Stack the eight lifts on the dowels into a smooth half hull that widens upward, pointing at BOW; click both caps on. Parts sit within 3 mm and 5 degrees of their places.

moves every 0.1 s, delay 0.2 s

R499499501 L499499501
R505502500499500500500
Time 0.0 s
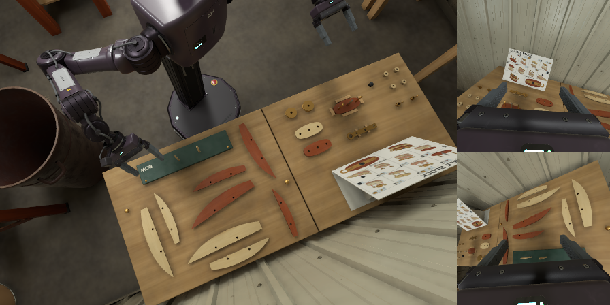C578 R432739287555573460417541462110e354717370 L599717396550529418417490446110e552746506

R515507498498500501500
R527513495498501502500
R537518492497502502500 L500500501
R543521491495501502500
R545522491495501503500e512494457
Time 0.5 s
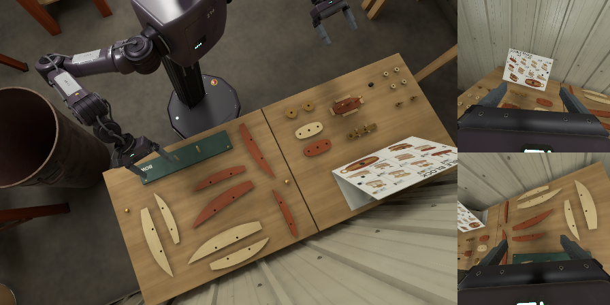C578 R444745284553573457416538461110e355715362 L599717396550529418417490445110e552746506

R546522491495502503500
R547522491495502502500
R547523491495501502500
R546523491495501503500
R546522491495502503500
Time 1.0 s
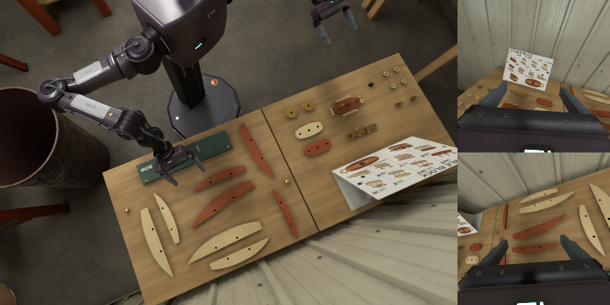C578 R467757279548572450413531460110e362712341 L599717396550529418417490445110e552746506

R547522491495501503460
R547522491495501503460
R547522491495501502460
R547522491495501502460e554505470
R546522491495501503461
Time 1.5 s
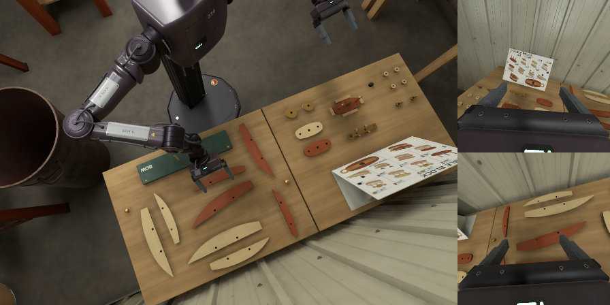C578 R494770273543570443411522460099e385712315 L599717396550529418417490445110e552746506

R547521490495501503500
R547523491495501503500
R547522490495501502500
R546522490495501502500
R546522490495500503500
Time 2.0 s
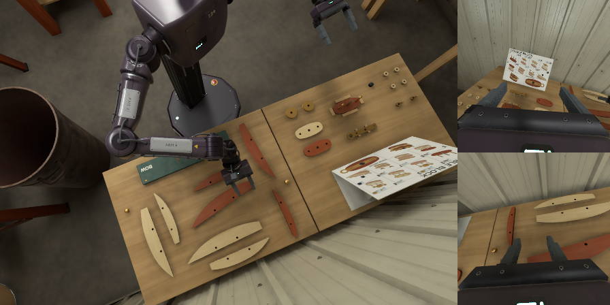C578 R520783267538567436409513460053e416716302 L599717396550529418417490445110e552746506

R546522490495500503500
R546521490495500502500
R545521491495500502500
R540520490496500502500
R533519490497500502500
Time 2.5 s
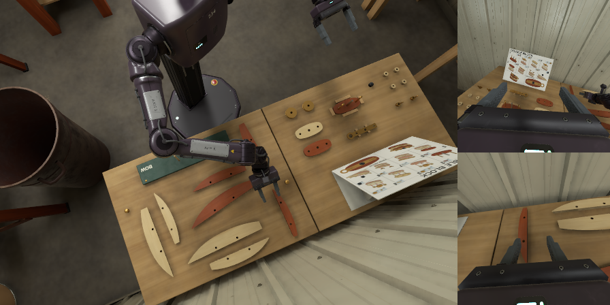C578 R547796261534562429408504460053e446724304 L599717396550529418417490445110e552747506

R522516490498500501500
R511512491499500500500
R502507494
R499502497
R498499499500500500500
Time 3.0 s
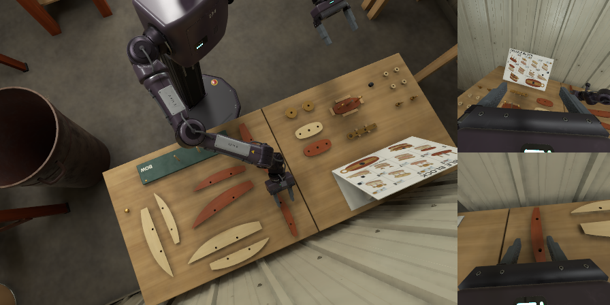C578 R561805257532560427408500460053e466730314 L600717396550529418417490445110e552747506

hold
hold
hold
hold
hold
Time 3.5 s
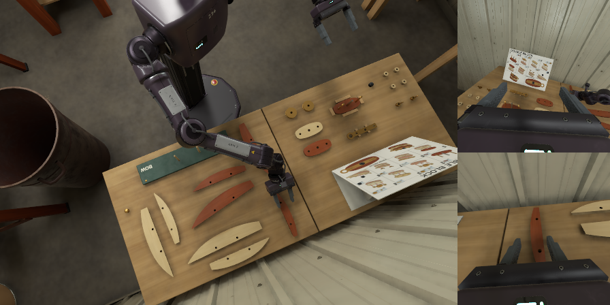C578 R561805256532560427408500460053e467731314 L599717396550529418417490446110e552747506

hold
R497499500
hold
R497499500
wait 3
R499504494
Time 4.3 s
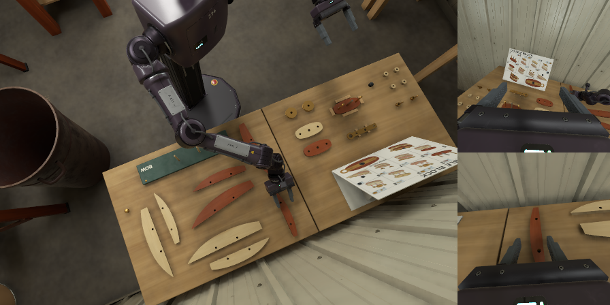C578 R560805256532560427408500460053e466731314 L599717396550529418417490446110e552747506

R500509489
R501514487500501500500
R501516488
R501514493
R499509497
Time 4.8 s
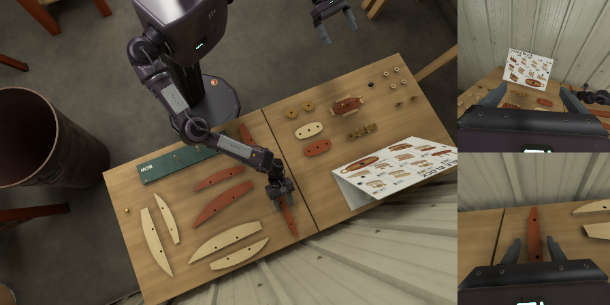C578 R561811251531560426408500461053e470733317 L599717396550529418417490445110e552747506

hold
hold
R498499500500500500460
R498499500500500500460
R498499501500500500460
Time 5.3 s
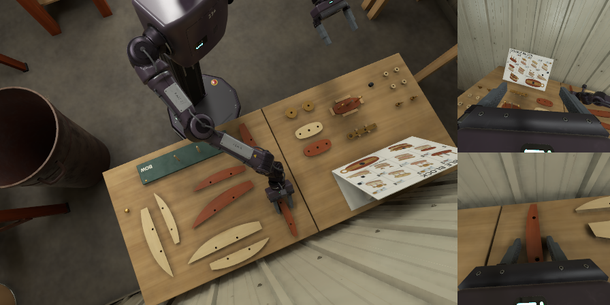C578 R562814250531560426408500461053e473736321 L599717396550529418417490446110e552747506

hold
R498499501500500500460
hold
hold
hold
hold
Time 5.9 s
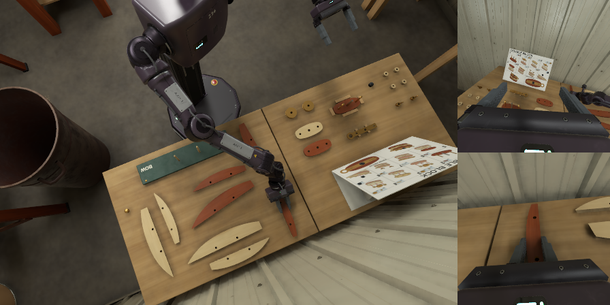C578 R562814250531560426408499461030e473736321 L599717396550529418417490446110e552747506

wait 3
R498488501500499499500
R497476504500498499500
R494466509500494500500
R492462518500489500500e470471473
R489463525500485500500
R488468530500483500500
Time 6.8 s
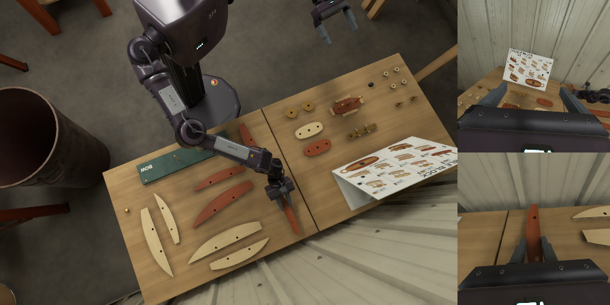C578 R561803253536560429411500455030e466730314 L600717396550529418417490446110e552747506

R488471532500482500500
R488473532500481500500
R488478533500480500500
R488482533500481500500
R488488533500481500500
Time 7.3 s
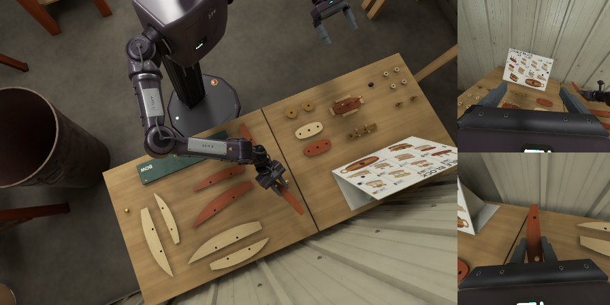C578 R555787270557560444431500428030e445716303 L599717396550529418417490446110e552747506

R488494533500481500500
R487500533500481500500
R487504533500481500500
R487511533500481499500e484500501
R486516533500481499500
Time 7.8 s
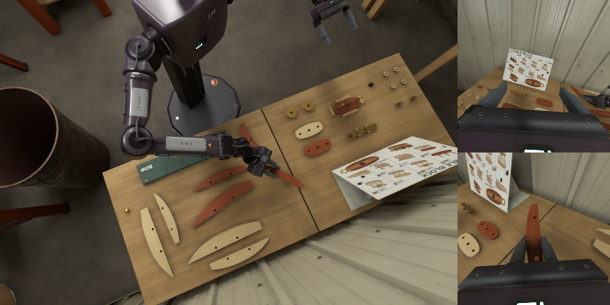C578 R548783288573560468461499408030e428711301 L599717396550529418417490446110e552747506

R486518533500481500500
R486520533500482500500
R488517529500484500500
R489515525500486500500
R492510518500490500500
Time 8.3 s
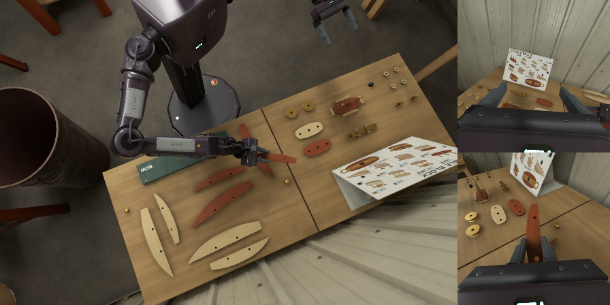C578 R541793307580560496495499400030e420713302 L599717396550529418417490446110e551747506

R494506511500494500500
R496503505500497500500
R498501502
hold
hold
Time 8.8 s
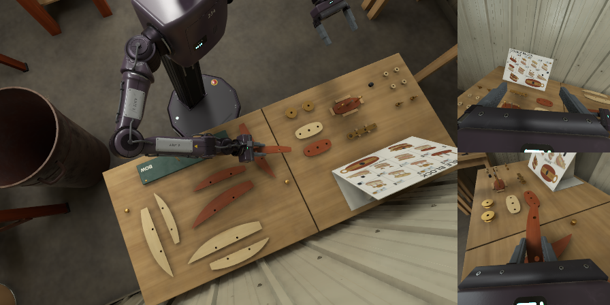C578 R538797314580560507509499400030e419715302 L599717396550529418417490446110e551747506

hold
hold
R500499501
hold
hold
R499499500
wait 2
B501499495
B504497487
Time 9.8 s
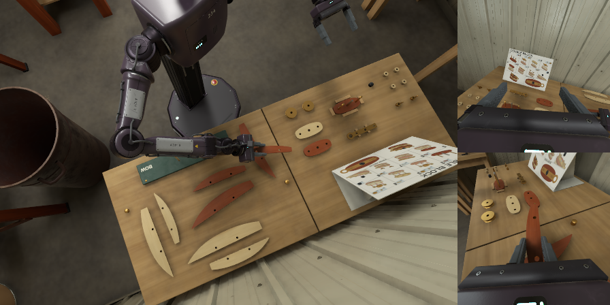C578 R539797314580560507509499400030e419715302 L599717396550529418417490446110e551747506

B507495477
B510493467
B513491457
B516489449
B517487442
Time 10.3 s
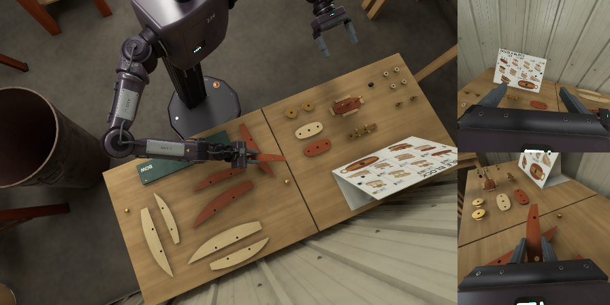C578 R530797303580560500501499400030e411715301 L597717380543529414412490453110e557746496

B519485436
B520484431
B521483427
B522482424
B523482423
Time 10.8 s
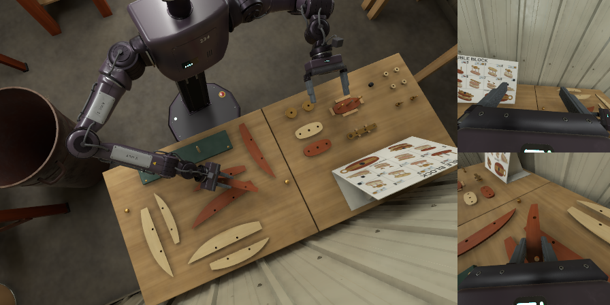C578 R498797276578560481476499403030e384715302 L582717334521529407404490475110e571746458

B522482422
B522483423
B521483426
B520484430
B519485435
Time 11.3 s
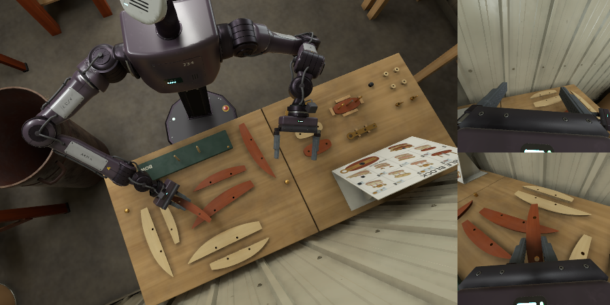C578 R451797254568560459449499414030e351715313 L549717284492529405401490505110e575747407

B518487441
B516488448
B513490456
B510493465
B507495474
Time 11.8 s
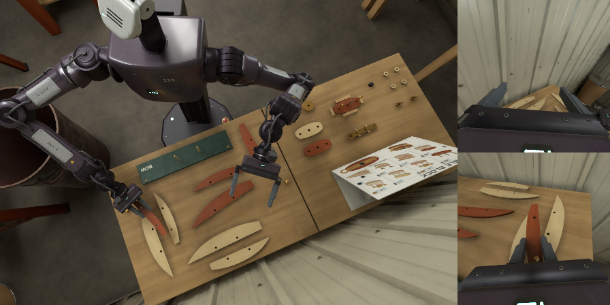C578 R412797247557560444430499428030e327715329 L514717254471529409404490528110e567747365

B505497484
hold
hold
hold
hold
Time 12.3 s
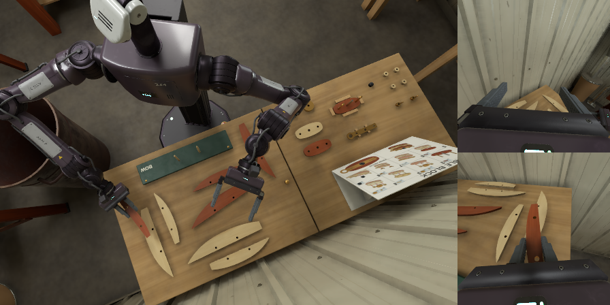C578 R400797247553560440426499433030e319715336 L502717247464529411407490534110e562747351

hold
hold
R502493501500497500500
R506485502500493500500
R509477503500488500500
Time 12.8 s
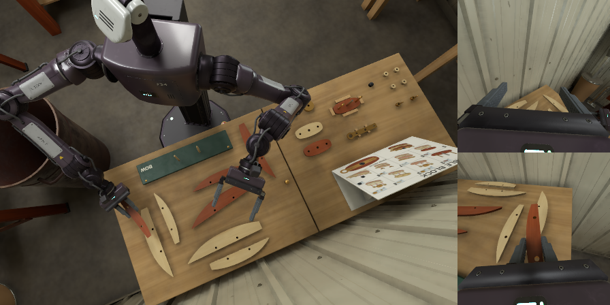C578 R401797247553560441426499433030e320715336 L503717247464529411407490534110e562746352

R512473505500485500500
R513472508500483500500
R514473512500482500500
R515477518500482500500
R516482524500482500500
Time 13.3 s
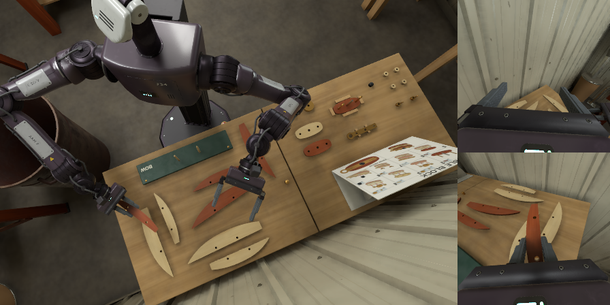C578 R407784249567560456446499416030e320709335 L503717247464529411407490534110e562747352

R516488531500482500500
R516492537500482500500e500491500
R516497542500482500500e500492500
R516499544500482500500e501495499
R516500545500482500500e501495498
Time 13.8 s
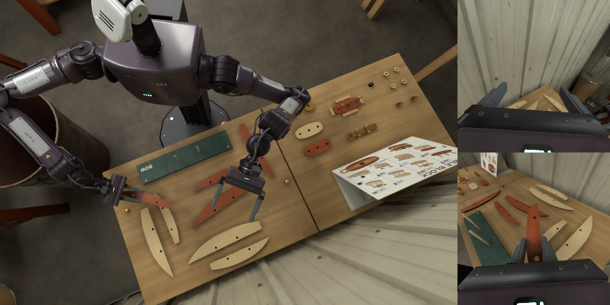C578 R416777265578560482478499402030e320704336 L503717247464529411407490534110e562747352

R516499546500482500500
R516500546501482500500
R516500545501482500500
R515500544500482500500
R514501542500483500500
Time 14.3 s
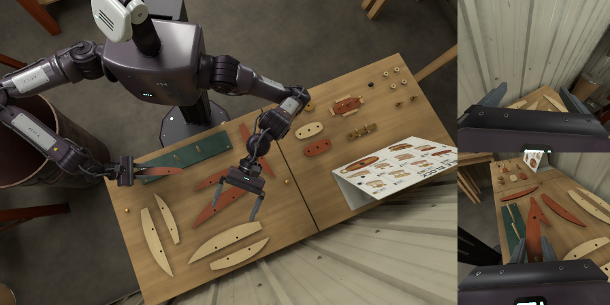C578 R425777290579560510512500401030e320702335 L503717247464529411407490534110e562747352

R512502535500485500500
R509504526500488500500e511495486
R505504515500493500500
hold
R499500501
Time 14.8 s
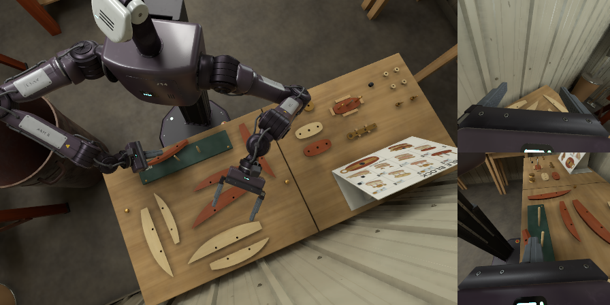C578 R432778308573561531539500408000e325700329 L503717247464529411407490534110e562746352

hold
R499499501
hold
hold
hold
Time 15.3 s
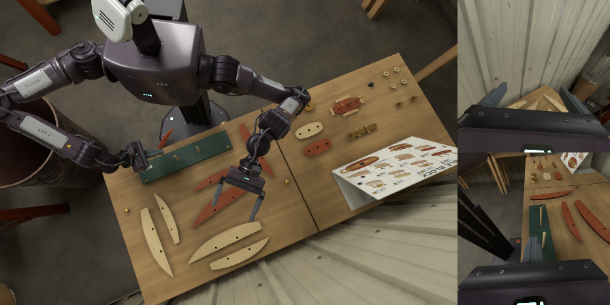C578 R432779309573561531540499408000e325699328 L503717247464529411407490534110e562746351

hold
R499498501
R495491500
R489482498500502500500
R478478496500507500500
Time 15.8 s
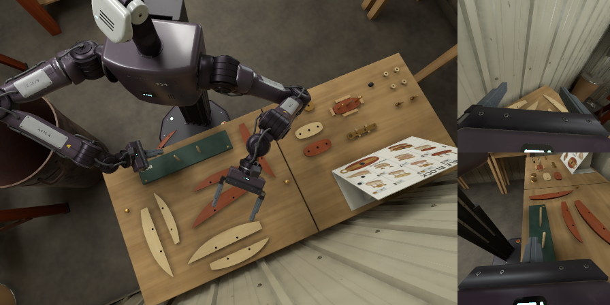C578 R432778309573561531540500408000e325699329 L503717247464529411407490534110e562746351

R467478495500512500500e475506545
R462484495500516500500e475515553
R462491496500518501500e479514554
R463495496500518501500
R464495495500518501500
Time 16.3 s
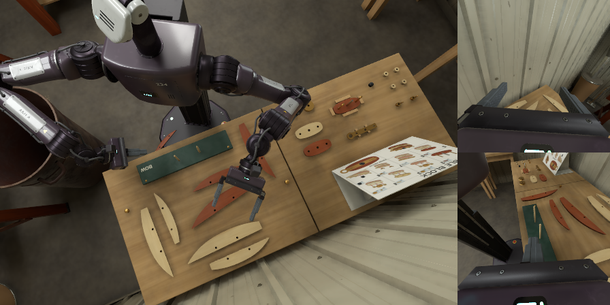C578 R417768305578561515520499402000e314701349 L503717248464529411407490534110e562747351

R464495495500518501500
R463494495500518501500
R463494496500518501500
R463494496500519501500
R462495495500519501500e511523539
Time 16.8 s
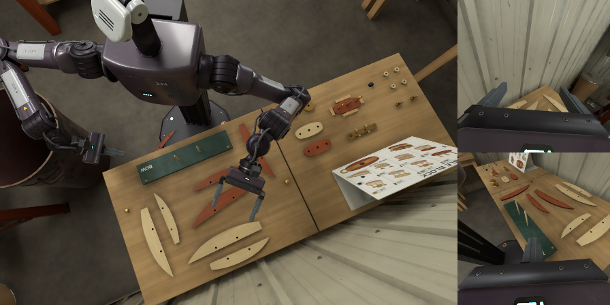C578 R396765303577562487484499401000e310712379 L503717247464529411407490534110e562746352

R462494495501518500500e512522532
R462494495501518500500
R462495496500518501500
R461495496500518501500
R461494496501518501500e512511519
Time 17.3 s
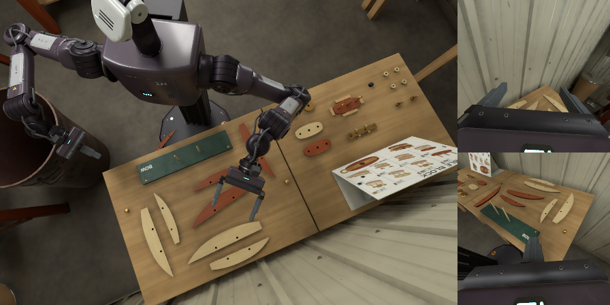C578 R372762299566563459447500415000e318726403 L503717247464529411407490534110e563746351

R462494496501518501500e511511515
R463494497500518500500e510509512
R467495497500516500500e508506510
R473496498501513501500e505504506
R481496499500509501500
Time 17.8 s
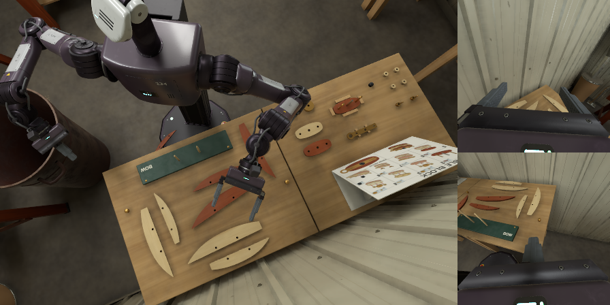C578 R353759297550563441424500435000e324730411 L503717247464529411407490534110e563746351

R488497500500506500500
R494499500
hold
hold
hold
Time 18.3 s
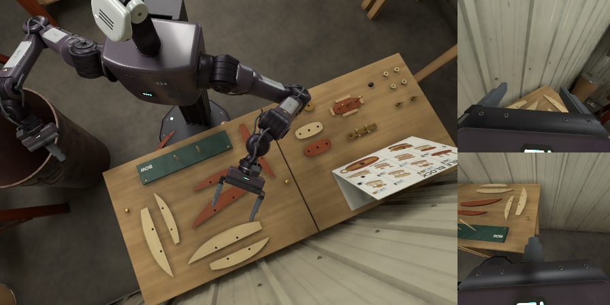C578 R345758297542564436416500446000e325732413 L503717247464529411407490534110e562746351

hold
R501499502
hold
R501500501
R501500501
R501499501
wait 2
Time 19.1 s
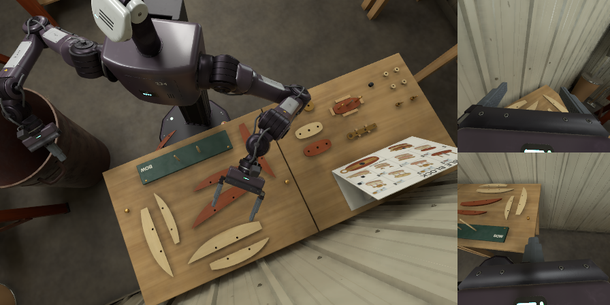C578 R345758297542564436416500445000e325731413 L503717247464529411407490534110e562746351

B496498500
B489495500
B481492500
B473488500
B466485500
B460482499
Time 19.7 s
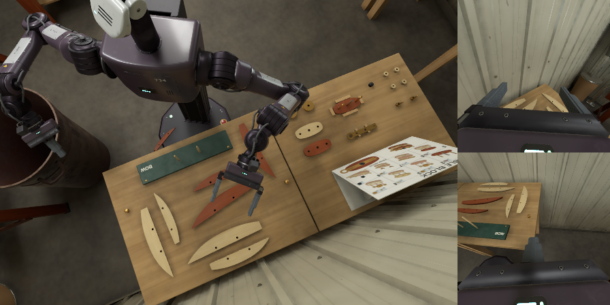C578 R344758302542564436416500445000e324732418 L501718253464529411407490534110e561747356

B455480499
B450478500
B446476500
B442474500
B440473499
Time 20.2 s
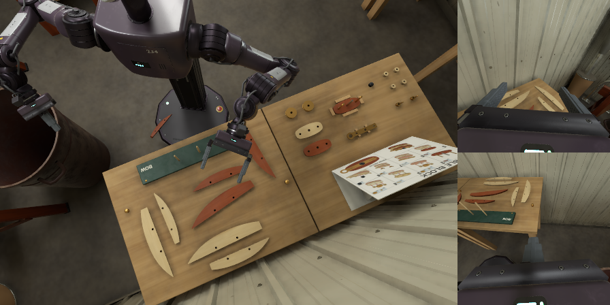C578 R336758329542564436416500445000e317732442 L493717279464529411407490534110e554746380

B438473499
B438473500
B438472500
B439473500
B441474499
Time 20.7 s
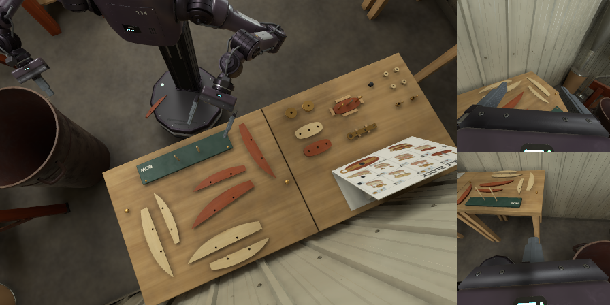C578 R325758365542564436416500446000e306732478 L482717315464529411407490534110e543746415

B445476499
B449477500
B454479500
B460482500
B466485500
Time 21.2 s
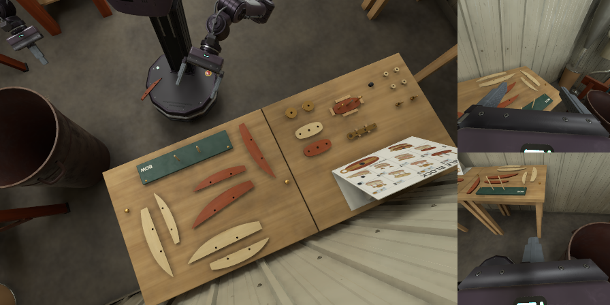C578 R314758398542564436416500446000e296731511 L471717348464529411407490535110e533746449

B472488500
B479491499
B487494500
hold
hold
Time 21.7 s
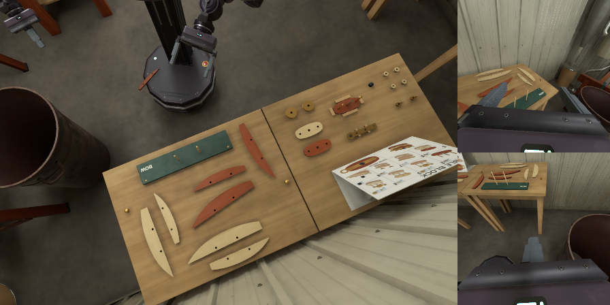C578 R309758415542564435416500446000e290731530 L466717365464529411407490535110e527746467

hold
hold
hold
hold
hold
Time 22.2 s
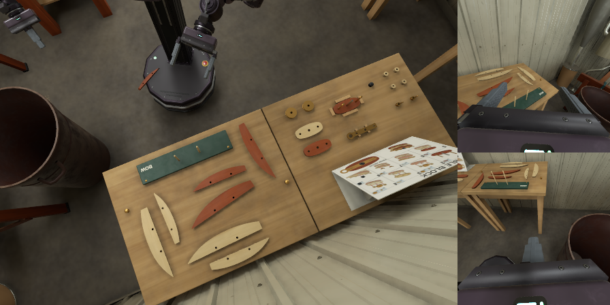C578 R310758414542564436416500446000e290731531 L466717364464529411407490535110e527746468

hold
hold
hold
R501506503501499497500
R502515506503498493500
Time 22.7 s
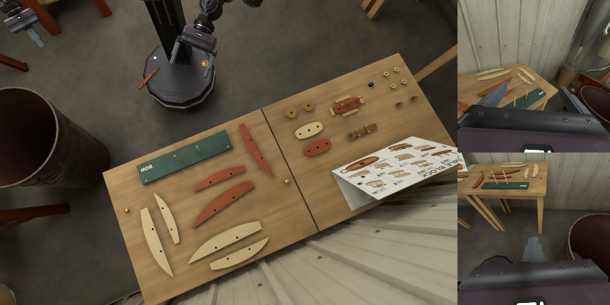C578 R309758415542564436416500446000e290731531 L466717365464529411407490535110e527746469

R503523508504496489500
R504530510506495486500e497499496
R504533510507495484500
R504534510507495484500
R504535512508495485500
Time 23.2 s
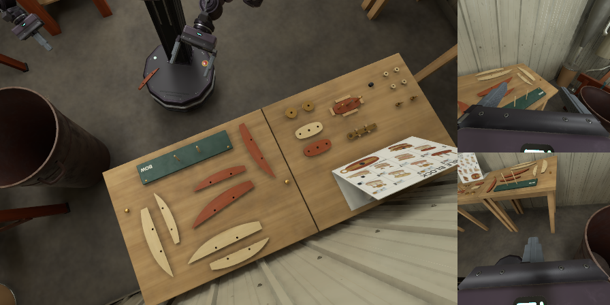C578 R311770418558559444422521442000e289731531 L466717365464529411407490535110e527746469

R504534512509495485540
R505532512509496485540
R505531513508496485540e484484474
R505530516508496485540e483480470
R506528517509496486532e486481467
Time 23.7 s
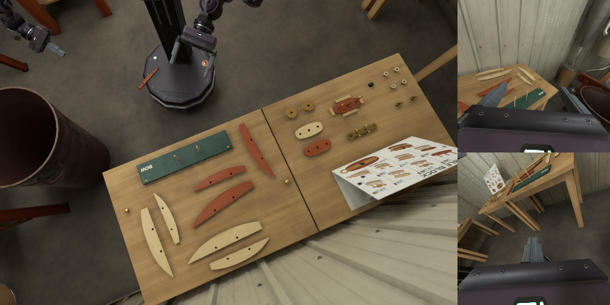C578 R313789424578546458438552441005e283725522 L466717365464529411407490535110e527746469

R506525517508497487500e488483466
R505523517507497488500
R505519516507497491500
R505515514506498493500
R504512512504499493500
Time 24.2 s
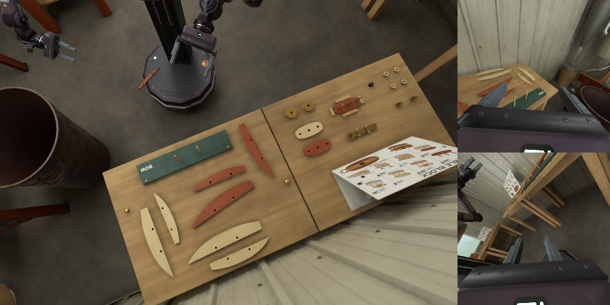C578 R316804433591530471459574447045e275715504 L466717365464529411407490535110e526746469

R505511512504499493500
R506510512504498494500
R505509513504499494500
R505509513505499494500
R505511515505499495500
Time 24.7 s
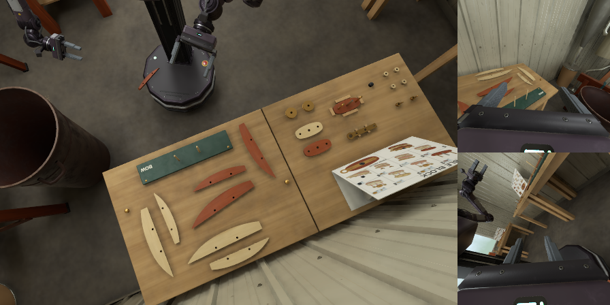C578 R318812440595520477472584454045e275721488 L466717365464529411407490535110e526746469

R506513517506499494500
R507514520508498493500
R508516524509498492500
R508517526510498492500
R508519527511499493500
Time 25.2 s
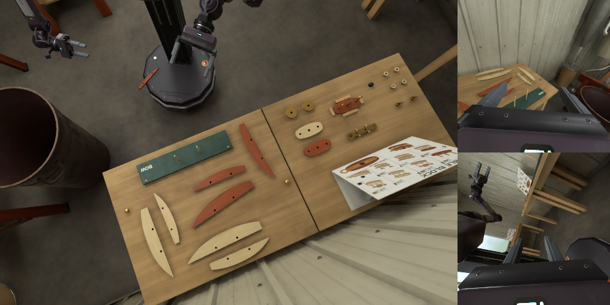C578 R321818448598511482483592464045e277731489 L466717365464529411407490535110e526746469

R509519526512499494500
R509519526512498495500
R508519525512498495500
R508518523511499496500
R507516520510499498500
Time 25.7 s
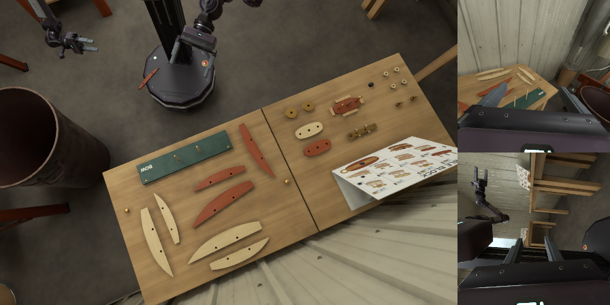C578 R325829463599502486496599484045e282744494 L466717365464529411407490535110e526746469

R505512515508499499500
R503507511505499499500
R502504506502499500500
hold
hold
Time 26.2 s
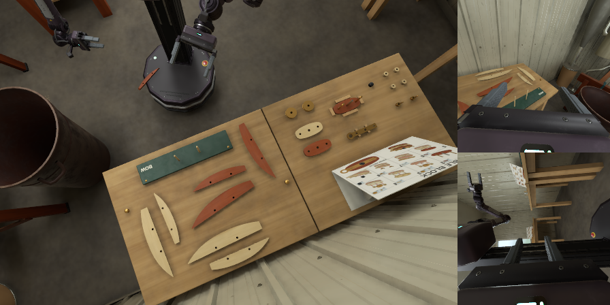C578 R328836471599500488500600499045e286751496 L466717365464529411407490535110e527746469

R500499501
hold
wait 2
R501502501 L501502501
R501505501e499505499 L501505501e500505500
R501508500e498508500 L500508501e501508499
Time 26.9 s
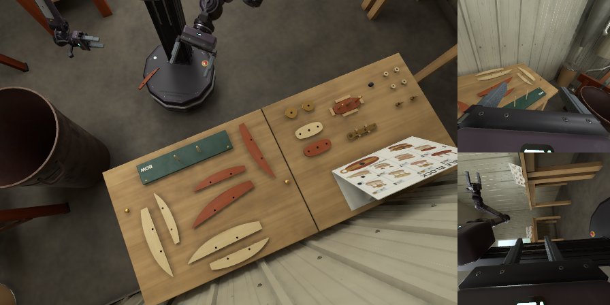C578 R328836472599500488500600500045e286751496 L466718365464529411407490535110e526747469

R500510500e499511500 L500510501e501510498
R500513501e499514500 L501513501e501513499
R500517501e499517500 L501517502e501517500
R500520501e500520500 L501520502e500520500
R500523501e502523500 L500522501e499523501
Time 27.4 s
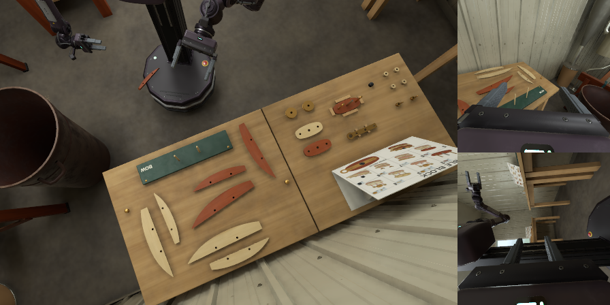C578 R328842471599500488500600500045e286756496 L466724365464529411407490535110e527752469

R500526501e504526500 L500525501e497525502
R501523500e503524500 L501523501e498523502
R500520500e500520500 L501520501e500520500
R500520501e500520500 L501519501e500520500
R500518501e499519500 L500518501e501518499
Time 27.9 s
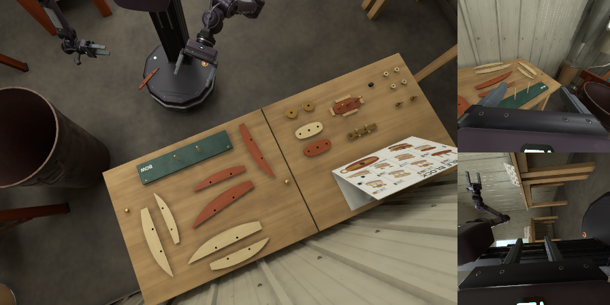C578 R328855471599500488500600500045e287769496 L466737365464529411407490535110e526765470

R501518500e499519500 L500518501e501518499
R501520500e500520500 L501519501e500520500
R500520500e501521500 L501520501e499521501
R500519501e500520500 L501519501e500519500
R501518501e499518500 L500518502e501518499
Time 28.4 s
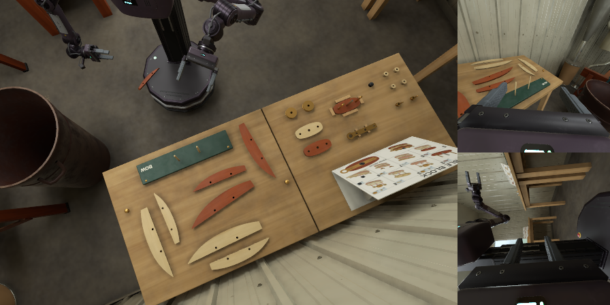C578 R328867471599500488500600500045e287780496 L466748365464529411407490535110e526776469

R500518501e499518500 L500518502e501518499
R500520500e500520500 L501520501e500520500
R500520500e500520500 L501520501e500520500
R500519501e500519500 L501519501e501519499
R500520501e500520500 L500520501e500520500
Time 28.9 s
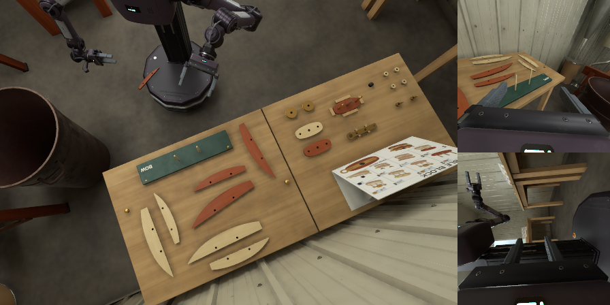C578 R328879471599500488500600500045e287794496 L466760365464529411407490535110e526789470

R501520501e500521500 L500520501e500520500
R501519500e500520500 L500519501e501519499
R500520500e500521500 L501520501e500520500
R500520501e500520500 L501520501e500520500
R500519501e500519500 L501518501e501519499
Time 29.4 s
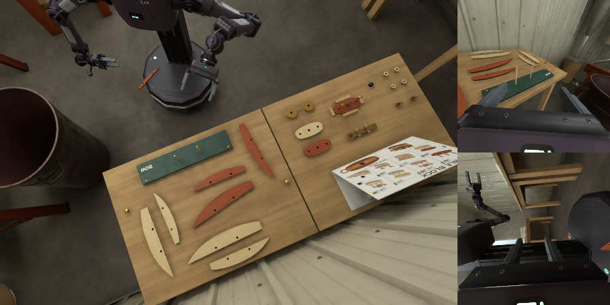C578 R328889471599500488500600500045e287803496 L466770365464529411407490535110e526798469

R500520500e500520500 L500519501e500520500
R500520500e500520500 L500520501e500520500
R501520501e500521500 L500520501e500520500
R500519501e499519500 L501519501e501519499
R500521500e500521500 L501520501e500521500
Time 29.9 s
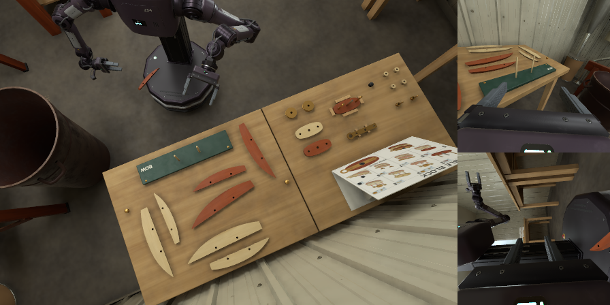C578 R328900471599500488500600499045e287814496 L466782365464529411407490535110e526810469

R500521500e501521500 L501521501e500521500
R501520501e500520500 L500520501e500520500
R500518501e500519500 L500518501e501518499
R500518500e499519500 L500518501e501518499
R500520500e500521500 L501520501e500520500
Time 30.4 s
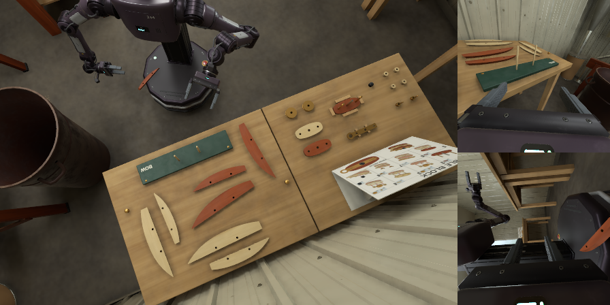C578 R328913472599500488500600500045e287828496 L466794365464529411407490535110e526823469

R500520500e500521500 L501520501e500520500
R500520501e500520500 L500520501e500520500
R500520501e500520500 L500520501e500520500
R500520500e500520500 L501520501e500520500
R501518500e499519500 L501518501e501518499
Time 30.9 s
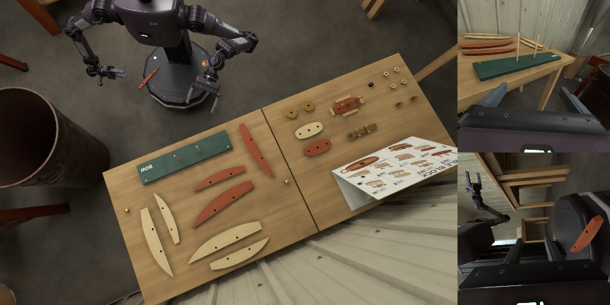C578 R328923472599500488500600500045e287837496 L466804365464529411407490535110e526832469

R501516500e497516500 L500515501e502516497
R500513501e496513500 L500512501e503513497
R500509501e498509500 L500509501e502509498
R500506501e500507500 L501506501e500506500
R500503500
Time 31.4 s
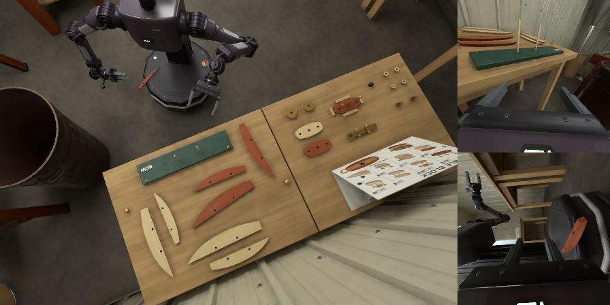C578 R328932472599500488500600500045e286846496 L466813365464529411407490535110e526842469

hold
L500501501
hold
hold
hold
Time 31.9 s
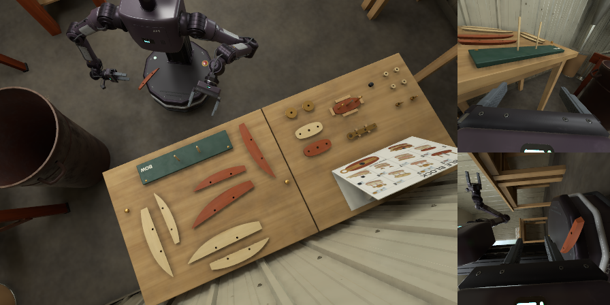C578 R328933471599500488500600500045e286848496 L466815365464529411407490535110e527844469

R500503501e500503500 L500502501e501502499
R500509501e500510500 L500509501e501509499
R500517500e500517500 L501517500e500517500
R500523500e502523500 L501523500e499523502
R500525500e504526500 L500525501e498525502
R501523500e503524500 L500523501e498524501
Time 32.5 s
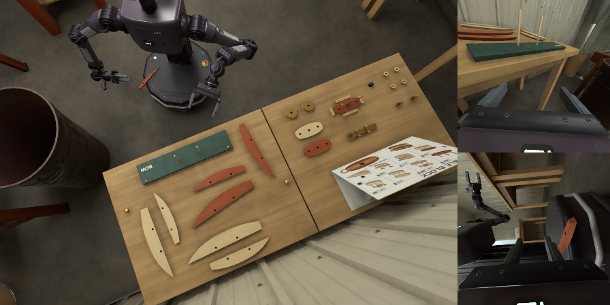C578 R328939472599500488500600499045e286852496 L466820365464529411407490535110e526848469

R500520500e501521500 L501520501e499521500
R500519500e499519500 L501518501e501519500
R500520500e500520500 L500519501e501519500
R500518500e499518500 L500518501e501518499
R500512501e495512500 L500512501e503512496
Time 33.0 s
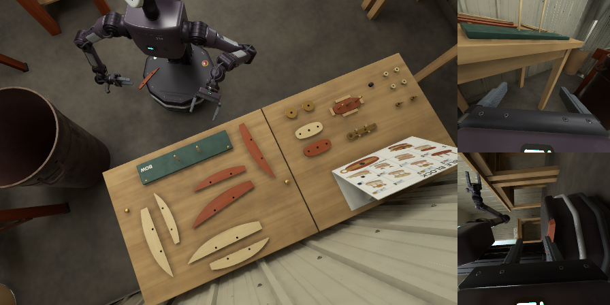C578 R328952472599500488500600500045e287865496 L466833365464529411407490535110e526861469

hold
hold
hold
hold
hold
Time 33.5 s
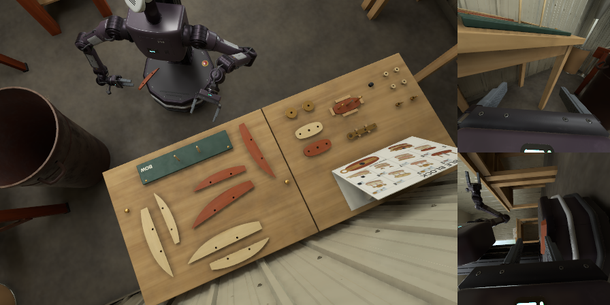C578 R328956472599500488500600499045e286870496 L466837365464529411407490535110e527866468

R508506497
R516512495
R522514493
R524513493
R523508495
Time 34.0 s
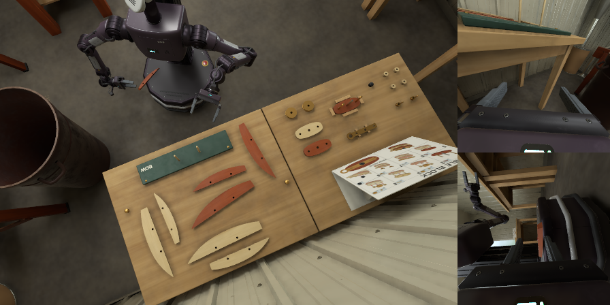C578 R333959470599500488500600500045e287873495 L466837365464529411407490535110e527866469

R519503497
R515500498
R512499499
R507499500
hold
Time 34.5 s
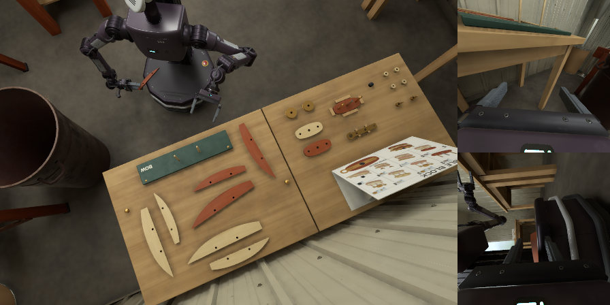C578 R344962468599500488500600500045e290876491 L466837365464529411407490535110e527866469

hold
R499500500500500500460
R500500500500500500460
R500500500500500500460
hold
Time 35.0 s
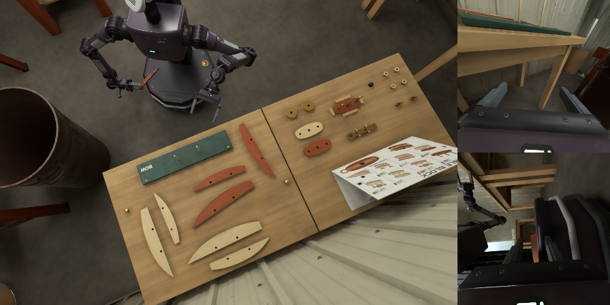C578 R345962468599500488500600500045e289876491 L466837365464529411407490535110e527866469

hold
R500500501500500500463
hold
hold
hold
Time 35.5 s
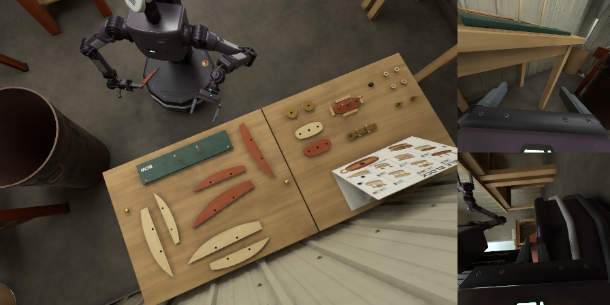C578 R345962468599500488500600500011e290876491 L466837365464529411407490535110e527866469

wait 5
R500500499
hold
hold
hold
R496490501
R491481500501501500500
R491475496507502499500
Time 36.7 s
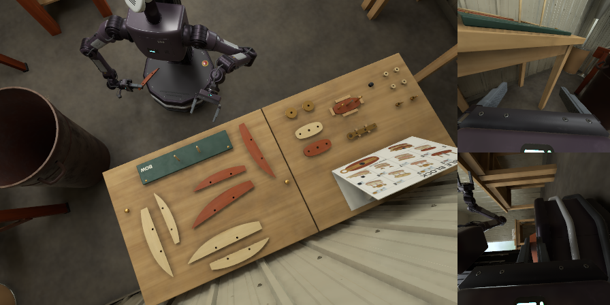C578 R345962467599500488500600500011e290876491 L466837365464529411407490535110e527866469

R494473491512502498500
R498478488515503497500
R502484486517504497500
R504488486517504497500
R504489485517504497500
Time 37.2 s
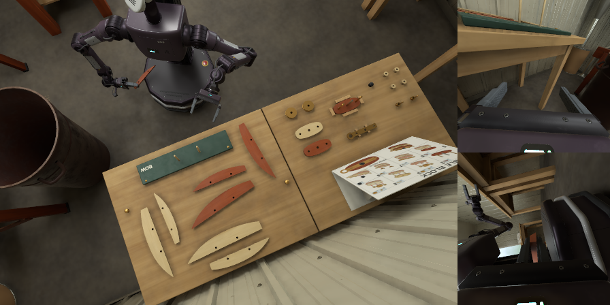C578 R341950464599500484502599516011e282865492 L466837365464529411407490535110e527866469

R505489486517504496500
R505490486517504496500
R505490486517504496500
R505490485517504496500
R505490485517504495500
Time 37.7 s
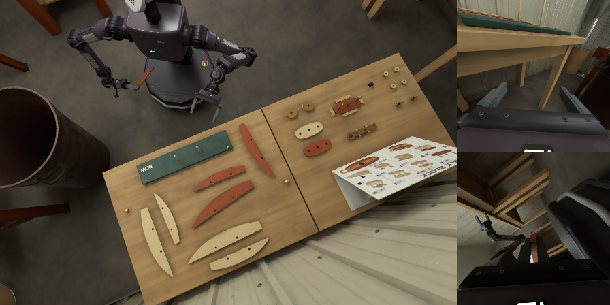C578 R344944456597500477511587547011e280860494 L466837365464529411407490535110e527866469

R505489485517504495500
R505490486517504495500
R505490486516504495500
R505490485516504494500
R505490486517504494500
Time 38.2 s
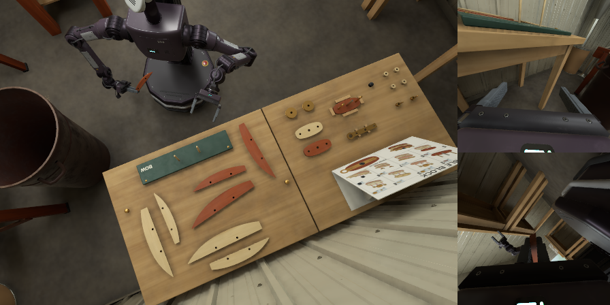C578 R346939447595500469523566572011e279857496 L466837365464529411407490535110e527866469

R505489486516504494500
R505489486516504494500
R505490485516504493500
R505490485516504493500
R505489486516504492500
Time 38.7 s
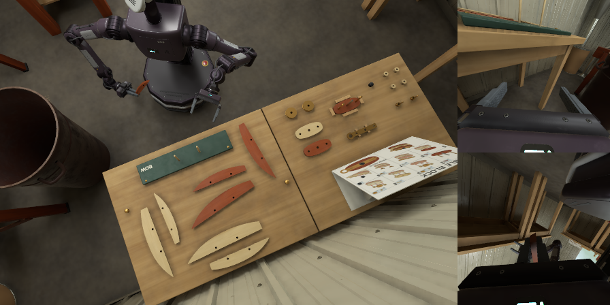C578 R349933439593500462535537586011e279855498 L466837365464529411407490535110e527866469

R504490486516505492500
R505490486516504492500
R505489486516504492500
R504489485515504492500
R505490486515504492500
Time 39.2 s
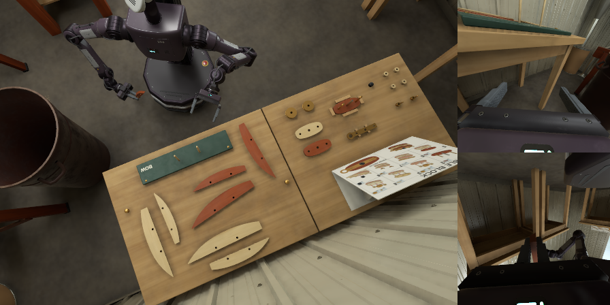C578 R352928431589500455545502589011e278854499 L466837365464529411407490535110e527866469

R505490486515504491500
R505489486515504491500
R505489486515504491500
R505490486515504490500
R504490486514504490500
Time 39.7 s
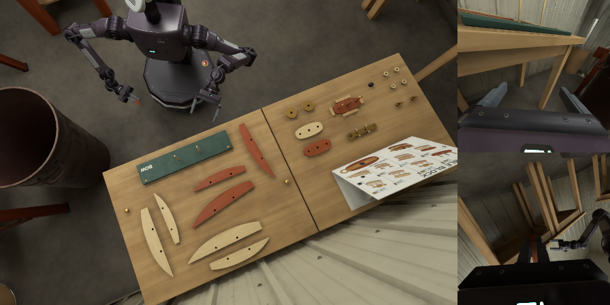C578 R355922422585500447550465580011e278853499 L466837365464529411407490535110e527866469

R504489486514504490500e499499496
R505490486514504490500e500501496
R505489485514504490500
R505489486514504489500
R504489486514504489500
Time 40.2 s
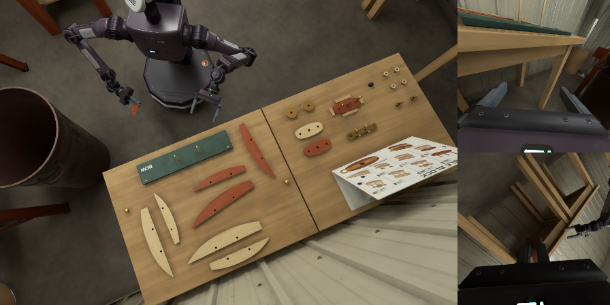C578 R357917414581500441546438564011e278854498 L466837365464529411407490535110e527866469

R504490486514504489500
R505490486513504489500
R505490486513504489500
R504489486513504488500
R504489486512504488500
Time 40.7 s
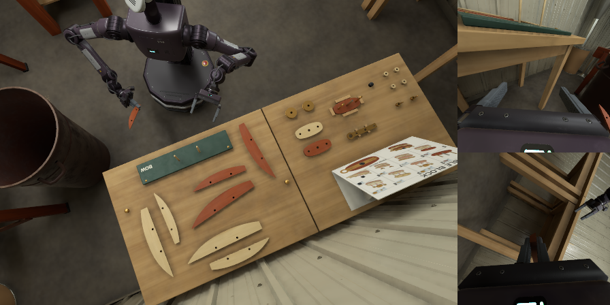C578 R360911406576500435535415540011e279855498 L466837365464529411407490535110e527866469

R504490486512504488500
R504490486512504488500
R505490487512504489500
R504491489510503490500
R502493492507502492500
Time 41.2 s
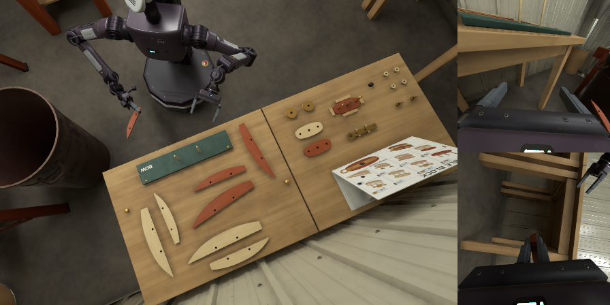C578 R362906397570500429513402513011e280859498 L466837365464529411407490535110e527866469

R502494494505502494500
R502496496504502495500
R501498498
hold
R500499500500500500500
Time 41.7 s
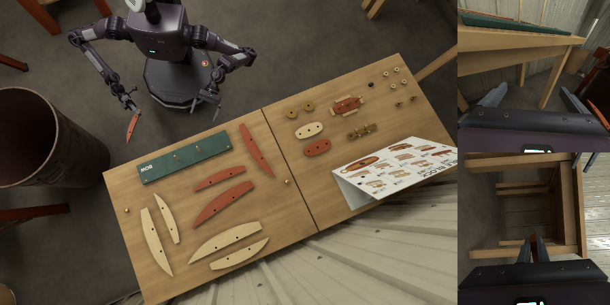C578 R364903393567500426500400501011e281861497 L466837365464529411407490535110e527866469

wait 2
R500498501 L500498501
R500495501e499494498 L500495501e500495500
R499492501e500490498 L500491500e500491500
R499488500e500489500 L500488500e500488500
R500485500e501487500 L500485501e500486500
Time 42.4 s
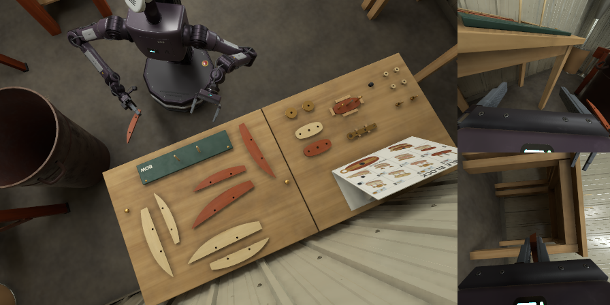C578 R364902393567500426500400500011e280859497 L466836365464529411407490535110e527865468

R501482501e500484500 L500482501e500483500
R500480501e500481500 L500480501e500480500
R500477500e500479500 L500477501e501477499
R500474500e499477500 L500474501e502475498
R500475501e499477500 L500475501e502475498
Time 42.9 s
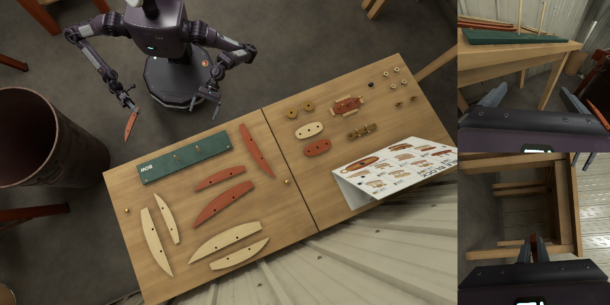C578 R364893393567500426500400500011e280850497 L466827365464529411407490535110e527857468

R500477501e499479500 L500477501e501477499
R500479501e500480500 L500479501e500479500
R500480501e500481500 L500479501e500480500
R500480501e500481500 L500479501e500480500
R500479500e500480500 L500479501e500479500
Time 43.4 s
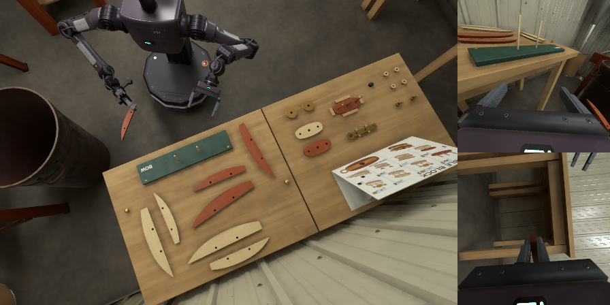C578 R364880393567500426500400500011e280838497 L466815365464529411407490535110e527844468

R500478500e500480500 L500478501e500479500
R500478501e500480500 L500478501e500479500
R500480501e500480500 L500480501e500480500
R500481501e500481500 L500481501e500481500
R500481500e500482500 L500481501e500481500
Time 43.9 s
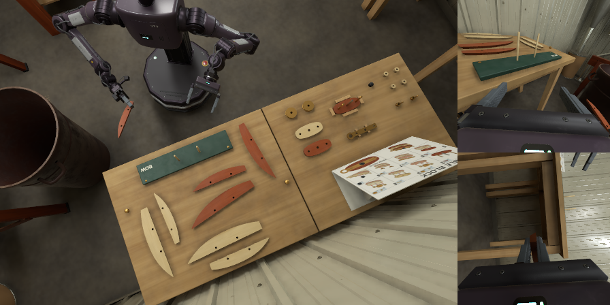C578 R364867393567500426500400500011e280824497 L466802365464529411407490535110e527830468

R500480500e500482500 L500480501e500480500
R500478501e500480500 L500478501e501479499
R500480501e500481500 L500480501e500480500
R500480501e500481500 L500480501e500480500
R500479501e500481500 L500479501e500480500
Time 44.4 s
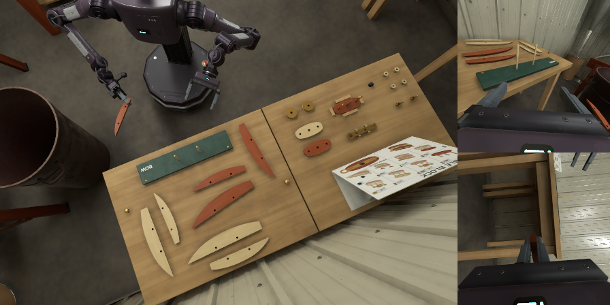C578 R364857392567500426500400500011e280815497 L466792365464529411407490535110e527821468

R499479501e500480500 L500479501e500480500
R500480501e501481500 L500480501e500480501
R500479501e500480500 L500479501e500479500
R500479500e500480500 L500479502e500479500
R500479500e500480500 L500478502e501478500
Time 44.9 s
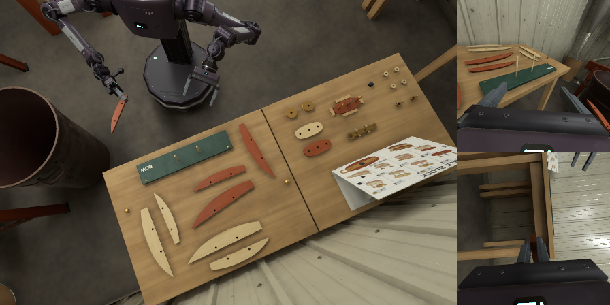C578 R364846393567500426500400500011e280804497 L466781365464529411407490535110e527810468

R500480501e500481500 L500479501e500479500
R500479501e500480500 L500479501e500479499
R500478501e500480500 L500478501e500479499
R500478501e500480500 L500478501e500478499
R500479501e500480500 L500479501e500479500
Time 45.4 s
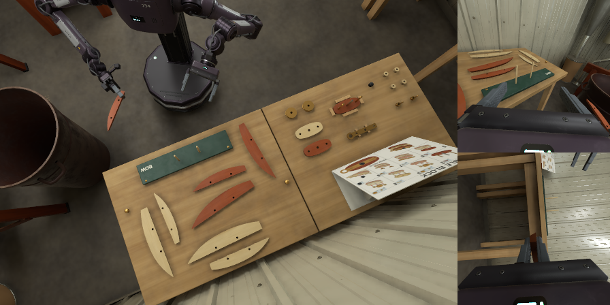C578 R364835392567500426500400500011e280793497 L466769365464529411407490535110e527799468

R500480501e500480500 L500480501e500479500
R500478501e500480500 L500479501e501479500
R500479501e500481500 L500479502e501479500
R500481501e500482500 L500480502e500481500
R500481501e501482500 L500481501e500481500
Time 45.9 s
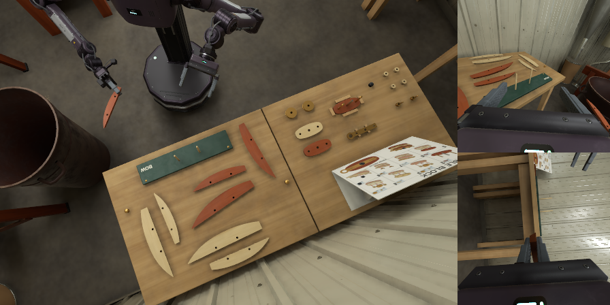C578 R364823392567500426500400500011e280781497 L466758365464529411407490535110e527787468

R500480500e500481500 L500480501e500480500
R500479501e500480500 L500479501e500479499
R500479501e500480500 L500479501e500479500
R500480501e501481500 L500480501e500480501
R500483501e501483500 L500483502e498483502
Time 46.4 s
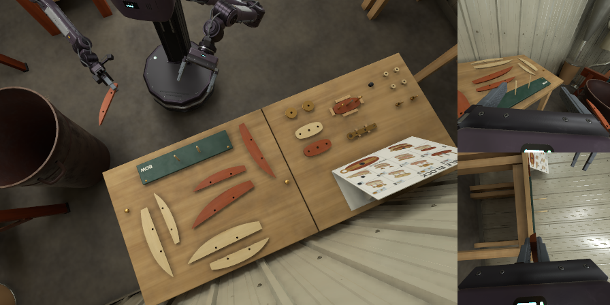C578 R364812392567500426500400500011e280770497 L466747365464529411407490535110e527776468

R500486501e502485500 L500486502e498486502
R500489501e501489500 L500488501e499488501
R499491501e500492500 L500492501e500491499
L500495501e501495499
R500497501
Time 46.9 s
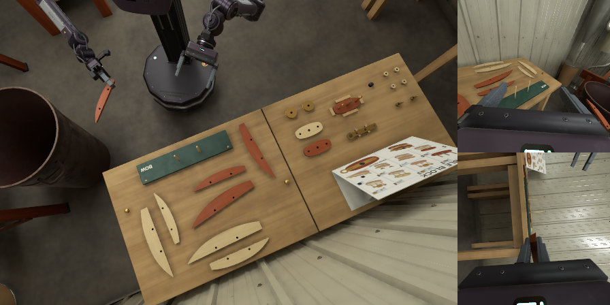C578 R364804393567500426500400500011e281761497 L466738365464529411407490535110e526767469

hold
hold
hold
B501500500
B507500502
R500499500 B515501506
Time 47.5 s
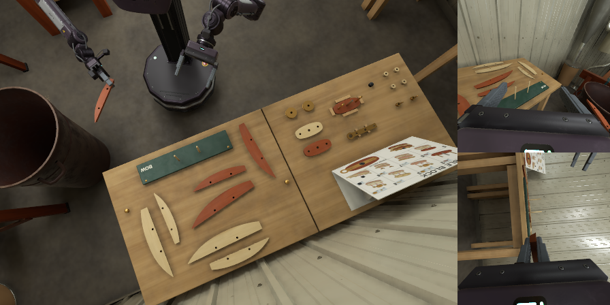C578 R364803393567500426500400500011e281760497 L466737365464529411407490535110e527766469

B524501509
B533501511
B540501513
B545502516
B549502518
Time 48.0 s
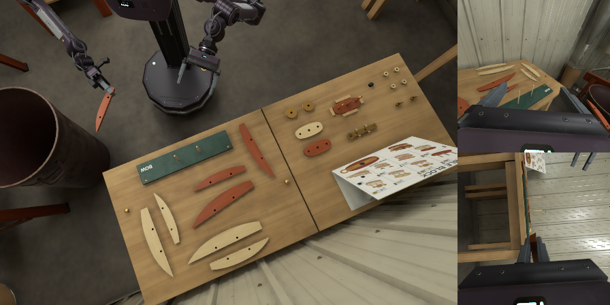C578 R366803379569500428500400500011e280760484 L470737355467529410406490532110e527766462

B552502519
B554503519
B555503519
B554502519
B550502518
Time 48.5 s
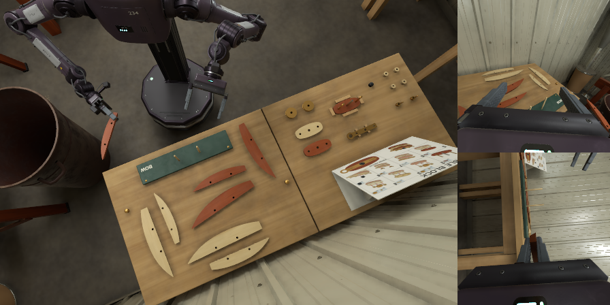C578 R373803348574500433500400500011e279760447 L478737331473529408404490525110e527766442

B545502516
B540502514
B534502512
B527501509
B519500507
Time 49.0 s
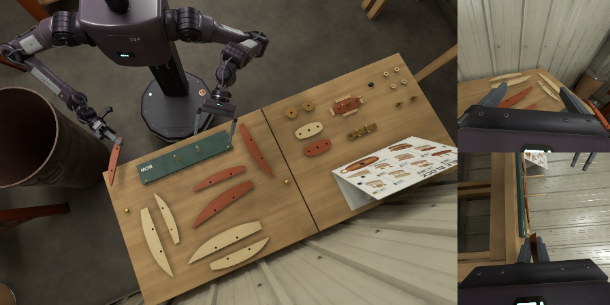C578 R381803320578500438500400500011e281760412 L487737310479529407402490519110e529767423

B510500504
hold
hold
hold
hold
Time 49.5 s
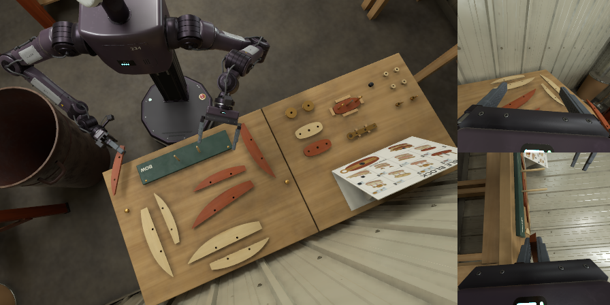C578 R383803313579500439500400500011e283760400 L489737304481529406402490517110e530767417

hold
hold
hold
hold
hold
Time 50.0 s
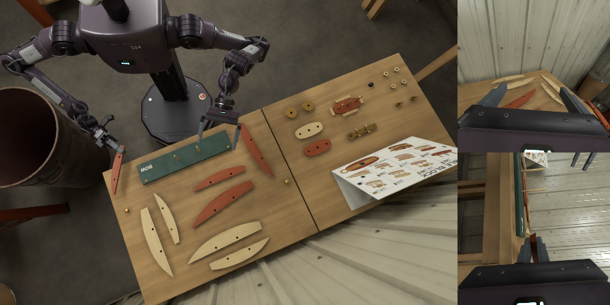C578 R383803312579500439500400500011e283760401 L489737304481529406402490517110e530766417

hold
R501508496
R502517492
R502521492
R501522494500501500500
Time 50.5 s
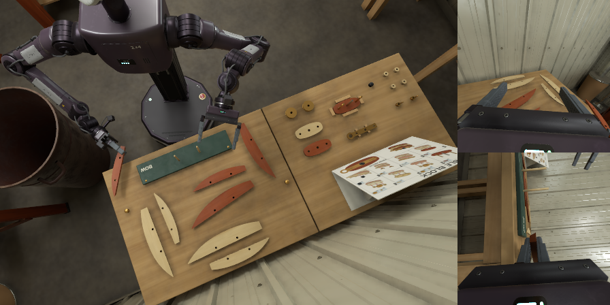C578 R384805311579500439500400500011e283762400 L489737304481529406402490517110e530766417

R500518498
R499512500500500500519
R499505501
R500500501
hold
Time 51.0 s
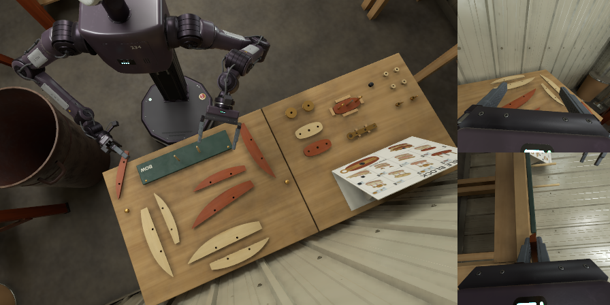C578 R384815309579500439500400500011e288770400 L489737304481529406402490517110e530766417

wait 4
R499499501
hold
hold
hold
R492499507
R482499514
R473497518498500502500
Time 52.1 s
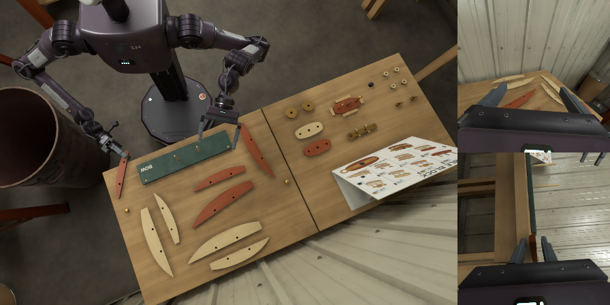C578 R384815309579500439500400500030e288770400 L489737304481529406402490517110e530766417

R468493517495500504500
R467488509491501507500
R469483501487501509500
R470481497485501511500
R470481496485501511500
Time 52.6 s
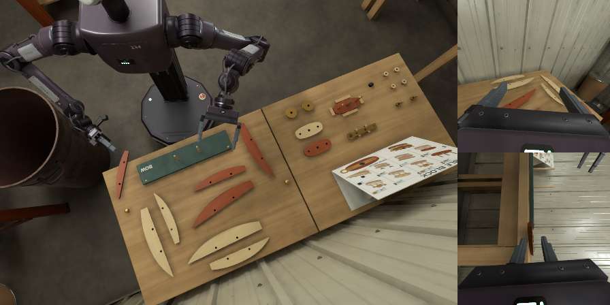C578 R369812316578500438507401508030e281756403 L489737304481529406402490517110e530766417

R470481496486501511500
R470481496486501511500
R470481497486501511500
R471481497486501510500
R475484497488500509500
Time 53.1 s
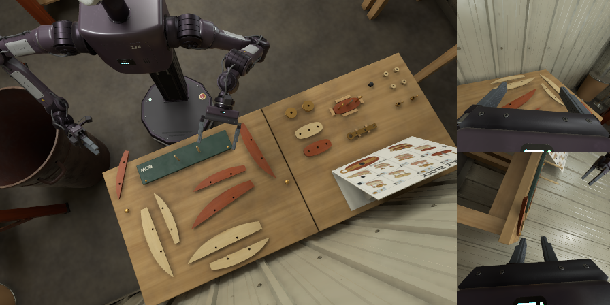C578 R352801314578500437528410534030e277740401 L489737304481529406402490517110e530766417

R480487498490500508500
R486490499493501505500
R491494499493501505520
R495497500480500516500
R499498501466500528500
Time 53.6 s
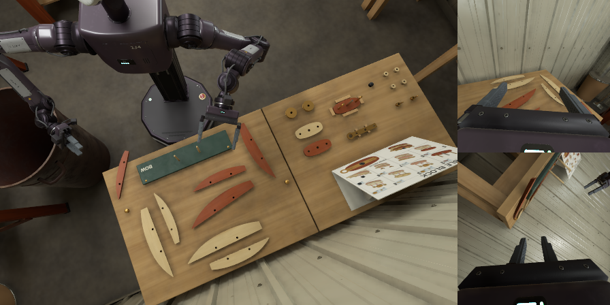C578 R340794312577500436542424550030e277729398 L489737304481529406402490517110e530766417

R501499501460501533500
R501499501459501533500 L499500501
R500500501459500534500 L492505501501500500500
R500500501459500534500 L482511501502500499500
R500499501459500534500 L471517501503500498500
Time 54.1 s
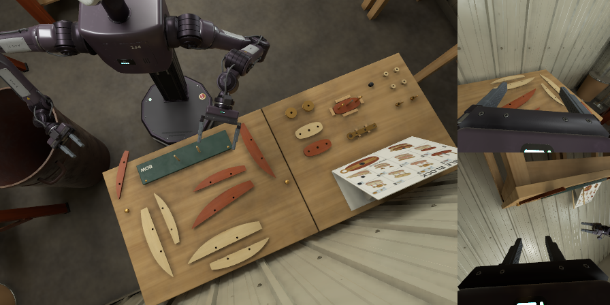C578 R339793312577500436564492576050e277728398 L489737304481529406402490517110e530766417

R500499501460501533500 L463521501503500498500
R500499501467501527500 L467520501503500499500e510479490
R500499501474500521500 L476517501503499500500e498505478
R501499501477500519500 L478515501503499500500e478542461
R501500501475500521500 L472516501503500499500e463555449
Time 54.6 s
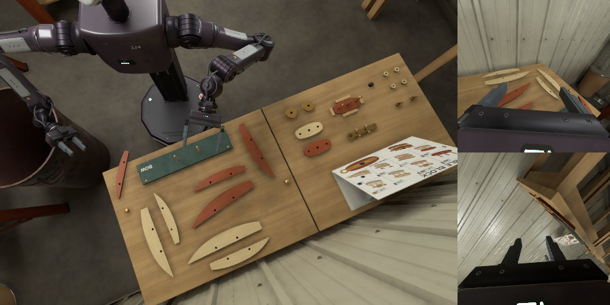C578 R338793312577500436541577549050e277728398 L474747304482535408402492516110e534758414

R500500501468500527500 L461521501503501498500e467536452
R500499501461500532500 L455525500504501498500e485503460
R500498502459500533500 L455527501505500498500e495485460
R501499502462500531500 L460526502505500498500e491485458
R501499501469500525500 L467522502504500499500e486491463
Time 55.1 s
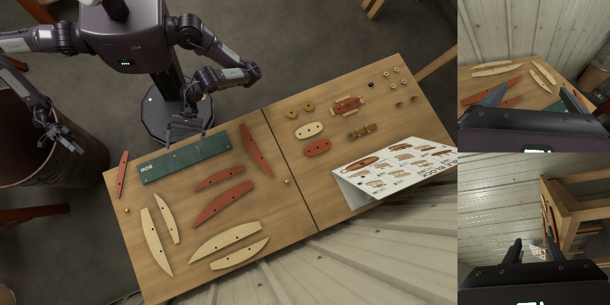C578 R338793312577500436497600496050e277728397 L455758303483541410401493516110e521774391

R501499501475500520500 L473517502504500499500e486491467
R501499501477500519500 L475515502503501499460e492475468
R500498500483500514500 L476514502503501499460e498457464
R498497497491500508500 L478515502503500499460e495446462
R496497495496500504500 L478514502503500499500e488444463
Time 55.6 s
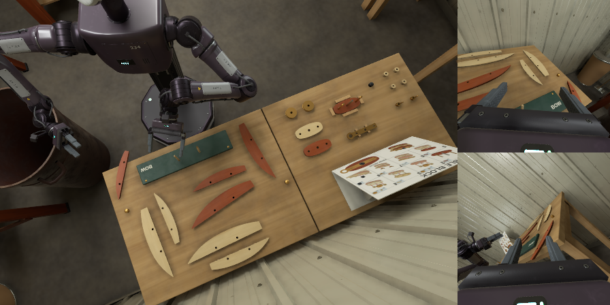C578 R338793312577500436454570445050e277728397 L436769304484547413401495515110e515765371

R496497495498500503500 L478514502503500499500e480447466
R493495491496500505500 L472517502504500499460e465446465
R487491483492500508500 L464523502505499499470e447448462
R482490477489500511500 L458527501505499498500e437460469
R481489475488500512500 L456527501505499498500e435471477
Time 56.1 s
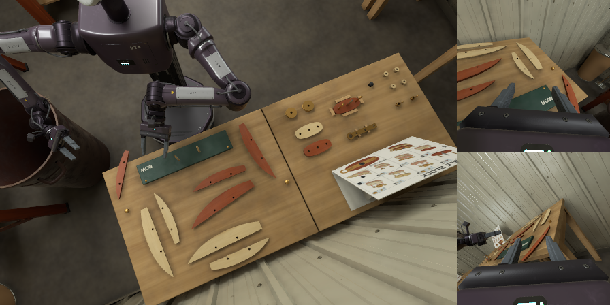C578 R336792308577501436447557437050e277727397 L423778304485552416401496515070e505736350

R481488475488500513500 L456527502505500498500e436477485
R482487474488500513500 L457527503505500498500e438482492
R482488475489501513500 L457526503505500499500e443495496
R481489476489501513500 L457526502505500499500e451511498
R483490478490501511500 L462525501505500499500e461517500
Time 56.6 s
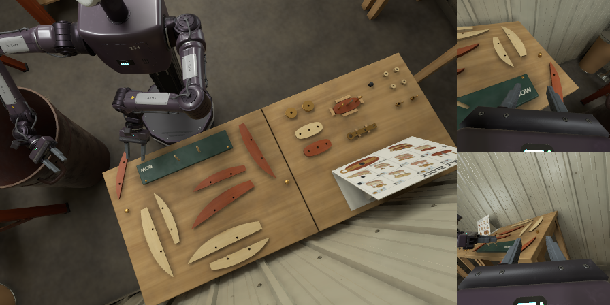C578 R325786294577504436438529427050e277730397 L398793303489559420401499513054e469719339

R486491481491501509500 L469522499504500499500
R490492487493501508500 L480518497
R494494492496501505500 L491513496
R498496497498500503500 L499507497
L501502499
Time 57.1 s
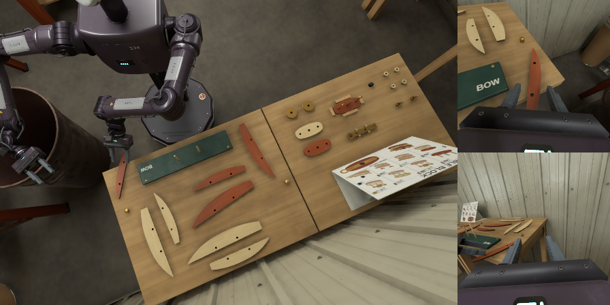C578 R316782281575508434433503425050e277737398 L379807302491565425401500512054e449726339

hold
hold
hold
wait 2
R502498503 L502498502
hold
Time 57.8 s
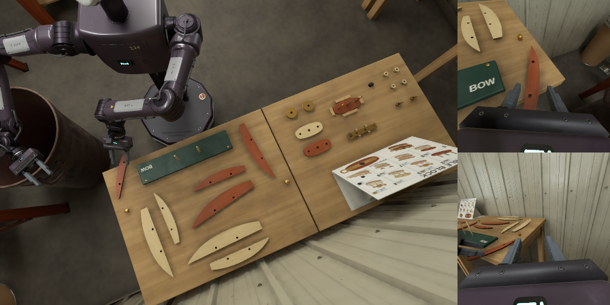C578 R315781280574508434433500425050e277738398 L378809301491565425401500512054e449727339

R502498503
hold
hold
L501500501
L501504495
L500508489501500500500
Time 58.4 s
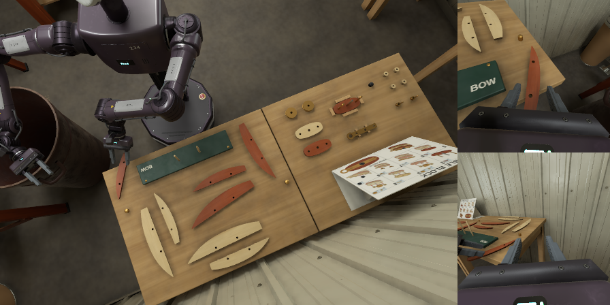C578 R315781280574509434433500425050e277737398 L378809301491565425401500512054e449727339

L500511490
L501511495
L501506500
hold
hold
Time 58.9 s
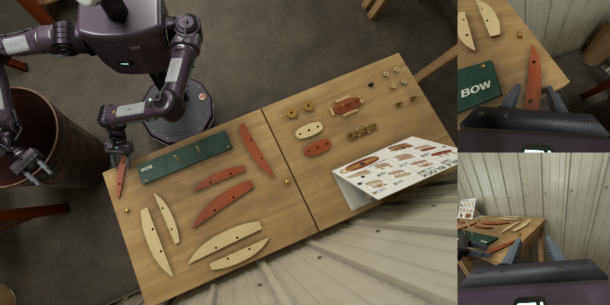C578 R315781280574509434433500425050e277737398 L378814297491566426401500512054e449729339

L501499501500500500460
L501499501500500500460
L501499501500500500460
hold
hold
L501499501499500500460
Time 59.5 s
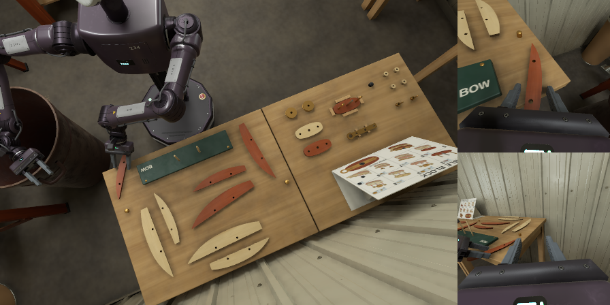C578 R315781280574508434433500425050e277737398 L378814297491566426401500512050e449729339

L501499501499500500469
hold
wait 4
L502490501
L504479502500501500500
L513471504500504500500
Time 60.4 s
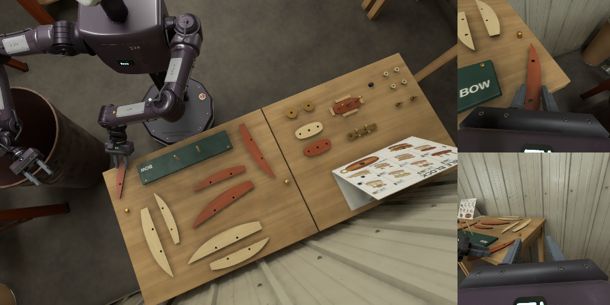C578 R315781280574508434433500425050e277737398 L378814297491566425401500512030e449729339

L524469508500507500500
L535474510500511500500
L541480513500513500500e561473507
L544482514500514500500e567474515
L544483515500514500500e571477524
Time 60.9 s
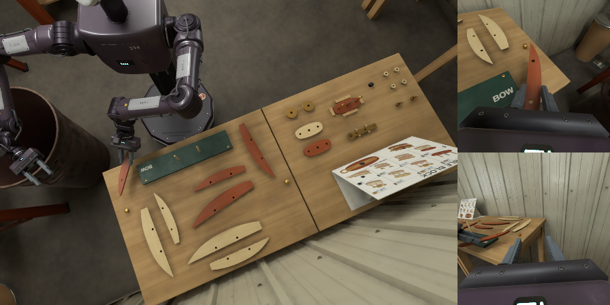C578 R315781280574508434434500425050e277737398 L390799300481566427403501526030e466718339

L544483515501514500500e573482534
L544483515501514500500e573488544
L544483515500515500500
L544482514500515500500
L544482514500514501500
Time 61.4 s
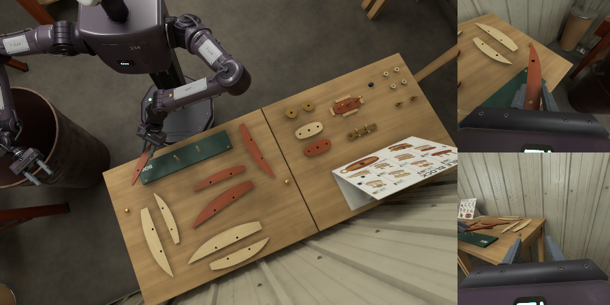C578 R315781280574508434434500425050e277738398 L414790308462566435414500551030e505707354

L544483514500514501500
L544485515500514500500e538539570
L545487515500514500500e526545566
L549491515500514499500
L550493515500515499500
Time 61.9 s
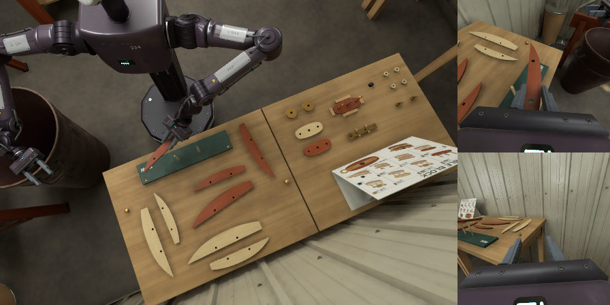C578 R315781281574508434434500425050e277738399 L438781316445565448431500572030e535719392

L548495515500515500500
L547498515501514500500
L541500513501512499500
L533502511501509499500
L523506507501506499500
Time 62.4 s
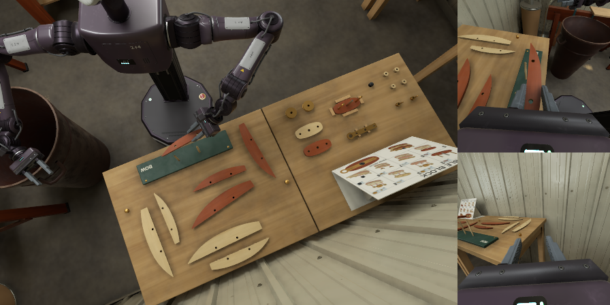C578 R315781281574508434434500425050e277738399 L463777324433565465454500589030e539734419

L513508504
L505506502500501499500
hold
hold
hold
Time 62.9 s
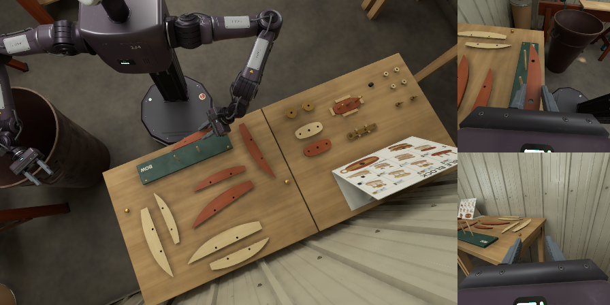C578 R315781281574509434433500425050e277738399 L471780327431566471461500592030e538735422

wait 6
L495499495
L489500487
L483501480
L480501476500500500500
L481500479500501500500
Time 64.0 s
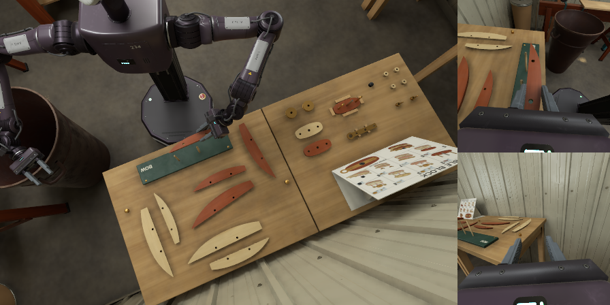C578 R315781281574509434433500425050e277738399 L469780324431566471461500592030e539733418

L485501484
L492504492
L498506498
L500507501
L501506501
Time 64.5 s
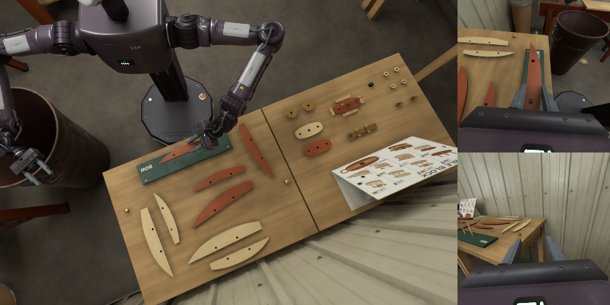C578 R315781280574509434433500425050e277738399 L460782313431566472462500593030e538727404

L501503501
L501501501
hold
hold
L501508501
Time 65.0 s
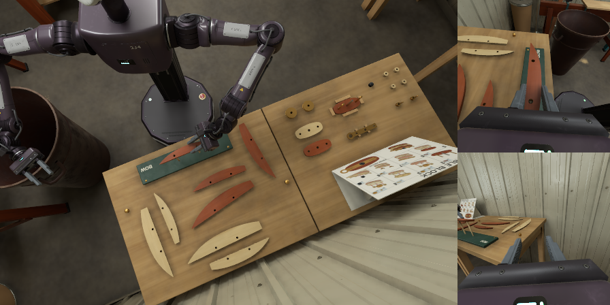C578 R315781281574509434433500425050e277738399 L460784313430566472462500593030e538727403

L501517501
L501524501
L501528501
L501529501
L501529501
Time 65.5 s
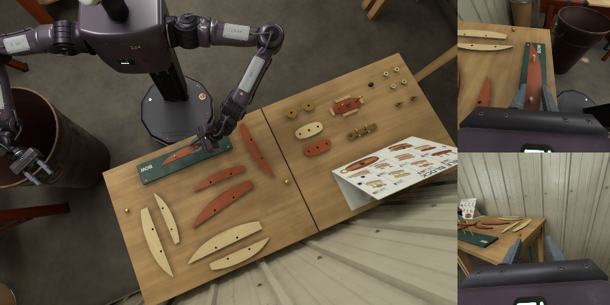C578 R315781281574509434433500425050e277738399 L460793313431566472462500593030e538728402

L500527501
L500524501
L501517501
L501511502500500500519
L501505502
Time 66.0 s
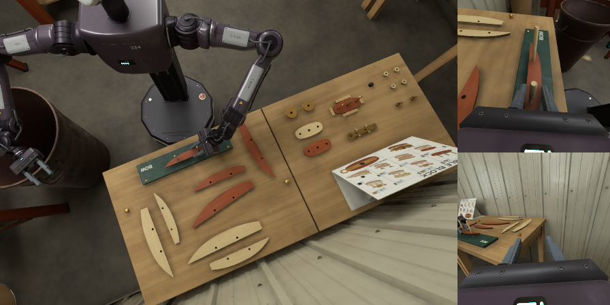C578 R315781280574509434433500425050e277738399 L460808313431566472462500593030e538730398

hold
hold
hold
hold
hold
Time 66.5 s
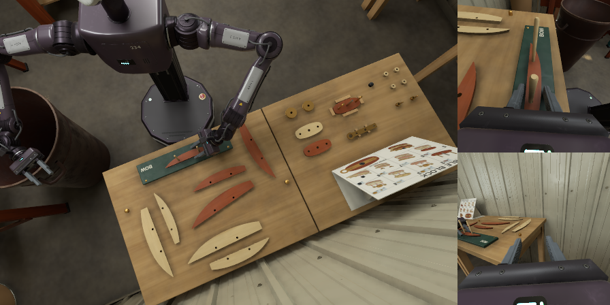C578 R315781281574509434433500425050e277738399 L460810314431566472462500593047e537730397

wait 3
L500500500
hold
L500499501
L500499501
hold
R502499501 L501498501
R511501499501501501500 L504491503
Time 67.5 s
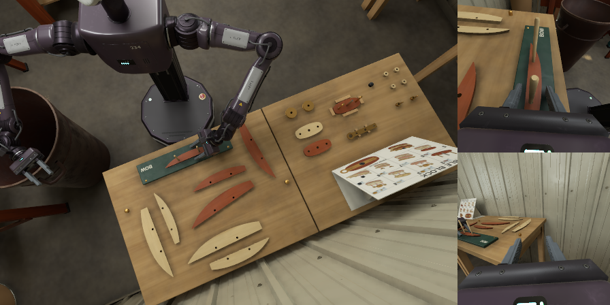C578 R315781281574508434433500425050e277738399 L460810313431566472462500593049e537730396

R522503497502502502500 L508483505500499500500
R534505494503504504500 L516476509500496500500
R544507491504505505500 L524471513500493500500
R549508489504505505500 L531471516499489501500
R551509489505505505500 L534473519499486501500
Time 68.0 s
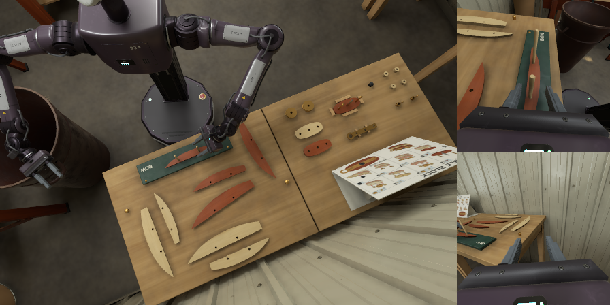C578 R327784277571514431430500428050e277739398 L465802316432566469458500591049e538730403

R551510488506505505500 L536474521500485501500e493518553
R551510488506505505500 L536475521500484501500
R551510488506505505500 L535476520500484501500
R550510488505505505508 L534478519500485500500
R550510488505505505500 L530480516500487500500
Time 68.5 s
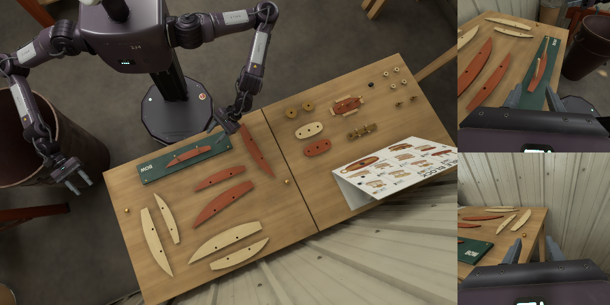C578 R355789270562527427424500435050e282756392 L484787326442565450434500575049e536738434

R550510488506505504500 L524484513500490500500e488510520
R549510488506506504500 L516489510500493500500
R550510488506506504500 L510492507500495500500
R550510488506505504500 L505496504
R549510489506505504500
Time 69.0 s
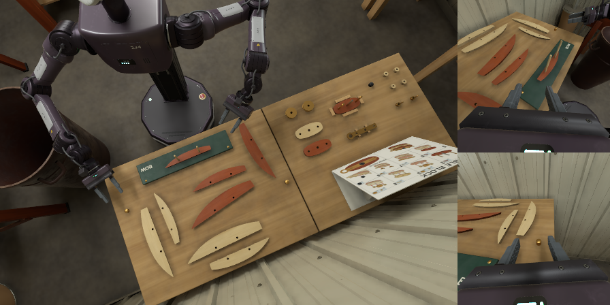C578 R384795263552540425418500443058e297773376 L498778334454564439420500560049e528744450

R549510489506505504500
R549510489506505504500
R549510489506505503500
R547509490506505503500
R541510491505505503500
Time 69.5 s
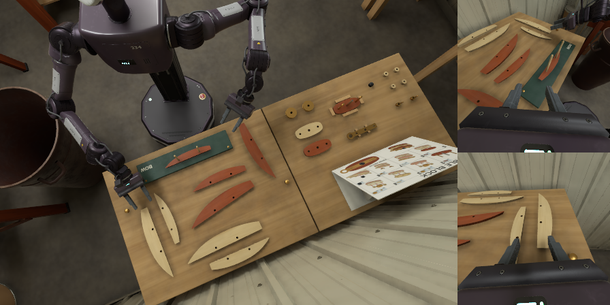C578 R415802255541554426412500452058e327779355 L499778334454565439420500560049e527745451

R532510491504504502500
R519510492
R508509494501501500500
R501505497 L498498501
hold
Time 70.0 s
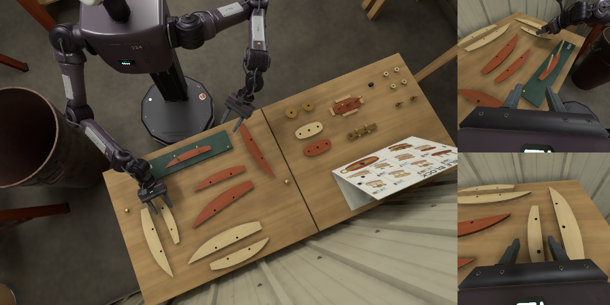C578 R431808250534560428410499457058e343777348 L499778334454565439420500560049e527745451

R499499501
hold
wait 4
R497500500 L498499501
hold
L498499501
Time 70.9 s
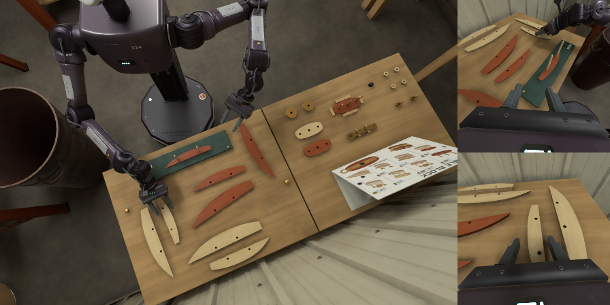C578 R431808249534560428410500457058e344777348 L499778334454565439420500560049e527745451

hold
hold
R502504495
R504510490
R504511491
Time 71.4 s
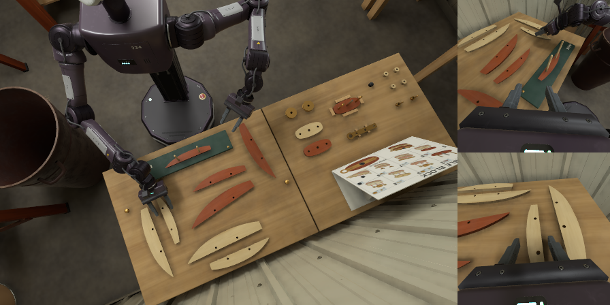C578 R431809248534560428410500457058e344777348 L498778334454565439420500560049e527745451

R501510496
R499506500
hold
R499499501
R500499501500499500460
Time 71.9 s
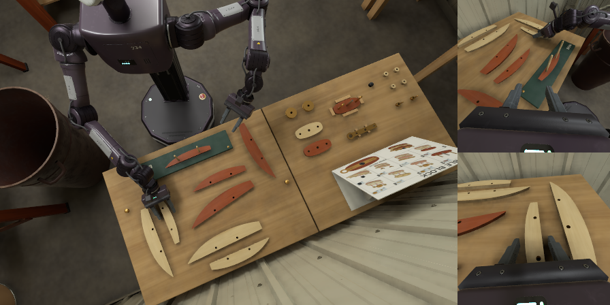C578 R432814245534560428410500457058e348776347 L499778334454565439420500560049e527745451

R500499501500499500460e504502501
R499499501500500499460
R499499501500500499460
R498498501500500500461
hold
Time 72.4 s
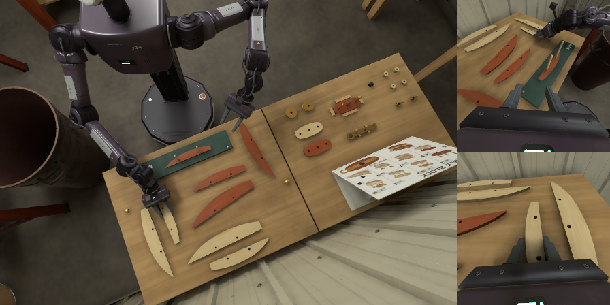C578 R432814245535560428410500456036e348777347 L499778334454565439420500560049e527745451

hold
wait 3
R499489501
R499477504500498500500
R500467511500493500500
R501463518500487500500
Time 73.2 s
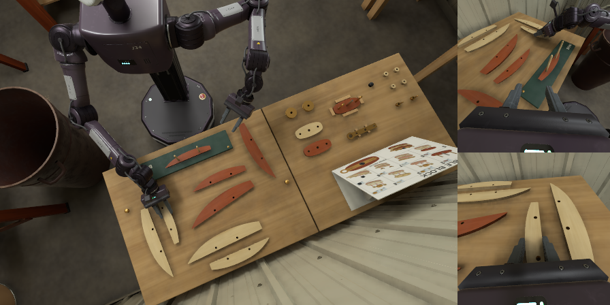C578 R432811245535560428410500456035e348776347 L499778334454565439420500560049e527745451

R500466523500484500500
R501472526500482500500
R501476527500481500500
R501477527500481500500
R501479528501481500500e495495498
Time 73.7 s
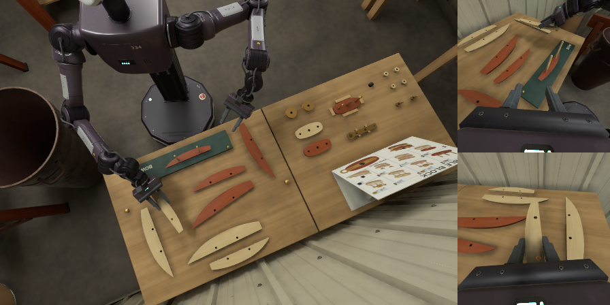C578 R433794256553560440425499434035e341774346 L498778334454564439420500560049e527745451

R500480528501481499500
R500482528500481499500
R500485528500481500500
R500488528500481500500
R499489528500481500500
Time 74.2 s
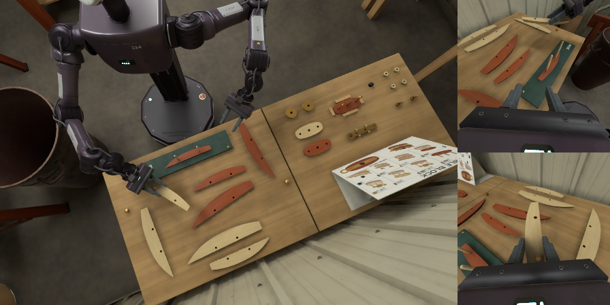C578 R434783271571560462453500412035e336771345 L498778334454565439420500560049e527745451

R499490529500481500500e494486493
R499492528500481500500e490481492
R498494528500481500500e489478492
R498496528501481500500e490478493
R498498528501481500500e492478493
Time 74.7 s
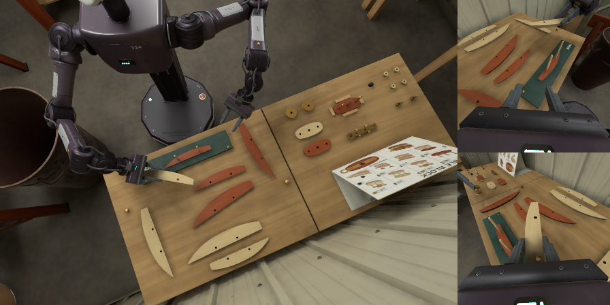C578 R434779286579560490488499401035e332765342 L499778334454565439420500560049e527745451

R497499528500482500500e493478493
R497499528500482500500e495477494
R497499527500482500500e498477494
R497500524500484500500e501480494
R497502520500487500500e502484495
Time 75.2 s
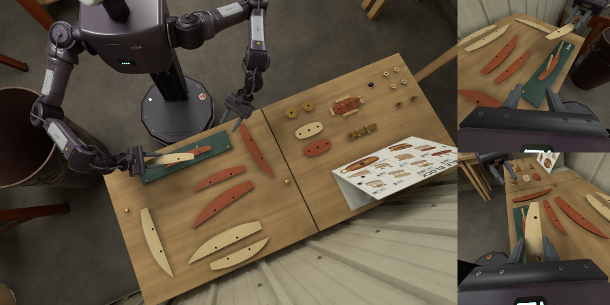C578 R433778301578560518523500403035e327753339 L498778334454565439420500560049e527745451

R498504513500491500500e502488497
R498506508500495500500e501494499
R498504504e501498499
hold
R499499501
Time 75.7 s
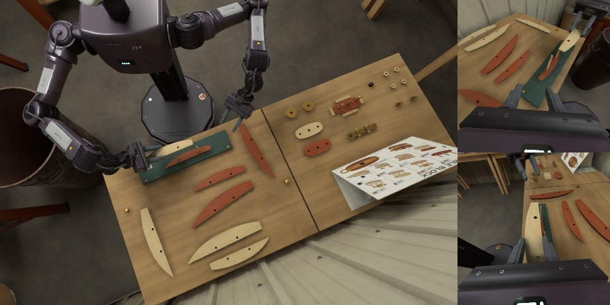C578 R432780309573560532540500408035e327745337 L499778334454565439420500560049e527745451

hold
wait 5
R507500502
R516500503
R525500504500500499500
R531500505
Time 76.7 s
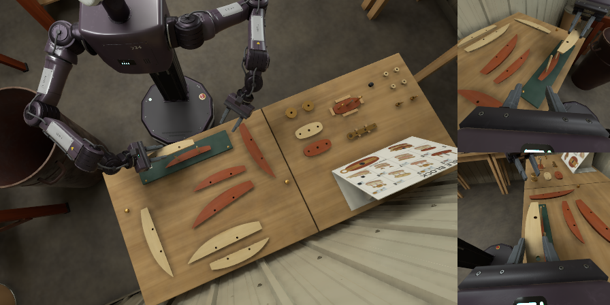C578 R435781309573560532540500408035e327745337 L498778334454565439420500560049e527745451

R530501505
R524501504
R514503502
R506506501
R501506501
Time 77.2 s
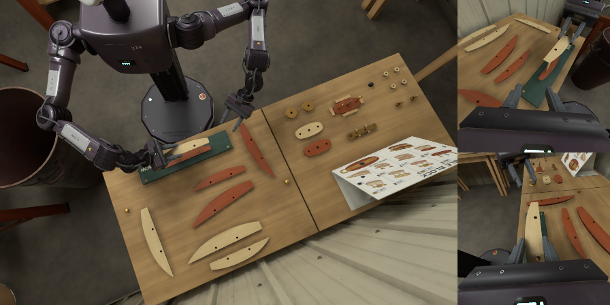C578 R450782311573560532540500409035e339746334 L499778334454565439420500560049e527745451

R499505501
R499503501
hold
R499500502500499500500
hold
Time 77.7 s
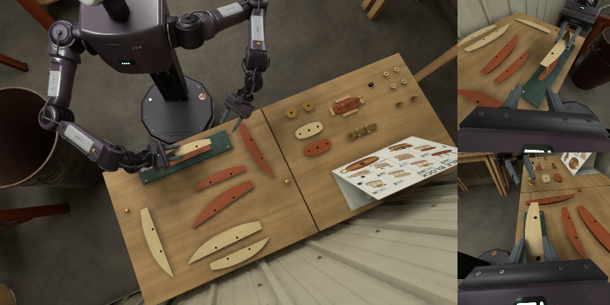C578 R451784310573560532540500408035e340747334 L498778334454565439420500560049e527745451

R499499501
R499500501
R499509501
R499520501
R499528501
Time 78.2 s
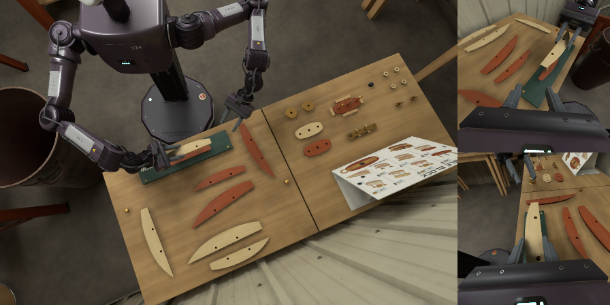C578 R451785310573560533541500409035e341747334 L499778334454565439420500560049e527745451

R499531501
R499531501
R499529501
R499522501
R499514501500500500519
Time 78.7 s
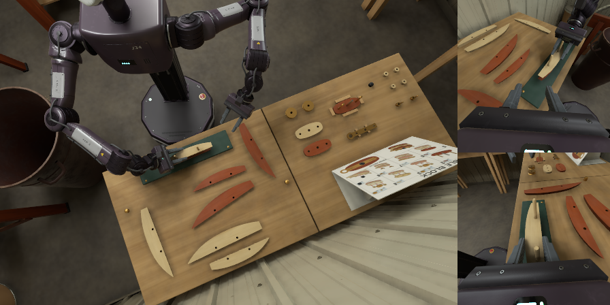C578 R451802311573560533541500409035e341752335 L499778334454565439420500560049e527745451

R499506501
hold
hold
hold
hold
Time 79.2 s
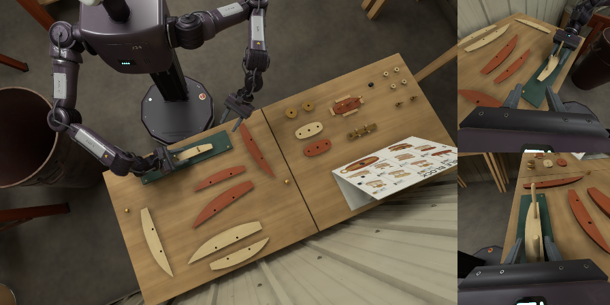C578 R451807311573560533541500409051e343755336 L498778334454565439420500560049e527745451

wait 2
R492492499 L499504493499503500500
R484484496499501500500 L500509485499506501500
R474477494499503500500 L500515476500509501500
R465474495500505500500 L500520469499511501500
R457477498500509500500 L500523465498513500500
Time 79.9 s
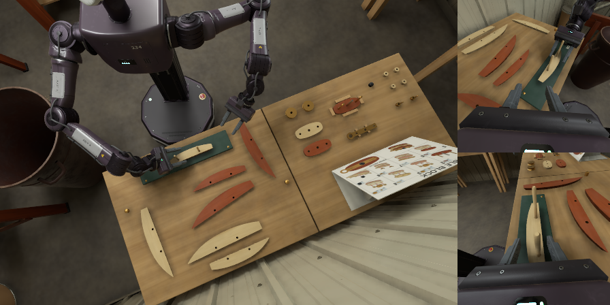C578 R448804310573560532540500408054e339754336 L499780331451564440423500563049e529743447

R452483503500512500500 L501524464499514500514
R450487507500514500500 L501524463499514501500
R450490508500515500500 L501524462498514501500
R450492509500515500500 L502524463498514501500
R449492509500515500500 L502523465499513501500
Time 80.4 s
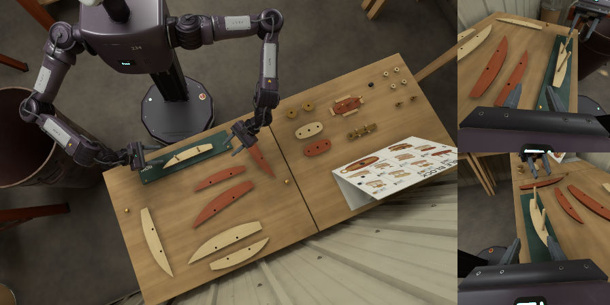C578 R424793309578561517522499402054e313754346 L499793311436562454441499581049e539733419

R449492509501515501500 L499520472499510500500e489494446
R449492509501515501500 L496518480499507500500
R448491509500515500500 L496513488
R448492509500515500500 L495510495500501500500
R448492509500515500500 L497503499
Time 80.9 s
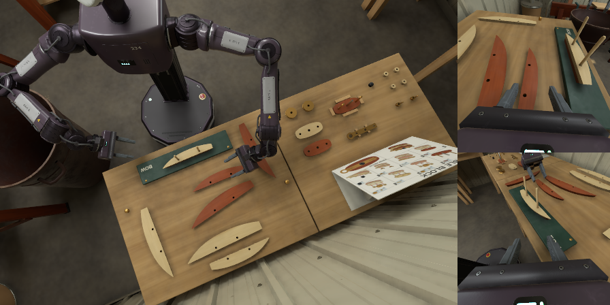C578 R396789313578562494492500400054e288748371 L499806293426560469461500592063e535729388

R448492508500516501500
R448492508500516501500
R448493508501516501500
R447492509501515500500 L499500500
R447492509500515500500
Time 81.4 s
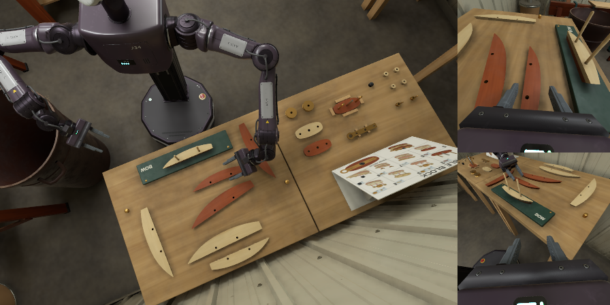C578 R368784318572563470462500407054e277726402 L498809292426560469462500592063e534730385

R448492508500516501500
R450493508500515501500e515479537
R456494508500513500500 L500499501
R463495506501511500500
R473496504501508501500
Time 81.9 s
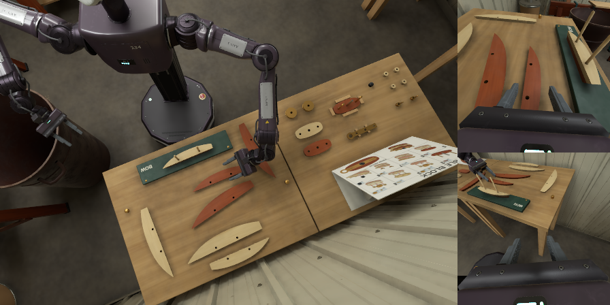C578 R339780322560564451437500423054e284706428 L498809291426560469462500592063e534731385

R483497503500505500500
R492498502
hold
hold
hold
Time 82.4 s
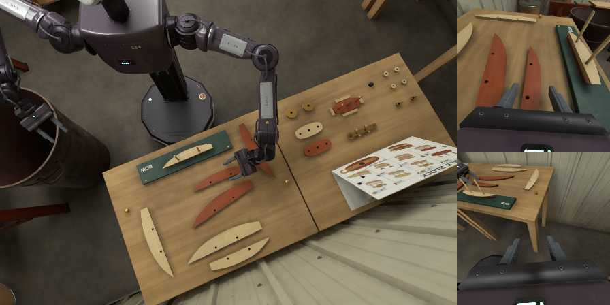C578 R326778324553564444427500432054e288703435 L498809291426560469462500592063e534731385

hold
R501500501 L501499501
R501501501
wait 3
L495504497
L490510494
R500499501 L491512496
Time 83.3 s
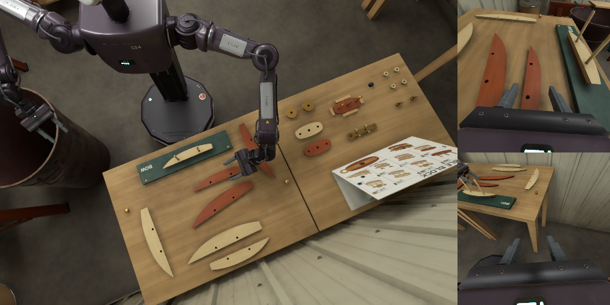C578 R326779324553564444427500432054e288703435 L498809291426560469462500592063e534731385

L495510499
L498506501500500499500
hold
L500499501
L500499501500500500460
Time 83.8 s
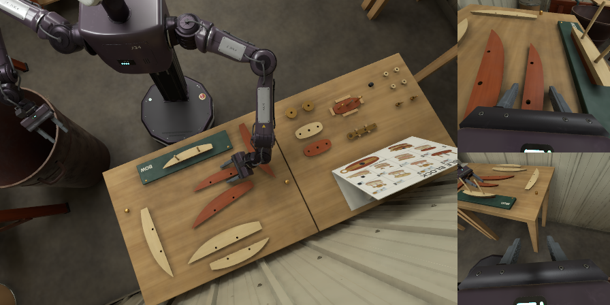C578 R326778324553564444427500432054e288703435 L495814289426560469462500592063e532733382

L500499501500500500460
L500499501500500500460
hold
L500499501500500500460
L500499501500500500460
hold
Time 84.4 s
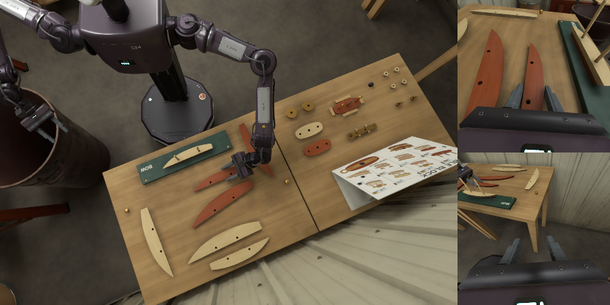C578 R326778324553564444427500432054e288703435 L495814289426561470462500592041e532733382

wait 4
L499489501
L498476503
L495464509
L490456516
L485454523
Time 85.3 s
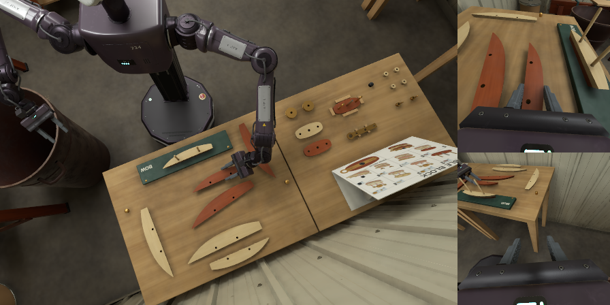C578 R326778324553564444427500432054e288703435 L495809289427561469462500592040e533731384

L482457529
L479461534
L476466537
L474474540500501501500
L473483542
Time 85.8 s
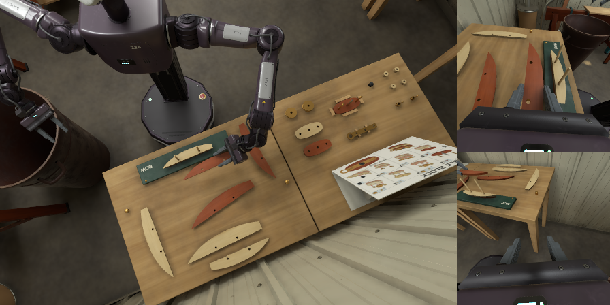C578 R326778325553564444427500432054e288703435 L486786303427561469461500592040e538728402

L475491539
L479497533500501500500
L486503522
L492507511
L497505505
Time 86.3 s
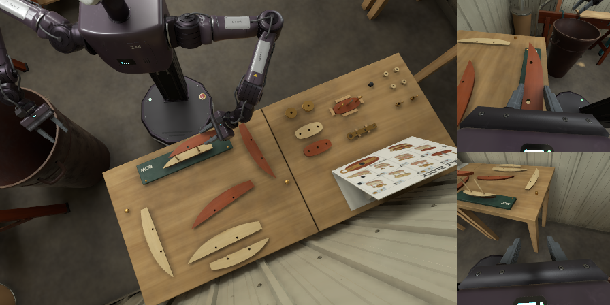C578 R326778325553564444427500432054e288703435 L473778324426561470462501593040e539734421

hold
hold
hold
hold
hold
hold
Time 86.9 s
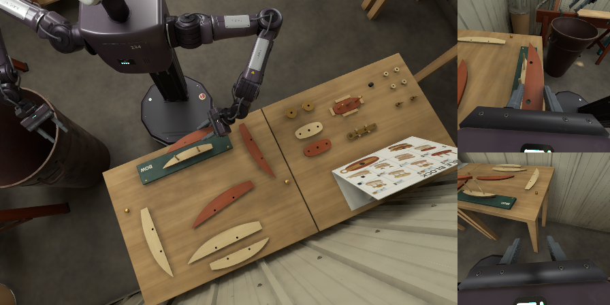C578 R326778325553564444427500432054e288703435 L471780327426561470463500593040e538735423

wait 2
L492500493
L484501485
L478502478
L476502476
L481503482500499500500
L489505490
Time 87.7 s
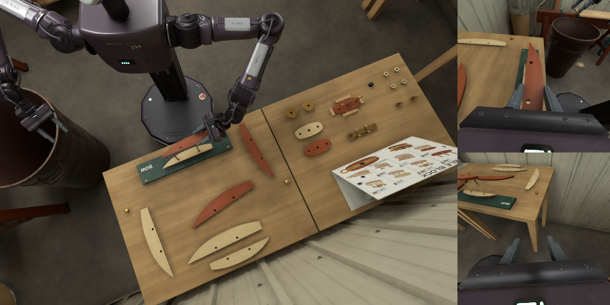C578 R326778325553564444427500432054e288703435 L465781320426561470463500593040e539732414

L496506496
L500506500
L501504501
L500501501
hold
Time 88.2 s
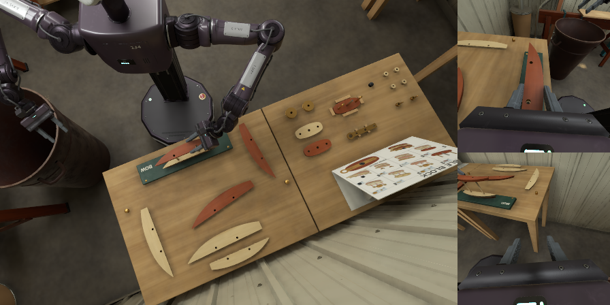C578 R326778325553564444427500432054e288703435 L459784314426561470462500593040e539729406

R500500501
L500500501
L500508501
L500517501
L500524501e499499494
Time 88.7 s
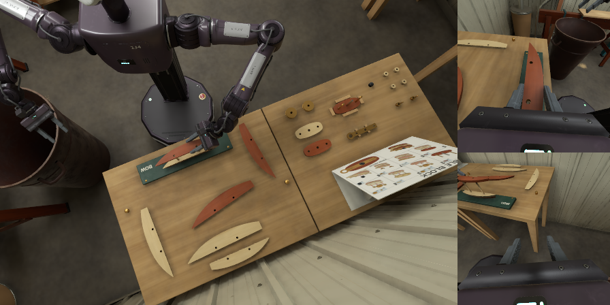C578 R326779325553564444427500432054e288703435 L459785314426561470462500593040e539729406

L500528501e500498492
L500528501e499501490
L500525501e499504491
L500519501
L500512501500500500519
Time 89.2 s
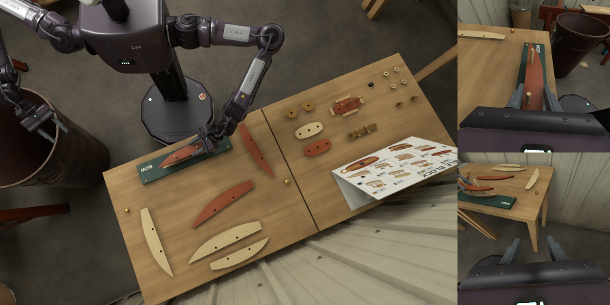C578 R326779324553564444427500432054e288703435 L459798314426561470462500593040e538730402

L500505501
hold
hold
hold
hold
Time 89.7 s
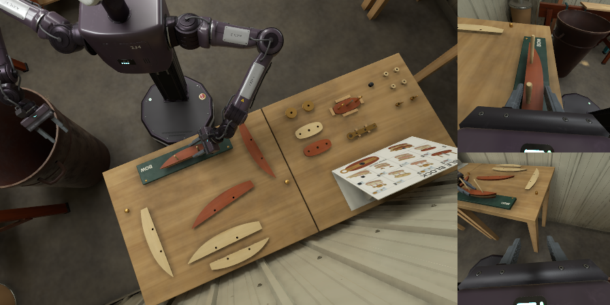C578 R326779325553564444427500432054e288703435 L459804314426561470462500593050e538730400

hold
hold
L506492504
L512484506
L518475507
L521468506501501499500
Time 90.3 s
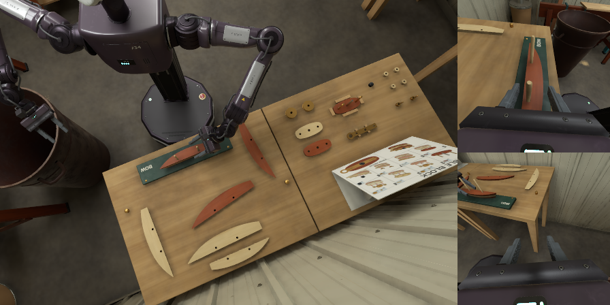C578 R326779324553564444427500432054e288703435 L461802315426561470462500593059e538731402

L522463502502502496500
L520462494502502494500
L517476478502502494500
L514495464503502494500
L509511459502501495500
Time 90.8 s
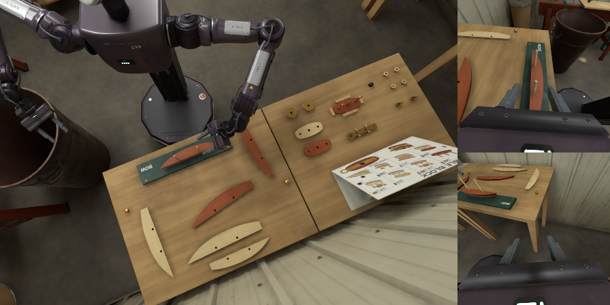C578 R326778325553564444427500432054e288703435 L472784314430566473464500593059e539730409

L506520462501501497500e489489458
L505521470
L504516476500500499500
L503513484
L502508490499499499500
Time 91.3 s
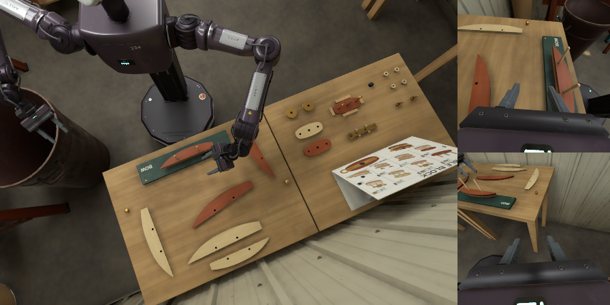C578 R326779324553564444427500432054e288702435 L476792294433571477466499594059e534724387

L501504496
hold
L500499501500500500500
hold
hold
B505500501
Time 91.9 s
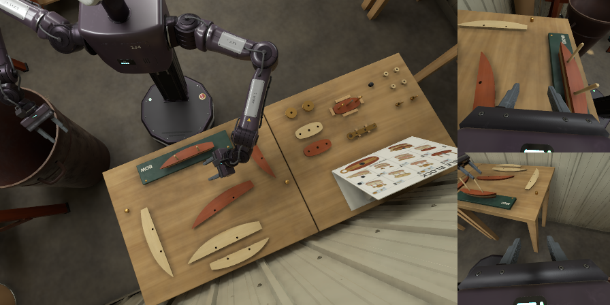C578 R326779325553564444427500432054e288702435 L477795290434571476466500594059e532724382

B513501503
B522501504
B530502506
B538502507
B544502509
B548502509
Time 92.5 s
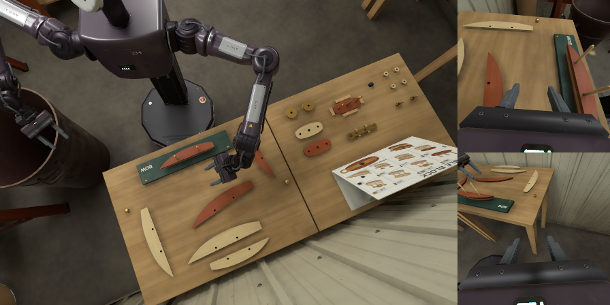C578 R328778315553564444428500431054e289703425 L479795282434571475464500593059e533724374

B550503510
B551503510
B551503510
B549503510
B545503509
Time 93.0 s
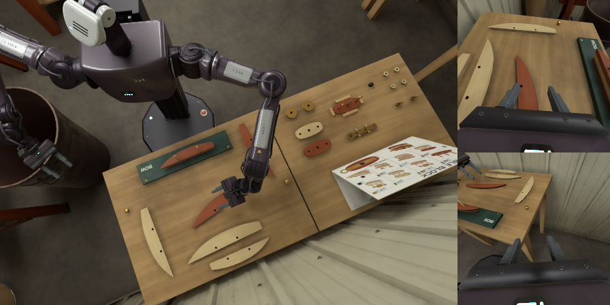C578 R336779285556564447431500428054e292703394 L488795258435571473461500592059e539724352

B540502508
B534502507
B526502505
B517501503
B508500502
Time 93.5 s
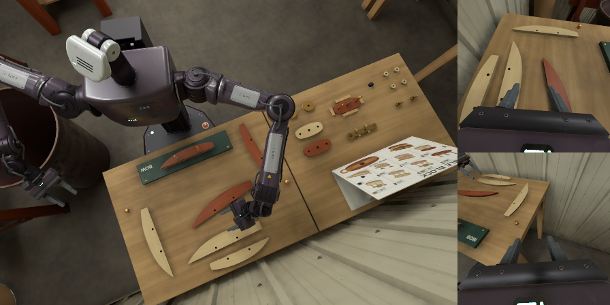C578 R344779259557564449433500426054e297702367 L497795237436571471458499591059e544724333

hold
hold
hold
hold
hold
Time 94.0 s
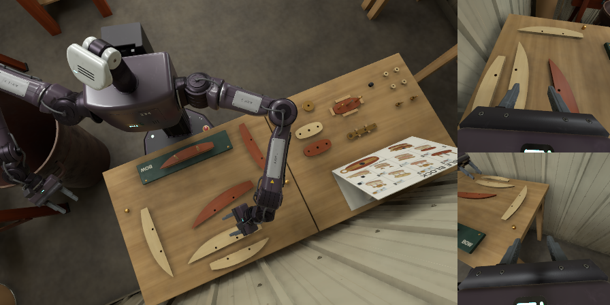C578 R345778255558564449433500425054e298702362 L498795233437571470457500590059e545724330

hold
hold
hold
hold
L501500500500500500540
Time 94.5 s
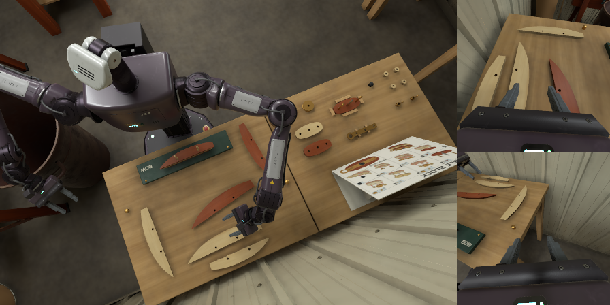C578 R345779254558564449433500425054e297702361 L498795233436571470457500590059e545724329

L506503494500500499540
L513506488501501498540
L521509480502501496540
L528512473502501495500
L531515470502502494500
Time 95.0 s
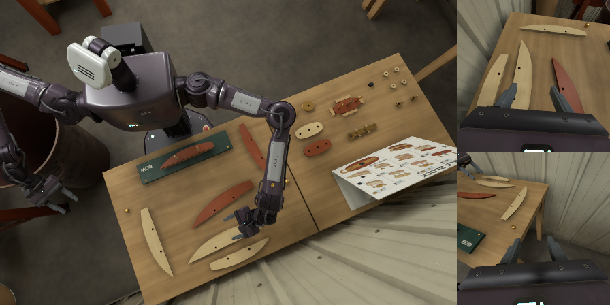C578 R345779254558564449433500425054e297702361 L501796230437572471458500591077e544724326

L531515470502502494500
L525514473502501495500
L517513479501501496500
L507512487
L500509494500500498500
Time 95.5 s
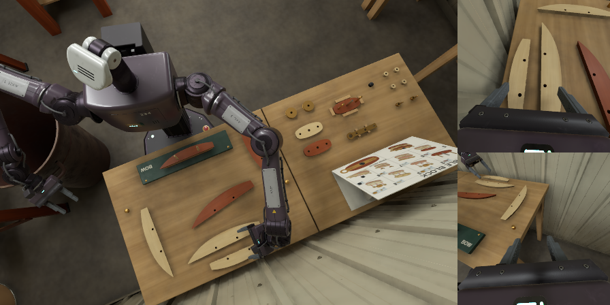C578 R345779254558564449433500425054e297702361 L517805214444579477461499592102e530725304

L498505499
hold
hold
hold
hold
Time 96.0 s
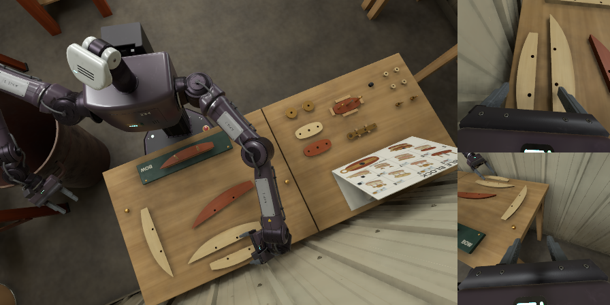C578 R345779254558564449433500425054e297702361 L518809210446581478462500592102e524728298

L494504499500500500504
L489510497499499501500
L490512497
L495511500500500500500
L497510501500500499460
L498510502500500499460
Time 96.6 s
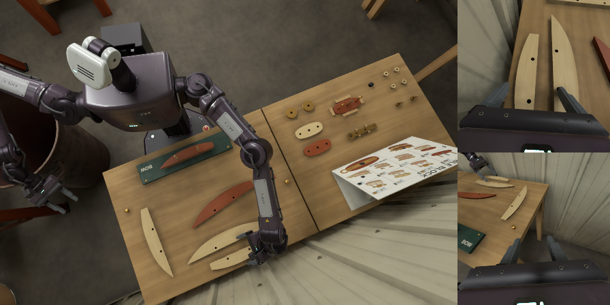C578 R345778254558564449433500425054e297702361 L515812208445580477461500592102e524730297

L497510502500500499460
L498509502499500499460
hold
L500509498497499498460
L501509498498499498460
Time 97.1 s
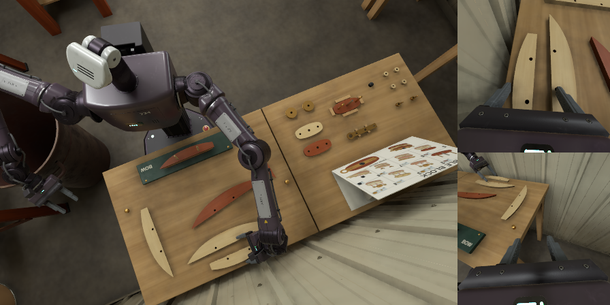C578 R345779254558564449433500425054e297702361 L514812209444580479462498592086e522731296

L503509499498500498460
L503509499498500498460
L501510502500500499461
hold
hold
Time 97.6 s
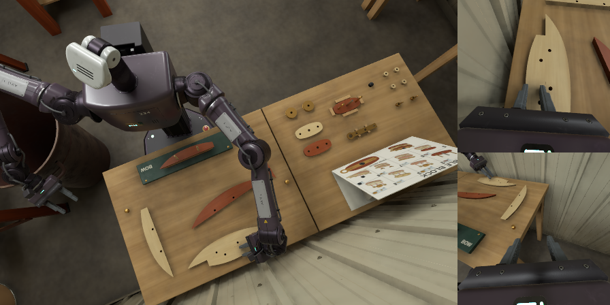C578 R345779254558564449433500425054e297703361 L514812208445580477461500592009e522731296

hold
L500510503501500499500
hold
hold
L501510503501500499540
L501510503501500499540
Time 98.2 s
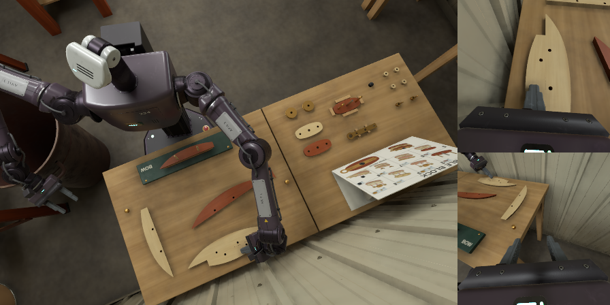C578 R345779254558564449433500425054e297703361 L514812208445580476461501592000e523731297

L501510503502499499540
L501510503502499499540
L500510505502500500540
L499510506502500500540
L499510506501500499540
L500510505501501499540
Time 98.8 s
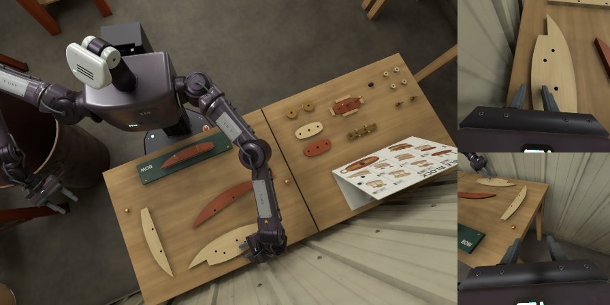C578 R345779254558564449433500425054e297703361 L514812207445580476461501592039e523731297

L500510504501501499538
hold
hold
hold
L501506504499500498500
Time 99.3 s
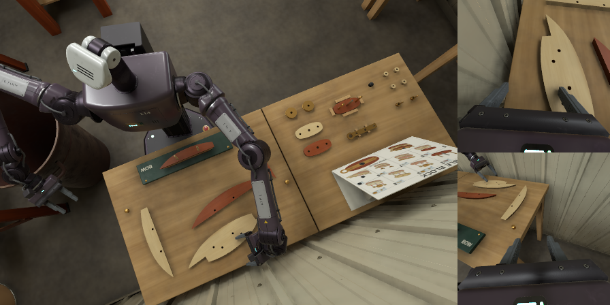C578 R345779254558564449433500425054e297702361 L514812208444580477461499592105e522731296

L501499504
L504494505
L510489506
L512489507500500499500
L509494506
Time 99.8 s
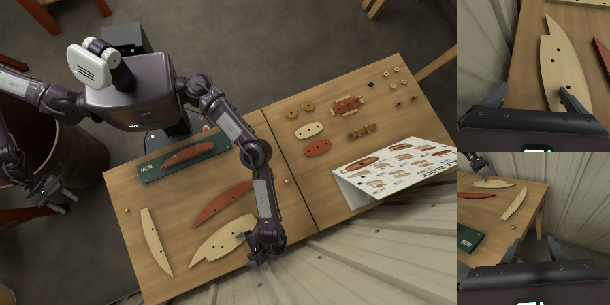C578 R345779254558564449433500425054e297703361 L514811208445581478461499592106e524730297

L506497503
L503499502
hold
hold
hold
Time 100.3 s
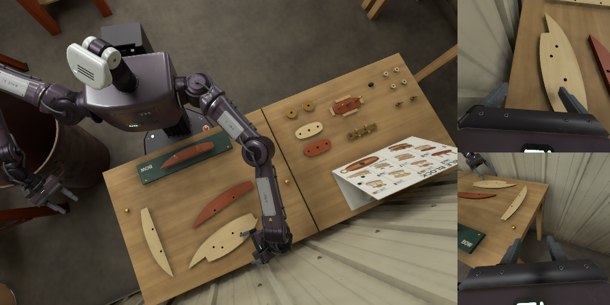C578 R345779254558564449433500425054e297702361 L519808210446581478461499592106e525727299

hold
L498498507500497500500
L495497513500494500500
L493496520499491500500
L492495523499489500460
L490497521499490500500
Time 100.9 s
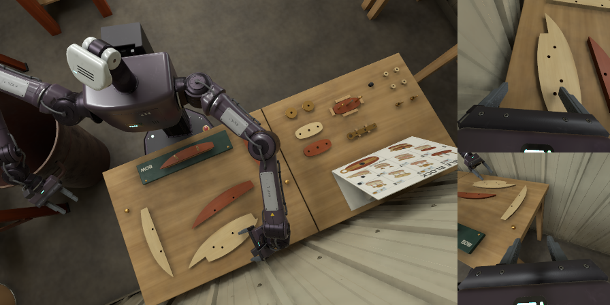C578 R345779254558564449433500425054e297702361 L517808214448581474455500589106e530726303

L489500516500492501500
L490505508500495501500
L493507501500498500500
hold
L499501501
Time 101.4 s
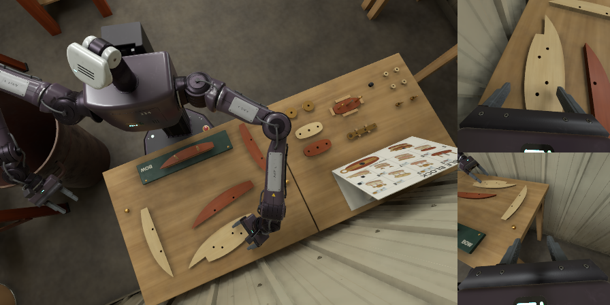C578 R345779254558564449433500425054e297702361 L512808222452581466442500582090e541727319

hold
hold
hold
hold
L495505496
L491510493
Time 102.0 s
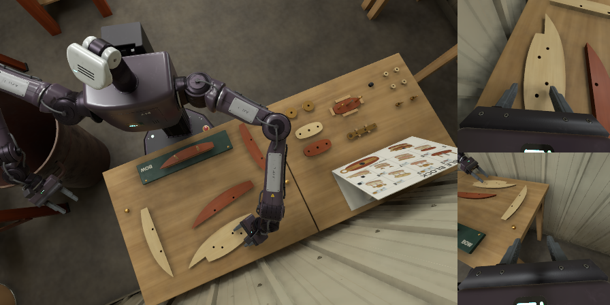C578 R345779254558564449433500425054e297702361 L512809221452581466442500581066e541727319

L492512494
L496511498
L499511501500500500460
L499511501500500499460
L499510501500500499460
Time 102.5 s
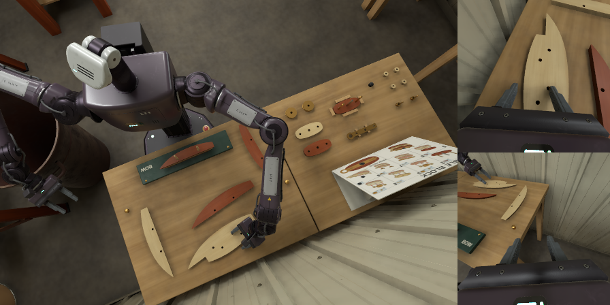C578 R345778254558564449433500425054e297702361 L509812219452580466442500582066e539729315

hold
L499510501500500498500
L502510499499499497460
L500511501500500498460
L499511505501500499472
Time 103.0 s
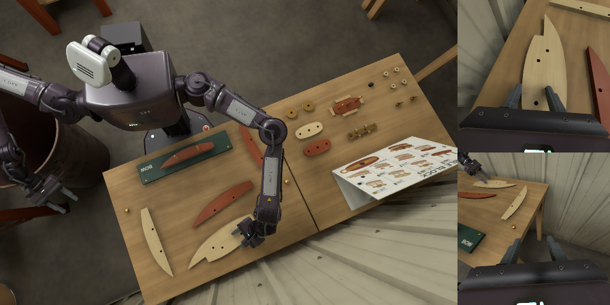C578 R345779255558564449433500425054e297703361 L509812219450580466443499582044e538729314

hold
hold
hold
hold
L501511503502500499540
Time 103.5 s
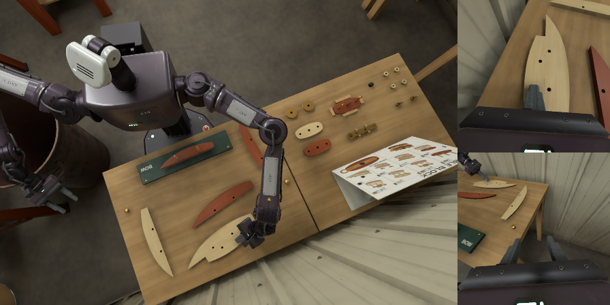C578 R345779254558564449433500425054e297703361 L509812218451580465443501582000e539729315

L501511503502500499540
L501511503501500499540
L501511503501500499540
L501511503502499499540
L500511505502500500540
L498511507502501500540
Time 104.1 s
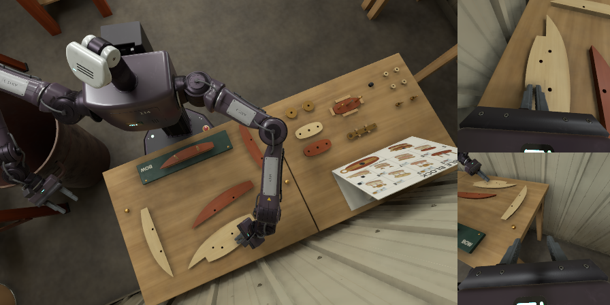C578 R345779254558564449433500425054e297703361 L509812217452580464442502582013e539729315

L500511507502500499531
hold
L500511505
L500507505
L501501505
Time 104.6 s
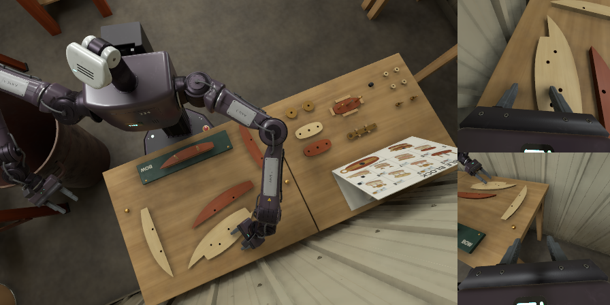C578 R345779254558564449433500425054e297703361 L509812218451580465442500582065e539729315

L504495507501500498500
L508491509
L509489509
L509494508
L505497505
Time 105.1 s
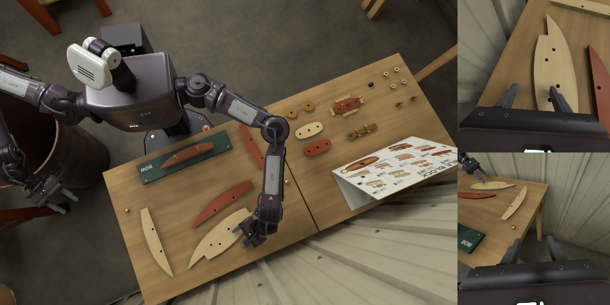C578 R345779254558564449433500425054e297703361 L511809220452581466442500582066e540728317

L502499502
hold
hold
hold
hold
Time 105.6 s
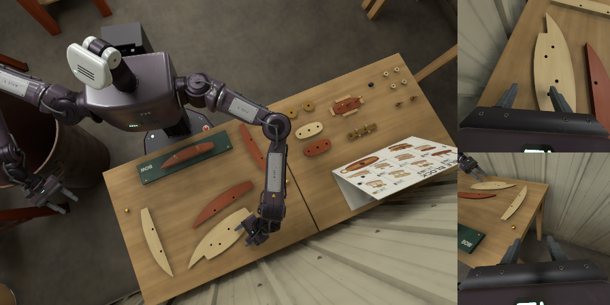C578 R345779254558564449433500425054e297702361 L513808222452581466442500582066e541727319

L492500500500499500460
L484501498500497500460
L479501497500495500460
L477500496500495500460
L481501497500496500460
L488501499499497500468
L495500500
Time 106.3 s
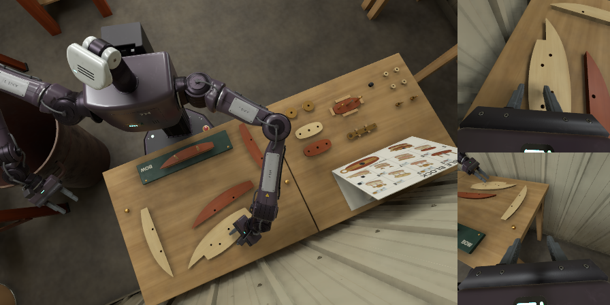C578 R345779254558564449433500425054e297702361 L504809220454581464437500578032e541728319

hold
L500503501
L500506501
L500506501
L501505501
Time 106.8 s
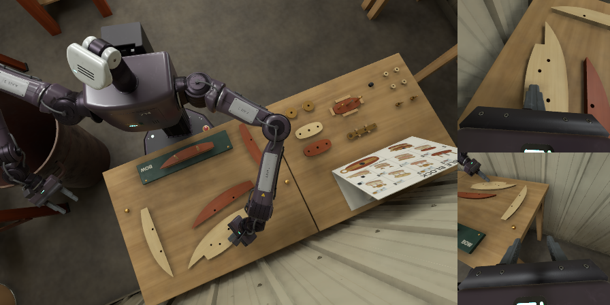C578 R345779254558564449433500425054e297702361 L501810220455581462435500576000e541729318

L504503497
L507502493
L509502491
L509502491
L509502492
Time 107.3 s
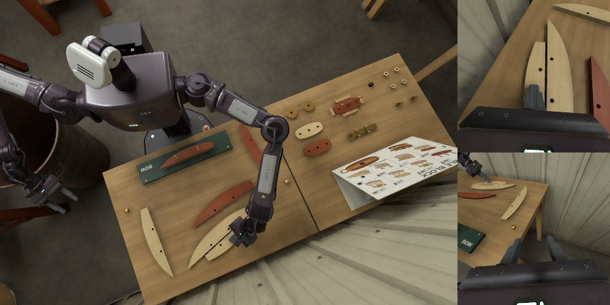C578 R345779254558564449433500425054e297702361 L502812218455581462435500576000e539730317

L508502493
hold
L502501500
L502495501
L502490501500500500540
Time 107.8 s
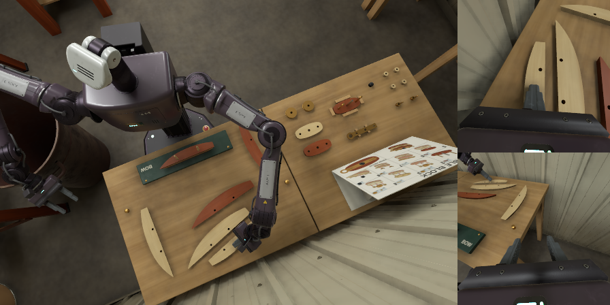C578 R345779254558564449433500425054e297702361 L506812214455581462436500576000e537730313

L505490505500500500540
L509496511500500500540
L512499514500500500540
L513499514500500500540
L511499511500500500540
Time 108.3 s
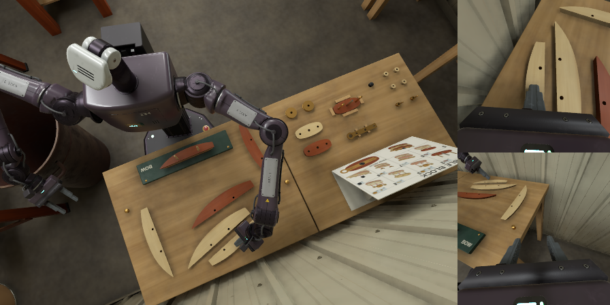C578 R345779254558564449433500425054e297702361 L508809215455581462435500576000e539728316

L507500508500500500540
L503500504500500500529
hold
L500499501
hold
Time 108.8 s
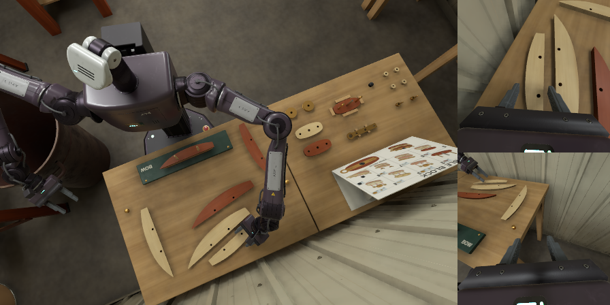C578 R345779254558564449433500425054e297702361 L513809220455581462435500576066e541728320

hold
L494504497500499500500
L490510494
L491512495
L496511497
hold
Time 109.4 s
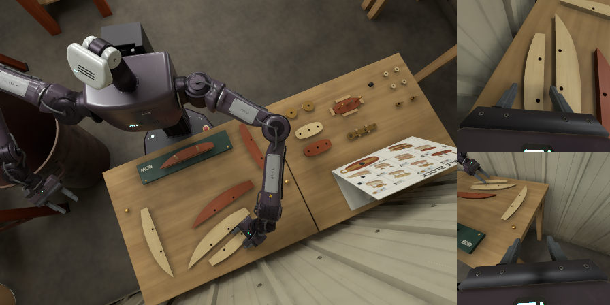C578 R345779254558564449433500425054e297702361 L510813218456581462435500576066e540730317

L500501501
L500499501500500500460
L500499501500500500460
L500499501500500500460
hold
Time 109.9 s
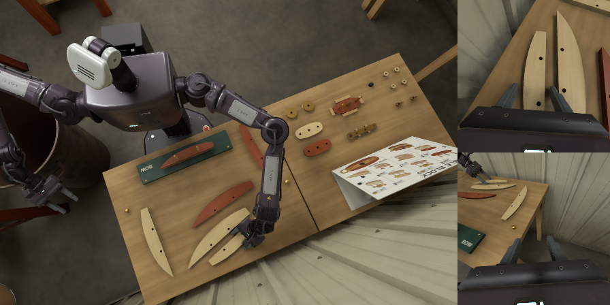C578 R345779254558564449433500425054e297702361 L510814218456581462435500576066e540731317

L500500501500500500460
L500500501500499500490
L500500501500500500490
L500499501500500500490
hold
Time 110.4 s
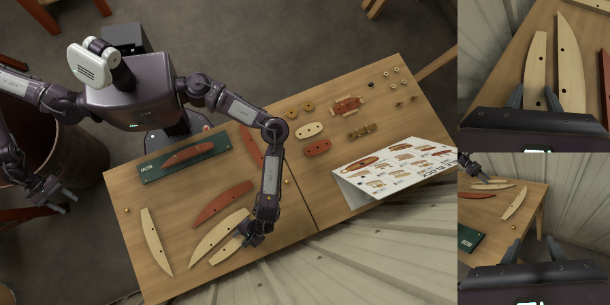C578 R345779254558564449433500425054e297702361 L510814218456581462434500575043e540731317

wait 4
L499489502499499500500
L498480503500496500500
L495478506500491500500
L492481509500486500500e509495518
L491487510500483500500e509496518
L491493511500482501500e507499516
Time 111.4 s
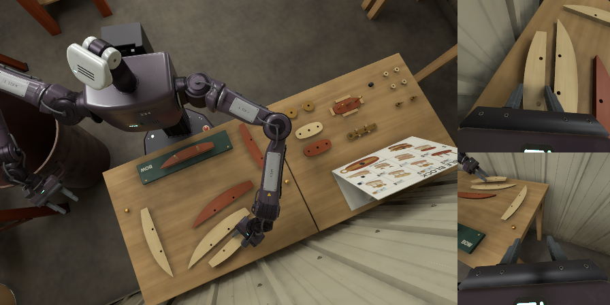C578 R345779254558564449433500425054e297702361 L509808219459581459429500570043e542729321

L491496510499482501500
L491499511500482500500
L491499511500482500500
L491499511500483500500
L492500510500485500500
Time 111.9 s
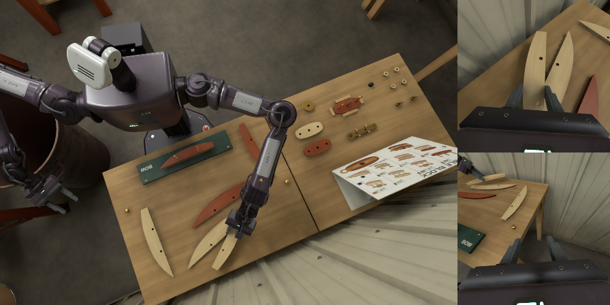C578 R345779254558564449433500425054e297703361 L504804224475581447409500542043e546728330

L494500508500488500500
L496499506500491500500
L497499504500494500500
hold
L500499502
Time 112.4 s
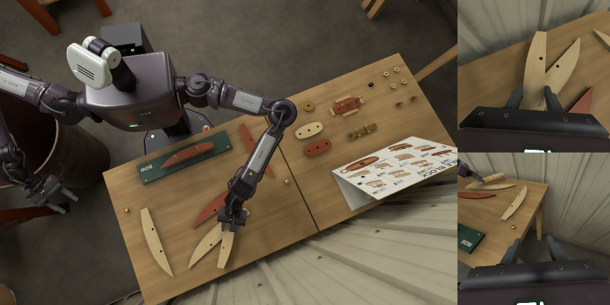C578 R345779254558564449433500425054e297703361 L500804229490581442401500517043e546729331

hold
L500499501
hold
R500496501e499497498 L500496501e499495498
R500490501e499491498 L500490501e499489498
R500483501e499485498 L500483501e499484498
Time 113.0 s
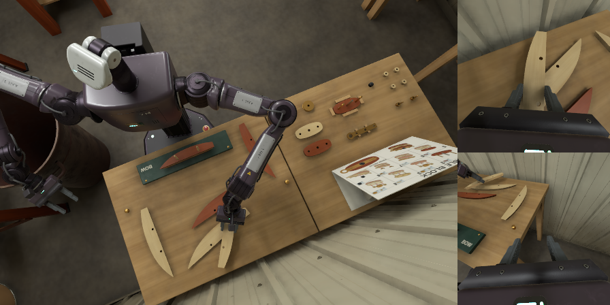C578 R345778254558564449433500425054e297703361 L500804229491581442401500515043e546729330

R500478502e499481499 L500478502e500481499
R500474502e500479500 L500474501e500478499
R500475501e500479499 L500475501e500478499
R500478501e499480498 L500478501e500480499
R500478501e499480498 L500478501e500479499
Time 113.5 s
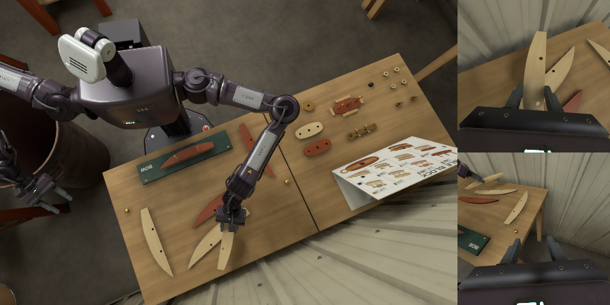C578 R345767254558564449433500425054e298694362 L500793229491581442401500515043e546720331

R501478501e499479498 L501478501e500478499
R501480501e499480497 L500479501e499479498
R500481501e499482498 L500480501e499481498
R500480501e499483498 L500480501e500482499
R500480501e499482498 L500480501e500481499
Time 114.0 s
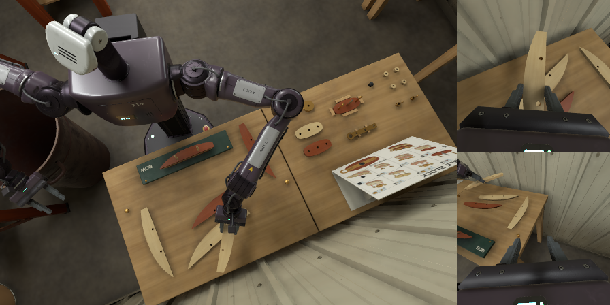C578 R345756254558564449433500425054e298682362 L500781229491581442401500515043e546708331

R500481501e499481498 L501480501e500481499
R500481501e499482498 L500481501e500482499
R500482501e498483498 L500482501e499482498
R500485502e498483496 L500485501e499482498
R500491502e498487495 L500491501e499487498
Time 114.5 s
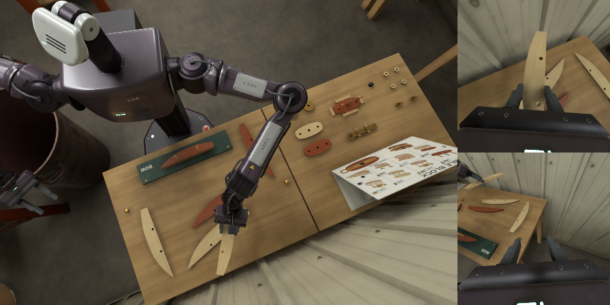C578 R345745254558564449433500425054e298671362 L500771229491581442401500515043e546697331

hold
hold
hold
hold
hold
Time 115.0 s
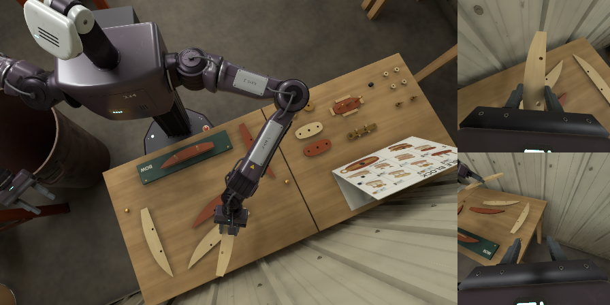C578 R345742254558564449433500425054e297666361 L500768229491581442401500515043e546692330

B494496500
B483490500
B471483500
B461476500
B454471499
B451469499
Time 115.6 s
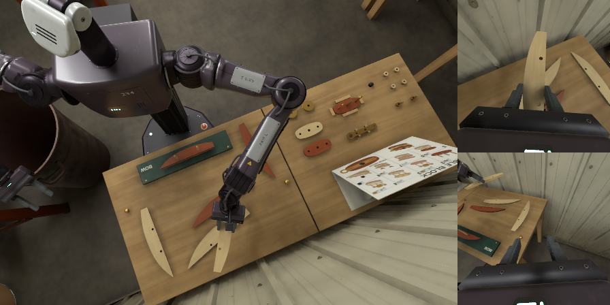C578 R340742261557564449434500425054e290665372 L494769236491581442401499515043e537692341

B451470500
B454472500
B461477500
B471482500
B482489500
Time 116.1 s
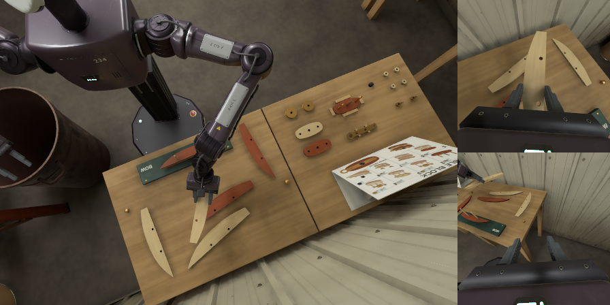C578 R319742285558563449433500425054e272666391 L474767259491581442401500515043e521692360

hold
hold
hold
hold
hold
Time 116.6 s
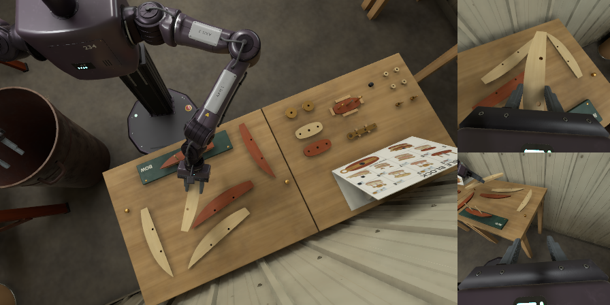C578 R313742292558564449433500425054e266666399 L468768267491581442401500515043e514692368

hold
hold
hold
hold
hold
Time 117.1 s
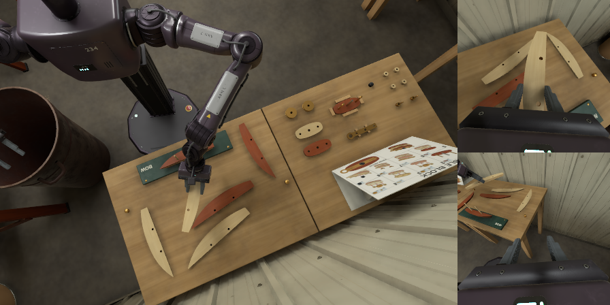C578 R313742292558564449433500425054e266666399 L468768267491581442401500515043e514692368

L499500503500496500500
L496499507499492500500
L494500509499489500500
L493501510500486500500
L492502511500483500500
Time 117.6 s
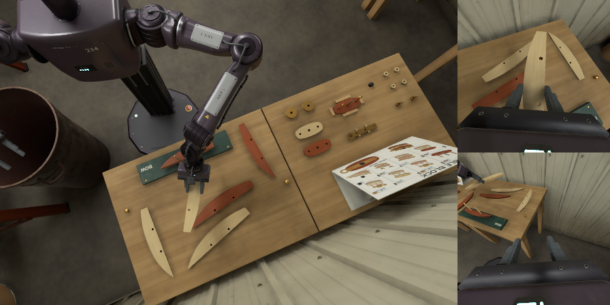C578 R314742292558564449433500425054e266666399 L467768268494581441400500509043e514692367

L492503511500482500500
L492503512500482500500
L492502513500482500500
L492502513500482500500
L491502513500482500500e480495467
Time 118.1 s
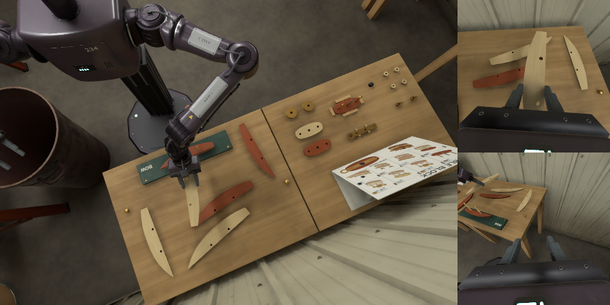C578 R314742292558564449433500425054e266666399 L463770273513581443403499478043e511692359

L491503514501481500500e474488464
L492502513500481500500e470485463
L492502513500481500500e468482467
L492503514500482500500e466480470
L492503515500482500500e461476472
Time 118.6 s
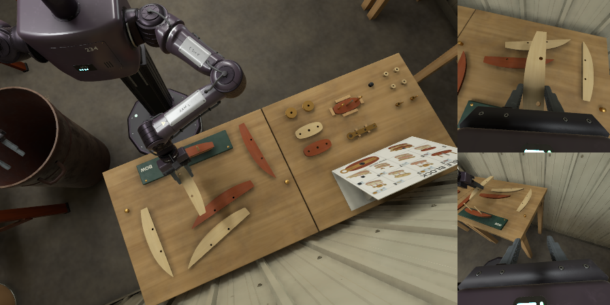C578 R314742292558564449433500425054e266666399 L458772280532581450416499446043e499688342

L492502514500481500500e458474475
L492501514500481500500e459477480
L491502515500482500500e462483484
L491503515500482500500e465488487
L491503514500482501500e467490490
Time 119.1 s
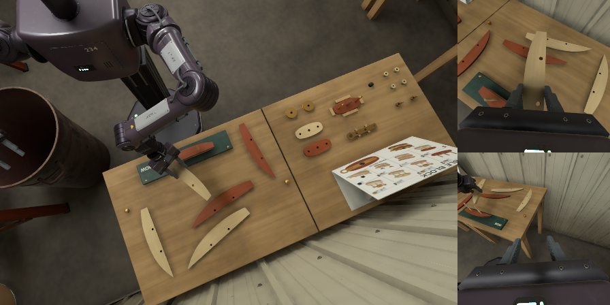C578 R313742292558564449433500426054e266666399 L453773287547581465440500420043e478676328

L491503514500482501500e468489493
L491502515500482500500e468491494
L490502515500482500500e468494495
L489503515500482500500e471493497
L490503515500482500500e472495498
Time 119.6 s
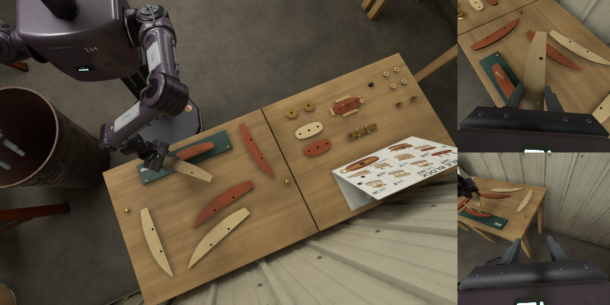C578 R314742292558564449433500425054e266666399 L447775295556581483471499404043e459669323

L490502514500482500500e475494500
L490502515500482501500e476494501
L490503515500482501500e479496501
L490502515500483500500e487503499
L490502514500483500500e494508497
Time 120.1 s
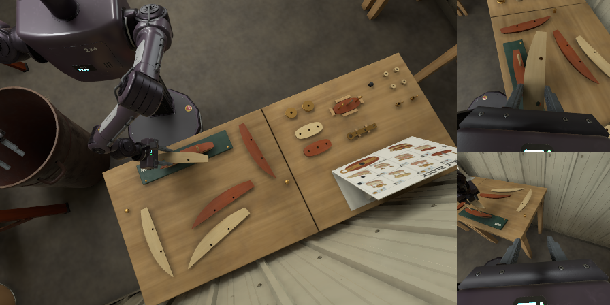C578 R313742292558564449433500425054e266666399 L441777302558581503506499400043e445665322

L491503512500485500500
L493504510500488500500e495505498
L495505508500492500500e493503499
L497506505500495500500e493503499
Le495503499
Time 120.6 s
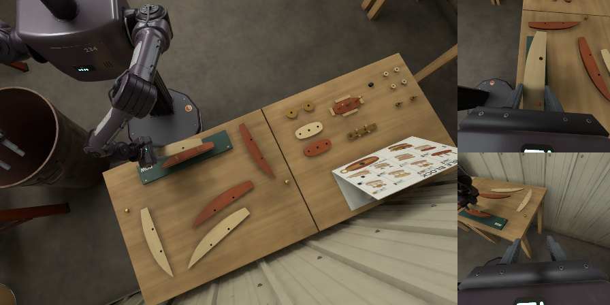C578 R314742292558564449433500425054e266666399 L435779309555581521537499407043e440668321

hold
L501500501
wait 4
L502499501
hold
hold
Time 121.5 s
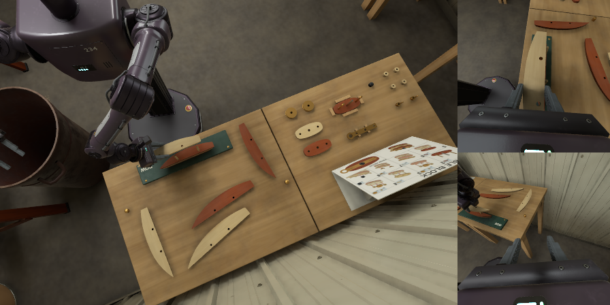C578 R313742292558564449433500425054e266666399 L435781310554581523540500408043e440669321

L501500502
hold
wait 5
L510500502
L520500502
L528500502
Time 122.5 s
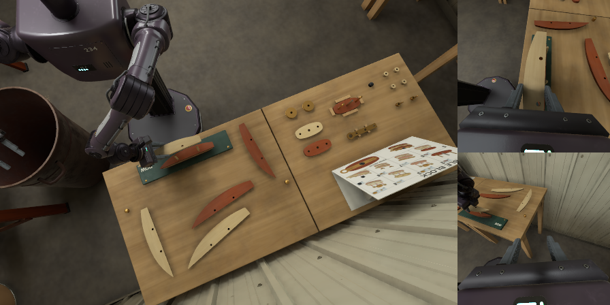C578 R313742292558564449433500425054e266666399 L435781310554581523540500408043e440669321

L530501502
L523504503e511499501
L513506502e504501500
L505506501e500503499
L501506501e498505498
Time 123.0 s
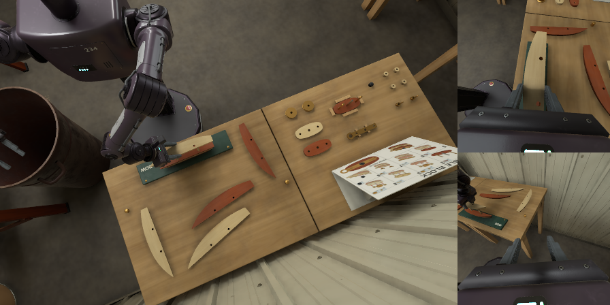C578 R314742292558564449433500425054e266666399 L448782311554581523540500408043e448667322

L500504501e498504498
Le499501499
L501500501499500501500
hold
hold
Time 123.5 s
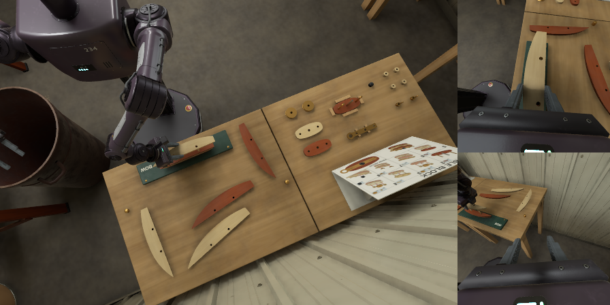C578 R313742292558564449433500425054e266666399 L449785311554581523540500408043e448669321

L500506501
L501515501
L501522501
L501525501
L501524501500500500500e501527494
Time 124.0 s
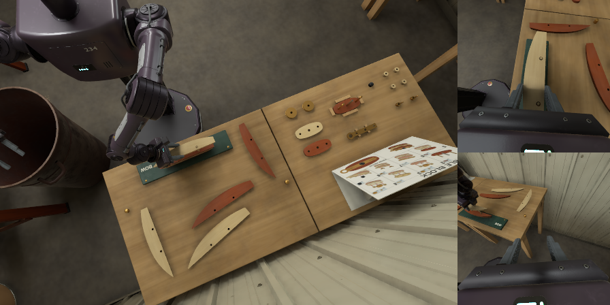C578 R313742292558564449433500425054e266666399 L449788311553581523540499408043e448671320

L501520501
L501515501
L500510501500500500519
L500504501
hold
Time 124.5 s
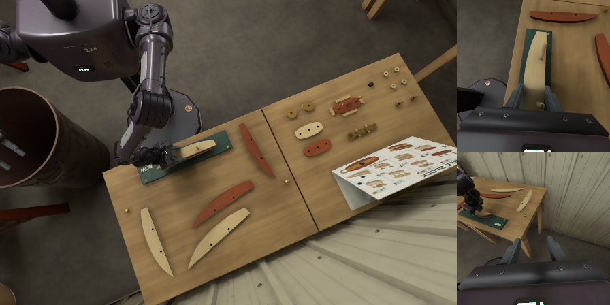C578 R314742292558564449433500425054e266666399 L449800311553581523540500408043e448683318

hold
hold
hold
hold
hold
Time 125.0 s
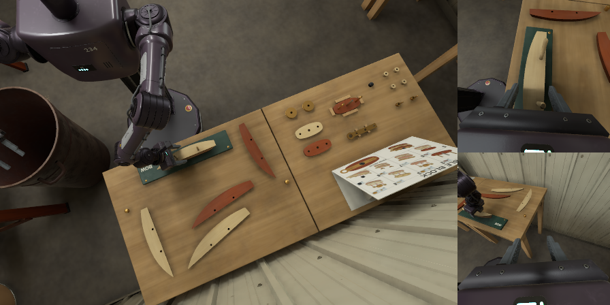C578 R313742292558564449433500425054e266666399 L449801310553581523540500408062e447684317

L498491500
L493481498
L488470496
L486462495
L484458494
L483458493e485470509
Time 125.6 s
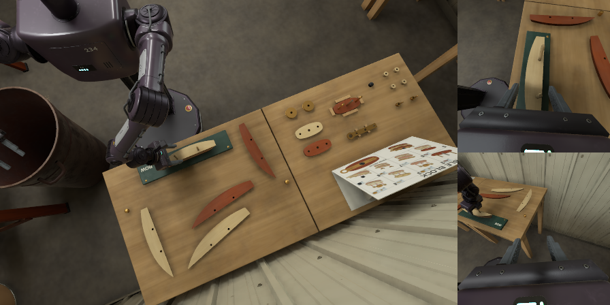C578 R313742292558564449433500425054e266666399 L445791309553581523540500408062e447678318

L485463494e480469511
L487470496e484477509
L491478497
L496486498
L499494500
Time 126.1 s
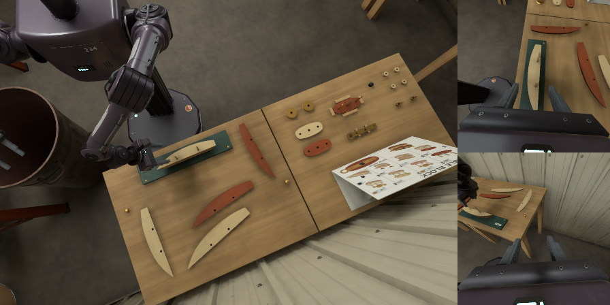C578 R313742292558564449433500425054e266666399 L436771305553581523540500408062e440662324

L501498501
hold
hold
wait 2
L501500502501500502500
L502500503502501504500
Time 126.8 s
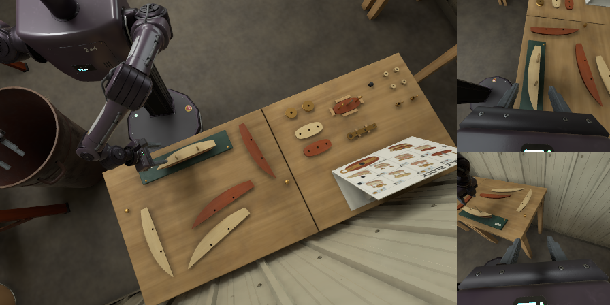C578 R313742292558564449433500425054e266666399 L435769305553581523540500408062e440661324

L502500504503501506500
L502499505504501507500e516501500
L501499506505502509500e520502500
L501499506506503511500e524501502
L501499506506503513500e527502503
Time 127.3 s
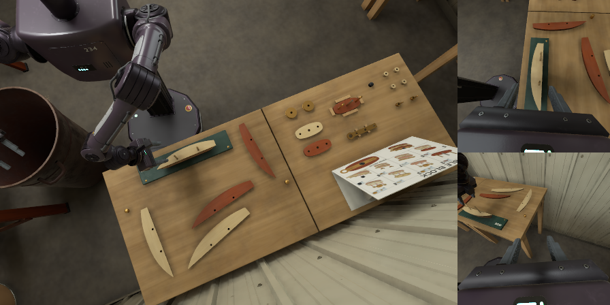C578 R313742292558564449433500425054e266666399 L436769306546585527538509408062e446661324

L501498506506504515500e530502505
L501496507506504517500e533502507
L500495507505505519500e536504509
L499494506504506520500e538505512
L500492505503506521500e539508514
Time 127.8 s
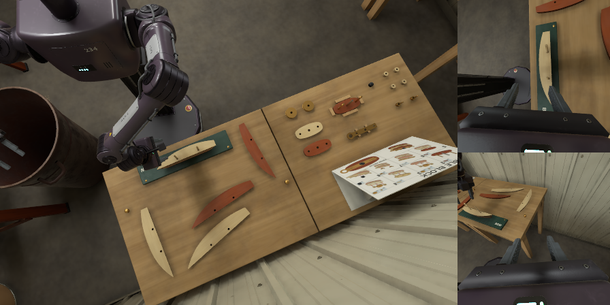C578 R313742292558564449433500425054e266666399 L435768309523591535525529408062e462661327

L500490504501506522500e540509518
L500489504499507522500e541510522
L501487503497508523500e540512525
L502486502495507523500e538513528
L503485501493507523500e536514531
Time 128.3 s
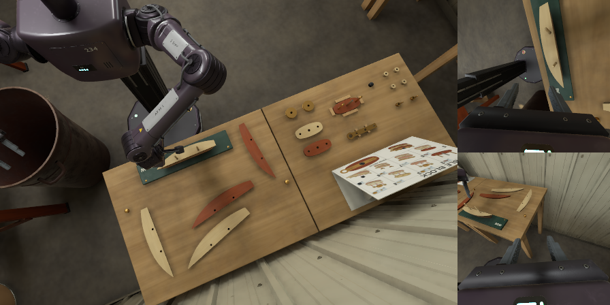C578 R314742292558564449433500425054e266666399 L435763311489593536498536407062e485665337

L504483500491507522500e534516533
L505482500489507521500e531517535
L507481500487506520500e527518537
L508481500485506519500e524518539
L510481500484505517500e520518539
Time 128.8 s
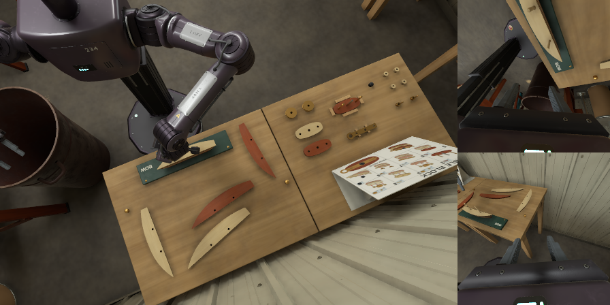C578 R313742292558564449433500425054e266666399 L437754310455586525474514404062e505673355

L511481500484504515500e516517538
L511482501484503513500e512519536
L512483501484503511500
L512484502484502510500
L512485502485501508500
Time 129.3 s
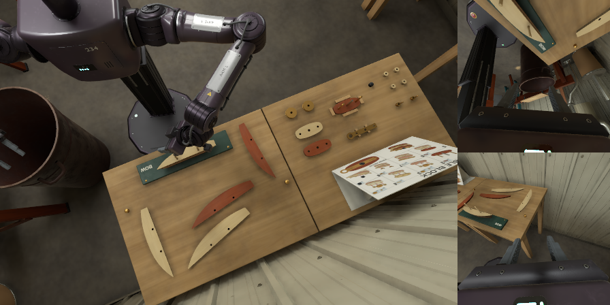C578 R314742292558564449433500425054e266666399 L443743310432573504467475409062e516684377

L511486503486501507500
L510488503487501505500
L510490503488501504500
L508491502490500503500
L507493502492500503500
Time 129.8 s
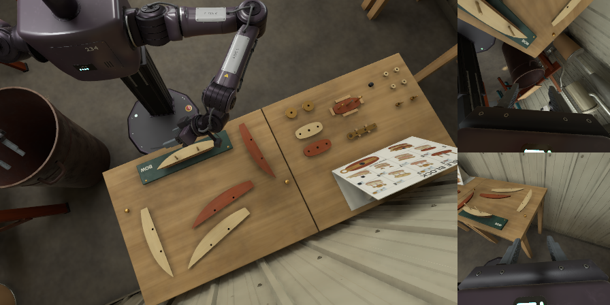C578 R314742292558564449433500425054e266666399 L449736311423563487470447421062e518692395

L505495502494500502500
L503497502496500501500
L501498502
L500499502
hold
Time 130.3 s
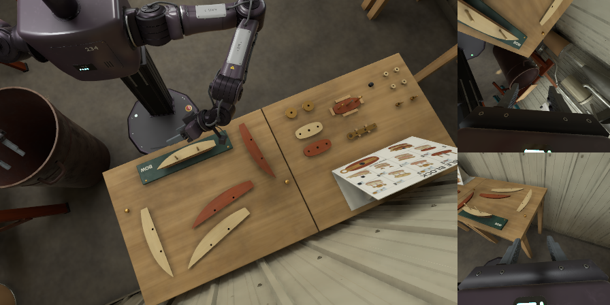C578 R314742292558564449433500425054e266666399 L452733311421558480472437428062e517696402

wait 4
L499500502
hold
hold
L500499501
hold
L500500501498500500500
L501502500495501500500
L502503500493501500500
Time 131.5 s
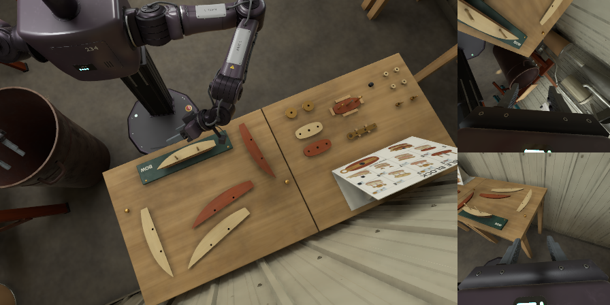C578 R314742292558564449433500425054e266666399 L452733311421558480472437428062e517696403

L503504500491501500500
L505505500488502500500e499501512
L507505500486502499500e498500514
L508506501485502497500e495498516
L510506501483502496500e495496518
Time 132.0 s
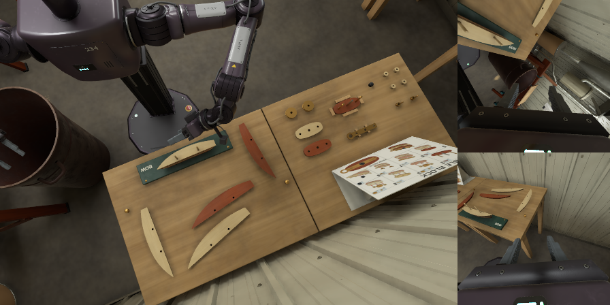C578 R314742292558564449433500425054e266666399 L454735311420554474471427439062e517697407

L513508501482501495500e495495520
L516507502480501493500e494494522
L518506503480501490500e491490521
L519506504480501488500e491485521
L521506506480502485500e489481519
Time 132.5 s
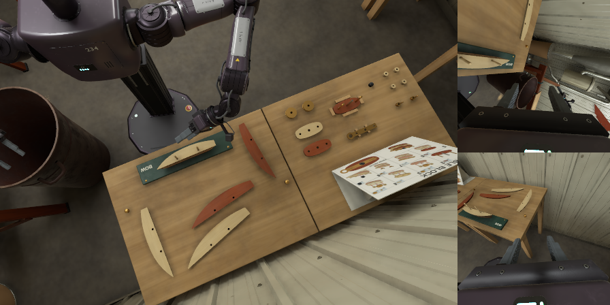C578 R314742292558564449433500425054e266666399 L460739311424550459462414467062e513695418

L522505507480502483500e488479519
L522504507481503482500e489475517
L522502508483504480500e488472511
L520501508484506479500e489470509
L518500508485507478500e488469505
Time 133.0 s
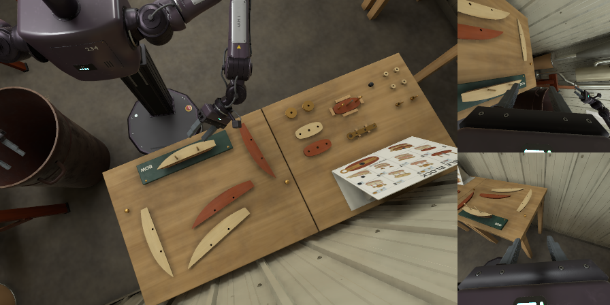C578 R314742292558564449433500425054e266666399 L472743313436551442436423501062e508684429

L516499507487507478500e488468502
L513498507489508479500e488470499
L511497506490509480500e489471496
L508497505491510481500e490473494
L506498504492509483500e491476492
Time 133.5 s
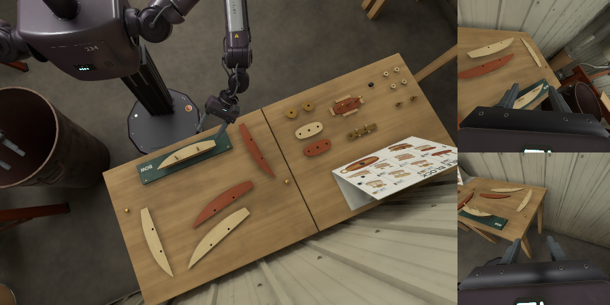C578 R314742292558564449433500425054e266666398 L482743317451558435413459528062e501667431

L504498503494508486500e492479492
L502498503495508488500e493483492
L501498502496507490500e494486493
L500499502497505493500
L500499502498503496500e497494496
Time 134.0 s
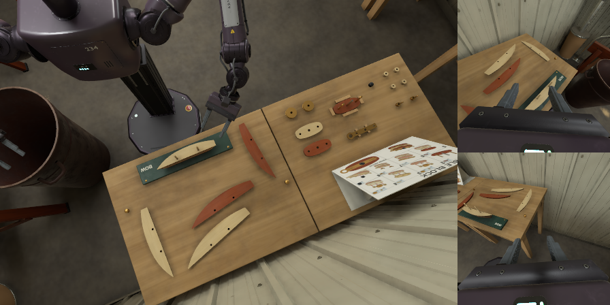C578 R314742292558564449433500425054e266666398 L485742318459563435412492547062e496654427

L500499502499501498500
hold
hold
hold
B502502500
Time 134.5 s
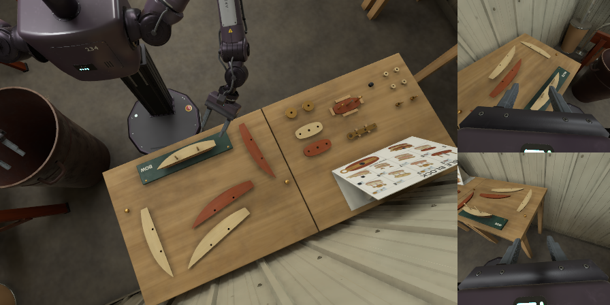C578 R314742292558564449433500425054e266666399 L485741319460564435415500552062e494651426

B511509499
B523519498
B534528498
B539533498
B540533497
B534528497
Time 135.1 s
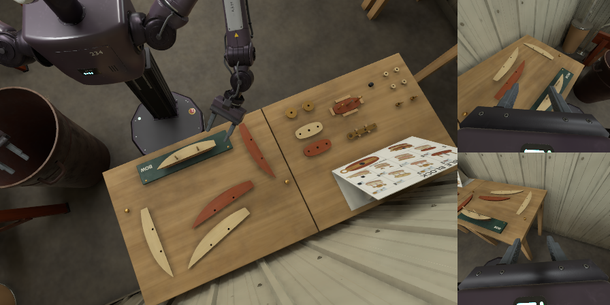C578 R320742286558563448433500426054e274666391 L492740312460564434415501552062e503651417

B524520498
B511509500
L493495507
hold
hold
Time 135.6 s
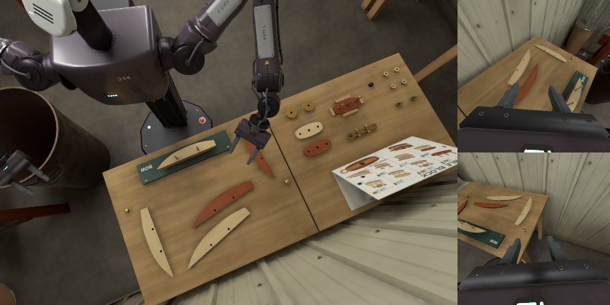C578 R338742270557564448433500426054e290666379 L509742295459564435415499553062e518651403

hold
hold
hold
hold
hold
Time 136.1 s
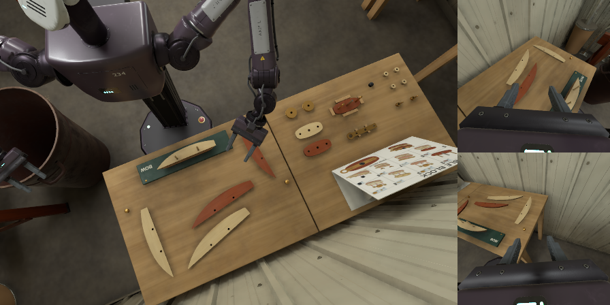C578 R336742271557564448432500426054e289666379 L507741296460564435415500553062e518651403

hold
L500506505500497500508
L504515507500493500500
L506523510499489500500
L507528514499486500500
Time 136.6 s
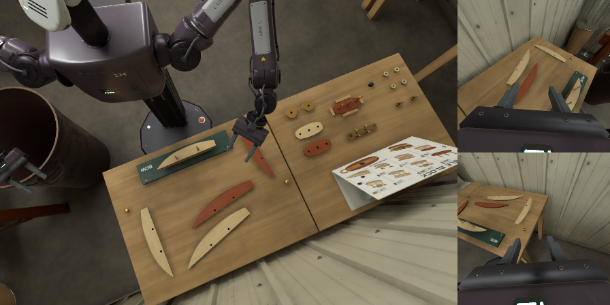C578 R336742272557564448432500426054e289666379 L508742297461564434414500551062e518651403

L507532517499484500500
L507534518499483500500
L508535518499483500500
L508536518499483500500
L509536518499483500500
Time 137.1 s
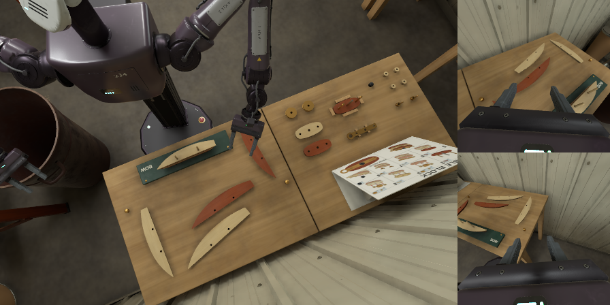C578 R336742271557564448433500426054e289666379 L512759304480563425404500526070e521655403

L509535519499482500500
L509535519499482500500
L509536520499483500500
L508536520500483500500
L508535519500483500500
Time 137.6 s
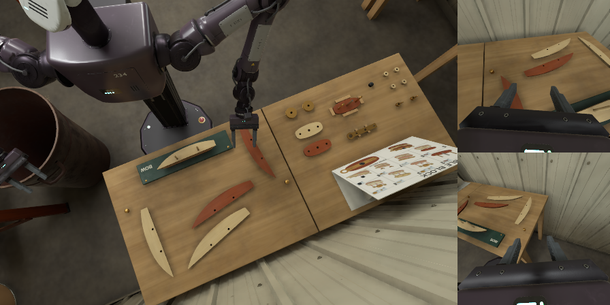C578 R336742271557564448433500426054e289666378 L516779314506561421400500493070e532669398

L508534519499483499500
L508533518499484499500
L507531514499486499500
L507527509499489499500e500538481
L505519503499493500500e499523492
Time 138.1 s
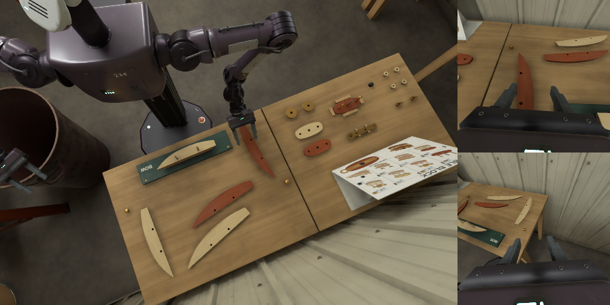C578 R336742271557564448433500426054e289666378 L521799324530561427407500462070e540695383

L504514500e499513495
hold
L501501499
hold
hold
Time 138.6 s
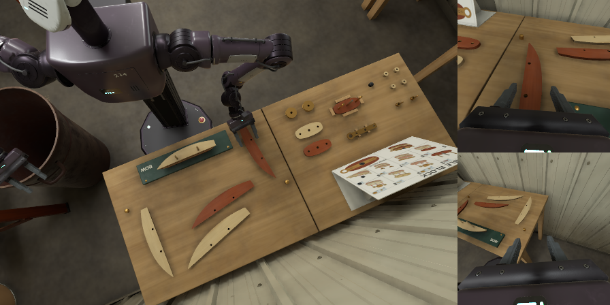C578 R336742271557564448433500426054e289666379 L524808326538560430412500452070e540707377

hold
L500499501
L501500500
L505504496
L509509491500499500500
L508512492
L503512496
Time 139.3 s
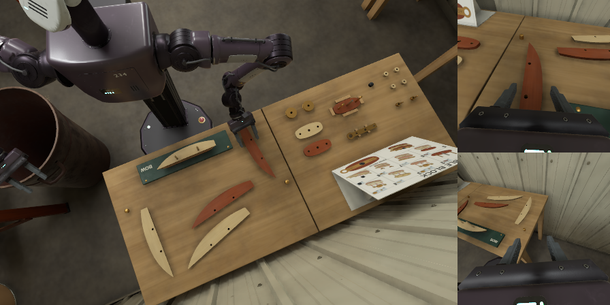C578 R336742271557564448433500426054e289666378 L525809325538560430412500452070e540707377

hold
L500501501
hold
L500500501500500500460
L500500501500500500460
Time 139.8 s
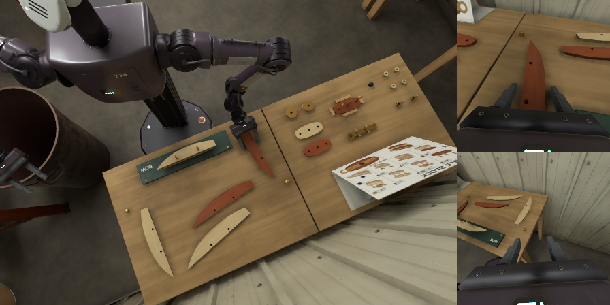C578 R336742271557564448433500426054e289666379 L527814322539560430413500452070e540710375

L500500501500500500460
hold
L500499501500500500460
L500499501500500500490
L500499501500500500490
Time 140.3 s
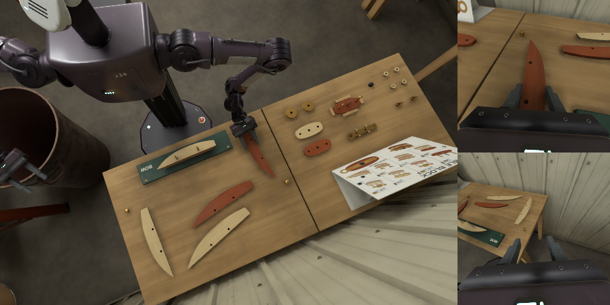C578 R336742271557564448432500426054e289666378 L527814322539560430413500452048e540710375

L499499501500500500490
hold
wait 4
L500489500
L498476500500502500500
L493464501500506500500
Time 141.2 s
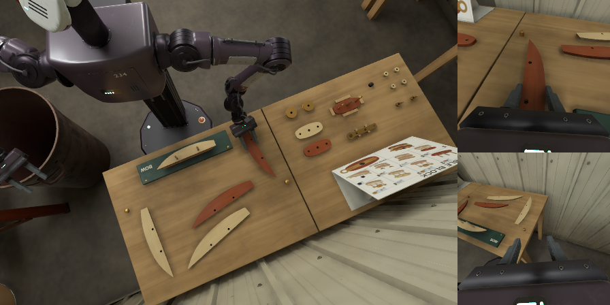C578 R336742271557564448433500426054e289666379 L527814322539560430413500452047e540710375

L488456501499511500500
L483455500499515500500
L479461500499518500500
L477469501500519500500
L477476501500519500500
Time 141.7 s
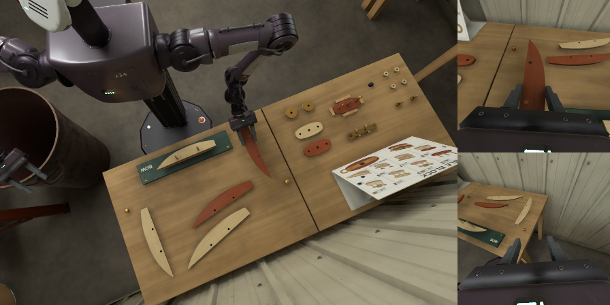C578 R336742271557564448433500426054e289666379 L522794322528561425406500465047e540689384

L478481501499519500500e490472511
L478485502500519500500e490475508
L478488502500519500500
L478490502500519501500
L478492502500519501500
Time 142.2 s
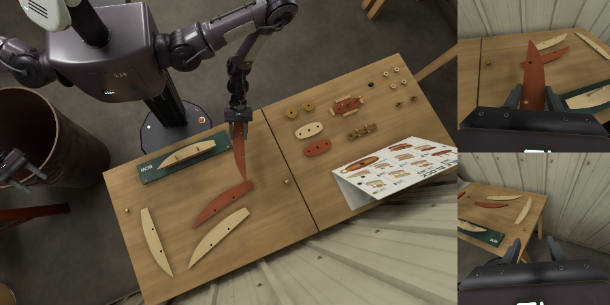C578 R336742271557564448432500426054e289666378 L509782322500560420400501501047e535671390

L478494503500519500500
L479496503500518500500
L479497504500518500500
L479498504499519500500
L478499504499519500500
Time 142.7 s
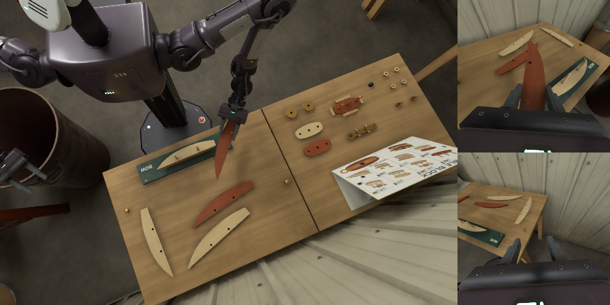C578 R336742271557564448432500426054e289666378 L497778323471561426407500537047e532663389

L478500504500518500500
L479500504500518500500
L479500505500519500500
L479500505500519500500
L480500505500519500500
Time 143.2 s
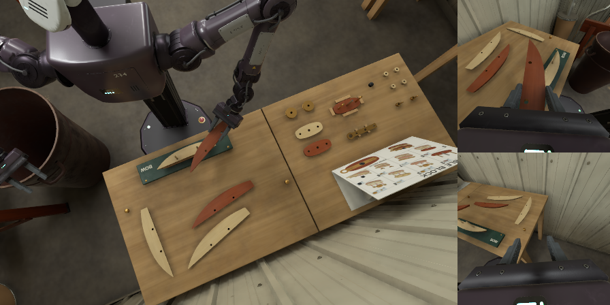C578 R336742271557564448432500426054e289666378 L485778325447561441426501567047e532662387

L481500505500518500500
L483500504500515500500
L486501504500513500500
L490504504500509501500
L494506502500505500500
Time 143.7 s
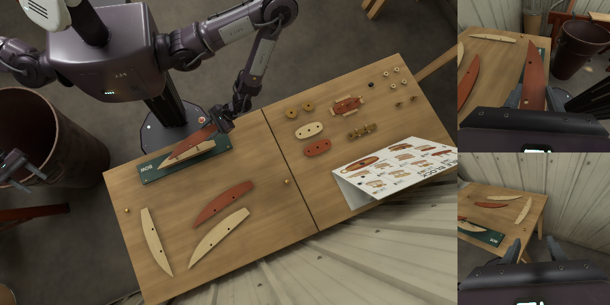C578 R336742271557564448432500426054e289666379 L474778327430561462453501588047e534665383

L497504501500503500500
hold
hold
hold
hold
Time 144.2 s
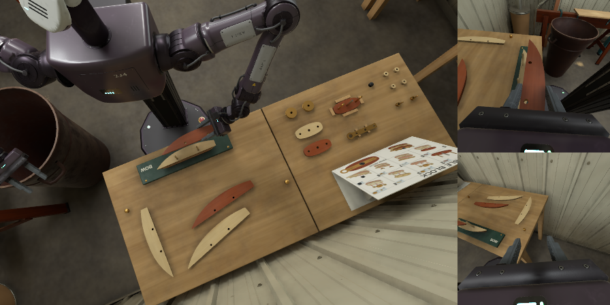C578 R336742271557564448433500426054e289666379 L471780327426561470462500593047e536669382

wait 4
L493500494
L485500485
L479501478
L477501475
L482503481
L489506490500499500500
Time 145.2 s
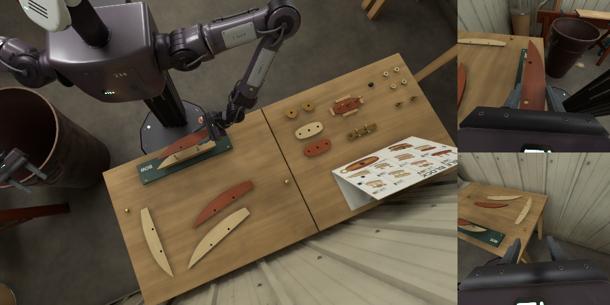C578 R336742271557564448432500426054e289666379 L465781321426561470462500593047e538675381

L495507496
L499507500
hold
hold
hold
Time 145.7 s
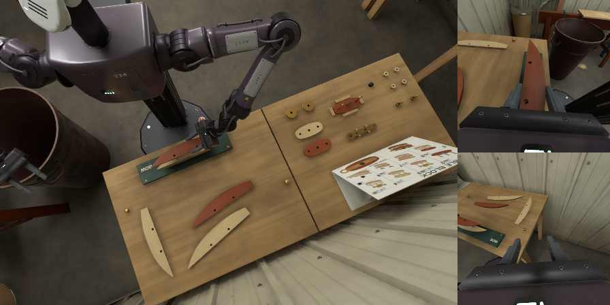C578 R336742271557564448433500426054e289666379 L459784315426561470462500592047e541686379

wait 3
L502499500
hold
hold
L502509500
L502519500
L502525500
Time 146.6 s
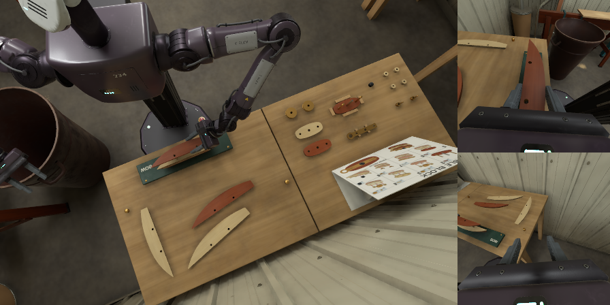C578 R336742271557564448432500426054e289666379 L459784315426561470462499592047e541686379

L501526500
L502521500
L502514501500500500519
hold
L501502500
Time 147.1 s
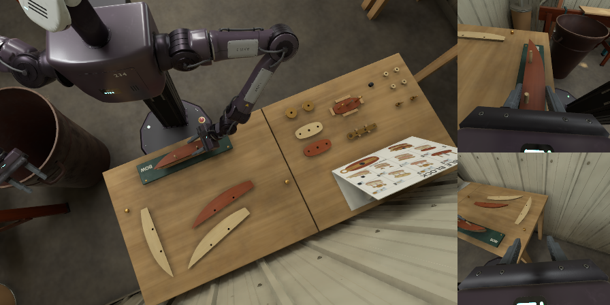C578 R336742271557564448432500426054e289666378 L459796315426560470462499592047e541697377

hold
hold
hold
L500499502
hold
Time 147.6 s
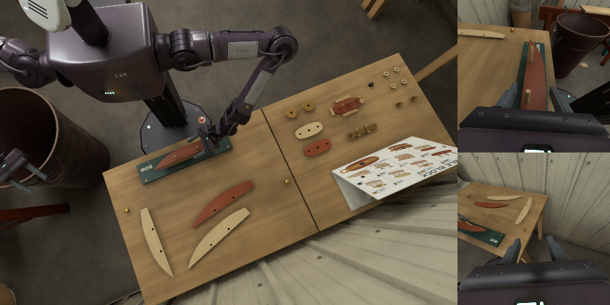C578 R336742271557564448433500426054e289666379 L459798315426560470462500592066e541699377

hold
hold
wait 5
L503492502
L507482504
L512472506
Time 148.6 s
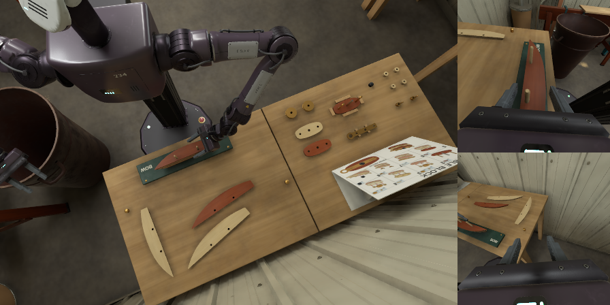C578 R336742271557564448433500426054e289666379 L459798315426560470462499592066e541698377

L515464507499500500500
L517460508e491450512
L518460509500500500500e486451515
L516465508
L513472507
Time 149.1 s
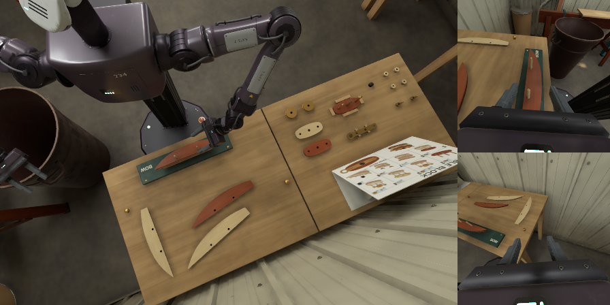C578 R336742271557564448433500426054e289666379 L466782318426560469462500592066e539678381

L510480505
L506487503
L503494502
hold
hold
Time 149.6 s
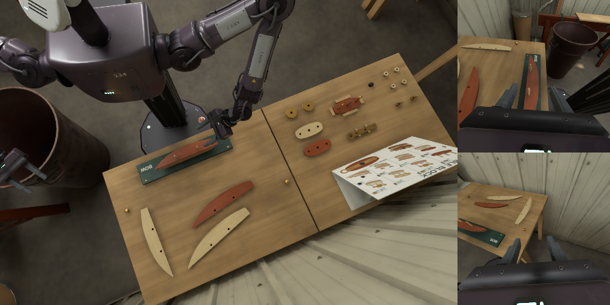C578 R336742271557564448432500426054e289666379 L473768321427561470462500592066e532661386

hold
L501499497499499500500
L502498488497497499500
L503496475494495499500e505513505
L504493463491492499500e507520506
L505488452489489499500e509524507
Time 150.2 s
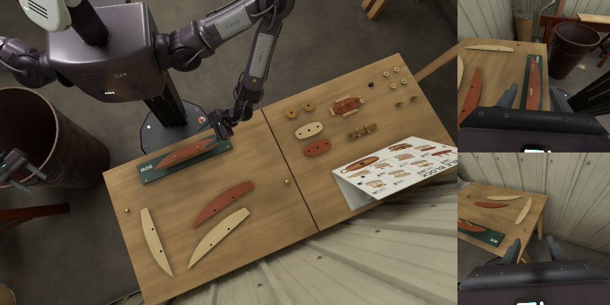C578 R336742271557564448433500426054e289666379 L473767318427560467460502592066e532661387

L506481443488487500500e510528505
L506474438486486501500e510531501
L505468436485485502500e509534495
L504461437485485504500e509532491
L504455441486486505500e508528488
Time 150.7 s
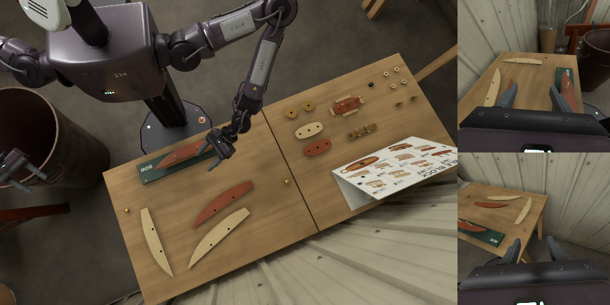C578 R336742271557564448432500426054e289666379 L476759290437551441442520579066e537676389

L503454449487488505500e506524485
L501456458488489505500e505521484
L500461467490491505500
L500469477492494504500
L500480487495496503500
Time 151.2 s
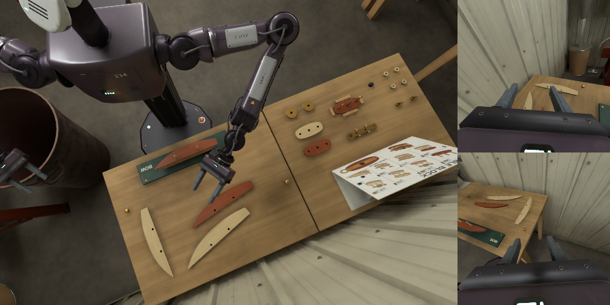C578 R336742271557564448432500426054e289666379 L477736259451527417423531556066e540691382

L500490495
L500497500
hold
hold
hold
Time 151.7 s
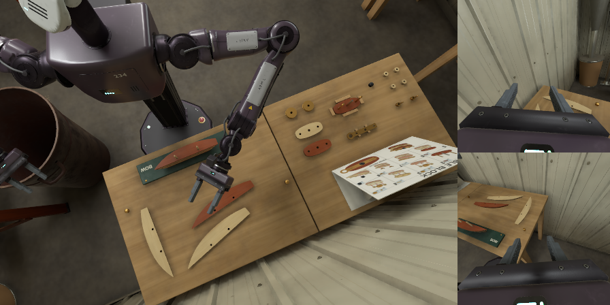C578 R336742271557564448433500426054e289666379 L477726252456519412418531548066e541693378

hold
L500499501
L500499500
L499500497499499501500
L498502494499498502500
L497503490500497502500
L496503486500497503500
L494505483500496504500
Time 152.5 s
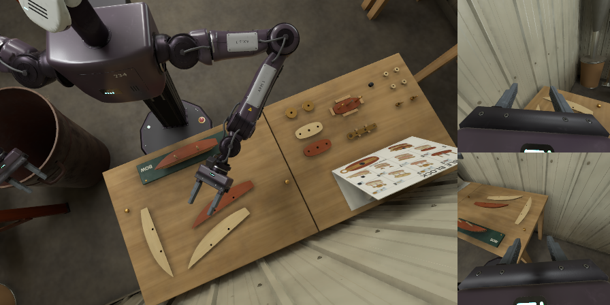C578 R336742271557564448432500426054e289666379 L477727249457518411417530546066e541696375

L493507480500494504500
L491508478500494505500
L489510477501493506500
L487512476502492507500
L484514476502492507500
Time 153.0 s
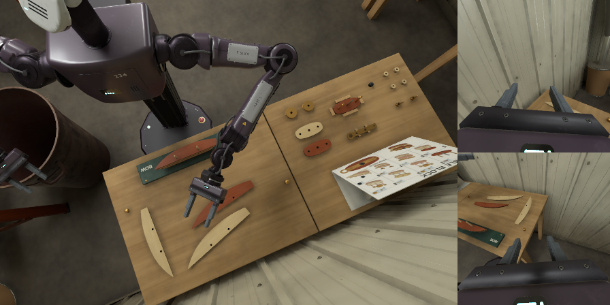C578 R336742271557564448432500426054e289666379 L473731239464515408411524539066e541704364

L481516476503491508500
L478518477504490509500
L475520479505490509500
L473522482506490509500
L470523485507490509500e469532471
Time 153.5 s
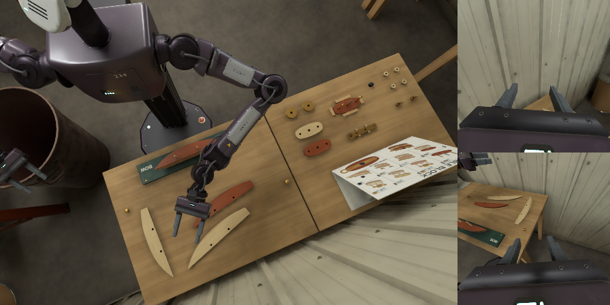C578 R336742271557564448432500426054e290666379 L463739225477516404403508525066e534718346

L468524488508490509500e465532473
L466526492510489509500e463528474
L465527496511489508500
L465527499513489505500
L466525502514489502500e460510475
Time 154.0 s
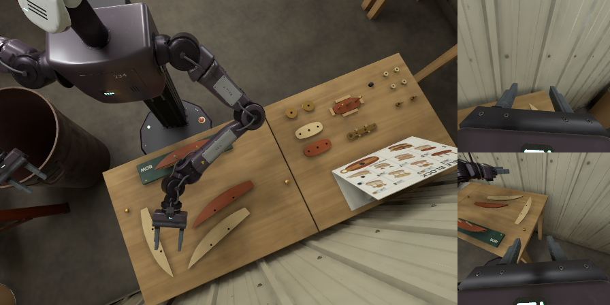C578 R336742271557564448432500426054e290666379 L446753216492528404401489505066e516735330

L468520506514489500500e462504475
L471516510512489498500e463501477
L473510512510490497500e464500481
L476506513509491497500e466499484
L480503513507491497500
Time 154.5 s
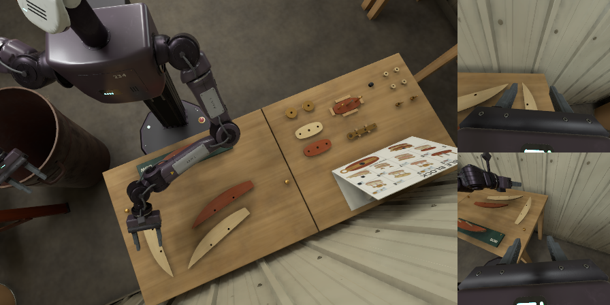C578 R336742271557564448432500426054e290666379 L427766218511551414403487480066e495740317

L483500513505492496500
L486498512504494496500
L489498510503495497500
L493497507502497498500
L496497505501498499500
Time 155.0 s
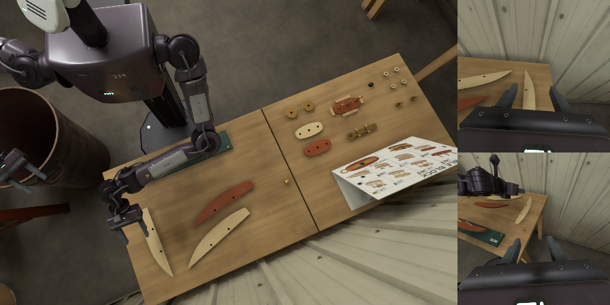C578 R336742271557564448432500426054e290666379 L415768224528559424407497464066e479738310

hold
hold
hold
hold
hold
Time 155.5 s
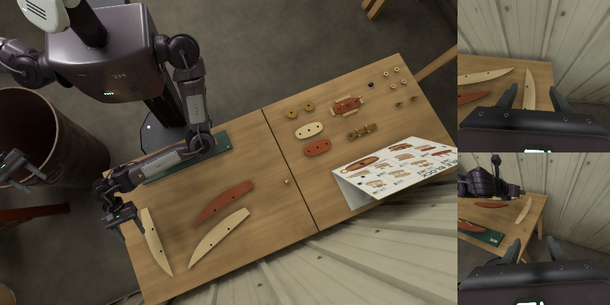C578 R336742271557564448433500426054e290666379 L413767226531560427408500461066e476738309

L502499502
hold
L502499501
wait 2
L501508502
L501518502
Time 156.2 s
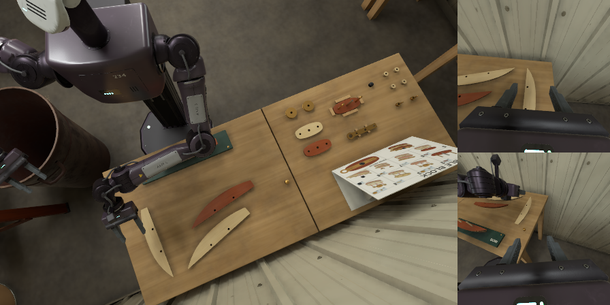C578 R336742271557564448433500426054e290666379 L413767226531560427408500461066e476738309

L501527502
L501535503
L501541504
L502544504500500500508
L502544503
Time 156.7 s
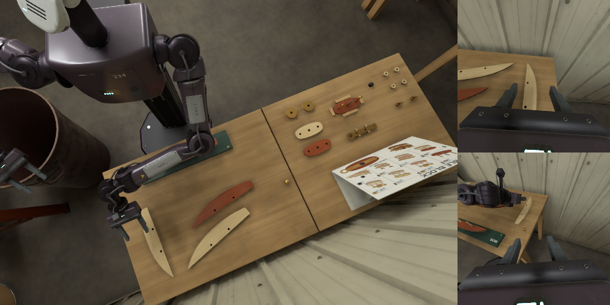C578 R336742271557564448432500426054e290666379 L413779226532560427408500461066e475739310

L501541502
L502534501
L502526499500500501500
L503518497
L503511497
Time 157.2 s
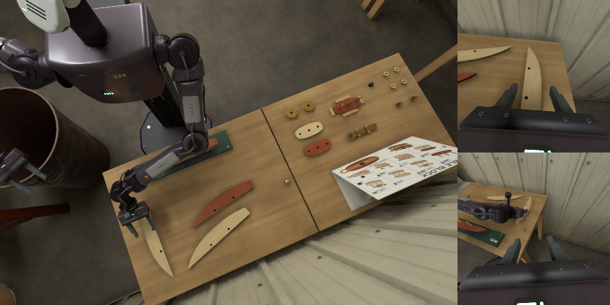C578 R336742271557564448432500426054e290666379 L414803227532560427408500460074e470743313

L502504498
hold
hold
hold
hold
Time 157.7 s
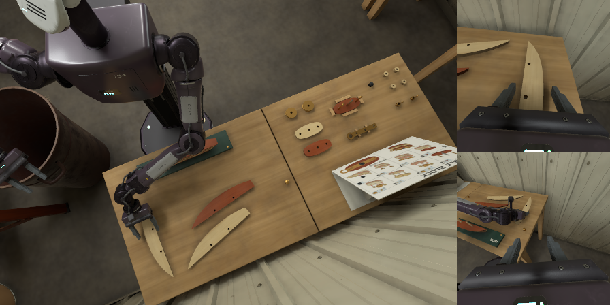C578 R336742271557564448433500426054e290666379 L415809225532560427408500460074e468744314

L505505496500499500500
L507510491500498500500
L505511493
L503509497
L502506500
hold
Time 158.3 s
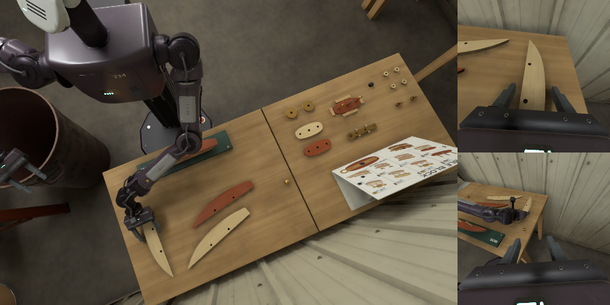C578 R336742271557564448432500426054e290666379 L416812222533560427409500459074e465744314

hold
L501499501500500500460
L501499501500500500460
L501499501500500500460
hold
L501498501499500500460
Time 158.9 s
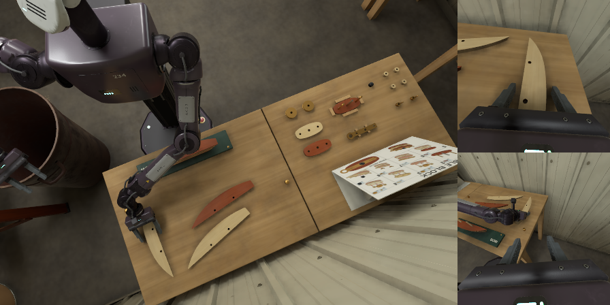C578 R336742271557564448432500426054e290666379 L417814222533560427409500459074e463745314

L501498502499500500460
L501499501500500500490
L501499501500500500490
L501499501500500500490
hold
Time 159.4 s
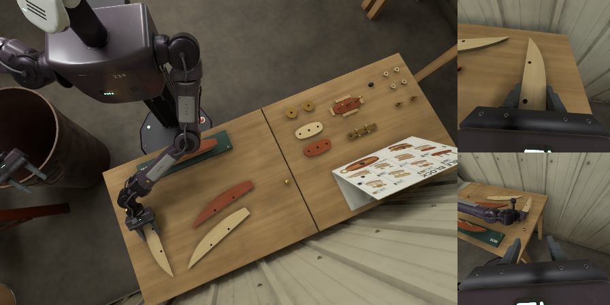C578 R336742271557564448433500426054e290666379 L417814222533560427409500459051e464745314

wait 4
L501488502
L502478505500501500500
L507470512500505500500
L513466522499510500500
L518469531499514500500
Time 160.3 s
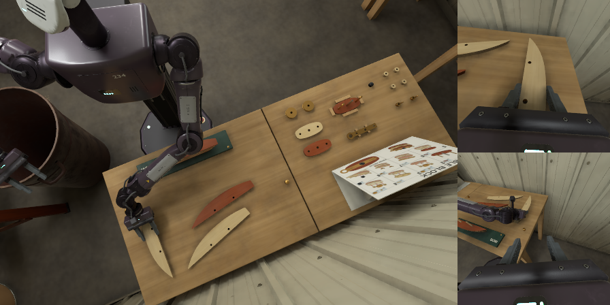C578 R336742271557564448433500426054e290666379 L417809223532560427409500459051e467744313

L521475538500516500500
L521478541500518500500
L520478541500518500500
L520478541500518499500e552478525
L521479541500518500500
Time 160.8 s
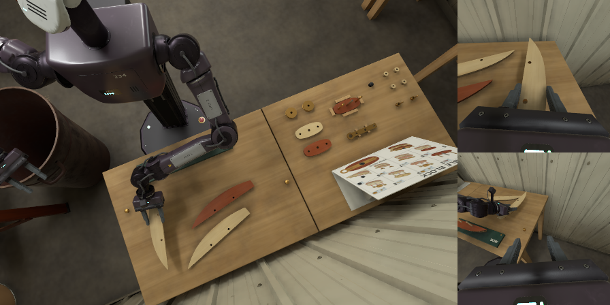C578 R336742271557564448433500426054e290666379 L426794240512560421401500485051e500737318

L521480541500518500500
L521480542500518500500
L521483543500518500500
L521486542500518500500
L521489542500518500500
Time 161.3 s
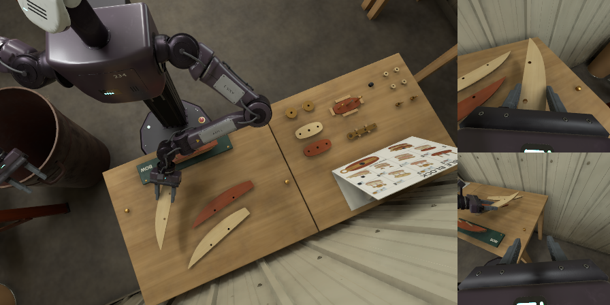C578 R336742271557564448433500426054e290666379 L437782262484560422402500520051e527722335

L522492543500519500500
L521496544500519501500
L521499544500518501500
L522500543500518500500
L522501543500518500500
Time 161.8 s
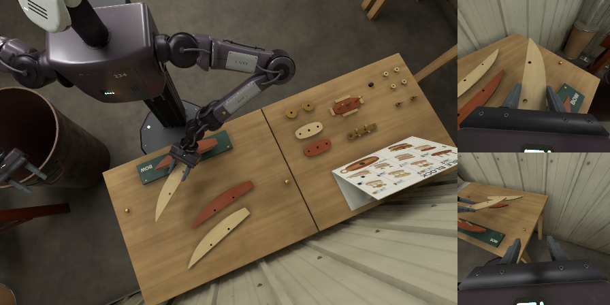C578 R336742271557564448433500426054e289666379 L449777285458560432415500553051e541704366

L521502543500518500500
L522503544500518500500
L523502544500518500500e487478534
L522502542500517500500
L519502536501515500500
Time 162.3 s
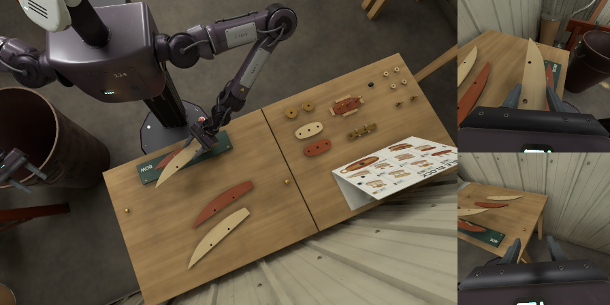C578 R336742271557564448433500426054e289666379 L461777309438560450438501578051e538687392

L516503530501513500500
L511506520500508500500
L506507511500504500500
L503505506500502500500
hold
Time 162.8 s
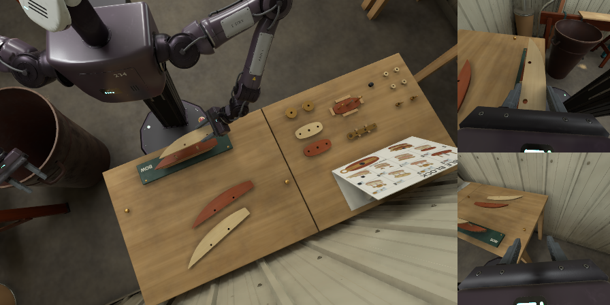C578 R336742271557564448432500426054e289666378 L470779326427560467459500591051e533680401

hold
hold
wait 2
L499500500
hold
hold
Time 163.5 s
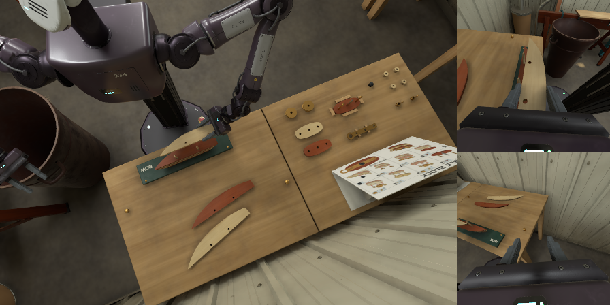C578 R336742271557564448433500426054e289666378 L471780328427560469461500592051e534680400

hold
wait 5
L492500493
L483500485
L478501479
L476502477
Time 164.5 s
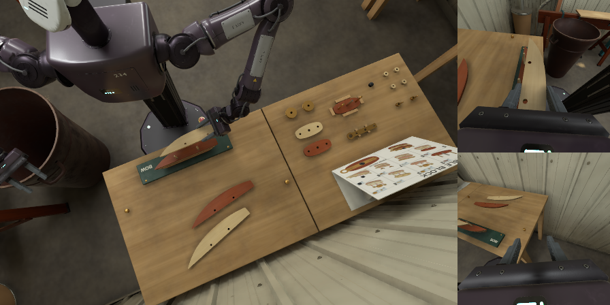C578 R336742271557564448433500426054e289666378 L469781326427560468461500592051e535681398

L481503482
L488505489500500500500
L495507496
L499507501
hold
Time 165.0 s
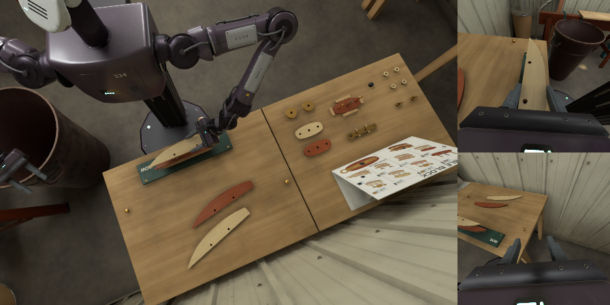C578 R336742271557564448432500426054e289666379 L459782316427560469461500592051e539690387

hold
L500500501
hold
L500501501
L500507501
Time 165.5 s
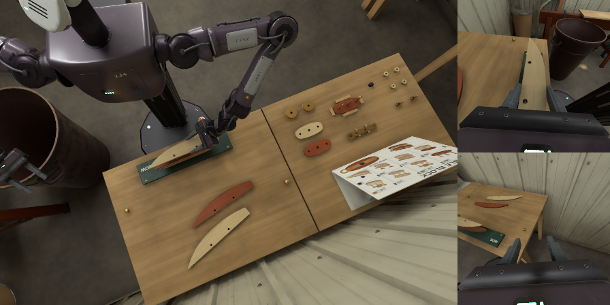C578 R336742271557564448432500426054e289666379 L458785315427560469461500592051e540691386

L500514502
L500518502
L500519501
L500515501
L500510501500500500519
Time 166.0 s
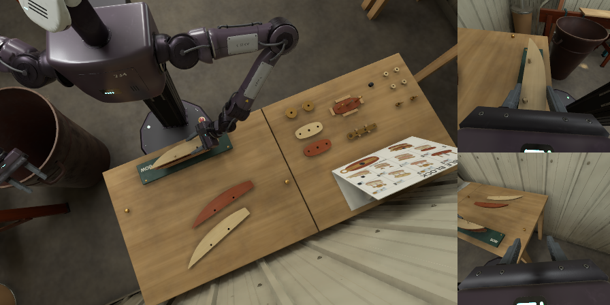C578 R336742271557564448432500426054e289666379 L458791316426560469461500592051e541694382

L500504501
L500501501
hold
hold
hold
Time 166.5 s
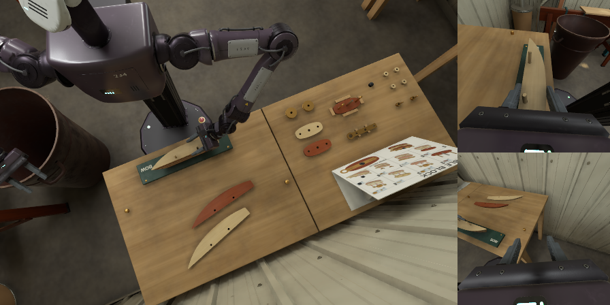C578 R336742271557564448433500426054e289666379 L458795316426560469461500592059e541697379

hold
hold
L504490502
L510480503
L520473499500499500500
L529470494500497500500e492483529
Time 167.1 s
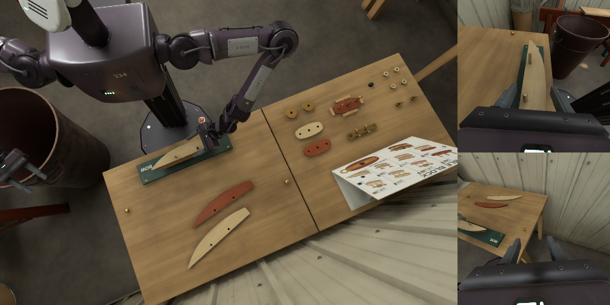C578 R336742271557564448433500426054e289666379 L460791316426560469461500592070e541694382

L537476484500495500500
L541487474500494500500
L538500467500495500500
L534510462500496500507
L529518460500496500500
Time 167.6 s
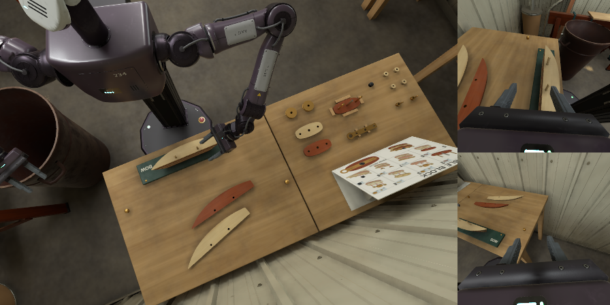C578 R336742272557564448432500426054e289666379 L478781307429561463454500589070e538688391

L525523461499497500500
L522525462499497500500
L521526462500497500500
L520526461500497499500
L519525462500497499500
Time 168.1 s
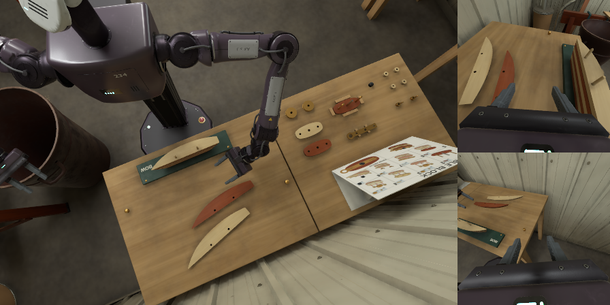C578 R336742271557564448432500426054e289666379 L493793284431560459449500586077e541698375

L515523468
L510521475499498500500
L503516484
L498511493500499499500
L498505498
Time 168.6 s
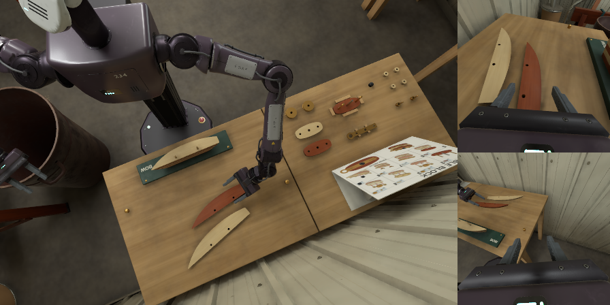C578 R336742271557564448432500426054e289666379 L501806266433560457445500584077e539710356

hold
hold
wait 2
L495505498500499500500
L490511495
L491512495499499500500
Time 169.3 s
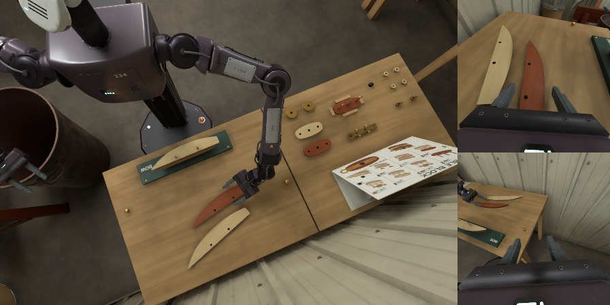C578 R336742271557564448432500426054e289666379 L500808265433560456445500584077e538712354

L495510497
L498506500
L500501501
hold
L500499502500500500460
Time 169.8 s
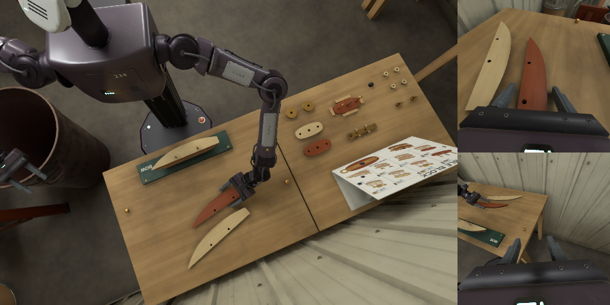C578 R336742271557564448432500426054e289666379 L497814263434560455444501583077e536716351

L500500501500500500460
L500500501500500500460
hold
hold
L500499501500500500460
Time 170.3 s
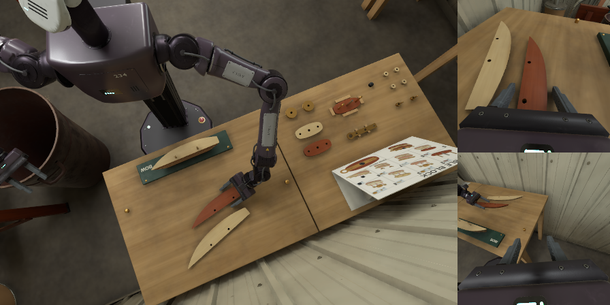C578 R336742271557564448433500426054e290666379 L497814263434560455444500583071e536716351

L500499501500500500490
L500499501500500500490
L500499501500500500490
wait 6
L499489501
L498478504
L495469513500501500500
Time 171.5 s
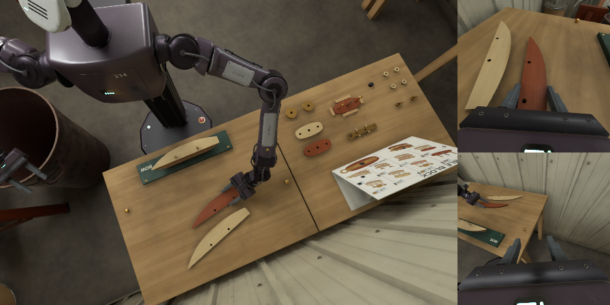C578 R336742271557564448432500426054e290666379 L497814263434560455444500583054e536716351

L491465524500502500500
L486466534500503501500
L483472542500504501500
L482474544499505501500
L482475544500505501500
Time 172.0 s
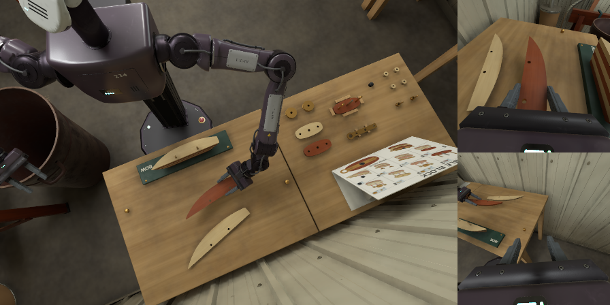C578 R336742271557564448433500426054e290666379 L492797275433560457446500584054e540705363

L482475543500504500500
L481476544500504500500
L481478546500504501500e493482537
L481481546500504501500
L481485546500505501500
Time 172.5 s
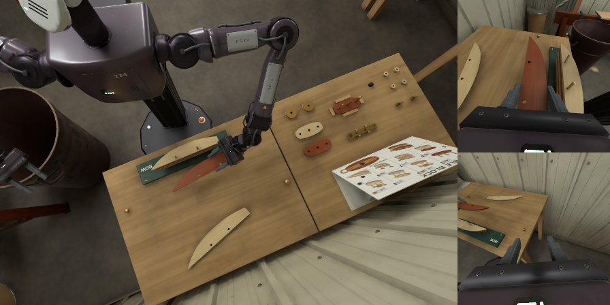C578 R336742271557564448433500426054e289666379 L482784300430561463453500588054e540692383

L481490547500505500500
L483495541500504500500
L487499533500503501500
L492504521
L496508512500501500500
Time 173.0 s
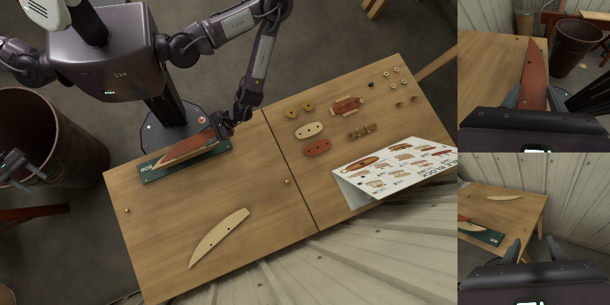C578 R336742271557564448432500426054e289666379 L472778323427560468460500592054e534682399

hold
hold
L500500501
hold
L500499501
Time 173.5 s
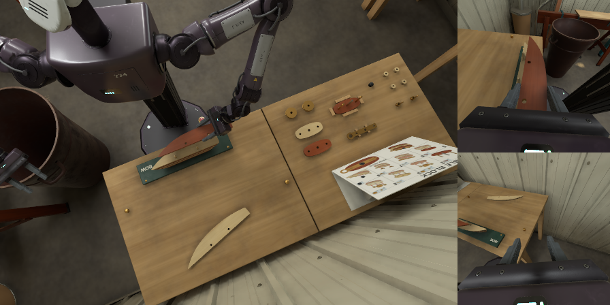C578 R336742271557564448432500426054e289666378 L471780328426560469461500592054e534680400

hold
hold
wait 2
L492500493
L484501485
L478501479
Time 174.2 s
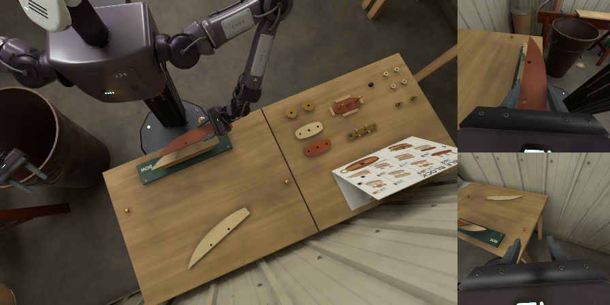C578 R336742271557564448433500426054e289666378 L471780327427560469461500592054e534680400

L475501477
L480503482
L488505490
L495506496
L499507501
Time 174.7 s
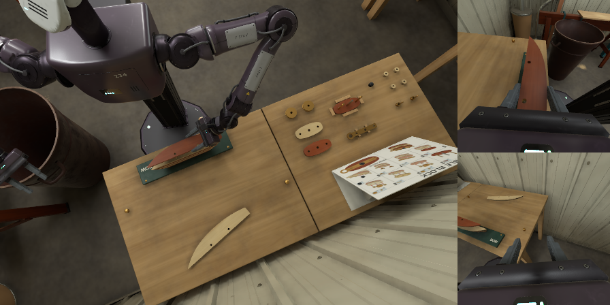C578 R336742271557564448432500426054e289666379 L459782316426560469461500592054e539689389

L501505502
hold
hold
hold
L500508501
L500517501
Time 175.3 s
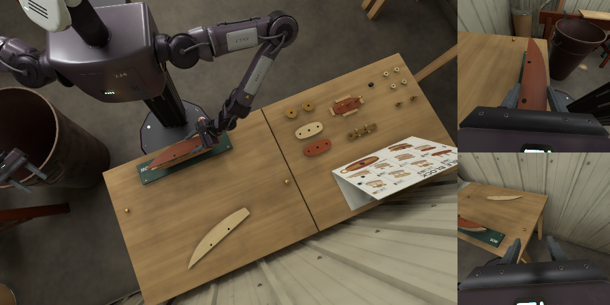C578 R336742271557564448433500426054e289666379 L459785316426560469461500592054e540691386

L500517501
L500513501500500500519
L500507501
hold
hold
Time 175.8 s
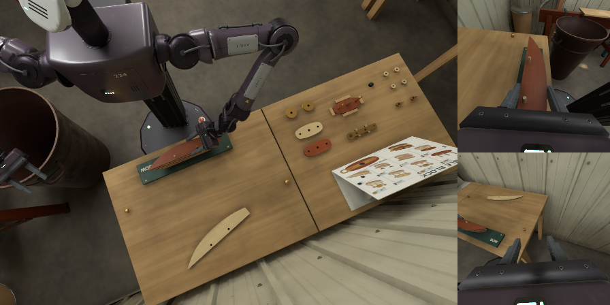C578 R336742271557564448432500426054e289666379 L458792316426560469461500592054e541695381

hold
hold
hold
hold
L504490502
L509481500
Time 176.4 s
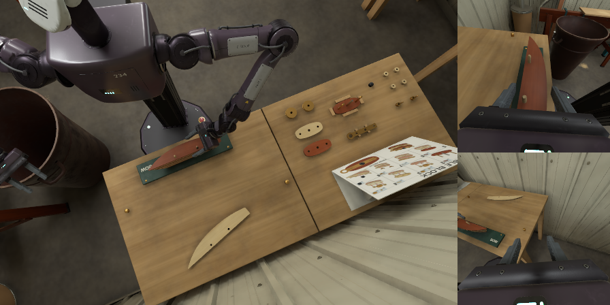C578 R336742271557564448432500426054e289666379 L458792316426560469461500592073e541695381

L514475490500498500500
L518474478500497500500
L519481465500497500500
L520490455500496501500
L520498452500495501500
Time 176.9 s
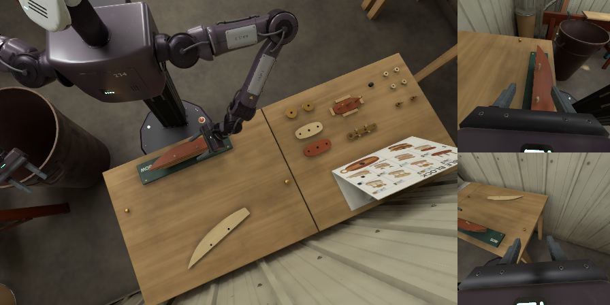C578 R336742272557564448433500426054e289666379 L465781309428560467458500591073e540690387

L520504453500495500500
L519510454500495499500
L518514455499495500507
L518517456499495500500e499516467
L519518456500495499500e497514464
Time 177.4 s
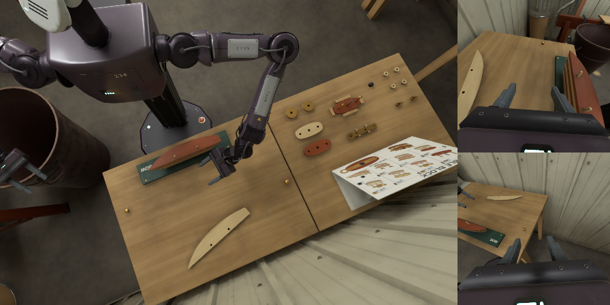C578 R336742271557564448432500426054e289666379 L476783282430560461451500587073e541698374

L519519456500495499500e495514464
L518520456500495500500
L518519456499495500500
L518519457499495499500
L518519458500495499500
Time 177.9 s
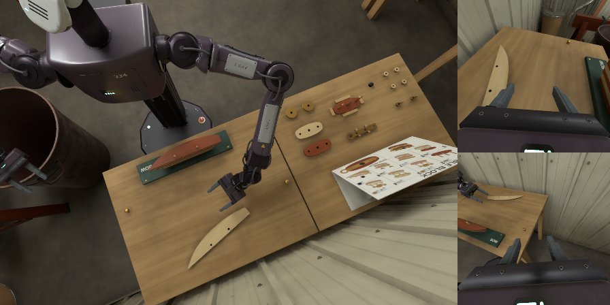C578 R336742271557564448432500426054e290666379 L486794256434560455443499582080e539707354

L517518459500495500500
L513518465500495500500
L508517473
L503513483499498499500
L498510492
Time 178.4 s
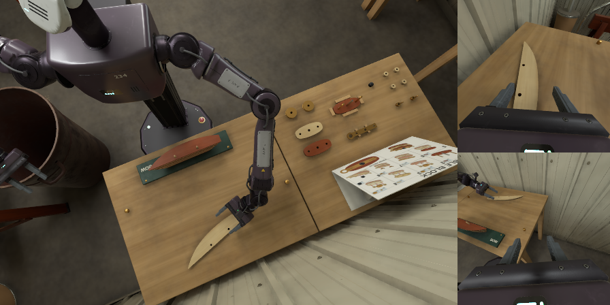C578 R336742271557564448432500426054e290666379 L495805234438560449436499577080e530717336

L498505498
L500501501
hold
hold
hold
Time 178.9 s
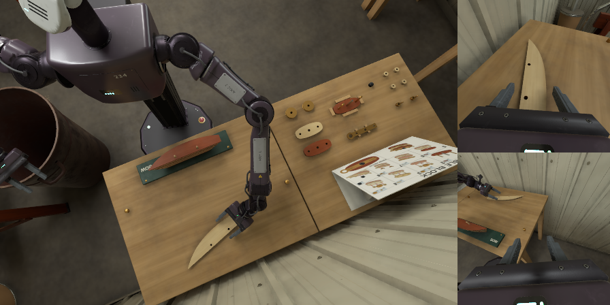C578 R336742271557564448433500426054e290666379 L494808230439560448436500576080e525721331

L495505498501499500500
L491510495
L492512496500499500500
L496510498
L499506501
hold
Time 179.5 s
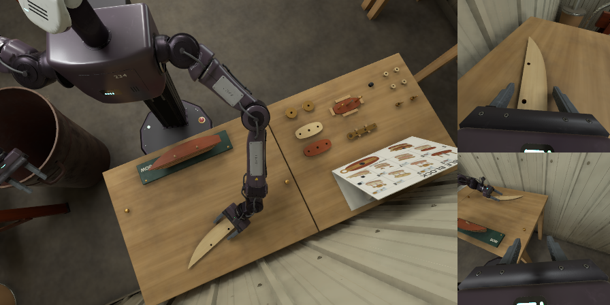C578 R336742271557564448432500426054e290666379 L492813228440560448434500575080e522723328

hold
L501499501500500500460
L500499501500500500460
L500499501500500500460
hold
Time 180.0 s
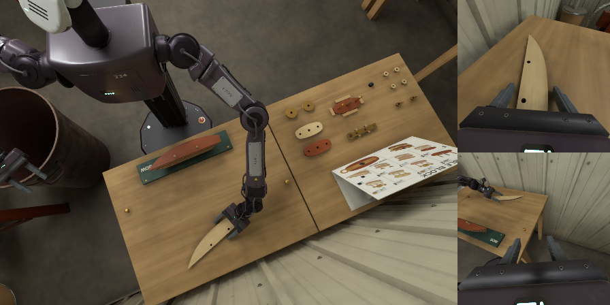C578 R336742271557564448433500426054e290666379 L492814228440560448434500575080e521725328

L500499501500500500460
L500499501500500500460
L500499501500500500490
L500499501500500500490
L500499501500500500490
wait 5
L500488502
L499477506
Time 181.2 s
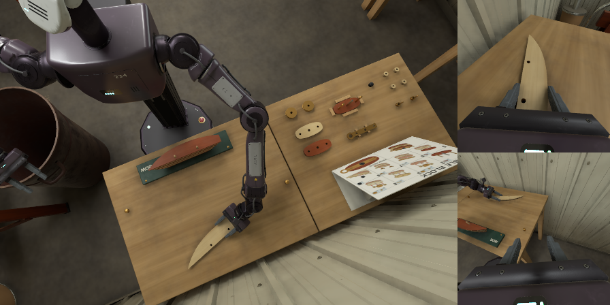C578 R336742271557564448433500426054e290666379 L491814228440560448434499575057e521724328

L497470518500501500500
L494469533500503500500
L492473544499504501500
L490480550499504501500
L489484553500504501500
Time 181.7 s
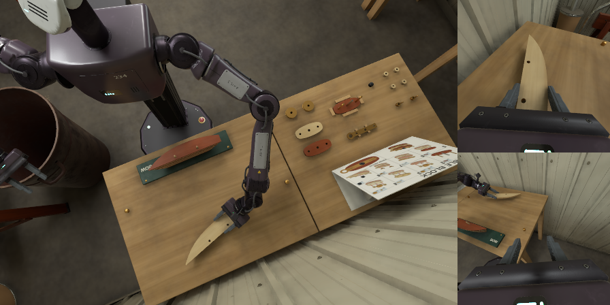C578 R336742271557564448433500426054e290666379 L490803236439561449435500576057e531716337

L488484553500505501500
L489484552500505500500
L489484552500504500500
L489484553500504501500
L489484554500504501500
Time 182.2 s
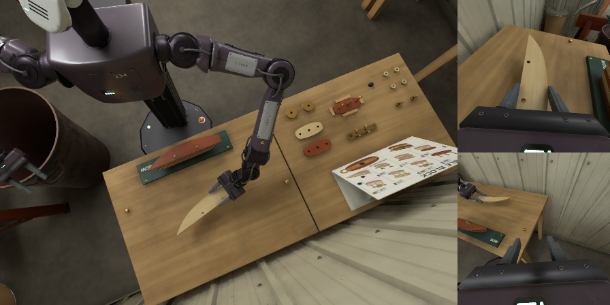C578 R336742271557564448433500426054e290666379 L485793264436561453441500581057e540706359

L489484553500505501500
L489484553501505501500
L489484552501504500500
L489485552500504500500e490479538
L489486553500505501500
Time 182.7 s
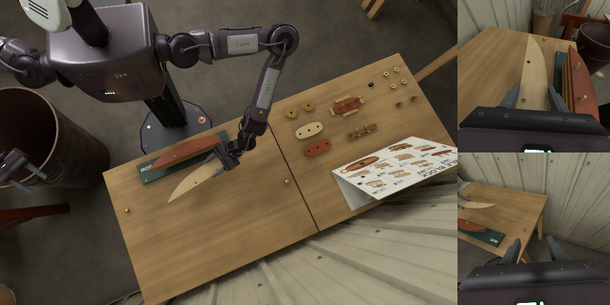C578 R336742271557564448433500426054e290666379 L479784293432560458448500585057e541694381

L488488551500506501500
L488493546500507500500
L490498538500507500500
L493504525500505501500
L496508513500503501500
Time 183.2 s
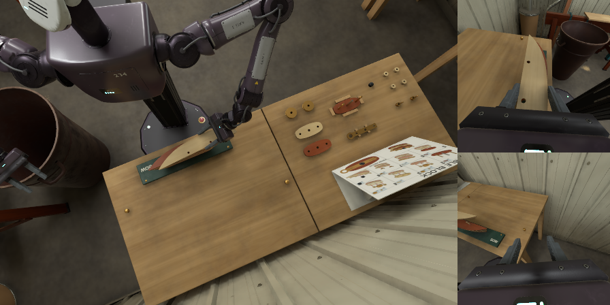C578 R336742272557564448433500426054e289666379 L473778321428561465456500590057e534681400

L499506505
hold
hold
hold
hold
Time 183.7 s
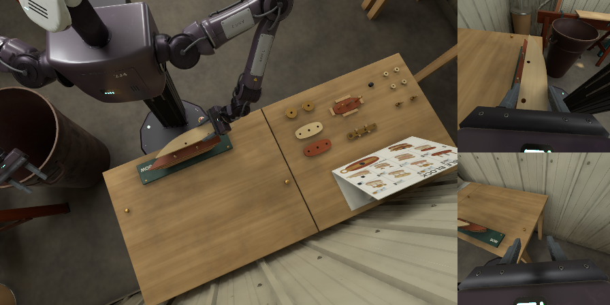C578 R336742271557564448432500426054e289666378 L471780328426560469461499592057e534680400

hold
hold
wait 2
L492500493
L484501485
L478501479
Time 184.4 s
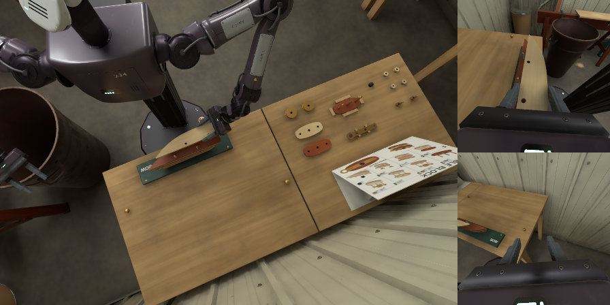C578 R336742271557564448433500426054e289666378 L470780328427560469461499592057e534681399

L476502477
L481504482
L488506490
L495506497
L499507501
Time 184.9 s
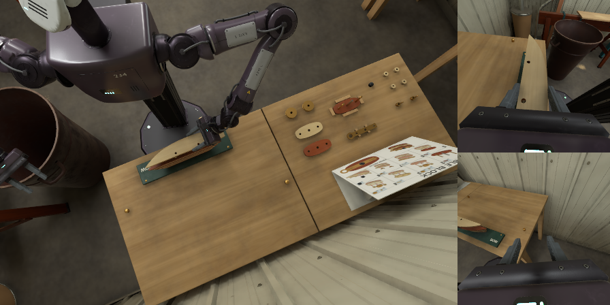C578 R336742271557564448432500426054e289666378 L460782317426560469461499592057e539689389

hold
hold
L500500501500501500500
hold
L500499501
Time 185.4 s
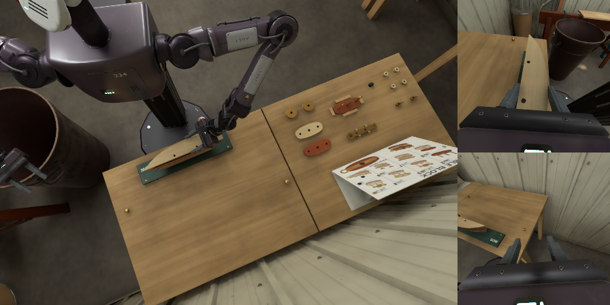C578 R336742271557564448433500426054e289666379 L459785316426560469461499592057e540691386

hold
hold
L500505501
L500510501
L500510501
L500508501500500500519
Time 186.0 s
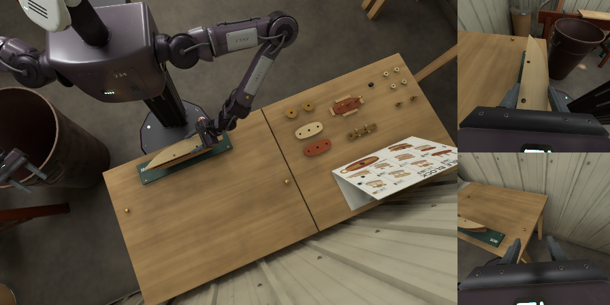C578 R336742271557564448433500426054e289666379 L458786316426560470462499592057e540692385

L500504501
hold
hold
hold
hold
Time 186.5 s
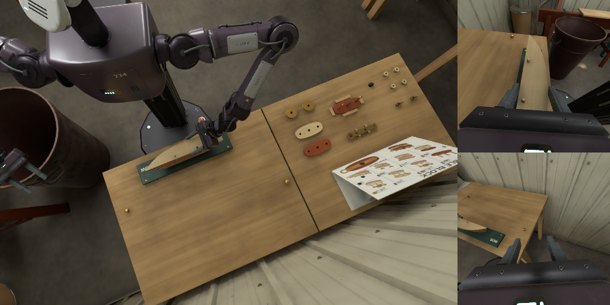C578 R336742271557564448433500426054e289666379 L458789316426560470462499592068e540693383

hold
hold
R507507498500498500500 L504491502
R514516495500495500500 L509481502499499500500
R521526492500492501500 L517472499500496499500e492482530
R526533490500491501500 L523466495500493499500e487481535
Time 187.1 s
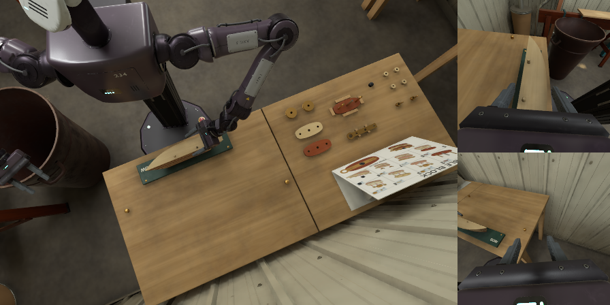C578 R338744270558564450434500425054e288667377 L460786316426560469461500592076e540692384

R530537488501490501500 L529465489500490500500e485483534
R531538488501489501500 L534467485501487500500
R532539488500489501500 L537468482501486499500
R531539487500489501486 L537468482500486499500
R531538487500489501500 L537468483500486499500
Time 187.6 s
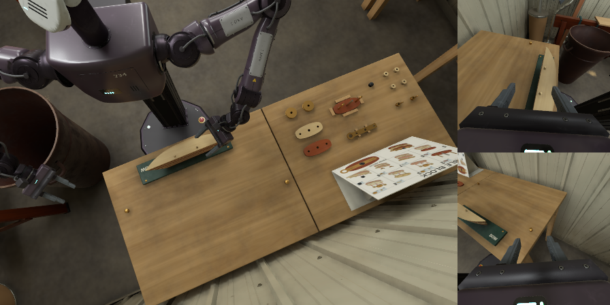C578 R354764264566565462450500413054e281681355 L475768311434562457445499583076e533682402

R532538488500489502500 L537467483500486499500
R531538488500489502500 L536468483500486499500
R531539488500489501500 L535470484501486500500e494504510
R531539488500489501500 L531473486501488500500
R530537488500489502500 L526478489500490499500
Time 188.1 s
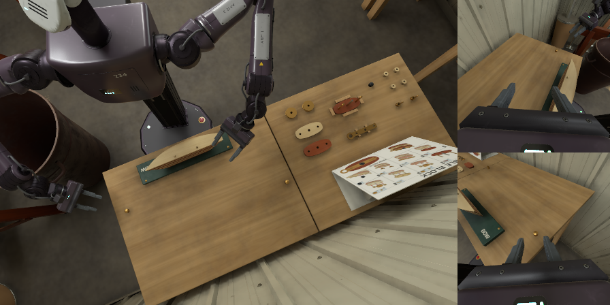C578 R371786256571567478470500405040e284706332 L496751301449564442425500566076e526679413

R526532491500491502500 L517485493500493499500
R521526493500494501500 L511490496500496500500
R514519497500497500500 L505494499500498500500
R509512499500499500500
R503505500
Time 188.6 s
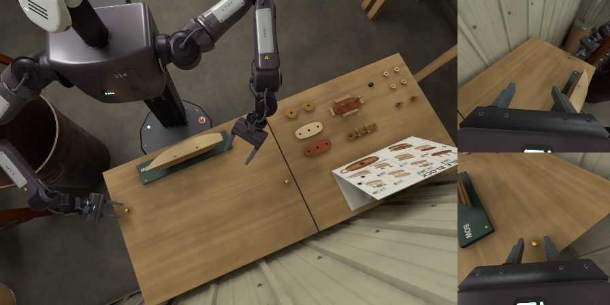C578 R386806250573568491487500401040e299725315 L507741295459564436416500554076e524680415

hold
R499499501
hold
hold
hold
hold
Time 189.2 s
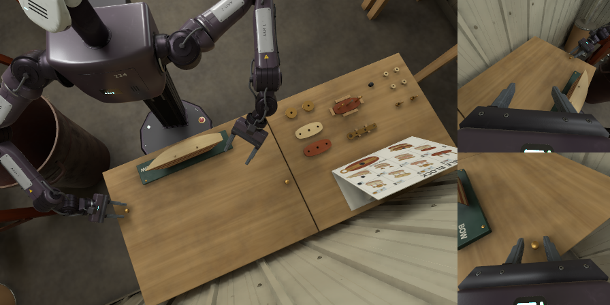C578 R387807250573568491487500401040e300726314 L507741295459564436416500554076e524680415

hold
R499499500 L499500502
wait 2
L499499501
hold
R500504501
R502511500
R503515500
R502514501
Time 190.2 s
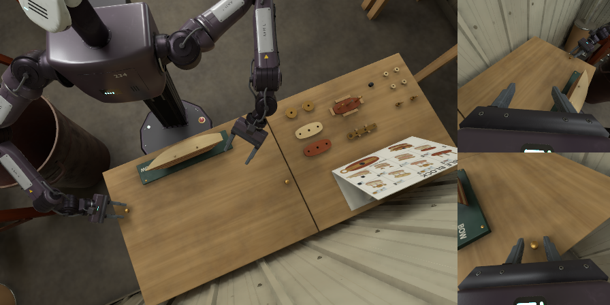C578 R387808250573568491487500401040e301726314 L507741296459564436416500554076e524680415

R501509502
R500503501
hold
hold
R500499501500499500460
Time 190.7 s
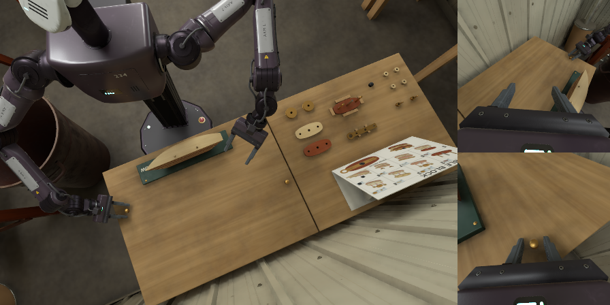C578 R388814249573568491487500401040e303729313 L507741295459564436416500554076e524680415

hold
hold
hold
hold
hold
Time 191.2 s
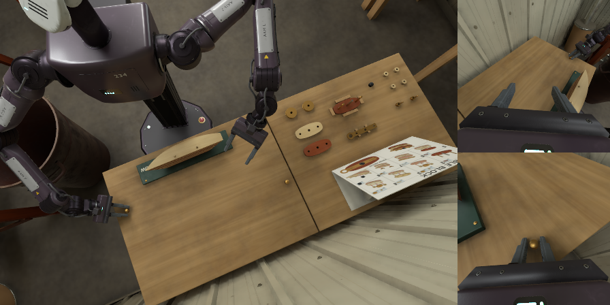C578 R389814249573568491488500401018e304729312 L507742295459564436416500554076e524680415

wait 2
R500489502
R502477504
R508469512
R516466523
R524468531
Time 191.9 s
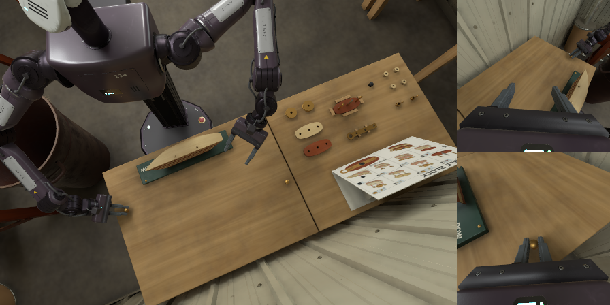C578 R389809250573568491488500401017e302727313 L507742295459564436416500554076e524680415

R529473536
R530476538
R530477539500500500500
R530476539e499498499
R530476539
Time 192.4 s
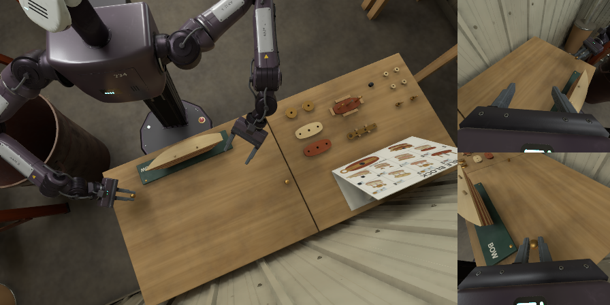C578 R403793267573568491488500401017e296723318 L507741296459564436416500554076e524680415

R530478539
R531482540
R532486541
R531489540
R527494536
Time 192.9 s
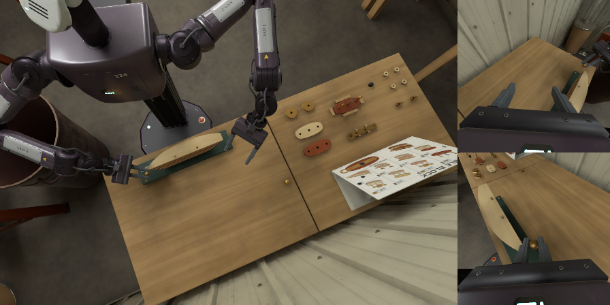C578 R420781288572568491488500401017e298725316 L507742296459564436416500554076e524680415

R522498530
R515503520
R507507511
R501505504
hold
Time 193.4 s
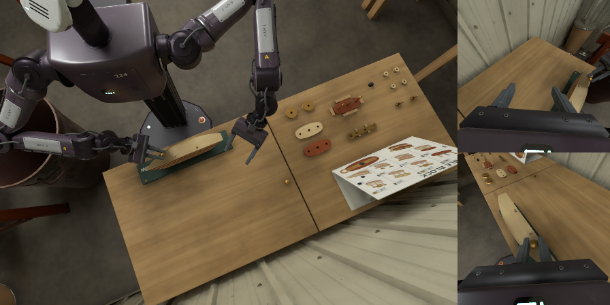C578 R434779305572569491488500401017e307734312 L507742296459564436416500554076e524680415

hold
hold
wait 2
R499499501
hold
hold
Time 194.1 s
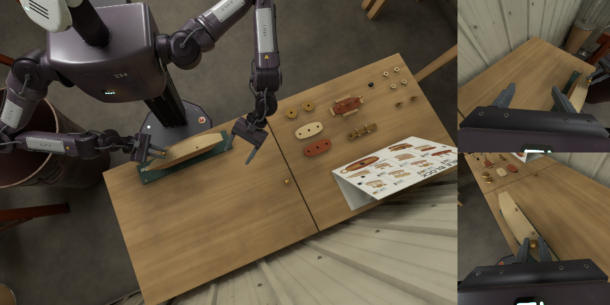C578 R435780306572568491488500401017e308735313 L507742295459564436416500554076e524680415

R507500500
R515501499
R520501499
R521502499
R514504499
R505506500
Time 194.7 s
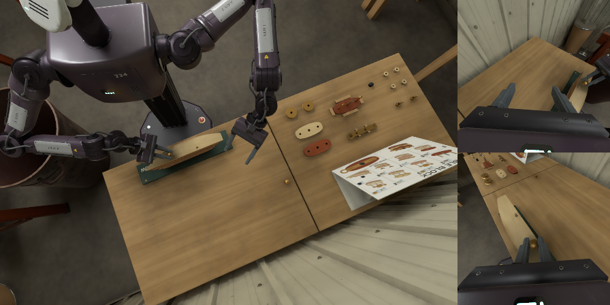C578 R442781305572568491488500401017e314738310 L507742295459564436416500554076e524680415

R500506501
R498505501
hold
R499502500
hold
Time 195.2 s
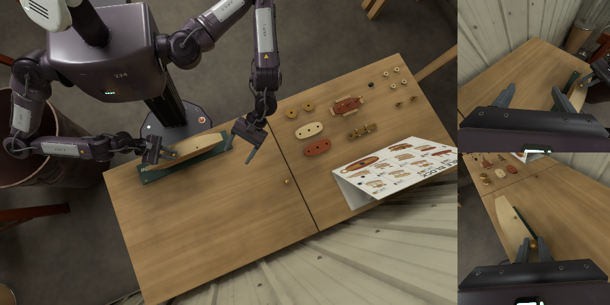C578 R445784305572568491488500401017e318741309 L507741296459564436416500554076e524680415

hold
R499501500
R499503500500500499513
hold
hold
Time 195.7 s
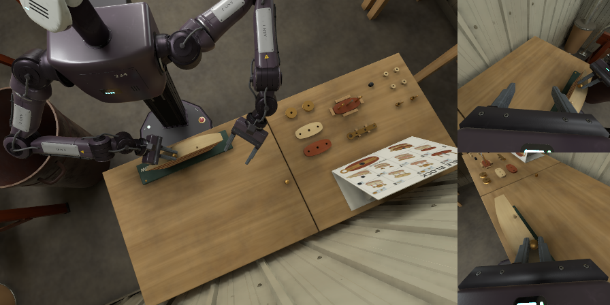C578 R445785305573568492488500401017e318741309 L507742296459564436416500554076e524680415

R500500501
hold
R499499502
hold
hold
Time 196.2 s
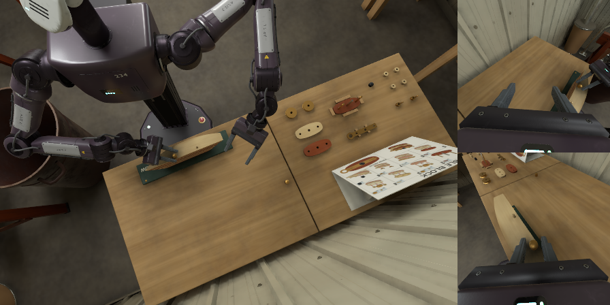C578 R445785305573568492488500401030e317741310 L507742295459564436416500554076e524680415

hold
R492492501 L506507499499498500500
R483483501 L514516498499497500500
R472476500500501500500 L523525496500495500500
R463473497500503500500 L530532495500493500500
R457475492500505500500 L533537494499492500500
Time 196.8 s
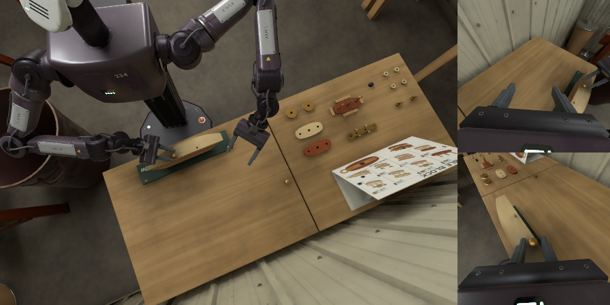C578 R442782305573568492488500401030e314739310 L510745295460564434415500552076e525680414

R453478487499506500500 L535538494499491500500
R452482484499507499500 L536538494499491500500e513512481
R455486483500507499500 L534536494499492500500e512515483
R472492490 L520521497e508508487
R490497497e495501512 L506506500500498499500e503502495
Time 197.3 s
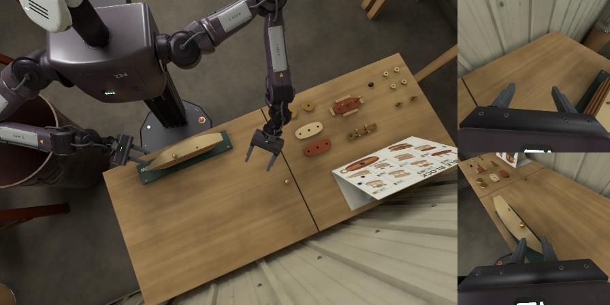C578 R418769299572568484478500402030e293720321 L529766291470563428408500539076e532684406

Re501516509
R499501501e503517507
Re503515506 L498498501500500500500
Re504517508
Re504519509
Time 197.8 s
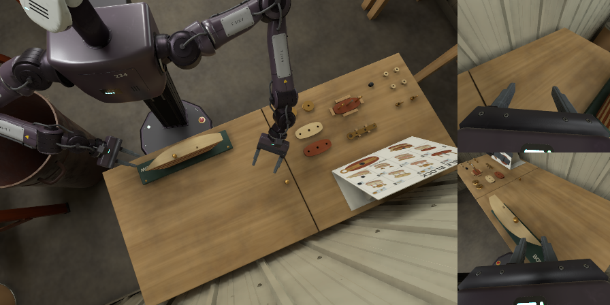C578 R411767297572567482475500403030e288718329 L535772290473563427406500535076e533686403

Re505520510
R499500500500501500500e507521510
Re508522511
Re510525513
Re513526514
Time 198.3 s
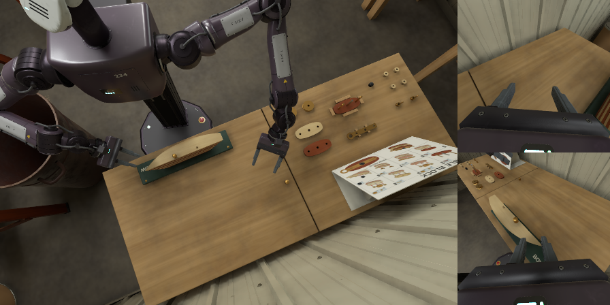C578 R411767297572567481475500403030e292731336 L534771290473563427406500535076e533686403

Re515527514
Re518528514
R496499500e517524515 L501501500500500500464
R480494493500503500500e499503517 L513513498500497500500
R464489487500506500500e493496525 L525527495499494500500
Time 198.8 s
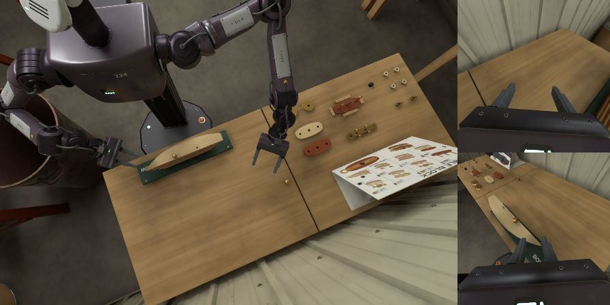C578 R411767297572567481475500403030e299742343 L534772290473563427406500535076e533686403

R456487483499507499500e505507532 L532535494499493500500
R452487482500508499500 L535537494500492500500
R450486482500508500500e484481523 L536538494500491500500
R449485481499508500500e479471520 L536538494499491499500
R450485480499508499500e485475518 L531534494499492499500
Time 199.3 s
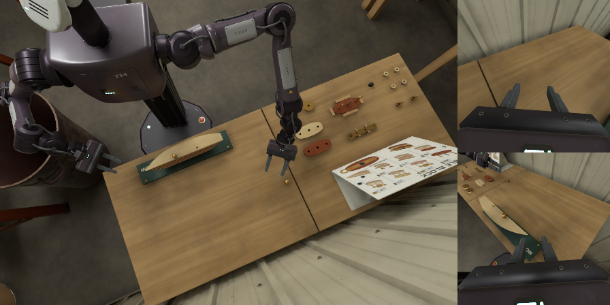C578 R393762289570566474464500407030e299744357 L548786287480562424403499525048e538691392

R451485480500508499500e489479515 L524530494499494500500
R450485481500508499500e490479512 L514523493500496500500
R450485481499508499500e492483510 L505515493500498499500
R450485481499508500500e492484507 L501507496
R450485481499508500500e493485503
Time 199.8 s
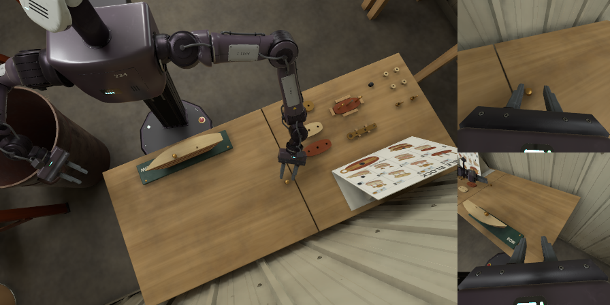C578 R365753278566566463451501413030e291731368 L563805282489561422401499514040e541700373

R451485481499508499500e494487501
R451486481499508499500e493483500
R456487483500507500500e493485497
R463489486500506500500e495491494
R473492490499505500500
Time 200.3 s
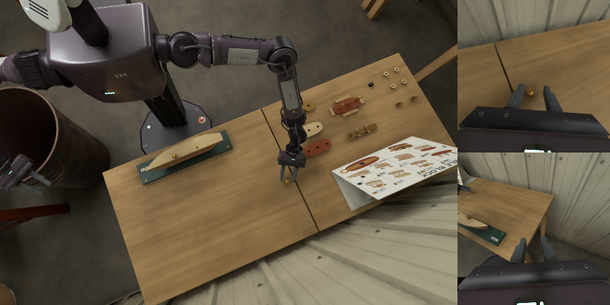C578 R338745267560564452438500422030e287723370 L564807281490561422401500513040e541702371

R482495494
R490497498500501500500
R496498500500501500500
hold
hold
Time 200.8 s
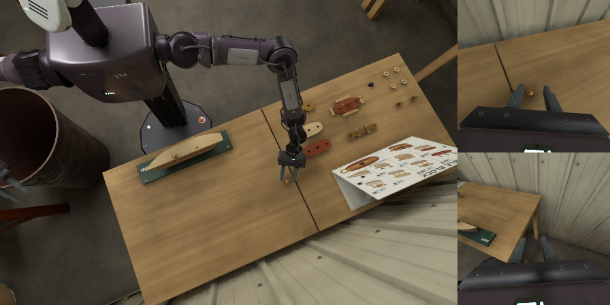C578 R324741262557564448433500426030e286720368 L564807281490561422401500513040e541702371

hold
hold
L502507498
L505514495
L504515496
L501512498
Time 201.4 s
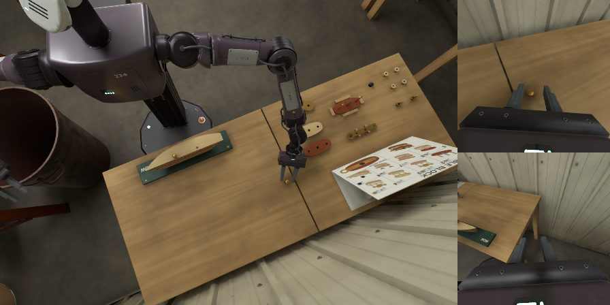C578 R324741262556564448432500426030e286720368 L564808281490561422401500513040e541703369

L500506499500499500500
hold
hold
L499499501500500500460
hold
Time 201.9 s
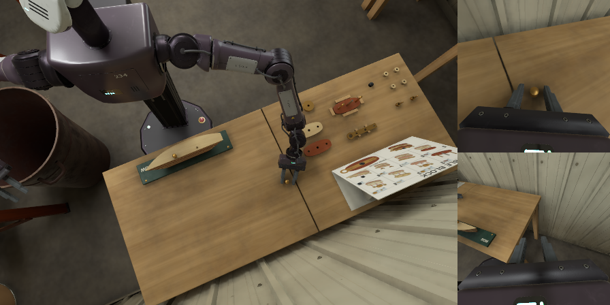C578 R324741262556564448432500426030e286720368 L565813279490561422401500512040e540708364

hold
hold
hold
hold
hold
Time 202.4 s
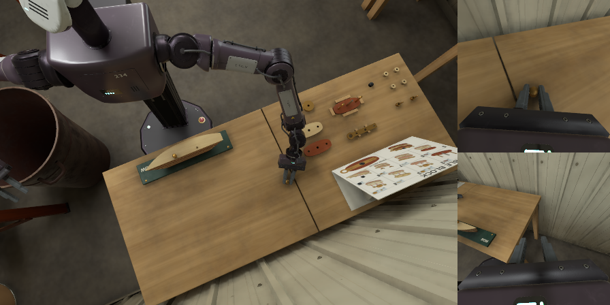C578 R324741262556564448432500426030e286720368 L565813279490561422401500512018e540708364

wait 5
L499489501
L496478502500501500500
L485471507500505500500
L472470513500509500500
L461475517500512500500
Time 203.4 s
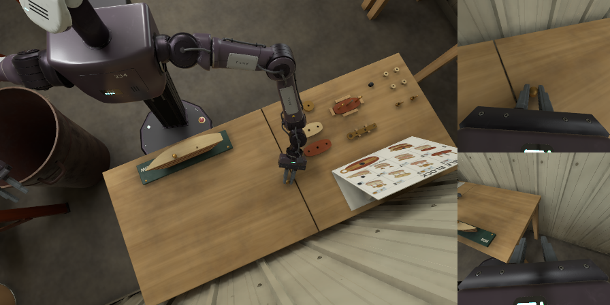C578 R324741262556564448432500426030e286720368 L565809279490562422401500513017e541704368

R499500501 L454482520500514501500
L451485520500515501500
L451486521500515500500
L451487522500515500500
L451486522500515501500
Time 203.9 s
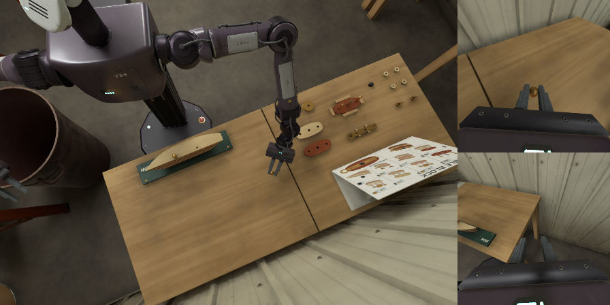C578 R324741262556564448432500426030e286720368 L544797288473562426406500534017e540695385

L451486522500515501500
L451486522500515500500
L452486522500515500500
L452486522500515501500
L452486522500515501500
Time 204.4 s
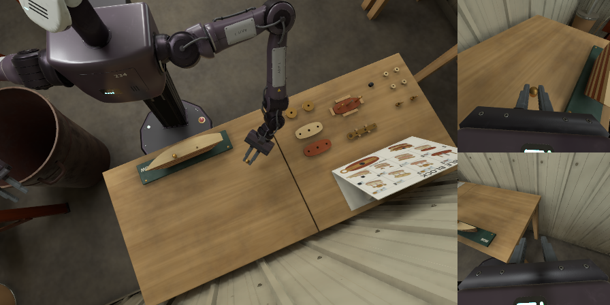C578 R324741262556564448432500426030e286720368 L516789300453562436419500559017e537688395

L452486522500515500500e496492508
L453486522500514500500e496494507
L455487522500514501500e498494504
L462489519500512501500e499496502
L469491516500510500500e499498501
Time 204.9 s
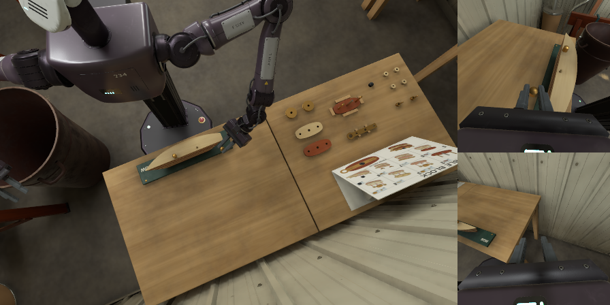C578 R324741262556564448432500426030e286720368 L490781312438562452439500579017e534683400

L479497511500507500500
L489503506
L496503503500501501500
hold
L500500501
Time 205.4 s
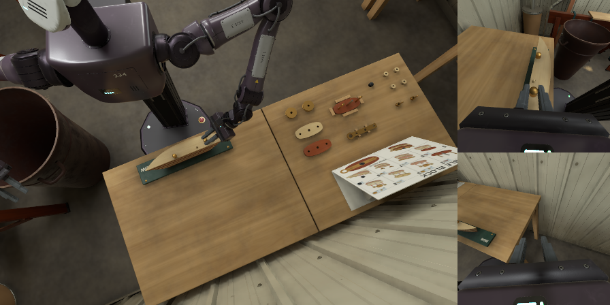C578 R324742262556564448432500427030e286720368 L474779319430561463452500588017e534682400

L500500501
hold
hold
hold
L501500501
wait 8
L493501497
L486502493500501499500
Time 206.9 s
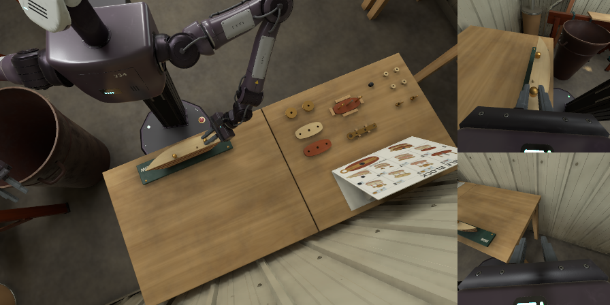C578 R324741262556564448432500426030e286720368 L475779319430561463453500588017e534682399

L481502490
L481502490
L487505493
L494507498
L498507501
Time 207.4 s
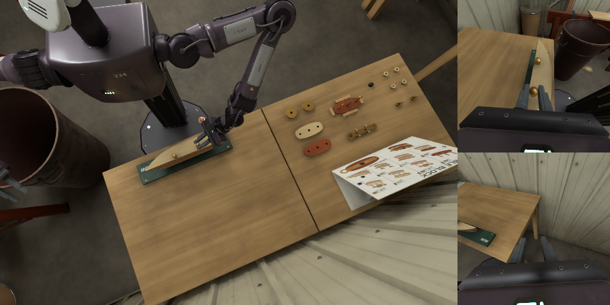C578 R324742261556564448432500427030e286720368 L466781315430562464454500589017e537686394

L500506501
L501504501
hold
hold
hold
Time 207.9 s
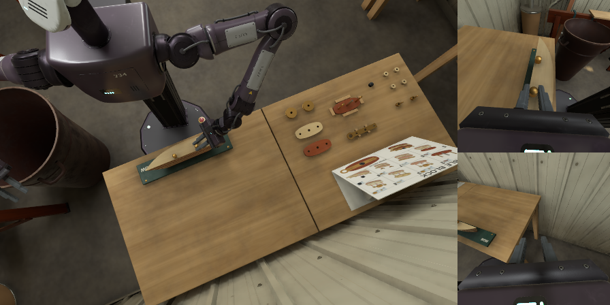C578 R324741262556564448432500426030e286720368 L465784314430562463453500588017e539689390

L500501501
L500503501500500500513
L500503501
hold
hold
hold
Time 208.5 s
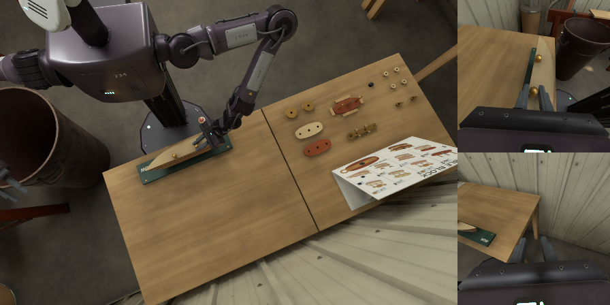C578 R324741262556564448432500426030e286720368 L465785314430562464453500589027e539689389

hold
L501494501501501498500
L501488501502502495500
L499489502504504491500
L499493502506505488500
L500495501507506486500
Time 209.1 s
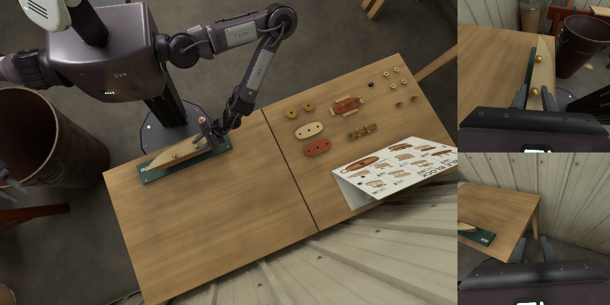C578 R324741262556564448432500426030e286720368 L465783314432565466455500589030e538688391

L500496502507507485500
L501497502506507485500
L501498502505506485470
L501499502505506484500
L502499502505506484500
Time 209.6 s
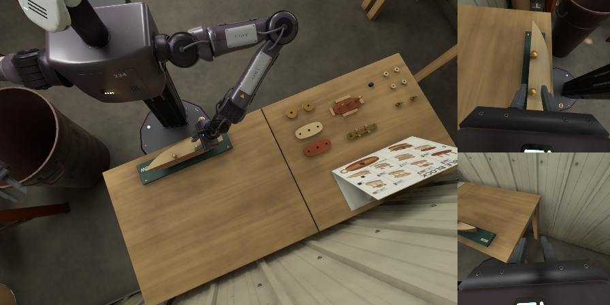C578 R324742262556564448432500427030e286720368 L465780315449584481465500594030e540692384

L502499502505506484500
L502499501505507484500
L501499501504507484500e494513447
L501499501503506484500
L502499501503505486500e487498450
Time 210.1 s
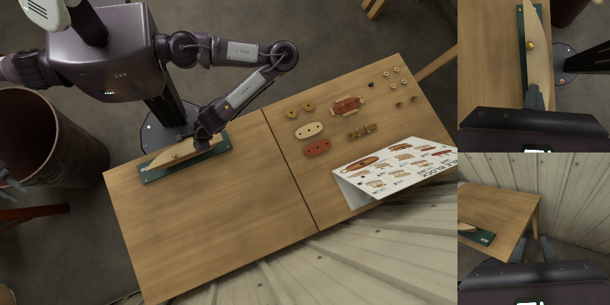C578 R324741262556564448432500427030e286720368 L466779315475597494477500597000e541700363

L502501502502505488500e486482455
L503506501501503491500e490482468
L502512501501501496500e492492482
L501514502e495498492
L502512502e497500497
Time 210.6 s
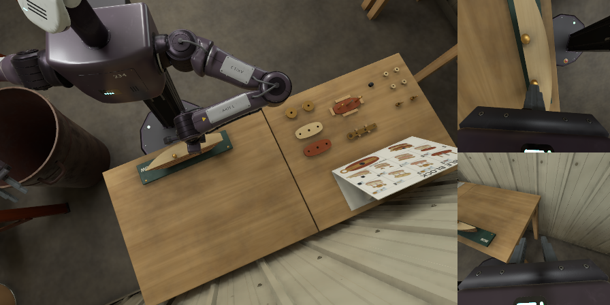C578 R324742261556564448432500427030e286720368 L467780315499600499486501599000e535697338

L501512502e498502498
L501515502500500500500e498502496
L501516502
hold
hold
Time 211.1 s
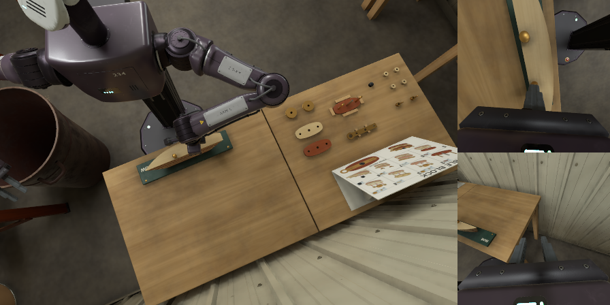C578 R324741262557564448432500426030e286720368 L467783315500600499486501599000e534695336

hold
L501506502e499498497
Re500500499 L501497502501500500528e499491498
L501495502e500492499
hold
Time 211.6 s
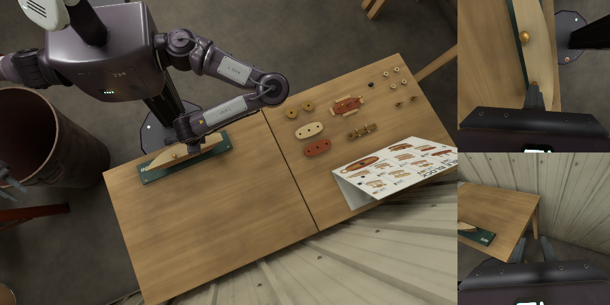C578 R324742262556564448432500427030e286720368 L467783315500600499486501599000e533694336

hold
hold
hold
hold
L501505500
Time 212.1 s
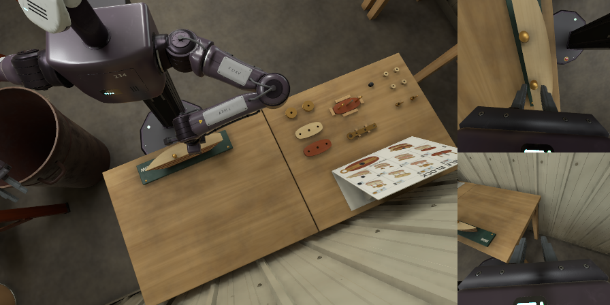C578 R324741262556564448432500427030e286720368 L467782315501600500487500599028e533692335

L501510501
L501511502
L500508502
L500504501
hold
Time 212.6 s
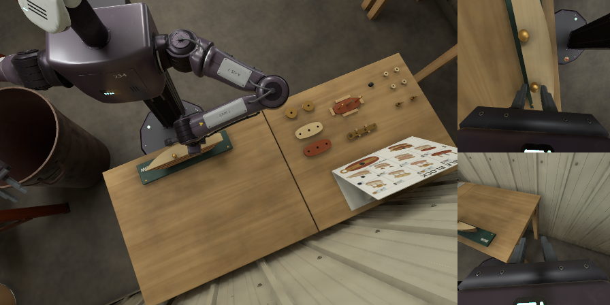C578 R324741262556564448432500426030e286720368 L467786315501600500487500599028e533694334

hold
L501500501500500501472
hold
hold
hold
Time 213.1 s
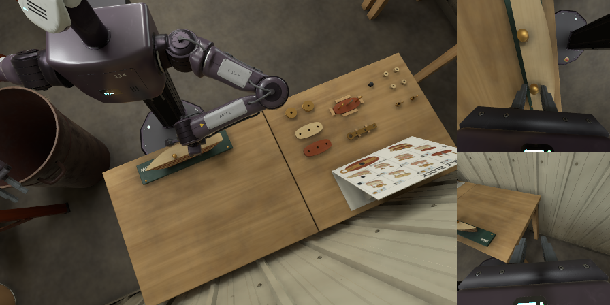C578 R324742262557564448432500426030e286720368 L467787315500600500486500599028e533694335

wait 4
L501499501
L501498501
hold
hold
hold
L501499501500500500511
L501500501
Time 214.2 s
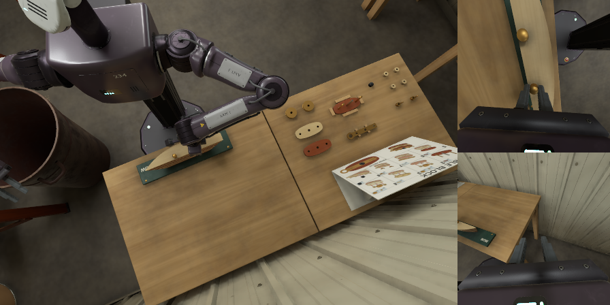C578 R324741262556564448432500426030e286720368 L467787315500600500487500599017e533694335

hold
hold
L500499501
L500493501
Re499498499 L501487501e500489500
L501487501e498487499
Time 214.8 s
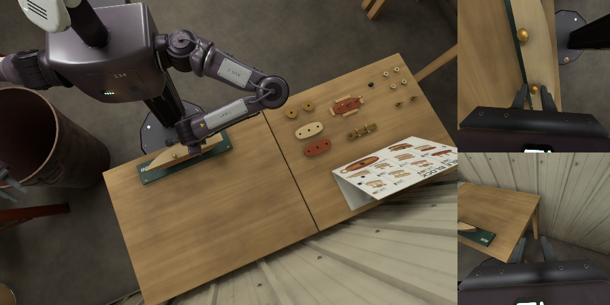C578 R324742262556564448432500426030e286720368 L467787315500600500486500599028e533694335

L499490501500500500472e499489498
L492494498e492492487
L483497493e485493475
L472499489e473487462
L464499485e465488457
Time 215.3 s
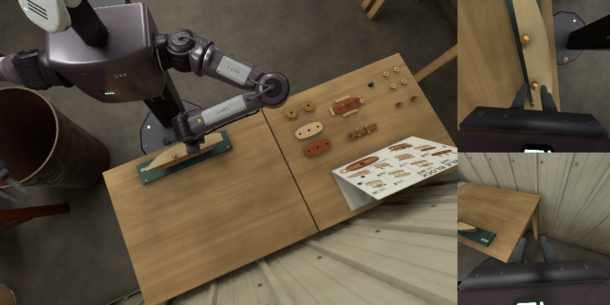C578 R324741262556564448432500426030e286720368 L465781314500600500486500599028e532689333

L463498485
L467499488
L478503492
L489507496
L497510499
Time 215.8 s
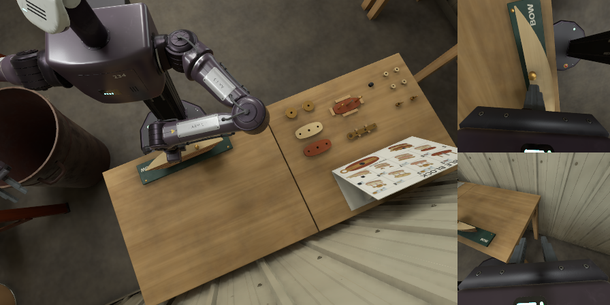C578 R323742261556564448432500427030e286720368 L447781307500600501487499599000e515685313

L500511501499500500500
L501512501
L501515501
L501516501
hold
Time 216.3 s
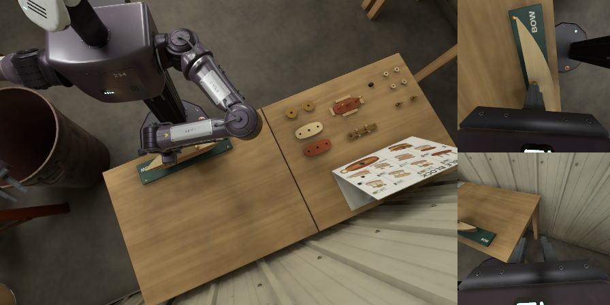C578 R324741262557564448432500426030e286720368 L444783305500600499487501599000e511687310

hold
hold
L501506501
L501497501501500501528
L501495501
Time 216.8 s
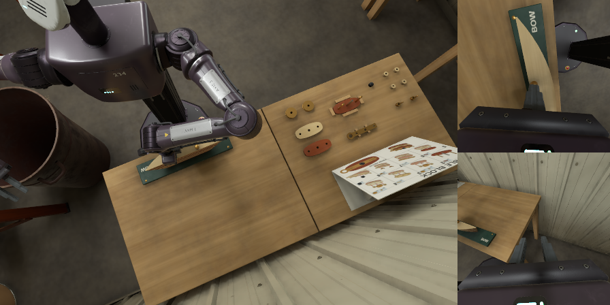C578 R324742262557564448432500426030e286720368 L444783305501600499487501599000e511687310

L501496503499500500500
hold
hold
hold
L501501500
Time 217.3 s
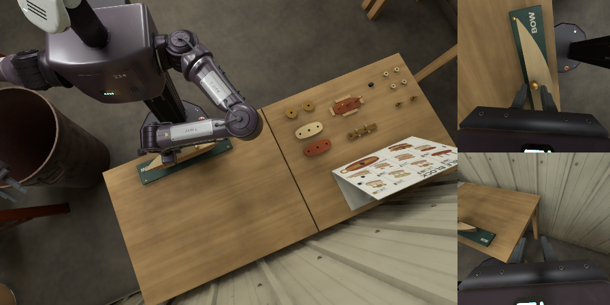C578 R324741262556564448432500427030e286720368 L443782305500600500487500599028e512686310

L501505500
L501510501
L501510501
L500508501
hold
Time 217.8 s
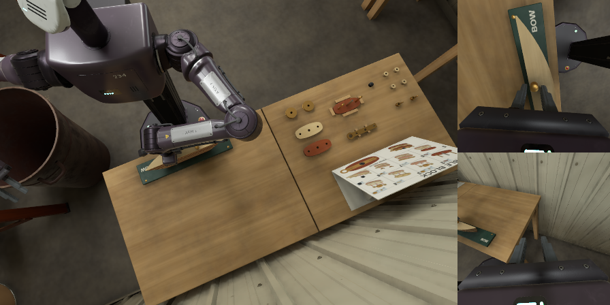C578 R324742261556564448432500426030e286720368 L444785305500600500487500599028e511688310

L501501501
L501500502500500500472
hold
hold
L501500501
hold
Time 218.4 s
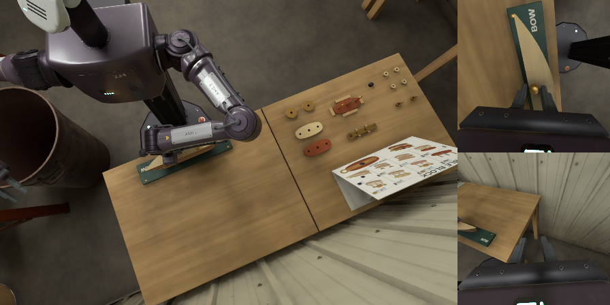C578 R324741262556564448432500426030e286720368 L443787305500600500487500599023e511689309

hold
hold
hold
L501499501
L501498501
hold
hold
L501499501
L501500501500500500511
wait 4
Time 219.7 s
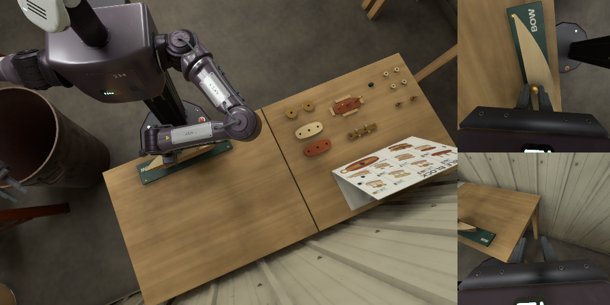C578 R324741262557564448432500426030e286720368 L443787305500600500487500599017e511689309

hold
L501498501
L501490501
L503481501e504486504
L511475498499497503500e518484517
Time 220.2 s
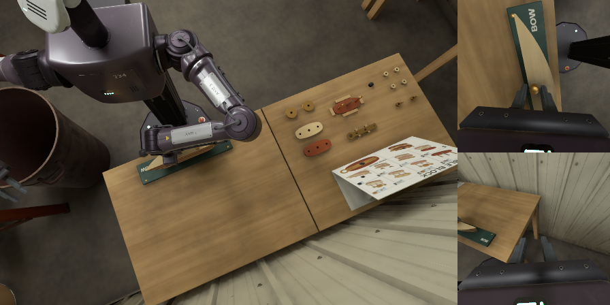C578 R324742262556564448432500426030e286720368 L444787305500600500487500599028e511689309

L521473495499494506500e534488533
L533478492499492509500e544496549
L542483489498490511540
L545486488497489511540
L544486487496488511540
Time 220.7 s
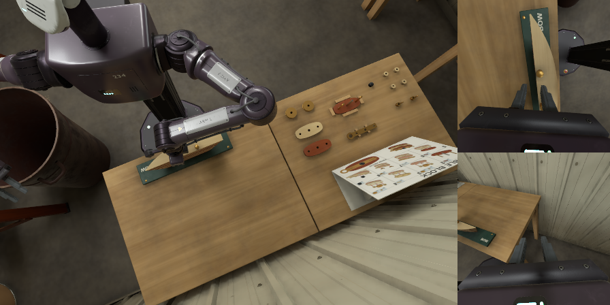C578 R324742262557564448432500426030e286720368 L452774302492600498479500598028e525683324

L543486486496488510540
L544485486495488510540
L543486486495489510530
L542487487495490509500
L537488489495491508500
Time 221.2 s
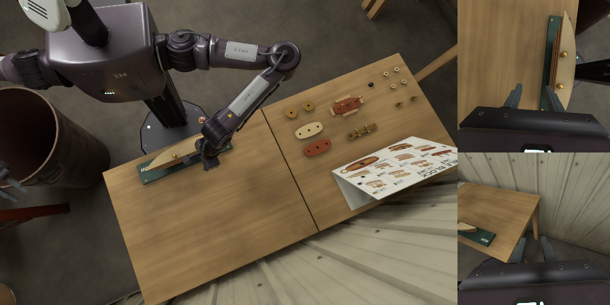C578 R324741262557564448432500426030e286720369 L477766294473595487458500591055e541690361

L530490491496492506500
L521493494497494504500
L512495496498496503500
L506497499
hold
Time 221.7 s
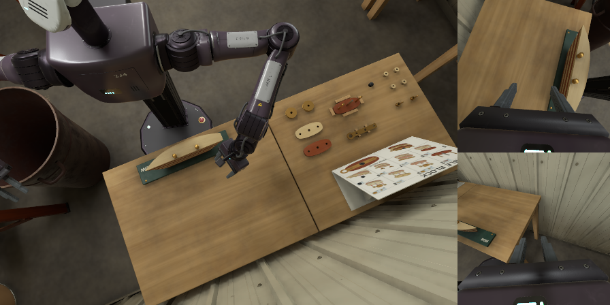C578 R324741262556564448432500426030e286720368 L495761288463589474444500583070e541695377

L500500501
hold
hold
hold
hold
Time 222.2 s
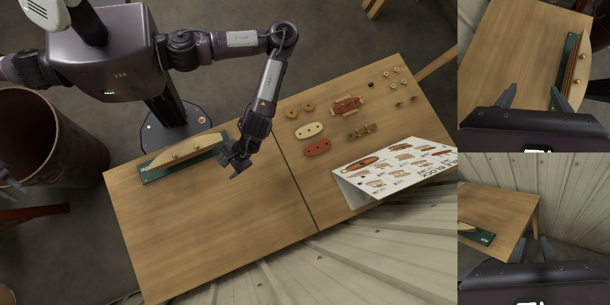C578 R324741262556564448432500426030e286720368 L497760288462589473443500582070e541695378

hold
hold
hold
hold
hold
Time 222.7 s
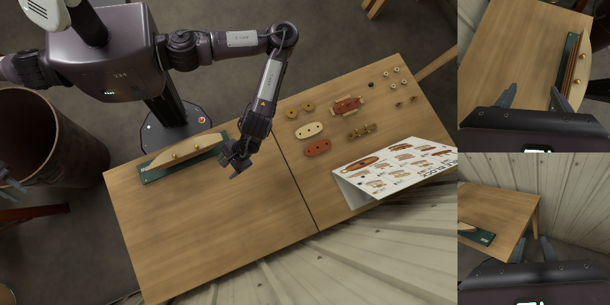C578 R324741262556564448432500426030e286720368 L497760288462589473443500582070e541695378

done
